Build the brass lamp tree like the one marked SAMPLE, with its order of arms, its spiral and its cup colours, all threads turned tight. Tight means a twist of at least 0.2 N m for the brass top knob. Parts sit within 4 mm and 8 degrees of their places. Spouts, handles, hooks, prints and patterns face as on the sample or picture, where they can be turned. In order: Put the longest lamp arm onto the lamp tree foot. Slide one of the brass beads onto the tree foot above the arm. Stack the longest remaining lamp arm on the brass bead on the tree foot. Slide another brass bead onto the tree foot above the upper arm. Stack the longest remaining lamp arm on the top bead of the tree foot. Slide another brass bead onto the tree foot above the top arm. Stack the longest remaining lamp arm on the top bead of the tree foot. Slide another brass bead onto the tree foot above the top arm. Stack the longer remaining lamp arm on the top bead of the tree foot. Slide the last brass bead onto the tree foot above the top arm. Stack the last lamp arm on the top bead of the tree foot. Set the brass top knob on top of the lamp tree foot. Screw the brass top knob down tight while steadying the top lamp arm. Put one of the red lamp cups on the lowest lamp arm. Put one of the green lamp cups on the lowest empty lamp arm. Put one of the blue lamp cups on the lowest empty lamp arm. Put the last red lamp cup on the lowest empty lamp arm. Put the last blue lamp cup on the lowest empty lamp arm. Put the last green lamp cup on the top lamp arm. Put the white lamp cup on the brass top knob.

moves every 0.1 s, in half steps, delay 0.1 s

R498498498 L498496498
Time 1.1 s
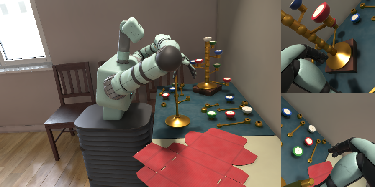C523 R543586501500600500599500484081t513490603i518589604m503590605e518543430 L558604611500600500401500516081t513510603i518411604m503411605e483588660

L498486498t500494501i500506501m500506500
L496468498t500489501i500511501m500512500
L496442500t500489501i500512501m500512500
L496416498t500495500i500504500m500505500
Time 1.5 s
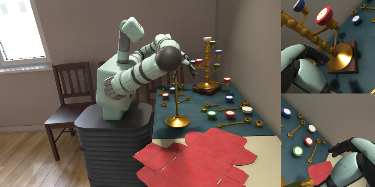C523 R543587501500600500599500484081t513490603i518589604m503590605e518544430 L558600611500600500401500516071t513503605i518420606m503419605e484586660

L498404498t500496500i500504500m500504500
L498402498t500495500i500503500
L496418498t501480500i500513500m500508500
L496442498t500496500i500502500m500502500
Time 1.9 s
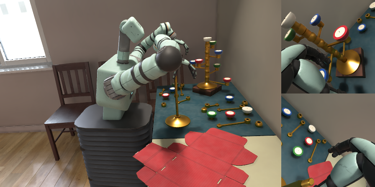C523 R543587501500600500599500484081t513490603i518589604m503590605e518544430 L558580611500600500401500516059t513496605i518425606m503424605e488575659

L498466500t500504500i500498500
L498484500m500498500
hold
Lm500499500
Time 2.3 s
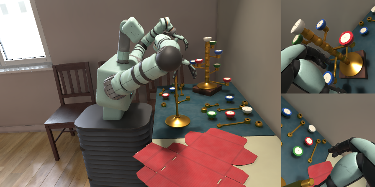C523 R543587501500600500599500484081t513490603i518589604m503590605e518544430 L558574611500600500401500516057t513495605i518426606m503426605e490570658

hold
hold
L496496498
L494494495
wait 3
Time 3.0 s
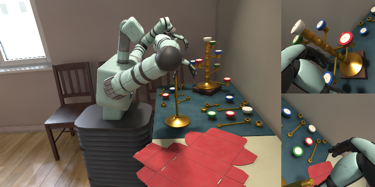C523 R543587501500600500599500484081t513490603i518589604m503590605e518544430 L558574611500600500401500516059t513497605i518426606m503425605e490570658

B500499497
B499497489
B497493477
B496489465
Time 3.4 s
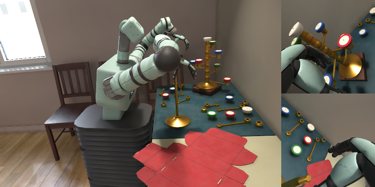C523 R542587498500600500598500482081t513490603i518589604m503590605e516544428 L560574608500600500402500518059t513497605i518426606m503425605e492570657

B495485455
B494483445
L496496498 B493481437
B492479431
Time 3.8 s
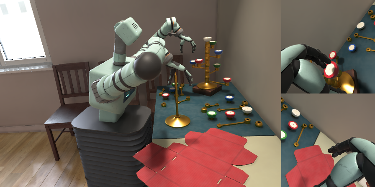C523 R533587477500600500595500467081t513490603i518589604m503590605e498544414 L566574583500600500406500533059t513497605i518426606m503425605e505570644

R496496502 B492477427
B491476424
B491476424
B491477426
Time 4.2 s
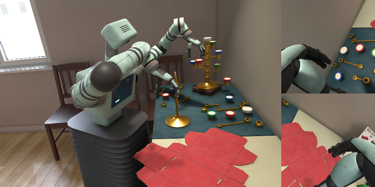C523 R513587450500600500585500447081t513490603i518589604m503590605e466543396 L570574546500600500415500553059t513497605i518426606m503425605e524570619

B492479430
B493481436
B493483443
B494485452
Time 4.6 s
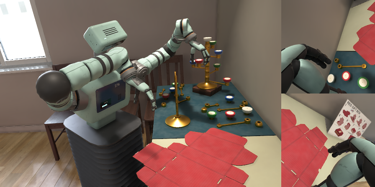C523 R490586430500600500572500431081t513490603i518589604m503590605e432543387 L565574511500600500428500570059t513497605i518426606m503425605e536570592

B496488463
B498492475
B499496487
hold
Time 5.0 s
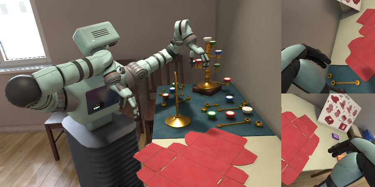C523 R477586421500600500564500424081t513490603i518589604m503590605e412543384 L560574495500600500436500577059t513497605i518426606m503425605e540570576

hold
hold
hold
hold
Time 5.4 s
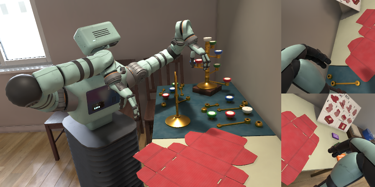C523 R478586422500600500564500423081t513490603i518589604m503590605e411543384 L561574495500600500436500577059t513497605i518426606m503425605e540570575

hold
Le507508495
Le513518489
Le518522482
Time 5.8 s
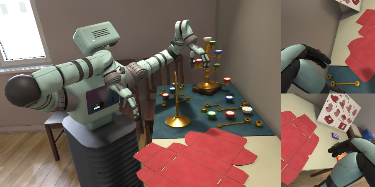C523 R477586422500600500564500423081t513490603i518589604m503590605e411543384 L560574495500600500436500577059t513497605i518426606m503425605e540571574

Le520526480
Le520526478
Le520528476
Le520528474
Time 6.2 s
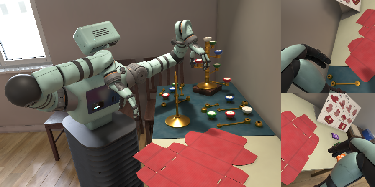C523 R477586422500600500564500423081t513490603i518589604m503590605e411543384 L560574495500600500436500577059t513497605i518426606m503425605e544576570

Re500504498 Le516522475
hold
hold
L498498502
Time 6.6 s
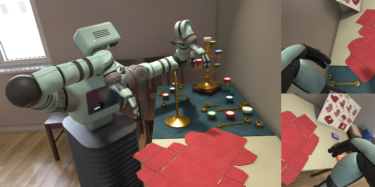C523 R477586421500600500564500423081t513490603i518589604m503590605e411544384 L560574495500600500436500577059t513497605i518426606m503425605e548581566

L510506501500494500500
L526518500500484500500
L544534500500474500500
L562548498502464500500e507532489
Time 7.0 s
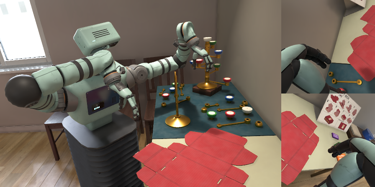C523 R477586422500600500564500423081t513490603i518589604m503590605e411544384 L565577495500600500430500571059t513497605i518426606m503425605e548582566

L577558497502456500500e507534487
L585566498500452500500
L587572498500446500500
L587572496500444498500e510522477
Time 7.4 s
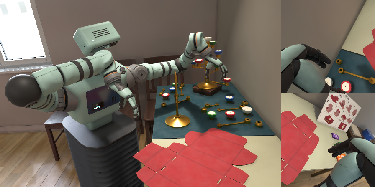C523 R477586422500600500564500423081t513490603i518589604m503590605e411543384 L583591494497600501410497544059t513497605i518426606m503425605e549589564

L587572494500442498500e515520465
L585574494500440500500e518520457
L583576493500440500500e521524446
L581576493500442498500e520534436
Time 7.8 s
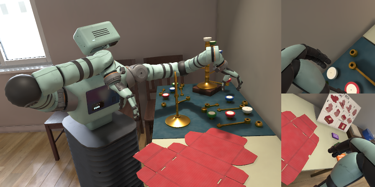C523 R477586422500600500564500423081t513490603i518589604m503590605e411543384 L602608493496600500400496501059t513497605i518426606m503425605e551593557

L573576493500448498500e516540431
L561576489500456500500
L545580490500466498500
L529582491498478498500
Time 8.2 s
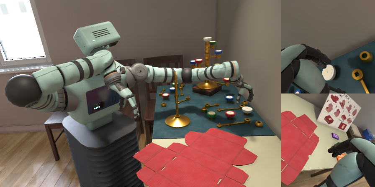C523 R477586422500600500564500423081t513490603i518589604m503590605e411543384 L618626491495600499407495465059t513497605i518426606m503425605e555600543

L515566493498490498500
L504544496
L500520500
hold
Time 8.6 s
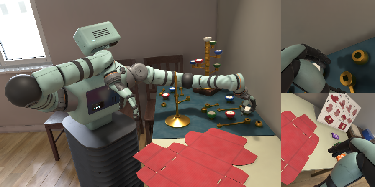C523 R477586422500600500564500423081t513490603i518589604m503590605e411543384 L621640490495600498409495458059t513497605i518426606m503425605e554606538

L496496500
hold
L498498500t500499500i500501500m500503500
L500508498500498500500t500493500i500506500m500508500
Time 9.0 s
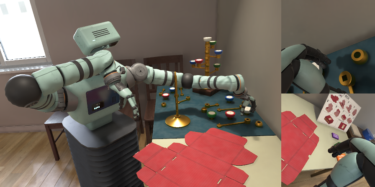C523 R477586422500600500564500423081t513490603i518589604m503590605e411543384 L621640489496600498409495458059t513497605i518426606m503425605e554607538

L500520496t500490500i500510500m500512500
L499530494t500490500i500510500m500512500
L498534496t500491500i500511500m500512500
L498530498t500490500i500512500
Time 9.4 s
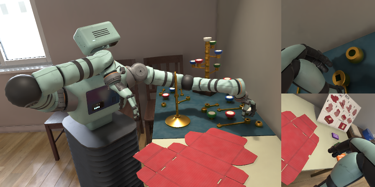C523 R477586422500600500564500423081t513490603i518589604m503590605e411543384 L622646488495600498410495458038t513487605i518436606m503438605e554608537

L496524500500498498500t500490500i500507500m500505500
L496512500t500499499i500503499m500501499
L496502502500500500500t500492498i500506498m500504499
L498500502t501483495i499512496m500507498
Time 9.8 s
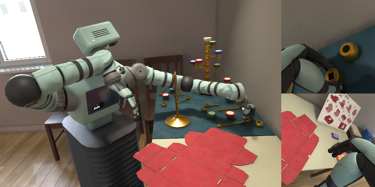C523 R477586422500600500564500423081t513490603i518589604m503590605e411543384 L622650488496600498410496457026t513482605i518444605m503444605e553611536

Lt502477492i499514495m500508497
Lt502478493
Lt502477492i500515495m501508497
Lt502477493m501508498
hold
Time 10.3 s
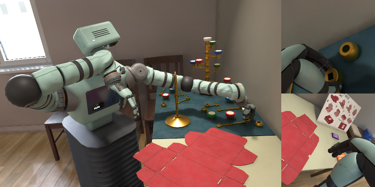C523 R477586422500600500564500423081t513490603i518589604m503590605e411543384 L622650488496600498410496457022t513480604i518445605m503445604e553611536

hold
hold
L496478500
L492456499500504500500
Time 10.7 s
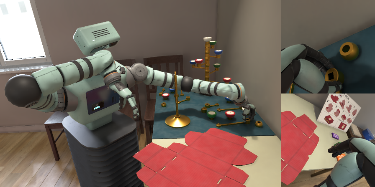C523 R477586422500600500564500423081t513490603i518589604m503590605e411543384 L622650488496600498410496457022t513480604i519446605m504445605e553611536

L488436501500514500500
L482426498500526500500
L478436498500540500500
L476454496500552502500
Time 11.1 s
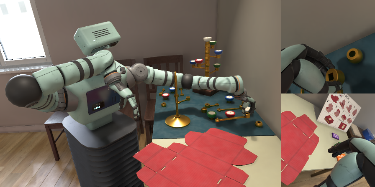C523 R477586422500600500564500423081t513490603i518589604m503590605e411543384 L620639488496600499406496467022t513480604i519446605m504445605e554607540

L474468494500560502500
L474476494500562500500
L473482491500564500500
L473484491500564502500
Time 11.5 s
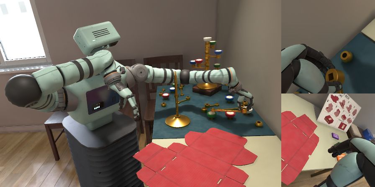C523 R477586422500600500564500423081t513490603i518589604m503590605e411543384 L615632487496600501401496509022t513480604i519446605m504445605e552603550

L473484491500562502500
L473484490500562500500
L471486489500562500500
L469488489500562502500
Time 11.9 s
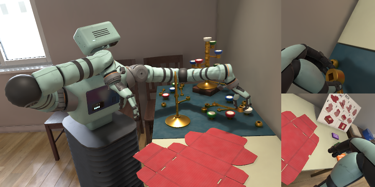C523 R477586422500600500564500423081t513490603i518589604m503590605e411543384 L610630484497600503416496554022t513480604i519446605m504445605e550603555

L469486489500564502500e499514492
L465486489500564500500e503514486
L461486486502562500500e506508482
L461484486502562500500
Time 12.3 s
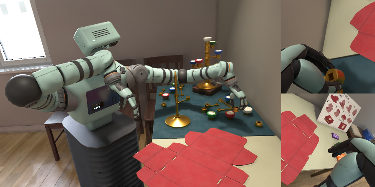C523 R477586422500600500564500423081t513490603i518589604m503590605e411543384 L603628482498600504451496587022t513480604i519446605m504445605e550605555

L459482484500562500500
L459486486502558502500t503477492m500509496
L467488489502544500500
L477490492500530500500
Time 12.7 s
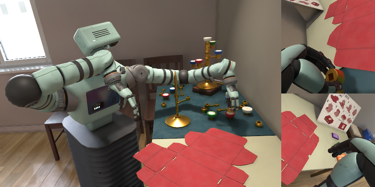C523 R477586422500600500564500423081t513490603i518589604m503590605e411543384 L595626479500600504495496600022t513480604i519446605m503445605e551605552

L486494497502516500500
L494494499
hold
L498494500500500500500
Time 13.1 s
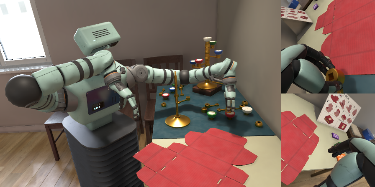C523 R477586422500600500564500423081t513490603i518589604m503590605e411543384 L592625478501600505510495599022t514480604i519446605m503446605e552605550

hold
L496496502 B499500501
L496496502 B495498509
B486494523
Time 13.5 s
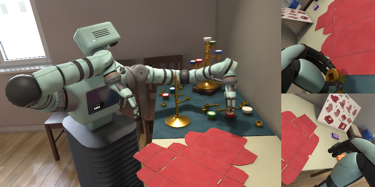C523 R477587422500600500564500424081t513490603i518589604m503590605e411543384 L592625478501600505510495599022t514480604i519446605m503446605e552605550

B475489539
B467485553
B462483562
B459481566
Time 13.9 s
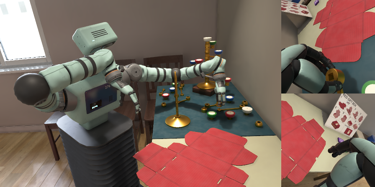C523 R477587433500600500573500431081t513490603i518589604m503590605e415543389 L585625501500600505499495600022t514480604i519446605m503446605e536604570

B459481567
B463483563
B468485553
B476489540
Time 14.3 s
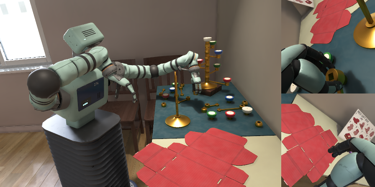C523 R472586453500600500585500447081t513490603i518589604m503590605e421544397 L564624542499600504479496598022t514480604i519446605m503446605e504605598

B485494525
hold
hold
hold
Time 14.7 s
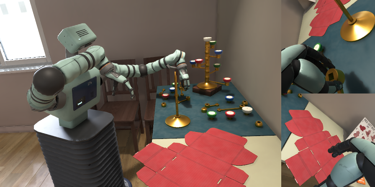C523 R469586461500600500589500454081t513490603i518589604m503590605e423544401 L553625557499600504471496596022t514480604i519446605m503446605e489605607

hold
hold
hold
hold
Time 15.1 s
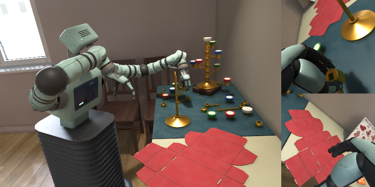C523 R470586460500600500589500454081t513490603i518589604m503590605e423543401 L554625556499600505471495596022t514480604i519446605m503446605e489605608

hold
hold
Lt501477492m501509496
L494496497500504500500
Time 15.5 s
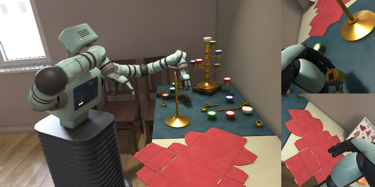C523 R470587460500600500589500454081t513490603i518589604m503590605e423544401 L554625556499600505471495596022t514480604i519446605m503446605e489605608

L489500493500514500500
L483504484502528500500
L478510476502544500500
L475514470500554500500
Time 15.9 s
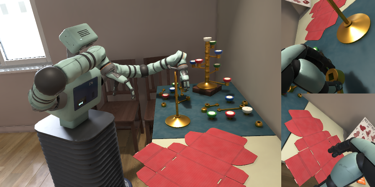C523 R470586461500600500589500454081t513490603i518589604m503590605e423543401 L553626555499600505482495598022t514480604i519446605m504446605e490605606

L475516470500560500500
L476514472500562500500
L478512474500562500500
L480512474502560500500
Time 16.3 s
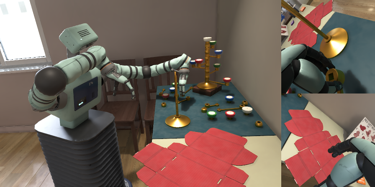C523 R470586460500600500589500454081t513490603i518589604m503590605e423543401 L548630548501600504526496596022t514480604i519446605m504446605e495606600

L482514478502560498500
L482520482500554498500
L483530486500540500500
L489538491500528500500e505526470
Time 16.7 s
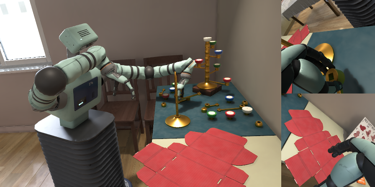C523 R470586460500600500589500454081t513490603i518589604m503590605e423543401 L544635544503600504566495575022t513480604i519446605m504446605e499606593

L492538495500514500500
L494534497502504498500
L496530498
L496524500
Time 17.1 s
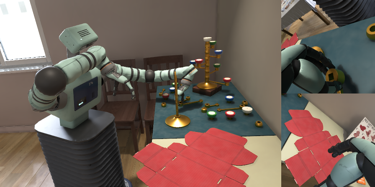C523 R470586461500600500589500454081t513490603i518589604m503590605e423543401 L543644542503600503575495566022t513480604i519446605m504446605e499611589

L496522500
L498516500
L498506500
L496500500
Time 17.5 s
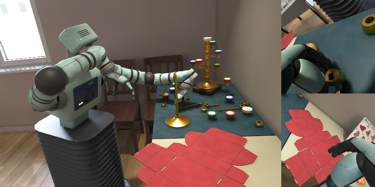C523 R470586460500600500589500454081t513490603i518589604m503590605e423543401 L543650542504600504575495566022t513480604i519446605m504446605e498615588

hold
hold
L498498498t501484496i498509498m500506498
L498500498t500496500i499502500m500501500
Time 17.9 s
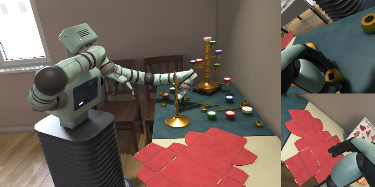C523 R470586460500600500589500454081t513490603i518589604m503590605e423543401 L543650542504600504575495566022t513481604i519446605m504446605e498615588

L498500500500500500500t500501500i500499500m500499500
Lt500501500i501499500m500498500
Lt500501500i501498500m500498500
L498498500t500502500i500497500m500497500
L496492500500498500500t500505499i500492499m500492500
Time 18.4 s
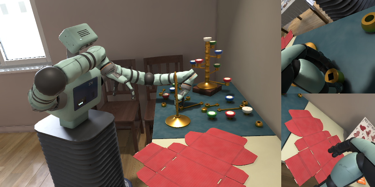C523 R470587460500600500589500454081t513490603i518589604m503590605e423543401 L543651542504600504575495566027t513483604i519444605m503444605e498615587

L496484500t500510499i499487500m500487500
L496472500500496500500t500513500i499484500m500484500
L494460499500490502500t500509500
L494454499502470504500m500493500
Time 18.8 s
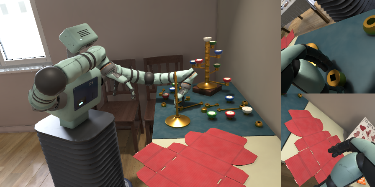C523 R470586460500600500589500454081t513490603i518589604m503590605e423543401 L543648542503600504574495567048t513492604i518432605m503432605e498613589

L494454501503452508500
L494464503503440512500e486500527
L494476503501436512500
L494486503499434512500
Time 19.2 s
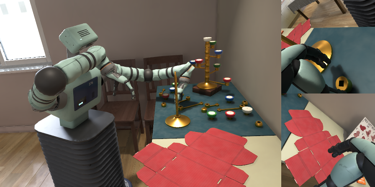C523 R470586460500600500589500454081t513490603i518589604m503590605e423543401 L542639543496600506548497588059t513496604i518426605m503425605e496611595

L496490504499432512500
L495494506497434512500
L493494505495434510500e465516533
L493494505495434510500
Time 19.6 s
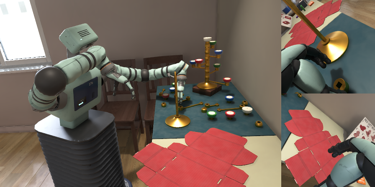C523 R470586461500600500589500454081t513490603i518589604m503590605e423544401 L541638544485599500499500600059t513496604i518426605m503425605e490612603

L493494505493434509500
L493496507493434507500e459514532
L491496507491434507500e459514528
L491496505489432507500e459510528
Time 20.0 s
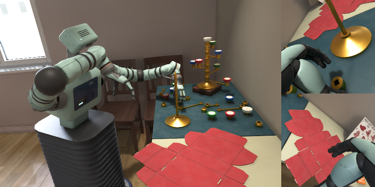C523 R470586461500600500589500454081t513490603i518589604m503590605e423544401 L540637545482597487450502587059t513496604i518426605m503425605e480615611

L491496505489432505500e462508525
L491496505490434503500e464510519
L491496505490434503500e469514513
L490498503490432501500e473518506
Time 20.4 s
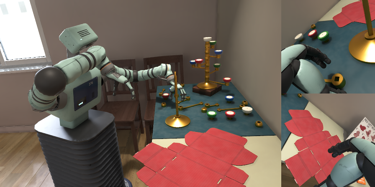C523 R470586460500600500589500454081t513490603i518589604m503590605e423544401 L539637546489595471414505550059t513496604i518426605m503425605e471617618

L490498503490432499500e480524498
L492498503488432499500e487528491
L492500503488432497500e496534482
L492500503490432495500e503540470
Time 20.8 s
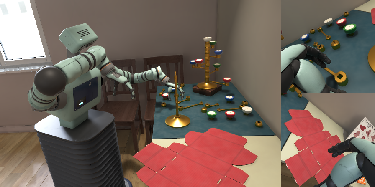C523 R470587460500600500589500454081t513490603i518589604m503590605e423544401 L538637546506592462400507500059t513496604i518426605m503425605e466622618

L492502501491432493500
L494506497491432493500
L497512494491436493500
L503518492495454493500
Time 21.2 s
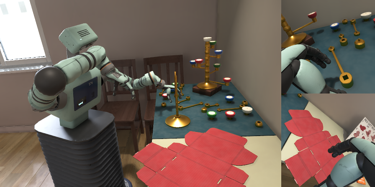C523 R470586461500600500589500454081t513490603i518589604m503590605e423544401 L537638547530588464414509450059t513496604i518426605m503425605e467632609

L505524490498472496500
L503516492
L500502498500496500500
hold
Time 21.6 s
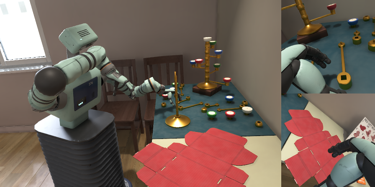C523 R470586460500600500589500454081t513490603i518589604m503590605e423543401 L539643545541586470429510431059t513496604i518426605m503425605e467640599

hold
hold
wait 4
L504506496500502500500t500492500i500507500m500506500
L512518495500504500500t500486500i500512500m500511500
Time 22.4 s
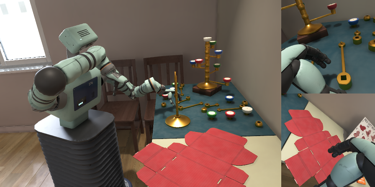C523 R470586460500600500589500454081t513490603i518589604m503590605e423543401 L539643546541586470429510430059t513496604i518426605m503425605e467640599

L515524491t499486500i500513500m500512500
L515528489500502498500t499489500i500512500m500512500e510492503
L513524489500502498500t500491500i500511500m500512500
L509518493500502500500t500492500i500504500m500505500
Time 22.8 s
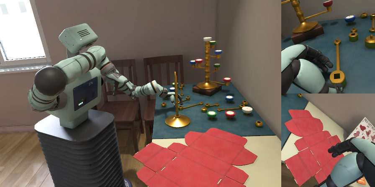C523 R470586460500600500589500454081t513490603i518589604m503590605e423544401 L542648544541586469428510432032t513483604i518439605m503437605e469639600

L502510496t500504500i500499500m500505500
Lt500498500i499505499m500500499
Lt500489497i499512497m500503499
Lt502479494i499516496m500505498
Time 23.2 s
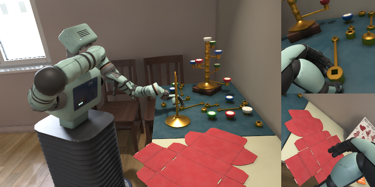C523 R470586460500600500589500454081t513490603i518589604m503590605e423544401 L544651543541586469427510432026t513481604i518441605m503445605e469638600

Lt502478493i499515495
Lt502478493i499517495m500505499
Li499518494
Lm501505498
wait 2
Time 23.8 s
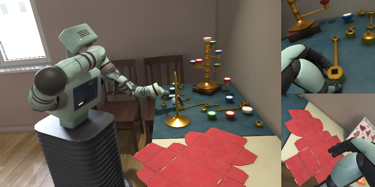C523 R470586460500600500589500454081t513490603i518589604m503590605e423544401 L544651543541586469427510432021t513478604i517443605m503447604e469638600

L498474498
L498446496
L497414494500504500500e530492479
L497386492500510498500e545484474
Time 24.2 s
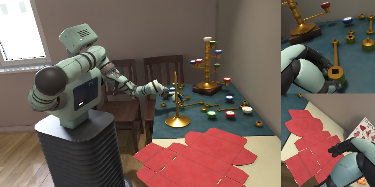C523 R470586460500600500589500454081t513490603i518589604m503590605e423544401 L544644542540586469427510433021t513479604i517443605m504447604e470639598

L497370488500520498500e555476471
L496370482500530500500e560464475
L496380474500544498500
L495392467500556498500
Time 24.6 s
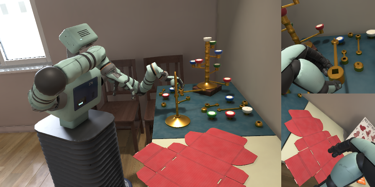C523 R470586460500600500589500454081t513490603i518589604m503590605e423543401 L543617539533586462415509448021t513479604i517443605m504447604e481634593

L495398465500564498500e547448496
L495404463500566498500e546452484
L495410461500566498500e544454476
L496412459498568500500e545450468
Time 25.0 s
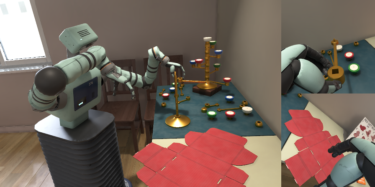C523 R470586461500600500589500454081t513490603i518589604m503590605e423543401 L542597531512586451401510492021t513479604i517443605m504447604e492622592

L496414457498568500500e546446460
L496418457498566498500e544444456
L492426453498562498500e541444451
L488440451498554500500e535452449
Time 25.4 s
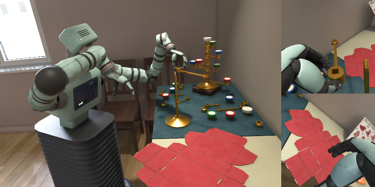C523 R470586460500600500589500454081t513490603i518589604m503590605e423543401 L541579521487586451410510542021t513479604i517443605m504447604e502609585

L484462454498536500500
L481484462498516500500t500478493
L486494479498506498500
hold
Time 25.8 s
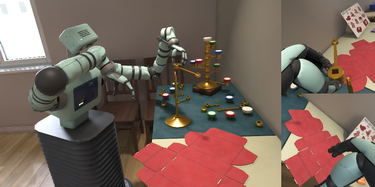C523 R470586460500600500589500454081t513490603i518589604m503590605e423543401 L538573513475586455422510562021t513479604i517443605m504447604e507601577

hold
hold
L491500491494500501500
L484502482488500503500
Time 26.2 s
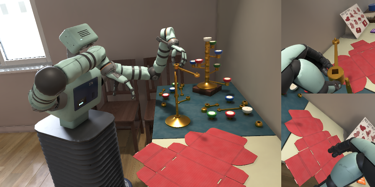C523 R470586461500600500589500454081t513490603i518589604m503590605e423543401 L537574512476586455422511562021t512478604i517443605m504447604e507601576

L483506484488500503500
L487510491492502503500
L492514495e493524485
L496516500e493524487
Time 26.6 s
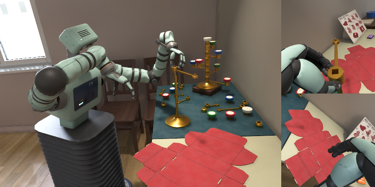C523 R470586460500600500589500454081t513490603i518589604m503590605e423543401 L535576509473582449422513562021t512478604i517443605m504447604e506607575

L496522500e491526491
L498528500e491528493
L498532500e489532493
L496536500e485536493
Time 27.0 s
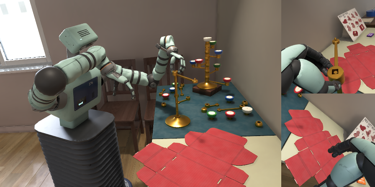C523 R470587460500600500589500454081t513490603i518589604m503590605e423543401 L535583509473582449422513562021t512478604i517443605m504447604e504612574

L496552500e477548488
L498568500e467562485
L498578500e461566482
L498582500e456566480
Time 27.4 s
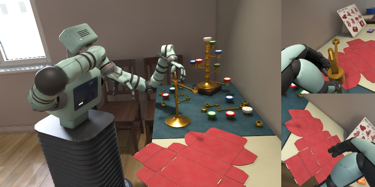C523 R470586460500600500589500454081t513490603i518589604m503590605e423543401 L535596509473581449422513562021t512478604i517443605m504447604e498623572

L496582500e452564478
L496582500e450558475
L498582502e450554475
L498582500e448548473
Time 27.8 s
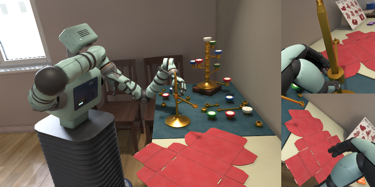C523 R470586460500600500589500454081t513490603i518589604m503590605e423543401 L535616509473581449422513562021t512478604i517443605m504447604e488637568

L498582500e448544473
L498578500e452536474
L498566500e460528478
L498550500e469520483
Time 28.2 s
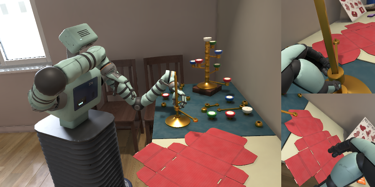C523 R470586460500600500589500454081t513490603i518589604m503590605e423543401 L535634509473581449422513562021t512478604i517443605m504447604e476647563

L496534500
L498520502
L498506502
L498498500
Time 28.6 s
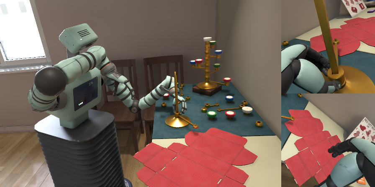C523 R470586460500600500589500454081t513490603i518589604m503590605e423543401 L535642509473582449422513562021t512478604i517443605m504447604e471650561

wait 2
L498498500t502484495i501514496m500504498
L498500500t501494499i500505499m500502500
Lt500501500i499500500m500499500
Lt499501500i499499500m500498500
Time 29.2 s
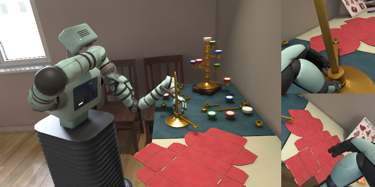C523 R470586460500600500589500454081t513490603i518589604m503590605e423543401 L535642509473582449422513562021t513479604i518443606m504447604e471650561

Lt499502500i499499500m500497500
Lt499502500i500498500m500497500
L502494504t499505500i500495500m500494501
L505488509t500511500i500490500m500488501
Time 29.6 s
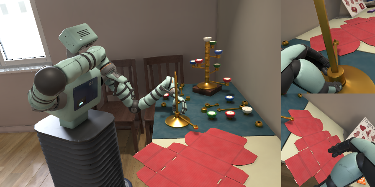C523 R470587460500600500589500454081t513490603i518589604m503590605e423544401 L535642509473582449422513562026t513481604i517440606m504444604e471651561

L509482515i501491499m500488501
L518474524502498498500m500491500
L539454540502496500500e547470518
L558436549502494500500t500501500i500499500m500498500e564452524
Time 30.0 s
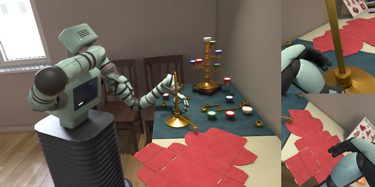C523 R470586460500600500589500454081t513490603i518589604m503590605e423543401 L538639512474582449422513561047t512491604i517431605m504432605e474648563

L568422542504488502500e572438521
L573414533508478503500e571432512
L569410532510464503500e564434508
L565406536508452503500e554438507
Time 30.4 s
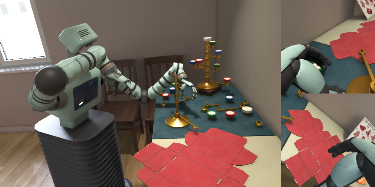C523 R470586461500600500589500454081t513490603i518589604m503590605e423543401 L553624522477583450416509554050t512492604i517430605m504430605e489636568

L561406540506442503500e546440506
L558406543506440503500e542436502
L558406545504442502500e542428498
L556404545504448504500e541420496
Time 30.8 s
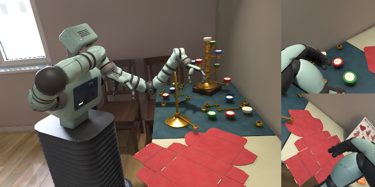C523 R470586460500600500589500454081t513490603i518589604m503590605e423543401 L568604531494585448402504518050t512492604i517430605m504430605e500622570

L552410545504456504500e537418493
L547418540502462502500
L534436529502472500500
L520458518502482500500
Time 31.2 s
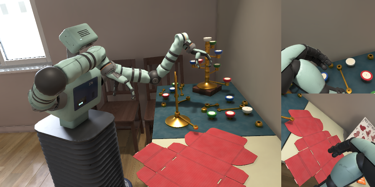C523 R470587460500600500589500454081t513490603i518589604m503590605e423543401 L581585540508586450401500484050t512492604i517430605m504430605e508604569

L509478509
hold
hold
hold
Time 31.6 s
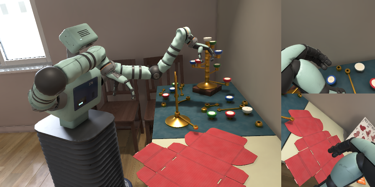C523 R470586460500600500589500454081t513490603i518589604m503590605e423543401 L584580543512587451403500476050t512492604i517430605m504430605e509598569

hold
hold
L494496495
hold
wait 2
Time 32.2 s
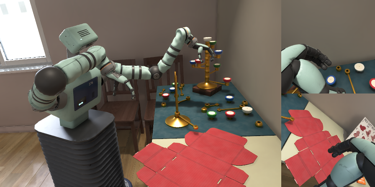C523 R470586460500600500589500454081t513490603i518589604m503590605e423543401 L584580543512587451403500476050t512492604i517430605m504430605e509598569

L496494500
L498494504502500496500
L501492508507500493500
L505490512511502487500
L508490519518504480500e496504526
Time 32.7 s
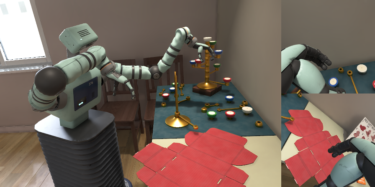C523 R470586460500600500589500454081t513490603i518589604m503590605e423543401 L585579544515588454403505477050t512492604i517430605m504430605e509598569

L512486523522506474500e493504535
L516480528529508468500e490502539
L517478532537510463500e488500543
L517474532548512456500e484500549
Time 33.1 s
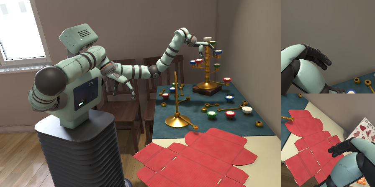C523 R470586461500600500589500454081t513490603i518589604m503590605e423543401 L589576550532590471405529485050t512492604i517430605m504430605e508599577

L517470530559516451500e481498553
L514466525569518450500e479496554
L511466515579522447500e477492556
L506464503590526442500e472488560
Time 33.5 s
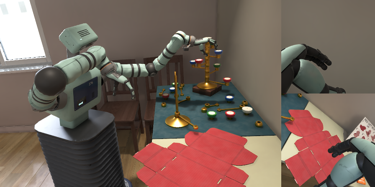C523 R470587461500600500589500454081t513490603i518589604m503590605e423543401 L595570558563578506423561519050t512492604i517430605m504430605e503598589

L501458494600526437500
L495442489607522431500
L491422485612516422500e481478532
L480408476618510414500e488484519
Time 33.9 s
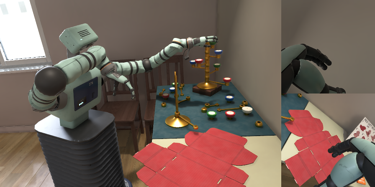C523 R470586461500600500589500454081t513490603i518589604m503590605e423544401 L596558557592519534461551577050t512492604i517430605m504430605e497594602

L467408463625506407500e491482515
L453428446629506403500e493480513
L440462430633506404500
L434502426635508406500
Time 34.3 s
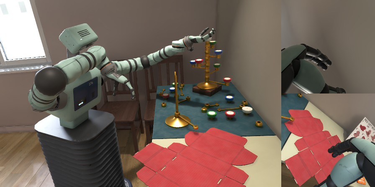C523 R470587460500600500589500454081t513490603i518589604m503590605e423544401 L588539547574433502478479595050t512492604i517430605m504430605e494589606

L436544430637512410500
L441584442634518416500
L451612465631526424500e493482505
L463620491627528433500e502482498
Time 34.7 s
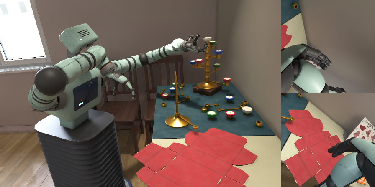C523 R470586460500600500589500454081t513490603i518589604m503590605e423544401 L573553530520441422451425544050t512492604i517430605m504430605e491585610

L479608508614526440500e507482493
L499580512597522445500e514486483
L515548511585518447500e527486470
L525528512577514451500e529486466
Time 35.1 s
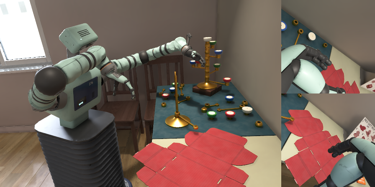C523 R470586461500600500589500454081t513490603i518589604m503590605e423543401 L570577531493515401421439496050t512492604i517430605m504430605e492581609

L529516515568510456500e525488468
L528502519562508461500e523484470
L526494522557504467500e521484472
L524492522551502472500e518488474
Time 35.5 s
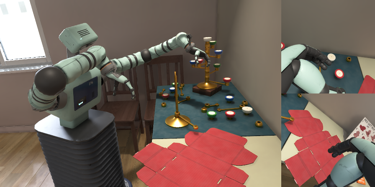C523 R470587460500600500589500454081t513490603i518589604m503590605e423543401 L577582536498563422406473481050t512492604i517430605m504430605e497577603

L522484520542502478500e514484477
L516484518536500481500e514486479
L511484515527500486500e510496483
L507486511519500490500
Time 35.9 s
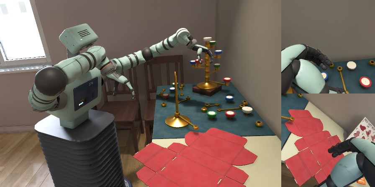C523 R470586460500600500589500454081t513490603i518589604m503590605e423544401 L583581541509583445403495477050t512492604i517430605m504430605e499574599

L503490508513498493500
hold
hold
hold
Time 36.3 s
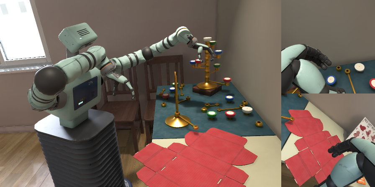C523 R470586461500600500589500454081t513490603i518589604m503590605e423543401 L584580543512587451403500476050t512492604i517430605m504430605e500573598

hold
hold
B501505494
B504516481
B509529465
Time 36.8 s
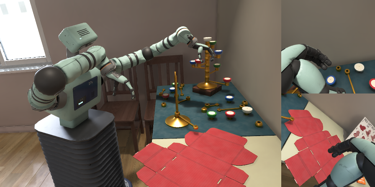C523 R470586460500600500589500454081t513490603i518589604m503590605e423543401 L584579542512587451403500477050t512492604i517430605m504430605e501573598

B513541452
B515550441
B517555435
B518556433
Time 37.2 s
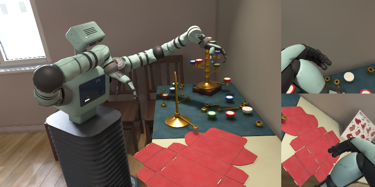C523 R474587461500600500581500442081t513490603i518589604m503590605e419543409 L599580526505587450400500490050t512492604i517430605m504430605e523573593

B517553436
B515547443
B512538455
B508526469
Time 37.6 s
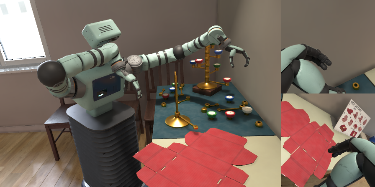C523 R480586463500600500568500427081t513490603i518589604m503590605e415543422 L615580502495586450400500510050t512492604i517430605m504430605e553573582

B503512486
hold
hold
hold
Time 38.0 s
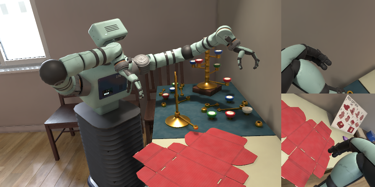C523 R481586462500600500564500423081t513490603i518589604m503590605e414543425 L619580494492587450401500515050t512492604i517430605m504430605e562573578

hold
hold
hold
hold
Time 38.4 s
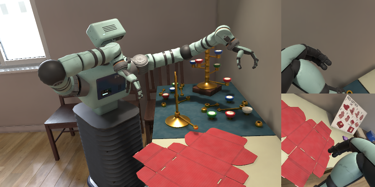C523 R481587462500600500564500423081t513490603i518589604m503590605e415543425 L618580494492587450401500515050t512492604i517430605m504430605e562573577

hold
hold
L500520496
L505548490
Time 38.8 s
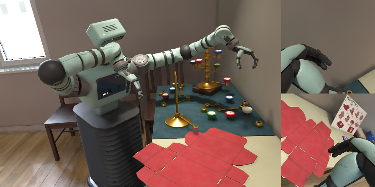C523 R481586462500600500564500423081t513490603i518589604m503590605e415543425 L618579494493587450401500515050t512492604i517430605m504430605e562573578

L508576483
L510600477
L514616479
L519622486
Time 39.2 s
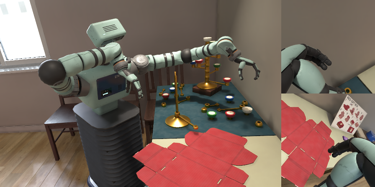C523 R481586462500600500564500423081t513490603i518589604m503590605e415543425 L620596490492587451401500515050t512492604i517430605m504430605e562580577

L527622494e498568478
L532618497e495568467
L535610491e494560455
L530596483e493552443
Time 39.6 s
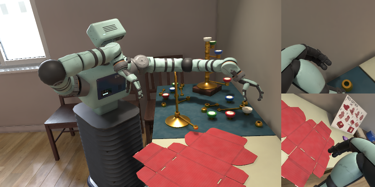C523 R481586462500600500564500423081t513490603i518589604m503590605e415543425 L627624488492586450401500516050t512492604i517430605m504430605e562594573

L518574478
L508546481500500498500
L501518488
L496500496
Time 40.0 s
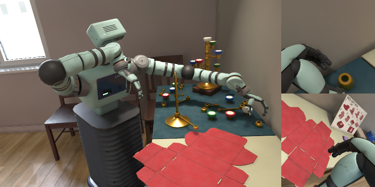C523 R481587462500600500564500423081t513490603i518589604m503590605e415543425 L632642484492587451401500516050t512492604i517430605m504430605e560603564

L496496502500500500500
hold
hold
L496494500
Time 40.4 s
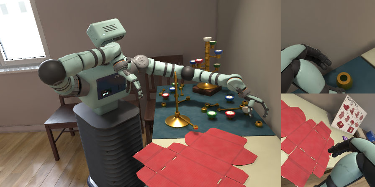C523 R481586462500600500564500423081t513490603i518589604m503590605e415543426 L632643484492586450401500516050t512492604i517430605m504430605e560603563

hold
L496504496
L495520486
L494530479
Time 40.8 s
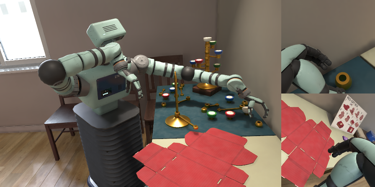C523 R481586462500600500564500423081t513490603i518589604m503590605e415543426 L632644483492586450401500516050t512492604i517430605m504430605e560603562

L494532479
L493524483
hold
hold
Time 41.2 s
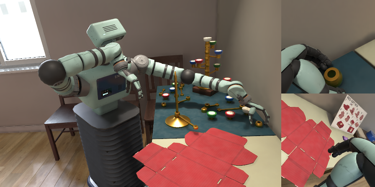C523 R481587462500600500564500423081t513490603i518589604m503590605e415543426 L631651479492587451401500516050t512492604i517430605m504430605e558606556

hold
hold
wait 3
L498494502
hold
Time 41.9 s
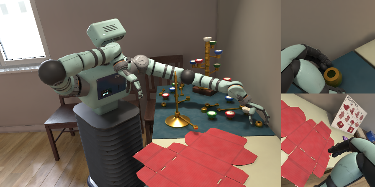C523 R481586462500600500564500423081t513490603i518589604m503590605e415543426 L631651479492587451401500516050t512492604i517430605m504430605e558606556

hold
hold
Lt500493500i500506500m500505500
Lt500488500i500512500m500511500
Lt500488500i500512500m500512500
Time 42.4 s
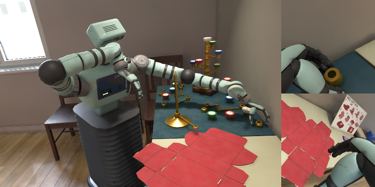C523 R481586462500600500564500423081t513490603i518589604m503590605e415543426 L632651479492587451401500516044t512489604i517433605m504433605e558606556

Lt500499500i500501500m499500500
Lt501495499i500501499m500499499
Lt501489498i500505499m500501499
Lt501484496i500509498m500504499
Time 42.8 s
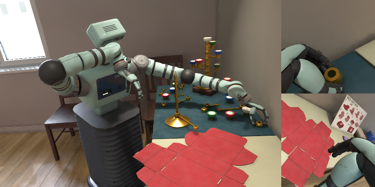C523 R481586462500600500564500423081t513490603i518589604m503590605e415543426 L631651479492587451401500516032t513482604i517439605m503438605e558606556

Li500509498
Lt501485496i500512497m500506499
hold
hold
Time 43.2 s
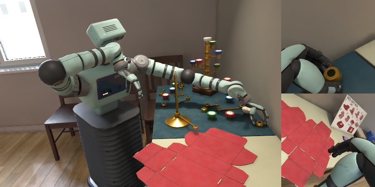C523 R481586462500600500564500423081t513490603i518589604m503590605e415543426 L632651479492587451401500516028t512480604i518440605m503439605e558606556

L492474501
L486448501
L476416502500504498500
L462392503500508498500
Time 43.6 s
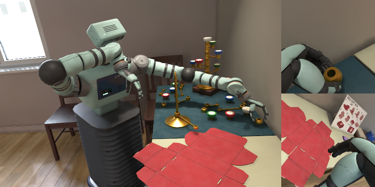C523 R481587462500600500564500423081t513490603i518589604m503590605e415543426 L630644479492587451401500516028t512480604i518440605m503440605e559604559

L442386501500514500500e510460541
L426392497500522502500
L410404494500530502500t503484496
L398414493500534502500
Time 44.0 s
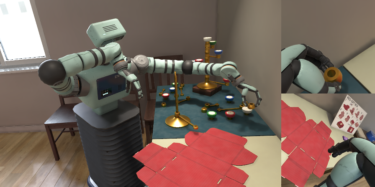C523 R481586462500600500564500423081t513490603i518589604m503590605e415543425 L617621478486587452404501528028t512480604i518440605m503440605e562595569

L395420488500538500500
L393422484500540500500
L391424486500540502500
L391424488500540502500
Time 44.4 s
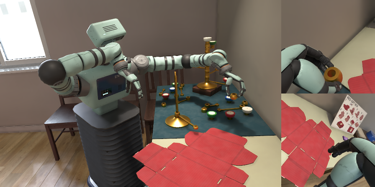C523 R481586462500600500564500423081t513490603i518589604m503590605e415543425 L594605476474587458416501554028t513480604i518440605m503440605e562587575

L390426494500540502500
L390426498500540502500e501482492
L387428502500538502500e501484486
L387430506500536502500
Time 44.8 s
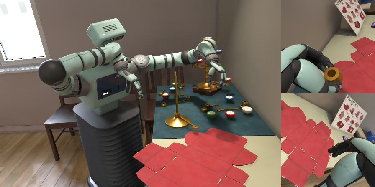C523 R481586462500600500564500423081t513490603i518589604m503590605e415543426 L570590475463587467434500575028t513480604i518440605m503440605e562581576

L385430508500536500500
L387432508500534500500
L391434508500532502500
L399440507500530502500
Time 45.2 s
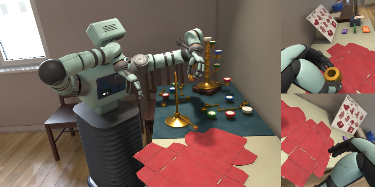C523 R481586462500600500564500423081t513490603i518589604m503590605e415543426 L546576477456587478455500589028t513480604i518440605m503440605e562576573

L423454505500522502500
L447468505500514502500
L474480504
L490490501
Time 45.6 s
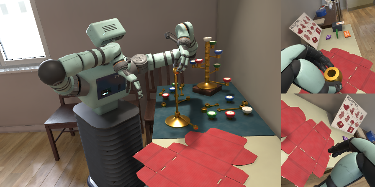C523 R481586462500600500564500423081t513490603i518589604m503590605e415543426 L531568478453587484468500595028t513480604i518440605m503440605e562572567

L496496502500502500500
hold
L498496500
B500500501
B501498509
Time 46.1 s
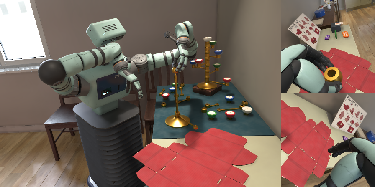C523 R481586462500600500564500423081t513490603i518589604m503590605e415543426 L531568478452587485469499595028t513480604i518440605m503440605e562571566

B504495524
B507491540
B508489552
B510487561
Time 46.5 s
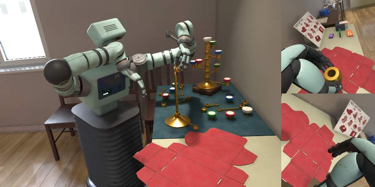C523 R486586464500600500569500428081t513490603i518589604m503590605e423543422 L535568484454587481462500593028t513480604i518440605m503440605e560571573

B511486566
B511486566
Lt501485496i499511497m501506498 B509487562
B508489552
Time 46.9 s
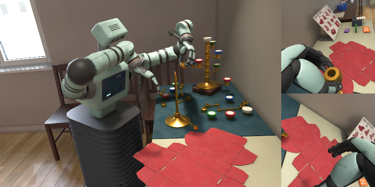C523 R500587470500600500582500443081t513490603i518589604m503590605e446543417 L544568498458587473445499583028t513480604i518440605m503440605e551571591

B506492538
B504495522
hold
hold
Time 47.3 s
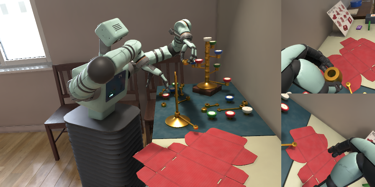C523 R508587475500600500588500453081t513490603i518589604m503590605e460543416 L548568508462587468435499576028t513481604i518441605m504440605e544571602

hold
hold
hold
L482506500
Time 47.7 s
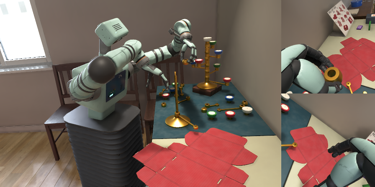C523 R508586475500600500588500453081t513490603i518589604m503590605e460543416 L548568508462587468435500576028t513481604i518441605m504440605e544571602

L466516501
L460520502
L464518503
L478508502
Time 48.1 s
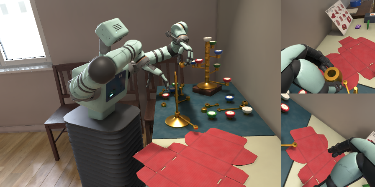C523 R508586475500600500588500453081t513490603i518589604m503590605e460543416 L542572509462587468435500576028t513481604i518441605m504440605e543573604

L492500499500500500500
hold
hold
L482496498
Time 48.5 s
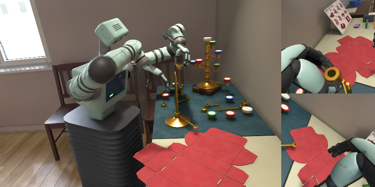C523 R508586475500600500588500453081t513490603i518589604m503590605e460543416 L540573509462587468435500576028t513481604i518441605m504440605e543574605

L470498495502500498500
L468502495504500496500
L472506495
L484510499
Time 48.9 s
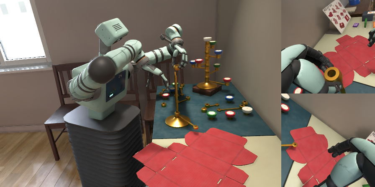C523 R508586475500600500588500453081t513490603i518589604m503590605e460543416 L536574508463588469435499576028t513481604i518441605m504440605e543573604

L494514499
L498518500
L498524500
L498526502
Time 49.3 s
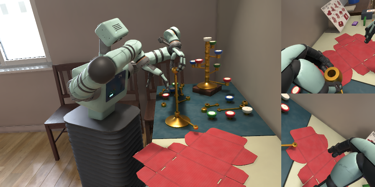C523 R508586475500600500588500453081t513490603i518589604m503590605e460543416 L534578508463588469435499576028t513481604i518441605m504440605e543574604

L496530500
L496542500
L498556500
L498568500
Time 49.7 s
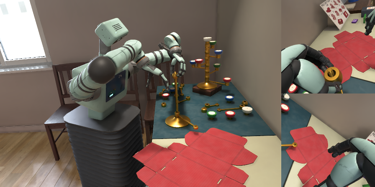C523 R508586475500600500588500453081t513490603i518589604m503590605e460543416 L534586508463588469435499576028t513481604i518441605m504440605e542579606

L498576500e493548511
L498580502
L498580502
L496580500
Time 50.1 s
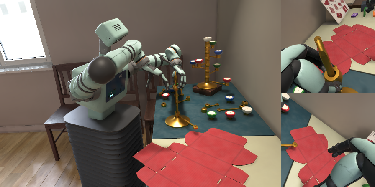C523 R508587475500600500588500453081t513490603i518589604m503590605e460543416 L534603508463588469435499576028t513481604i518441605m504440605e540588610

L496580500
L498580500
L498576500
L498564500
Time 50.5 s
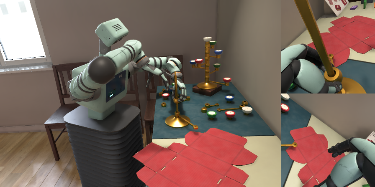C523 R508586475500600500588500453081t513490603i518589604m503590605e460543416 L534622508463588469435499576028t513481604i518441605m504440605e537597612

L498548502
L498532502
L498518500
L498506500
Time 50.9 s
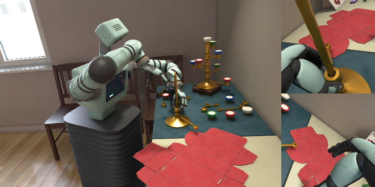C523 R508586475500600500588500453081t513490603i518589604m503590605e460543416 L534634508463588469435499576028t513481604i518441605m504440605e535603613

hold
hold
hold
R498504480500502500500t500502501i500498501m500497500 L498500500t501488498i499508499m500504499
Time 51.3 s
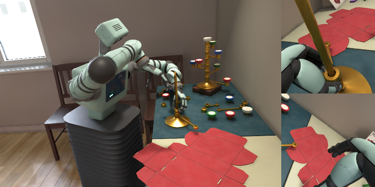C523 R508586475500600500588500453081t513490603i518589604m503590605e460543416 L534635508463588469435499576028t513481604i518441605m504440605e535604613

R496512455500504500500t500508501i500492501m500492500 Lt500496500i500503500m500501500
R495522423500506500500t500511501i500489501m500488500 Lt500501500i500499500m500499500
R497532399500506500500t500512500i500488500m500488500 Lt500501500
R496536385500508500500t500512500i500489500m500488500 Lt500501500i500498500m500498500
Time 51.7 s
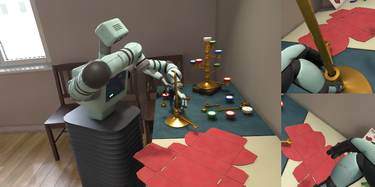C523 R508590465500600500587500451072t513497605i518581606m503582605e454547409 L534636508463588469435499576030t513482605i518440605m504440605e535604613

R497538381500510500500t500505500i500499500m500496500 Lt500502500i500498500m500497500
R497536383500510502500t500512500i500492500m500495500 L502496502t499506500i500494500m500494500
R497536383500510502500t500503500i500498500m500498500 L505490507t499511500i500490500m500491500
R499538383500510500500t500503500i500496500m500495500 L513484515t499509500i500493500
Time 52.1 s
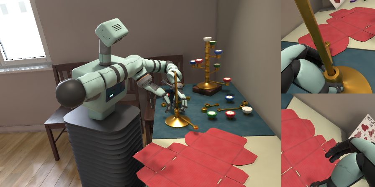C523 R507598439499600501584502445052t513508605i518573606m503573605e435555399 L534636508463588469435499576036t513485604i518436605m504436605e535604614

R497538383500510500500t500508499i500495499 L522476522t500505500i500496500e493482515
R497538381500510500500t501523496i500486498m500492499 L541458538500498498500e489464529
R499536383500508500500t500499500i500499500m500499500 L557438555500494498500e484442539
R500536388498508500500i500504501m500501500 L557424557502488498500i500499500
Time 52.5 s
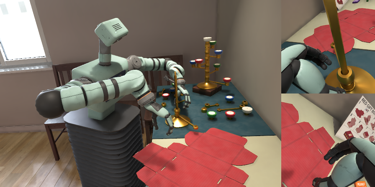C523 R507607413498600502580503439034t513519604i518564605m504567605e420561396 L540630513464588469434499576051t513493605i518429605m504429605e533598618

R499532398498508500500 L547412552502482498500
R497524421500506500500i500503500 L536400547502474498500
R499514450500504500500 L526388543504468496500
R500506476498504498500 L518382540504464496500
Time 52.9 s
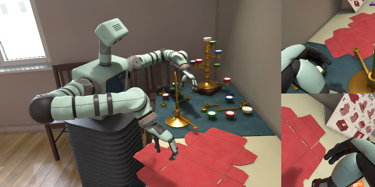C523 R507615391497600503576504435043t513512604i518568606m503568605e415564395 L551611525469589466425499566052t513493605i518429605m504429605e528582627

R501500494498502498500t500499500 L513382537504462496500
L511380535504462496500
L509380533502464498500
L507380531502466498500
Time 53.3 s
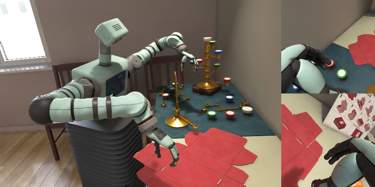C523 R507616388498600502575503434044t513511604i518568605m503568605e415564395 L556586532482591462409500542052t513493605i518428605m504429605e523565629

L505380529504468498500
L504386526504472498500
L500394522502476500500
L499420516502482500500
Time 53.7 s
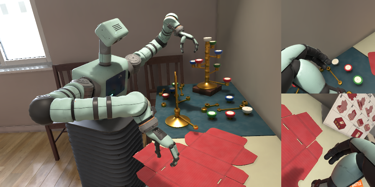C523 R507616388498600502575503434044t513511604i518568605m503568605e415564395 L558560539493592461402500518052t513493605i518428605m504429605e526559623

L497448510502490498500
R498496502 L497472506502494498500
hold
hold
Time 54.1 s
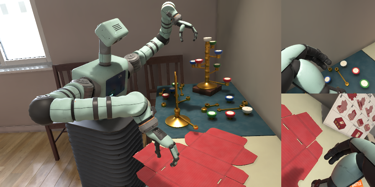C523 R507616388498600502575503434044t513511604i518568605m503568605e415564395 L558547541497592461400500509052t513493605i518428605m504429605e529554618

hold
hold
hold
R498494502 L500500502
hold
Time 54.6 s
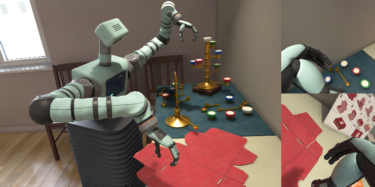C523 R507616388498600502575503434044t513511604i518568605m503568605e415564395 L558547541497592461400500508052t513493605i518428605m504429605e529554618

hold
R498496502
L498498502
hold
B500500502
B500500508
B500499516
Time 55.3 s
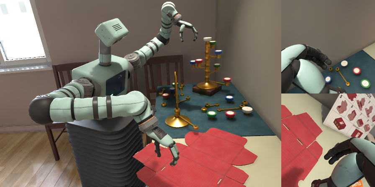C523 R507616388498600502575503434044t513511604i518568605m503568605e416564395 L558548541497592461400500508052t513493605i518428605m504429605e529554619

B500499525
B500499533
R498496502 B500499541
B500498548
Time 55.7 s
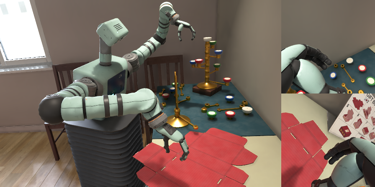C523 R517616394498600502580503440044t513511604i518568605m503568605e425564394 L557548551500592461400500501052t513493605i518428605m504429605e522554626

B499498555
B499498561
B500498566
B500498571
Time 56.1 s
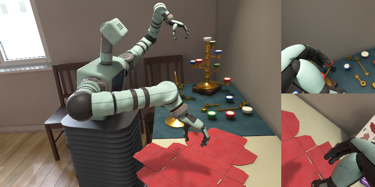C523 R538616410497600501589503454044t513511604i518568605m503568605e447564396 L552548572506592462401500485052t513493605i518428605m504429605e505554640

B499497575
B499497578
B500497580
B500497581
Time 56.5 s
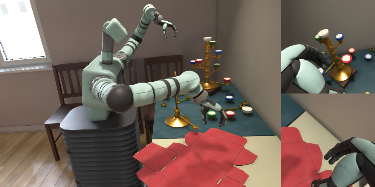C523 R562616439497600501597503476044t513511604i518568605m503568605e477564403 L539548599515592464407500462052t513493605i518428605m504429605e478554654

B500497581
B500498580
B499498578
B499497576
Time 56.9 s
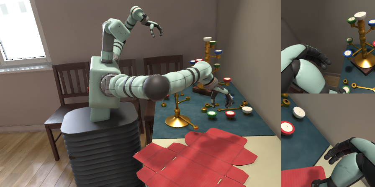C523 R581616474497600500600503500044t513511604i518568605m503568605e507564419 L518548624523592469419500441052t513493605i518428605m504429605e446554663

B500497573
B500498569
B500498563
B500498557
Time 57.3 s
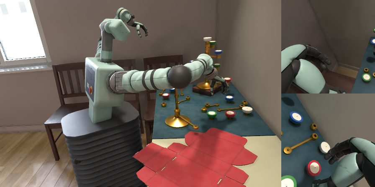C523 R589616510497600499597503523044t513511604i518568605m503568605e530564440 L495548641530592475435500424052t513493605i518428605m504429605e415554663

B499498550
B499499543
B500499536
B500499528
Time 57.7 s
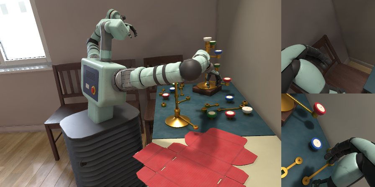C523 R590616536497600499593503538044t513511604i518568605m503568605e542564457 L476548651533592480448500415052t513493605i518428605m504429605e394554659

B500499520
B500499511
hold
hold
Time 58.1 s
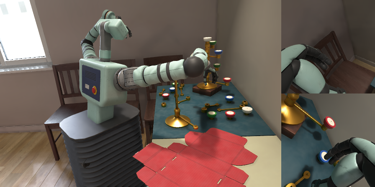C523 R589616546497600499590503544044t513511604i518568605m503568605e547564465 L468548654534592482453500412052t513493605i518428605m504429605e386554657

hold
hold
hold
R517502491500502500500
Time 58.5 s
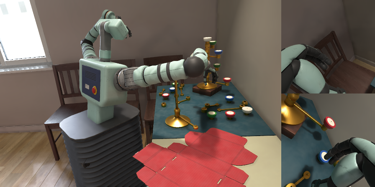C523 R589616546497600499590503544044t513511604i518568605m503568605e547564464 L468548653534592482453500412052t513493605i518428605m504429605e386554656

R540506482
R567514468500504500500
R588522458500508500500
R600528455500508500500
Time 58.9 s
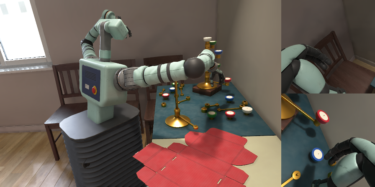C523 R601618541497600499591503541044t513511604i518568605m503568605e547565465 L468548653534592482453500412052t513493605i518428605m504429605e386554657

R603534453500508500500
R598538455498510500500
R588540458498508500500
R567550468500506498500
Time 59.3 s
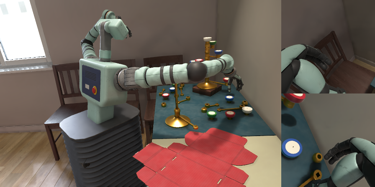C523 R623627531495600498593505535044t513511604i518568605m503568605e551571470 L468548653534592482453500412052t513493605i518428605m504429605e386554657

R544556478500504498500
R523552486
R509542493500502498500
R500522498
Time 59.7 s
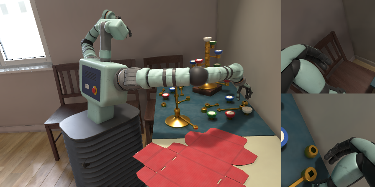C523 R632639527495600498594505533044t513511604i518568605m503568605e553579475 L468548653534592482453500412052t513493605i518428605m504429605e386554656

R498504500
hold
hold
R498516500
R498534502498502500500
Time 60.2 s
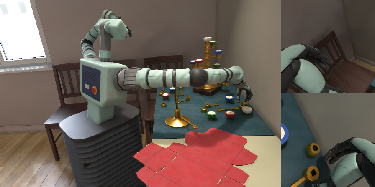C523 R632641527495600499594505533044t513511604i518568605m503568605e554580476 L468548653534592482453500412052t513493605i518428605m504429605e386554656

R498542502
R496538500500502498500
R496522500
hold
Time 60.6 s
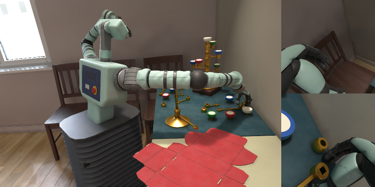C523 R632650527496600498595505531044t513511604i518568605m503568605e554585478 L468548653534592482453500412052t513493605i518428605m504429605e386554656

hold
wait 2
Rt500503500i500497500m500497500
Rt500509500i500492500m500492500
Rt500512500i500488500m500488500
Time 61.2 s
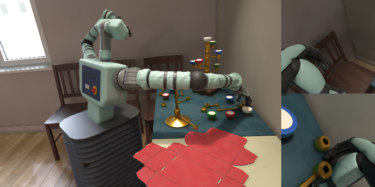C523 R632651527496600498595504531044t513511604i518567605m503567605e554585478 L468548653534592482453500412052t513493605i518428605m504429605e386554656

Rt500512500i500488500m500489500
Rt500505499i500497499m500499499
Rt501511497i500494498m500499499
Rt502519494i499489496m500496498
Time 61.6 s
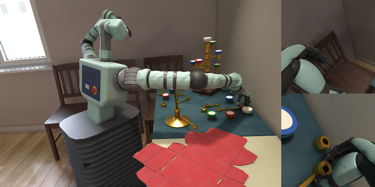C523 R632651527496600498595504531026t512520605i518558605m503558605e554585478 L468548653534592482453500412052t513493605i518428605m504429605e386554656

Rt502520494i499487496m500494498
Rt502520494i499485496m500492498
hold
Ri500485496
hold
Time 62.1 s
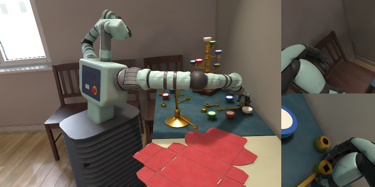C523 R632651527496600498595504531023t512522604i517558605m503557605e554585478 L468548653534592482453500412052t513493605i518428605m504429605e386554656

hold
R494474497500502500500
R486452497500508500500
R477438490500522500500
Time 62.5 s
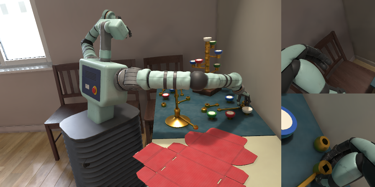C523 R632649527496600498595504531022t512522604i518557605m503556605e554584477 L468548653534592482453500412052t513493605i518428605m504429605e386554656

R468434481500540500500
R460446476500554500500
R458464472500562502500
R461478468500566502500
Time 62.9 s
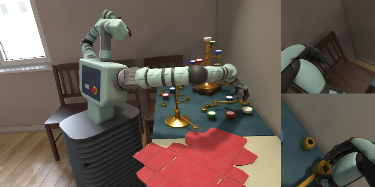C523 R625637524496600500600504504022t512522604i518557605m503556605e552575471 L468548653534592482453500412052t513493605i518428605m504429605e386554656

R459486466500566502500
R459488466500568500500
R459490466500568500500
R459490466500566502500
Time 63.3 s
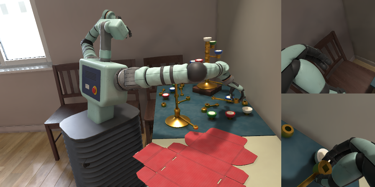C523 R617634517497600502589504455022t512522604i518557605m503556605e551571469 L468548653534592482453500412052t513493605i518428605m504429605e386554657

R461490466500566502500
R461492466498568502500
R459494466500568502500
R459494466500568502500
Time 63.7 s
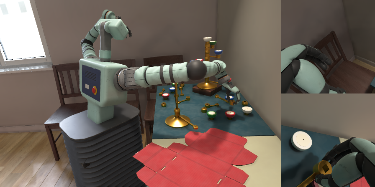C523 R609633509498600504556504417022t512522604i518557605m503556605e551570470 L468548653534592482453500412052t513493605i518428605m504429605e386554656

R461492464500566502500
R461492464500566502500
R459494464500568502500
R459494464500568500500t503521493m501494498
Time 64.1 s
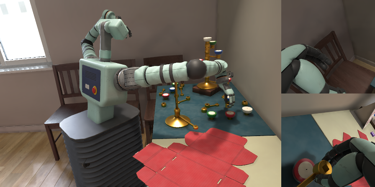C523 R600632502500600505510505401022t512522604i518557605m503556605e550569469 L468548653534592482453500412052t513493605i518428605m504429605e386554656

R461496466500568500500
R461496466500568502500
R459498464500568502500
R459502466500566500500
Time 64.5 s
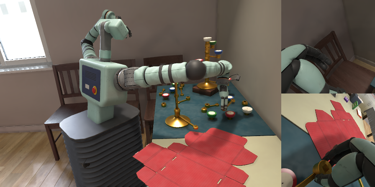C523 R592632494502600504459504409023t513522604i519557605m504556605e549569466 L468548653534592482453500412052t513493605i518428605m504429605e386554656

R459508466500564500500
R461524468502558500500
R464538471502548500500
R474542480500530500500
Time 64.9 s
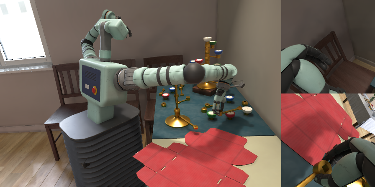C523 R584635487504600503422505438023t513522604i519557605m504556605e545570459 L468548653534592482453500412052t513493605i518428605m504429605e386554656

R485542491500514500500
R492536497
R496528500
R496524500
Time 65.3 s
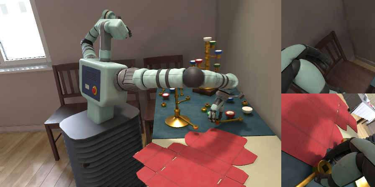C523 R580645484504600502413504450023t513522604i519557605m504556605e544574457 L468548653534592482453500412052t513493605i518428605m504429605e386554657

R496522500
R498512500
hold
hold
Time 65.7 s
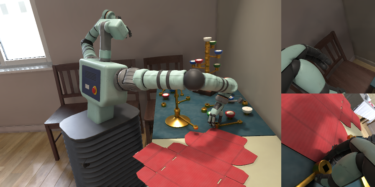C523 R580650485504600502413504450022t513522604i519557605m504556605e545576457 L468548653534592482453500412052t513493605i518428605m504429605e386554657

hold
R498500500t501516495i499489497m500496499
Rt500506499i499496499m500499500
Rt500499500i500501500m500501500
Rt500499500i500501500m500501500
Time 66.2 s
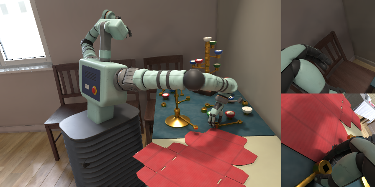C523 R580650485504600502414504450023t513521604i518557605m504556605e545576457 L468548653534592482453500412052t513493605i518428605m504429605e386554657

Rt500499500i500502500m500502500
Rt500498500i500502500m500503500
R498494498t500494500i500506500m500506500
R498486500t500487500i500511500m500511500
R498474502t500483499i500515500m500515500
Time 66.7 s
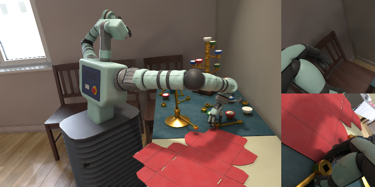C523 R580650485504600502414505450030t513518605i518561605m504561605e545576457 L468548653534592482453500412052t513493605i518428605m504429605e386554657

R496462502500498500500t500489500i499510500m500511500
R491438509498494500500
R488416519498488500500
R487420531496478500500
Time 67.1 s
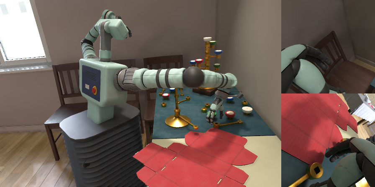C523 R580642486504600502415504448058t513503604i518575605m504574605e544572456 L468548653534592482453500412052t513493605i518428605m504429605e386554657

R484436541494468497500
R481444558492456497500
R478446570490448497500
R477446578492444495500e519466552
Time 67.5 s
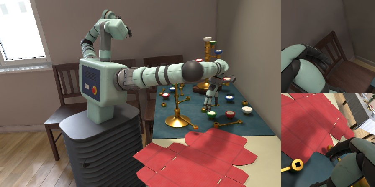C523 R577627495506600499430503429059t513503605i518575605m504575605e545567459 L468548653534592482453500412052t513493605i518428605m504429605e386554657

R474448582494440495500e517454560
R472448588494440495500e514446568
R472450592496442496500e511448575
R474452590499450494500e505448575
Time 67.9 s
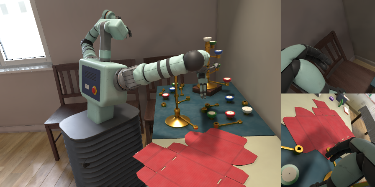C523 R572616513511599497468500405059t513503605i518575605m504575605e548557471 L468548653534592482453500412052t513493605i518428605m504429605e386554657

R477462578499458494500e500452568
R483472555500470496500e495460552
R487482535500482498500
R493490515500492500500
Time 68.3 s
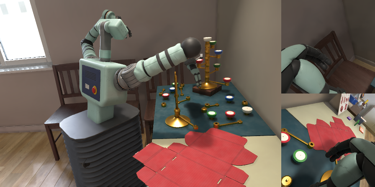C523 R567608530515599499500499400059t513503605i518575605m504575605e548547485 L468548654534592482453500412052t513493605i518428605m504429605e386554656

hold
R500498498502500500500
hold
hold
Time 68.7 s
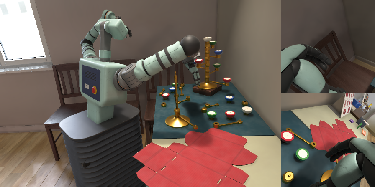C523 R566607533515599500503499400059t513503605i518575605m504575605e548545487 L468548653534592482453500412052t513493605i518428605m504429605e386554656

B500500496
B500500488
B500501479
B500501471
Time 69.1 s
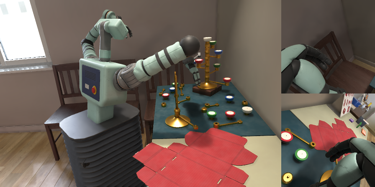C523 R566607530516599500502500400059t513503605i518575605m504575605e547546485 L470548653534592481452500412052t513493605i518428605m504429605e388554657

B500501463
B501501456
B501501449
R500498498 B500502442
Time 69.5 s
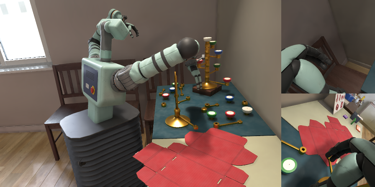C523 R566607515515599498491500400059t513503605i518575605m504575605e542546472 L483548647532592478443500418052t513493605i518428605m504429605e402554661

B500502436
B501502431
B501502427
B500502424
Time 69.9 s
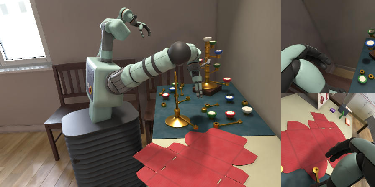C523 R560607489515599495472500404059t513503605i518575605m504575605e529546451 L505548634527592472428500431052t513493605i518428605m504429605e428554663

B500502422
B501502420
B501502419
B501502420
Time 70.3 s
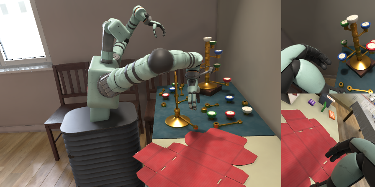C523 R547607458513599492450500414059t513503605i518575605m504575605e507546429 L528548613520592466413500450052t513493605i518428605m504429605e460554659

B500502421
B500502423
B501502426
B501502430
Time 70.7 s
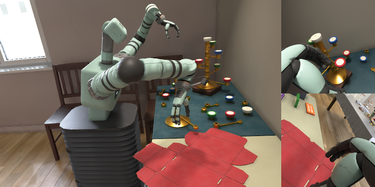C523 R526607431511599489430500428059t513503605i518575605m504575605e480546413 L546548586511592463404500473052t513493605i518428605m504429605e491554648

B500502435
B500502441
B500502447
B500501453
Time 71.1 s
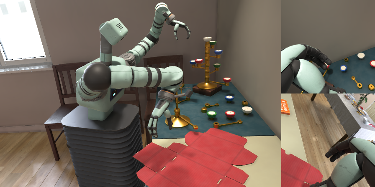C523 R505607413508599487417500444059t513503605i518575605m504575605e456546405 L555548561503592461400500492052t513493605i518428605m504429605e513554632

B501501461
B501501469
B500501477
B500500485
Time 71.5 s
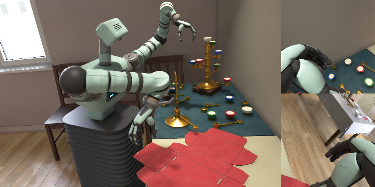C523 R490607405507599486411500455059t513503605i518575605m504575605e440546402 L558548545498592461400500505052t513493605i518428605m504429605e526554621

B500500494
hold
hold
hold
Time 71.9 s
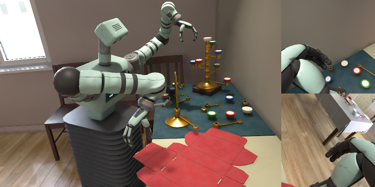C523 R486607403506599486410500457059t513503605i518575605m504575605e437546402 L558548541497592461400500508052t513493605i518428605m504429605e528554618

hold
hold
R511498511498490500500
R526500522496478500500
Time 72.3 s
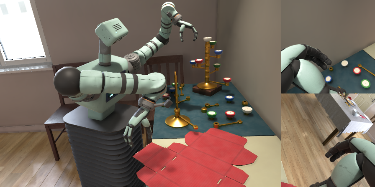C523 R486607403506599486410500457059t513503605i518575605m504575605e437546402 L558548541497592461400500508052t513493605i518428605m504429605e528554618

R547504538496466498500
R564506550494454497500
R575506559492444495500
R579508563493438493500
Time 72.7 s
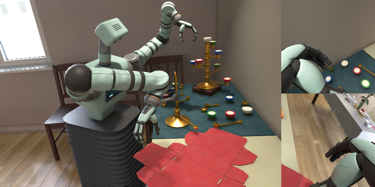C523 R497609411511598484423498436059t513503605i518575605m504575605e446545405 L558548541497592461400500508052t513493605i518428605m504429605e528554618

R579510563495436493500
R579508563495436493500
R575510559497436492500
R573512557499436492500
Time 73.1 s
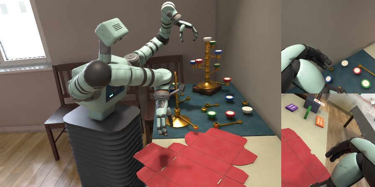C523 R515611425521597487461496408059t513503605i518575605m504575605e459545412 L558548542497592461400500508052t513493605i518428605m504429605e528554618

R571512557499436492500e528526507
R567512554499434492500e522532500
R566512552499434492500
R566512550501436490500
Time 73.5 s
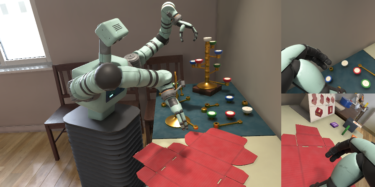C523 R532614438529596498509495401059t513503605i518575605m504575605e465550414 L558548542497592461400500508052t513493605i518428605m504429605e528554618

R566516550503436488500
R566516550503436486500
R568516550505438486500
R568518550507438489500
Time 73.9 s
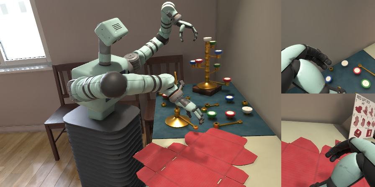C523 R547618450533593514554493416059t513503605i518575605m504575605e469558413 L558548542497592461400500508052t513493605i518428605m504429605e528554619

R568520550509436489500
R568524552511438487500
R569536556511442489500
R567550560511450491500
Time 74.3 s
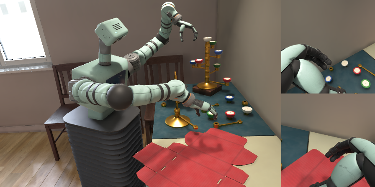C523 R563623463528590534586492450059t513503605i518575605m504575605e473569414 L558548542497592461400500508052t513493605i518428605m504429605e528554619

R559562560509464493500
R547570556505478494500
R528560541502490496500
R514540525502496496500
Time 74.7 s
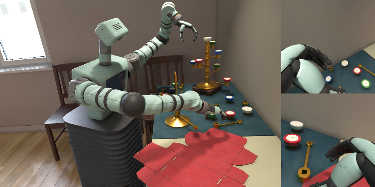C523 R576637477520587546597491476059t513503605i518575605m504575605e482582425 L558548542497592461400500508052t513493605i518428605m504429605e528554619

R505518511
R500504502
hold
hold
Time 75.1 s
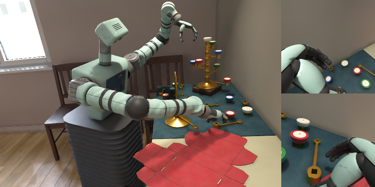C523 R578643480520586547597490478059t513503605i518575605m504575605e484587429 L558548542497592461400500508052t513493605i518428605m504429605e528554619

hold
hold
R494496497
R494496495
hold
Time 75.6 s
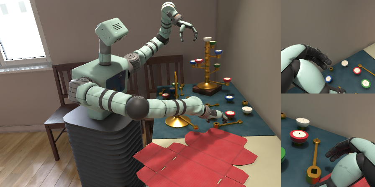C523 R578643480520586547597490478059t513503605i518575605m504575605e484588429 L558548542497592461400500508052t513493605i518428605m504429605e528554619

hold
hold
R499506506500502500500t500505500i500495500m500494500
R503516510t500511500i500489500m500489500
R507524515500502500500t500512500i500488500m500488500
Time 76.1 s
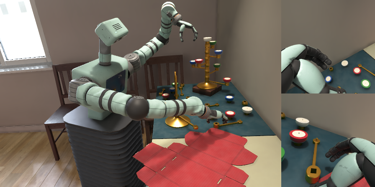C523 R578644480520586547597490477057t513504605i517574605m504574605e485588429 L558548542497592461400500508052t513493605i518428605m504429605e528554619

R509528517t500511500i500488500m500488500
R505526514t500510500i500488500m500488500
R501518512t500510500i500494500m500495500
R499508508t499500500i500495500m500495500
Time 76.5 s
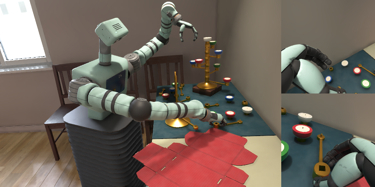C523 R580650484520586547597490476029t513517605i517559606m504558605e487593434 L558548542497592461400500508052t513493605i518428605m504429605e528554619

Rt500506498i500495498m500499499
Rt500514496i500489496m500496498
Rt501522493i499486495m500495497
Rt501520494m500495498
Rt501521494i499485496m500494499
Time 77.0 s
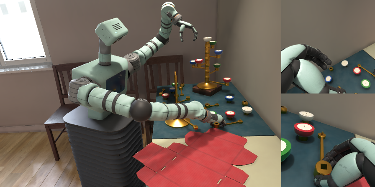C523 R581651485521586547597490476023t513520604i518556605m504555604e487594435 L558548542497592461400500508052t513493605i518428605m504429605e528554619

Rm500494498
hold
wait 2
R496478500
R494452499
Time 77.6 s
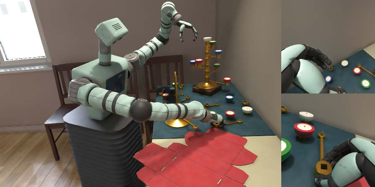C523 R581651485521586547597490476023t513520604i518556605m503555605e487594435 L558548542497592461400500508052t513493605i518428605m504429605e528554619

R492420499
R486394501500498500500
R480380502500496500500
R475376506500494500500
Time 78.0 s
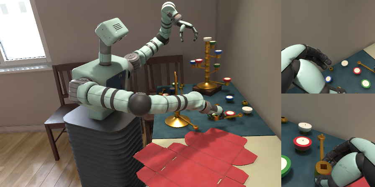C523 R580636485520586547597490477023t513520604i518556606m503555604e486583431 L558548542497592461400500508052t513493605i518428605m504429605e528554619

R463378511500492500500
R450384516500488500500
R442388519500484500500
R436392520502482500500
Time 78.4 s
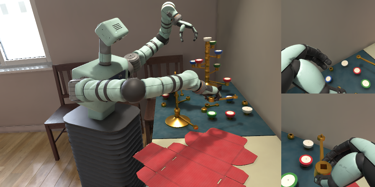C523 R573611487517586547598490482023t513520604i518556606m503555604e482566426 L558548542497592461400500508052t513493605i518428605m504429605e528554619

R430394524502480500500
R427396528502480500500
R425400527500480500500
R423408529500480498500
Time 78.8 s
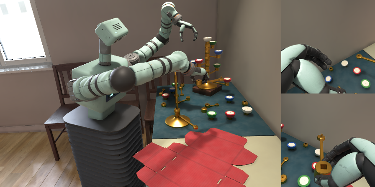C523 R558588492511586550599490496023t513520604i518556606m503555604e474553421 L558548542497592461400500508052t513493605i518428605m504429605e528554619

R425428535502484500500
R428452538502488500500
R441476533500492500500
R458494524500496500500
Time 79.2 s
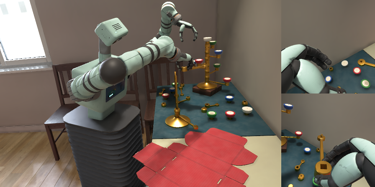C523 R542574500505586551599490507023t513520604i518556606m503555604e468545419 L558548542497592461400500508052t513493605i518428605m504429605e528554619

R477500514
hold
hold
Ri499484495m501495499
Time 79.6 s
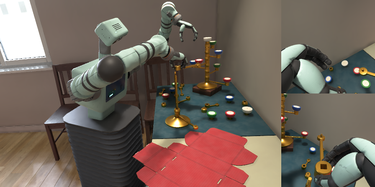C523 R537573503504586551599490509023t513520604i518556606m503555604e467544419 L558548542497592461400500508052t513493605i518428605m504429605e528554619

R494496501
R487498507508500499500
R483500512514500497500
R483506512514500497500
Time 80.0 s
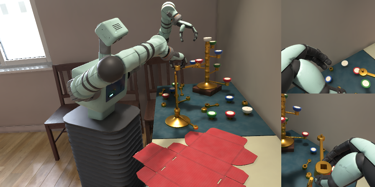C523 R536574504504585553599490508023t513520604i517556606m504555605e467544419 L558548542497592461400500508052t513493605i518428605m504429605e528554619

R485510511510500499500
R489512507506500501500
R494514501
R496522500
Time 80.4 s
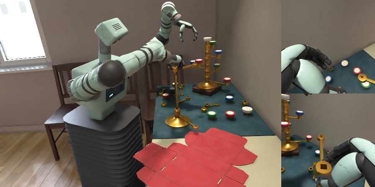C523 R534576507505581559599488507023t513520604i517556606m504555605e467548417 L558548542497592461400500508052t513493605i518428605m504429605e528554619

R496528498
R496530498
R496534500
R496550500
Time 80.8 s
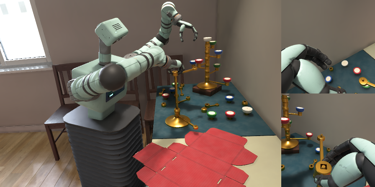C523 R533582507505580559599489507023t513520604i517556606m504555605e468551416 L558548542497592461400500508052t513493605i518428605m504429605e528554619

R496564500
R496574500
R496582500
R496584500
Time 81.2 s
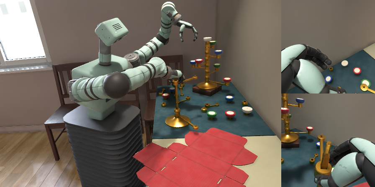C523 R534597507505580559599489508023t513520604i517556606m504555605e471559415 L558548542497592461400500508052t513493605i518428605m504429605e528554619

R496582498
R496582500
R496580500
R496568500
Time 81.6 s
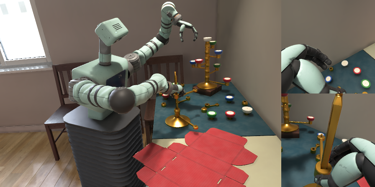C523 R534616507505580559599489508023t513520604i517556606m504555605e473573414 L558548542497592461400500508052t513493605i518428605m504429605e528554619

R496552498
R496534500
R496520500
hold
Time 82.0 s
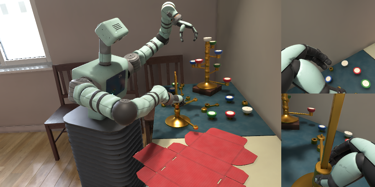C523 R534629507505580559599489508023t513520604i517556606m504555605e474584414 L558548542497592461400500508052t513493605i518428605m504429605e528554619

hold
R496498500
hold
hold
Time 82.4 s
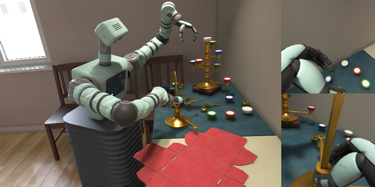C523 R533630507505580559599488508023t513520604i517556606m504555605e474585414 L558548542497592461400500508052t513493605i518428605m504429605e528554619

R498498500t501515496i500487496m500495498
R498500500t500505499i500496499m500498500
Rt500499500i500501500m500501500e502496500
Rt500499500i499501500m500502500
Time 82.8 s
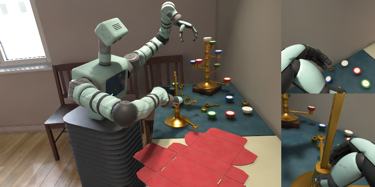C523 R533630507505580559599488508024t513520604i518557606m503556605e474585414 L558548542497592461400500508052t513493605i518428605m504429605e528554619

Rt500498500i499502500m500502500
R498498498t499498500i500502500m500503500
R497494494t499495500i500507499m500507500
R497490490t499492500i500509499m500509500
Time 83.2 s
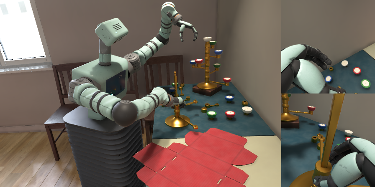C523 R533631507505580559599489508029t513517604i517560606m503559605e474584414 L558548542497592461400500508052t513493605i518428605m504429605e528554618

R496484480t500495500i500507499
R493476467i501503500
R487462439500502500500
R484448412498504500500
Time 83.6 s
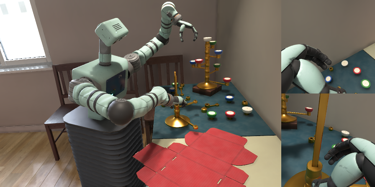C523 R533627501505580559599488507043t513512604i518568605m503567605e471581411 L558548542497592461400500508052t513493605i518428605m504429605e528554618

R479438402498506500500i500499500
R475432399496510502500
R470426405494518503500
R464420408491526505500
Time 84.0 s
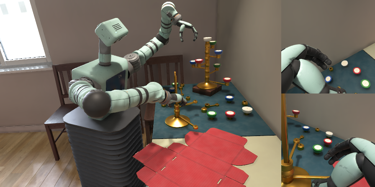C523 R529613479509582557599489500043t513511604i518567605m503567605e455566401 L558548541497592461400500508052t513493605i518428605m504429605e528554619

R458418414491530505500e407436488
R455416418491534507500e410444496
R453414419491536507500e411454502
R453414421491538507500
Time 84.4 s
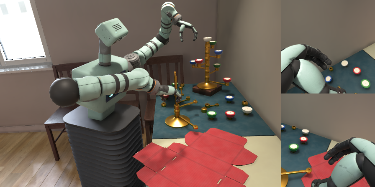C523 R520596460518586548597492477043t513511604i518567605m503567605e433553398 L558548542497592461400500508052t513493605i518428605m504429605e528554618

R451412423493538509500
R451412423493538509500
R451412423495536508500
R451410425495536508500
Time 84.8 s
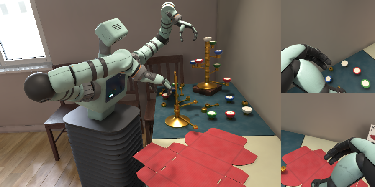C523 R510577442526589538587496451043t513511604i518567605m503567605e415547399 L558548541497592461400500508052t513493605i518428605m504429605e528554618

R448410427495534508500
R448410427495530508500
R452414431497528506500
R455424440497524506500
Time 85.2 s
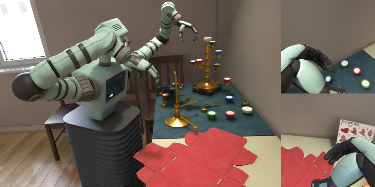C523 R499558426530591529573498432043t513511604i518567605m503567605e405546401 L558548541497592461400500508052t513493605i518428605m504429605e528554618

R466440455497518506500
R477460470500514504500
R489478485
hold
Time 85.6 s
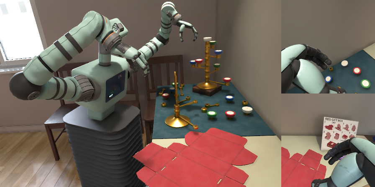C523 R493548417531592526564500423043t513511604i518567605m503567605e403545402 L558548541497592461400500508052t513493605i518428605m504429605e528554618

R498496502
hold
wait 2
R498498502
hold
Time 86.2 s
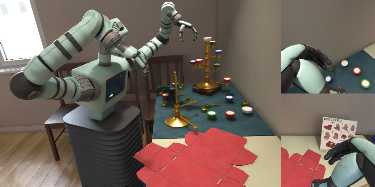C523 R493548417530592525564500423043t513511604i518567605m503567605e403545402 L558548541497592461400500508052t513493605i518428605m504429605e528554618

hold
R500498502 L498498502
R500500502e498488502 L498500500e500498502
Re492480503 Le494490503
Re488474505 L498498502e489482511
Re486472505 Le487480513
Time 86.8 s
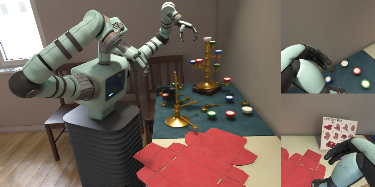C523 R493548417530592525564500423043t513511604i518567605m503567605e402543403 L558548541497592461400500508052t513493605i518428605m504429605e527553619

Re486466505 Le487476515
R498498500e488468503 L498498502e489476513
Re492472503 Le489480509
R498498500 L500498500
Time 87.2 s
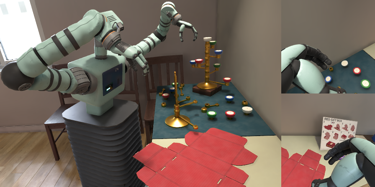C523 R493547417530592525564500423043t513511604i518567605m503567605e398536404 L558548541497592461400500508052t513493605i518428605m504429605e524548623

hold
hold
hold
hold
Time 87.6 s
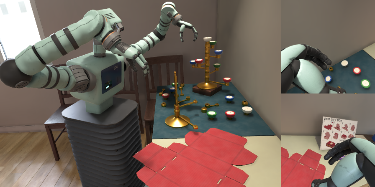C523 R493548417530592525564500423043t513511604i518567605m503567605e397535404 L558548541497592461400500508052t513493605i518428605m504429605e524547623

hold
B499500500
B492497500
B478493499
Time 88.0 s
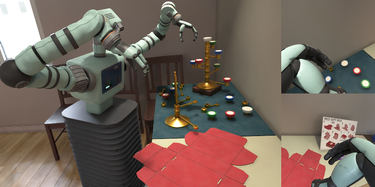C523 R493548417530592525564500423043t513511604i518567605m503567605e397535404 L558548541497592461400500508052t513493605i518428605m504429605e523547623

B466489499
R478490504498500498500 B463488499
B469490499
L502500498 B482494499
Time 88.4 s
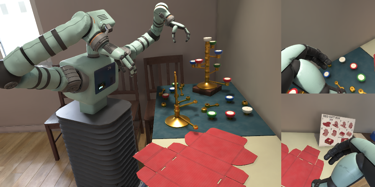C523 R479547419531592525564499423043t513511604i518567605m503567605e383535406 L545547544497592461400500508052t513493605i518428605m504429605e510546625

hold
hold
hold
R494494503500500500500
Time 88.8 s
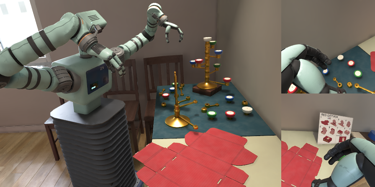C523 R475548419530592525564500423043t513511604i518567605m503567605e380535407 L541548543497592461400500508052t513493605i518428605m504429605e506547625

R479490506
hold
hold
hold
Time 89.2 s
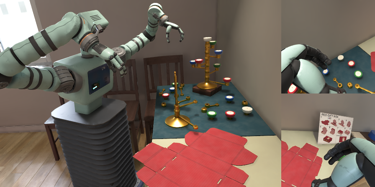C523 R474547420531592525564500423043t513511604i518567605m503567605e379535407 L539547544497592461400501508052t513493605i518428605m504429605e506546626

hold
L501508516500492500500t500499500i500501500m500501500
L497518536498484500500t500496500i500503500
L497534558498472500500t500499500i500501500m500500501
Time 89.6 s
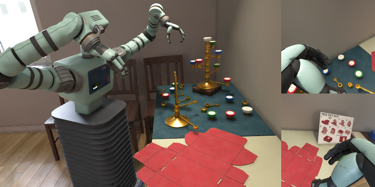C523 R475548419530592525564500423043t513511604i518567605m503567605e379535407 L541549545498592461400500506052t513493605i518429605m504429605e505546627

L499550576498460500500
L502560589498452500500
L503566595498448500500m500501500e377438531
L503568597498446498500e406458516
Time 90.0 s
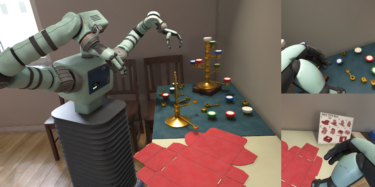C523 R475547420530592525564500423043t513511604i518567605m503567605e379535407 L542560560509591460403500478050t513491605i518430605m504429606e484538638

L505570597498444498500e433472506
L505572595498440500500e460480498
L506572593500438500500
L506572591500436498500
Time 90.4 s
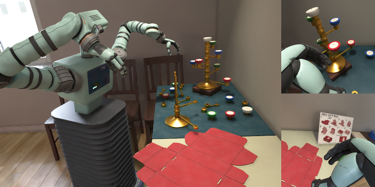C523 R475548420530592525564500423043t513511604i518567605m503567605e379535407 L544576581526590466421499439049t513492605i518430605m504430606e467530640

L504572589500436498500
L504572585500436496500
L505574583500436496500
L507578583500436496500
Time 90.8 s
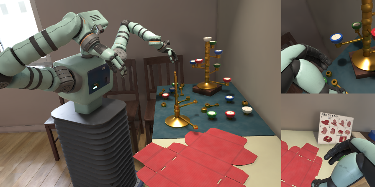C523 R475548420530592525564500423043t513511604i518567605m503567605e379535407 L546592601540590481458499409049t513492605i518430605m504430606e469529639

L507580583500436496500
L509582581503436494500
L511586577503440494500
L520592570502452496500
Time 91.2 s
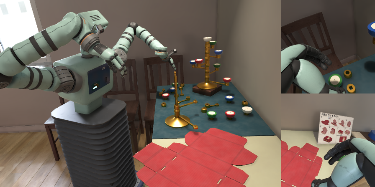C523 R475548420530592525564500423043t513511604i518567605m503567605e379535407 L548610620547588502505500400049t513492605i518430605m504430606e481535638

L529596559502464496500
L536596547500476498500
L537592535500486498500
L530570523
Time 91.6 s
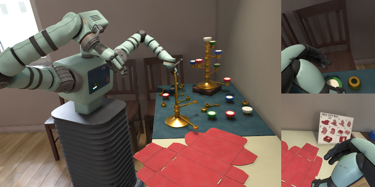C523 R475547420530592525564500423043t513511604i518567605m503567605e379535407 L554631634547587516533500405049t513492605i518430605m504430606e492551639

L521544512500498500500
L510520503
hold
L498498498
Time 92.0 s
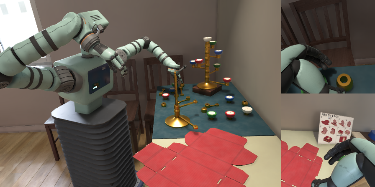C523 R475547420530592525564500423043t513511604i518567605m503567605e379535407 L559642638546587517536500407049t513492605i518430605m504430606e497561638

hold
L498498500
hold
L502506500
L510522503502500498500e515518491
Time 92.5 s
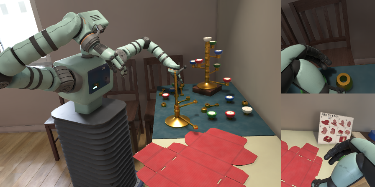C523 R475547420530592525564500423043t513511604i518567605m503567605e379535407 L559643638546587517535500406049t513492605i518430605m504430606e497561638

L518532506e519528490
L520532506
L514524505
L504510502
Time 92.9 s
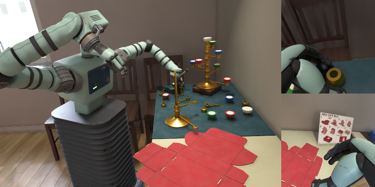C523 R475548420530592525564500423043t513511604i518567605m503567605e379535407 L563650639547587518536500407049t513492605i518430605m504430606e500566636

hold
hold
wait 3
L498494500
hold
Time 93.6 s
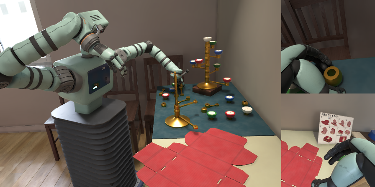C523 R475547420530592525564500423043t513511604i518567605m503567605e379535407 L563651639547586518535501406049t513492605i518430605m504430605e501568636

hold
hold
Lt500495500i500506500m500506500
Lt500489500i500512500m500511500
Lt500488500i500512500m500512500
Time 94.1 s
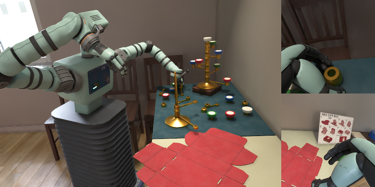C523 R475547420530592525564500423043t513511604i518567605m503567605e379535407 L563651639547586518535500406044t513490605i518433605m504433606e501568636

Lt500490500i500505500m500506500
Lt500501500
Lt500495499i499504499m500502499
Lt501488497i499509498m500505498
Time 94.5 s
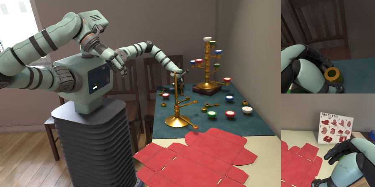C523 R475547420530592525564500423043t513511604i518567605m503567605e379535407 L563651639547586518535500406031t513483605i518440605m504440606e501568636

Lt501482495i499511497m500506497
Lm500506498
Lt501483495i500512497m500508498
hold
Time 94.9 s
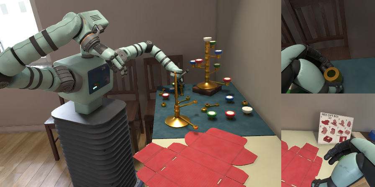C523 R475547420530592525564500423043t513511604i518567605m503567605e379535407 L563651639547586518535500406028t513481604i517441605m504441605e501568636

hold
L496476496m500507498
L495450489
L492420477500506500500
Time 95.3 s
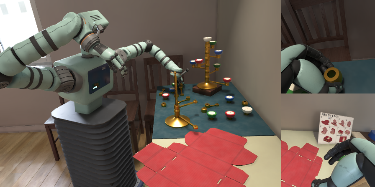C523 R475547420530592525564500423043t513511604i518567605m503567605e379535407 L563648638547587518535500406028t513482604i518442605m503441605e501567636

L489398465500514500500
L486390451500522500500
L487392439500532500500
L489400427500546500500
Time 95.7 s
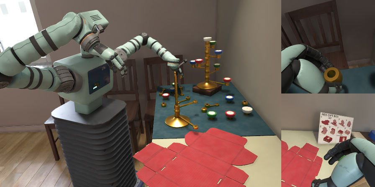C523 R475547420530592525564500423043t513511604i518567605m503567605e379535407 L561627629549586512523500403028t513482604i518442605m503441605e495554638

L487412417498554500500
L488422409498560500500
L489430405500566500500
L489434405500566500500
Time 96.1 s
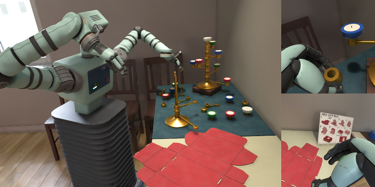C523 R475548420530592525564500423043t513511604i518567605m503567605e379535407 L559609610549587491481500402028t513482604i518442605m503441605e487542639

L489436405498566500500t500482496
L491436405498568500500
L493438405500566500500
L493442405500566500500
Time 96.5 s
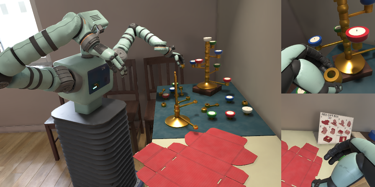C523 R475548420530592525564500423043t513511604i518567605m503567605e379535407 L556596588539587469437500423028t512482604i518442605m503441605e480536639

L493444405498568500500
L493442403498568500500
L491442401498566500500
L491444399498566500500
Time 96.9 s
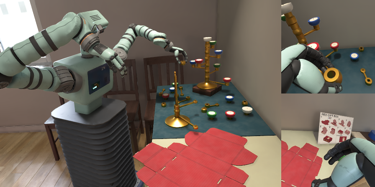C523 R475548420530592525564500423043t513511604i518567605m503567605e379535407 L554584567519587455408500462028t512482604i518442605m503441605e481537639

L491444397498568500500
L491446395496568498500
L488450392496564498500e586548458
L478460386498560500500e592546442
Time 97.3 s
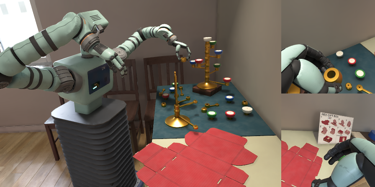C523 R475548420530592525564500423043t513511604i518567605m503567605e379535407 L552574544495587451401500511028t512482604i518442605m503441605e494545636

L469472381498554500500e591540424
L460492388498540500500
L455508402498526500500
L460514428498514500500t503482496i499510498m501507498
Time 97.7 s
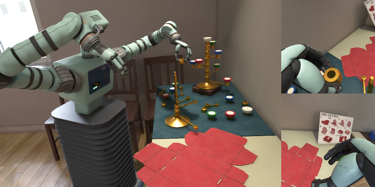C523 R475548419530592525564500423043t513511604i518567605m503567605e379535407 L544570520478587455410500544028t512482604i518442605m503441605e512553621

L472512455498506498500
L484508480
hold
hold
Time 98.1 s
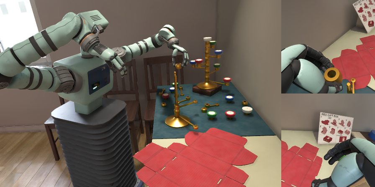C523 R475548419530592525564500423043t513511604i518567605m503567605e379535407 L539573511476587456413501549028t513482605i518442605m504441605e518556613

hold
L488496495500500502500
L477498488
L473502486
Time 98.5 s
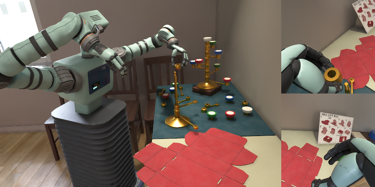C523 R475548420530592525564500423043t513511604i518567605m503567605e379535407 L538574510475586456413500549028t513482605i518442605m504441605e518556613

L477506490498502502500
L484510495
L494512499500500500500
L498518502
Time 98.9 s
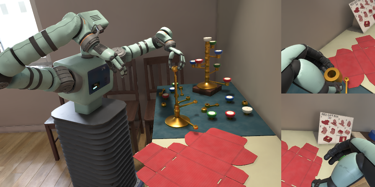C523 R475548419530592525564500423043t513511604i518567605m503567605e379535407 L534576508474586456413500549028t513482605i518442605m504441605e519557611

L498524502
L498526502
L498530502
L498540502
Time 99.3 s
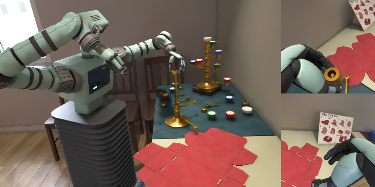C523 R475548420530592525564500423043t513511604i518567605m503567605e379535407 L534582508475586456413500549028t513482605i518442605m504441605e519559612

L498550502
L500564502
L500576502
L498580502
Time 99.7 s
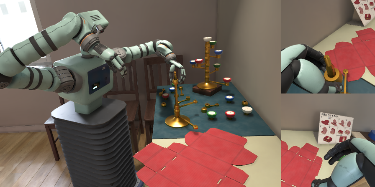C523 R475548420530592525564500423043t513511604i518567605m503567605e379535407 L534595508475586456413500549028t513482605i518442605m504441605e519565613

L498578502
L498578502
L498574502
L498562502
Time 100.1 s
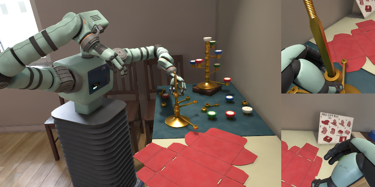C523 R475548420530592525564500423043t513511604i518567605m503567605e379535407 L534614508474586456413499549028t513482605i518442605m504441605e519574613

L498546502
L498532502
L498520502
Lt500482495i499511497
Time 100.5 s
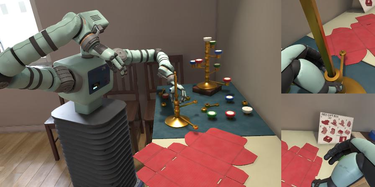C523 R475548420530592525564500423043t513511604i518567605m503567605e379535407 L534624508475586456413499549028t513482605i518442605m504441605e518581613

hold
hold
L500500500t500491498i500506499m500503499
Lt501500500i501500500m500501500
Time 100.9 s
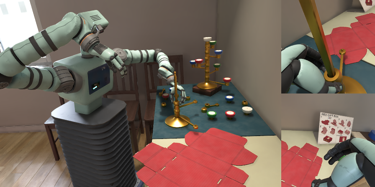C523 R475548420530592525564500423043t513511604i518567605m503567605e379535407 L534624508475586456413500549028t513482604i517442605m504441605e518581613

L498500502t500501500i500499500m500499500
Lt500501500i500498500m500498500
Lt500502500i500498500m500497500
Lt500502500i500497500m500497500
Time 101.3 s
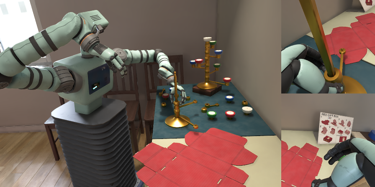C523 R475548420530592525564500423043t513511604i518567605m503567605e379535407 L534625508475586456413500549032t514484605i518440606m504439606e518582613

L502494504t499507500i500492500m500493500
L503490510t499505500
L506486519i500495500
L513480531
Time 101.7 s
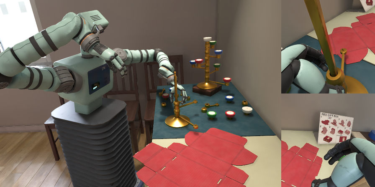C523 R475548419530592525564500423043t513511604i518567605m503567605e379535407 L534624509475586456413499549044t513489605i518433606m503433606e518581614

L525468556500496500500
L535458583502494500500
L539456598504490498500
L539460606506484497500
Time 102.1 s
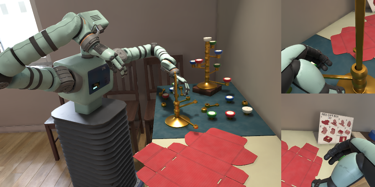C523 R475548420530592525564500423043t513511604i518567605m503567605e379535407 L541617523476587456411499546045t513490605i518432606m503432606e512572623

L534468610508474497500
L530480613510464497500
L522494614516454497500
L516504614518446500500
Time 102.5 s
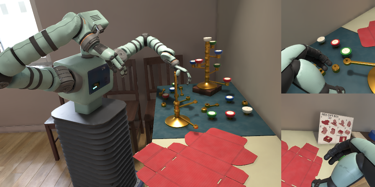C523 R475547420530592525564500423043t513511604i518567605m503567605e379535407 L549612548488590458403499525045t513490605i518432606m503432606e499555635

L512510612520442500500
L512514612520440502500
L510516609518440504500
L509520605518440506500
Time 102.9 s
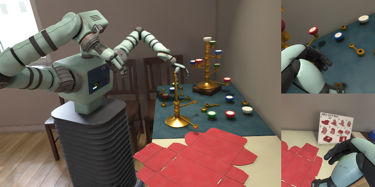C523 R475548420530592525564500423043t513511604i518567605m503567605e379535407 L553615573504595469402497481045t513490605i518432606m503432606e489543638

L511522603517438508500
L511524603517438510500
L509526601515438511500
L509530601515438513500
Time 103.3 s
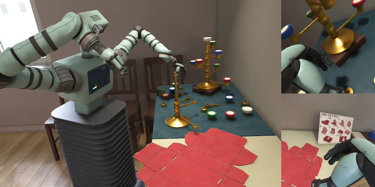C523 R475548420530592525564500423043t513511604i518567605m503567605e379535407 L556620596508598483421496439045t513490605i518432606m503432606e487541638

L509534601513440515500
L509544599511444517500
L507558583509454515500
L504568563507466511500
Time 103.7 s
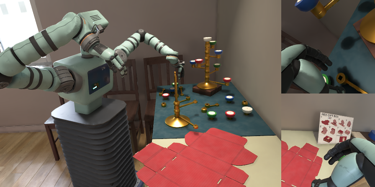C523 R475547420530592525564500423043t513511604i518567605m503567605e379535407 L558629618501600493454495411045t513490605i518432606m503432606e491547638

L503560538504482504500
L498544520502492502500
L497522508
hold
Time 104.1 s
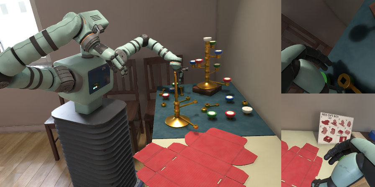C523 R475547420530592525564500423043t513511604i518567605m503567605e379535407 L559640626498600495466495406045t513490605i518432606m503432606e495557638

hold
hold
L498518498500500498500
L496538498502498498500e512522495
L496542500
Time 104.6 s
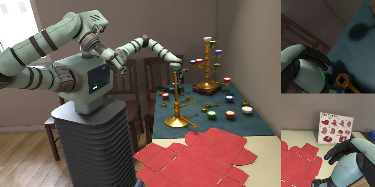C523 R475547420530592525564500423043t513511604i518567605m503567605e379535407 L559642626498600496466496406045t513490605i518432606m503432606e496559638

L498536498
L498522498
hold
Lt500499500
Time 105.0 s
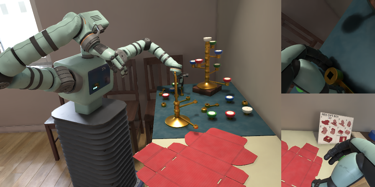C523 R475548420530592525564500423043t513511604i518567605m503567605e380535407 L559651625499600497466496406046t513490605i518432606m503432606e499563637

hold
hold
Lt500496500i500503500m500504500
Lt500491500i500508500m500509500
Lt500488500i500512500m500513500
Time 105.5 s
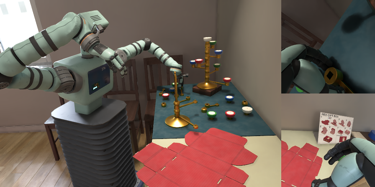C523 R475548420530592525564500423043t513511604i518567605m503567605e380535407 L559651625499600497466496406044t513489605i518432606m503433606e499563637

Lt500488500i500512500m500508500
Lt500496500i500502499m500502499
Lt501495498i500504498m500502498
Lt501488496i499508497m500505497
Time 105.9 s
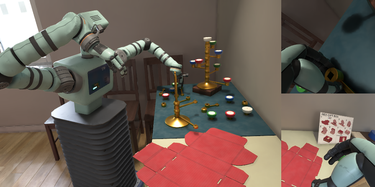C523 R475547420530592525564500423043t513511604i518567605m503567605e380535407 L559650625499600496466496406026t513481605i518442606m503442606e498563637

Lt502482494i499513496m500507497
Lt501484495m500506498
Lt501486496i500511497m500506498
Lt500489498i500509498m501505499
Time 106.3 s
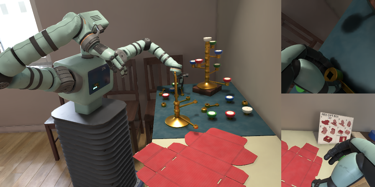C523 R475548420530592525564500423043t513511604i518567605m503567605e380535407 L559651625499600496466496406023t513478604i517443605m503443605e499563637

hold
hold
L498480500t501485496i499510497m500506498
L500456498t501483495i499512497
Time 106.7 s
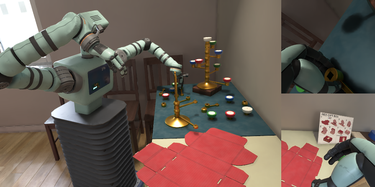C523 R475547420530592525564500423043t513511604i518567605m503567605e380535407 L559650625499600497466496406024t513479604i518443605m504443605e499563637

L501432490500504498500t501488497i500508498m500505499
L498418482500510500500m500504499
L493428469500516500500t501485496i500509498m500505499
L488448455498522500500t501483495i499510497
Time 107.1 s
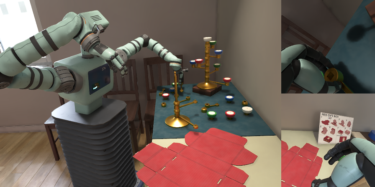C523 R475547420530592525564500423043t513511604i518567605m503567605e379535407 L559638623499600497463497407024t513480604i518444605m503443605e496556638

L480460434498534500500t502481494i499512496m500506498
L472464415500546500500
L463470400500550500500t502480494i499513496m500508498
L459474394498550502500
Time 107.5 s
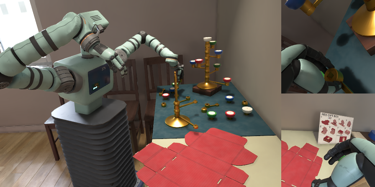C523 R475547420530592525564500423043t513511604i518567605m503567605e380535407 L555629609499600497441497419023t513479604i518444605m503444605e493550638

L461482400498544502500
L464490410498536500500
L472494433498526500500
L482494456498516502500
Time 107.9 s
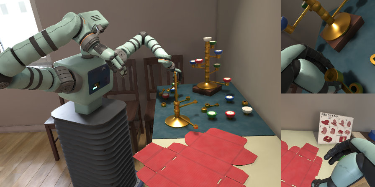C523 R475548420530592525564500423043t513511604i518567605m503567605e380535407 L547625588498600498418497443023t513479604i518444605m503444605e496553637

L490496479500508502500
hold
hold
L498496502498500500500
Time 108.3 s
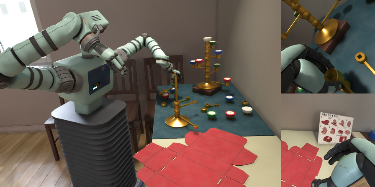C523 R475548420530592525564500423043t513511604i518567605m503567605e380535407 L544625582497600498414497450023t513479604i518444605m503444605e498555636

hold
hold
B500501500
B503509500
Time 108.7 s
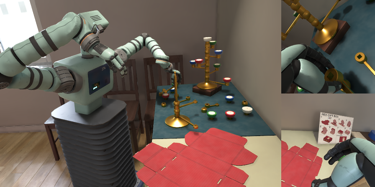C523 R475547420530592525564500423043t513511604i518567605m503567605e379535407 L544625582497600498414496450023t513479604i518444605m503444605e497555636

B508523500
B513536499
B516544499
B516545499
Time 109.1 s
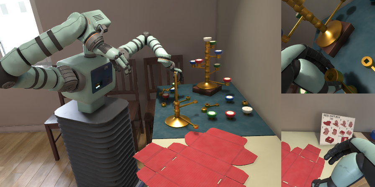C523 R480548425531592525564500423043t513511604i518567605m503567605e387535413 L550624587498600498414497450023t513480604i518445605m503444605e505555643

L500498502 B513538500
B508524500
hold
hold
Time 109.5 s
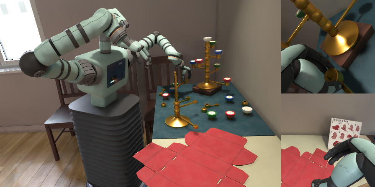C523 R496547440529593524563500423043t513511604i518567605m503567605e398536425 L566627601496600497414495450023t513479604i518444605m503444605e517555654

Lt501479494m501507498
hold
hold
hold
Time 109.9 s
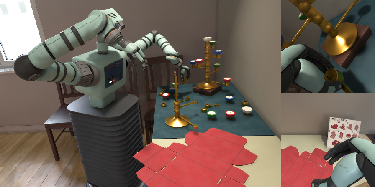C523 R493548436531592525563500423043t513511604i518567605m503567605e398535425 L563624599498600498413497450023t512479604i518444605m503444605e517555654

hold
hold
hold
hold
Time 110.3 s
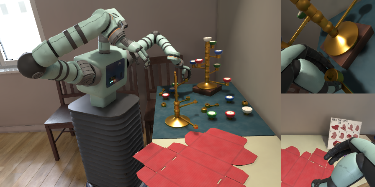C523 R494547438530592525563500423043t513511604i518567605m503567605e399535425 L564625600497600498414496450023t512479604i518444605m503444605e517555654

L495498488500510500500
L490500473500524500500
L484502454500538500500
L477502440498550500500
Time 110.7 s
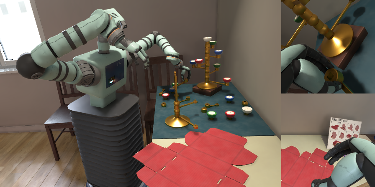C523 R494548438530592525563500423043t513511604i518567605m503567605e399535425 L563626597497600498410497458023t512479604i518444605m503444605e518556654

L474504431498558500500
L472506427500562500500
L474506427500562500500
L474508429498564502500
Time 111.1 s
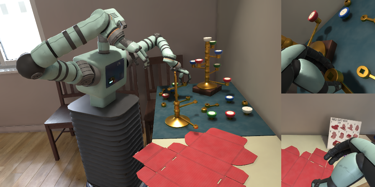C523 R494547438530592525563500423043t513511604i518567605m503567605e399535425 L558627582497600500400497498023t512479604i518444605m503444605e521560652

L472510431498564502500
L472510433500562500500
L472510433500564500500
L472512433498564502500
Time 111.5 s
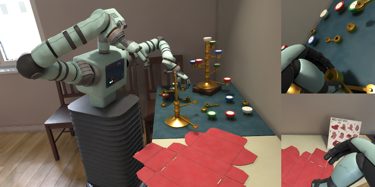C523 R494548438530592525563500423043t513511604i518567605m503567605e399535425 L553630567497600502410497544023t512479604i518444605m503444605e525567649

L474514435498562502500
L474520437500560500500
L477530446500550500500
L482540458498536502500
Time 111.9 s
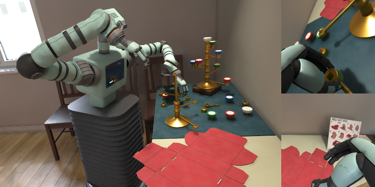C523 R494548438530592525563500423043t513511604i518567605m503567605e399535425 L547634553498600503441496580023t512479604i518445605m503444606e531574643

L488542477498518502500
L493536491500506500500
L496530498
L498528502
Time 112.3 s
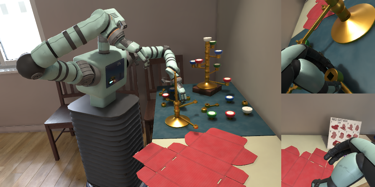C523 R494548437530592525563500423043t513511604i518567605m503567605e399535425 L545644546498600503455496589023t512479604i518445605m503444606e533582638

L498524502
L498520500
L500510502
L498502502
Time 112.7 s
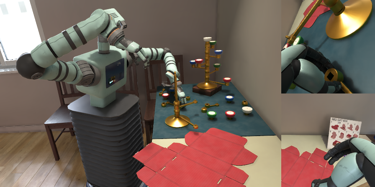C523 R494548438530592525563500423043t513511604i518567605m503567605e399535425 L544650546498600503456497590023t512479604i518444605m503444606e533586638

hold
hold
R504508518500496500500t500497500i500503500m500503500 Lt502484496i500509498m500506498
R513522539500492500500t500492500i500508500m500508500 L500500502t500495499i500503499m500502499
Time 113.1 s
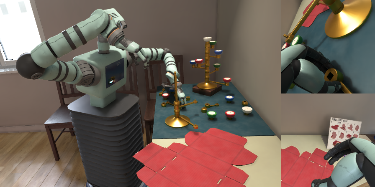C523 R494548437530592525563500423043t513511604i518567605m503567605e399535425 L544650546498600503455496589023t512479604i518444605m503444606e533586637

R522538562502486498500 Lt500501500i500499500m500499500
R531552583502480498500 Lt500501500m500499500
R534560595502478498500 Lt500502500i500498500m500498500
R535562600504478498500 Lt500502500i500498500m500498500
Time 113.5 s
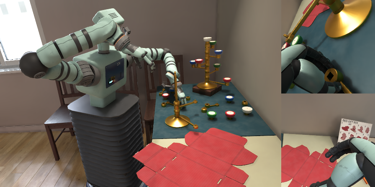C523 R499556450528592528571500430057t513504604i518574605m503574605e403534424 L544650546498600503455496589026t512481604i518443605m503442606e533586637

R536560596504478498500 L498494500t500506500i500494500m500494500
R532554589502478498500e568486502 L498486500t501510500i500492500m500491500
R522540568502482498500 L500472500t501507500
R512524545502490498500 L500456502t501503500i500496500m500496499
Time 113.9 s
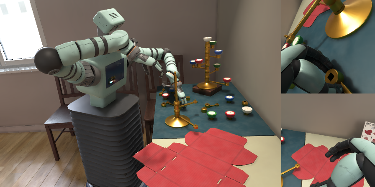C523 R507570471523591534582501442058t513504604i518575605m503575605e417532424 L545649546498600503455496589037t512486604i518437605m503437606e533586637

R504510522 L500422500498498500500
R499502506502498500500 L502392500498494502500t500499500
L506378505497488506500
L509374509495480510500
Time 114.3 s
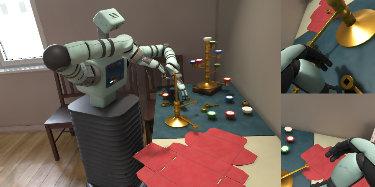C523 R509574477522591536584501446058t513504604i518575605m503575605e423531424 L545634546498600502453497588044t513489604i518433605m503433605e534576639

L513374515489468513500
L516376520485458515500
L518376524485450515500
L520376526483448512500
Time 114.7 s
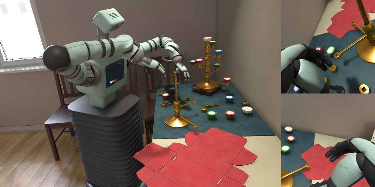C523 R509574477522591536584501446058t513504604i518575605m503575605e423531424 L548606549489599493434498575043t513488604i518433605m503433605e529561644

L520374528483448511500
L520376528485448509500
L520376528488452505500
L520378528488458503500
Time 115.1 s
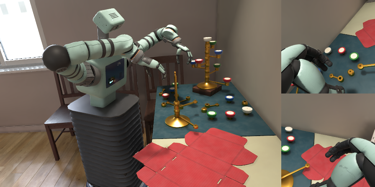C523 R509574477522591536584501446058t513504604i518575605m503575605e423531424 L553579554487596476410499544043t513488604i518433605m503433605e523550648

L518384528488462501500
L516396526490468501500
L512422519492476501500
L507448511494484499500
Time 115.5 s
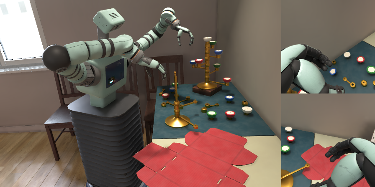C523 R509574477522591536584501446058t513504604i518575605m503575605e423531424 L557554560494593464401500516043t513488604i518433605m503433605e523545646

L502474504
L500490502
hold
hold
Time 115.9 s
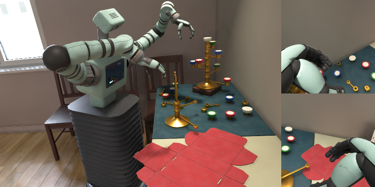C523 R509574477522591536584501446058t513504604i518575605m503575605e423531424 L559547562496592461400500509043t513488604i518433605m503433605e524544645

B500500499
B499502491
B497505477
B495508461
B494511448
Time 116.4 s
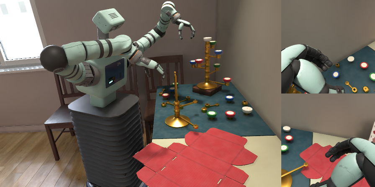C523 R506574475523591536583501444058t513504604i518575605m503575605e418531426 L559547558495592461401500512043t513488604i518433605m503433605e527544643

B493514439
L498498502 B493515434
B493514433
B493513436
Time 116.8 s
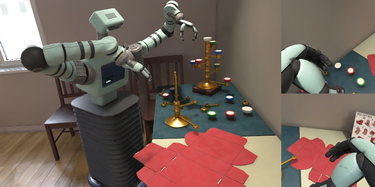C523 R491574469529591531571501430058t513504604i518575605m503575605e396531436 L558547541489592463405500530043t513488604i518433605m503433605e541544630

B493512445
B495509456
B497506471
B499503487
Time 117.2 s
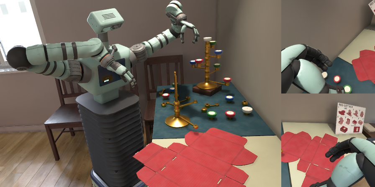C523 R476574465534591526558501419058t513504604i518575605m503575605e377531448 L554547525482592465411500546043t513488604i518433605m503433605e553544614

hold
hold
hold
hold
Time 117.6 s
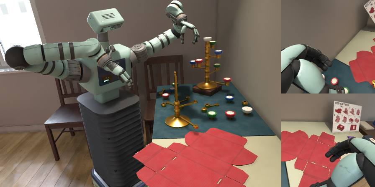C523 R475574464534591525556501417058t513504604i518575605m503575605e374531450 L554547522481592466412500548043t513488604i518433605m503433605e555544612

hold
hold
hold
hold
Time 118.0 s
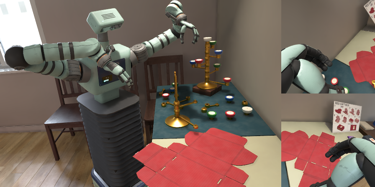C523 R474574465534591525556501417058t513504604i518575605m503575605e374531450 L554547522482592466412500548043t513488604i518433605m503433605e554544612

R507506517500496500500
R515518535500492500500
R527530559500488498500
R539542578502484498500
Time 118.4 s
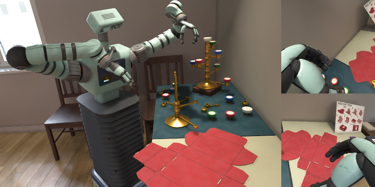C523 R476576468534591526559501419058t513504604i518575605m503575605e378531449 L554547522482592466412500548043t513488604i518433605m503433605e554544612

R546550587502482498500
R548554593502480498500
R550554593502480498500
R552554591502480498500e622522507
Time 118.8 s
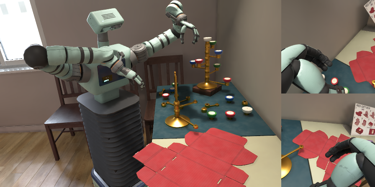C523 R486587487531590531569501428058t513504604i518575605m503575605e398532446 L554547522482592466412500548043t513488604i518433605m503433605e554544612

R554556589502478498500e619530515
R556558587502478498500e615540520
R559560584502478498500e608550528
R561560580502478496500e599556533
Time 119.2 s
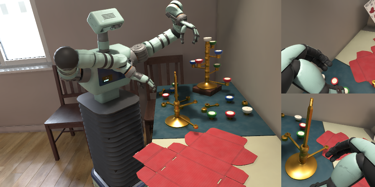C523 R499600507525589537580502440058t513504604i518575605m503575605e425538449 L554547522482592466412500548043t513488604i518433605m503433605e554544612

R565560578504478496500
R568560574504478498500
R572564567502478498500
R577564559502478496500
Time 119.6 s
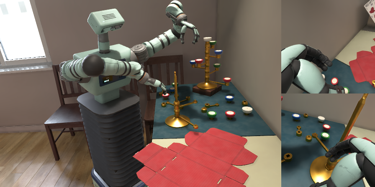C523 R513614524519588543589503454058t513504604i518575605m503575605e445550458 L554547522482592466412500548043t513488604i518433605m503433605e555544612

R584566550504476496500
R587568540504476498500
R581568531502480498500
R572566527502486496500
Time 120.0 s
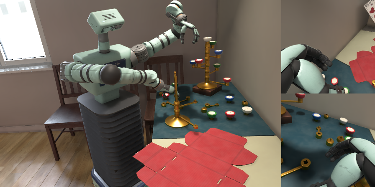C523 R531629536511587548596504471058t513504604i518575605m503575605e458565469 L554547522482592466412500548043t513488604i518433605m503433605e555544612

R551552519502492496500
R529536511
R514516503
hold
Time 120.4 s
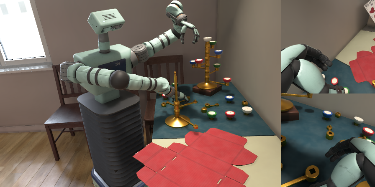C523 R543641542508586550598503479058t513504604i518575605m503575605e464575480 L554547522482592466412500548043t513488604i518433605m503433605e555544612

hold
hold
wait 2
R496498498
hold
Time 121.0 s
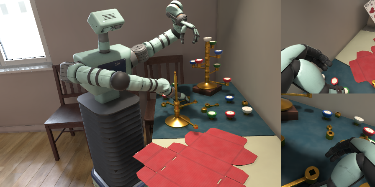C523 R544642541509586550598503478058t513504604i518575605m503575605e464576480 L554547522481592466412500548043t513488604i518433605m503433605e555544612

hold
R496496500
hold
hold
R499506508t500507500i500494500m500494500
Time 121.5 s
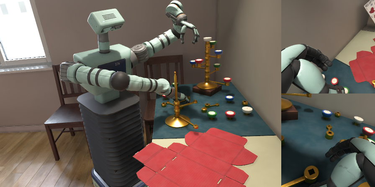C523 R544642541509586550598503478058t513504604i518575605m503575605e464576480 L554547522481592466412500548043t513488604i518433605m503433605e555544612

R501516514500502500500t500512500i500489500m500489500e502524518
R502524520t500513500i500488500m500488500e500540520
R502526522498502500500t500512500i500488500m500488500e500548522
R500526518t500510500i500488500m500488500e498544518
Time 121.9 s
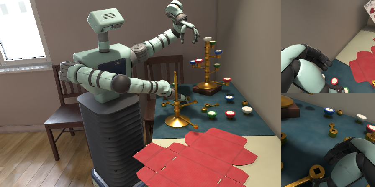C523 R545647544509586549597503477036t513515604i518564605m503564605e465580483 L554547522482592466412500548043t513488604i518433605m503433605e554544612

R499518512t500509500i500495500m500495500e499530516
R497510506t500499500m500497500
Rt500506498i499495498m500499499
R498502502t500513496i499489497m500496498
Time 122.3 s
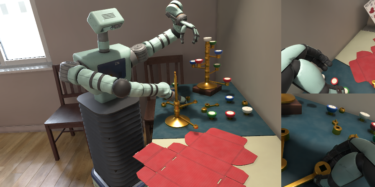C523 R545650547509587549597503477026t513519605i518558606m503557606e464587485 L554547522482592466412500548043t513488604i518433605m503433605e555544612

Rt501520494i499487496m500495498
hold
Rt501520494i500487496m500494498
hold
hold
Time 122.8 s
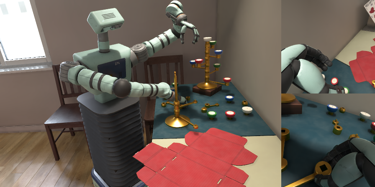C523 R545650547509587549597503477023t513521604i518557605m503556604e464587486 L554547522481592466412500548043t513488604i518433605m503433605e555544612

R492478497
R487454493
R479424490500502500500
R473396486
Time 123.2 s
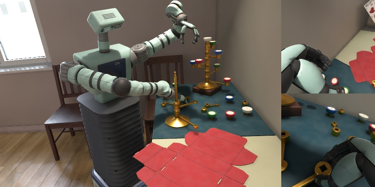C523 R544646546509587549597503477023t512521604i519556605m503556604e464584483 L554547522481592466412500548043t513488604i518433605m503433605e555544612

R468384481500502500500
R464382479502504500500
R462380474502506500500
R464380471500506500500
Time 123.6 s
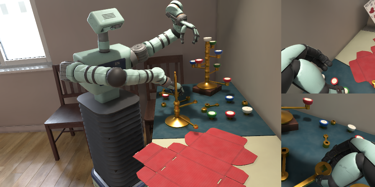C523 R538623542511587548597502474023t512521604i519556605m503556604e461567474 L554547522481592466412500548043t513488604i518433605m503433605e554544612

R479378468500508502500
R495378463500512502500
R512384459500512500500e475442490
R523390450500512500500t504520494i498487496m501494499
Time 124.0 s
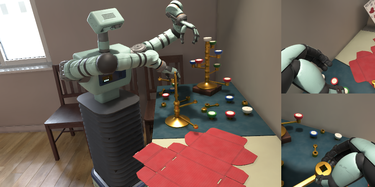C523 R534597535514587547594502467023t512521604i519556605m503556604e455549468 L554547522481592466412500548043t513488604i518433605m503433605e554544612

R528404430502510500500
R530420416502508500500
R520440409500508500500
R510460411500506500500
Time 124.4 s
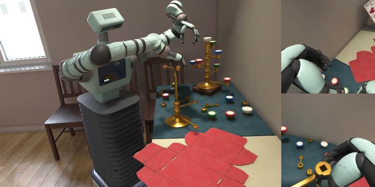C523 R541577520518587547592503460023t512521604i518556605m503556605e450540466 L554547522481592466412500548043t513488604i518433605m503433605e554544612

R494480433
R482496458500502500500
R486500481
R492498495
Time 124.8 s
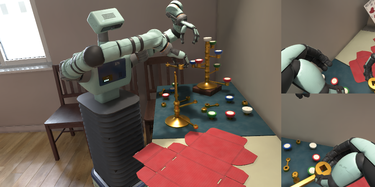C523 R541573505519587546590503457023t512521604i518556605m503556605e444540461 L554547522481592466412500548043t513488604i518433605m503433605e554544612

hold
hold
hold
hold
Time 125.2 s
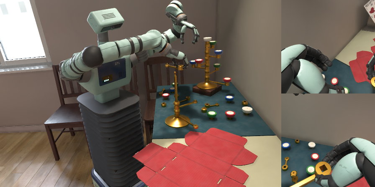C523 R540573504519587546590503457023t512521604i518556605m503556605e444540460 L554547522481592466412500548043t513488604i518433605m503433605e554544613

R484496505502502500500
R469498511504504500500
R463500513506506501500
R465502511506506501500
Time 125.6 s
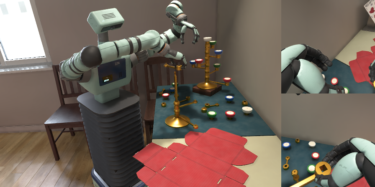C523 R538573505520586547590503456023t513521604i518556605m503556605e442540459 L554547522481592466412500548043t513488604i518433605m503433605e554544612

R477508508
R490514503502500500500
R496520502
R496524500
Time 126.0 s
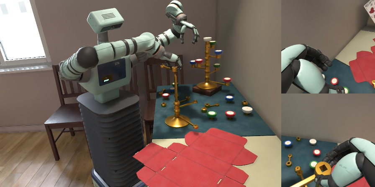C523 R533575507521585549588505454023t512521604i518556605m503556605e439540457 L554547522481592466412500548043t513488604i518433605m503433605e554544613

R496526500
R496530502
R496542502
R496556500
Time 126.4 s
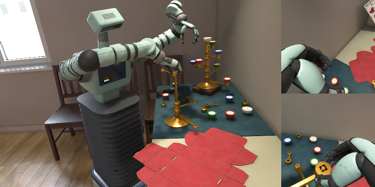C523 R533582507521585549588505454023t512521604i518556605m503556605e440544456 L554547522481592466412500548043t513488604i518433605m503433605e554544613

R496572500
R496580500
R496584500
R496582502t504520494
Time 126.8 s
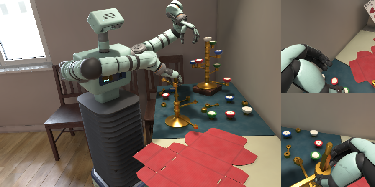C523 R533598507521585549589505454023t513521604i518556605m503556605e442552454 L554547522481592466412500548043t513488604i518433605m503433605e554544612

R496570502
R496556502
R496536500
R496522500
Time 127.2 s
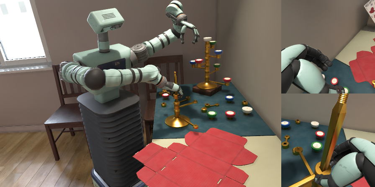C523 R533615507521585549589505454023t513521604i518557605m503556605e443563454 L554547522481592466412500548043t513488604i518433605m503433605e554544613

R496508502
hold
hold
R498498502t501510498i500493498m500497499
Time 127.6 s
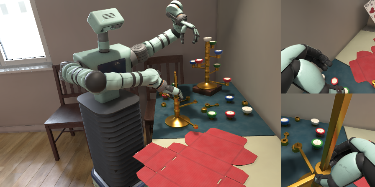C523 R533618507521585549588505454023t514521604i518557605m503556605e443565454 L554547522481592466412500548043t513488604i518433605m503433605e554544613

R498500502t499500500i500499500m500499500
Rt500499500i500501500m500501500
Rt500499500i500502500m500502500
Rt500498500i500502500m500503500
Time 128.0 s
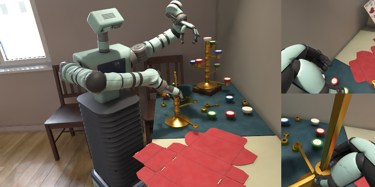C523 R533618507521585549589505454026t513519604i518558605m503556605e444565454 L554547522482592466412500548043t513488604i518433605m503433605e554544613

R496498500t501498500i500503500m500503500
R494494495t500492500i500508500m500510500
R493490489i500508500m500510500
R488484481m500507500
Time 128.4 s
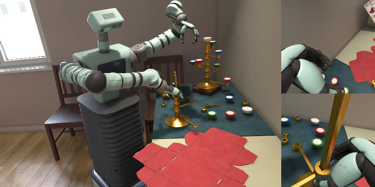C523 R533618507521585549588505454033t514516604i518562605m503561605e443565454 L554547522481592466412500548043t513488604i518433605m503433605e554544613

R481476468m500502500
R467460443500502500500
R453448419500504500500
R442440408498506502500
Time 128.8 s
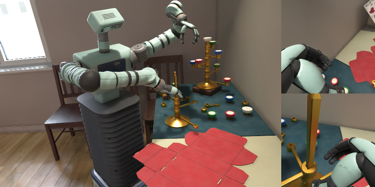C523 R529613499521585549588505453045t513511604i518568605m503568605e436561449 L554547522481592466412500548043t513488604i518433605m503433605e554544612

R434434408496510502500
R425432417496516502500
R418430424496522502500
R414428432494526503500
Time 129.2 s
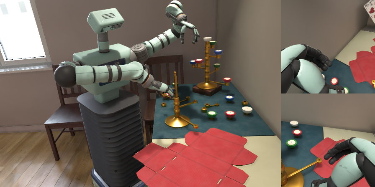C523 R515600479525586545584504446045t513510604i518568605m503568605e417551442 L554547522481592466412500548043t513488604i518433605m503433605e554544613

R409428436493528505500
R407428437493530505500
R407428439494532503500
R407428443494532503500
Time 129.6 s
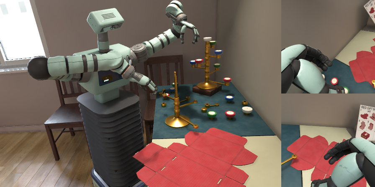C523 R496585464532588535571503429045t513510604i518568605m503568605e395541442 L554547522481592466412500548043t513488604i518433605m503433605e554544613

R405428443495530506500
R405428445497530506500
R405428445496528504500
R402428447496526504500
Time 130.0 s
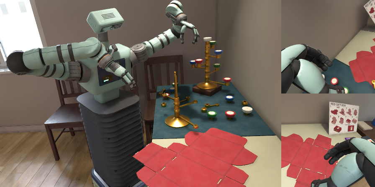C523 R476569451537590524552502415045t513510604i518568605m503568605e374535448 L554547522481592466412500548043t513488604i518433605m503433605e554544613

R402430449497524506500
R406432451497524506500
R416436456498520504500
R435450466498516504500
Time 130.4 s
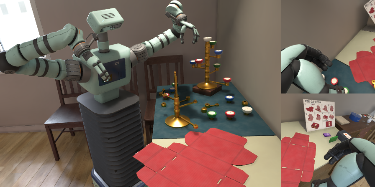C523 R456555439538591515536501407045t513510604i518568605m503568605e358535456 L554547522481592466412500548043t513488604i518433605m503433605e554544613

R456466478498510504500
R479482490500506502500
hold
R498496502
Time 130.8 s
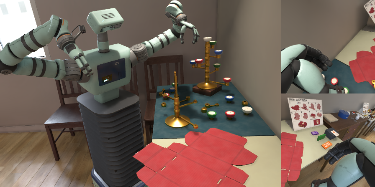C523 R445547434538592511528501404045t513510604i518568605m503568605e353536459 L554547522482592466412500548043t513488604i518433605m503433605e554544612

hold
hold
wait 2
R500498504
hold
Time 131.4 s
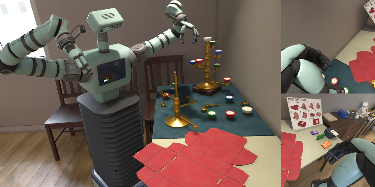C523 R445547434537592511527501404045t513510604i518568605m503568605e353536459 L554547522482592466412500548043t513488604i518433605m503433605e554544612

hold
hold
B500499502
B499497508
B498494516
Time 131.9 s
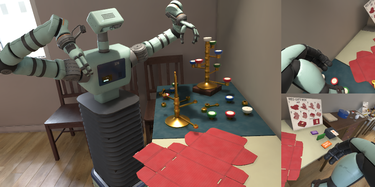C523 R446547434537592511528501404045t513510604i518568605m503568605e354536459 L554547522482592466412500548043t513488604i518433605m503433605e554544613

B496491524
B495487533
B494484541
B494482548
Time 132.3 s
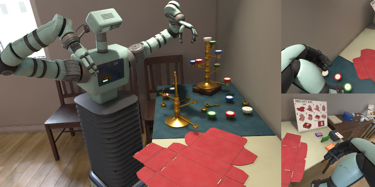C523 R451547435536592514534501406045t513510604i518568605m503568605e357536452 L553547530484592464409500541043t513488604i518433605m503433605e547544620

B493479554
B492477560
B492475566
R496496500 B492473571
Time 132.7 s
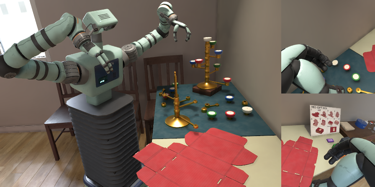C523 R464547436534592520549501413045t513510604i518568605m503568605e368536439 L548547547490592462403500526043t513488604i518433605m503433605e527544635

B491471575
B490470577
B490469579
B490469580
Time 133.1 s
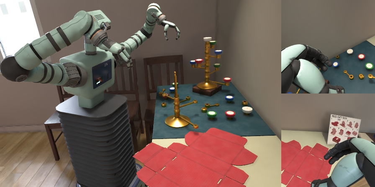C523 R480547442528592527568501426045t513510604i518568605m503568605e387536423 L537547570499592461400500503043t513488604i518433605m503433605e497544650

B490469581
B491469581
B491469579
B491470576
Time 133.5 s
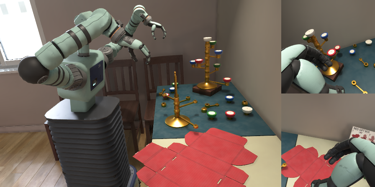C523 R496547453521592533584501445045t513510604i518568605m503568605e410536411 L520547590509592462402500478043t513488604i518433605m503433605e461544659

B491472573
B491474569
B492476564
B493478557
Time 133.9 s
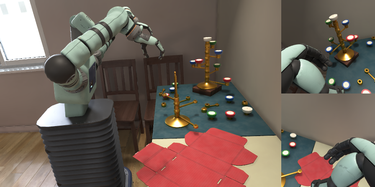C523 R508547465513592537594501466045t513510604i518568605m503568605e434536406 L500547605517592465410500457043t513488604i518433605m503433605e427544658

B493480551
B494483545
B495485538
B496489529
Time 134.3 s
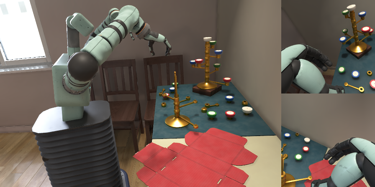C523 R515547476507592539598501481045t513510604i518568605m503568605e451536405 L484547612522592468418500443043t513488604i518433605m503433605e404544653

B497492521
B498495513
hold
hold
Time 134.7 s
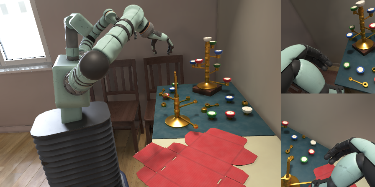C523 R517547481504592539599501488045t513510604i518568605m503568605e458536406 L477547614524592470422500437043t513488604i518433605m503433605e394544650

L498500500t500501500i500499500 B500500500
L507514493500504500500t500506500i500494500m500494500
L520530482498510498500t500510500i500490500m500490500
L537552469498516498500i500491500
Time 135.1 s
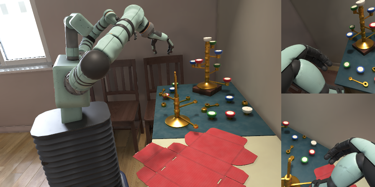C523 R517547481504592539599501488045t513510604i518568605m503568605e459536406 L478549614524592470421500438046t513490604i518432605m503431605e394544650

L550574460498522498500
L558586455496524498500
L561592451496526498500
L559594449496530498500
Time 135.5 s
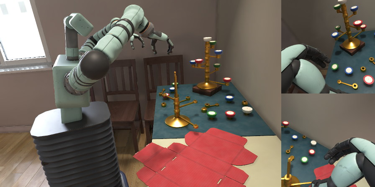C523 R517547481504592539599501488045t513510604i518568605m503568605e458536406 L488564606520591464413500451063t513498604i518423605m503423605e402552651

L557594449496532498500
L557596447496534498500
L555596447496536498500
L555596449494536497500
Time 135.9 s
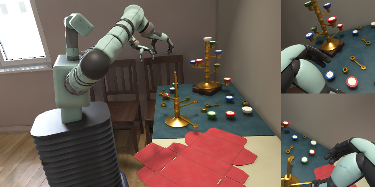C523 R517547481504592539599501488045t513510604i518568605m503568605e458536406 L501586594511590458404499473063t513498604i518423605m503423605e416565650

L553598449494534497500
L551598446494532497500
L547600446494530497500
L537604443494526499500
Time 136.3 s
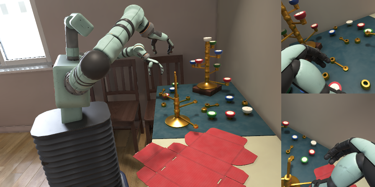C523 R517547481504592539599501488045t513510604i518568605m503568605e458536405 L513607582500588453400499499063t513498604i518423605m503423605e428580644

L525604442496520500500e537572451
L513600443498512498500e526570454
L505592446500506498500e518560459
L500570460
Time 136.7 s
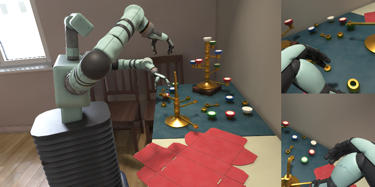C523 R517547481504592539599501488045t513510604i518568605m503568605e458536405 L519631570492586450401500515063t513498604i518423605m503423605e436595634

L498546474
L497522488
hold
hold
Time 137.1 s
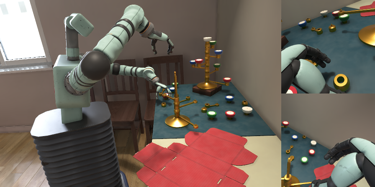C523 R517547481504592539599501488045t513510604i518568605m503568605e458536405 L519642563492587451401500516063t513498604i518423605m503423605e437602629

hold
hold
hold
L498496502
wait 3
L498514496498500500500t500494500i500506500m500506500
L499532490t500489500i500511500m500511500
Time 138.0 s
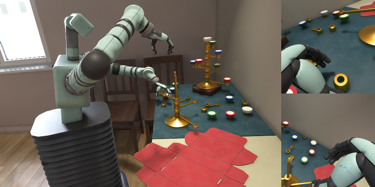C523 R517547481504592539599501488045t513510604i518568605m503568605e458536406 L519642563492587451401500516063t513498604i518423605m503423605e437602629

L497538486t500488500i500512500m500512500
L495534484t500489500i500512500m500512500
L497518492t500489500i500512500m500512500
L496502498t500490500i500505500m500505500
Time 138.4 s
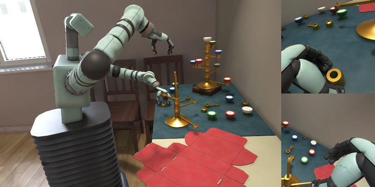C523 R517547481504592539599501488045t513510604i518568605m503568605e458536406 L519650560492586450401500516039t513487605i518436605m503435605e437606626

Lt500501500i500503500m500505500
L498498500t500498499i500504499m501501499
Lt501491498i499509498m501504499
Lt501482496i499512497m500504499
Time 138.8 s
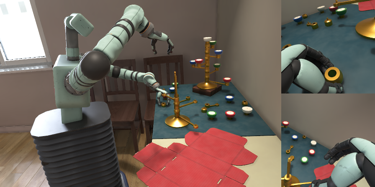C523 R517547481504592539599501488045t513510604i518568605m503568605e458536406 L519651560492586450401500516031t513484605i518441606m503441605e437607626

Lt501482496m500504499
Lt501481495i500513496m500506498
hold
hold
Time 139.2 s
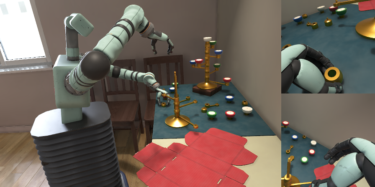C523 R517547481504592539599501488045t513510604i518568605m503568605e458536406 L519651560492586450401500516028t513482604i518442605m503442605e437607626

L498476500i499513497
L498452498
L501420494
L503396490
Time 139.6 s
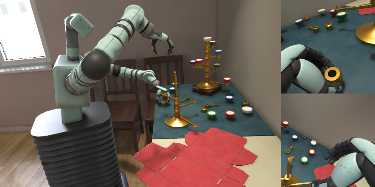C523 R517547481504592539599501488045t513510604i518568605m503568605e458536406 L519644560492586450401500516028t512482604i518442606m503442605e438604627

L506384482e526448502
L510380475e533446493
L517382463t503482495e544442480
L522388452
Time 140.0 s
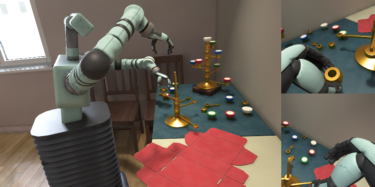C523 R517547481504592539599501488045t513510604i518568605m503568605e458536405 L522620555492586450401500516028t512482604i518442606m503442605e444593628

L527394442
L530398436
L530402432
L530404430
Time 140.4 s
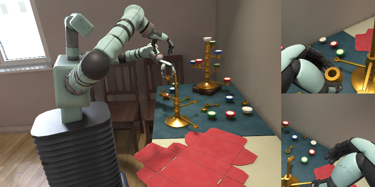C523 R517547481504592539599501488045t513510604i518568605m503568605e458536405 L528597542492586450401500516028t513482604i518442606m503442605e455579619

L531404428
L531408428
L525426426
L517446427
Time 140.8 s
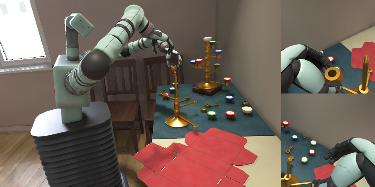C523 R517547481504592539599501488045t513510604i518568605m503568605e458536405 L536578526491586450401499516028t513482604i518442606m503442605e464564602

L505472440e512486437
L498492458
L496500480
L496498496
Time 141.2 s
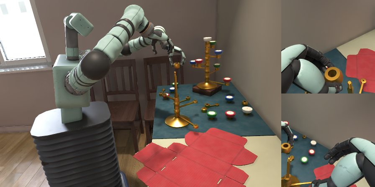C523 R517547481504592539599501488045t513510604i518568605m503568605e458536405 L537573513492586450401500516028t513482604i518442606m503442605e466559589

hold
hold
hold
hold
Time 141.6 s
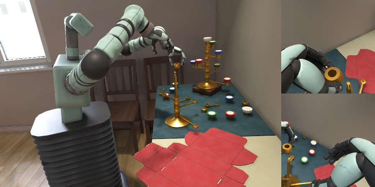C523 R517547481504592539599501488045t513510604i518568605m503568605e458536405 L537573513492586450401500516028t513482604i518442606m503442605e467559588

hold
L496498504
Lt503483496
L496496502
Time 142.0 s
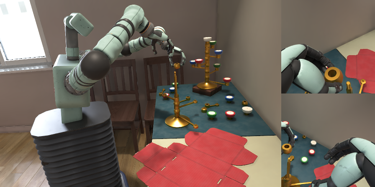C523 R517547481504592539599501488045t513510604i518568605m503568605e458536405 L537574513492586450401500516028t513482604i518442606m503442605e467559589

hold
hold
L487496491
L480498480498500500500
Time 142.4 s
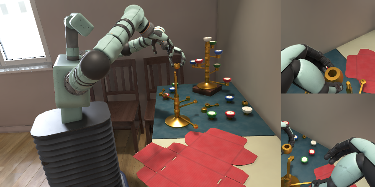C523 R517547481504592539599501488045t513510604i518568605m503568605e458536405 L537573513492586450401500516028t513482604i518442606m503442605e467559589

L480504478
L482510482
L489514491
L494516499
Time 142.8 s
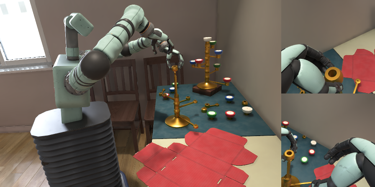C523 R517547481504592539599501488045t513510604i518568605m503568605e458536405 L533576508492586450401500516028t514482604i518442606m503442605e467560588

L498520502
L498526504
L496532502
L496538502
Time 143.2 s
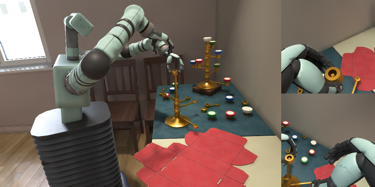C523 R517547481504592539599501488045t513510604i518568605m503568605e458536405 L534582508492586450401500516028t514482604i518442606m503442605e467563589

L496554502
L498570502
L498580502e496560502
L496582502
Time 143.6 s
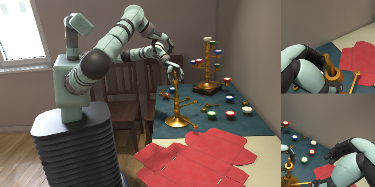C523 R517547481504592539599501488045t513510604i518568605m503568605e458536405 L534596508492586450401500516028t514482604i518442606m503442605e467571590

L496572502
L496556502
L496538502
L498520502
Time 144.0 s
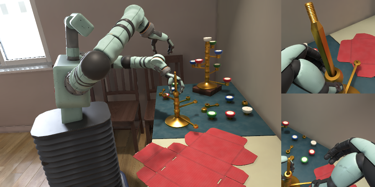C523 R517547481504592539599501488045t513510604i518568605m503568605e458536406 L533611508492586449401500516028t514482604i518442606m503442605e465582591

L498508502
hold
hold
hold
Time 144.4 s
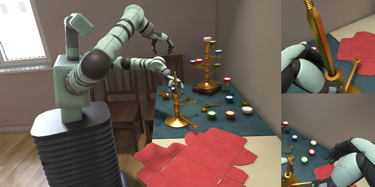C523 R517547481504592539599501488045t513510604i518568605m503568605e458536406 L534613508492586449401500516028t514482604i518442606m503442605e465584590

L496498502t500491498i499507498m500503499
Lt499500500i500501500m500501500
Lt500501500i500499500m500499500
L498498502t500501500i500498500m500498500
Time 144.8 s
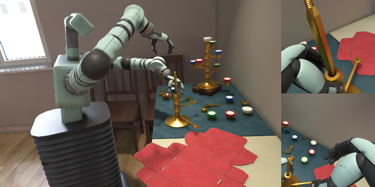C523 R517547481504592539599501488045t513510604i518568605m503568605e458536406 L533613508492586449401500516030t513484604i518441606m503442605e465584590

Lt500502500i500498500m500497500
Lt500502500i500497500m500497500
L497496506t500508500i500491500m500492500
L497490512t500512500i500487500m500487500
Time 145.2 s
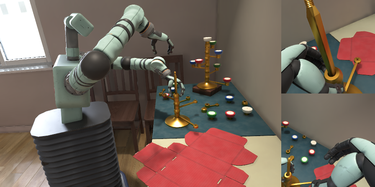C523 R517547481504592539599501488045t513510604i518568605m503568605e458536406 L534614508492586450401500516035t513486604i518438606m503438605e465584590

L498484524i500488499m500488500
L501478538t499506500
L500468570498494500500
L497462600498486500500i499500500e479492572
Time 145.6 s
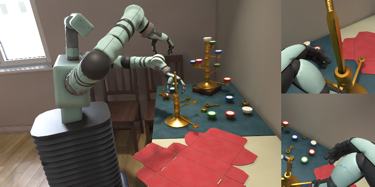C523 R517547481504592539599501488045t513510604i518568605m503568605e458536406 L534610515492586449401500515059t513497605i518425605m503426605e464582594

L489468618500476500500e470496584
L481478621500464498500e462496587
L472498612502448498500t500499500e457500580
L463512599502438498500e458502566
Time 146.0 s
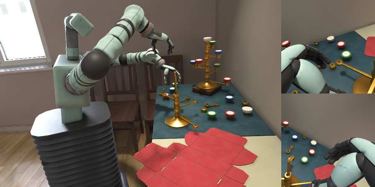C523 R517547481504592539599501488045t513510604i518568605m503568605e458536405 L532605540506586449400502492059t512497605i517425605m503425605e458581613

L458524591502434498500e463492555
L458528585502432498500e474456544
L457530578502432500500e490394525
L457532578502430500500e502358500
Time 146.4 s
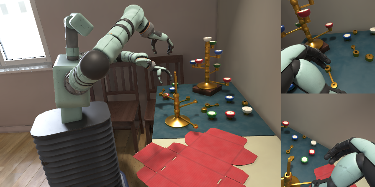C523 R517547481504592539599501488045t513510604i518568605m503568605e458536405 L524611560530586459416503445059t513496605i517425605m503425605e450577626

L460534583502428500500e510376475
L460534583504428500500e515418463
L461534581506430501500e517452463
L463538579506430501500e522470460
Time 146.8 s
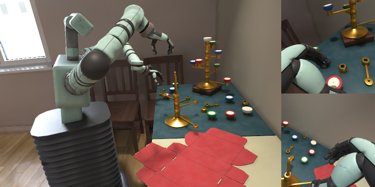C523 R517547481504592539599501488045t513510604i518568605m503568605e458536405 L517619578547586481455505411059t513496605i517425605m503425605e451553624

L465546579504430500500e526482454
L471552576504434500500e528494452
L486562569504444502500e528520462
L501570560504460502500
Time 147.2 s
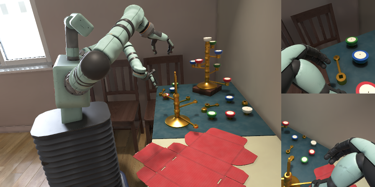C523 R517547481504592539599501488045t513510604i518568605m503568605e458536406 L511630595551586507503507400059t513496605i517425605m503425605e455548615

L508562543502478500500
L510544525502490500500
L505520512
L500504504
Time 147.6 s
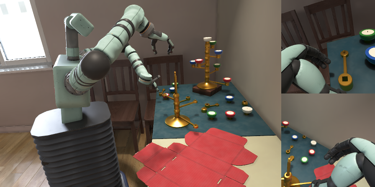C523 R517547481504592539599501488045t513510604i518568605m503568605e458536405 L513642604548586516518508402059t513496605i517425605m503425605e459558613

hold
hold
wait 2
L500498500
hold
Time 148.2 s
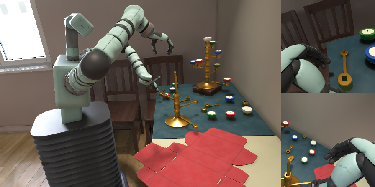C523 R517547481504592539599501488045t513510604i518568605m503568605e458536405 L513643604548586516518509402059t513496605i517425605m503425605e459559613

hold
hold
L508514505t500495500i500506500m500506500
L519530508498498498500t500489500i500512500m500511500
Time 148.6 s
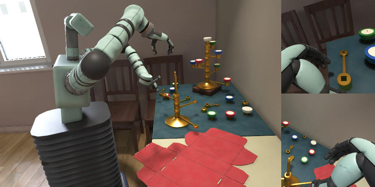C523 R517547481504592539599501488045t513510604i518568605m503568605e458536405 L513643604548586516518509402058t513496605i517426605m503426605e459559612

L521536508t500489500i500512500m500512500
L517532508t500489500i500512500m500512500
L510516505500500500500t500490500i500511500m500512500
Lt500490500i500505500m500505500
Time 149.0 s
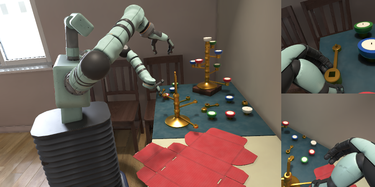C523 R517547481504592539599501488045t513510604i518568605m503568605e458536405 L518651605548586516519508402031t513484605i517440605m503440605e460566611

Lt500496500i500505500m500505500
Lt500495499i500504499m500502499
L498498502t501489497i500509498m501505498
Lt502481494i500512496m501506497
Li500511496
Lt501480494i499513496m500509497
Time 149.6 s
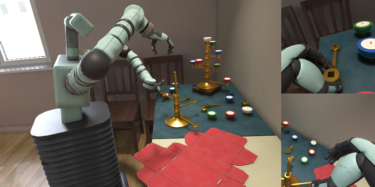C523 R517547481504592539599501488045t513510604i518568605m503568605e458536405 L518651605548586516519508402023t513480605i518445605m504444605e461567610

hold
hold
hold
L496476500
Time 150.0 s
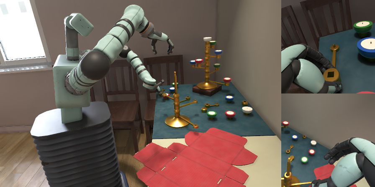C523 R517547481504592539599501488045t513510604i518568605m503568605e458536405 L518651605548586516519508402023t513480604i517445605m503444605e460567610

L494452501500498500500
L490422503500490500500
L482402504500482500500
L474406504500468500500
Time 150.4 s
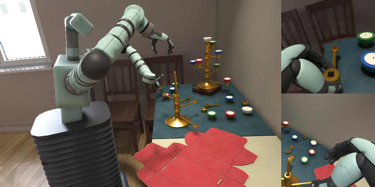C523 R517547481504592539599501488045t513510604i518568605m503568605e458536405 L517639606547586519524508403023t513480605i517445605m503445605e459559612

L467422505500454500500
L463438507500444500500
L461448509500436500500
L461456509500434502500
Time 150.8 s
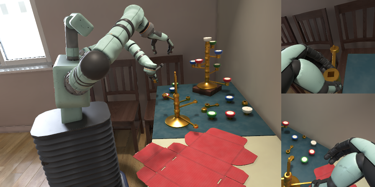C523 R517547481504592539599501488045t513510604i518568605m503568605e458536405 L509623608538586534556507418023t513480605i517445605m503445605e458548610

L459460508500434502500
L459460508502434500500
L457462510502434500500e500500500
L457464512500436500500
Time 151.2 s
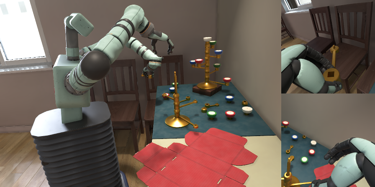C523 R517547481504592539599501488045t513510604i518568605m503568605e458536405 L500615610517586548589508454023t513480605i517445605m503445605e458545607

L457466514500436500500
L457464514500434502500
L453462514500434502500
L448462515500436500500
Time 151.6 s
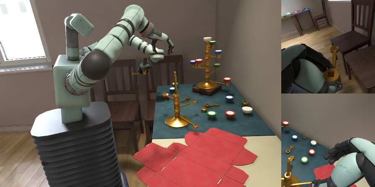C523 R517547481504592539599501488045t513510604i518568605m503568605e458536405 L491608613493586550600508501023t513480605i517445605m503445605e456543611

L444462517500434500500
L440460519500434502500e462484545
L438460520500436502500e451478548
L438460520500438502500
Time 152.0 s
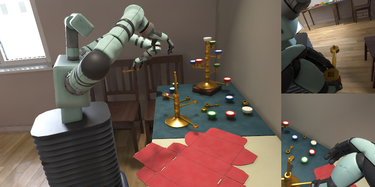C523 R517547481504592539599501488045t513510604i518568605m503568605e458536405 L478599616470586541588508548023t513480605i517445605m503445605e448540621

L442464519500442502500
L455472514500456502500
L467480509500470500500
L482488502500484500500
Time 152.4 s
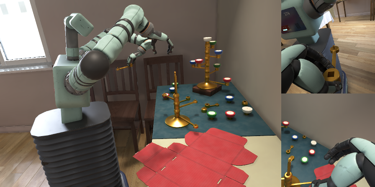C523 R517547481504592539599501488045t513510604i518568605m503568605e458536405 L467593619458586527564508576023t513480605i517445605m503445605e435538633

L494494499
L498498498500500502500
hold
hold
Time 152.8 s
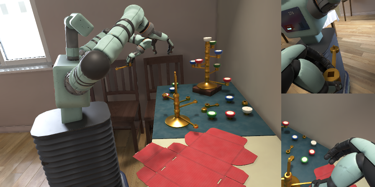C523 R517547481504592539599501488045t513510604i518568605m503568605e458536405 L466592619456586525561508579023t513480605i517445605m503445605e432539636

B501502496
B502505488
B503508479
B505510471
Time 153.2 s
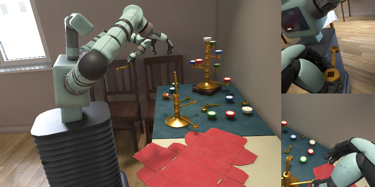C523 R516547479505592539599501486045t513510604i518568605m503568605e457536405 L468592619457586526563508578023t513480605i517445605m503445605e434539636

B507513463
B508516455
B509519448
B510522442
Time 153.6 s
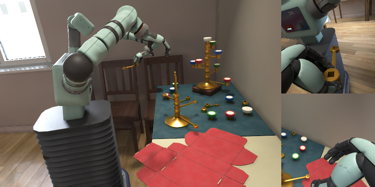C523 R512547470510592538597501474045t513510604i518568605m503568605e445536405 L482592615460586531572508569023t513480605i517445605m503445605e449539636

B511524436
B512525431
B513526427
B514527424
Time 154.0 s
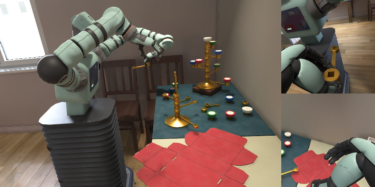C523 R502547459517592535589501455045t513510604i518568605m503568605e425536407 L502592606467586539584508553023t513480605i517445605m503445605e473539633

B515528422
B515529420
Lt500481494i500513496m501507498 B515529419
B515529419
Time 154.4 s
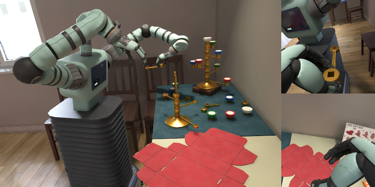C523 R489547446525592530576501435045t513510604i518568605m503568605e401536415 L524592589478586546595508531023t513480605i517445605m503445605e502539623

B514528421
L498496500 B514528423
B514527426
B513525430
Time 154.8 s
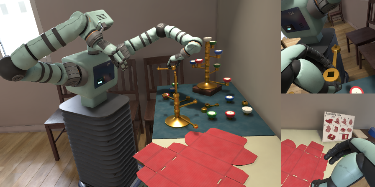C523 R472547438532592523558501418045t513510604i518568605m503568605e379536428 L541592568489586550599508508023t512480604i518445605m504444606e528539606

B511523436
B510522441
B509519447
B508517454
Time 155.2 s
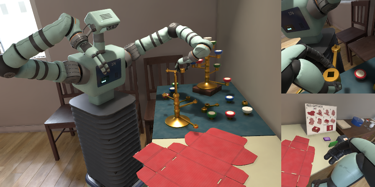C523 R458547434535592517541501409045t513510604i518568605m503568605e364536444 L551592549499586551599508488023t512480604i518445605m504444606e545539588

B507514462
B506511470
B504508478
B502505486
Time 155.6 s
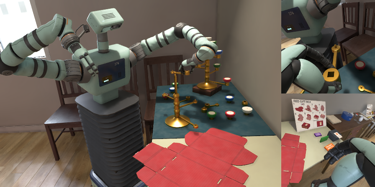C523 R450547433537592513531501405045t513510604i518568605m503568605e357536454 L555592537504586551597508478023t512480604i518445605m504444606e554539575

hold
hold
Lt502481495
hold
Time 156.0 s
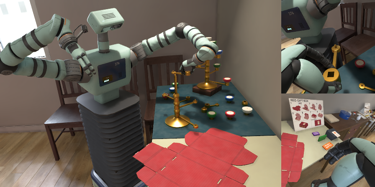C523 R448547433537592512529501404045t513510604i518568605m503568605e355536456 L554592535505586550597508476023t512480604i518445605m504444606e556539572

hold
hold
hold
hold
L496484496500488500500
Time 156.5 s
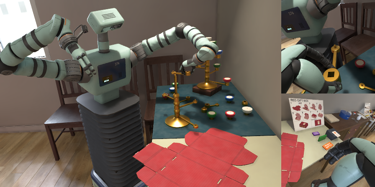C523 R448547433537592512529501404045t513510604i518568605m503568605e356536456 L555592535505586550597508476023t513480604i518446605m504444605e556539572

L495472486500474500500
L494458475500458500500
L491446469500444500500
L489444467500438500500
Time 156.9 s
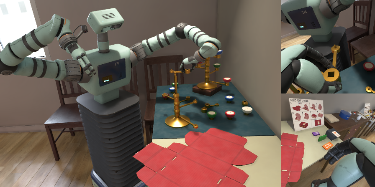C523 R448547433537592512529501404045t513510604i518568605m503568605e356536456 L554587531496586551600508495023t513480604i518446605m504445605e556539573

L487444465500436500500
L485448465500434502500
L485454463500432502500
L486462461498434500500
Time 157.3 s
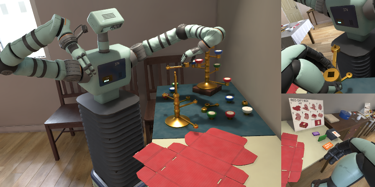C523 R448547433537592512529501404045t513510604i518568605m503568605e356536456 L550575523473586543591507542023t513480604i518446605m504445605e558542579

L484470460498438500500
L478488460500448500500e498492524
L471504461500462502500e499496512
L467512465498478502500
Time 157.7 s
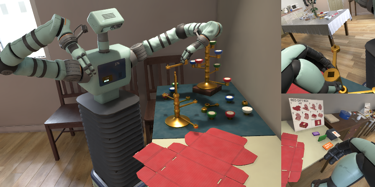C523 R448547433537592512529501404045t513510604i518568605m503568605e356536456 L546570513457586527563507577023t513480604i518446605m504445605e558541586

L468516473
L481512486t502480494m500508497
hold
hold
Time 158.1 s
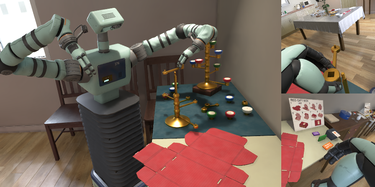C523 R448547433537592512529501404045t513510604i518568605m503568605e356536456 L541573507454586523556508583023t513480604i518446605m504445605e558542586

hold
L498498504500498500500
L496498502
L484498503498502502500
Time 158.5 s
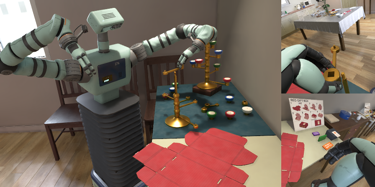C523 R448547433537592512529501404045t513510604i518568605m503568605e356536456 L541574507454586522555508583023t513480604i518446605m503445605e558542586

L472498503498504504500
L468500503
L468504503500502504500
L478510504
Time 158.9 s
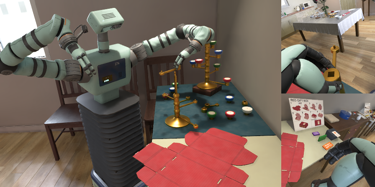C523 R448547433537592512529501404045t513510604i518568605m503568605e356536456 L536574507453585522556509582023t513480604i518446605m503445605e558542587

L492514503
L498520502
L498524502
L498526502
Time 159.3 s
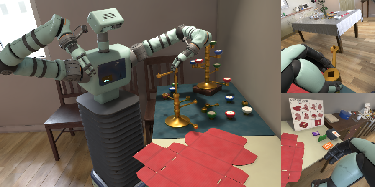C523 R448547433537592512529501404045t513510604i518568605m503568605e356536456 L533578507452585523557510582023t514480604i518446605m503445605e559543587

L500530502
L500540502
L500552502
L498566502
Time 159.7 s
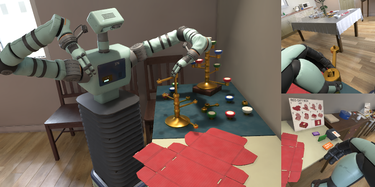C523 R448547433537592512529501404045t513510604i518568605m503568605e356536456 L533586507452585523557510582023t514480604i518446605m503445605e560546587

L498576502
L498568502
L498552502
L498536502
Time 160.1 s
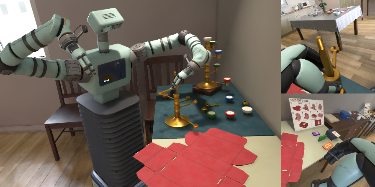C523 R448547433537592512529501404045t513510604i518568605m503568605e356536456 L533602507452585523557510582023t514480604i518446605m503445605e561553586

L498522502
L498508502
hold
hold
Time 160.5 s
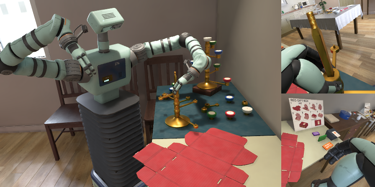C523 R448547433537592512529501404045t513510604i518568605m503568605e356536456 L533608507452585523557510582023t514480604i518446605m503445605e562555585

L498500502t500485496i500510497m500505498
Lt500495499i500503499m500502499
Lt500501500i500499500m500499500
Lt500501500i500498500m500499500
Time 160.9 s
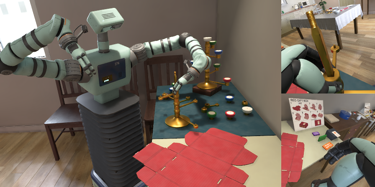C523 R448547433537592512529501404045t513510604i518568605m503568605e356536456 L533608507452585523557510582024t513481604i518445605m503444605e562555585

Lt500501500i500498500m500498500
L500498502t500502500i500498500m500497500
L504496500t500505500i500492500m500493500
L508492499t500509500i499489500m500491500
L516484497t500505500
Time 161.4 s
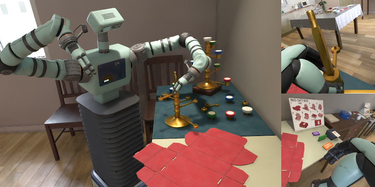C523 R448547433537592512529501404045t513510604i518568605m503568605e356536456 L533608507452585523557510582031t513484605i518441605m503440605e562555585

L527476494t499502500i500496500
L549460494500498498500
L566446500500496496500
L565442518498492496500t500499500
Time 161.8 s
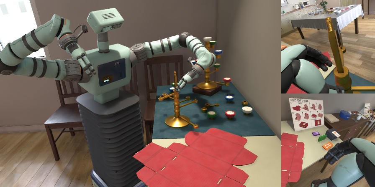C523 R448547433537592512529501404045t513510604i518568605m503568605e356536456 L540603506452585523556510582044t513489605i518433605m503433605e561554583

L555440541499488494500
L551434563501482492500
L547428579501478490500
L544428588501478490500
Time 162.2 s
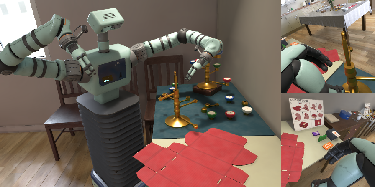C523 R448547433537592512529501404045t513510604i518568605m503568605e356536456 L554590513454587518548508587043t513488605i518433606m503433605e560548592

L542430590503478492500
L540430590503478494500
L538430592503478494500
L534432593503478494500
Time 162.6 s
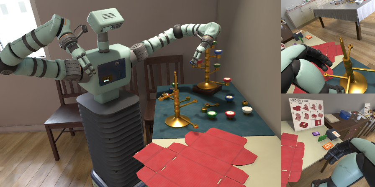C523 R448547433537592512529501404045t513510604i518568605m503568605e356536456 L564575532457590510533505594043t513488605i518433606m503433605e554544611

L532434595505478494500
L528438593504480496500
L523446582504484496500
L516458562502488496500
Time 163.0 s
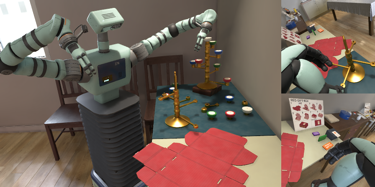C523 R448547433537592512529501404045t513510604i518568605m503568605e356536456 L572561553460591505516502599043t513488605i518433606m503433605e548543624

L511472539502492498500
L504484518
L499492506
hold
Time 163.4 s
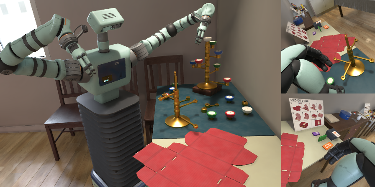C523 R448547433537592512529501404045t513510604i518568605m503568605e356536456 L575555562461592503510501600043t513488605i518433606m503433605e545543628

hold
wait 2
L496498502
L496498500
L496496500500500498500
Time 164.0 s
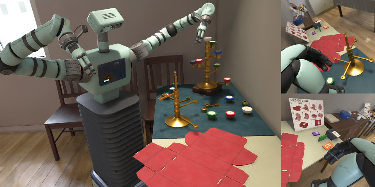C523 R448547433537592512529501404045t513510604i518568605m503568605e356536456 L574555563461592504510500600043t513488605i518433606m503433605e545543628

hold
hold
hold
B498501504
B492503516
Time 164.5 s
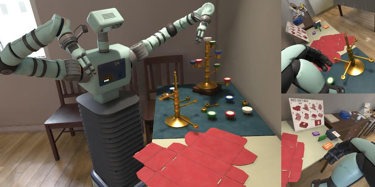C523 R448547433537592512529501404045t513510604i518568605m503568605e356536456 L574555562461592504510500600043t513488605i518433606m503433605e545543628

B483507532
B474510546
B468512557
B464513565
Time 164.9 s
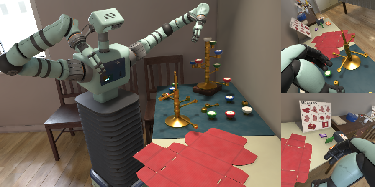C523 R458548441536592516538501407045t513510604i518568605m503568605e363536457 L572555581461592501501499600043t513488605i518433606m503433605e536543645

B463514568
B465513565
B469511557
B475509547
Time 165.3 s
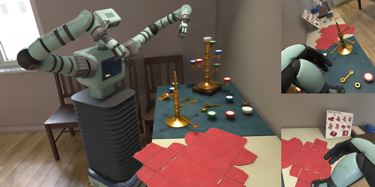C523 R475547467532592522555500417045t513510604i518568605m503568605e380536462 L559555627462592492481500598043t513488605i518433606m503433605e512543680

B482507533
B491504516
hold
hold
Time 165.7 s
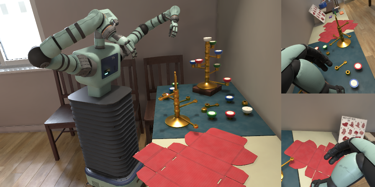C523 R481547481530592525564500423045t513510604i518568605m503568605e388536465 L548555649463592488471501596043t513488605i518433606m503433605e497543697

hold
hold
hold
hold
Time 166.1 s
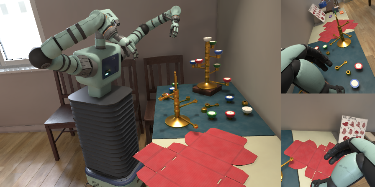C523 R483548479530592525564501423045t513510604i518568605m503568605e388536465 L549555647463592489471500596043t513488605i518433606m503433605e497543696

hold
hold
R509510513500496500500i500501500m500501500
R521520532500492498500t500498500i500503500m500502500
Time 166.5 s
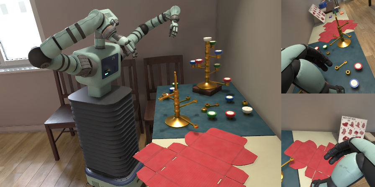C523 R482547480530592525564501423045t513510604i518568605m503568605e388536465 L549555648463592489471500596043t513488605i518433606m503433605e497543697

R535534553502488498500
R548544571502484498500m500502500
R557554581502480498500
R561558586502478498500
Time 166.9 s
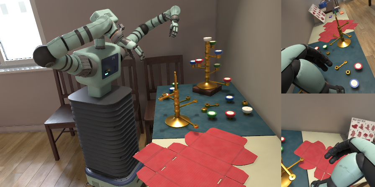C523 R490555491528592528570501429048t513509604i518570605m503570605e395535464 L549555647463592489471500596043t513488605i518433606m503433605e497543697

R561560586502478496500
R561560586502478496500e588502504
R559562586502476498500
R557562585504476498500
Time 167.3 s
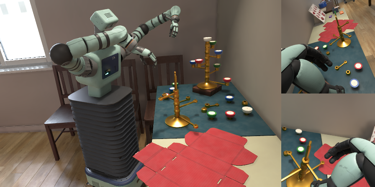C523 R504569510524591534581500441049t513509604i518570605m503570605e414535464 L549555647463592489471500596043t513488605i518433606m503433605e497543697

R559564586504474496500
R559566584502474496500
R557566583504474496500
R555566585504474496500
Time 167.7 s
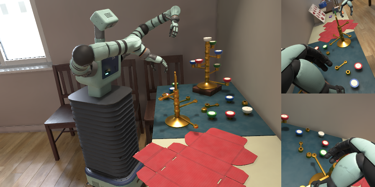C523 R517583529517590539591501458049t513509604i518570605m503570605e435540468 L549555648463592489471500596043t513488605i518433606m503433605e497543697

R555568585504472496500
R555568583504472496500
R553570583504474498500
R551572583504476498500
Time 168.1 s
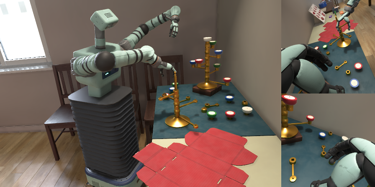C523 R530599548509589545598501478049t513509604i518570605m503570605e454551476 L549555648463592489471500596043t513488605i518433606m503433605e497543697

R547574581504478496500
R543578580504480496500
R533586577504486496500
R524592572502490498500
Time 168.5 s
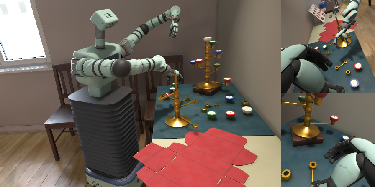C523 R540616566501587549600501496049t513509604i518570605m503570605e468565490 L549555648463592489471500596043t513488605i518433606m503433605e497543697

R516592568502494498500
R509586559500496498500
R504566543
R502544526
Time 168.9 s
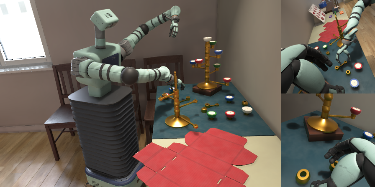C523 R544636582498586550600501502049t513509604i518570605m503570605e474580504 L549555648463592489471500596043t513488605i518433606m503433605e497543697

R499522514
hold
hold
hold
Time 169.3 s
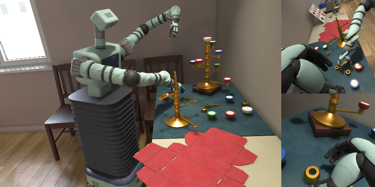C523 R545642586499587550600500502049t513509604i518570605m503570605e475585508 L549555648463592489471500596043t513488605i518433606m503433605e497543697

R498496498
hold
R498504504
R497522514
R496532522
R498534524
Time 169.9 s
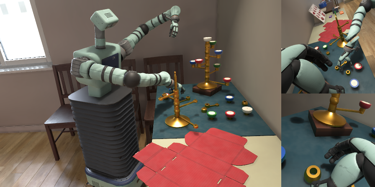C523 R545645587499587550600500502049t513509604i518570605m503570605e475586510 L549555647463592489471500596043t513488605i518433606m503433605e497543697

R496526518502502498500 L496496500
hold
R496500500
hold
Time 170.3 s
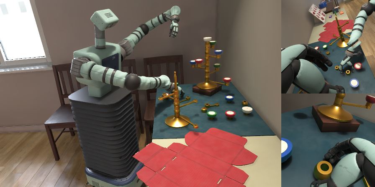C523 R545651591500586551600500501049t513509604i518570605m503570605e475591514 L549555648463592489471500596043t513488605i518433606m503433605e497543697

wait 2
Rt500503500i500497500m500497500
Rt500509500i500492500m500492500
Rt500512500i500488500m500488500
Rt500511500i500488500m500488500
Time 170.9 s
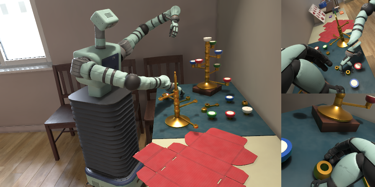C523 R545651591500586551600500501043t513511605i518567605m503567605e475591514 L549555648463592489471500596043t513488605i518433606m503433605e497543697

Rt500503500i500498500m501500500
Rt500507498i499497499m500501499
Rt501514496i499494497m500499498
Rt501515496i499491498m500497499
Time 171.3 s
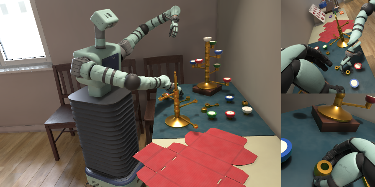C523 R545651591500586551600500501030t513518605i518561606m504562605e475591514 L549555648463592489471500596043t513488605i518433606m503433605e497543697

Rt501516496i500488497m500493499
hold
hold
hold
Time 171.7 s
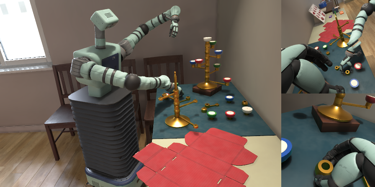C523 R545651591500586551600500501027t513520604i518560605m503561605e475591514 L549555648463592489471500596043t513488605i518433606m503433605e497543697

hold
hold
R496496498
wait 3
R496472496
R497444492
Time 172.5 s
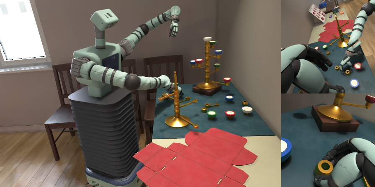C523 R545651590500586551600500501027t513520604i518560605m503560605e475591514 L549555648463592489471500596043t513488605i518433606m503433605e497543697

R497414484
R497388472500502500500
R496378455500506500500
R495382439500510500500
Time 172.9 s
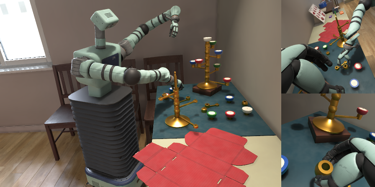C523 R545634587501586551600499500027t513520604i518559605m503561605e476579507 L549555648463592489471500596043t513488605i518433606m503433605e497543697

R495394421500514500500
R497406405500516500500
R495414395500518502500
R496420391500520502500
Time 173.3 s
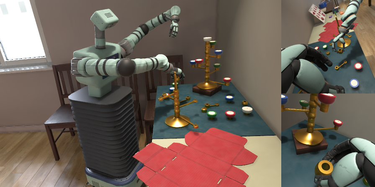C523 R545611570506586550599499490027t513520604i518559605m503560605e471563494 L549555648463592489471500596043t513488605i518433606m503433605e497543697

R496422389500520500500
R496426387500520500500
R496428387500520500500
R496428385500522500500
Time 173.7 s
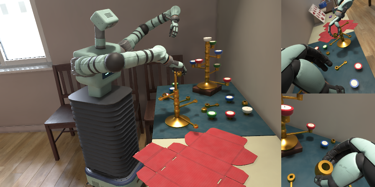C523 R545595546513586549597500475027t513520604i518559605m503560605e460553481 L549555648463592489471500596043t513488605i518433606m503433605e497543697

R498428385500522500500
R496430387500522500500
R490438389500520500500
R483446398500516500500
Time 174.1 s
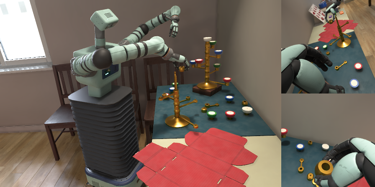C523 R545580521521586546591500459027t513520604i518559605m503561605e448546474 L549555648463592489471500596043t513488605i518433606m503433605e497543697

R477468422500512500500
R474488451
R482496476498502500500
hold
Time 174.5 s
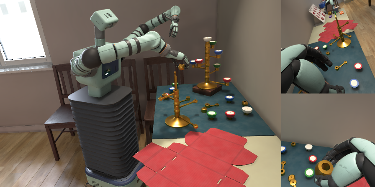C523 R541573504525586545587500451027t513520604i518559605m503560605e439544469 L549555647463592489471500596043t513488605i518433606m503433605e497543697

hold
hold
R496498500t502516496m501493498
hold
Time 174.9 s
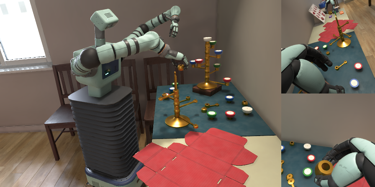C523 R540573503525586544587500451027t513520604i518559605m503561605e439544468 L549555648463592489471500596043t513488605i518433606m503433605e497543697

R490496503
R479496510498500502500
R472496516498500504500
R468498519497498506500
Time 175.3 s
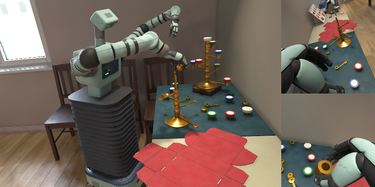C523 R538574504524587543587500451027t513520604i518559605m504560605e438543468 L549555647463592489471500596043t513488605i518433606m503433605e497543697

R470504515498498504500
R481508510498500502500
R489512505
R494516501
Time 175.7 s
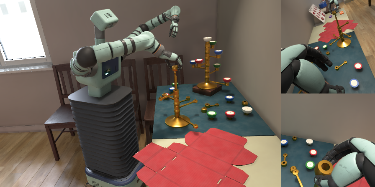C523 R533575508522588542587501452027t513520604i518559605m504560605e435542467 L549555648463592489471500596043t513488605i518433606m503433605e497543697

R496520498
R496524498
R496530500
R496534500
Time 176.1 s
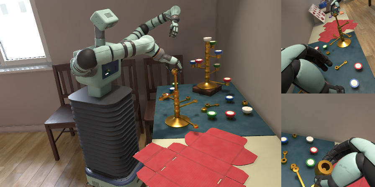C523 R533580508522588542587501451027t513520604i518559605m504560605e436544467 L549555648463592489471500596043t513488605i518433606m503433605e497543697

R496544500
R496558500
R496564500
R496556500
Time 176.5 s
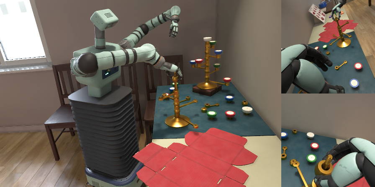C523 R533591508522588542587501452027t513520604i518559605m504560605e436549466 L549555648463592489471500596043t513488605i518433606m503433605e497543697

R496540500
R496524500
R496514500
hold
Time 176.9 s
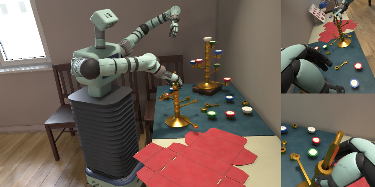C523 R533601508522588542588501452027t513520604i518559605m504560605e437554465 L549555648463592489471500596043t513488605i518433606m503433605e497543697

hold
hold
R496498500t501508499i499495499m500496499
Rt499500500i500499500m500499500
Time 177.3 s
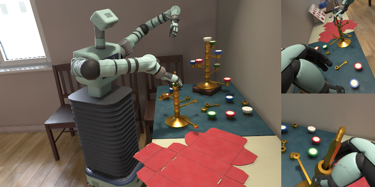C523 R533602508522588542587501452027t513520604i518559605m504560605e437554465 L549555648463592489471500596043t513488605i518433606m503433605e497543697

Rt500499500i500501500m500501500
R496498500t500499500i500501500m500502500
Rt500498500i500502500m500502500
Rt500497500i500502500m500503500
R494496495t500491500i500509500m500508500
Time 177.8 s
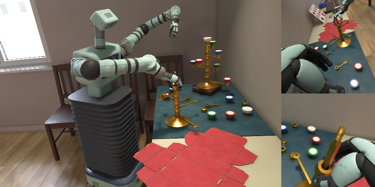C523 R533602508522588542587501452032t513518604i518562605m504563605e437554465 L549555648463592489471500596043t513488605i518433606m503433605e497543697

R491490489t500487500i500513500m500512500
R486482483i499510500
R476476478498500500500
R460470476496500502500
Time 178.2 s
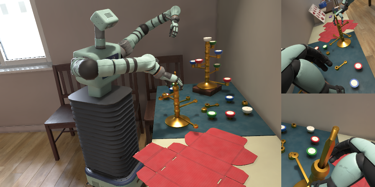C523 R531601506522588542587501451054t513506605i518573605m504573606e435554464 L549555648463592489471500596043t513488605i518433606m503433605e497543697

R443470481496502504500
R437482508491502505500
R438496543489502507500
R453510574487500509500
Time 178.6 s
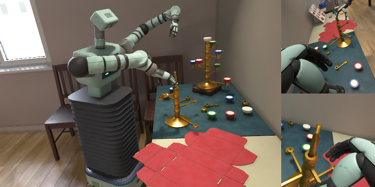C523 R521596503520590537587501451058t513504604i517574605m504575605e426549462 L549555647463592489471500596043t513488605i518433606m503433605e497543697

R475522598485496509500
R502534609485492509500
R528540609489490507500
R551546601491488505500
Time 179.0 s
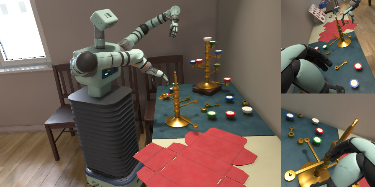C523 R515601523514595528588501453058t513504604i517574605m504575605e438547467 L549555648463592489471500596043t513488605i518433606m503433605e497543697

R566550588492488503500
R574552573490492503500
R573550561488492503500
R558538545490494503500
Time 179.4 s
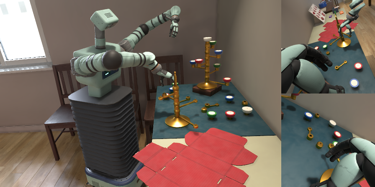C523 R529613542508597521591502459058t513504604i517574605m504575605e461552483 L549555648463592489471500596043t513488605i518433606m503433605e497543697

R538524528494498501500
R519510510
hold
R498496498500498498500
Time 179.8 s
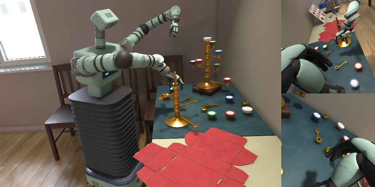C523 R539619549505599516592502462058t513504604i517574605m504575605e470555494 L549555648463592489471500596043t513488605i518433606m503433605e497543697

hold
hold
hold
hold
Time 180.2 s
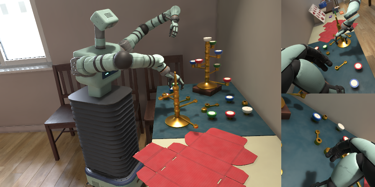C523 R539619549505599516593501463058t513504604i517574605m504575605e470555494 L549555648463592489471500596043t513488605i518433606m503433605e497543697

B504502500
B516506499
B529511499
R510506497 B535514499
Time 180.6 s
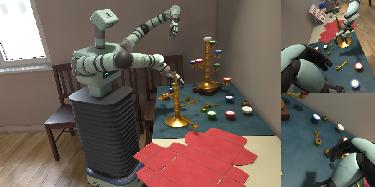C523 R540618549506599516593500462058t513504604i517574605m504575605e473556494 L550554647464592489471500596043t513488605i518433606m503433605e500543696

B532513499
B520508499
hold
hold
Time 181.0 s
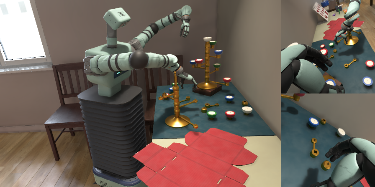C523 R558621547504599516592502462058t513504604i517574605m504575605e486556492 L570557645462592489471499596043t513488605i518433606m503433605e514543695

hold
hold
hold
hold
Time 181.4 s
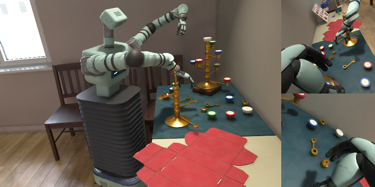C523 R554618547506599516593500462058t513504604i517574605m504575605e486555492 L563554646464592489471500596043t513488605i518433606m503433605e513543695

hold
hold
hold
hold
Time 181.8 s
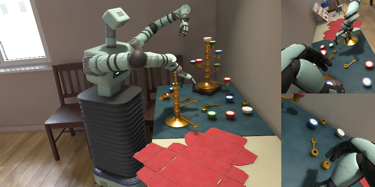C523 R556620547505599516593501462058t513504604i517574605m504575605e486555492 L566555645463592489471500596043t513488605i518433606m503433605e514543695

R503506516498500502500
R509516537496498502500
R511526561492496501500
R511534581490494503500
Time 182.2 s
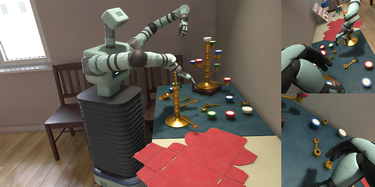C523 R556621551505599515593501463058t513504604i517574605m504575605e488556496 L566555645463592489471500596043t513488605i518433606m503433605e514543695

R512538587486494505500
R515542582486494503500
R512544563488496503500
R508542543492498501500
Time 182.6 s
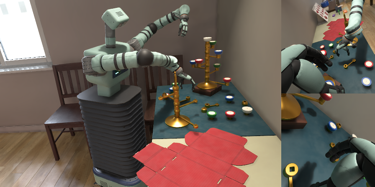C523 R560630569501600505594501467058t513504604i517574605m504575605e496561516 L566555646463592489471500596043t513488605i518433606m503433605e514543695

R506540525496498500500
R501534512
R498518504
hold
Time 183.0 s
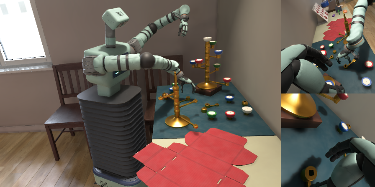C523 R562640575499600500595501468058t513504604i517574605m504575605e497568526 L566555645463592489471500596043t513488605i518433606m503433605e514543695

hold
hold
R500508498498502500500t500506500i500494500m500494500
R500520500498504500500t500512500i500489500m500489500
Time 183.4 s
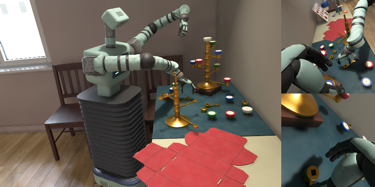C523 R562641576500600500595500468058t513504604i517574605m504575605e497568527 L566555645463592489471500596043t513488605i518433606m503433605e514543695

R500530500t500513500i500488500m500488500
R500534500500502500500t500511500i500488500m500488500
R498530500t500510500i500488500m500488500
R498520500t500509500i500495500m500494500
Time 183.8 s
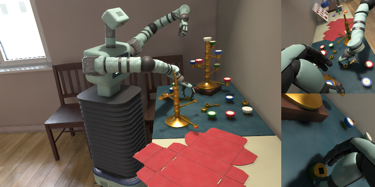C523 R562648576499600500594501466030t513518605i517560605m504561606e497573530 L566555645463592489471500596043t513488605i518433606m503433605e514543695

R496510500t499500500i500499500m500495500
Rt500505499i500496499m500499499
Rt501512496i500490497m500496498
Rt502519494i500488496m500495498
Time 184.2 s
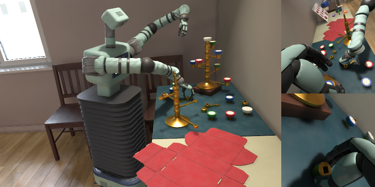C523 R562650576499600500594500466024t513519605i517556605m504556605e497575531 L566555645463592489471500596043t513488605i518433606m503433605e514543695

R498500498
Rt502519495i499488497m500494499
Rm500494498
hold
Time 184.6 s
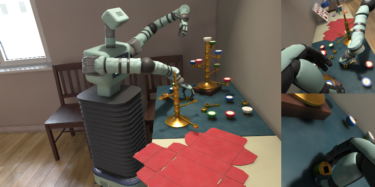C523 R562650576499600500594500466022t513521604i518555605m503556605e497575531 L566555645463592489471500596043t513488605i518433606m503433605e514543695

hold
R494478495e501496490
R490458495500496500500
R483450492500484500500
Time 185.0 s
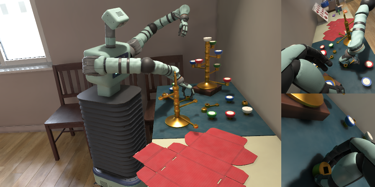C523 R562648575499600500594500466022t513521604i517555605m503556605e497575529 L566555645463592489471500596043t513488605i518433606m503433605e514543695

R473450488500474500500
R461460482500460500500
R452476480500446500500
R448486477500438500500
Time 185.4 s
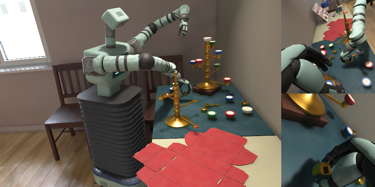C523 R556639573500600499600500490022t513521604i517555605m503556605e496567518 L566555645463592489471500596043t513488605i518433606m503433605e514543695

R448492479500438502500
R451500482500446502500
R459510486502456502500
R473522491502472502500
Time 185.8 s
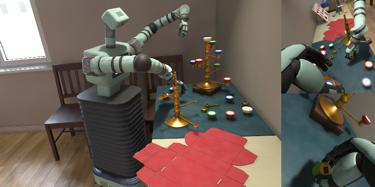C523 R545639569500600499595500532022t513521604i517555605m503556605e492564502 L566555645463592489471500596043t513488605i518433606m503433605e514543695

R484530495500486500500
R492532495
R496528498
R496524500
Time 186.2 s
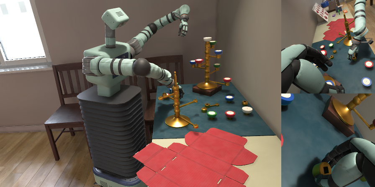C523 R543646568500600500591500541022t513521604i517555605m503556605e490568499 L566555645463592489471500596043t513488605i518433606m503433605e514543695

R496520500
R496512500
hold
hold
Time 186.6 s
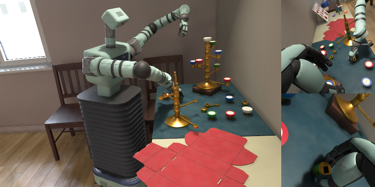C523 R543650568500600500591500541022t513521604i517555605m503556605e491572499 L566555645463592489471500596043t513488605i518433606m503433605e514543695

Rt500518495i500487496m501495499
R498500500t500514496i500490497m501496499 L496498496t500503500i500497500m500497500
Rt500505499i500497499m500499500 L494504479t500508500i500492500m500492500
R498502498t501500500i499501500m499500500 L490514459500498500500m500492500
Rt501499500i499502500m499501500 L484526432
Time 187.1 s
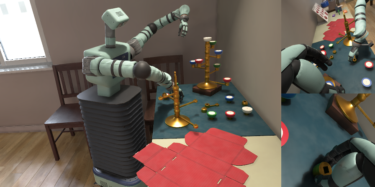C523 R543650568500600500591500541023t512520604i518555605m504556605e491572499 L565555644463592489472500596048t513491605i518430606m503430605e514543695

Rt501499500i500502500m500502500 L480536408498496502500
Rt500498500i500502500m500503500 L478542394498494502500
R498498500t500495500i500507500m500506500 L476544389498494502500
R498490500t500491500i500510500m500509500 L476544387496496502500
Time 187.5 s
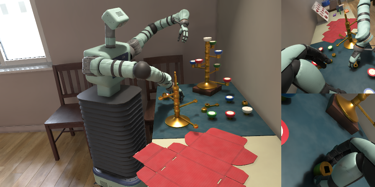C523 R543651568500600500591500541027t513518604i517558605m503558605e491572499 L562564625462592488469500595058t513496605i518425606m503425605e516543694

R496482498t500494500i500508500 L476542389496496502500
R494472497 L476542393496496500500
R494456495 L477538402496496500500e542498462
R491424489502504500500 L481528424498496500500e533496467
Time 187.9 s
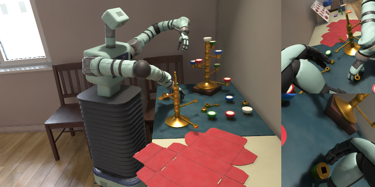C523 R543648567500600500591500541043t513511604i517567605m503567605e490570499 L557574601461591485466501594059t513496605i518425606m503425605e524543687

R486394483502506502500 L486516451498496500500e524498474
R477382470504512502500e471424463 L492506475
R468382457508520503500
R457390442512528505500
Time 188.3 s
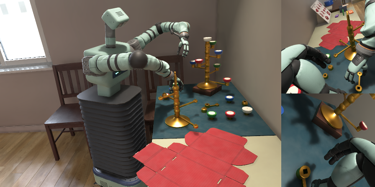C523 R540628563500600501593500536044t513511604i517567605m503567605e486555493 L555579589461591483464502593059t513496605i518425606m503425605e528542682

R450400427514534505500
R447408419516538503500 L496498498
R445412417516540503500
R443412415514542501500
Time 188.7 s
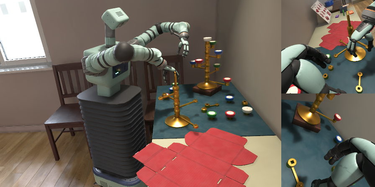C523 R530606549499599512599499513044t513511604i517567605m503567605e471542478 L555579589461591483464502593059t513496605i518425606m503425605e529543682

R444414413512542501500
R446416411512542501500
R448418409510542499500
R452420407508542499500
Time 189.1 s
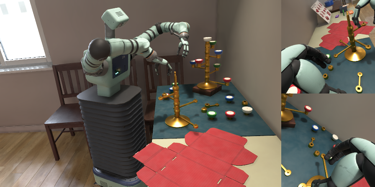C523 R519587530505597522598500481044t513511604i517567605m503567605e447534467 L555579589461591483464502593059t513496605i518425606m503425605e528543682

R455420404508542499500
R457422402508540497500
R459422402506538497500
R459424400506536497500
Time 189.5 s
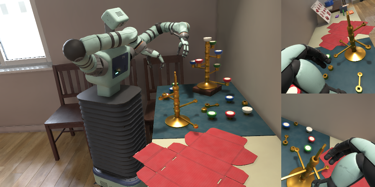C523 R509570510515595526588500452044t513511604i517567605m503567605e423532463 L555579589461591483464502593059t513496605i518425606m503425605e529543682

R459426400506534497500
R460430404507532495500
R466436413507530495500
R474450431504524496500
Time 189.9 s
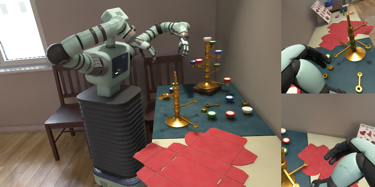C523 R501555489525593526573500432044t513511604i517567605m503567605e407535463 L555579589461591483464502593059t513496605i518425606m503425605e529543682

R482466454500516498500
R492482477500508498500
hold
hold
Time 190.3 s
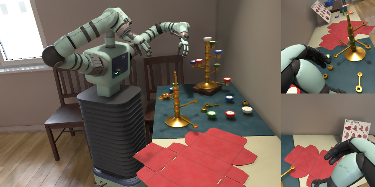C523 R497547478530592525564500423044t513511604i517567605m503567605e403536464 L555579589461591483464502593059t513496605i518425606m503425605e529543682

hold
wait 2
L500496502
R500498502
hold
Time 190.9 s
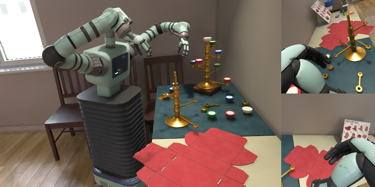C523 R498547478530592525564500423044t513511604i517567605m503567605e403536464 L555579589461591483464502593059t513496605i518425606m503425605e529543682

L498498502
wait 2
L498496500
L497494494496502500500
L494488481488506497500
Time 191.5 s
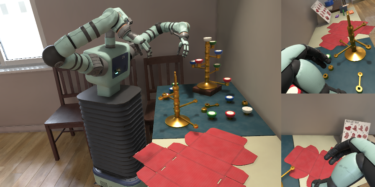C523 R498547478530592525564500423044t513511604i517567605m503567605e403536464 L555579589461591483464503593059t513496605i518425606m503425605e529543682

L493480469478510494500
L492470459470512493500
L493462449463512491500
L495454441455510488500
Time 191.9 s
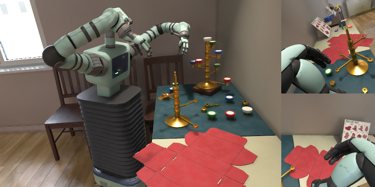C523 R498547478530592525564500423044t513511604i517567605m503567605e403536464 L554574581463588470472521594059t513496605i518425606m503425605e530543681

L502446438451504488500e518510484
L510438437447498487500e520514482
L522434438445488485500e522520480
L535436443447478485500e524526478
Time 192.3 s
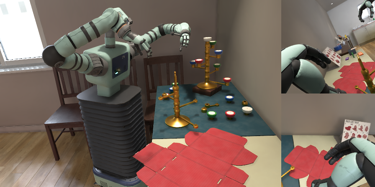C523 R498547478530592525564500423044t513511604i517567605m503567605e403536464 L556561566471574440478556580059t513496605i518425606m503425605e534546677

L551444452453466490500e524530478
L561456467462458497500e520534484
L562466484473454506500
Re506502499 L556478499482456516500e515542491
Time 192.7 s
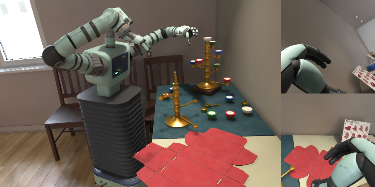C523 R498548478530592525564500423044t513511604i517567605m503567605e403536464 L568550556494553415464578551059t513496605i518425606m503425605e538551673

L549494510494458526500e511542495
L539518518507464533500e508542499
L524540522519474534500e506542501
L513556531529482533500e504540500
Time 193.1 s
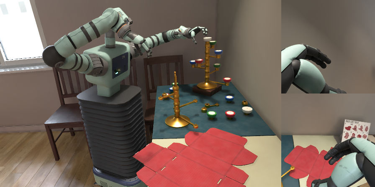C523 R498547478530592525564500423044t513511604i517567605m503567605e403536464 L579552558508553416437568537059t513496605i518425606m503425605e540559673

Re500494502 L506566543539488530500e502532504
R498496502 L493568550548500526500e497524508
L473564552548512524500e495518510
L455556552544524520500e495518508
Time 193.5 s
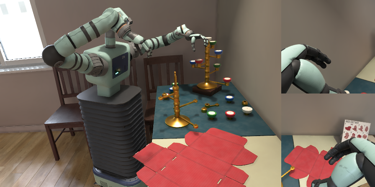C523 R498547478530592525564500423044t513511604i517567605m503567605e403536464 L579567568498577436423539550059t513496605i518425606m503425605e540566674

L445542551541534518500e495514508
L441530549533540517500e498516504
L442520545525542512500e498516504
L446512541519542510500e498512504
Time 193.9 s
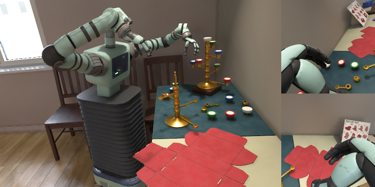C523 R498547478530592525564500423044t513511604i517567605m503567605e403536464 L566577580475589463437513576059t513496605i518425606m503425605e538569677

L453504536513538507500e500508498
L461500531510532505500e500508500
L470498523506524505500e500506500
L480498516504516504500e502504496
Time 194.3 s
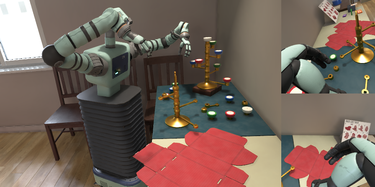C523 R498547478530592525564500423044t513511604i517567605m503567605e403535464 L557579588463591480459504591059t513496605i518425606m503425605e537572678

L489496507502510502500
hold
hold
L496516498500498500500
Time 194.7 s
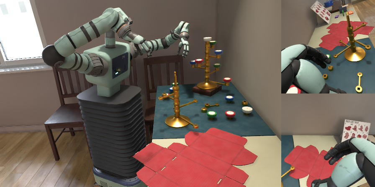C523 R498547478530592525564500423044t513511604i517567605m503567605e403536464 L555579589461591483465502594059t513496605i518425606m503425605e537572678

L495536491500496500500
L493562485498494502500
L494584479496492502500
L492598477496490502500
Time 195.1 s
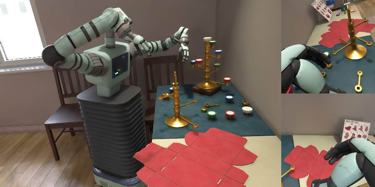C523 R498547478530592525564500423044t513511604i517567605m503567605e403536464 L554590586461590481461503592059t513496605i518425606m503425605e537577679

L490604475498488504500
L490606473496488504500e485578491
L491604471494488503500e479582486
L493602471496488504500e478578482
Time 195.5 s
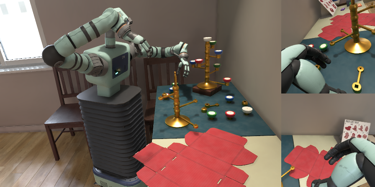C523 R498547478530592525564500423044t513511604i517567605m503567605e403536464 L553613580460588475454504589059t513496605i518425606m503425605e534592679

L491598471496490502500
L482592472496492500500
L476582474498496500500
L478560480
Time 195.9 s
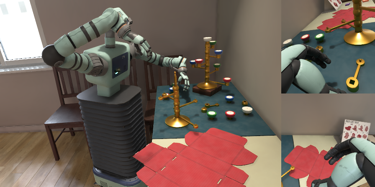C523 R498547478530592525564500423044t513511604i517567605m503567605e403535464 L550635573460587469448506585059t513496605i518425606m503425605e528608675

L483538486
L491516493
hold
L498498502
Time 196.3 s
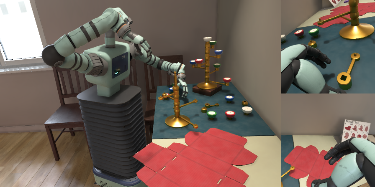C523 R498547478530592525564500423044t513511604i517567605m503567605e403535464 L547643571460587469448506585059t513496605i518425606m503425605e525614672

hold
L498498502t500497500i500502500m500503500
L494506497t500491500i500508500m500508500
L491516491500498500500t500488500i500511500m500512500
L487524489t500489500i500511500m500512500
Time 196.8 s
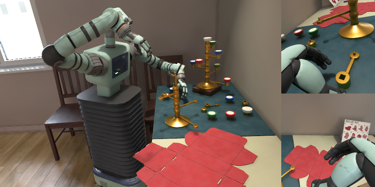C523 R498547478530592525564500423044t513511604i517567605m503567605e403535464 L546644570460587469448506585049t513491605i518430606m503430605e525615672

L485528489t500490500i500512500m500512500
L485524491t500490500i500511500m500510500
L487518493t500492500i500506500m500505500
L492510497t500500499m500500499
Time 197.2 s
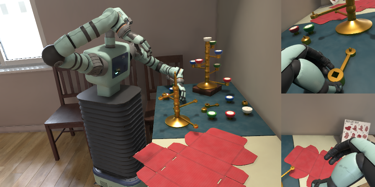C523 R498547478530592525564500423044t513511604i517567605m503567605e403535464 L543650567460586469447506585025t513480605i518442606m503444605e523619670

Lt500495498i499507498m500501499
Lt500488496i499512496m500503498
Lt501482495i499514496m500505499
Lm500504499
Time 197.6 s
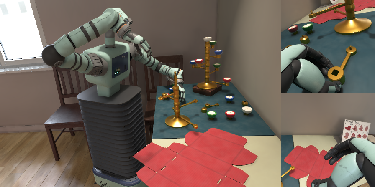C523 R498547478530592525564500423044t513511604i517567605m503567605e403535464 L543651567460586469447506585022t513479604i518443605m503446604e522619669

Li499514496m500503499
Lt501483495m500503499
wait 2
L500478500
L498452498e516488497
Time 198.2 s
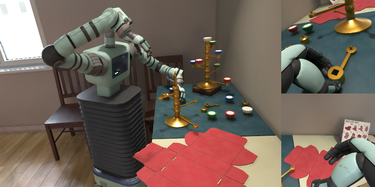C523 R498547478530592525564500423044t513511604i517567605m503567605e403535464 L543651567461587469447506585021t513478604i517443606m503447604e522619669

L499416494500498500500e528472497
L497388490500494500500
L496376482500490500500
L494374473498484500500
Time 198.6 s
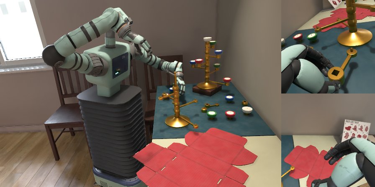C523 R498547478530592525564500423044t513511604i517567605m503567605e403535464 L543635566461587469445506583021t512478604i517443606m503447604e528613669

L494378459498474502500
L493386447500466502500e556448431
L490390437500460500500e556444411
L486392430498456500500
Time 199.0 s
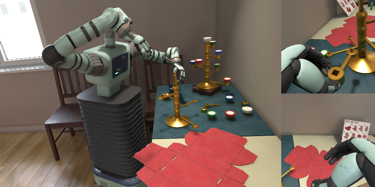C523 R498547478530592525564500423044t513511604i517567605m503567605e403536464 L542609557468587462431505572021t512478604i517443606m503447604e541600659

L485394424498452500500
L483398422498452500500
L481402420498454500500
L480410416498456500500
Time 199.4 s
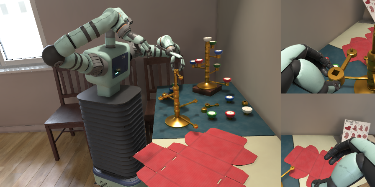C523 R498547478530592525564500423044t513511604i517567605m503567605e403535464 L540587540483587454410506544021t512478604i517443606m503447604e551580634

L478434414498466500500
L479460418498476500500e471452399
L484486434498486500500
L488502455498494500500
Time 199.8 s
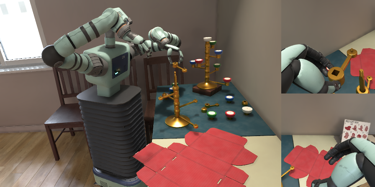C523 R497547477530592525564500423044t513511604i517567605m503567605e403535464 L536573520496587451402506519021t512478604i517443606m503447604e547561609

L494504479i500515495m501504498
hold
hold
L500496504
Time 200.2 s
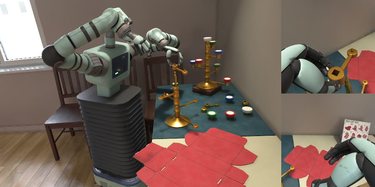C523 R498547478530592525564500423044t513511604i517567605m503567605e403535464 L535574514498587451401506516021t512478604i518443605m503447604e544560603

L498496502498500500500
L497498494492498501500
L495500488488496503500
L495502488488496503500
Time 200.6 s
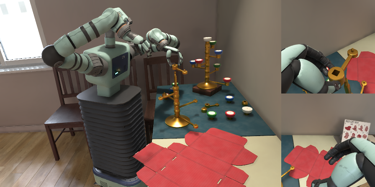C523 R498547477530592525564500423044t513511604i517567605m503567605e403535464 L534574513497586448401506515021t512478604i518443605m504447604e544561602

L497506492490498503500
L496508496492498501500
L498512502t503484496
L500518504500500500500
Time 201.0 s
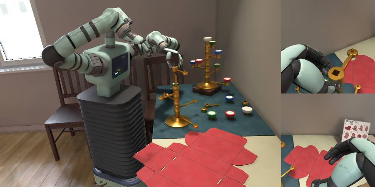C523 R498547477530592525564500423044t513511604i517567605m503567605e403535464 L534575510497582442401505513021t512478604i518443605m504447604e544565601

L500522504
L498524504
L498528504
L498538504
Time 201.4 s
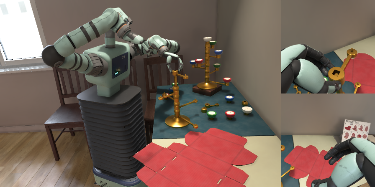C523 R498547478530592525564500423044t513511604i517567605m503567605e403535464 L534581510497582442401505513021t513479604i518444605m504447604e544568602

L500544504
L500544504
L500540504
L500528504
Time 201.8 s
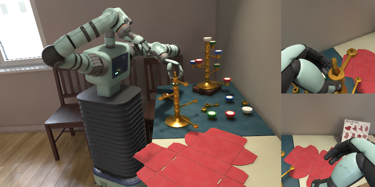C523 R498547477530592525564500423044t513511604i517567605m503567605e403535464 L534591510497582442401505513021t513479604i518444605m504447603e544575603

L498516504
L498506504
hold
hold
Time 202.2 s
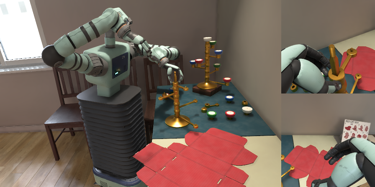C523 R498547477530592525564500423044t513511604i517567605m503567605e403535464 L534596510497582442401505513021t513479604i518444605m504448603e544578603

hold
hold
hold
L500496504
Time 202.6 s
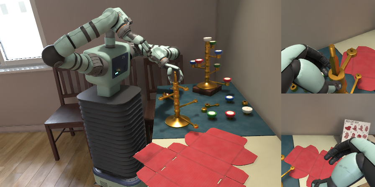C523 R498547477530592525564500423044t513511604i517567605m503567605e403535464 L534596510497582442401505513021t513479604i518444605m504448603e544578603

hold
hold
Lt502487497i499510497m500503499
L500498504t501495499i500504499m500501500
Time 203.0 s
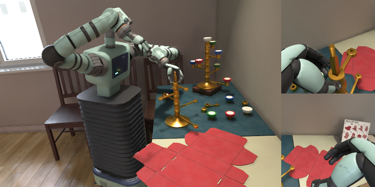C523 R498547477530592525564500423044t513511604i517567605m503567605e403535464 L534596510497582442401505513021t513479604i518444605m504448603e544578603

Lt500501500i500499500m500499500
Lt500501500i500499500m500498500
Lt500502500i500498500m500497500
L500496504t500502500i500498500m500497500
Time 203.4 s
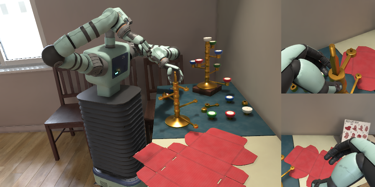C523 R498547478530592525564500423044t513511604i517567605m503567605e403535464 L534596510497582442401505513024t513481605i518442606m504447603e544578604

L499494508t499505500i500495500m500493501
L499490514t500508500i500492500m500489501
L500484524t500506500m500490501
L503478538i499496500
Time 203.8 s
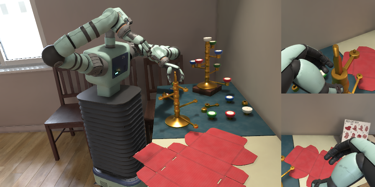C523 R498547477530592525564500423044t513511604i517567605m503567605e403535464 L534595512497582442401505513038t513487605i518435606m503438604e545578604

L506464569m500497501
L507448595502500500500
L512442610504500500500
L518438614506500501500
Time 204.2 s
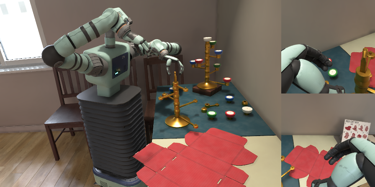C523 R498547478530592525564500423044t513511604i517567605m503567605e403535464 L536587528497582443401505513043t513489605i518433606m503433605e549574616

L526438613510498501500
L532438611514498501500
L534438610514498503500e488452605
L536438610512496503500e481466603
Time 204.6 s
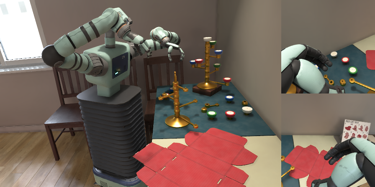C523 R498547478530592525564500423044t513511604i517567605m503567605e403535464 L542574552497586448401504512043t513489605i518433606m503433605e551562639

L540438610512496501500
L542438608512498501500
L542438608510498501500
L543438606508496501500e454482582
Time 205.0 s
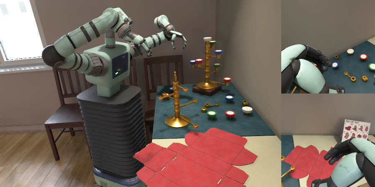C523 R498547478530592525564500423044t513511604i517567605m503567605e403536464 L551561576497589455401502510043t513489605i518433606m503433605e545554662

L543440602508496501500e456486568
L542446594508498501500e459488557
L532458571506498501500
L520472548504498500500
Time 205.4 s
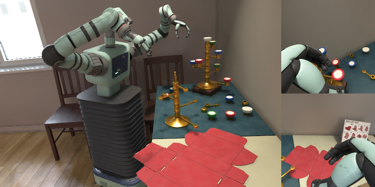C523 R498547478530592525564500423044t513511604i517567605m503567605e403535464 L561550597497592460400501508043t513489605i518433606m503433605e535551678

L508484523
L501494506502500500500
hold
hold
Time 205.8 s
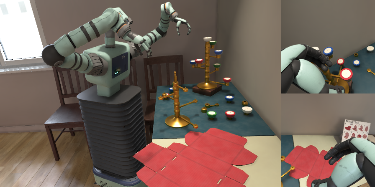C523 R498547478530592525564500423044t513511604i517567605m503567605e403535464 L563547602497592461400500508043t513489605i518433606m503433605e532549682

hold
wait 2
L496498500
hold
hold
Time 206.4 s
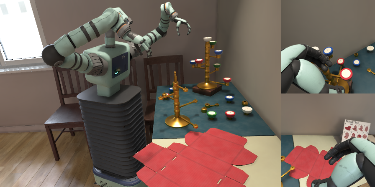C523 R498547478530592525564500423044t513511604i517567605m503567605e403535464 L563547601497592461400500508043t513489605i518433606m503433605e532549681

hold
B500500502
B500500508
B500499516
B500499525
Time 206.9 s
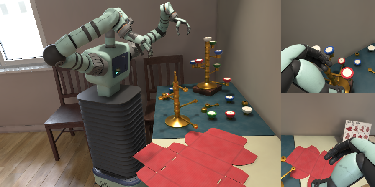C523 R500547479530592526565500424044t513511604i517567605m503567605e404535464 L562547603498592461400500506043t513489605i518433606m503433605e531549682

B500499533
B500499541
B500498548
B501498555
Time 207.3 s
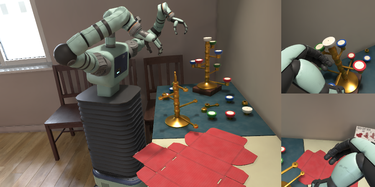C523 R511547487527592529573500432044t513511604i517567605m503567605e416535462 L560547617502592461400500495043t513489605i518433606m503433605e521549691

B501498561
B500497567
B500497571
B500497575
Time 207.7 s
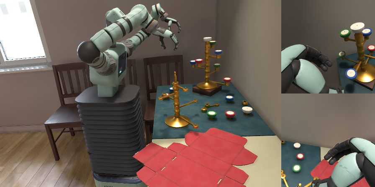C523 R530547503521592533585500447044t513511604i517567605m503567605e441535460 L553547641509592462403500476043t513489605i518433606m503433605e501549706

B500497578
B500497579
B500498580
B500497581
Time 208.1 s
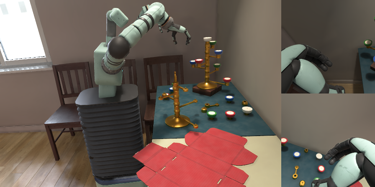C523 R548547529512592537595500469044t513511604i517567605m503567605e471535465 L537547668518592466411500454043t513489605i518433606m503433605e472549718

B500497580
B501497578
B501497576
B500497572
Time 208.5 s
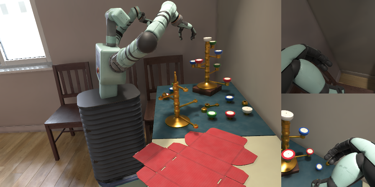C523 R559547558503592539600500493044t513511604i517567605m503567605e500535478 L515547690526592471425500433043t513489605i518433606m503433605e439549723

B500498567
B500498562
B500498556
B500498549
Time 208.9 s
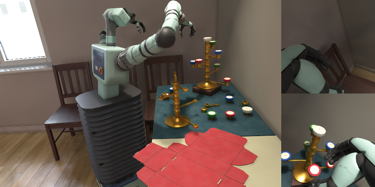C523 R563547584495592539599500513044t513511604i517567605m503567605e522535494 L493547704531592477440500420043t513489605i518433606m503433605e411549721

B500499542
B500499535
B500499527
B500499518
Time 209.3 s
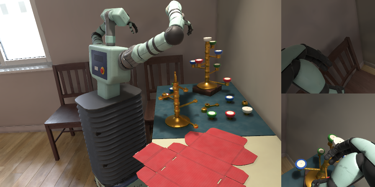C523 R563547600490592538597500525044t513511604i517567605m503567605e534535507 L478547710534592481451500413043t513489605i518433606m503433605e394549717

B500499509
hold
hold
hold
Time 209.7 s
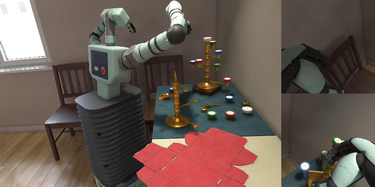C523 R563547602489592538596500528044t513511604i517567605m503567605e537535510 L475547711534592482453500412043t513489605i518433606m503433605e389549715

hold
R515504487500506500500t500498500i500502500m501502500
R535514473502514500500t500492500i500508500m501508500
R558524459502524500500t500491500i500509500m500510500
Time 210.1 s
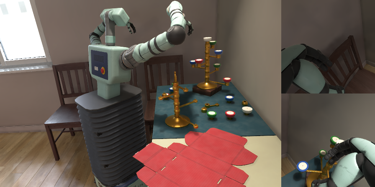C523 R565548601490592538597500524046t513510604i517569605m503568605e537536509 L475547711534592482453500412043t513489605i518433606m503433605e390549715

R579534445502532500500
R592540436502538500500t500496500
R596544434502542498500m500501500
R598548435502546498500
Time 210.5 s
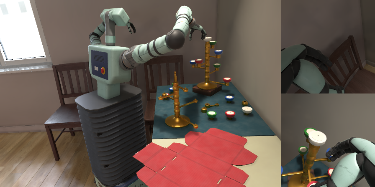C523 R584557589499591541600501500063t513502604i517577605m503577605e535540505 L475547711534592482453500412043t513489605i518433606m503433605e390549715

R596548434502550498500
R592550436502556498500
R590554438502560496500
R584558441500566496500
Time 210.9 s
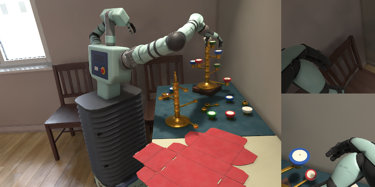C523 R605568575516590540592501462063t513501605i517577605m503577605e535542504 L475547711534592482453500412043t513489605i518433606m503433605e390549715

R577560447500568498500
R571570448500568498500e538498550
R565578448500568496500e541504556
R559586445501564494500
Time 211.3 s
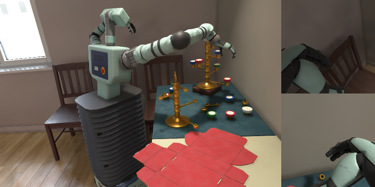C523 R623584562534590528562501422063t513501605i517577605m503577605e542543511 L475547711534592482453500412043t513489605i518433606m503433605e390549715

R551598446501558494500
R537606447501544494500
R525610448501526494500
R508614451501508494500
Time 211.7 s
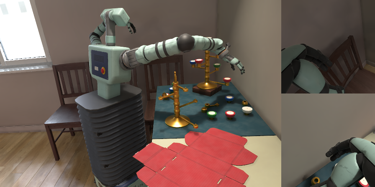C523 R634606550544589514529500404063t513501605i517577605m503577605e549548521 L476547711534592482453500412043t513489605i518433606m503433605e390549715

R498618452501494494500
R496614453502488496500
R498604458502488498500
R501578468500492498500
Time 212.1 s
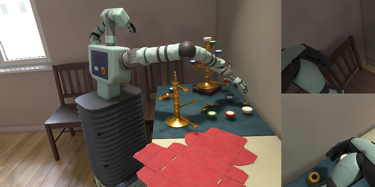C523 R635632540547587516533500406063t513501605i517577605m503577605e551558520 L475547711534592482453500412043t513489605i518433606m503433605e389549715

R502550478
R501522488
R498502496
hold
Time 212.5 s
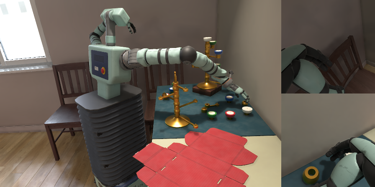C523 R635642536547587517535500406063t513501605i517577605m503577605e552564520 L476547711534592482453500412043t513489605i518433606m503433605e390549715

hold
hold
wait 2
R498494502
hold
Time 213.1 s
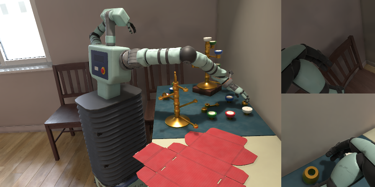C523 R635642536547587517535500406063t513501605i517577605m503577605e552564520 L475547711534592482453500412043t513489605i518433606m503433605e390549715

R498496500
hold
hold
R504506502t500506500i500495500m500494500
R510518503t500511500i500489500m500489500
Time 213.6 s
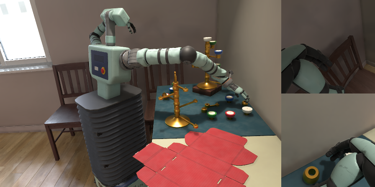C523 R635642536547587517535500406063t513501605i517577605m503577605e552564520 L475547711534592482453500412043t513489605i518433606m503433605e390549715

R514526505502498500500t500512500i500489500m500488500
R516528505t500511500i500489500m500488500
R514524505500500498500t500510500i500488500m500488500
R508518505t500510500i500494500m500495500
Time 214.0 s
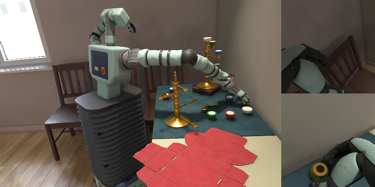C523 R639649537546587518536501407036t513514605i517563606m503563605e554569524 L476547711534592482453500412043t513489605i518433606m503433605e390549715

R504508502t500503500i500494500m500495500
Rt500502499i500496499m500499499
Rt500509498i500492498m500496499
Rt501516496i500489497m500495498
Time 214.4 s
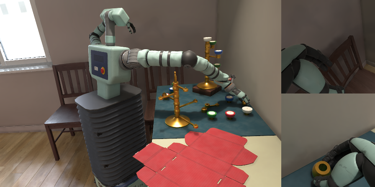C523 R640650538547586518536500407029t513517605i518558606m503558605e555572527 L475547711534592482453500412043t513489605i518433606m503433605e390549715

Rt501518496i500489497
Rt501518496i499488497m500494499
Ri499487497
hold
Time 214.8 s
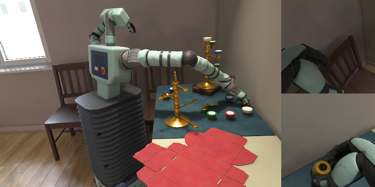C523 R640650538547586518536500407027t513518604i518558605m503557605e555572527 L475547711534592482453500412043t513489605i518433606m503433605e390549715

hold
hold
R494480499
R488454501e495462488
R480420502500496500500
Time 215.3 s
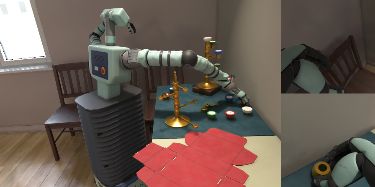C523 R640648538547586518536500407027t513518604i518557606m503557606e554571526 L476547711534592482453500412043t513489605i518433606m503433605e390549715

R467392505500492500500
R455384510500486500500
R446386515500480500500
R450384518500472500500
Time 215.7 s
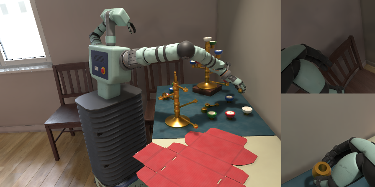C523 R632626540546586522543500410027t513518604i518557606m503557606e549556516 L475547711534592482453500412043t513489605i518433606m503433605e390549715

R456382518500468500500
R462378519502468500500
R464376519502468500500
R468378519500472500500
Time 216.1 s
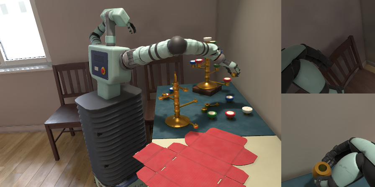C523 R623601544540586532562500422027t512518604i518557606m503557606e536547503 L475547711534592482453500412043t513489605i518433606m503433605e390549715

R472388520500476500500
R478414516500482500500
R485442509500488500500
R492470503
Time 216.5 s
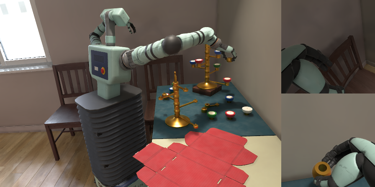C523 R618581548534586537574500433027t512518604i518557606m503557606e529545498 L475547711534592482453500412043t513489605i518433606m503433605e390549715

hold
hold
hold
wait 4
B498502496
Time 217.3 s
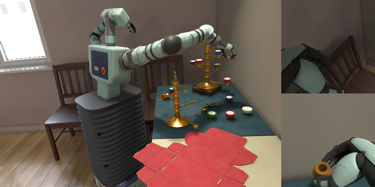C523 R617579548533586538575500434027t512518604i518557606m503557606e529545497 L475547711534592482453500412043t513489605i518433606m503433605e390549715

B493507485
B485514469
R488490499 B478520454
B474525443
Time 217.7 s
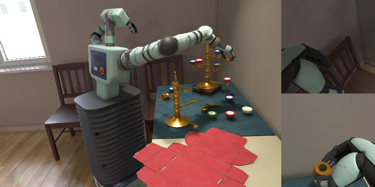C523 R612580540535587536571501430027t512518604i518557606m503557606e519545493 L479548709533592480449500414043t513489605i518433606m503433605e391549717

B471529436
B470531433
B471529436
B474526443
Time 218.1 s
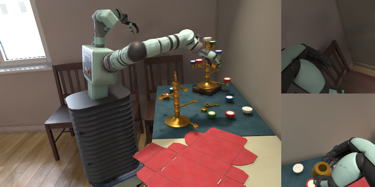C523 R581579509542586529557500418027t512518604i518557606m503557606e483544480 L481547700529592474433500425043t513489605i518433606m503433605e399549725

B479521453
Rt503518495m501494497 B485514467
B493506484
hold
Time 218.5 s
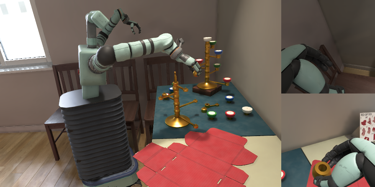C523 R555579490545586523545500411027t513518604i518557606m503557606e455545475 L484547694525592470423500436043t513489605i518433606m503433605e408550730

hold
hold
hold
hold
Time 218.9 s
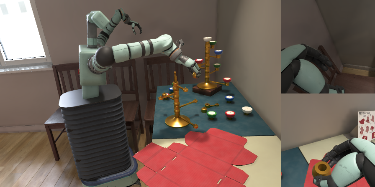C523 R555580489545586523544501410027t513518604i518557606m503557605e453545475 L486548693524592470423500436043t513489605i518433606m503433605e408550730

hold
hold
hold
hold
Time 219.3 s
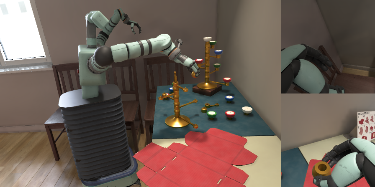C523 R554579489545586523544500410027t513518604i518557606m503557605e453545475 L485547693525592470423500436043t513489605i518433606m503433605e408549730

R491484507500496500500
R482470516500490500500
R474460526500482500500
R467456533500476500500
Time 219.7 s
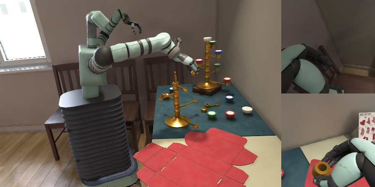C523 R553577490544586524547500412027t513518604i518557606m503557605e452544475 L485547693525592470423500436043t513489605i518433606m503433605e408549730

R465460531500476500500
R467472527500478500500
R464492525500482500500
R458506522500490500500
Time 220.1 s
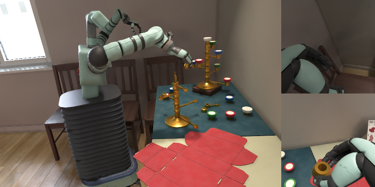C523 R546569497540586531562500421027t513518604i518557606m503557605e446544474 L485547693525592470423500436043t513489605i518433606m503433605e408549730

R460512518502496500500
R469512513
R481508508
hold
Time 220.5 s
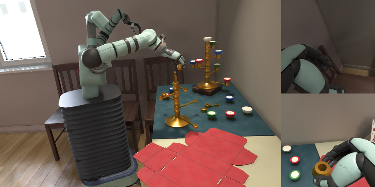C523 R539572501538586533565500424027t513518604i518557606m503557605e439545473 L485547693525592470423500436043t513489605i518433606m503433605e408549730

hold
hold
hold
hold
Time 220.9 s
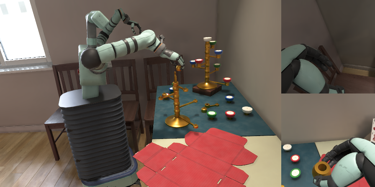C523 R538573502538586534565501424027t513518604i518557606m503557605e438545473 L485547693525592470423500436043t513489605i518433606m503433605e408549730

hold
R496494498
hold
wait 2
R487498511501500494500
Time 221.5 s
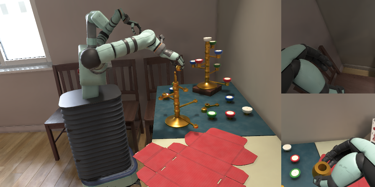C523 R538573501538586534565501424027t513518604i518557606m503557605e438545473 L485547693525592470423500436043t513489605i518433606m503433605e408549730

R478498520503502490500
R472500524505502490500e480510496
R474504522505502490500
R483510512503500492500
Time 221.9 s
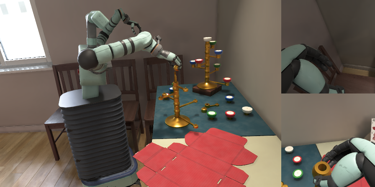C523 R534573505543583535564499424027t513518604i518557606m503557605e435546472 L485547693525592470423500436043t513489605i518433606m503433605e408549730

R491514505
R498518502
R498524500
R498526500
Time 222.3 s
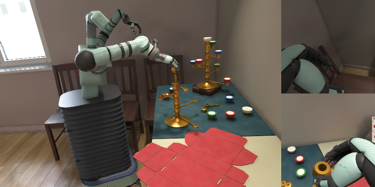C523 R533577507546581536564497423027t513518604i518557606m503557605e432547472 L485547693525592470423500436043t513489605i518433606m503433605e408549730

R496528500
R496534500
R496538500
R498532500
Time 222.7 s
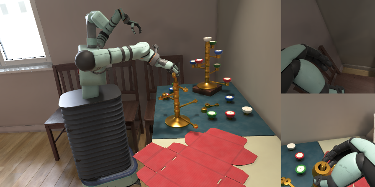C523 R533585507546581536564497423027t514518604i518557606m503557605e432546472 L485547693525592470423500436043t513489605i518433606m503433605e408549730

R498520500
R498508500t501518496i499487496m501495499
hold
hold
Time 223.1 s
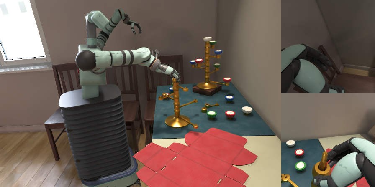C523 R533590507546581536564497424027t514518604i518557606m504557605e433546472 L485547693525592470423500436043t513489605i518433606m503433605e408549730

R498498500t501513497i499490497m500496498
Rt500505499i500497499m500498499
Rt500499500i500501500m500501500
R498498500t500499500i500501500
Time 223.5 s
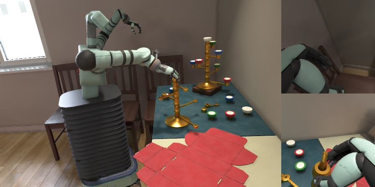C523 R533590507546582536564497424028t513517604i518558606m504557605e433546472 L485547693525592470423500436043t513489605i518433606m503433605e408549730

Rt500498500i500502500m500502500
Rt500498500i500502500m500503500
R496494500498500502500t500495500i500507500m500507500e502506498
R492490497496500504500t500494500i500509500m500509500
R487482493495502506500t500496500i500506500
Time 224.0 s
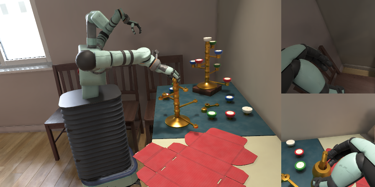C523 R533590507545582535565497424035t513514604i518562606m504562606e433547472 L485547693525592470423500436043t513489605i518433606m503433605e408550730

R487476493493502509500m500503500
R502472504489504511500t499500500
R522472518489506511500
R553484541493508509500
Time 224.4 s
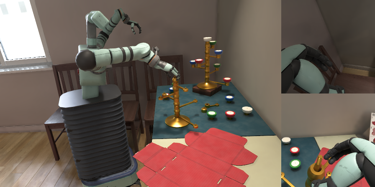C523 R531586506540587529563497423045t513510604i518568606m504568606e435546472 L485547693525592470423500436043t513489605i518433606m503433605e408550730

R579498559495512506500
R588522570498516500500
R586544574500518496500
R576566569501520494500e621520559
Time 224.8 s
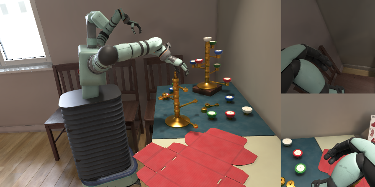C523 R547587517538590523556497417045t512510604i518568606m504568606e460545478 L485547693525592470423500436043t513489605i518433606m503433605e408550730

R566582564501520492500
R557592555503518492500
R552604547503514494500
R551610537501510494500
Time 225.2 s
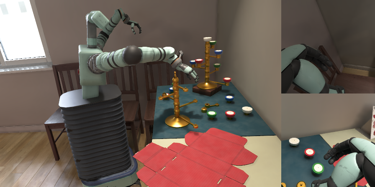C523 R563605531544588518543497410045t512510605i518568606m504568606e484551491 L485547693525592470423500436043t513489605i518433606m503433605e408549730

R548612528500508496500
R544610522e547564558
R541602516500502496500e541550562
R531578511e531532555
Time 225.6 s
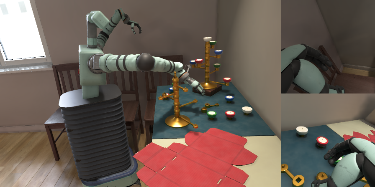C523 R574629539546587515538496407045t512510605i518568606m504568606e497565504 L485547693525592470423500436043t513489605i518433606m503433605e407549730

R520550506500500498500e520522540
R508522501e510512521
R500504498
R498498498
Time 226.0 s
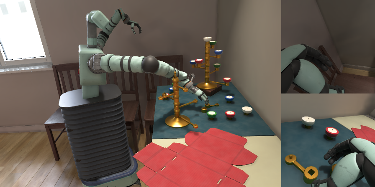C523 R580642541548587515537496407045t512510605i518568606m504568606e502569512 L485547694525592470423500436043t513489605i518433606m503433605e407549730

hold
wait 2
R500496498
hold
hold
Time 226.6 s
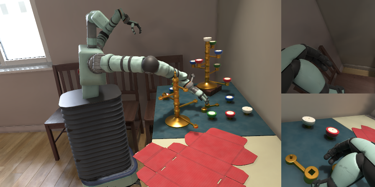C523 R580642540548587515537496407045t512510605i518568606m504568606e502570512 L485547694525592470423500436043t513489605i518433606m503433605e407549730

hold
R504508500
R512518503e508512521
R516524505e513514531
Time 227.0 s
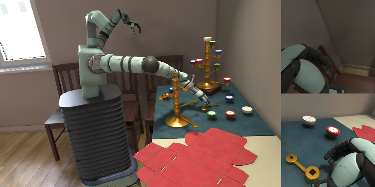C523 R581644540548587515537496407045t512510605i518568606m504568606e502570513 L485547693525592470423500436043t513489605i518433606m503433605e407549730

R517528508e511518533
R514524505500498500500e508524525
R510518503
R504508500
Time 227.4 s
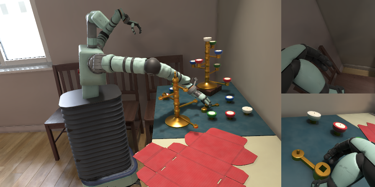C523 R585650542547587515538496408045t512510605i518568606m504568606e504574518 L485547694525592470423500436043t513489605i518433606m503433605e407549730

hold
hold
Rt500503500i500497500m500497500
Rt500509500i500491500m500491500
Rt500512500i500487500m500488500
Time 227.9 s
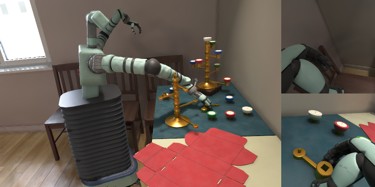C523 R585651542547587516538496408042t512512605i518566606m504566606e504575519 L485547694525592470423500436043t513489605i518433606m503433605e407549730

Rt500511500i500493500m500489500
Rt500504500i500493500m500494500
Rt500502499i499495499m500499499
Rt501510497i499491497m500497498
Rt502518495i499488496m500495497
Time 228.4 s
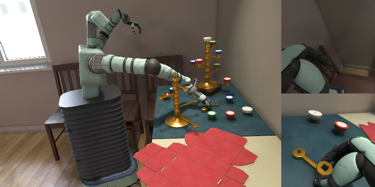C523 R585651542547587516538496408025t512519605i518556606m504557606e504575519 L485547693525592470423500436043t513489605i518433606m503433605e407549730

Rt502520494m500494498
Ri499487496m500494498
hold
Rm500493498
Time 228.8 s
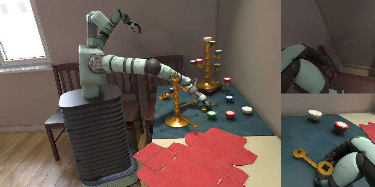C523 R585651542547587516538496408022t512521604i517555605m504556605e504575519 L485547693525592470423500436043t513489605i518433606m503433605e407549730

Ri500487496
R498492500
R496474498
R494450495
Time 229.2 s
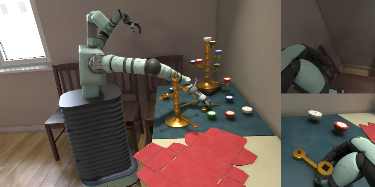C523 R585650542547587516538496408022t512521604i518555605m503556605e504575519 L485547693525592470423500436043t513489605i518433606m503433605e407549730

R493416493
R487388487500498500500
R478376478500496500500
R470376471500494500500
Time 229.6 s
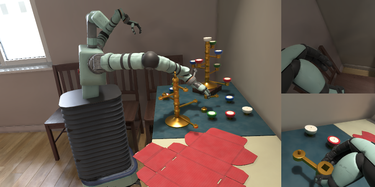C523 R583631540548587516539496408022t512521604i518555606m503556605e502564513 L485547693525592470423500436043t513489605i518433606m503433605e407549730

R462382458500490500500
R453390446500486500500
R443396439500484500500
R438400434500484502500
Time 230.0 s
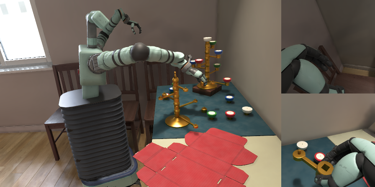C523 R574606530546586520546495412022t512521604i518555606m503556605e490549498 L485547693525592470423500436043t513489605i518433606m503433605e407549730

R436404432500484502500
R434406432500482500500
R430412429500482500500
R428416429500482500500
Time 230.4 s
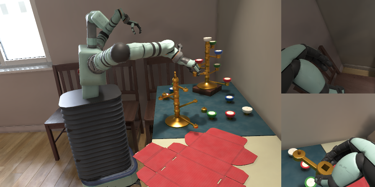C523 R560586516543586526557495418022t512521604i518555606m503556605e469544482 L485547693525592470423500436043t513489605i518433606m503433605e407549730

R424428435500484500500
R421444445500486500500
R431470466500490500500e430524480
R447490485
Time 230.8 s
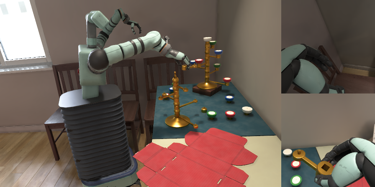C523 R544573503541586530566495425022t512521604i518555606m503556605e446547473 L485547693525592470423500436043t513489605i518433606m503433605e408549730

R472498495500498502500
R490498499
hold
hold
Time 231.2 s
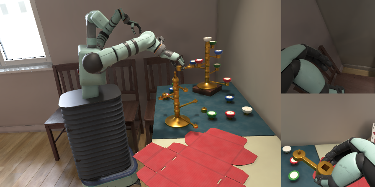C523 R539574502539587531567496426022t512521604i518555606m503556605e440550471 L485547693525592470423500436043t513489605i518433606m503433605e408549730

hold
hold
hold
R496496500
hold
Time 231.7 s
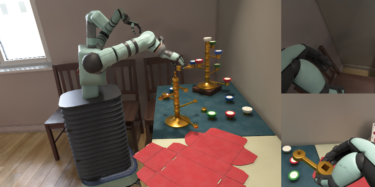C523 R538573502539587531567496426022t512521604i518555606m503556605e440550471 L485547693525592470423500436043t513489605i518433606m503433605e408549730

hold
R489496511500502496500
R480496520503504494500
R476500526503504494500
R476504524503502494500
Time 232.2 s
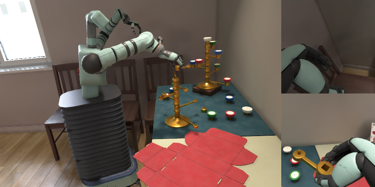C523 R537574504542586531566495425022t512521604i518555606m503556605e438550471 L485547693525592470423500436043t513489605i518433606m503433605e408549730

R482508516
R491514509t501518495
R496516504
R498516500
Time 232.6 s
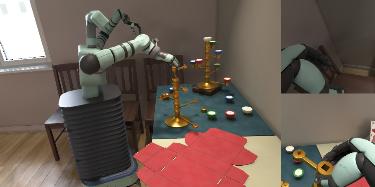C523 R533576508544584531565494424022t512521604i518555606m503556605e436550471 L485547693525592470423500436043t513489605i518433606m503433605e408549730

R496516500
R496516500
R496516500
R498516500
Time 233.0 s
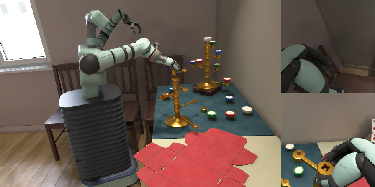C523 R533581508544584531565494424022t512520604i518555605m503556605e436550471 L485547693525592470423500436043t513489605i518433606m503433605e408549730

R498516500500502500500
R498514500
hold
hold
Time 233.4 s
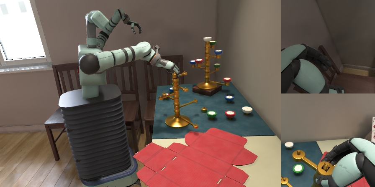C523 R534585508544584531565494424022t512520604i518555605m503556605e436550471 L485547693525592470423500436043t513489605i518433606m503433605e408549730

hold
R496498500t501510498i499494498m500497499
R498500500t499500500i500499500m500499500e502508498
Rt500499500i500501500m500501500
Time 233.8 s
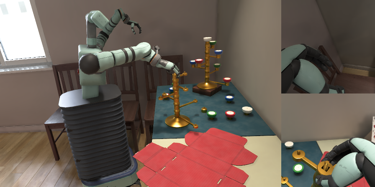C523 R533585508544584531565494424023t512520604i518555606m503556605e436550471 L485547693525592470423500436043t513489605i518433606m503433605e408549730

Rt500498500i500501500m500502500
Rt500498500i500502500m500502500
Rt500498500i500502500m500503500
R494496499t500493500i500510500m500508500
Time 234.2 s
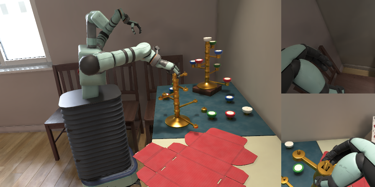C523 R534586508544584531565494424027t512518604i518557606m503558605e436551471 L485547693525592470423500436043t513489605i518433606m503433605e408549730

R488492495500504500500m500508500
R483488488500508500500t501495500
R475484484498510500500t501498500
R462482474495512506500
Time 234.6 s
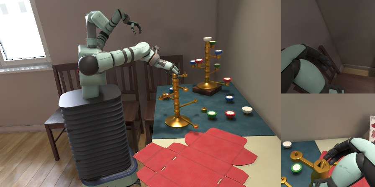C523 R532585506545584529562494422042t512512604i518566606m503566605e434551471 L485547693525592470423500436043t513489605i518433606m503433605e408549730

R451482463493514511500
R455492462486502521500
R465506467481488528500e486494503
R469518463475476536500e490494501
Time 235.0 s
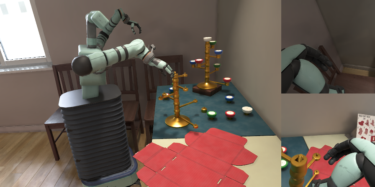C523 R523582499539590521558494419043t513511604i518567606m503567605e427551471 L485547693525592470423500436043t513489605i518433606m503433605e408549730

R469528461470468539500
R468538459469466535500
R466548459469466531500
R467558461471470528500
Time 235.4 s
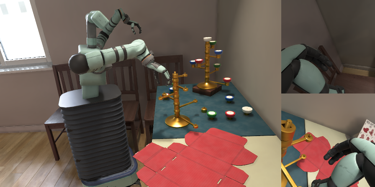C523 R515589490510599506575497434043t513511604i518567606m503567605e424549472 L485547693525592470423500436043t513489605i518433606m503433605e408549730

R473562467472476524500e500492502
R480550476476484518500
R489534485485492511500
R495516493493496505500
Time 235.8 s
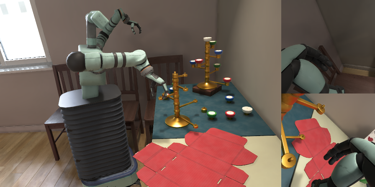C523 R509602482492599486586499450043t513511604i518567606m503567605e423546473 L485547693525592470423500436043t513489605i518433606m503433605e408549730

R496502500
hold
hold
hold
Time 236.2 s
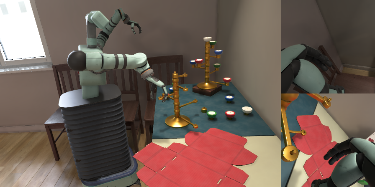C523 R508605481490598483587500451043t513511604i518567606m503567605e424546473 L485547693525592470423500436043t513489605i518433606m503433605e408549730

hold
hold
R500498500
hold
hold
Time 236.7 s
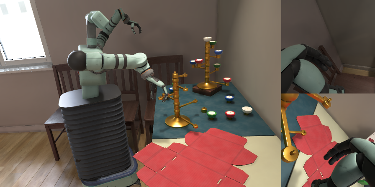C523 R509605481490598483587500451043t513511604i518567606m503567605e424546473 L485547693525592470423500436043t513489605i518433606m503433605e408549730

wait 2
L500494500502502496500
L506490501505504492500e500500500
L512484501507506489500e502500500
L518478502514510483500e502500500
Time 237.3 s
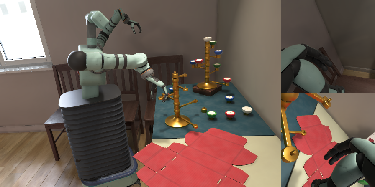C523 R509605481490598483587500451043t513511604i518567606m503567605e424546473 L486547693527592471422503438043t513489605i518433606m503433605e408549730

L524472502518514478500e498498500
L530464505523516472500e496498500
L534454505529518466500e498498500
L536446505536520461500e498500500
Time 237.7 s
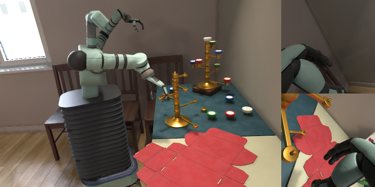C523 R509605481490598483587500451043t513511604i518567606m503567605e424546473 L492541694539590480418524447043t513489605i518433606m503433605e408549730

L536438505544520456500e492500501
L534432505551520452500e494502501
L532426501559520449500e498504502
L526426496567520446500e494504501
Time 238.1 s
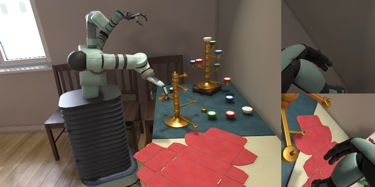C523 R509605481490598483587500451043t513511604i518567606m503567605e424546473 L502527696564577500426562474043t513489605i518433606m503433605e407548730

L521428488573520444500e492508503
L512432477581520445500e496506502
L503444466589520446500e494506501
L494460451599520447500e494506501
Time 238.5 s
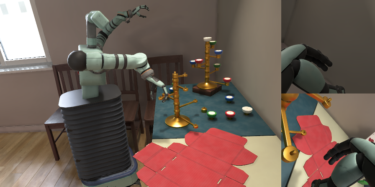C523 R509605481490598483587500451043t513511604i518567606m503567605e424546473 L508511694590539521457586527043t513489605i518433606m503433605e406549730

L485480438609518448500e496508502
L478498428619518449500
L473520421629514447500
L467536423638512442500
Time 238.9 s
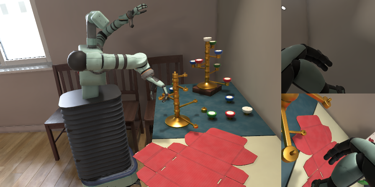C523 R509605481490598483587500451043t513511604i518567606m503567605e424546473 L505504681597482516494545589043t513489605i518433606m503433605e404550730

L462548428646510435500
L461556440651510427500
L466562455650512423500
L470564473641516426500e498484496
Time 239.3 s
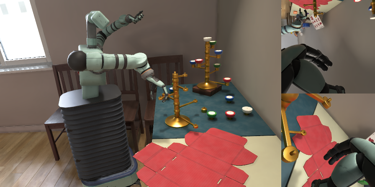C523 R509605481490598483587500451043t513511604i518567606m503567605e424546473 L497513664576445464496441581043t513489605i518433606m503433605e403549730

L477564492635518432500
L481562510630522439500
L486560527623522449500
L488554541614522458500
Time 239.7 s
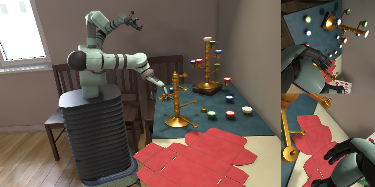C523 R509605481490598483587500451043t513511604i518567606m503567605e424546473 L491529659544481412457410498043t513489605i518433606m503433605e402546729

L489548553607522468500
L491538559598520479500
L490528563590518486500
L490518561579514491500
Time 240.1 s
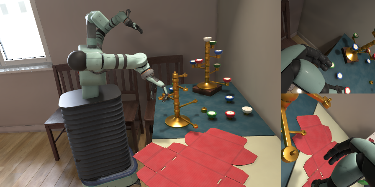C523 R509605481490598483587500451043t513511604i518567606m503567605e424546473 L489542671531546417432449447043t513489605i518433606m503433605e401544729

L491512559569512494500
L489506553558510499500e504500500
L488500547550506501500
L488498539540504502500
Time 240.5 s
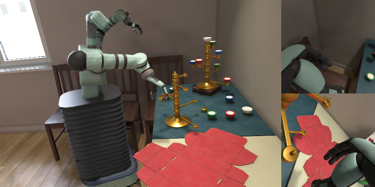C523 R509605481490598483587500451043t513511604i518567606m503567605e424546473 L487547685527581448425485436043t513489605i518433606m503433605e401542728

L489498529530504503500
L492496521520502504500
L495496512512502501500
L496498504
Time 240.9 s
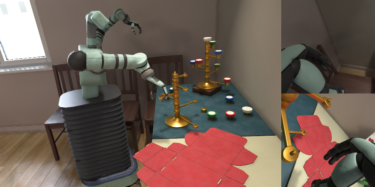C523 R509605481490598483587500451043t513511604i518567606m503567605e424546473 L485547693525592468423498436043t513489605i518433606m503433605e400541728

L496498502502500500500
hold
hold
hold
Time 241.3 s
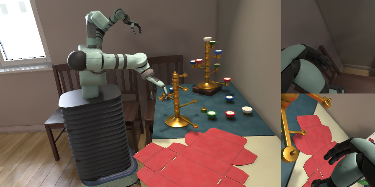C523 R509605481490598483587500451043t513511604i518567606m503567605e424546473 L485547693524592471423500437043t513489605i518433606m503433605e400541728

B502496497
B507489490
B513480481
B518471474
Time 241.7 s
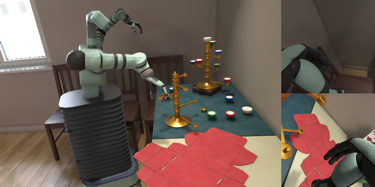C523 R508604478490598483586500449043t513511604i518567606m503567605e425546471 L489547690524592469421500438043t513489605i518433606m503433605e404541726

B522462467
B526455461
B529450456
B532447452
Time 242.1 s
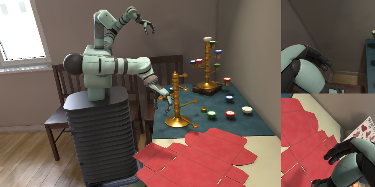C523 R511605451488598484580500440043t513511604i518567606m503567605e426546456 L515547664520592467415500447043t513489605i518433606m503433605e430541712

B533444450
R498498500 B532443450
B532444451
B531447453
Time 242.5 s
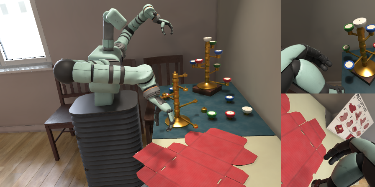C523 R508605415486598486570500429043t513511604i518567606m503567605e424546433 L544548625515592465408500461043t513489605i518433606m503433605e467541685

B528452456
B525457461
R495494508498500500500 B521464468
B517472476
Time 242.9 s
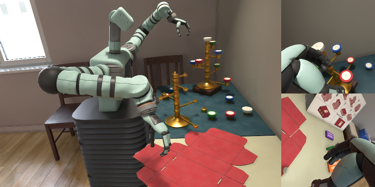C523 R500605385484598489560500420043t513511604i518567606m503567605e419546413 L563547588511592463404500473043t513489605i518433606m503433605e496541658

B512482484
R497492506 B506491491
hold
hold
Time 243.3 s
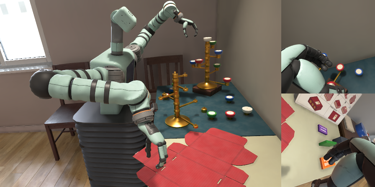C523 R497605375484598489557500418043t513511604i518567606m503567605e417546405 L569547576509592463403500477043t513489605i518433606m503433605e507541645

hold
L500498496
hold
hold
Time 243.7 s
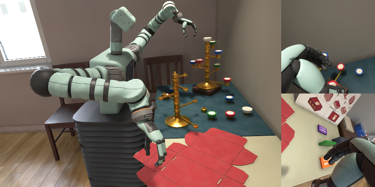C523 R497605376484598488557500418043t513511604i518567606m503567605e417546405 L569547577509592463403500477043t513489605i518433606m503433605e507541645

hold
hold
hold
L498500500
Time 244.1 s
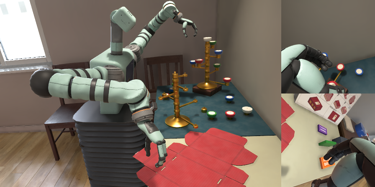C523 R497605376484598489557500418043t513511604i518567606m503567605e417546405 L569547577509592463403500477043t513489605i518433606m503433605e507541645

L503516488502506502500t500505500i500494500m500494500
L508534475504512502500t500509500i500490500m500490500
L514560459508520503500
L517582445510528505500
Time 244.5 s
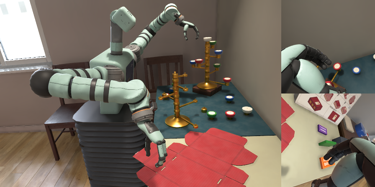C523 R497605376484598489557500418043t513511604i518567606m503567605e418546405 L570553573505593464401499483056t513494605i518426606m503426606e509542644

L520596440512534505500
L522604438512536505500
L520608436512538503500
L518606435510540503500
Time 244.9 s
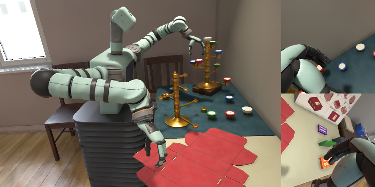C523 R497605376484598489557500418043t513511604i518567606m503567605e418546405 L575576559493596473401495509062t513498605i518423606m503423605e521549640

L518606437512540501500
L518608437516542499500
L514608433518542500500
L510606433520540498500
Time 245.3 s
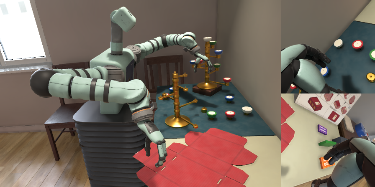C523 R497605376484598488557500418043t513511604i518567606m503567605e417546405 L578600545485598488408491539062t513498605i518423606m503423605e533560630

L504608432520536496500
L500608436518532496500
L494608451514522495500
L491604467509514495500
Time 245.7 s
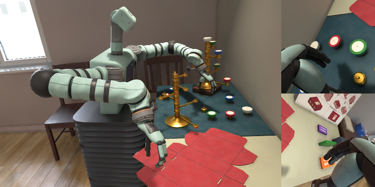C523 R497605376484598489557500418043t513511604i518567606m503567605e417546405 L579624531486599506421485559062t513498605i518423606m503423605e544570615

L489582483
L490554495500502498500
L494526499
hold
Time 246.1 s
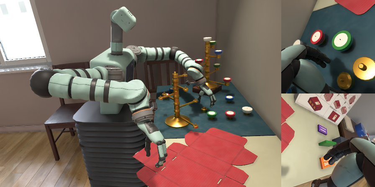C523 R497605376484598489557500418043t513511604i518567606m503567605e417546405 L578641528488599510424484563062t513498605i518423606m503423605e546580609

hold
hold
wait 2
L500496504
hold
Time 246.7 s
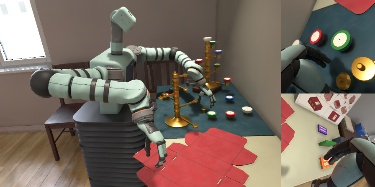C523 R497605376484598489557500418043t513511604i518567606m503567605e417546405 L578641527488599510423485562062t513498605i518423606m503423605e546581609

hold
hold
L498508504t500494500i500504500m500505500
L496522504t500489500i500510500m500511500
L493530505t500488500i500511500m500512500
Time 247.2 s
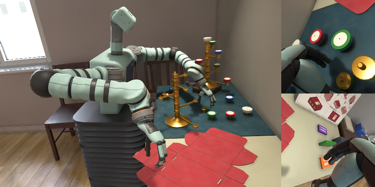C523 R497605376484598489557500418043t513511604i518567606m503567605e417546405 L578642528488599510423485563060t513497605i518424606m503424605e546581609

L493532505t500489500i500511500m500512500
L494530503t500490500i500512500m500512500
L494524503t500491500i500506500m500506500
L496512504500500500500t500502500i500507500m500506500
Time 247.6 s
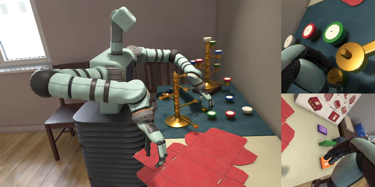C523 R497605376484598489557500418043t513511604i518567606m503567605e417546405 L577649528488599510423485562032t513483605i518438606m503439606e545585609

Lt500494499i500505499m500502499
Lt501485496i500509497m500503498
Lt502476493i500510496m500504498
hold
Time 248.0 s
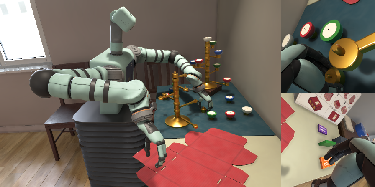C523 R497605376484598489557500418043t513511604i518567606m503567605e417546405 L576651528488599510423485562029t513484605i518443605m503443605e545586609

Li499512497m500505499
L498500502t501480495m500506499
Lt501481495
hold
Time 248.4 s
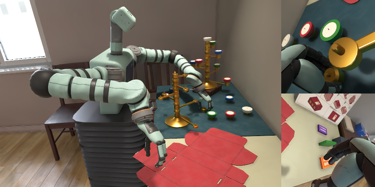C523 R497605376484598489557500418043t513511604i518567606m503567605e417546405 L576651528488599510423485562027t513481604i517442605m503442605e545586609

hold
L500482504
L503460506
L505430509t502484496i500511497m501506498
L505406512t502487497i500509498m501505498
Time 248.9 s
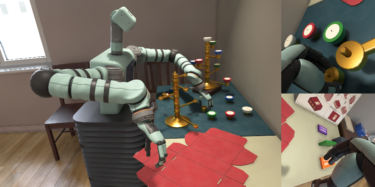C523 R497605376484598489557500418043t513511604i518567606m503567605e417546405 L577647529488599510423485562027t512481604i517441605m503442605e545584610

L500394518500498500500t502485496i500511497m501506498
L496392522t502483496i500512497
L484400519t501481495i499514497m500507498
L473410508
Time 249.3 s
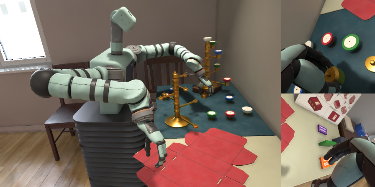C523 R497605376484598489557500418043t513511604i518567606m503567605e417546405 L578626532488599510423485562027t513481604i518441605m504442605e544570614

L467418487t502481495
L466424471500498502500
L472440471
L480460480
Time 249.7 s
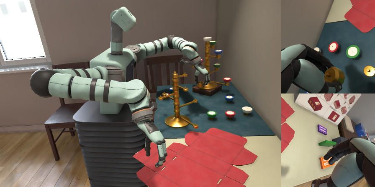C523 R497605376484598489557500418043t513511604i518567606m503567605e417546405 L571608530488599509422485561027t513481604i517441606m503442605e544560614

L489478491
hold
hold
hold
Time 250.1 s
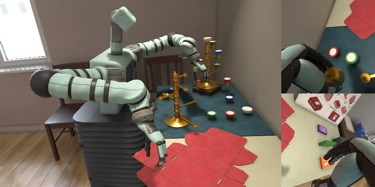C523 R497605376484598489557500418043t513511604i518567606m503567605e417546405 L569603527487599509422484561027t513481604i517441606m503442605e545557611

hold
hold
L498498500
hold
hold
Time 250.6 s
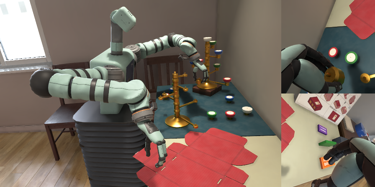C523 R497605376484598489557500418043t513511604i518567606m503567605e417546405 L569603527487599509422484561027t513481604i517441606m503442605e545557611

hold
B499499504
B495497515
B489494530
B484491544
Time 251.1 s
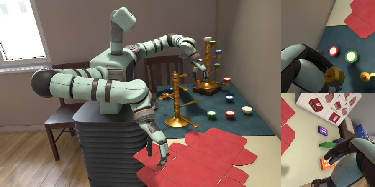C523 R500605377484598488559500419043t513511604i518567606m503567605e419546404 L568603529487599509421484559027t513481604i517441606m503442605e542557613

B480488556
B477485564
B475484568
B476485569
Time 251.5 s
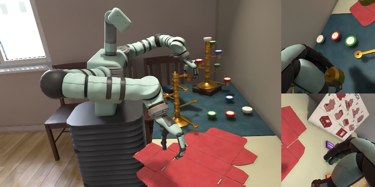C523 R514605384486598486571500430043t513511604i518567606m503567605e430546398 L557603545486599507413484546027t513481604i517441606m503442605e518557623

B477486566
B480487558
B483490547
B488493534
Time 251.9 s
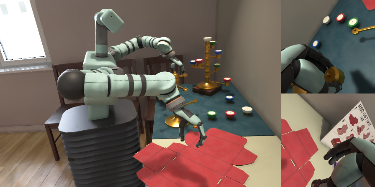C523 R530605395489598483584500445043t513511604i518567606m503567605e445546392 L540603561485599504405484528027t513481604i517441606m503442605e487557631

B494496518
hold
hold
hold
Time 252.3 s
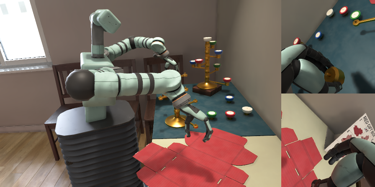C523 R535605399490598483587500451043t513511604i518567606m503567605e451546391 L534603566485599503404484521027t513481604i517441606m503442605e476557632

hold
hold
hold
hold
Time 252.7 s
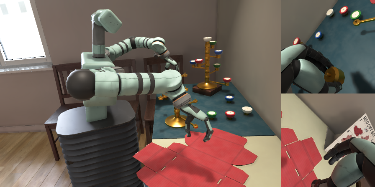C523 R535605399490598483587500451043t513511604i518567606m503567605e450546391 L534603566485599503404484521027t513481604i517441606m503442605e476557632

hold
L501484488
L503466468
L507446446500498500500
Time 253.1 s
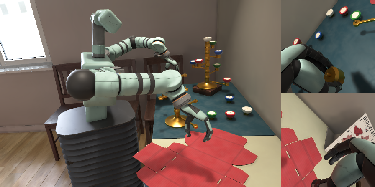C523 R535605399490598483587500451043t513511604i518567606m503567605e450546391 L535602565484599503404484522027t513481604i517441606m503442605e477556631

L511432427
L512426415500496498500
L512424409
L510426407500498498500
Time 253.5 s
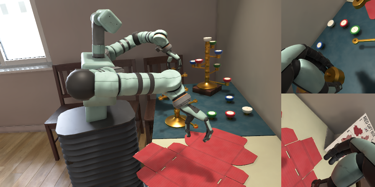C523 R535605399490598483587500451043t513511604i518567606m503567605e450546391 L537589550484599503403484519027t513481604i517441606m503442605e486548619

L511430405500496500500
L513438401
L513448403498498498500e525474402
L506468414e520488413
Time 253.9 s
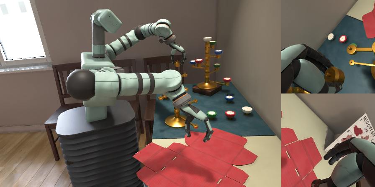C523 R535605399490598483587500451043t513511604i518567606m503567605e450546391 L541574528484599503403484517027t513481604i517441606m503442605e493537598

L496488431498498498500
L486506453
L481512470
L485508487
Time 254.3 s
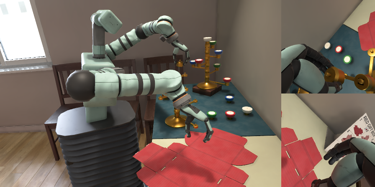C523 R535605399490598483587500451043t513511604i518567606m503567605e450546391 L541572512484599503403484516027t513481604i517441606m503442605e496535584

hold
hold
hold
L486498497501500494500
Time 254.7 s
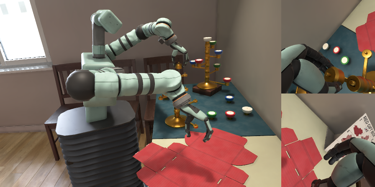C523 R535605399490598483587500451043t513511604i518567606m503567605e450546391 L539573510485599502402485516027t513481604i517441606m503442605e496535583

L476498494501500490500
L471498491501500488500
L471502491501500488500t501482495i500514495
L480506494501500492500
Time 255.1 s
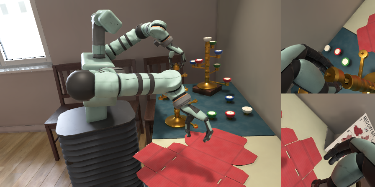C523 R535605399490598483587500451043t513511604i518567606m503567605e450546391 L535574508492600503402492516027t513481604i517441606m503442605e496534583

L490508499500500496500
L496510502
L498510502
L496510502
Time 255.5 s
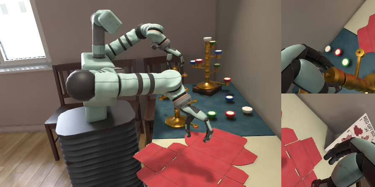C523 R535605399490598483587500451043t513511604i518567606m503567605e450546391 L533576507495600503401495516026t512481604i518442605m503442605e496534583

L496508502
hold
L496500502
Lt503482495m501508497
hold
L496500502500502500500
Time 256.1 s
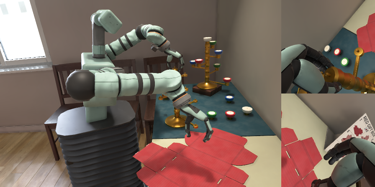C523 R535605399490598483587500451043t513511604i518567606m503567605e450546391 L533578507495600503401495516026t512480604i518442605m503442605e496535583

L496500502500514500500
L496500502500530500500e508526519
L496502500500550500500
L494504499498562502500
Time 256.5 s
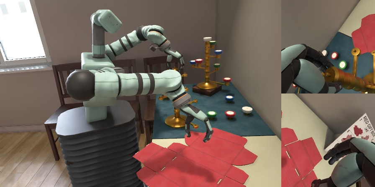C523 R535605399490598483587500451043t513511604i518567606m503567605e450546391 L533578507496600504405495531026t513481604i518442605m504442605e497538586

L494502501498552502500t502483496m500506498
L494502501498538500500
L494504499500520500500
hold
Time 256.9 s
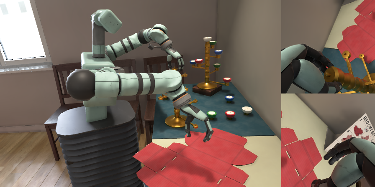C523 R535605399490598483587500451043t513511604i518567606m503567605e450546391 L533578507497600504421495562026t513481604i518442605m503442605e498543591

L496502502500502500500
hold
hold
R497474506t500498500i500502500m500502500 L496504502t503487498i499510498m501505499
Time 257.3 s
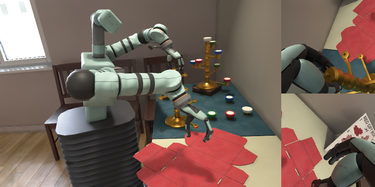C523 R535605399490598483587500451043t513511604i518567606m503567605e450546391 L533578507497600504422495563026t512481604i518442605m503442605e498544592

R495450514500498500500t500497500i500503500m500503500 L496506502t501496499i500503499m500502499
R493436532502494500500 Lt500501500i500499500m500499500
R493430552506488503500e504500498 Lt500501500i500499500m500499500
R493440578508480505500e516504495 Lt500502500i500498500m500498500
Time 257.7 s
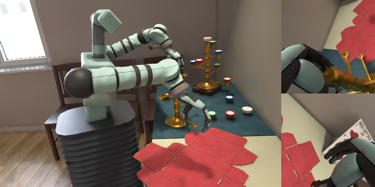C523 R534595404490598483589501453048t512509604i518570606m503570605e449545391 L533578507497600504422495563029t512482604i518440605m503441605e498544592

R491454600510474505500e528500497 L496502502t500502500i500498500m500498500
R490462614510468505500e543498496 L496496502t500506500i500494500m500493500
R489466623509464507500e560498497 L498486504t500508500i500491500m500489500
R490468628509464507500e578494501 L498474504m500491500
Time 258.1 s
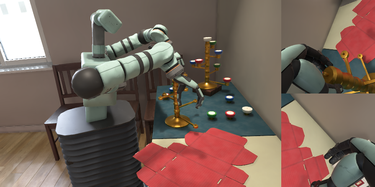C523 R533585426490599487596506473049t512508604i518570606m503570605e455545391 L533578507497600505422495563037t512486604i518436605m503436605e498544592

R492470628507464507500e594492508 L497460508500498500500m500496500
R496470628508464505500 L496434520498494502500t501502500
R498474628507466507500 L493418534496490504500
R499474624505468507500 L489424551492482503500
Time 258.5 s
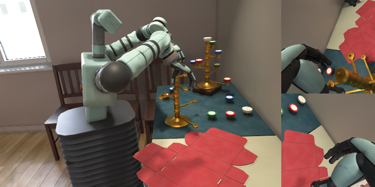C523 R532579453489599489599511500049t512508604i518570606m503570605e474543392 L533568510496600503420495560049t512491604i518430605m503430605e496539592

R500476614505472507500 L486440571489474505500
R500482588504478504500 L482454593486464505500e465494575
R501488558504486502500 L478462608484458505500e458504587
R497492530 L475470616484454505500
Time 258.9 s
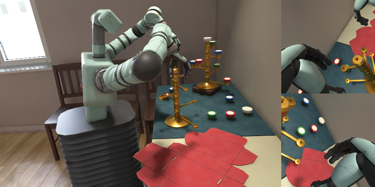C523 R533575475486598489597515519049t512508604i518570606m503570605e497540402 L530556527493599492409497541049t513491604i518430605m503430605e489534605

R495496508502498500500 L473476618486454505500
R496498500 L471478618486454503500
L473480618488454501500
L473484618490454499500
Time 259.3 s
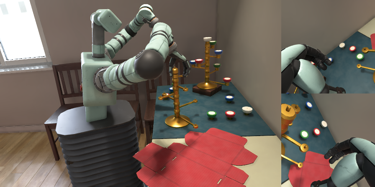C523 R533575477486599490596516521049t512508604i518570606m503570605e500540404 L525550552497598478400498508049t513491604i518430605m503430605e475535625

L473486620492454499500
L471488620494454499500
L471490618492456497500
L471494618492458497500
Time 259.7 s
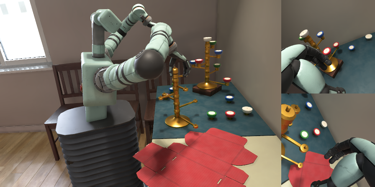C523 R533575477486599490596516521049t512508604i518570606m503570605e500540404 L520548578507596472404499473049t513491604i518430605m503430605e456536638

L471496618492458495500
L472498610492460495500
L475498594494466495500
L482498571496474496500
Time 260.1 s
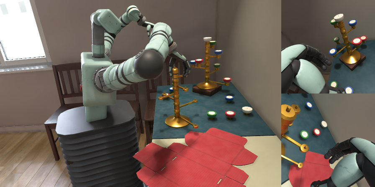C523 R533575477486599490596516521049t512508604i518570606m503570605e500540404 L514547603519593469416499446049t513491604i518430605m503430605e435539645

L488498545498484496500
L494498522500492498500
hold
hold
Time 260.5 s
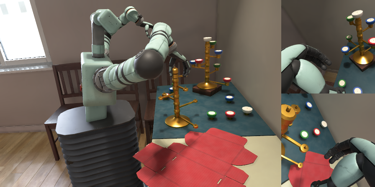C523 R533575477486599490597516521049t512508604i518570606m503570605e500540404 L513547612525592470422500437049t513491604i518430605m503430605e426540646

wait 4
L496496498
hold
L498498498
hold
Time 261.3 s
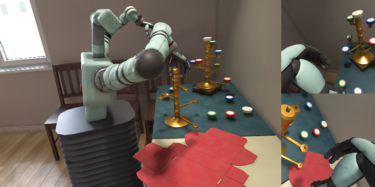C523 R533575477486599490596516521049t512508604i518570606m503570605e500540404 L513547611525592470422500437049t513491604i518430605m503430605e426540646

hold
B501501496
B506503485
B512507470
B518510455
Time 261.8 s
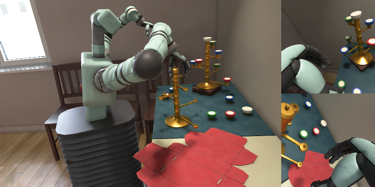C523 R532575476486599490597515519049t512508604i518570606m503570605e499540404 L515547610524592470421501439049t513491604i518430605m503430605e430540646

B522512444
B526514436
B527515431
B527514431
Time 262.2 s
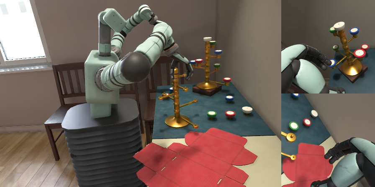C523 R533575466485599493599516503049t512508604i518570606m503570605e488540400 L538548602519592466412500453049t513491604i518430605m503430605e459540651

B525513436
L494494495500500500500 B522512445
B517510456
B512506471
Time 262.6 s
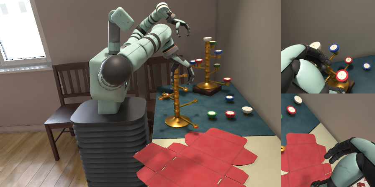C523 R532575454483599496597516484049t512508604i518570606m503570605e474540398 L563548586511592463404500471049t513491604i518430605m503430605e495540650

B505503487
hold
R492496497
hold
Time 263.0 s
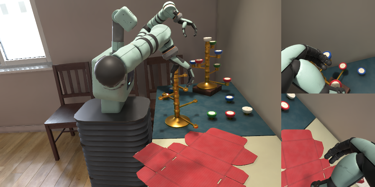C523 R530575451483599497596516479049t512508604i518570606m503570605e469540398 L569547581509592462403500476049t513491604i518430605m503430605e504540648

hold
hold
hold
hold
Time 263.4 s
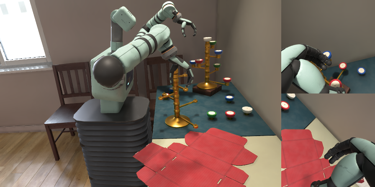C523 R530575451483599497596516479049t512508604i518570606m503570605e470540398 L568547581509592462403500476049t513491604i518430605m503430605e504540648

hold
R496494520500496500500
R500490542502492502500 L498498500
R504486571504486502500
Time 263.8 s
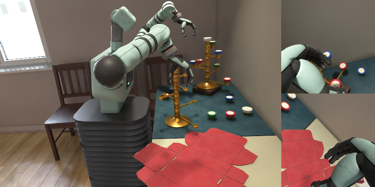C523 R530574452483599496597516480049t512508604i518570606m503570605e471540399 L568547581510592462403500476049t513491604i518430605m503430605e504540648

R505480597504480502500
R504478613504478502500
R501478619504476504500
R501480621504476504500
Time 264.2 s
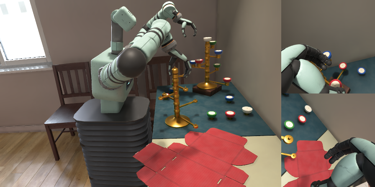C523 R532571472482598496598518493049t512508604i518570606m503570605e489536406 L569548581509592462403500476049t513491604i518430605m503430605e504540648

R501482619506476505500
R502486611505478507500
R503490597505480507500
R502502566506486503500
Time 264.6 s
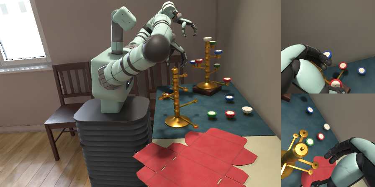C523 R532568498478597495597523511049t513508604i518570606m503570605e509532424 L568548581510592462403500476049t513491604i518430605m503430605e504540648

R501514538504494500500
R499510514502498500500
R498502502
hold
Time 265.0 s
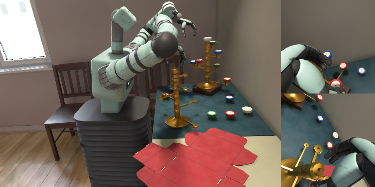C523 R533570508476597495595524518049t512508604i518570606m503570605e515532432 L568548581509592462403500476049t513491604i518430605m503430605e504540648

hold
hold
hold
hold
R498498496
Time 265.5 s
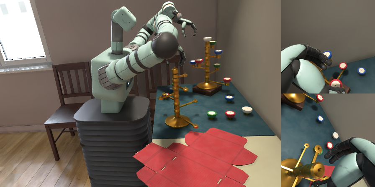C523 R533570508476597495595524518049t512508604i518570606m503570605e515532432 L568548581509592462403500476049t513491604i518430605m503430605e504540648

hold
hold
hold
R498506498
R498518498
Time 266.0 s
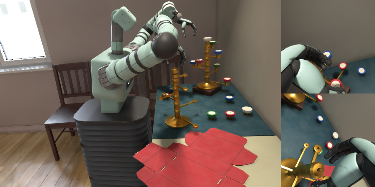C523 R533570508476597495595524518049t512508604i518570606m503570605e515532432 L568548581509592462403500476049t513491604i518430605m503430605e504540648

R498526498
R500528498
R500524498
R496518498
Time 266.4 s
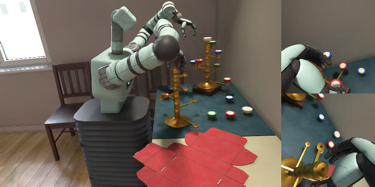C523 R534575508476597495595524518049t512508604i518570606m503570605e516535431 L568548581509592462403500476049t513491604i518430605m503430605e504540648

R496510498
hold
hold
hold
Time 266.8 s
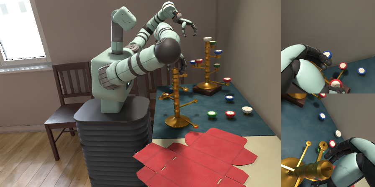C523 R534578508476597495595524518049t512508604i518570606m503570605e517537431 L568547581509592462403500476049t513491604i518430605m503430605e504540648

Rt500507500i500495500m500494500
Rt500512500i500490500m500489500
Rt500513500i500489500m500488500
Rt500502500i500497500m500498500
Rt500505499i500497499m500499499
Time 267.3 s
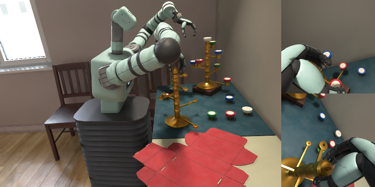C523 R534578508476597495595524518031t513517605i518561606m503560606e517537431 L568548581509592462403500476049t513491604i518430605m503430605e504540648

Rt501512497i499492498m500497498
Rt502519495i499488497m500494498
hold
R498496498500508500500t501518496i500487497m501493499
R498496498500522500500
R498496498500540500500t501518495
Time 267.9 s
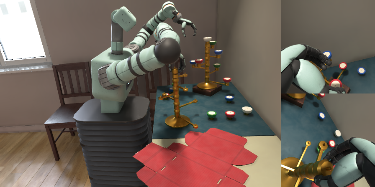C523 R533579508477597496596524516028t513519604i518560605m503560605e517537431 L568547581509592462403500476049t513491604i518430605m503430605e504540648

R498496496502562500500m500494498
R499496494500576500500e509484531
R498496496500582500500
R499496494500584500500
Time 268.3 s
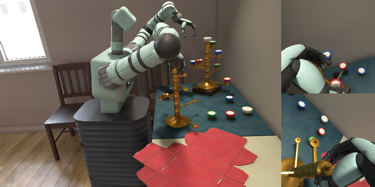C523 R534579508477597506594524474028t512519604i519559605m503559605e518533436 L568547581510592462403500476049t513491604i518430605m503430605e504540648

R497496494500584500500
R496496496500584500500
R497496494500584500500e514504527
R495496493500584500500e512504527
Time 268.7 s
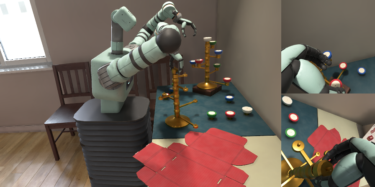C523 R534579507486597519559524423028t511519604i519559605m503559605e520530444 L568548581509592462403500476049t513491604i518430605m503430605e504540648

R494496495502586500500t504519495i499490497e504496518
R494496495502586500500e501492516
R494496495500584500500
R494496497500584500500e507508509
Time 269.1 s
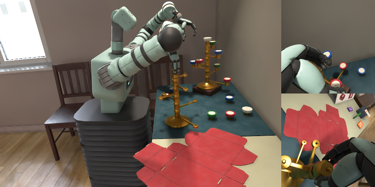C523 R533579507501597524500524403028t511519604i519559605m503559605e521530448 L568548581509592462403500476049t513491604i518430605m503430605e504540648

R494496497502584500500
R494496497502584500500
R494496497502584500500e513534491
R494496497502586500500t505519495
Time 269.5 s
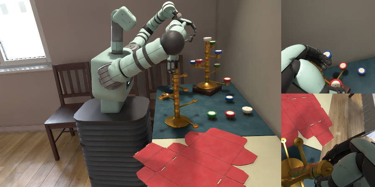C523 R533579507515597519441524422028t511519604i518559605m503559605e524535449 L568548581509592462403500476049t513491604i518430605m503430605e504540648

R494496499502586500500
R496496500502584498500
R496496500502584498500
R496498500502586500500
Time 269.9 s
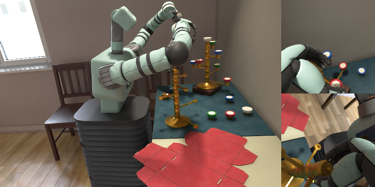C523 R533579507524597506407524474028t512519604i518559605m503559605e527545446 L569548581509592462403500476049t513491604i518430605m503430605e504540648

R496496500502586500500
R496496500500586498500
R496498500500584498500
R498496500502584498500
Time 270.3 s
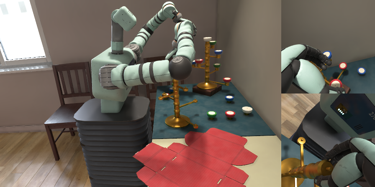C523 R533579508522597490410524536028t512519604i518559605m503559605e528558442 L569548581509592462403500476049t513491604i518430605m503430605e504540648

R498496500502586498500
R498496500500586498500
R498496500500586498500e497536490
R500496500502586498500
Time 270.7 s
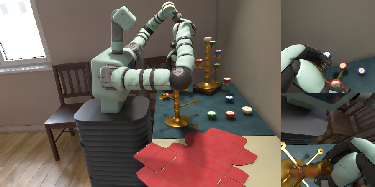C523 R533579508512597478450525583028t512519604i518560605m503559605e528567439 L569548581509592462403500476049t513491604i518430605m503430605e504540648

R500496498502584498500
R498496498500584498500
R498496498500584498500
R500496498500580498500
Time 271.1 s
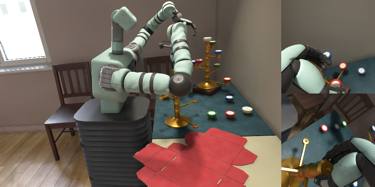C523 R533579508497597476511524596027t512520604i518560605m503559605e527572437 L569547581509592462403500476049t513491604i518430605m503430605e504540648

R500496498500576498500e500496502
R498496498500566498500
R498496498500548500500
R498496498500528500500e503498506
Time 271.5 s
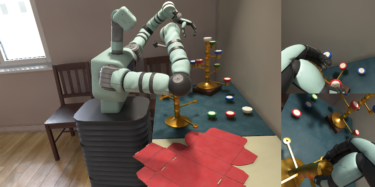C523 R533579508485597482561524576027t513520604i518560605m503559605e527571437 L568547581509592462403500476049t513491604i518430605m503430605e504540648

hold
R498496500498502500500
hold
hold
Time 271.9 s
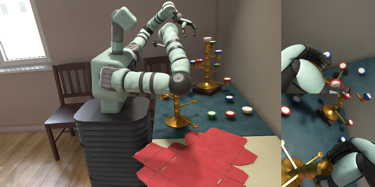C523 R533579508482597483570524567027t513519604i518560605m503559605e527571437 L569548581509592462403500476049t513491604i518430605m503430605e504540648

Rt502509498i499494499m500497499
R498496500500498500500t500499500i500499500m500499500
R496496500500496500500i500501500m500501500
R496496500500492500500t500499500i500502500m500502500
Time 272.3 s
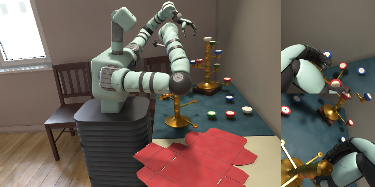C523 R533579508483597483569524568030t513517604i518561605m503559605e527571438 L568548581509592462403500476049t513491604i518430605m503430605e504540648

R496498498500474500500t500499500i500502500m500503500
R494498499500452500500t500498500i500503500m500503500
R494496499500432500500t500493500i500506500m500506500
R496496500500418500500t500494500
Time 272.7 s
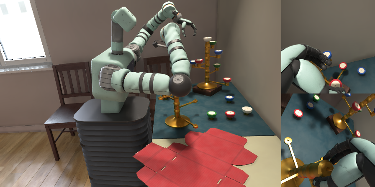C523 R533579508488597479549524584035t513516605i518564605m503563605e527572437 L568547581509592462403500476049t513491604i518430605m503430605e504540648

R494498497500408500500t500496500i499503500
R494498497500402500500
R494496497500400500500e505486511
R492496495500400500500
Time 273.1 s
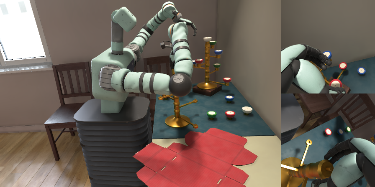C523 R533579508504597476482524595044t513511605i518568605m503567605e527572438 L569548581509592462403500476049t513491604i518430605m503430605e504540648

R494498495500400500500
R496496496500400500500
R496496496500400500500
R497498494500400500500
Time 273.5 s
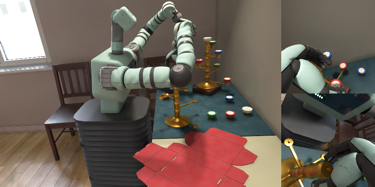C523 R533579507519597485421524556044t513511605i517568605m503567605e528564440 L568548581509592462403500476049t513491604i518430605m503430605e504540648

R497498494500400498500e498438520
R497496494502402498500
R498496496502402500500
R498498496500400500500
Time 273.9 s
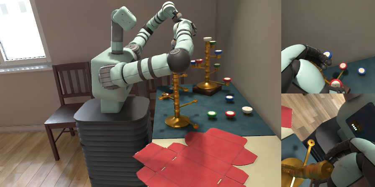C523 R533579507524597503404524487044t513511605i517568605m503567605e528550444 L568548581509592462403500476049t513491604i518430605m503430605e504540648

R498496496500400500500
R500496496500398500500
R500496496500398500500
R502496496502398500500
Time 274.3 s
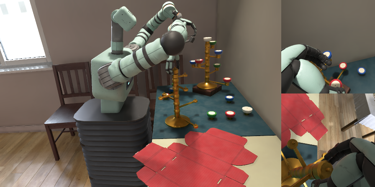C523 R533579507515597519440524424044t513511605i517568605m503567605e524534448 L568548581509592462403500476049t513491604i518430605m503430605e504540648

R502498496502398500500e480466500
R502498498500400498500
R500496500500400498500
R500496500500400500500
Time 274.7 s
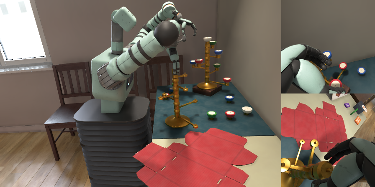C523 R534579507498597524511524403044t513511605i517568605m503567605e519525449 L568548581509592462403500476049t513491604i518430605m503430605e504540648

R500496500500400500500
R500498502500400500500
R500498502500400500500
R498498502500400500500e492520451
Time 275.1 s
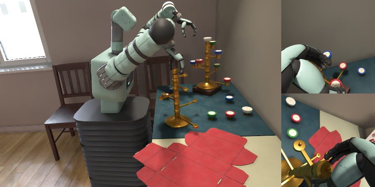C523 R534579508482597515575524438044t513511605i517568605m503567605e514522443 L568547581509592462403500476049t513491604i518430605m503430605e504540648

R498498502502400502500
R498496502502400502500
R496496502500406500500
R496498502500416498500
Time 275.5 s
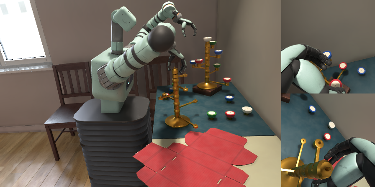C523 R534578508476597498597524507044t513511605i517568605m503567605e512526433 L568548581509592462403500476049t513491604i518430605m503430605e504540648

R496498500500438500500
R496498500500460500500
R498498500502480500500
hold
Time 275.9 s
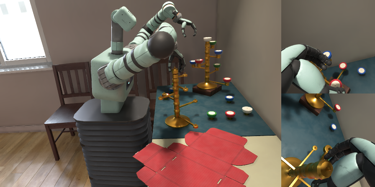C523 R533579508479597488586524546044t513511605i517568605m503567605e512531428 L568548581509592462403500476049t513491604i518430605m503430605e504540648

R498496498500500500500
hold
Rt500504500i500497500m501498500
Rt500510500i500492500m501492500
Rt500512500i500488500m500488500
Rt500505500i500497500m500499500
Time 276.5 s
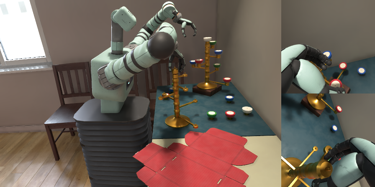C523 R534578508479597488585524547038t513514605i517565605m504565605e512531428 L568548581509592462403500476049t513491604i518430605m503430605e504540648

Rt501510498i500496499m500500499
Rt501517495i500492497m500499498
R498498500500502500500t501518495i500490497m500496499
R500498500500514500500t502519495i500488497m500494499
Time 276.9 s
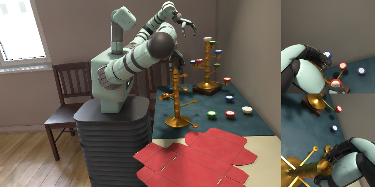C523 R533579508479597488585524546028t512520604i518560605m503560604e511531428 L568547581510592462403500476049t513491604i518430605m503430605e504540648

R500498500500532500500
R500498498500554500500
R500498498500570500500m500496499
R500498496500580500500
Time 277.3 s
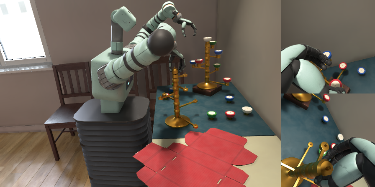C523 R533579508477597495595524519027t512519604i519559605m503559604e512529430 L568547581509592462403500476049t513491604i518430605m503430605e504540648

R500498496500584500500
R498498496500586500500
R498500496500586500500
R498500496500586500500
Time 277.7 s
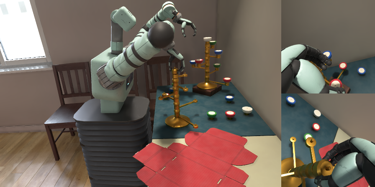C523 R533579508478597511588524459027t511519604i519559605m503559604e513524437 L568547581510592462403500476049t513491604i518430605m503430605e504540648

R498498496500588500500t504519494
R498498496500588500500e517504534
R497500494500586500500
R497500494500586500500
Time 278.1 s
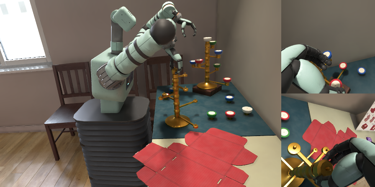C523 R533579507489597522545524414027t511519604i518559605m503559604e516522445 L568548581510592462403500476049t513491604i518430605m503430605e504540648

R496498496500586502500t505519495i499489498
R496498496500586502500
R496498496500588500500
R494500495500588498500e524540500
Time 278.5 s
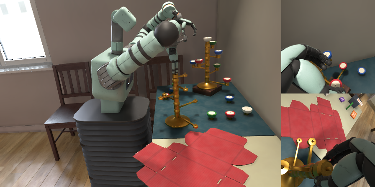C523 R533579507504597523484524404027t512519604i518559605m503558604e519525449 L568548581510592462403500476049t513491604i518430605m503430605e505540648

R494500497500586500500
R496498498502586500500
R496500498502586500500
R494500497500586500500
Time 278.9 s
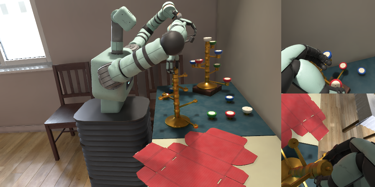C523 R533579507518597516429524434027t512519604i518559605m503558604e524534448 L568548581509592462403500476049t513491604i518430605m503430605e504540648

R496498498500586500500e519566486
R496500498500586500500
R496500498502584500500
R496500500502584500500
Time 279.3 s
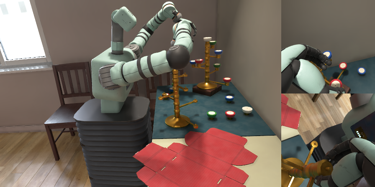C523 R533579508524597502404524489027t512519604i518559605m503558604e527547445 L569548581509592462403500476049t513491604i518430605m503430605e504540648

R496500500500584500500
R496500500500584500500
R496500500500584498500e501558488
R496498500500586498500
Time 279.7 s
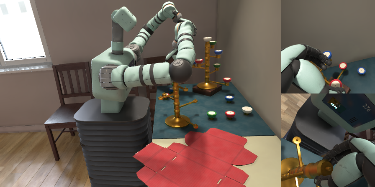C523 R533579508521597488416524548027t512519604i518559605m503558604e528560441 L569548581509592462403500476049t513491604i518430605m503430605e504540648

R498498500500586500500
R498500500500586500500
R498500500500586500500
R498500500500586500500e495530493
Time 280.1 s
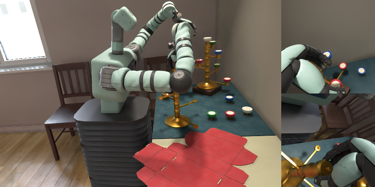C523 R533579508509597478462524589027t512519604i518559605m503558604e528569439 L568547581509592462403500476049t513491604i518430605m503430605e504540648

R498500500500588500500t505520495i499489497m501496499
R498498498500588500500
R498498498498584500500
R498500500498582500500
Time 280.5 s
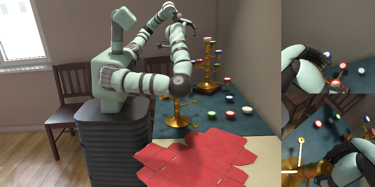C523 R533579508494597477524524594027t513519604i518559605m503559604e527573437 L569548581509592462403500476049t513491604i518430605m503430605e504540648

R498500500500576500500
R498498498500558500500
R498498500498540500500e504498504
R496500500498520500500
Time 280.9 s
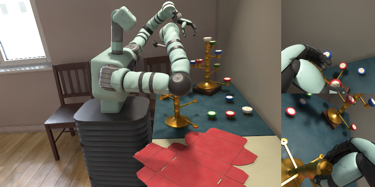C523 R534579508483597483566524571027t514519605i518559605m504559604e527571437 L568547581509592462403500476049t513491604i518430605m503430605e504540648

R496498500500506500500
R496498502500502500500
hold
Rt503515496i499491498m500497499 L496498498t500499500i500501500m501501500
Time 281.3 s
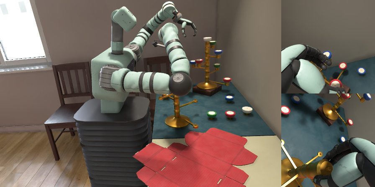C523 R533579508483597484570524567027t513519605i518559605m504559604e527571437 L569548581509592462403500476049t513491604i518430605m503430605e504540648

R496500502500498500500t501505499i500497499m500499499 L495504488496506500500
Rt500499500i500501500m500501500 L495514471490514497500m500501500
R496498500498496500500t500499500i500501500m500502500 L494528451484522497500
R496498500498492500500t501499500i500502500m500502500 L492538431480532498500
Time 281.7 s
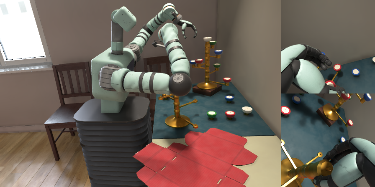C523 R533579508483597484570524568030t513517605i518560605m503559604e527571437 L568550576508590457401500483048t513491604i518431605m504431605e504541648

R496498500500474500500t501498500i500502500m500503500 L491546417474542500500
R496498500500452502500t501494500i500506500m500506501 L490550409470550501500
R496498500500432502500t500493500i500506500m500508501 L490550413468552503500
R496498500500418500500t499495500m500505501 L489546419467552507500
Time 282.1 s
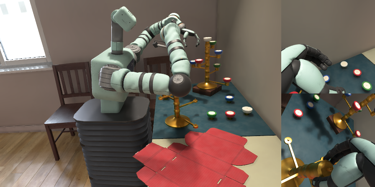C523 R533579508488597479549525584038t514514605i518565605m503564605e527572437 L566561557490580441401499516047t513491604i518431605m503431605e508545648

R494498497500408500500t499498500 L489544423465548511500
R492496497500402500500 L487546424465546513500
R492496497500400500500e505488509 L482546428469538513500
R494498495500400500500 L474544429475530514500e553566465
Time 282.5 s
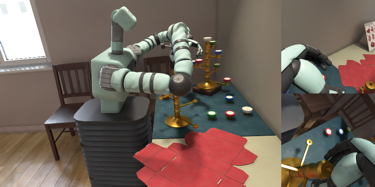C523 R533579508505597476482525595045t513510605i518568605m503568605e527572438 L563571541461562432413500550047t513491604i518431605m503431605e519558645

R494498495500400500500 L462546426483520511500
R494496495502400500500 L456544428489510505500
R494496495500400500500 L461534444496506504500
R497496494500400500500 L473522463
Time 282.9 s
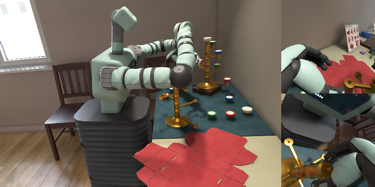C523 R533579507520597486421524556045t513510605i518568605m503568605e528565440 L555581525448550431421500561047t513491604i518431605m503431605e529569638

R497498494500400500500 L486510483
R498498496500400500500
R498496498502402500500e492436521
R498496496502402498500
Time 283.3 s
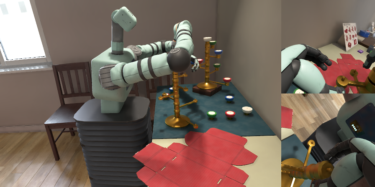C523 R533579507524597503404524486045t513510605i518568605m503568605e528549444 L552583522447550432421500561047t513491604i518431605m503431605e531570635

R500498496500400498500
R500496496500398500500
R500496496500398500500
R500498496500398500500
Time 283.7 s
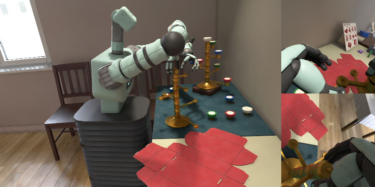C523 R533579507515597519440524423045t513510605i518568605m503568605e524534448 L552583522447550432421500561047t513491604i518431605m503431605e531570635

R502498498502400500500
R502496498502400500500
R500496500500400500500e483480486
R500496500500400500500
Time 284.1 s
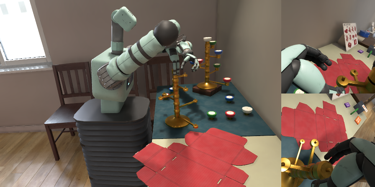C523 R534579507497597524511524404045t513510605i518568605m503568605e518524449 L552583522447550432421500561047t513491604i518431605m503431605e531570635

R502496500500400500500
R500498502500400500500
R498498502502400500500
R498498502502400500500
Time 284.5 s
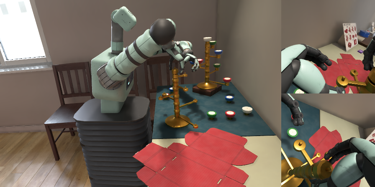C523 R534579508481597515575524438045t513510605i518568605m503568605e515522443 L552583522447550432421500561047t513491604i518431605m503431605e531570635

R498498502500400500500
R498498502500402500500
R498496502502406500500e498538458
R498496502502416500500
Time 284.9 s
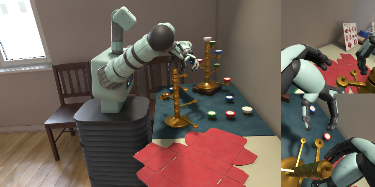C523 R534579508476597498597524507045t513510605i518568605m503568605e512526434 L552583522447550432421500561047t513491604i518431605m503431605e531570635

R496498500500438500500
R496498500500460500500
R496498502500480500500
hold
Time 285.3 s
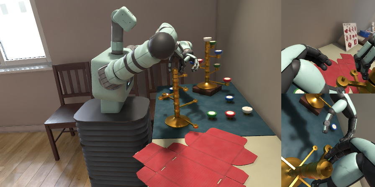C523 R534579508479597489586524546045t513510605i518568605m503568605e512531428 L552583522447550432421500561047t513491604i518431605m503431605e531570635

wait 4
L498498498
hold
hold
Rt500504500i500497500m500497500 L487508487t500497500i500503500m500502500
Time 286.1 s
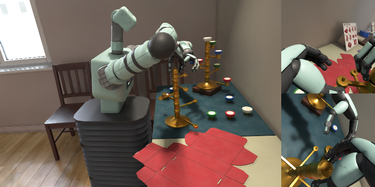C523 R533579508479597488585524546045t513510605i518568605m503568605e512531428 L552583522447550432421500561047t513491604i518431605m503431605e531570635

Rt500509500i500492500m500491500 L478518476t500491500i500509500m500508500
Rt500512500i500488500m500488500 L476522472t500488500i500512500m500512500
R498496498t500503500i500499500m500499500 L478518474t500489500i500512500m500512500
Rt501508498i500496499m500499499 L485508485t500491500i500504500m500505500
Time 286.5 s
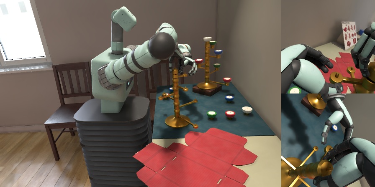C523 R533579508479597488585524546030t513518605i518561605m503559606e512531428 L549587517447550432421500561029t513482604i518440605m503440605e533571633

R498498498500502500500t501515496i499491498m500497498 Lt500498500i500504500m500505500
R498498498500514500500t501518495i499488497m500495498 L496498498t500498500i500499500m500499500
R498496498500530500500 Lt500496499i500504499m500502499
R500496498500552500500t501518495i500488497m501494499 Lt501489497i500508498m501504499
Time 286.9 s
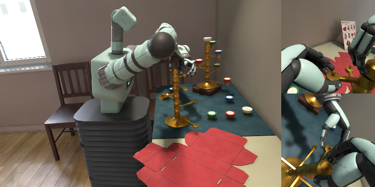C523 R533579508478597490589524540028t513520604i518560605m503559604e512531428 L548588516447550432421500561022t513477604i518444605m503443605e534571632

R500498496500570500500t501518495 Lt501484495i500512497m501507498
R500498496500580500500 Lt501487496i499508497m500506498
R500498496500584500500 Lt500490497i499505499m500507498
R498498496500584500500
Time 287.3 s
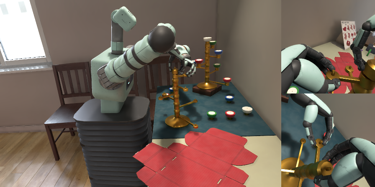C523 R534579508476597503596524489027t513519604i519559605m504559605e513527433 L548588516447550432421500561017t513475604i518448604m503444605e534571632

R499498494500584500500 L498498500
R499498494500584500500
R499498494500586500500 L498496498
R496498496500586502500
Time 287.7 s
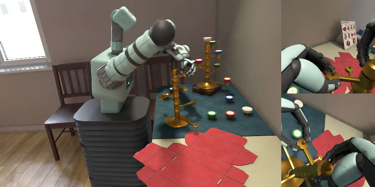C523 R534579508483597517570524433027t512519604i519559605m504559605e514523442 L548588517447550432421500561017t513475604i518448605m503444605e534571632

R496498496500584502500
R496498496500584500500e518514522
R494498495500586500500
R494498495500584500500t504520495 Lt500489497i500505498m501508498
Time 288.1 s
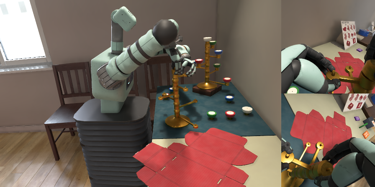C523 R534579507497597524515524404027t512519604i519558605m504559605e517523448 L548588516447550432421500561017t513475604i517448605m503444605e534571632

R494498497502584500500
R494498497502586500500
R494498497500584500500e523546492 L496496498
R494498499500584500500
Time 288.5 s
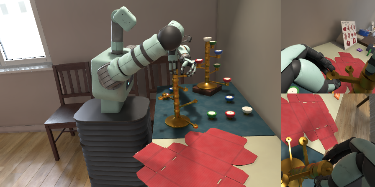C523 R533579507512597521453524415027t512519604i519558605m504559605e521529449 L548588516447550432421500561017t513476604i518448604m504444605e534571632

R496498500502586500500
R496498500502584498500
R496498500500584498500
R496498500500584500500
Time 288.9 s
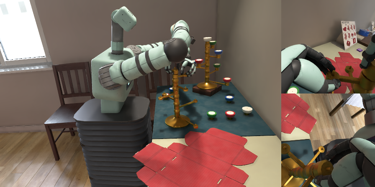C523 R533579507522597509412524460027t512519604i519559605m504559605e526540447 L548588516447550432421500561017t513476604i518448604m504444605e534571632

R496498500502584500500e512568481
R496498500502582498500
R496498502500582498500
R498498502500584498500t505519495m500494498 Lt501487497m500508497
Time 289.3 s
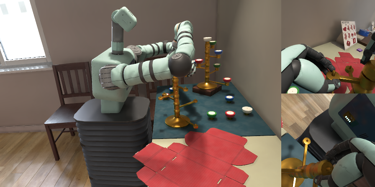C523 R533579507523597495405524520027t512520604i519559605m504559605e528554443 L548588516447550432421500561017t513476604i518448604m504444605e534571632

R498498502502584498500e499558486
R498498502500584498500
R500498500500584500500
R500498500500584498500
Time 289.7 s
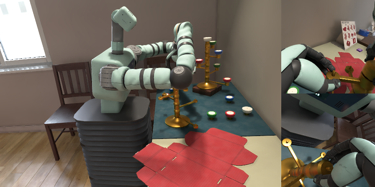C523 R533579508516597481436524573027t514520605i519559605m504559605e528566440 L548588516447550432421500561017t513475604i518448604m503444605e534571632

R500498500500586498500e495534491
R500498500500586498500
R500498500500584500500t501518494i498488497
R500498500500584500500
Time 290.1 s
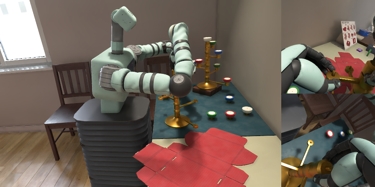C523 R533579508502597476494524597027t515520605i519559605m504559605e527573438 L548588516447550432421500561017t513475604i518448604m503444605e534571632

R500498500500584500500 Lt501486496
R500498498500582500500
R500498498498574500500 Lt501487496
R500498498498556500500e502490504
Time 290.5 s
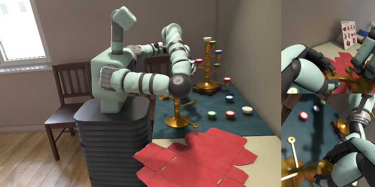C523 R533579508487597480552524582027t515519604i517559605m503558605e527573437 L548588516447550432421500561017t513475604i518448604m503444605e534571632

R500496498500538500500
R498496498500520500500
Rt500519495i500489498
hold
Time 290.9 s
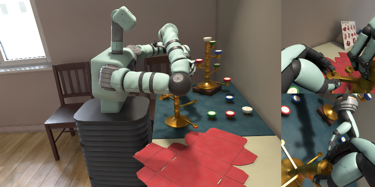C523 R533579508483597484570524567027t515519604i517559605m503558605e527571437 L548588516447550432421500561017t513475604i518448604m503444605e534571632

hold
R498498500t499514497i499491498m500496499
R498498500500498500500t500505499i500497499m500499499
R498498500500496500500t500499500i500501500m500501500
R498498498498492500500i500502500m500502500
R496496500498474500500t500499500i500502500m500502500
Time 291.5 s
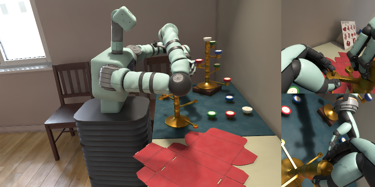C523 R534579508483597483569524569030t515517605i518560605m503559604e527571437 L548588516447550432421500561017t513475604i518448604m503444605e534571632

R496496500500450500500t500498500i500503500m500503500
R494498499500430500500t499494499i500505500m500506500
R494498499500418502500t497493499i500505500m500506500
R494496499500410502500t498495500m500505501e503508506
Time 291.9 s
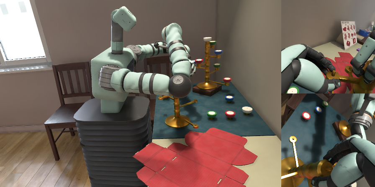C523 R533579508492597477535524591038t515514604i518565605m503564605e527573437 L548588516447550432421500561017t513475604i518448604m503444605e534571632

R494496497500404500500t498498500i500502500
R494498497500400500500
R492498497500400500500
R492496495500400500500
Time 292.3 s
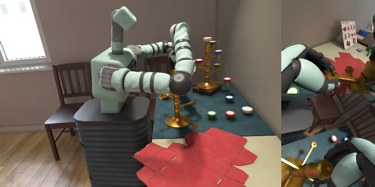C523 R533579508509597477465525590044t513510604i518567605m503567605e528571439 L548588516447550432421500561017t513475604i518448604m503444605e534571632

R494496495500400500500e505458512 Lt502486495i499505499m501509496
R496498496500398500500
R496498496500398500500
R499496494502400500500 Lt502485495i500506498m500510496
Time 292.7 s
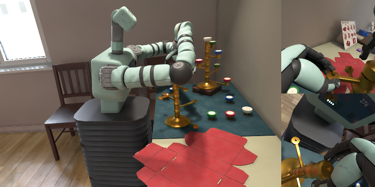C523 R533579507522597489412524540044t513510604i518567605m503567605e529562441 L548588516447550432421500561016t513475604i518448605m504444605e534571632

R499496494502402500500 Lt502483494i500507498
R498496496500402498500
R498496496500400498500 Li499507498
R498498496500400500500e484434523
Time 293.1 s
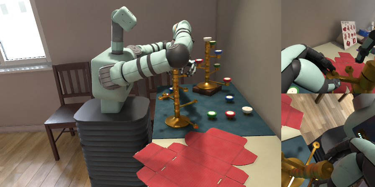C523 R533579507523597507408524468044t513510604i518567605m503567605e527546445 L548588516447550432421500561016t513475604i518449605m503444605e534571632

R500498496500400500500
R502496496502398500500
R500496498502398500500 Lt501485495i499506498
R500498498500398500500
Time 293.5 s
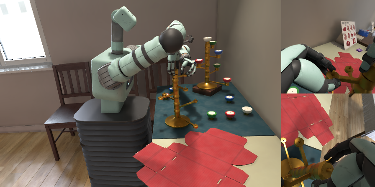C523 R534579507511597522456524414044t513510604i518567605m503567605e522531449 L548588516447550432421500561016t513475604i518449605m503444605e534571632

R502496498500400500500 Lt501486495i499505498
R502496500500400500500e483480486
R500498500500398500500
R500498500502400500500 Lt502484495i500506498
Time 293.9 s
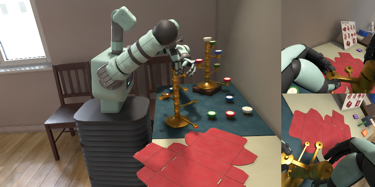C523 R534579507493597522529524407044t513510604i518567605m503567605e518523448 L548588516447550432421500561016t513475604i517449605m503444605e534571632

R500496502502400500500 Lt502483494
R500496502500400500500
R500498502500400500500
R498498504502400500500
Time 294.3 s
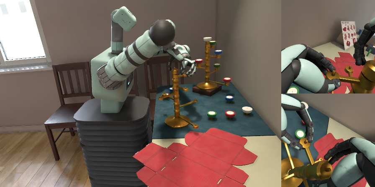C523 R534579507479597511585524454044t513510604i518567605m503567605e514522441 L548588516447550432421500561016t513475604i518449605m503444605e534571632

R496496504502402500500
R496498502500408500500
R498498500500416500500
R496498500500438500500 L496498498500500500500
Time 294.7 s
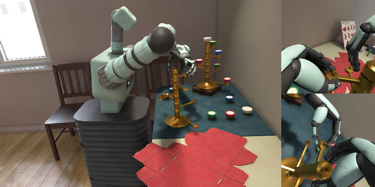C523 R534579508477597494594524522044t513510604i518567605m503567605e512527432 L548588516447550432421500561016t513475604i518449605m503444605e534571632

R496498500500460500500
R498496502502480500500 L496498500
R498496500502494500500
hold
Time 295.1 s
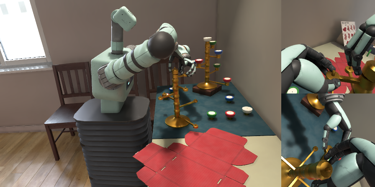C523 R534579508479597489585524547044t513510604i518567605m503567605e511531428 L548588516447550431421500561016t513475604i518449605m503444605e534571632

hold
Rt500504501i500497501m500497500
Rt500509501i500492501m500491500
Rt500507500i500493500m500493500
Rt500506499i500496499m500498499
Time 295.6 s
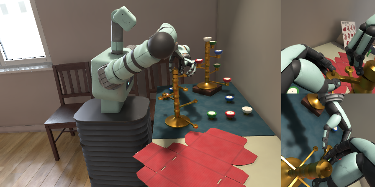C523 R534579508479597489585524547034t513515605i518563606m503562606e511531428 L548588516447550431421500561016t513475604i518449605m503444605e534571632

Rt501510498i499495498m500498499
Rt501512498i499493499m500497499
R498498500500502500500
R498498500500514500500i500493499
R498498500500532500500
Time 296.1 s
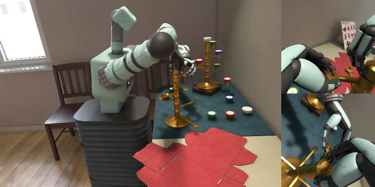C523 R534579508479597489586524545029t513518604i517560605m503559605e511531428 L548588516447550431421500561016t513475604i518449605m503444605e534571632

R498498500500554500500e508490521
R498498498498570500500
R498500498498580500500
R498500498500586500500
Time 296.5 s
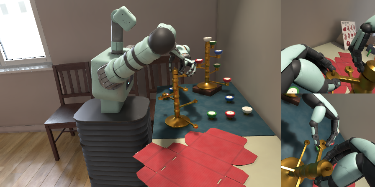C523 R534579508476597499597524504029t511518604i518560605m503559605e512528432 L548588516447550431421500561016t513475604i518449605m503444605e534571632

R498500496500586500500
R498500496500586500500
R496500496500586500500t504511498
R496500496500588500500
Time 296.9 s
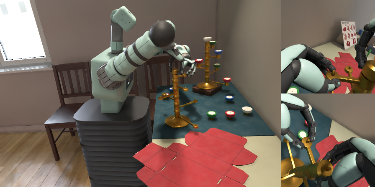C523 R534580507481597514579524444028t511518604i518559605m503559605e514523440 L548588516447550431421500561016t513475604i518449605m503444605e534571632

R496500498500588500500
R496500498500586502500
R496500498500586502500e520518524
R496500498500586500500
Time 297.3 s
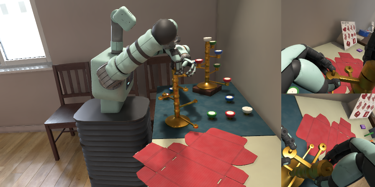C523 R534580507493597523528524407028t511518604i518559605m503559605e517523447 L548588516447550431421500561016t513475604i518449605m503444605e534571632

R496500498500586500500
R494500497500586500500t505511498
R494500497502588502500
R496500500502588502500e525552490
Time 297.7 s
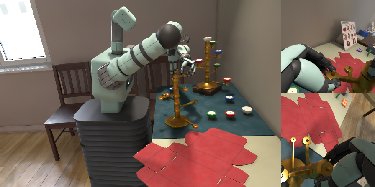C523 R533580507510597522465524409028t512518604i518559605m503559605e521527450 L548588517447550431421500561016t513475604i518449605m503444605e534571632

R496500500500586500500
R496500500500586500500
R496500500502586500500
R496500500502586500500
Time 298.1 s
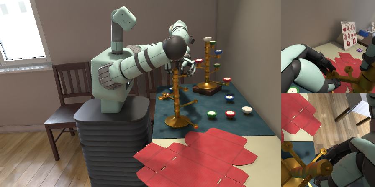C523 R533580508521597512417524450028t512518604i518560605m503559605e525538448 L548588517447550431421500561016t513475604i518449605m503444605e534571632

R496500500502584500500e514572479
R496500500502584500500 Lt501483495i499507498m501511496
R498500500502584500500
R498500500502584500500
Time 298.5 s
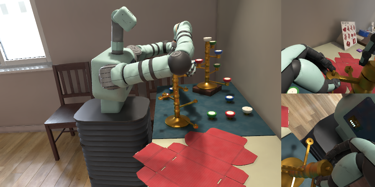C523 R533580508524597497404525510028t512518604i518560605m503559605e528552444 L548588517447550431421501561016t513475604i518449605m503444605e534571632

R498500500502584500500
R498500500500586500500e499558486 Lt501485495i499505498m501509497
R498500500500586500500 Lt501487496i499504499
R498500500502586498500 Lt501488496i499503499m501508497
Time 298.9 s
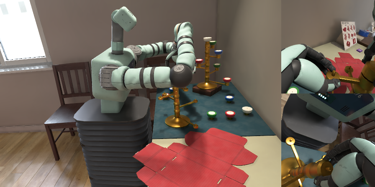C523 R533580508518597483429525566028t512518604i518559605m503559605e529564441 L548588517447550431421500561016t513475604i518449605m504444605e534571632

R498500500502586498500 Lm500509497
R498500500500586500500
R498500500500584500500 Lt501486496i499504499
R500500500500576498500e496522498 Lt501484495i499506498m500511496
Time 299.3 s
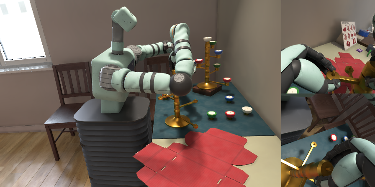C523 R533580508504597476483525595028t512518604i518559605m503559605e528572438 L548588516447550431421500561017t513475604i518449605m504444605e534571632

R498500500500558498500 Lt502483495
R498500500500540500500t506511498i499495499m500498499
R498500500500520500500 Lt502484495
R496498500500506498500 Lt502485495
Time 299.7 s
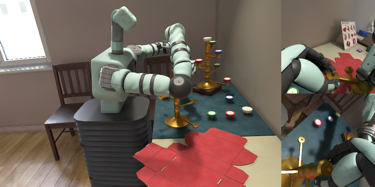C523 R533580508494597476521525595028t512518604i517559605m503559604e527574438 L548588516447550431421501561016t513475604i518449605m503444605e534571632

Lt502486495i499505498m501510496
R496500500500500500500
Lt502486496i499504499
Lt502484495i499505499
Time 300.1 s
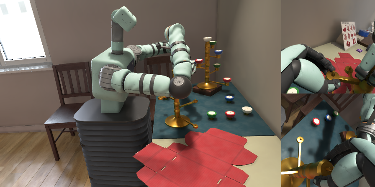C523 R533580508494597477523524594028t513518605i517560605m503559604e527574438 L548588516447550431421501561016t513476604i518449605m504444605e534571632

R496500500500506500500t504521494i500488497m501495499 Lt503480493i499508497m500511496
R496502500500520500500t505533487i500480494m501491497 L494500499500496500500
R496502500500522498500t506538482i500477491m501489496 L494500501t502481493i499507497
Rt507539482i499476491m500488496 Lt502482494
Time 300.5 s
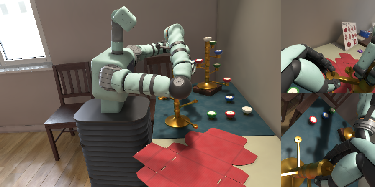C523 R533580508492597478532524592026t512519604i518559605m503558604e527575438 L548588516449550430420501560016t513475604i517449605m503444605e533571632

hold
Ri499476491 Lt503481494
Rt508538482
R498500500498504500500t507535484i501478492m502490496
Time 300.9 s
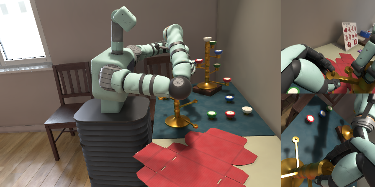C523 R533580508492597478534523591025t512520604i517558605m502557604e527575437 L548588517449550430420501560016t513475604i517449605m503444605e533571633

R496502500498514502500t507534485i499479493m502491497 Lt502483494i500507498
R496502502498522502500t506533486i498480493
R496502502498524500500t507532487i498480494 Lt502484494i500506498m501510496
R496502500498518500500i500481494m500492497 Lt502484495
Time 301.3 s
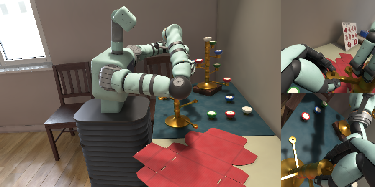C523 R533580508489597480545523586026t512519604i517558605m503557604e527575437 L548588517449550430420501560016t513475604i518449605m503444605e533571633

R496502500498508500500
Rt506531488 Lt502483494i499506498
hold
Rt506530488i498481494
R496502502498506502500 Lt502481494i499507498m501511496
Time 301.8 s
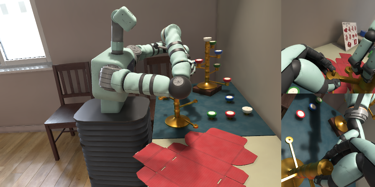C523 R534580508488597480551523583026t513520604i519559605m503557604e527574437 L548588517449550430420501560016t513475604i518449605m503444605e533571633

R496502502498516502500 Lt502481493
R496502500498522500500 Li499508497
R496502500498524500500t506532487i499480494 Lt502482494i499507497
R496502502498520500500
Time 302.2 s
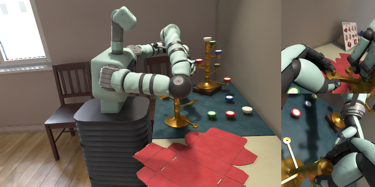C523 R534580508486597482559523577026t513520604i517559605m502557604e527573437 L548588517449550430420501560016t513475604i518449605m504444605e533571633

Lt502484494i499506498m500511496
hold
hold
R496504500498498502500t503517496i500490498m501496499 Lt503481494i499508498
Rt500501500i500499500m500499500 Lt503480493i499509497m500512496
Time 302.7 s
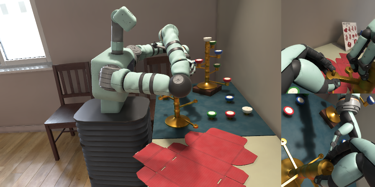C523 R533580508485597483566523571026t512520604i517559605m502557604e527572437 L548588517449550430420501560016t513475604i518449605m504444605e533571633

R496502502498496502500t500499500i500501500m500501500 Lt503479493
R496502500498492502500t500499500i500502500m500502500 Lt502481493i499508497
R496502500498472500500t501499500i500502500m500502500 Lt502483494i499507497m500511496
R494500499500450500500t501499499i500503500m500503500 L496500498t502485495i499506498m500509497
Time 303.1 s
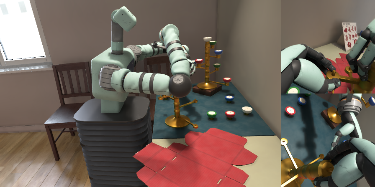C523 R533580508484597482564524573030t512517604i517560605m502558604e527573437 L548588517449550430420501560016t514475604i518449605m504444605e533571633

R494496499500430500500t501492499i500509500m501511501 Li499505498
R494494499500416500500t500493500i501510500m501512501 Lt502486495m501510496
R494494499500408500500t500496500i501505500m501507501
R494494497500402500500t500499501i501499500m501501501 Lt502485495
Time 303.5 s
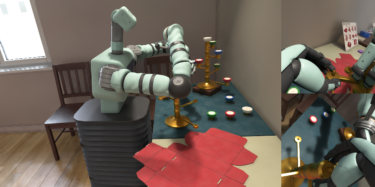C523 R533580508495597476521524595044t513511604i517568605m503567605e527574437 L548588517449550430420501560016t514475604i518449605m503444605e533571633

R494494497500400500500e505482511 Lt502481494i499508498m500511496
R494496497500400500500m500498500 Lt503478492i499510497m500512496
R496498498500400500500t500501500m500499500
R497498494500400500500 Lt502479492i499509496
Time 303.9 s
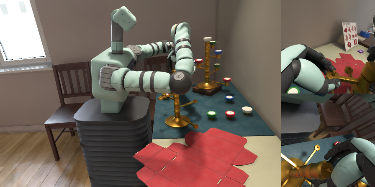C523 R533580508512597479451524583045t513510605i518568605m503568605e528569439 L548588517449550430420501560016t514475604i518449605m503444605e533571633

R497498494500400500500 Lt502481493i499508497
R496498496500400500500e502442518 Lt502483494i499507498m501510496
R498496496500400500500 Li499506498
R499496494500400500500 Lt502484495
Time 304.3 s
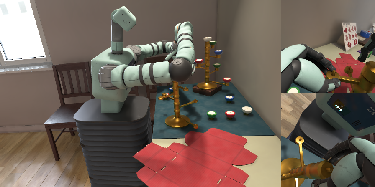C523 R533580507523597493407524526044t513511605i518568605m503568605e529557442 L548588517449550430420501560016t514475604i518449605m504444605e533571633

R499496494502400498500 Lt502485495i499505498
R498498496502400500500 Lm500510497
R500498496500400500500
R502496496500400500500 Lt502484495
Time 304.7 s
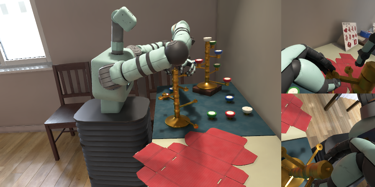C523 R533580507521597511414524454044t513511605i518568605m503568605e526541447 L548588517449550430420501560016t514475604i518449605m504444605e533571633

R502496496500398500500 Li499506498m500511496
R500498498502398500500e479458506
R500498498502398500500
R502498498500400498500
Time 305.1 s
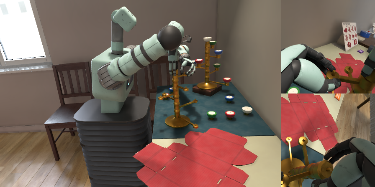C523 R533580507507597523470524407044t513511605i518568605m503568605e521528450 L548588517449550430420501560016t514475604i518449605m504444605e533571633

R502496500500400498500
R500496502500400500500
R500498500500400500500
R500498500500400500500e491510463
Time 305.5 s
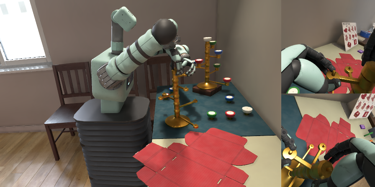C523 R534580508490597521544524413044t513511605i518568605m503568605e516522447 L548588517449550430420501560016t514475604i518449605m504444605e533571633

R500498502500400502500
R500498502500400502500
R498498502502400500500
R496496502502400500500
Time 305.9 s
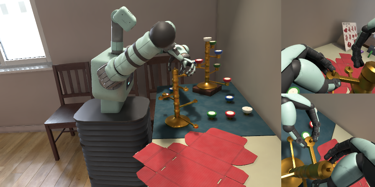C523 R534580508477597507592524468044t513511605i518568605m503568605e514524438 L548588517449550430420501560016t514475604i518449605m504444605e533571633

R496496502500406500500
R496498502500418500500
R496498500500438500500
R498498500502460500500
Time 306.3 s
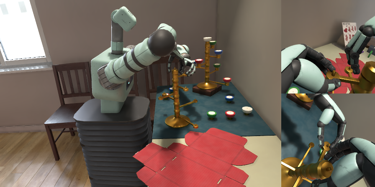C523 R533580508478597491590524535044t513511605i518568605m503568605e512530429 L548588517449550430420501560016t514475604i518449605m504444605e533571633

R498498500502480500500
R498498500500494500500
hold
hold
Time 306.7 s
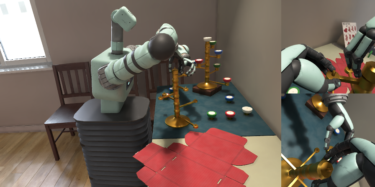C523 R533580508480597487582524552044t513511605i518568605m503568605e512532427 L548588517449550430420501560016t514475604i518449605m504444605e533571633

Rt500503500i500497500m500497500
Rt500508500i500492500m500491500
Rt500512500i500488500m500488500 Lt501483494
Rt501509499i500494499m500497499
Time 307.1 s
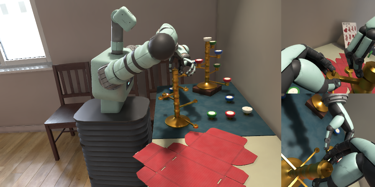C523 R533580508480597487582524552035t513515605i518563605m503562605e512532427 L548588517449550430420501560016t514475604i518449605m504444605e533571633

Rt502521494i499489497m500496498
R498498498t504534486i499481493m500492496
R498498498500502500500t504536484i499478492m501490496 Lt502482494i499507498
R500498498500516500500t503537484i499475491m501487496
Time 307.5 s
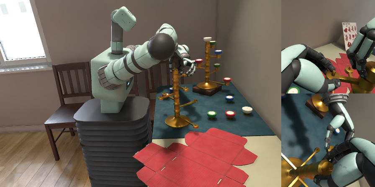C523 R533580508480597487582524552026t514520604i517559605m503559604e512532427 L548588517449550430420501560016t513475604i518449605m504444605e533571633

R502498498500530500500m501486496
R502500498500536500500t503536483 Li499506498
R500500496500534502500m501488495 Lt502483494
R500500496500522502500t502535484i502478492m501489496 Lt502484494
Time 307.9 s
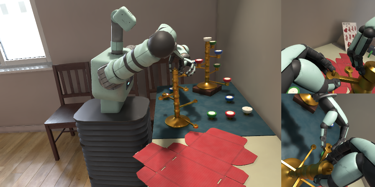C523 R533580508478597492591523533026t514520604i515558605m503558605e512530429 L547588517449550430420501560016t513475604i518449605m504444605e533571633

Rt502533486i502479493m501490496 Lt502484495i499505498
R498500496t501532487i502480494 Lm500510496
Rt501531488i500481494m501491497
R498500498500502500500t501530488i500482494
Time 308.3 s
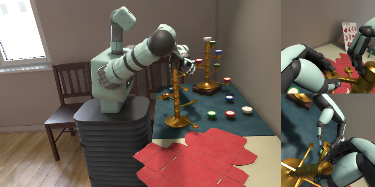C523 R533580508477597494593524527026t513520604i518558605m503558605e512529430 L548587517449550430420501560016t513475604i518449605m503444605e533571633

R498500498500512500500t501529489i499483494 Lt502482494i499506498m501510496
R500502496498524502500t501528489m500491497
R500502496498530502500t501528490
R498502496500528500500i499484495 Lt502481493i499507498m501511496
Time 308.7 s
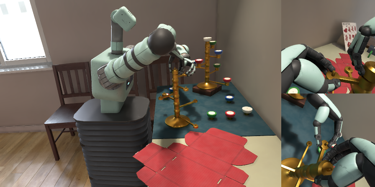C523 R533580508477597496596524516026t512519604i519557605m504558605e512528431 L547588517449550430420501560016t513475604i518449605m503444604e533571633

R498502496500518500500
Rt504529489
Ri498485495
Rt505529490
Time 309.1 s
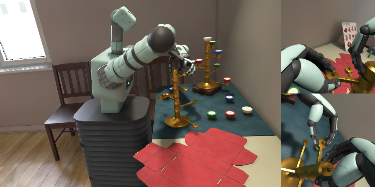C523 R533580508477597498597523505026t510519604i519557605m503559605e513527433 L547588517449550430420501560016t513475604i518449605m504444605e533571633

hold
Rt506530489i498484495 Lt502483494i500506498m500511496
R498502496500506502500
R498502496500514502500
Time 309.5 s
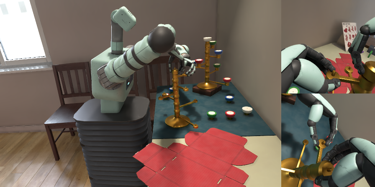C523 R534580508477597499597523505026t511519604i519557605m503558604e513527433 L548588517449550430420501560016t513475604i518449605m504444605e533571633

R498502496500514500500
hold
Lt502484495m500510497
R498502496500500502500
Li499505498
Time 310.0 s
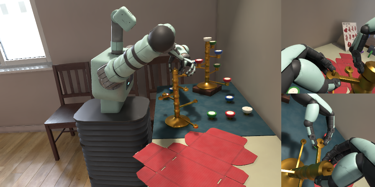C523 R534580508477597500597523498026t512519604i518557605m503558604e513526434 L548588517449550430420501560016t514475604i518449605m503444605e533571633

Lt501485495
R498502496500506502500
R498502496500516502500
R498502496500522500500 Lt502484494i499506498
R498502496500522500500 Lt502483494i499507498m501511496
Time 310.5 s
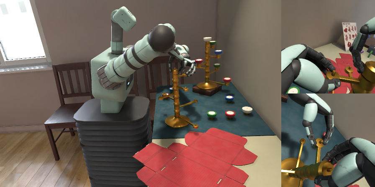C523 R534580508476597502597524493026t512519604i518557605m503558604e513526434 L547588517449550430420501560016t513475604i518449605m503444605e533571633

R496502496500516502500 Lt502482494
R496502496500508502500t506530488i499483494 Li499508498
hold
Li499507498
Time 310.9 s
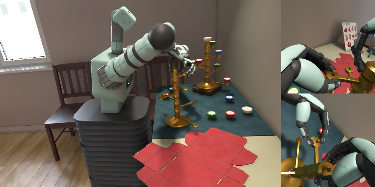C523 R534580508477597504595524482026t512519604i518557605m503558604e513525436 L548588517449550430420501560016t513475604i518449605m504444605e533571633

Rt505531488i498482494 Lt502484495i499505498m500510497
R498502498500508500500 Lt502485495m500509497
R498502496500518502500 Lt502486495i499504498
R498502496500522502500 Lt502487496m500510497
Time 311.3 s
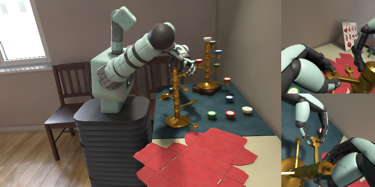C523 R534580508477597505595523480026t514520604i517558605m503558604e513525436 L548588517449550430420501560016t513475604i518449605m504444605e533571633

R498502496500524502500 Lt502486495m500510496
R496502496500518500500 Lt502483494i499507498m500511496
R496502498500508500500 Lt502481493i499508497m500512495
Rt502531488 Lt502479492i499509497
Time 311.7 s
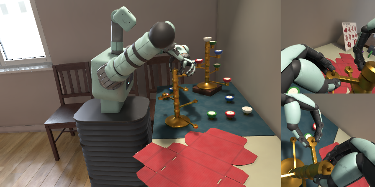C523 R534580508478597508591523465026t514520604i517558605m503558604e514524438 L547588517449550430420501560016t513475604i518448605m503444605e533571633

R496502498500502502500
Lm501512496
Lt502480492
hold
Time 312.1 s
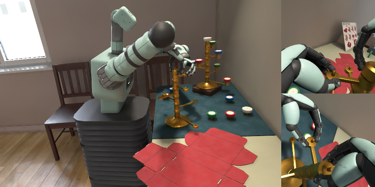C523 R534580508479597509590523464026t514520604i517558605m503558604e514524439 L548588517449550430420501560016t513475604i518449605m503444605e533571633

R496502496500504502500 Lt502482494i499507498m501511496
R496502496500514502500
R496502496500524502500 Lt502483494
R496502496502530502500 Lt502484495i499506498m500510497
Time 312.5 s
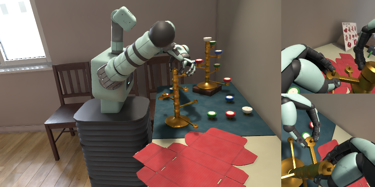C523 R534580508479597510588523458026t513520604i517558605m503558604e514523439 L548588517449550430420501560016t513475604i518449605m504444605e533571633

R496502496502528500500 Lt502485495i499505498
R496502496500516500500t502531488 Lt502486495
Li499504499
Lt502485495i499506498m501511496
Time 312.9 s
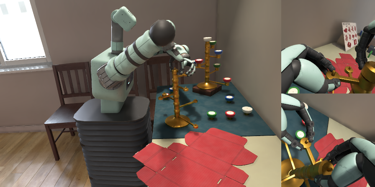C523 R534580508481597513580523445026t513520604i517558605m503558604e514523441 L547588517449550430420501560016t513475604i518448605m503444605e533571633

Lt502481494i499508498m501512496
R496502496500504502500 Lt502481493i499508497
R496502496500516502500
R496502496500526502500 Lt502482494i499507498m500511496
R496502496502530502500
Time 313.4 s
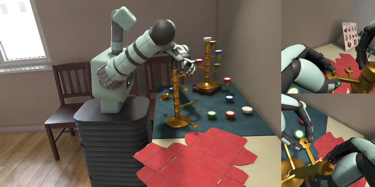C523 R534580508482597514577523441026t513520604i517558605m503558604e514522442 L548588517449550430420501560016t513475604i518449605m504444605e533571633

R494502495502526500500 Lt502483494i499506498
R494502495500514500500 Lt502485495i500505498m501509497
Lt501486496i500504499
Lt501487496m501510497
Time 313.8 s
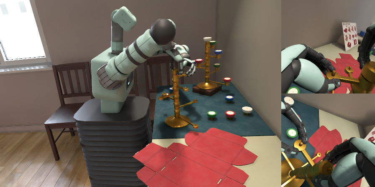C523 R534580508485597517566523429026t512520604i517558605m503558604e515522444 L548588517449550430420501560016t513475604i518449605m503444605e533571633

hold
Li499503499m500509497
Lt501488496
R496502496502502502500
R496502496502512502500 Lm500510496
R494502495500522502500 Lt501485495i499505498
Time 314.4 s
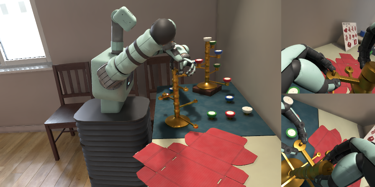C523 R534580508485597517566523428026t512520604i517558605m503558604e515522444 L548588517449550430420501560016t513475604i518449605m503444605e533571633

R494502495500528502500t502530488 Lt502483495i499506498m501511496
R494504495502530500500e511514507 Lt502482494i499507498
R494502495502520500500 Lt502481493
R494502495500508502500
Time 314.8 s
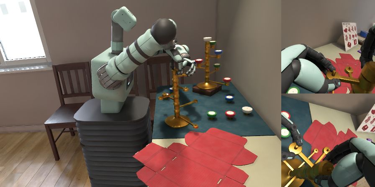C523 R534580508488597520551523417026t512520604i517558605m503558604e516523446 L548588517449550430420501560016t513475604i518449605m504444605e533571633

Lt502483494i499506498
hold
Lt501485495i499505498m500509497
R494502495502510502500 Lt501486496
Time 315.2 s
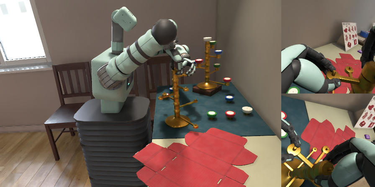C523 R534580508489597520548523415026t512520604i517558605m503558604e516523446 L548588517449550430420501560016t514475604i518449605m504444605e533571633

R494502495502524502500 Lt501487496i499504499
R494502495502530500500 Lt501486496m500510497
R494502497502530500500 Lm500510496
R494502497500520502500
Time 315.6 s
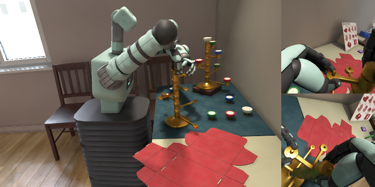C523 R534580508492597522536524410026t512520604i517558605m503558604e517523447 L548588517449550430420501560016t513475604i518449605m504444605e533571633

Lt501487496m500509497
R494502497 Lt501488496i499503499
R494502497502500500500
Lm501509497
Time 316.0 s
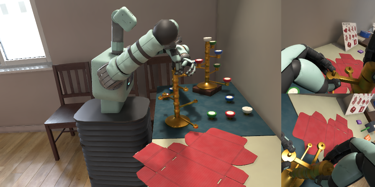C523 R534580508493597522528523407026t512520604i517558605m503558604e517523448 L548587517449550430420501560016t513475604i518449605m503444605e533571633

R494502497502502500500 Lt501486496m501510497
R494502497502512500500 Lt502485495i500505498m501510496
R494502497502522502500 Lt502484495
R494502497500528502500
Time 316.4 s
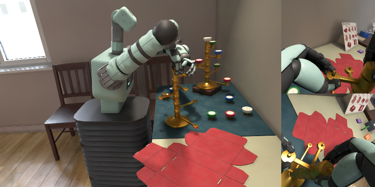C523 R534580508495597523525524406026t512520604i517558605m503558604e518523448 L548587517449550430420501560016t513475604i518449605m504444605e533571633

R492502497500530500500 Lt501482494i499506498m500511496
R492502497502520500500 Lt501481493i499507498
hold
hold
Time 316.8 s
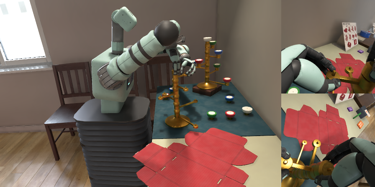C523 R534580507499597523507523403026t512520604i517558605m503558604e518524449 L548588517449550430420501560016t514475604i518449605m503444605e533571633

hold
R494502497502514500500 Lt501483494
R494502497502526500500
R492502497500530502500 Lt501485495i499505498m501510497
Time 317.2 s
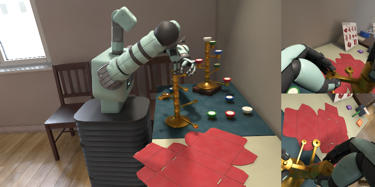C523 R534580507500597524502524403026t512520604i517558605m503558604e519525449 L548588517449550430420501560016t513475604i518449605m503444605e533571633

R494502499500528502500 Lt501486495
R494502499502518500500 Li499504498
Lt501486496
Lt501484495i499506498m500511496
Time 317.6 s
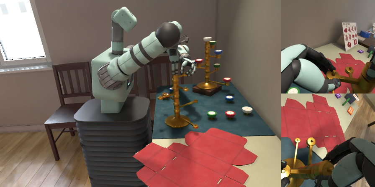C523 R534580507504597523484523404026t512520604i517558605m503558604e520526450 L548588517449550430420501560016t513475604i518449605m504444605e533571633

Lt502481493i499508497m500512495
R494502499502502500500 Lt502480492i499509497
R494502499502512500500t503531488i500481493m501492498
R494502499500524500500 Lt502479492
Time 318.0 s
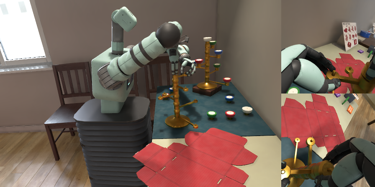C523 R534580507505597523483524404026t512520604i517558605m503558604e520526450 L548588517449550430420501560016t514475604i518449605m504444605e533571633

R494502499500530500500e514524499 Li499510497m500512495
R494502499502528500500
R494502499502518500500
Lt502481493i499508497m500512496
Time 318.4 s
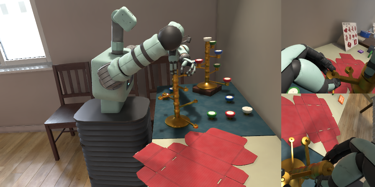C523 R534580507509597522465523409026t511520604i518557605m504559605e522529450 L548588517449550430420501560016t514475604i518449605m504444605e533571633

Lt502482494i499507497m500511496
Lt501484495i499506498
hold
R494502499502502500500 Li499505498
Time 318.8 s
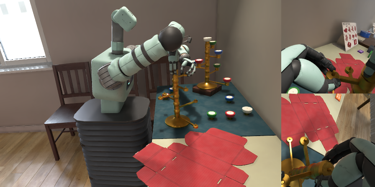C523 R534580507509597521462523410026t511520604i518557605m504559605e522530450 L548588517449550430420501560016t514475604i518449605m503444605e533571633

R494502499502512500500 Lt501484495m501510496
R494502499502522500500 Lt501485495
R494502499502528500500 Lt501483494i499506498
R494502499500526500500 Lt502481493i499507498m501511496
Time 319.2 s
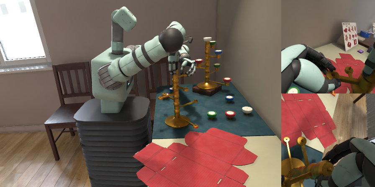C523 R534580507512597521453524415026t511520604i518557605m504559605e522531450 L548588517449550430420501560016t514475604i518449605m503444604e533571633

R494502499500516500500t505531488 Lt502479492i499509497m501512496
hold
R496502500502502498500
hold
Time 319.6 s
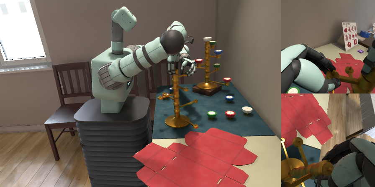C523 R534580507514597519444523420026t512519604i518557604m504559605e523533449 L548588517449550430420501560016t514475604i519449605m504444605e533571633

R496502500 Lt502481493
hold
R496502500502502500500 Lt502483494i498507498m499512496
R496502500502512500500
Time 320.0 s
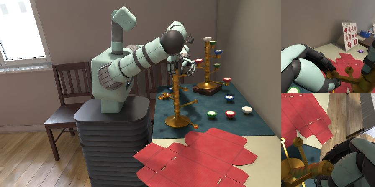C523 R534580507514597519444524421026t513519604i518557604m504559605e523533449 L548588517449550430420501560016t514475604i519449605m504444605e533571633

R496502500500524500500 Lm500511496
R494502499500530500500 Lt501484495i499506498
R494502499502528498500 Lt502485495
R496502500502518498500 Lt501486495i499505498
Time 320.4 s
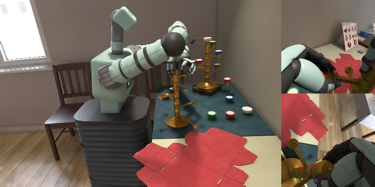C523 R533580507517597516431524431026t513519604i518557604m504558605e524535449 L548587517449550430420501560016t513475604i518449605m504444605e533571633

Lm500510496
hold
Lt502482494i499507498m500511496
R496502500500502500500 Lt503478492i499510497m501513496
R496502502500512500500 Lt503477491m501513495
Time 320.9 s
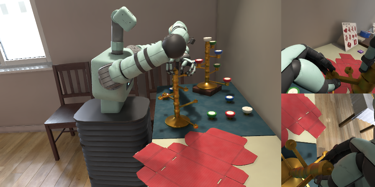C523 R533580507518597516428524435026t512519604i518557604m504558605e525537448 L548587517449550430420501560016t513475604i518449605m503444604e533571633

R496502502502524498500 Lt502478491
R496502500502530498500 Lt502480493i499509497m500512496
R496502500500528500500 Lt502482493i499507497m500510496
R496502502500518500500t505532487m500492498 Lt502483494
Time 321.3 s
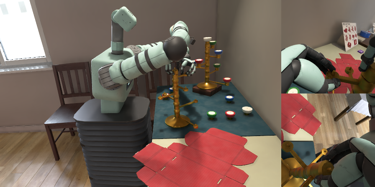C523 R533580507520597513419524447026t512519604i518557604m504558605e526539447 L548587517449550430420501560016t513475604i518449605m504444605e533571633

Lt502485495i499505498m501509497
Lt501486496m501510497
Lt502485495m500511496
R496502500502502498500 Lt502484495i499506498m500511496
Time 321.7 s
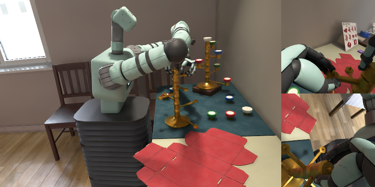C523 R533580507521597511415523453026t513519604i518557604m504558605e526541447 L548587517449550430420501560016t513475604i518448605m504444605e533571633

R496502500502512498500
R496502502500524500500 Lt502482494i499508498m501512496
R496502502500530500500 Lt502481493i499508497
R496502502502528498500
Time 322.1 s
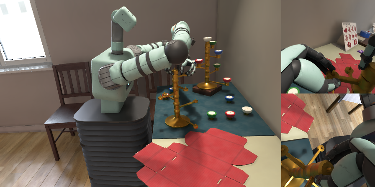C523 R533580507522597509411524461026t513519604i518557604m504558605e527543446 L548587517449550430420501560016t513475604i518449605m504444605e533571633

R496502500502516498500 Lt502482494
hold
R498502500500502500500
hold
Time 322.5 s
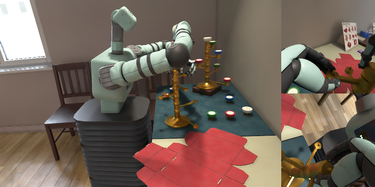C523 R533580507523597507407524473026t514519604i518557604m503558605e527545445 L548587517449550430420501560016t514475604i518449605m504444605e533571633

hold
R496502502500512498500e504520496 Lt502483494i499507498m500511496
R496502502500526498500
R496502502500530498500
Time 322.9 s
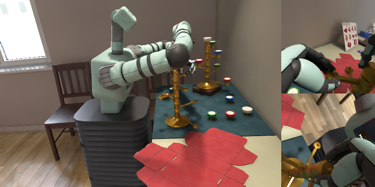C523 R533580507523597505406524477026t514519604i518557604m503558605e527547445 L548587517449550430420501560016t514475604i518449605m504444605e533571633

R496502502500528498500t503531488i499482494
R498502500500518498500
hold
Lt502484495i499506498
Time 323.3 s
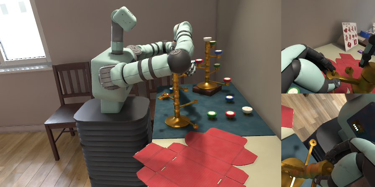C523 R533580507524597501403524495026t513519604i519557604m503558605e528551444 L548587517449550430420501560016t514475604i518449605m504444605e533571633

hold
R498502500502502500500
R498502500502512500500 Lt501485495
R496502502500524498500 Li499505498
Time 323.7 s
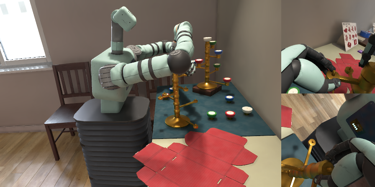C523 R533580507523597501403523497026t513519604i519557604m503558605e528551444 L548587517449550430420501560016t514475604i518449605m504444605e533571633

R496502502500528498500
R498502502500528498500 Lt501484495i499506498
R498502502500518498500 Lt502483494i499507498
Lt502482494m500512496
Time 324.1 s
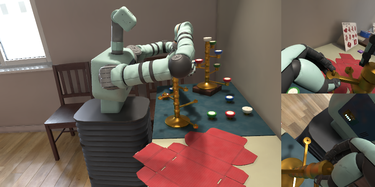C523 R533580507524597496404524516026t513519604i519557604m504558605e528555443 L548587517449550430420501560016t514475604i518449605m504444605e533571633

hold
hold
R498502500500514500500
R498502502500526500500 Lt502484494i499506498m500511496
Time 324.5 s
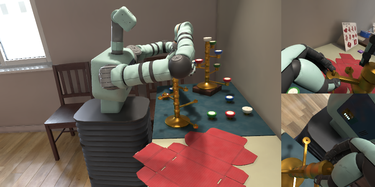C523 R533580507523597496405524518026t513519604i519557604m504558605e528556443 L548587517449550430420501560016t514475604i518449605m504444605e533571633

R498502502498530498500
R498502502498528498500
R498502502500518498500
hold
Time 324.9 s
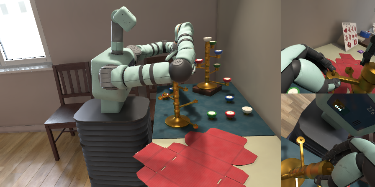C523 R533580507522597491410524537026t513519604i519557604m504558605e528559442 L548587517449550430420501560016t514475604i518449605m503444605e533571633

Lt502483494i499507498m501512496
hold
hold
hold
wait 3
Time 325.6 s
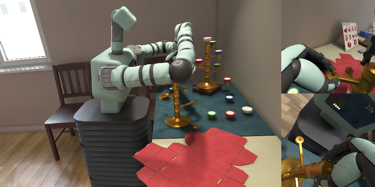C523 R533580507522597491411524538026t513519604i519557604m504558605e528560441 L548587517449550430420501560016t514475604i518449605m504444605e533571633

R498502500500512498500e502516500 Lt501484495m500511496
R498502500500524498500
R498500502500530500500
R498500502498528500500
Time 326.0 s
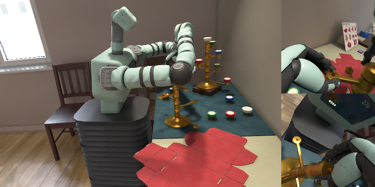C523 R533580507521597488416524548026t513519604i519557604m504558605e529562441 L548587517449550430420501560016t514475604i518449605m503444605e533571633

R498502500498518498500 Lt501485495i499505498
hold
Lt501486495
Lt501485495
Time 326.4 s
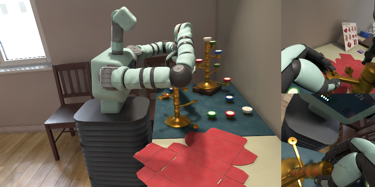C523 R533580507519597486421524557026t512519604i519557604m504558605e528564440 L548587517449550430420501560016t513475604i518449605m503444605e533571633

R498500500500502500500 Lt502483494i499507498
R498500500500514498500 Lt502481493i499508497m501512495
R498502502498524498500
R498502502498528498500 Lm501512496
R500500500500528498500 Lt502480493
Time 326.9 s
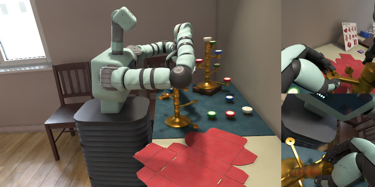C523 R533580507518597484427524564026t512519604i519557604m504558605e528566440 L548587517449550430420501560016t513475604i518449605m504444604e533571633

R500500500500518500500t506531488i498483494m500493498
hold
R498502500 Lt502482493
hold
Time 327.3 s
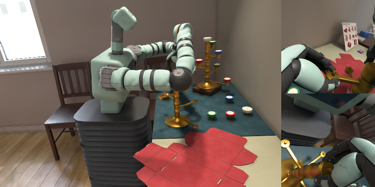C523 R533580507515597482436523573026t513520604i518557605m503558605e528568439 L548587517449550430420501560016t514475604i518449605m504444605e533571633

Lt501483494i499507498m500511496
R498500500498502498500
R498500500498510498500
R498502500500518498500
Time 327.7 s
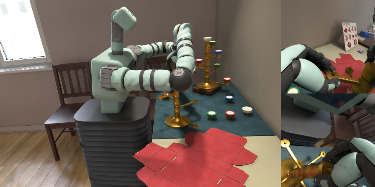C523 R533580507515597482436524573026t514519604i518557605m503558605e528568439 L548587517449550430420501560016t514475604i518449605m504444605e533571633

R498502500500520498500 Lt501484495
R500500500498520500500
hold
Lt501485495i499506498
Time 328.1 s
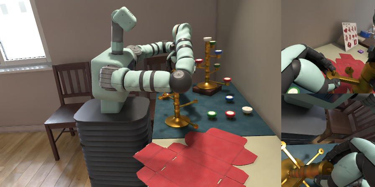C523 R533580508513597480447524581026t514519604i518557605m503558605e528569439 L548587517449550430420501560016t514475604i518449605m504444605e533571633

R498502500500502498500 Li499505498
hold
hold
Lt501484495i499506498
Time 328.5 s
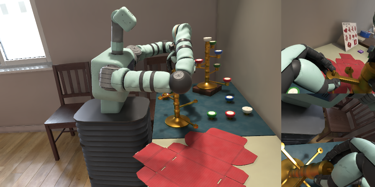C523 R533580508512597480449523583026t514519604i518557604m503558605e528570439 L548587517449550430420501560016t514475604i518449605m504444605e533571633

Lt502482494i499507498
Rt503531488i499482494m501493499 Lm500512496
hold
R498500500498506500500 Lt501483494
R500500500498518500500
R500502500498528498500e498516500
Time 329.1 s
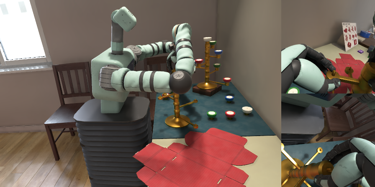C523 R533580508511597479452523584026t513519604i518557605m504558605e528570439 L548587517449550430420501560016t514475604i518449605m503444605e533571633

R500502500498530498500t503530489i499483495 Lt501484495i499506498m501511496
R500502500500524500500 Lt501485495
hold
Rt504529489i499484495m500493498 Li499505498
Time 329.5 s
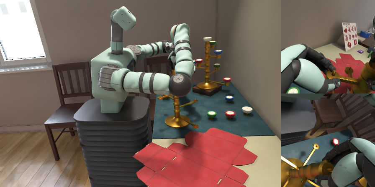C523 R533580508507597478468523592026t512520604i518557605m504559605e527572438 L548587517449550430420501560016t514475604i518449605m504444605e533571633

Rt504528490
hold
R500502500498508498500t504527490 Lt501484495i499506498
R500502500498518498500 Lt501483494i499507498
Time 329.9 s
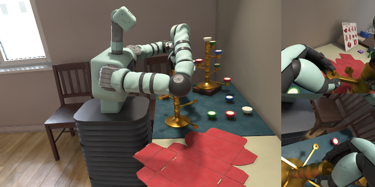C523 R533580508507597478469523592026t513519604i518557605m503559605e527573438 L548587517449550430420501560016t514475604i518449605m504444605e533571633

R500502500498526500500
R500502500498528500500t504529489
R500502498498522500500
hold
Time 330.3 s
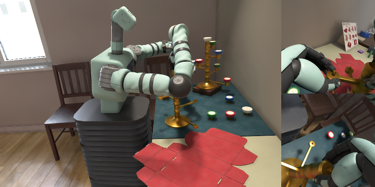C523 R533580508503597477486524596026t513520604i518557605m503559605e527574438 L548587517449550430420501560016t514475604i519449605m504444605e533571633

R498500498498504500500
hold
hold
Lt501484495
hold
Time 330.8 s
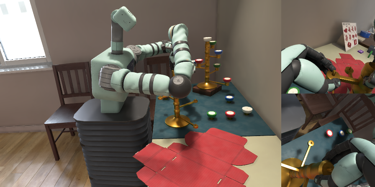C523 R533580508502597476489524596026t513520604i518558605m503559605e527574438 L548587517449550430420501560016t514475604i519449605m504444605e533571633

hold
R500502500498512498500 Lt501485495i498506498
R500502500498526498500
R500500498498530500500 Li499505498
R500502498498528500500i499483494m501492498
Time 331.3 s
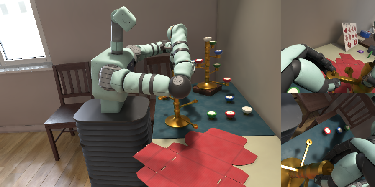C523 R533580508501597476498524597026t513520604i518557605m503559605e527574437 L548587517449550430420501560016t514475604i518449605m504444605e533571633

R500502498498518500500
Lt502483494i499507498
Lt502482494
Rt504530488i498482494
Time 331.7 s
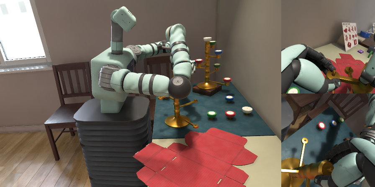C523 R533580508497597476510524597026t513520604i519557605m504559605e527574437 L548587517449550430420501560016t514475604i518449605m504444605e533571633

Rt504531488 Li499507497
Lt501483494
hold
hold
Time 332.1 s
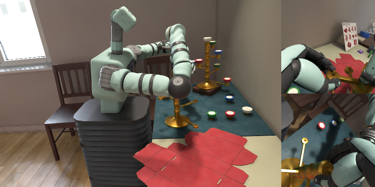C523 R533580508497597476511524597026t513520604i518557605m504559605e527574437 L548587517449550430420501560016t514475604i519449605m504444605e533571633

R498502498498508500500 Lt502481493i498508497
R500502498498520500500 Lm500512496
R500500498498528500500 Lt502480493
R500500498498530500500 Li499509497
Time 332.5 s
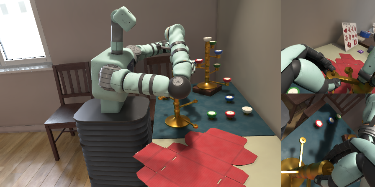C523 R533580508495597477520524595026t512520604i518557605m504559605e527574437 L547587517449550430420501560016t514475604i518449605m504444605e533571633

R500502498498524500500
hold
Lt502482494i499508498
hold
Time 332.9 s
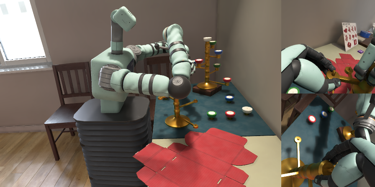C523 R533580508492597478532524592026t512520604i518557605m504559605e527574437 L548587517449550430420501560016t514475604i518449605m504444605e533571633

Lt501484495i499506498m500511496
Lt501485495i499505498m500509497
R500500498500508500500 Lt501486496i499504498
R500500496500520500500 Lt501487496
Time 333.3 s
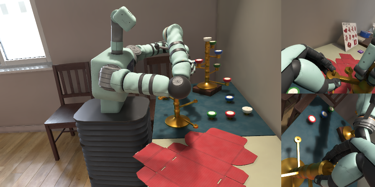C523 R533580508492597478533524591026t512520604i518557605m504559605e527574437 L548587517449550430420501560016t514475604i518449605m504444605e533571633

R500502496498528502500 Lt501486495i499505498m500510496
R500502498498530502500t505530488 Lt501484494i499506498m500511496
R500500498498524500500 Lt501482494i499508498m500512496
Lt502479492i499510497
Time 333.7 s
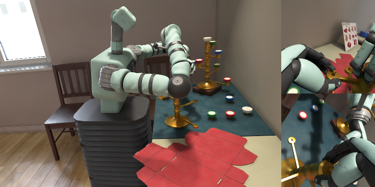C523 R533580508488597480550523584026t513520604i518557605m504559605e526574437 L547587517449550430420501560016t514475604i518449605m504444605e533571633

Lt502477491i499511496m500513495
Lt502478491i498510496
Lt502480493i498509497
R498502496498508502500 Lt501482494i499508497m501512496
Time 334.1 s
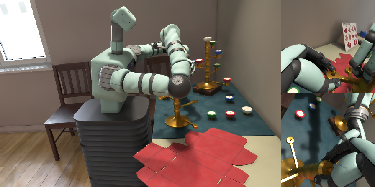C523 R533580508488597480552523582026t513520604i518558605m504559605e527573437 L547587517449550430420501560016t514475604i518449605m503444605e533571633

R500502496498520502500 Lt501483494i499507497
R500500496498528500500 Lt501484495i499506498m501510497
R498500496498530500500e502498504 Lt501485495i499505498m500509497
R498500496498524502500 Lt501486495m500510496
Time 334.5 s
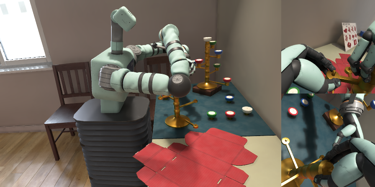C523 R533580508485597482564523573026t513520604i518558605m504559605e527572436 L547587517449550430420501560016t514475604i518449605m504444605e533571633

hold
Lt501484495i499506498m500511496
Lt502479493i499509497m500512496
Rt504528490i499483495 Lt502476491i499511496m501513495
Rt502514497i499492498m500496499 Lm501513495
R498502496500498502500t500499500i499500500m500500501 Lt502478491
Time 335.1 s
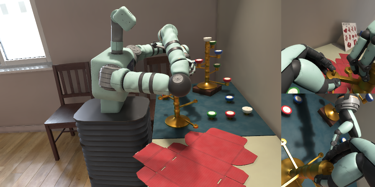C523 R533580508484597483569523569026t513520604i518558605m504559605e527572437 L547587517449550430420501560016t514474604i519449605m503444604e533571633

Ri500501500m500501500 Lt501479492i498510496
R498500498498498500500t500499500i500501500m500502500 Lt501481493i498509497m500512496
R498500498498484500500t500499500i500502500m500503500 Lt501482493i498508497
R496500498500460502500t500498500i500503500m500504500 Lt501483494
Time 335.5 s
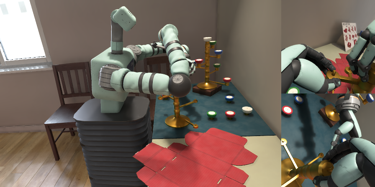C523 R533580508484597483568524569030t513517604i518560605m504560605e527572437 L547587517449550430420501560016t514475604i518449605m504444604e533571633

R496498498500440502500t499491500i500510500m500509500 Li499507498m500511496
R496496498500426500500t499492500i500510500m500507500 Lt501484494i499506498
R496494500500416500500t499495500i500505500m500503500
R496494500500408500500t500499500i499500500 Lt501484495
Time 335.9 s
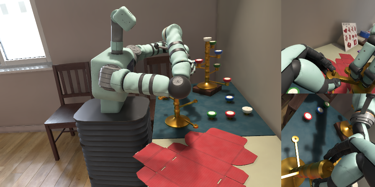C523 R533580508492597477533524591044t513511604i518568605m504568605e527574437 L548587517449550430420501560016t514475604i518449605m503444604e533571633

R496496498500404500500t500501500 Lt501482494i499507498
R494496497500402500500e507480511 Lt501480493i499508497m501512496
R494496495500404500500i500499500
R496498496500402500500
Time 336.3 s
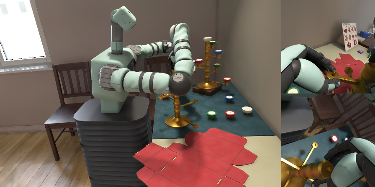C523 R533580508509597477465525590045t513510604i517568605m504568605e528571438 L548587517449550430420501560016t514475604i518449605m504444604e533571633

R496498496500402500500
R496496496500402500500
R498496496500404500500e501444516
R498498496502404500500
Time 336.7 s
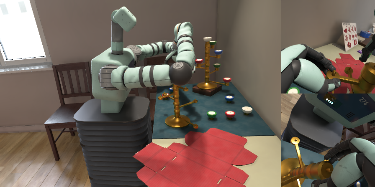C523 R533580507522597489413524542045t513511604i518568605m504568605e528560441 L548587517449550430420501560016t514475604i518449605m504444604e533571633

R499498494502404500500
R499498494500402498500
R500498496500406498500
R500496496500414500500
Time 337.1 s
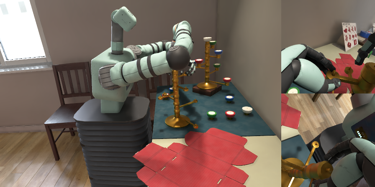C523 R533580507523597507407524472045t513511604i518568605m504568605e527545445 L548587517449550430420501560016t514475604i518449605m504444604e533571633

R500496496500432500500
R500498498500452500500
R498498498500472500500
hold
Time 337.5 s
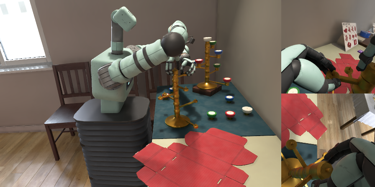C523 R533580507517597517433524430045t513511604i518568605m504568605e524534448 L548587517449550430420501560016t514475604i518449605m504444605e533571633

hold
Rm500499500
Rt500506500i500494500m500494500
Rt500512500i500488500m500488500
Rt500512500i500489500m500489500
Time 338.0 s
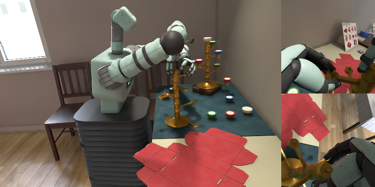C523 R533580507516597518436524427042t513512604i518567605m504566605e523533448 L548587517449550430420501560016t514475604i518449605m504444605e533571633

Rt500504499i500499499m500500499
Rt501517496i500493498m500499498
Rt503531488i499484494m500494496
Rt504536484i499479492m500490496
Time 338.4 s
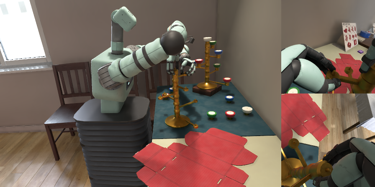C523 R533580507516597518436524427030t513517605i518559605m504560605e524533449 L548587517449550430420501560016t514475604i519449605m504444605e533571633

Rt503534485i499480493
R494498497502510500500t503537483i500477491m500487496
R494498497502524500500i500477492
R494498497500534498500e511530491
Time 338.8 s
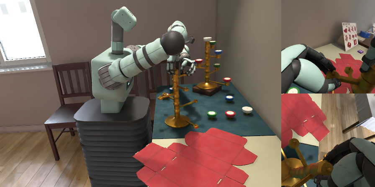C523 R533580507516597517434524429026t513519604i518557604m503559604e524534448 L548587517449550430420501560016t514475604i519449605m504444605e533571633

R494500499500538498500
R494500499502528500500t506535485i498481493m501489497
R496500500502512500500t506534486i498482493
R496500500t506533487i498483494m501490497
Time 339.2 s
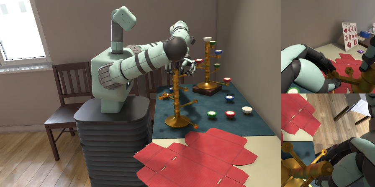C523 R533580507520597513419524446026t511519604i519556604m503558604e526539447 L548587517449550430420501560016t514475604i518449605m504444605e533570633

Rt506531488i498484494
Rt506530489i499484495m501491498 Lt502481493m499511496
R496500500500508498500
R496502500500520498500i499484495m500491497
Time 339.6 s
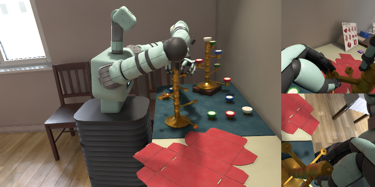C523 R533580507520597513419524447026t511519604i518557605m503558604e526540447 L548587517449550430420501560016t514475604i519449605m504444605e533570633

R496502500502528498500t505529489m500491497
R496502500502530498500
R496502500500522500500
Rt505528490i498486495m500492497
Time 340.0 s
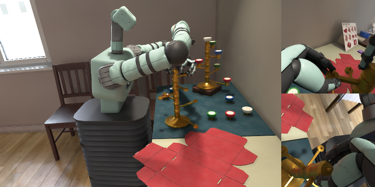C523 R533580507522597509411524462026t512518604i519557605m503558604e527543446 L548587517449550430420501560016t514475604i518449605m503444605e533570633

Rm500492498
hold
Rt505530489i499485495
hold
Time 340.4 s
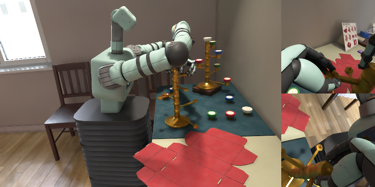C523 R533580507522597508409523465026t512518604i518557604m503558604e527544446 L548587517449550430420501560016t514475604i518449605m503444605e533571633

hold
R498502500502510498500
R498502500502518498500
R498502500500522498500
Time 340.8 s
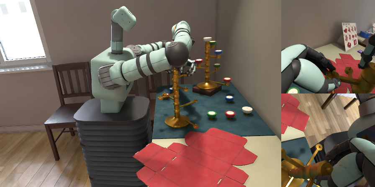C523 R533580507523597508408524468026t513518604i518557604m503558604e527545446 L548587517449550430420501560016t514475604i518449605m503444605e533570633

R498502500500520498500
R498502500500512500500
Lt501482493
hold
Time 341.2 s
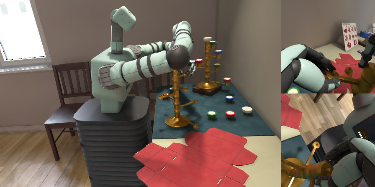C523 R533580507523597505405524480026t512518604i518557604m503558604e527547445 L548587517449550430420502560016t514475604i518449605m503444605e533571633

hold
hold
R498502500500510498500 Lt501480493i499509497m501512496
R498502500500518498500
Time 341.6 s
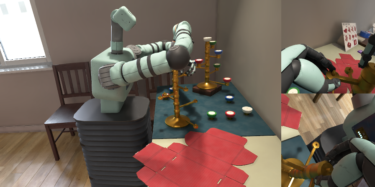C523 R533580507523597504405523481026t513518604i518557604m503558604e527547445 L548587517449550430420501560016t514475604i518449605m503444605e533571633

R498502500502520498500
R498504500502520498500
R498502500500514498500
Lt501481494i498508498
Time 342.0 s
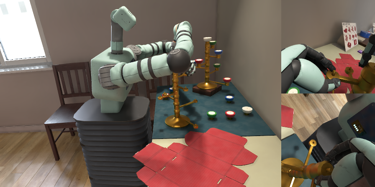C523 R533580507524597501403524495026t512518604i518557604m503558604e528550444 L548587517449550430420501560016t514475604i519449605m503444605e533571633

Rm501491497
Lt500483494i499507497m501511496
Lt500485495i499506498m501510497
R498502500500502500500 Lt500488496i499504498m501509497
R498502500500514500500
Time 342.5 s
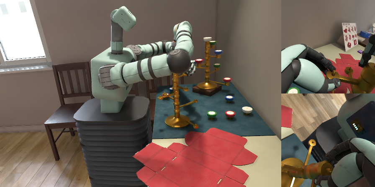C523 R533580507524597501403524495026t513518604i518557604m503558604e528551444 L548587517449550430420501560016t513475604i518449605m504444605e533571633

R498502500500524498500
R498502500500530498500 Lt501484495i499506498m500511496
R498502500500528498500 Lt501480493i499509497m500512496
R498502500500518498500 Lt501478491i499510496m500513495
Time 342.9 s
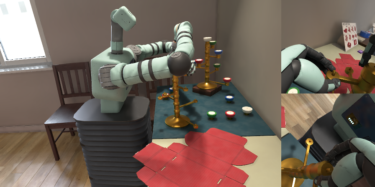C523 R533580507524597497403524510026t512518604i518557604m503558604e528554443 L548587517449550430420501560016t513475604i518448605m504443605e533570633

hold
hold
R498502500500510500500 Lt501479492i498511496
R498502500500518500500e502522496
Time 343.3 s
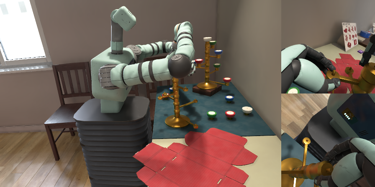C523 R533580507524597496404524517026t512518604i518557604m503558604e528555442 L548587517449550430420501560016t514474604i519448605m504443605e533570633

R498502500500522498500t506531489 Lt501480493i498510497
R498502500500520498500 Lt501481493i499509497m500512496
R498502500500512498500 Lt501482493i499508497m500511496
Lt501484495i499507498m500510497
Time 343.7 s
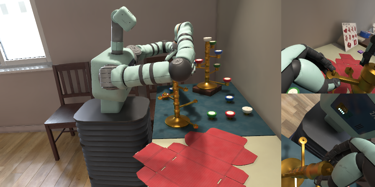C523 R533580507523597493408524530026t512518604i518556604m503558604e529559442 L548587517449550430420501560016t513474604i518448605m504444605e533571633

Lt501485495
Li499506498m501511496
hold
R500502498500504500500 Lt501486495
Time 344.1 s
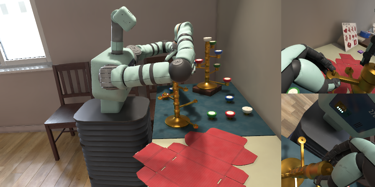C523 R533580507523597492408524532026t513518604i518557604m503558604e529559442 L548587517449550430420501560016t514475604i518449605m504443605e533571633

R500502500500510500500 Lt501484495
R498502500498518498500 Lt501483494i498507497m500512496
R498502500498520498500 Lt501481493i498509497
R500502500500520498500
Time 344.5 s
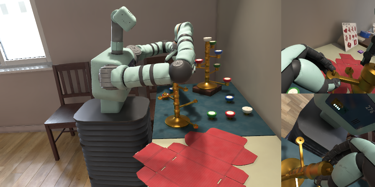C523 R533580507522597490411524540026t512518604i518556604m503558604e529560442 L548587517449550430420501560016t514475604i518449605m504444605e533571633

R500502500500514498500 Lt501479492m500513495
hold
Lt502480493
hold
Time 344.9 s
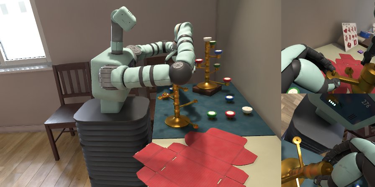C523 R533580507521597489415524546026t513518604i518557604m503558604e528562441 L548587517449550430420502560016t513474604i518449605m504444605e533571633

R498502498500502500500 Lt502482493i499508497m500512496
R498502498500514500500
R500502500500524498500 Lt501483494i499507497m500511496
R500502500500530498500 Lt501484494
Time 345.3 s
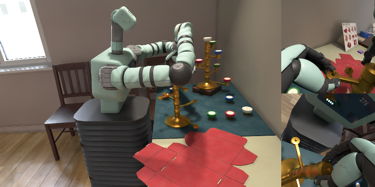C523 R533580507520597487418524552026t513518604i518557604m503558604e528563441 L548587517449550430420501560016t514475604i518448605m504444605e533571633

R500502500498528498500 Lt501483494
R500502500498518500500 Lt501482494i499509498m500512496
Lt502479493i499510497m500513496
Lt502479492m500513495
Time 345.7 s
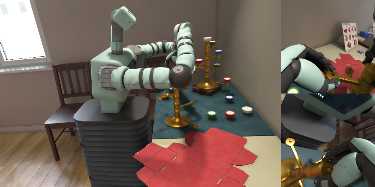C523 R533580507517597484427524564026t512519604i518557604m503558604e528565440 L548587517449550430420501560016t514474604i518449605m504444605e533571633

Lt501480492
R498502498500502498500m501490496 Lt501484494i499507497m500510496
R500502498500510498500 Lt501485495i499506498m501510497
R500502500498518498500 Lt501486495
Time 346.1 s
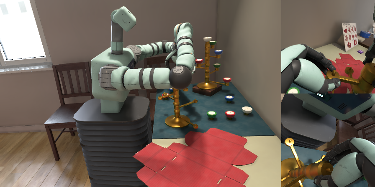C523 R533580508518597484428524565026t513519604i518557604m503558604e528565440 L548587517449550430420501560016t514475604i519449605m503444605e533571633

R500502500498522498500t506531488i498484495 Lt501484495i498507498m500511497
R500502498500520500500t506532488 Lm500512496
R500502498500512500500t506532487
Ri499483494m501489496
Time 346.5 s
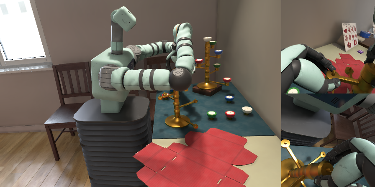C523 R533580508515597482437523574026t513519604i517557605m504558604e528567439 L548587517449550430420501560016t514475604i518449605m504443605e533571633

Li499506498m500511496
Lt501485495
R498502498498504498500 Lt501486495i499505498
R498502498498510498500e500512500
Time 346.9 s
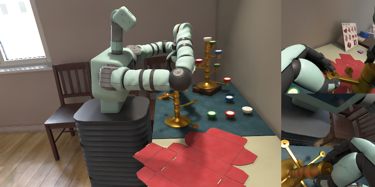C523 R533580508515597482438524575026t514519604i517557604m504558604e528567439 L548587517449550430420502560016t514475604i518449605m503444605e533571633

R500502498500518500500
R500502500498522500500t505533487 Lt501482494i499508498m501512496
R500502500498520498500 Lt502480493i499509497
R500502498498512498500 Lt502479492i499510496m501513495
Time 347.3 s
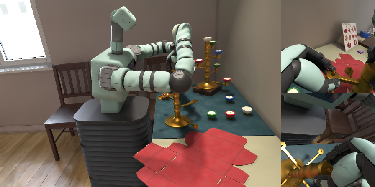C523 R533580508513597480447524582026t513519604i517557604m504558604e528570439 L548587517449550430420502560016t514475604i518449605m504444605e533571633

Lt501480492
Ri500482494 Lt501481493i499509497m500512496
hold
R500504498500504500500
R498504498500510500500 Lt501482494i498508497
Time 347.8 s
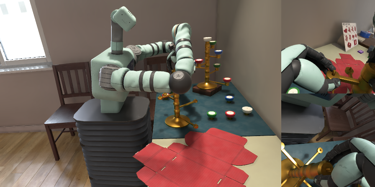C523 R533580508512597480450524583026t513519604i518557604m504559604e528570439 L548587517449550430420501560016t514474604i519449605m504444605e533571633

R500502498498518500500 Lt501484494i498507497m500511496
R500502500498522500500 Lt501485495
R500504500498520498500 Li499506498
R500504500498512498500 Lt501483494i499507498m500512496
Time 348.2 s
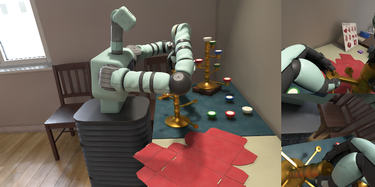C523 R533580508509597479459523588026t511519604i519557604m505559604e528571439 L547587517449550430420502560016t514475604i518449605m504444605e533571633

Rt509533486 Lt501481493i499508497
L498504498502500502500
hold
Rt510534486i498482494m499487496
Li499509497
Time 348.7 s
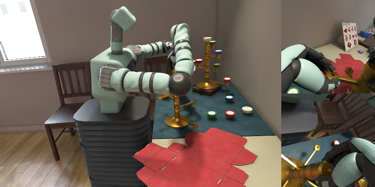C523 R532580508509597478463523590026t510519604i519556604m505559604e527572438 L548587517449550430420501560016t514475604i518449605m503444605e533571632

R502502500498496498500
R502502500498490498500t511534486i498483494
R502502500498490500500
R500502498498490500500
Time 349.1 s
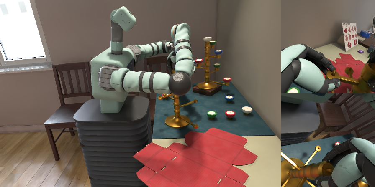C523 R532580508510597479458524588026t511519604i517556604m503558604e528571439 L548587517449550430420501560016t514475604i518449605m503444605e533571632

Rt510533487i499484495m501489496
hold
hold
L496504500502498502500
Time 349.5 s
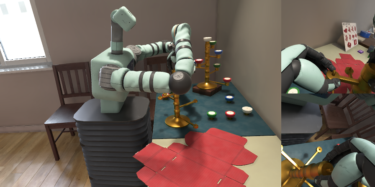C523 R532580508511597479455524586026t512519604i517557605m503558604e528570439 L548587517449550430420501560016t514475604i519449605m503444605e533571632

hold
Rt508532487 L496504500502498500500
L496504502502496500500
L496504502502496502500
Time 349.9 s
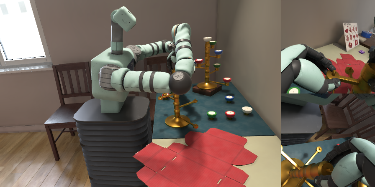C523 R532580508511597479455524586026t512519604i517557605m504558604e528570439 L547587517450550429419501558016t514475604i519449605m503444605e533570633

Lt501482494i498508497
L496504500502498502500
hold
hold
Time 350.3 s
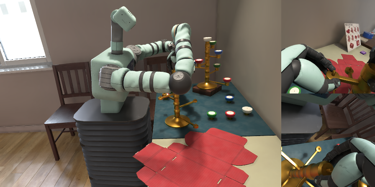C523 R532580508511597479455524586026t512519604i517557605m504558604e528570439 L547587517451550428418501557016t513475604i518449605m503444605e533569633

R500502498500508498500 Lt501483495i499507498
R500502500500514498500 Lt501483494
hold
Lt501484495i499506498m501511497
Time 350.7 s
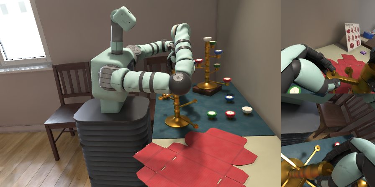C523 R532580508510597479459523588026t511519604i517557605m504558604e528571438 L547587517452550428418501557016t513475604i518449605m503444605e533569634

Lt501485495m501511496
hold
Lt501486495i499505498
R500502498498498498500
R500502498498492498500 Lt501484495i499506498
R500504500498488500500 Lt502480493i499508497m500512496
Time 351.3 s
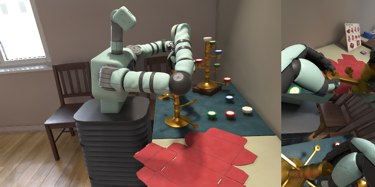C523 R532580508510597479458523588026t511519604i517557605m504559604e528571438 L547587517451550428417501556016t513475604i518449605m504444605e533569634

R500502498498488500500 Lt502478491i499510496m500513495
R500502498
hold
hold
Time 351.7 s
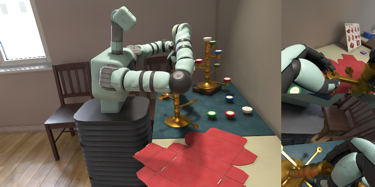C523 R533580508512597479451524584026t514519604i517557605m504558604e528570439 L547587517451550428417501556016t514475604i519449605m504444605e533569634

hold
Lt501479493i498510497
hold
L498504496502502502500t501481493i498509497m500512496
L498504496502504502500t501482494i499507498m500510497
L498504496502504500500t501484495i499505498
L498504496502504500500t501486495i499504498m501509497
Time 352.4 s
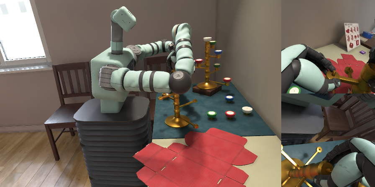C523 R533580508512597479451524584026t514519604i517557605m504558604e528570439 L547587517450550429418501558016t514475604i518449605m504444605e533570633

L498504496t501487496i499504499
hold
Lt501483494i499506498m500511496
Lt501481493i499507497
Rt504523493i500488497m500492498 Lt500487496i499505498m500508497
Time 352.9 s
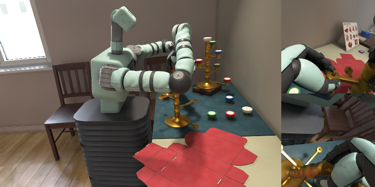C523 R533580508512597479451524584026t514519604i517557605m504558604e528570439 L547587517450550430419501559016t514475604i518449605m504444605e533570633

R498504498t501507499i500497500m500498500 Lt500496499i500501500m500502500
Rt500499500i500501500m500501500 Lt500501500i500499500m500499500
Rt501499500i499501500m500502500 L498506498t500502500i500498500m500499500
R500504498t501499500i499502500m500503500 Lt500502500i500497500m500498500
Rt501499499i500503500m500503500 L498506496t500502500i499497500m500498500
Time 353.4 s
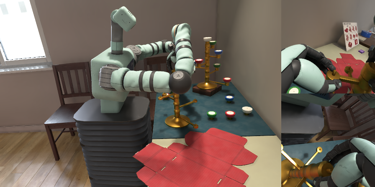C523 R532580508512597479451524584030t513516604i517558605m503559604e528570439 L547587517449550430419501559020t514477604i519448604m504442605e533570633

Rt501494499i500508500m500507500 Lt500506500i500490501m500493500
R496496498t500492500i500512500m500509501 Lt499511500i499481501m500486500
R490488495t499494500i500509500m500506501 L500504498t499516500i499472500m500484500
R484476495500502500500t499498501i501503501 L504502500t499518500i498465498m500483500
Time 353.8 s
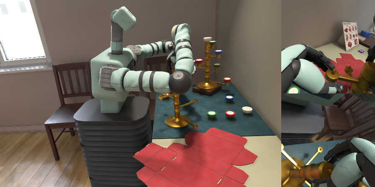C523 R532580508512597479451524584045t514510604i517568605m503567605e528570439 L547588517449550430419501559036t514485604i519441604m504432605e533570633

R479472488502506500500 L510496503t500519500i498474497m500483500
R464478473504514502500 L515488511502498498500t500514500i499490500
R452490451505526507500t500501500i500499500 L525486514506498497500i500501502m500495500
R449510421507538509500e456560428 L545496510515492491500
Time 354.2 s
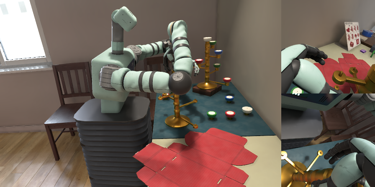C523 R526576503509598480458522588047t513509605i518569606m503568605e527569436 L551587519450552431419500558081t513506605i517410603m504414605e533570633

R457526396509550509500e428576403 L566510500526486484500
R471528377511556509500e400568388 L582530481538482475500
R484524368509558507500e378554389 L589546466549476472500
R492522367508558505500 L592554460553472473500
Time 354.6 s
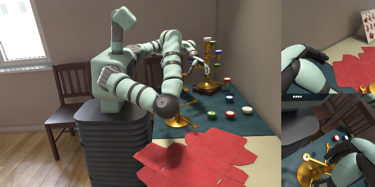C523 R518581480497599487494512599046t513510605i518568606m503568605e511583417 L567593518465572440413499549081t513507604i518414605m504414605e537564628

R496520369506556505500 L592558458553472475500
R502518370504556502500 L592564456554472477500
R506518368504558502500e369518458 L588568456556472479500
R510520368504558500500e388520476 L578574459552474483500
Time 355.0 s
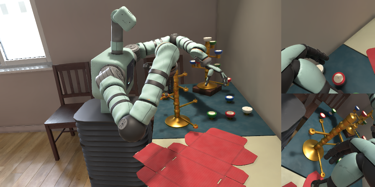C523 R518586452491600496536507593046t513510605i518568606m503568605e480590398 L589607509489595470405498531081t513507604i518414605m504414605e548558605

R514520373504556498500 L567580466543480486500
R515518381506552499500 L550590476531486489500
R513516397504548498500 L533594485521490492500
R511512425502536498500 L519578494
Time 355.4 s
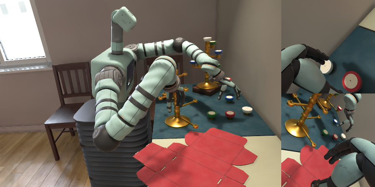C523 R521590425492599506570501571046t513510605i518568606m503568605e459595395 L602626503499600497401499517081t513507604i518414605m504414605e551561578

R506506452500522498500 L506552499
R502502478 L500526502500500498500
R498498496498504500500
hold
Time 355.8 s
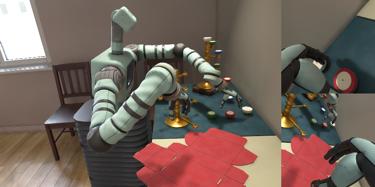C523 R523592416494599508579500561046t513510605i518568606m503568605e454596395 L604636502500600500401500516081t513507604i518414605m504414605e550568571

hold
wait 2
R500496504
R499496506 L499496506
hold
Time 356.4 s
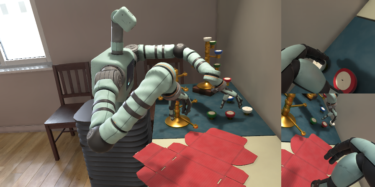C523 R523592416494599508580500560046t513510605i518568606m503568605e454596395 L604636502500600500401500516081t513507604i518414605m504414605e550568571

hold
hold
L498508500t500494500i500506500m500506500
L496522500t500489500i500512500m500512500
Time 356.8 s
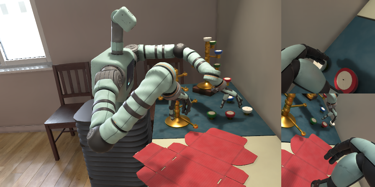C523 R523592416494600508580500560046t513510605i518568606m503568605e454596395 L605636503500600500401500516080t513507604i518414605m504414605e550568571

L496530500t500488500i500512500m500512500
L498532500t500490500i500511500m500512500
L498530502t500489500i500511500m500512500
L498522502t500495500i500504500m500502500
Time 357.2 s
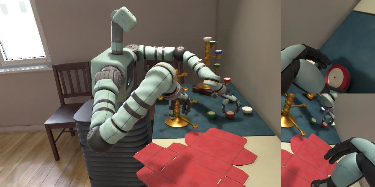C523 R523592416494599508580500560046t513510605i518568606m503568605e454596395 L604644502500600500401500516052t513493605i518429605m504429605e550573570

L498510502t500501500i500499500m500501500
Lt500493500i500504500m500502500
R500498504 Lt500485498i500510499m500506499
Lt501478497i500514498m500507499
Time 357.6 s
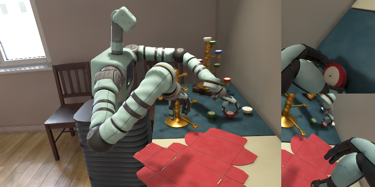C523 R523592416494599508580500560046t513510605i518568606m503568605e454596395 L604646502500600500401500516047t513491605i518432606m504432605e550575569

Lm500507499
R498496502 L498498504t502479496i499514497m500509498
Li499514498
L498498502
hold
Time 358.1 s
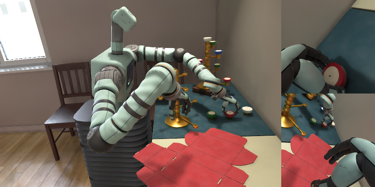C523 R523592416494599508580500560046t513510605i518568606m503568605e454596395 L604646502500600500401500516044t513489605i518433605m504433605e550575569

hold
L498478502
L498454504
L499424506500498500500
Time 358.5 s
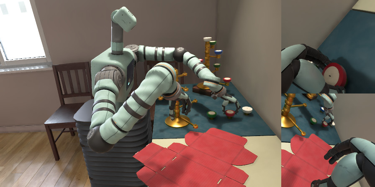C523 R523592416494599508580500560046t513510605i518568606m503568605e454596395 L604644502500600500401500516044t513489605i518433605m504433605e550574569

L499402508500494500500
L497404510500488500500
L499414516500482500500
L504412526500470500500
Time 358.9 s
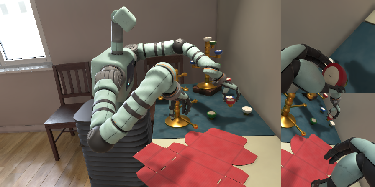C523 R523592416494600508580500560046t513510605i518568606m503568605e454596395 L605625504501600500400501509044t514489605i518433605m504433605e550562572

L503406534500462502500
L505406539500462500500
L505414539500470500500e492458501
L503434532500478500500
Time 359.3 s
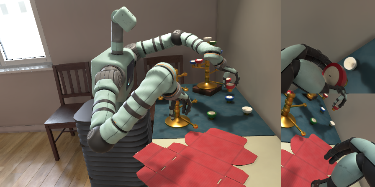C523 R523592416494599508580500560046t513510605i518568606m503568605e454596395 L606605511501600500401500483044t514489605i518433605m504433605e548548573

L500456524502486500500
L501476514t500479496m500508499
hold
L498496502
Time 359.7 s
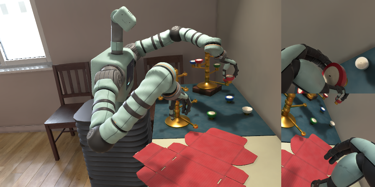C523 R523592416494599508580500560046t513510605i518568606m503568605e454596396 L606597515500600500403500475044t513489605i518433605m503433605e547543575

hold
hold
hold
B497498498
B490494491
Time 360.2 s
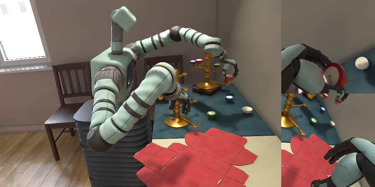C523 R523592416494600508580500560046t513510605i518568606m503568605e454596396 L606598515500600500403500475044t513489604i518433605m503432605e547543574

B479488481
B467482471
B458477463
B451474458
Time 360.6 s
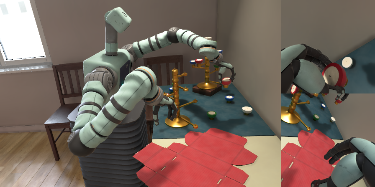C523 R504592407494599508584501555046t513510605i518568606m503568605e437596392 L594598500500600500402500482044t513489604i518433605m503432605e540542566

B447472454
B446471452
B447472453
B451474457
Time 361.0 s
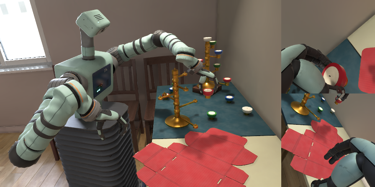C523 R460592392496599509591500542046t513510605i518568606m503568605e394596386 L562597470500600501400500496044t513489604i518433605m503432605e520542544

B457477462
B465481470
B475486479
B487492488
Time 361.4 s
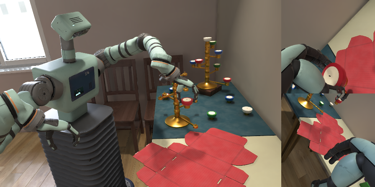C523 R425592385497600509595500532046t513510605i518568606m503568605e358596387 L536597452501600501400501506044t513489604i518433605m503432605e500543529

hold
hold
hold
hold
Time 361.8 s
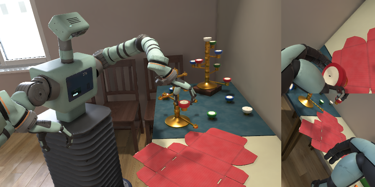C523 R423592384496599509595501531046t513510605i518568606m503568605e351596387 L534598450500600500400500508044t513489604i518433605m503432605e497543526

hold
hold
hold
hold
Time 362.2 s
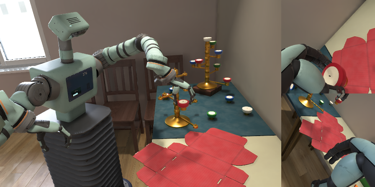C523 R422592384497600509595500531046t513510605i518568606m503568605e351596387 L533597450501600500400501508044t513489604i518433605m503432605e497543526

L502496504
R498494504 L498492504
Re507506493 Le502508498
Re511512489 Le506514499
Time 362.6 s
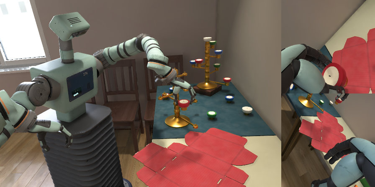C523 R422592384497600509595500531046t513510605i518568606m503568605e351596387 L533597450500600500400500508044t513489604i518433605m503432605e497542526

R500496502e513514485 Le508518499
Re513512485 Le506516501
Re513514485 Le508518499
R498494504e511510489 L498494504e504516498
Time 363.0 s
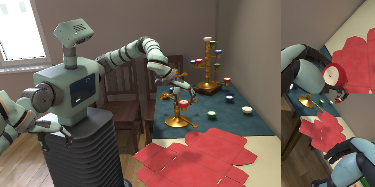C523 R423592384497599509595500531046t513510605i518568606m503568605e353599384 L534597450500600500400500508044t513489604i518433605m503432605e498546527

R498498504e509510493 L498498504e504514496
Re502504496
L498498504
hold
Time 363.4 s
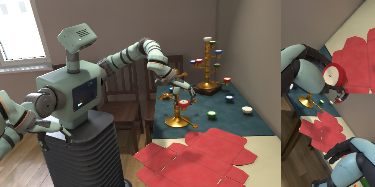C523 R422592384497600509595500531046t513510605i518568606m503568605e354601383 L533597450500600500400500508044t513489604i518433605m503432605e499548527

hold
hold
L507508511500490500500
L518520520500478500500
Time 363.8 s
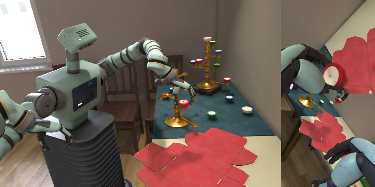C523 R422592384497600509595500531046t513510605i518568606m503568605e354601383 L534598451500600500400500507044t513489604i518433605m503432605e499548527

L529534533500464500500
L540548544500450500500
L544554548500442500500m501509498
L544554550500438500500
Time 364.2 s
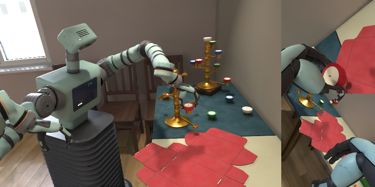C523 R422592384497600509595500531046t513510605i518568606m503568605e354601383 L541607458500600500403500475044t513489604i518433605m503432605e500551526

L537552554500436498500
L529548557500438498500
L517544556500448498500
L505542553500458500500
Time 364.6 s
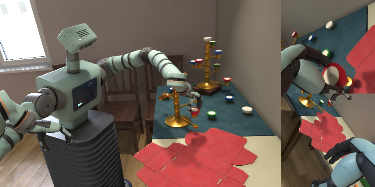C523 R422592384497600509595500531046t513510605i518568606m503568605e354601383 L549619469500600500425500434044t513489604i518433605m504433605e501559522

L500538542500474500500
L497534528500490500500
L497520514
L497504506500500500500
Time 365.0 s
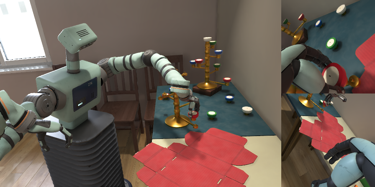C523 R422592384497600509595500531046t513510605i518568606m503568605e354601383 L549627476500600500437500423044t513489604i518433605m504433605e503563524

hold
L498496502
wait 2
L506504497502500500500
L513512491504500502500
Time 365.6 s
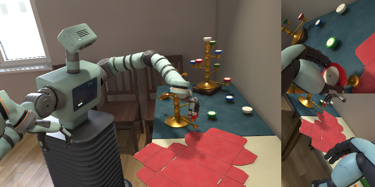C523 R422592384497599509595500531046t513510605i518568606m503568605e354601383 L549627476500600500437500423044t513489604i518433605m504433605e504564524

L509516493
L504518498502500500500
L502514502
L500512502
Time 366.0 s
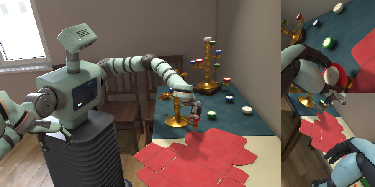C523 R422592384497599509595500531046t513510605i518568606m503568605e354601383 L552631475499600503437501423044t513489604i518433605m504433605e502568519

L498510504
L498510504
hold
L498500504
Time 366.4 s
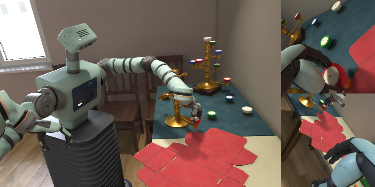C523 R422592384497600509595500531046t513510605i518568606m503568605e354601383 L552634474499600503437502423044t513490604i518434605m504433605e502570519

hold
Lt502478497i499514498
Lt502484498i499510499m500506499
L500502504t500494500i500504500m500502500
Lt500501500i500499500m500499500
Lt500501500i500499500
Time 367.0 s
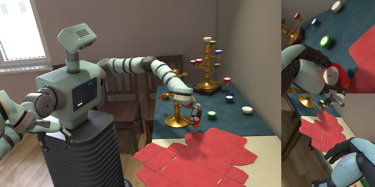C523 R422592384497600509595500531046t513510605i518568606m503568605e354601383 L552634475499600503437502423045t513490605i518433606m504433605e502571519

Lt500501500i500498500m500498500
Lt500502500i500498500m500497500
Lt500505500i500494500m500494500
L498490504t500510500i500489500m500490500
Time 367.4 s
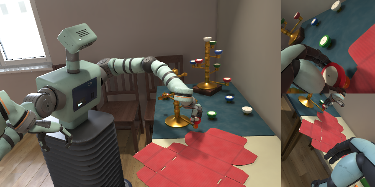C523 R423592384497599509595500531046t513510605i518568606m503568605e354601383 L552635474499600503437502423050t513493605i518431606m504430605e502571519

L498482504t500513500i500485500m500486500
L498472502m500489500
L498458504i500494499
L499434506
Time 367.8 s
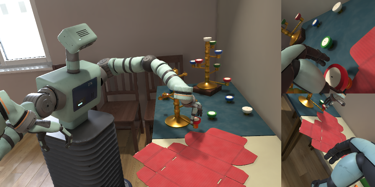C523 R422592384497600509595500531046t513510605i518568606m503568605e354601383 L552632474499600503437502423077t513506605i518415606m504417606e502569519

L501410510
L502392522500498500500e494448518
L507382537
L515386556500496500500
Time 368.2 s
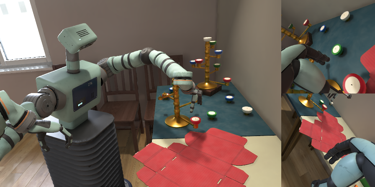C523 R422592384497599509595500531046t513510605i518568606m503568605e354601383 L552614476499600503437502422078t513507604i518417606m504415605e501558522

L520396570500494500500
L526412587500490500500
L531428603500488500500
L534450614500488500500
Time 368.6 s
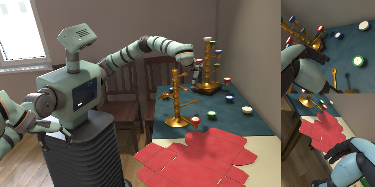C523 R422592384497599509595500531046t513510605i518568606m503568605e354601383 L557591491499600502441501419078t513507604i518418606m504415605e500544533

L533468621500486500500
L529480627500486500500
L521490628500484500500
L510498629500482500500
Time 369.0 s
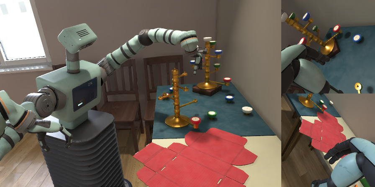C523 R422592384497599509595500531046t513510605i518568606m503568605e354601383 L564584517499600501449501414078t513507604i518418606m504415605e501539551

L502506629500482500500e496508588
L494514628500482500500
L488520627500482500500
L484524627500482500500
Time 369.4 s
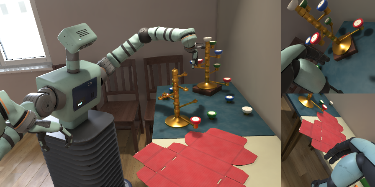C523 R422592384497599509595500531046t513510605i518568606m503568605e354601383 L566585545499600501461500408078t513507604i518418606m504415605e499539571

L483526625502482500500
L481530623502482500500
L479532623500482500500
L477534622500482500500
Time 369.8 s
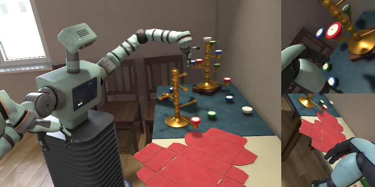C523 R422592385497599509595500531046t513510605i518568606m503568605e354601383 L562592572499600501474500403078t513507604i518418606m504415605e493543590

L475536620500484500500
L475540618500484500500
L473542618500484498500
L474548614502486498500
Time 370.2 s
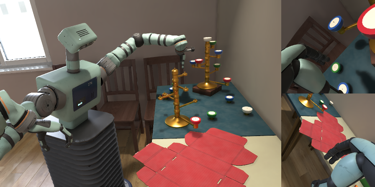C523 R423592385497600509595500531046t513510605i518568606m503568605e354601383 L558600599499600500487499401078t513507604i518418606m504415605e485551605

L474556610502486500500
L475568602500488500500
L478580590500490498500
L481590573502492498500
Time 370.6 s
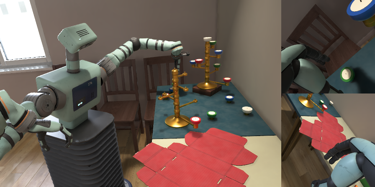C523 R423592385497600509595500531046t513510605i518568606m503568605e354601383 L552614623500600500497500400078t513507604i518418606m504415605e479558614

L485592557e512514497
L491572535500498500500e514516495
L494548518
L495524508
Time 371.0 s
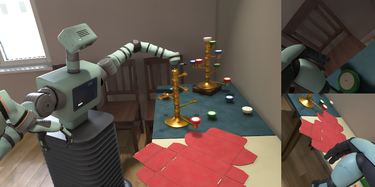C523 R423592385497600509595500531046t513510605i518568606m503568605e354601383 L550633636500600500501500400078t513507604i518418606m504415605e480561615

hold
hold
hold
hold
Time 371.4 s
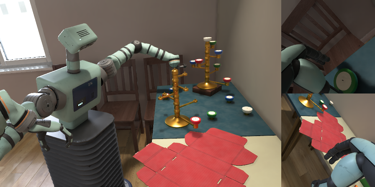C523 R423592385497600509595500531046t513510605i518568606m503568605e354601383 L549637637500600500501500400078t513507604i518418606m504415605e480562614

hold
L498496498
hold
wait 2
L498516500t500494500i500500499m500505500
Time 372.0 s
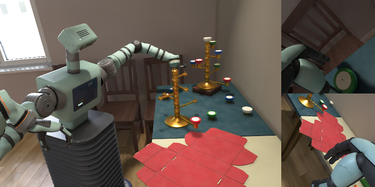C523 R423592385497600509595500531046t513510605i518568606m503568605e354601383 L549636637500600500501500400078t513507604i518418606m504415605e481562614

L498536500t500489500i500506499m500511500
L500542500t500489500i500506499m500512500
L500538500t500490500m500512500
L498522500t500489500i500507499m500512500
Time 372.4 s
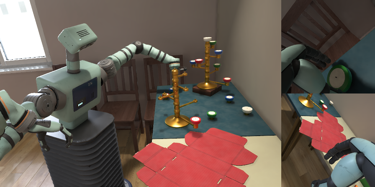C523 R423592385497600509595500531046t513510605i518568606m503568605e354601383 L549643637500600500501500400061t513497605i518424606m504424605e483563612

Lt500495500i500510500m500505500
Lt500501500i500510500
Lt500494499i500501500m500502499
Lt500485499i500502500m500505499
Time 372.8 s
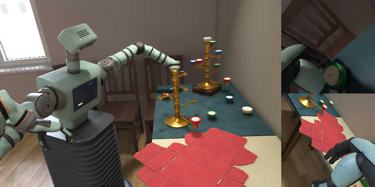C523 R423592385497600509595500531046t513510605i518568606m503568605e354601383 L549646637500600500501500400048t513492605i518432606m504432606e485564612

Lt501478496i500506499m500507498
Lt501481497i499508499
Lt501479496i499512498m500512498
Li499513498m500513498
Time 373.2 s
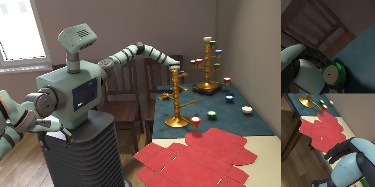C523 R423592385497600509595500531046t513510605i518568606m503568605e354601383 L549647637500600500501500400045t513488604i518431606m504431605e485564611

hold
hold
L499474494
L499450484500504498500
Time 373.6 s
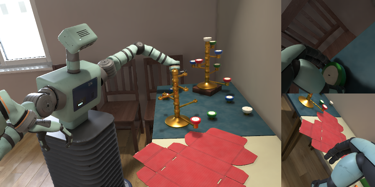C523 R423592385497600509595500531046t513510605i518568606m503568605e354601383 L549646637500600500501500400044t514489605i517432605m503432606e485564612

L501430466500512498500
L505418444500524500500
L509424419500540500500
L511438397500554500500
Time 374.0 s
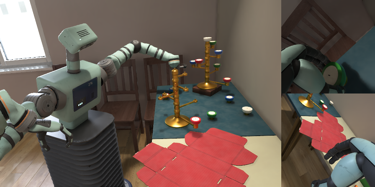C523 R423592385497600509595500531046t513510605i518568606m503568605e354601383 L550633629501600500491500400044t514489605i517432605m503432606e478561616

L512454387500562502500
L512466385500566502500t499479496i500511499
L512474385498566500500
L513476383498566500500
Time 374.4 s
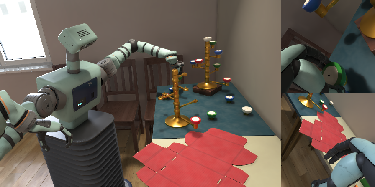C523 R423592385497600509595500531046t513510605i518568606m503568605e354601383 L553623605500600501449501414044t513489605i517432605m503432606e475560617

L512476385500568502500
L512478385500568502500
L514480385498566500500
L514482385498566500500
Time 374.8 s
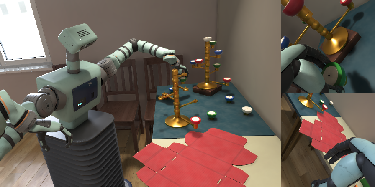C523 R423592385497600509595500531046t513510605i518568606m503568605e354601383 L556618580500600501414501449044t512489605i518432605m503432606e478559615

L512482385498568500500
L512482385498568500500e535484463
L512482385498568502500
L512482385498566500500
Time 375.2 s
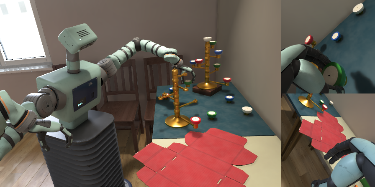C523 R423592385497600509595500531046t513510605i518568606m503568605e354601383 L559615555500600501400500497044t512489605i518432605m503432606e485557608

L512492393498560500500
L513504405498552500500
L510514429498534500500
R498496502 L506520456498518500500
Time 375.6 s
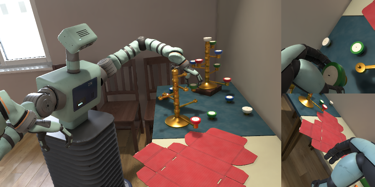C523 R423592384497600509595500531046t513510605i518568606m503568605e354601383 L562613532500600501409500541044t512489605i518432605m503432606e494555598

L500514480498508500500
hold
hold
hold
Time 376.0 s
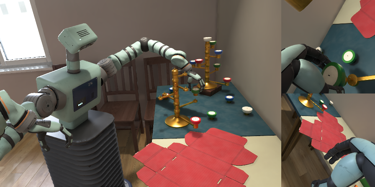C523 R423592384497600509595500531046t513510605i518568606m503568605e354601383 L563616526500600501413500549044t512489604i518432605m503432606e497556594

hold
hold
L497504494500500498500
L493512485503500494500
L491516487
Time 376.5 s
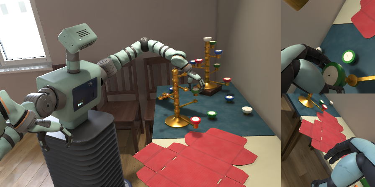C523 R423592384497600509595500531046t513510605i518568606m503568605e354601383 L563617525501600500413500549044t512489605i518432605m503432606e498557594

L495516493502500498500
L496516498
L498512502
L498510502
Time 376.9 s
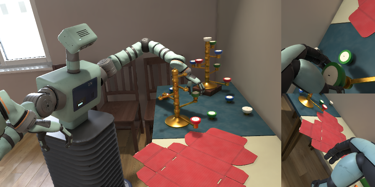C523 R423592384497600509595500531046t513510605i518568606m503568605e354601383 L562621523503600502413501549044t512489604i518432605m503432606e499558592

L498508502t502479496
L498504502
hold
hold
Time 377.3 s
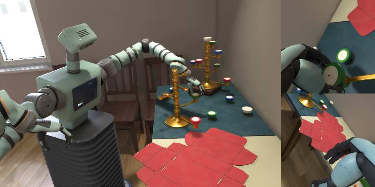C523 R423592384497600509595500531046t513510605i518568606m503568605e354601383 L562623523503600502413501549044t513489604i518432605m503432606e499558592

L500500502t500489499i500506500m501506499
Lt499500500i500501500m500500501
Lt500501500i500499500m500499500
Lt500501500i500498500m500498500
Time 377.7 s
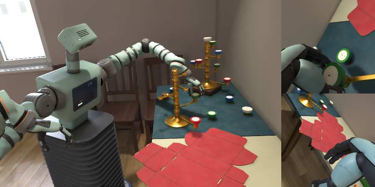C523 R422592384497600509595500531046t513510605i518568606m503568605e354601383 L562624523503600502413501549047t513491605i518432606m503432606e499558592

L498500502t500501500i500497500m500498500
Lt500502500i500497500m500497500
L498494504t500508500i500492500m500492500
L497486508t500512500i500488500m500488499
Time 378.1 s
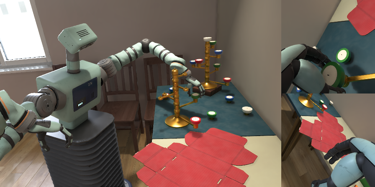C523 R423592384497600509595500531046t513510605i518568606m503568605e354601383 L562624523503600502413501549052t513493605i518428606m503429606e499559592

L497478514500498498500t500514499i500487499m500487499
L496472522500494500500i500492499
L492472547500486500500t500504500
L485480577500476500500i500499500
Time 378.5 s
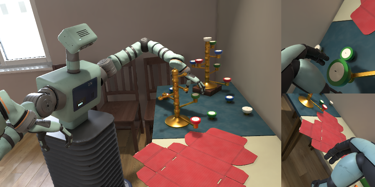C523 R423592384497600509595500531046t513510605i518568606m503568605e354601383 L562620527503600502411501546079t512507604i518415605m503415605e497557594

L477496600500466502500
L474510614498460502500
L471514620498458502500
L469514620500458502500
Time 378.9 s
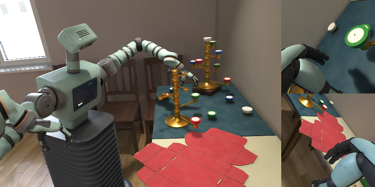C523 R422592385497599509595500531046t513510605i518568606m503568605e354601383 L557620549502600502402502521080t512507604i518414605m503415605e487558607

L469512618500458502500
L467510620500456502500
L467510620500456500500
L467512620500458500500e441514533
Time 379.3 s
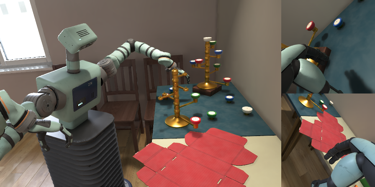C523 R423592385497600509595500531046t513510605i518568606m503568605e354601383 L550623576501600501401501488080t512507604i518414605m503415605e473560619

L467512618500458502500e443514529
L467518616500460502500e450510522
L471532604500466500500e461506514
L476542586500474500500e477506508
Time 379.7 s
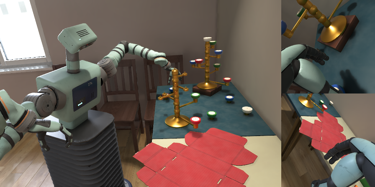C523 R422592385497600509595500531046t513510605i518568606m503568605e354601383 L543627601500600500409500458080t512507604i518414605m503415605e459562625

L483542557500484500500
L491536531500492500500
L495520514
hold
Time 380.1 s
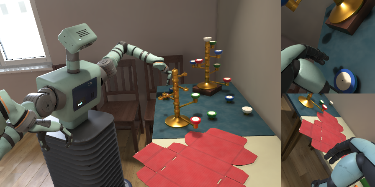C523 R423592385497600509595500531046t513510605i518568606m503568605e354601383 L541636612500600499414500449080t512507604i518414605m503415605e456563627

hold
hold
L500516498t500494500i500507500m500506500
L502536498502500500500t500489500i500513500m500512500
L500542500t500489500i500512500m500512500
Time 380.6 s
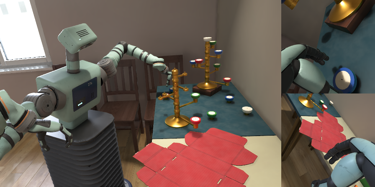C523 R422592385497600509595500531046t513510605i518568606m503568605e354601383 L541638612500600500414500449077t513505605i518416605m503416605e457563626

L498538500t500490500i500512500m500512500e529490489
L498522500t500489500i500506500m500511500
Lt500495500i500505500m500505500
Lt500501500i500505500
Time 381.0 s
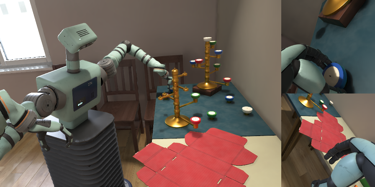C523 R423592385497600509595500531046t513510605i518568606m503568605e354601383 L541646612500600501414500449049t513492605i518431605m503431605e463562624

Lt500494500m500502500
Lt501485498i500508499m500505499
Lt501477496i499511498m500506498
Lt501479496
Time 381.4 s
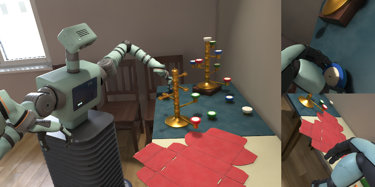C523 R423592385497600509595500531046t513510605i518568606m503568605e354601383 L541646612500600501414500449046t513491605i518433605m503432605e463562624

Lt501479496i499514497m501509498
Li500515498
hold
hold
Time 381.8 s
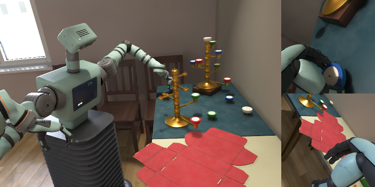C523 R423592385497600509595500531046t513510605i518568606m503568605e354601383 L541646612500600500414500449044t513490604i518434605m503433605e463562624

L496476498
L495452491500502500500
L492424477500506500500
L489406461500512500500
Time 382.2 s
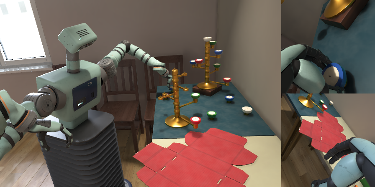C523 R423592385497600509595500531046t513510605i518568606m503568605e354601383 L541642611500600500414500449044t513490604i519434605m504433605e460561625

L483410440500522500500
L477424422500530500500e480502504
L474440405500538500500e490504503
L472450393500546500500e502502500
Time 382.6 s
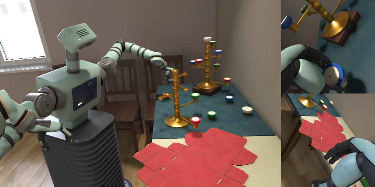C523 R422592385497600509595500531046t513510605i518568606m503568605e354601383 L537623599500600501407500463044t513490604i519434605m504433605e453560627

L470454387498548500500e512498497
L468458385498548500500e525498492
L468460385498548502500e535498489
L468458387500548502500e543496486
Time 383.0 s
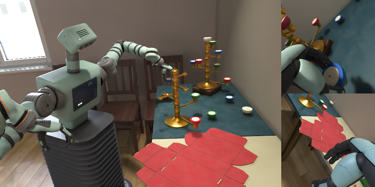C523 R423592385497600509595500531046t513510605i518568606m503568605e354601383 L531614574501600501400501497044t513490604i519434605m504433605e455560626

L470456387500548500500e552494483
L470456389498548500500
L471464397498542502500
L476478411498534502500
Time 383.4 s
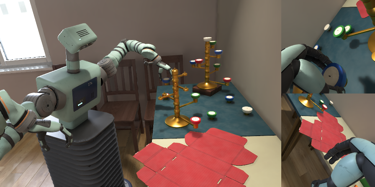C523 R423592384497600509595500531046t513510605i518568606m503568605e354601383 L525605550501600501405500532044t513490604i519434605m504433605e465559622

L484500438498522500500
L489514463498512500500
L493510483
L496502498
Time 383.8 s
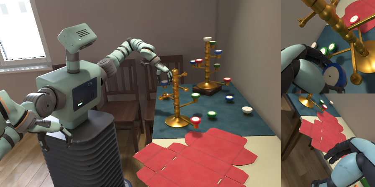C523 R423592384497600509595500531046t513510605i518568606m503568605e354601383 L521604535500600501412500548044t513490604i519434605m504433605e474557617

hold
hold
hold
hold
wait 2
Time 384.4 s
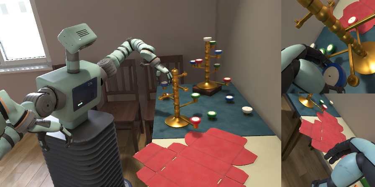C523 R423592384497600509595500531046t513510605i518568606m503568605e354601383 L521605535500600500413500549044t513490604i519434605m504433605e475557617

hold
L496506496
L493514487498500500500
L493516489
L494516495498500498500
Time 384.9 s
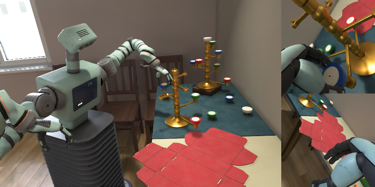C523 R423592384497600509595500531046t513510605i518568606m503568605e354601383 L520607533500600500413500549044t513490604i519434605m504433605e476557616

L496514500
L498512500
L500510502
L500508502
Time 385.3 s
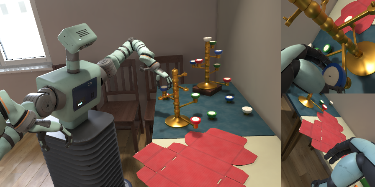C523 R422592385497600509595500531046t513510605i518568606m503568605e354601383 L520611532501600499413501549044t513490604i519434605m504433605e477557615

L498504502
hold
hold
hold
L500500502t501484498i499510498m500506499
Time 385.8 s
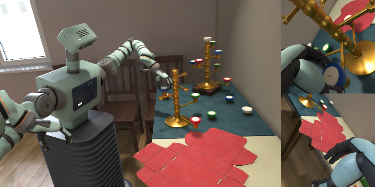C523 R422592384497600509595500531046t513510605i518568606m503568605e354601383 L520612533501600499413501549044t513490604i519434605m504433605e477557615

L500502502t500494500i500504500m500502500
Lt500501500i500499500m500499500
Lt500501500i500499500m500499500
Lt500501500i500498500m500498500
Lt500502500i500498500m500497500
L498494504t500505500i500493500m500494500
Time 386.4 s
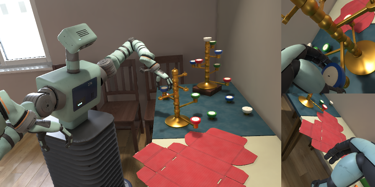C523 R423592384497599509595500531046t513510605i518568606m503568605e354601383 L520613533501600499413501549049t513493604i519432605m504431605e477557615

L499486506t500510500i500489500m500489500
L499476510t500513500i499485500m500485500
L500470518500496500500i499490500m500489500
L503476538500490500500i499494500
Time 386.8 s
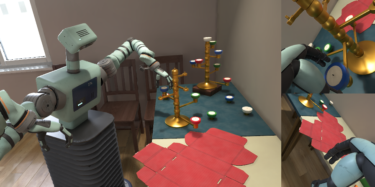C523 R423592384497600509595500531046t513510605i518568606m503568605e354601383 L520609534501600499412501548074t513504605i518418606m503418605e475557616

L504490563500484500500
L506512589500476500500e437514534
L508532607500470500500e429516532
L509540617502466502500e427512528
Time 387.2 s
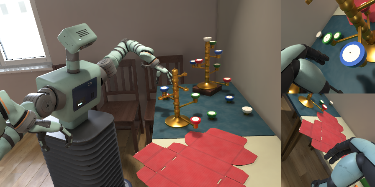C523 R422592384497599509595500531046t513510605i518568606m503568605e354601383 L521610549501600499406501535080t513507604i518416606m503414605e465559622

L511540620502464502500e432508520
L510542613502466500500e442506515
L511548605502468500500e457504508
L508562585502476500500e480502504
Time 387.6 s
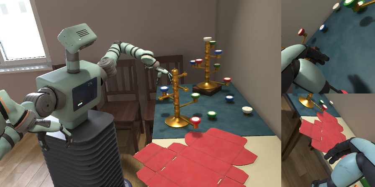C523 R423592385497600509595500531046t513510605i518568606m503568605e354601383 L524620575500600499400500510079t513507604i518416606m503414605e449561628

L505572561502484500500e500504502
L503562536e512502499
L500548518500496500500e516504497
L497524506
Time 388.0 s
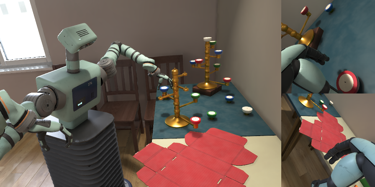C523 R423592385497600509595500531046t513510605i518568606m503568605e354601383 L525634587500600500400500499079t513507604i518416606m503414605e447562628

L498504502
hold
hold
L500516500t500497500i500499499m500503500
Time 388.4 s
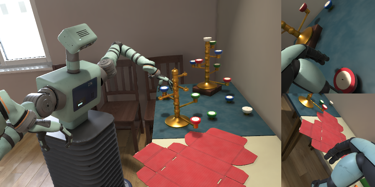C523 R423592385497600509595500531046t513510605i518568606m503568605e354601383 L525637587500600500400500498079t513507604i518416606m503414605e447562628

L500536498t500491500i500505499m500509500
L500542498502500500500t500488500i500508499m500512500
L500538500t500489500i500508499m500512500
L498522500t500489500i500509499m500512500
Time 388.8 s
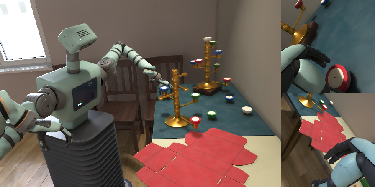C523 R423592385497600509595500531046t513510605i518568606m503568605e354601383 L526644586500600501400500499061t513497605i517423606m503424605e452563627

Lt500490500i500512500m500507500
Lt500496500i500505500m500505500
L498496502t500502500m500499500
Lt500493500i500504500m500503500
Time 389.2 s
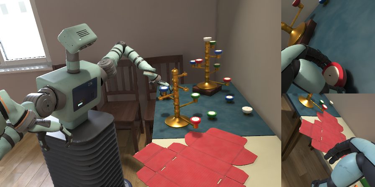C523 R422592385497600509595500531046t513510605i518568606m503568605e354601383 L525646586500600501400500498047t513491605i517431605m503432605e454563627

Lt501484498i500509499m500505499
Lt501478496i500513498m500508498
hold
Lt501479496i499514498m500509498
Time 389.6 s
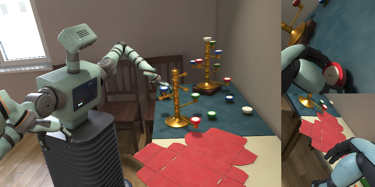C523 R423592385497600509595500531046t513510605i518568606m503568605e354601383 L525646587500600501400500499044t513489605i518432605m503432605e454563627

hold
hold
L498474498
L497446494e473498506
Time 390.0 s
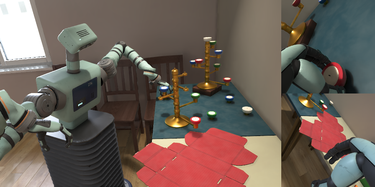C523 R423592385497600509595500531046t513510605i518568606m503568605e354601383 L525646586500600501400500499044t513489605i517433605m503432605e454563627

L493416485500504498500e463496507
L490390475500506500500e461492507
L486382461500512500500e474492502
L481386446498518500500e488494499
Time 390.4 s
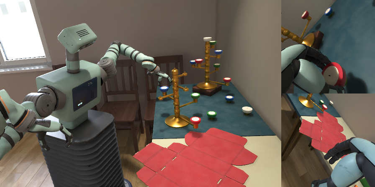C523 R422592385497600509595500531046t513510605i518568606m503568605e354601383 L524626582500600501400500502044t513489605i517433605m503432605e446562628

L476398428498524500500e508496497
L472410411500532500500e531496495
L467424399500536502500e551494491
L464432390500538502500e568490484
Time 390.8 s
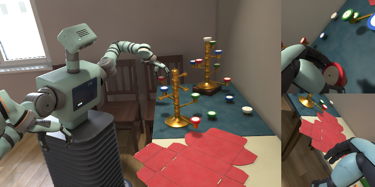C523 R423592385497600509595500531046t513510605i518568606m503568605e354601383 L519605565501600501402500522044t513489605i517433605m503432605e447561628

L462442386498538500500e581488473
L462450382498536500500t500479496e591484466
L467458381498536500500
L473464377498536500500
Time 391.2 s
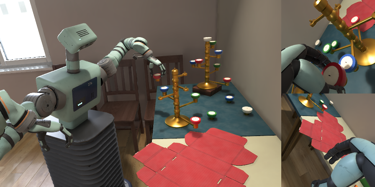C523 R423592385497600509595500531046t513510605i518568606m503568605e354601383 L511593540501600501412500548044t513489605i517433605m503432605e463558623

L485472372498534502500
L498480371498532502500
L511494377498530500500
L520508389498524500500e573492406
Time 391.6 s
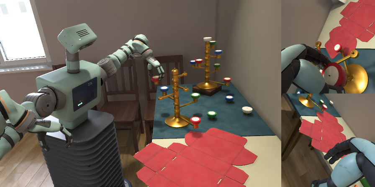C523 R423592384497600509595500531046t513510605i518568606m503568605e354601383 L509589513500600501427499568044t513489605i517433605m503432605e486553605

L521522424498516500500
L518526457498508498500
L510516483
L502504496
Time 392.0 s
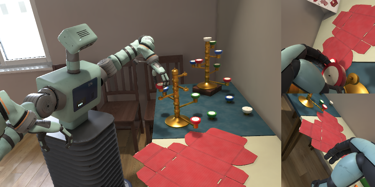C523 R423592384497599509595500531046t513510605i518568606m503568605e354601383 L513593498500600502435499576044t513489605i517433605m503432605e498552590

hold
hold
L494506495498500500500
L489514491
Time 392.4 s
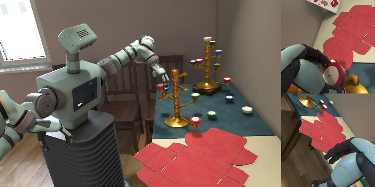C523 R422592384497600509595500531046t513510605i518568606m503568605e354601383 L513594497501600501435500576044t513489605i517433605m503432605e498553590

L489516493
L492516495
L496514500
L500512502
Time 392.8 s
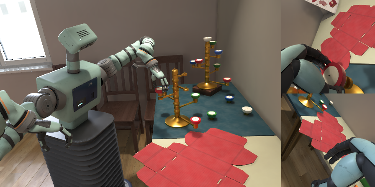C523 R422592384497600509595500531046t513510605i518568606m503568605e354601383 L511598495501600500434500576044t513489605i517433605m503432605e500554588

L500510502
L500508502
L500504502
hold
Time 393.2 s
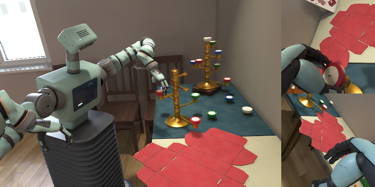C523 R422592384497600509595500531046t513510605i518568606m503568605e354601383 L511601495501600500435500576044t513489605i517433605m503433605e500555588

hold
L498500504t500489499i500507500m501504500
Lt500501500i500501500m500501500
L500500502i500499500m500499500
Lt500501500i500498500m500498500
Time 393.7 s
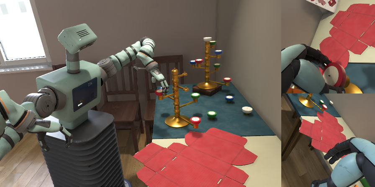C523 R422592384497600509595500531046t513510605i518568606m503568605e354601383 L511601495501600500434500576047t513491605i517432605m503432605e500555588

Lt500501500i500498500m500497500
Lt500502500i500497500m500497500
L498494504t500508500i500492500m500492500
L495486508t500512500i500487500m500488500
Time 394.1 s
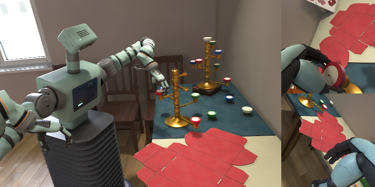C523 R423592384497599509595500531046t513510605i518568606m503568605e354601383 L511601495500600500435500576052t513493605i517429605m503429605e500555588

L493474511498498500500t500513500m500487500
L490466517500494500500i500491500
L485462535500486500500
L479464556500474500500m501498500
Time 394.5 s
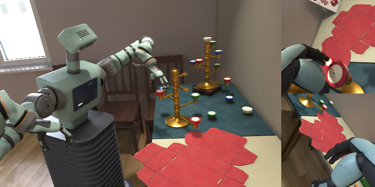C523 R422592384497599509595500531046t513510605i518568606m503568605e354601383 L510596498501600500432500573079t512507604i518415605m503415605e498553590

L481478581500458500500
L487494597500444500500
L507502601500438502500
L527506599502436502500
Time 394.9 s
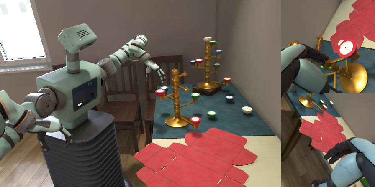C523 R422592384497599509595500531046t513510605i518568606m503568605e354601383 L507593516501600499411501546081t513507604i518414605m504414606e490552601

L545510596502434500500
L558510594502434500500
L566512588502434500500
L575514585502434500500
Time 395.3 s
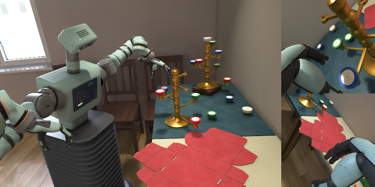C523 R423592384497599509595500531046t513510605i518568606m503568605e354601383 L518595536500600499400500499081t513507604i518414605m504414606e482554610

L581516582502434500500
L584518576502436498500
L578518569502440498500
L569516558502448498500e524500480
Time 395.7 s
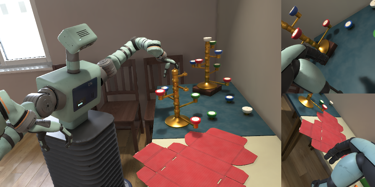C523 R423592384497600509595500531046t513510605i518568606m503568605e354601383 L536599553499600499412499452081t513507604i518414605m504414605e482556611

L552512543502462498500
L534506529502476498500
L515504515500486498500
L504500504
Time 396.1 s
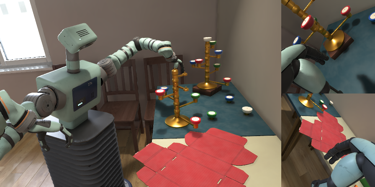C523 R423592384497600509595500531046t513510605i518568606m503568605e354601383 L546601561499600500427500431081t513507604i518414605m504414605e486556608

hold
hold
B500501499
B502507491
B505519477
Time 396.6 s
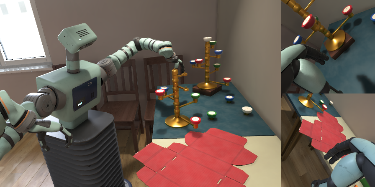C523 R422592384497600509595500531046t513510605i518568606m503568605e354601383 L546602561500600500428500431081t513507604i518414605m504414605e487556607

B509533461
B512544448
B514551440
B516556434
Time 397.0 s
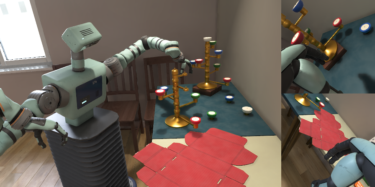C523 R417592391498599510598500521046t513510605i518568606m503568605e350601397 L559601553500600500421500439081t513507604i518414605m504414605e505557606

B517556433
B516553436
B513547444
B510537455
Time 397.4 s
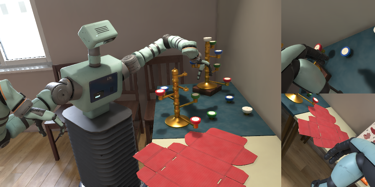C523 R410592405500600510600500501046t513510605i518568606m503568605e344601424 L582602535500600500410500456081t513507604i518414605m504414605e539556597

B507525470
B503512486
hold
L492492499
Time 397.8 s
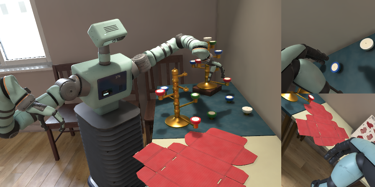C523 R408592413500600510600501491046t513510605i518568606m503568605e344601438 L592602525500600500406499465081t513507604i518414605m504414605e555556591

hold
hold
hold
hold
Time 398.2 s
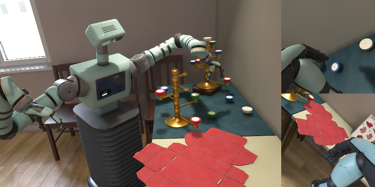C523 R407592412501600510600500491046t513510605i518568606m503568605e344601438 L591601525500600500406500465081t513507604i518414605m504414605e555556591

hold
hold
L509504511500494500500
L524512520500484500500
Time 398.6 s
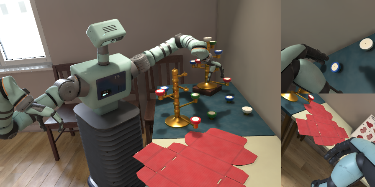C523 R407592412501600510600500491046t513510605i518568606m503568605e344601438 L591602525500600500406500465081t513507604i518414605m504414605e555556591

L539522534500472500500
L552532547500462500500
L563540556500454500500
L567544560500446498500
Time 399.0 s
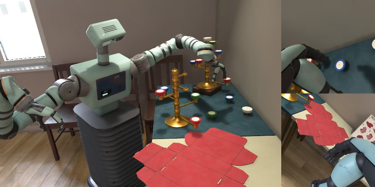C523 R407592412501600510600500491046t513510605i518568606m503568605e344601438 L599607532499600500415499447081t513507604i518414605m504414605e555558591

L565548560500442498500
L559548556500442498500
L552546549500450498500
L543546540500458498500
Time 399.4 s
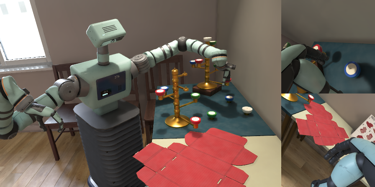C523 R407592412501600510600500491046t513510605i518568606m503568605e344601438 L614618544499600500444499417081t513507604i518414605m504414605e558562586

L529556531500470498500
L520564522500482498500
L513554515500492498500
L505538509500496500500
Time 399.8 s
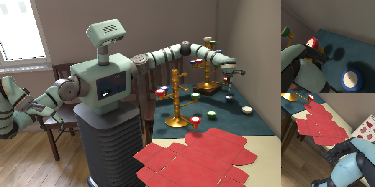C523 R407592412501600510600500491046t513510605i518568606m503568605e344601438 L621631551500600500466500406081t513507604i518414605m504414606e561568580

L500518504
hold
hold
hold
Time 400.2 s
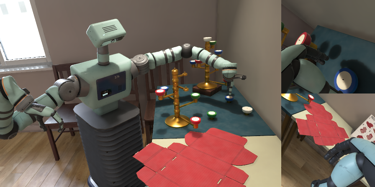C523 R407592412501600510600500491046t513510605i518568606m503568605e344601438 L622636552500600500468500405081t513507604i518414605m504414605e562571579

L498498502
L498500502t500497500i500503500m500502500
L500508502t500491500i500508500m500508500
L500520500t500488500i500512500m500511500
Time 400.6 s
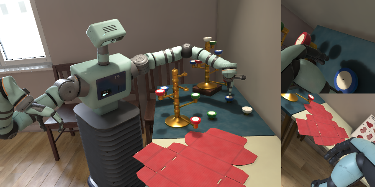C523 R407592412501600510600500491046t513510605i518568606m503568605e344601438 L622637552500600500467500405077t513505605i517416606m504415605e562571579

L500530500500502498500t500489500i500511500m500511500
L502534502t500489500i500511500m500512500
L500530502t500498500i500506500
L498522502t500493500m500501500
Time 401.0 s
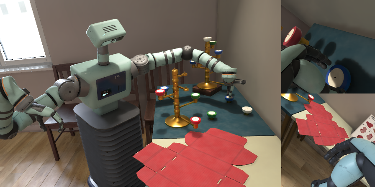C523 R407592412501600510600500491046t513510605i518568606m503568605e344601438 L623644552500600500467500406049t513492605i517430606m504429606e562574578

L498510502t500490499i500505499m500501499
Lt500488499
L500500502t501488498i500508499m500504499
Lt501488499i500509500m500505500
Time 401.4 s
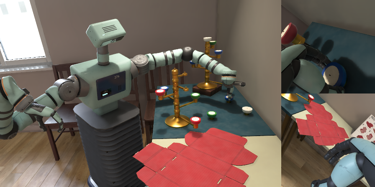C523 R407592412501600510600500491046t513510605i518568606m503568605e344601438 L622646552501600500467500406046t512489604i518431605m504430605e563576577

Lt502487498i500511499
Lt502486498m500506499
Lt502484498i499511499
Lt501483498i499511499
Lt501481497i499512499
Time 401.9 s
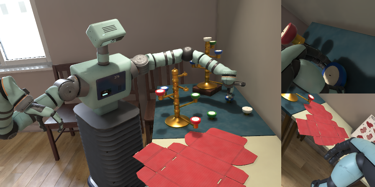C523 R407592412501600510600500491046t513510605i518568606m503568605e344601438 L623646552501600500467500406045t513489604i518432605m504431605e563576577

hold
L498496500t501480496i500514498m500506499
L496480498
L492456495500502500500
L485424487500506500500
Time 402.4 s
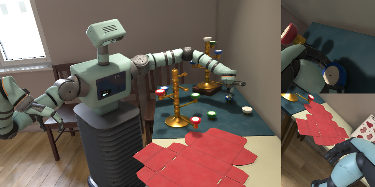C523 R408592412501600510600500491046t513510605i518568606m503568605e344601438 L622645551500600500467500406045t513488604i518432605m503431605e563575577

L476402478500512500500
L463394467500522500500
L452400455500532500500
L441412442500544502500
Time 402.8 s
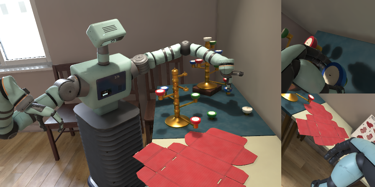C523 R407592412501600510600500491046t513510605i518568606m503568605e344601438 L617626546501600500457500410044t513488604i518432605m503431605e560566582

L432424436500554502500
L428432433500560500500
L424438431500564500500
L424442433502564502500
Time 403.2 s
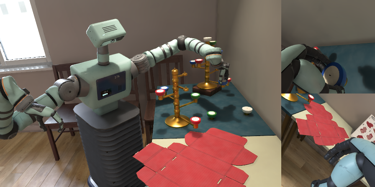C523 R407592412501600510600500491046t513510605i518568606m503568605e344601438 L603609533501600500426501432044t513488604i518432605m503431605e557559587

L426444433502564502500
L426448435500564502500
L423450437498564502500
L423450439498564502500
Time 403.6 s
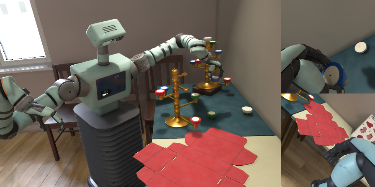C523 R407592412501600510600500491046t513510605i518568606m503568605e344601438 L587598518501600500403501475044t513488604i518432605m503431605e556555587

L423452441500564500500
L422454447500564500500
L422454451500564502500
L420456453500564502500e499484488
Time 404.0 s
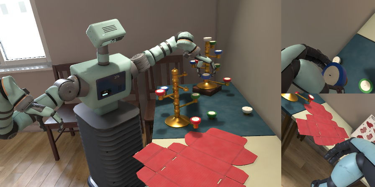C523 R407592412501600510600500491046t513510605i518568606m503568605e344601438 L570588505501600500403501522044t513488604i518432605m503431605e556553585

L418460456498564502500
L421472461498558502500
L429484465500550502500
L446500475500534502500
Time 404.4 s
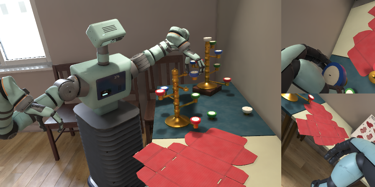C523 R407592412501600510600500491046t513510605i518568606m503568605e344601438 L553580495501600500423501563044t513488604i518432605m503431605e555550582

L467512485500518502500
L484510495500508502500
L496502502
hold
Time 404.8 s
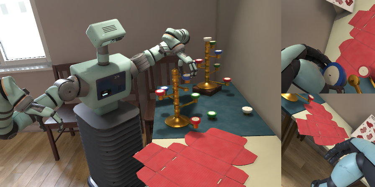C523 R407592412501599510600500491046t513510605i518568606m503568605e344601438 L545582491500600500435500576044t513488604i518432605m503431605e556550579

hold
L494506495498500502500
L489514491496500502500
L491518493
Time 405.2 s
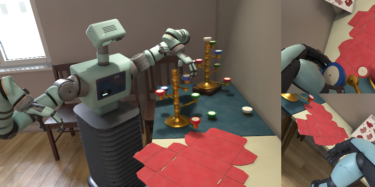C523 R407592412501600510600500491046t513510605i518568606m503568605e344601438 L544583491499600499435500576044t513488604i518432605m503431605e556550578

L494518497498500500500
L498514502
L500510502
L500510502
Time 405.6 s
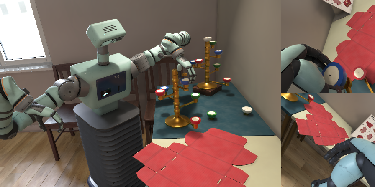C523 R407592412501600510600500491046t513510605i518568606m503568605e344601438 L543587490499600498435501576044t513488604i518432605m503431605e557552578

L500510502
hold
hold
L500500502t501484498i499511499m501505499
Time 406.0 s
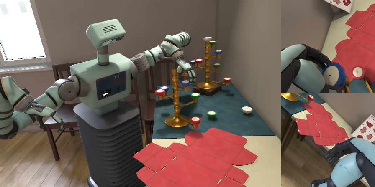C523 R407592412501600510600500491046t513510605i518568606m503568605e344601438 L543589490499600498435501576045t513489604i518432605m504431605e557552578

Lt500495500i500504500m500502500
L500500502t500501500i500499500m500499500
Lt500501500i500499500
Lt500501500i500498500m500498500
Lt500502500i500498500m500497500
L502494504t500506500i500495500m500494500
L506488505500498500500t500512500i500490500m500489500
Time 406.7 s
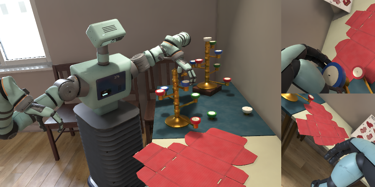C523 R407592412501599510600500491046t513510605i518568606m503568605e344601438 L543590490499600498435501576051t512492604i518429605m503428605e557552578

L509478507500494500500t500515500i500485500m500485500
L515472509500490500500i500489500m500490500
L530476519500474500500
L548484526500456500500t500501500
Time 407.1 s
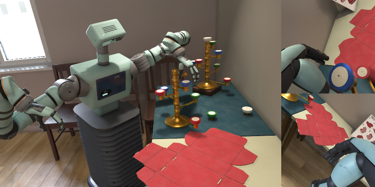C523 R407592412501600510600500491046t513510605i518568606m503568605e344601438 L546585491499600498430501571081t512507604i518414605m503414605e557551578

L555500531500442500500
L557514533500436498500
L553524531502434498500
L548526528502432500500
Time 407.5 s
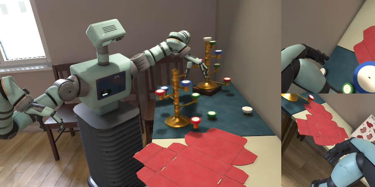C523 R407592412501600510600500491046t513510605i518568606m503568605e344601438 L558587497500600498406501534081t512507604i518414605m503414605e556551579

L544530526500432498500
L540532522500432498500
L538534520502434500500e504496460
L537536517502434500500e500488460
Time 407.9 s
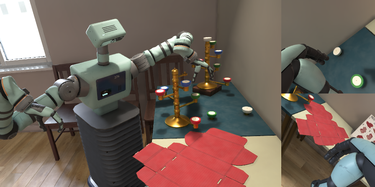C523 R407592412501600510600500491046t513510605i518568606m503568605e344601438 L568594502500600498401500484081t512507604i518414605m503414605e558551574

L535540515500432498500e498484458
L533540515500434498500e498488456
L531542515502434500500e500496454
L529550515500434500500e504510456
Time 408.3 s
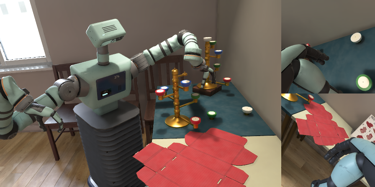C523 R407592412501600510600500491046t513510605i518568606m503568605e344601438 L576603505501600500422500437081t512507604i518414605m503414605e557548566

L525564512500438500500e512534459
L521580510500444500500
L512596505500456500500
L502602504500472500500
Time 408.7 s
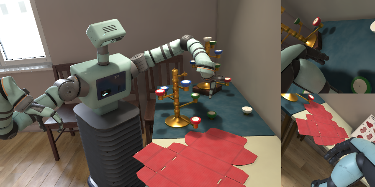C523 R407592412501600510600500491046t513510605i518568606m503568605e344601438 L581620507500600500458500409081t512507604i518414605m503414605e559555557

L498582502498486500500
L496554502
L496524502
L498504502
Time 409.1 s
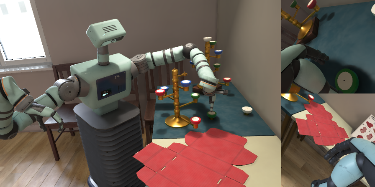C523 R407592412501600510600500491046t513510605i518568606m503568605e344601438 L581636507500600500467500405081t512507604i518414605m503414605e562566553

hold
hold
L500508502t500494500i500504500m500506500
L502522502t500488500i500510500m500511500
L502530502t500488500i500511500m500512500
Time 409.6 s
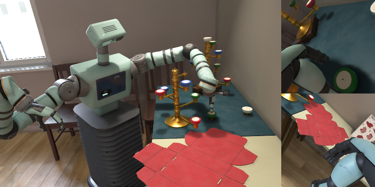C523 R407592412501600510600500491046t513510605i518568606m503568605e344601438 L581637507500600500467500406078t512506605i518415606m503415605e562567553

L502532502t500490500i500510500m500512500
L502530502t500489500i500511500m500512500
L500524502500500500500t500494500i500510500m500505500
Lt500496500i500504500m500502500
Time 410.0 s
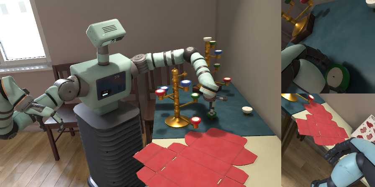C523 R407592412501600510600500491046t513510605i518568606m503568605e344601438 L581645507500600500467500406050t512492605i518429606m503430605e562572552

L500504502t500496500i500501500m500501500
Lt501488499i500505499m500504499
Lt502480497i499511499m500507499
Lt502479496i499512498
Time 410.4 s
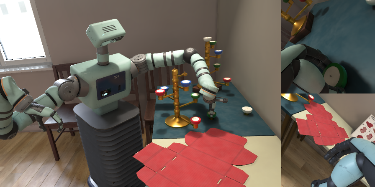C523 R407592412501600510600500491046t513510605i518568606m503568605e344601438 L581646507500600500467500406046t512490605i518432606m503432605e562573551

L500500504t502478496i499513498m500509498
Lt501479496
hold
hold
L504478504
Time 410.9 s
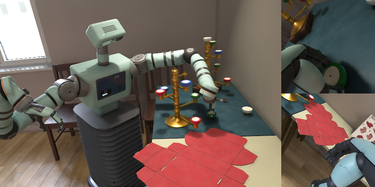C523 R407592412501600510600500491046t513510605i518568606m503568605e344601438 L581646507500600500467500406044t513489604i518432605m503432605e563573551

L506450505500502500500
L505416507500508500500
L505390511500514500500
L499378512500528500500
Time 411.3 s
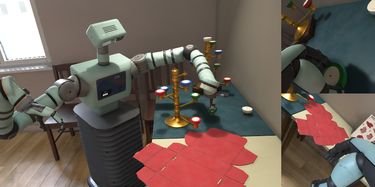C523 R408592412501599510600500491046t513510605i518568606m503568605e344601438 L583636507500600500465500406044t513489604i518433605m503432605e562566554

L491380511500542500500
L483392511500554500500
L477406512502562500500
L473412512502566500500e483468557
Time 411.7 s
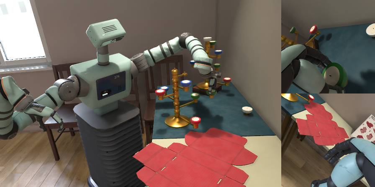C523 R407592412501599510600500491046t513510605i518568606m503568605e344601438 L581611510500600499438500421044t513489604i518433605m503432605e558551564

L471414511500566500500e485482559
L467414511500564500500e482484561
L465414511502564500500
L459416512502566500500t500479496m501509498
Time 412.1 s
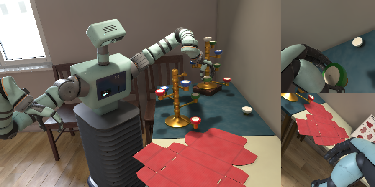C523 R407592412501599510600500491046t513510605i518568606m503568605e344601438 L574592512501600500408501461044t513489604i518433605m503432605e554545578

L451422514500566502500
L440430515500566502500
L434436516500564500500
L432452518500558500500
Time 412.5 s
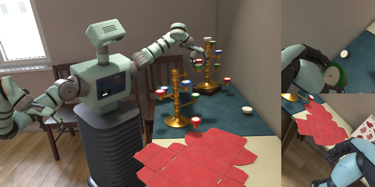C523 R407592412501599510600500491046t513510605i518568606m503568605e344601438 L563575514501600500401501511044t512489604i518433605m503432605e550545590

L434470516502550502500
L449494513502534502500
L467510509500516502500
L484510505500506504500
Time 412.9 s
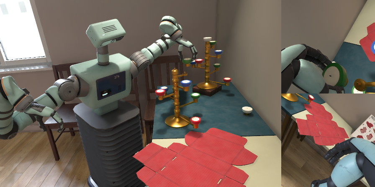C523 R407592412501600510600500491046t513510605i518568606m503568605e344601438 L550569517502600500411502546044t512489604i518433605m503432605e548548597

hold
hold
L500498502
L498500502
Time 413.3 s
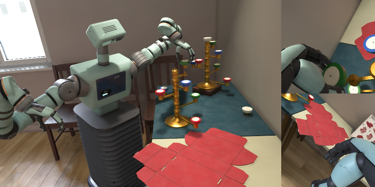C523 R407592412501600510600500491046t513510605i518568606m503568605e344601438 L548570518500600500413500549044t512489604i518433605m503432605e548549598

L497506494
L495514488
L495518489
L497518494500500498500
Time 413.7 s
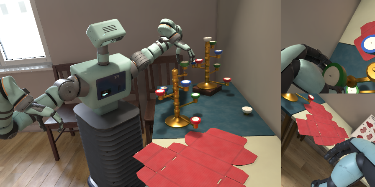C523 R407592412501600510600500491046t513510605i518568606m503568605e344601438 L547573516500600500413500549044t512489604i518433605m503432605e548548597

L498514500
L500510502500500500500
L500510502
L500510502
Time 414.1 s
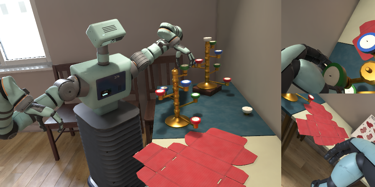C523 R407592412501600510600500491046t513510605i518568606m503568605e344601438 L547576515501600500413500549044t512489604i518433605m503432605e549548597

hold
hold
L500500502t500484498i500510499m501507499
L500502504t500495500i500503500m500502500
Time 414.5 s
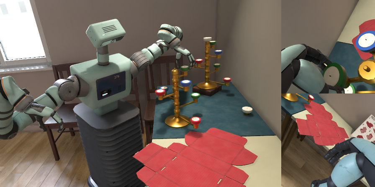C523 R407592412501600510600500491046t513510605i518568606m503568605e344601438 L547578515500600500413500549044t512489604i518433605m503432605e549549597

Lt500501500i500499500m500499500
Lt500501500i500499500m500499500
L500500502t500501500i500498500m500498500
Lt500502500i500498500m500498500
L502494502t500506500i500494500m500494500
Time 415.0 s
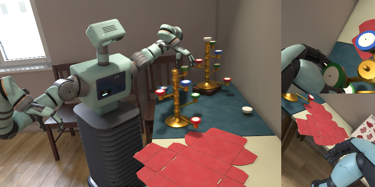C523 R407592412501599510600500491046t513510605i518568606m503568605e344601438 L547578515500600500413500549049t512492604i518430605m503430605e549549597

L506486503t501510500i500490500m500489500
L510476505t501514500i500485500m500485500
L518468504500498500500i500489500m501489500
L544470504500496500500
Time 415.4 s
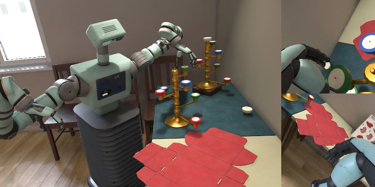C523 R407592412501600510600500491046t513510605i518568606m503568605e344601438 L549575515500600500413500549075t512504605i518416606m503417605e549549597

L572478505500494500500
L596502505500490500500
L612526502500488498500
L618544501500486498500
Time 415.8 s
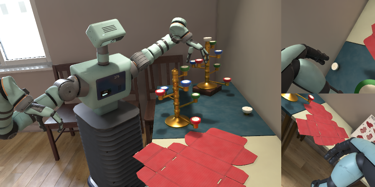C523 R407592412501600510600500491046t513510605i518568606m503568605e344601438 L566573515499600501410499543081t513507604i518414605m504414605e549550597

L615554498498486498500
L611562496498484498500
L607568494498484498500e513496471
L603572491498486498500e516496461
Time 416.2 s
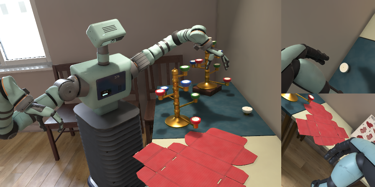C523 R407592412501600510600500491046t513510605i518568606m503568605e344601438 L591586514499600501406499533081t513507604i518414605m504414605e551552595

L601572493498486498500
L599578493500486498500
L595582491500486498500
L583592491498488498500
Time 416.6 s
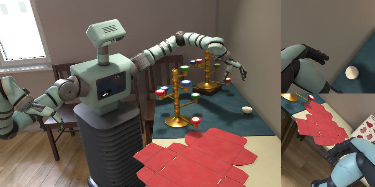C523 R407592412501600510600500491046t513510605i518568606m503568605e344601437 L614603512499600501403499523081t513507604i518414605m504414605e555552585

L571602494498490496500
L555606497498494496500
L536604497498496498500
L520582498
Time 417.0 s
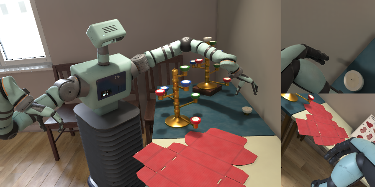C523 R407592412501600510600500491046t513510605i518568606m503568605e344601438 L628626510500600501401499517081t513507604i518414605m504414605e560560573

L510556499
L502526500
L498506502
hold
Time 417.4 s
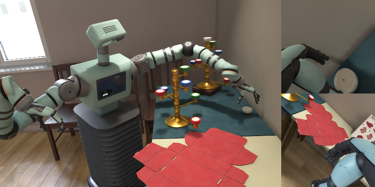C523 R407592412501600510600500491046t513510605i518568606m503568605e344601438 L631636510500600500401500516081t513507604i518414605m504414605e562566568

hold
L500508500t500496500i500501500m500503500
L500522500t500491500i500507500m500509500
L500530500t500488500i500510500m500512500
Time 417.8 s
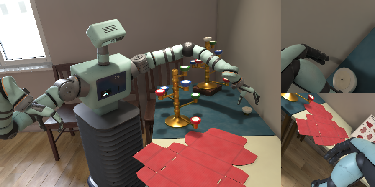C523 R407592412501600510600500491046t513510605i518568606m503568605e344601438 L631638510500600500401500516077t513505605i518415606m504416605e563566568

L498534500t500489500i500511500m500512500
L498530502t500488500i500510500m500512500
L498522502t500494500i500511500m500510500
L498510502t500495500m500505500
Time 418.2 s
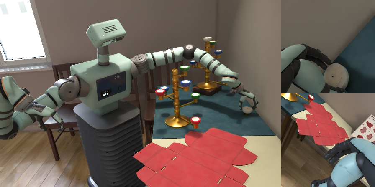C523 R407592412501600510600500491046t513510605i518568606m503568605e344601438 L631645510500600500401500516049t513491605i518429606m504431605e563570566

L498502502500498500500t499500500i500499500m499500500
Lt500491499i500502499m500502499
Lt501483498i499507499m500505499
Lt502478496i499513498m500507498
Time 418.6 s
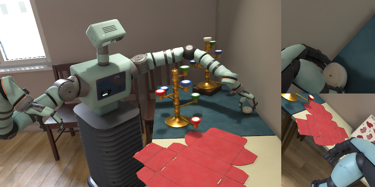C523 R407592412501600510600500491046t513510605i518568606m503568605e344601438 L631646509500600500401500515046t513490604i518431605m503432605e563571565

Lt501480497m500508499
Lt501479496i500514498m500509498
Lm501509499
hold
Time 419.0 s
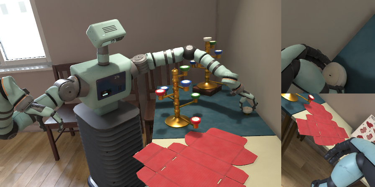C523 R407592412501600510600500491046t513510605i518568606m503568605e344601438 L631646509500600500401500515044t513489604i518432605m503432605e563571565

hold
L496478502
L492454501
L482422498500502500500
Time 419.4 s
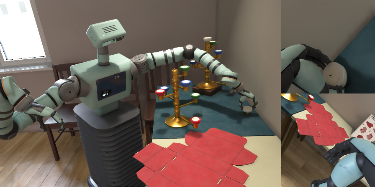C523 R407592412501599510600500491046t513510605i518568606m503568605e344601438 L630643509500600500401500515044t513489604i519432605m504432605e563570566

L468398493500504500500
L457386490500506500500
L447386487500508502500e482446526
L435392482500512502500e482452524
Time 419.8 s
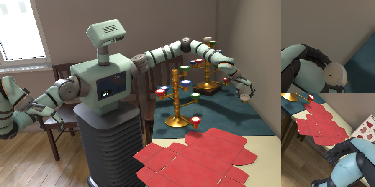C523 R407592412501600510600500491046t513510605i518568606m503568605e344601438 L623622507500600500402500519044t513489604i519432605m504432605e561561572

L426400477500514500500
L416410474500518500500
L408418472500520502500
L404420471502520502500
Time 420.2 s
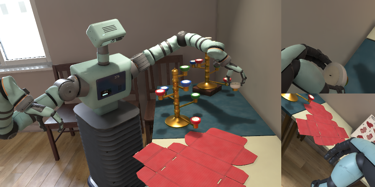C523 R407592412501600510600500491046t513510605i518568606m503568605e344601438 L606602502501600499405501530044t513489604i519432605m504432605e557552579

L402420473502520500500
L402422475500522500500
L399424479500524502500
L397424483500524502500
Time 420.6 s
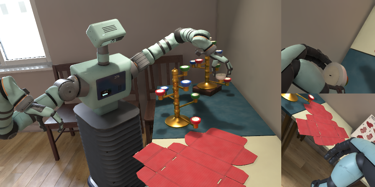C523 R407592412501600510600500491046t513510605i518568606m503568605e344601438 L585585496501600500411501545044t513489604i519432605m504432605e554547582

L397426489500524502500
L396428499502524502500
L395430511502524502500
L395436529500524500500e482478518
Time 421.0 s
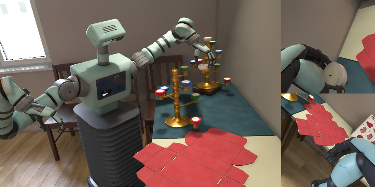C523 R407592412501599510600500491046t513510605i518568606m503568605e344601438 L563570494501600500420500560044t513489604i519432605m504432605e551542582

L396442543500524500500
L403458551500522502500
L413476552502520502500
L438496545502514502500e500516518
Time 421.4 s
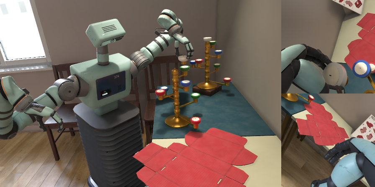C523 R407592412501599510600500491046t513510605i518568606m503568605e344601438 L541560503501600499431501573044t513489604i519432605m504432605e548539588

L463510531e505518512
L484508517e503510506
L495500508
hold
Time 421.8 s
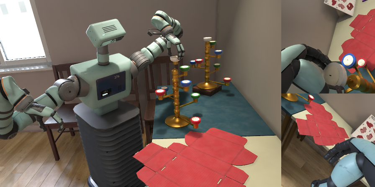C523 R407592412501599510600500491046t513510605i518568606m503568605e344601438 L534562509501600500434500575044t513489604i519432605m504432605e548542591

hold
L494506497502502496500
L491514493505502494500
L490516495
L494516497502500498500
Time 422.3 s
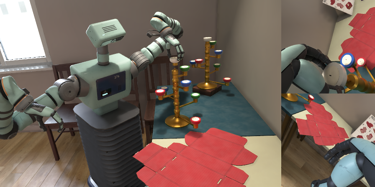C523 R407592412501600510600500491046t513510605i518568606m503568605e344601438 L533563508503600502435500576044t513489604i519432605m504432605e548541590

L498514502500500498500
L500512504
L500510504
L500508502
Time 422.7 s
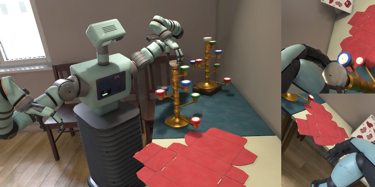C523 R407592412501600510600500491046t513510605i518568606m503568605e344601438 L533567507504600503435500576044t513489604i519432605m504432605e549542589

L500504502
hold
hold
hold
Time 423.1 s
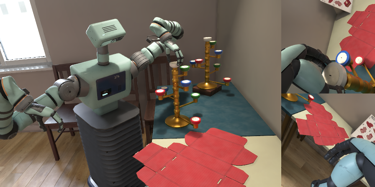C523 R407592412501600510600500491046t513510605i518568606m503568605e344601438 L533569507504600503435500576044t513489604i519432605m504432605e549542590

hold
Lt501489499i499507499m500505499
L498500502t500499500i500501500m500501500
Lt500501500i500499500m500499500
Lt500501500i500498500m500498500
Lt500502500i500498500m500498500
L500498504t500502500i500497500m500497500
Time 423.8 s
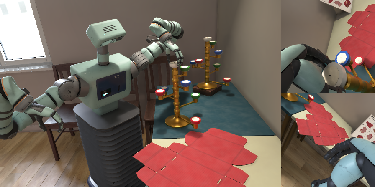C523 R407592412501600510600500491046t513510605i518568606m503568605e344601438 L533569507504600503435500576048t513491604i518430605m504430605e549542590

L500492504t500508500i500492500m500492500
L500484502t500510500i500491500m500491500
L500472502t500508500i499493500
L500458502
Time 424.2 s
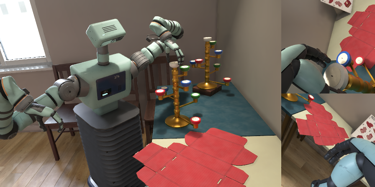C523 R407592412501600510600500491046t513510605i518568606m503568605e344601438 L533567507504600503435500576065t513499605i518422605m503422605e549542589

L500430504t500501500
L500408504
L498420502
L498444502
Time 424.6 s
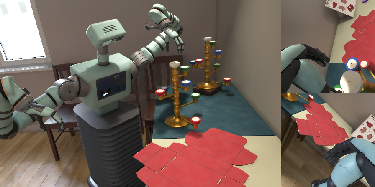C523 R407592412501600510600500491046t513510605i518568606m503568605e344601438 L533551507503600503435500576069t513501605i518420605m503420605e547537587

L500470502
hold
hold
hold
L500498504
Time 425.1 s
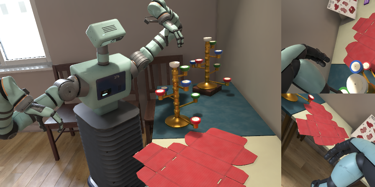C523 R407592412501600510600500491046t513510605i518568606m503568605e344601438 L533546507504600503435500576069t513501605i518420605m503420605e546534585

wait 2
L502498504
hold
L500498504
hold
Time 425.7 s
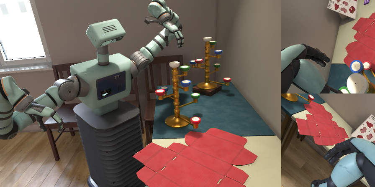C523 R407592412501600510600500491046t513510605i518568606m503568605e344601438 L533546508504600503435500576069t513501605i518420605m503420605e546535585

hold
hold
hold
hold
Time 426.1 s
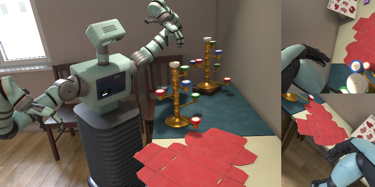C523 R407592412501600510600500491046t513510605i518568606m503568605e344601438 L533546508504600503435500576069t513501605i518420605m503420605e546535585

hold
hold
hold
hold
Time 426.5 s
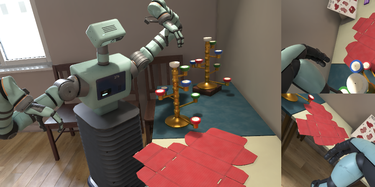C523 R407592412501600510600500491046t513510605i518568606m503568605e344601438 L533546508504600503435500576069t513501605i518420605m503420605e546535585

done
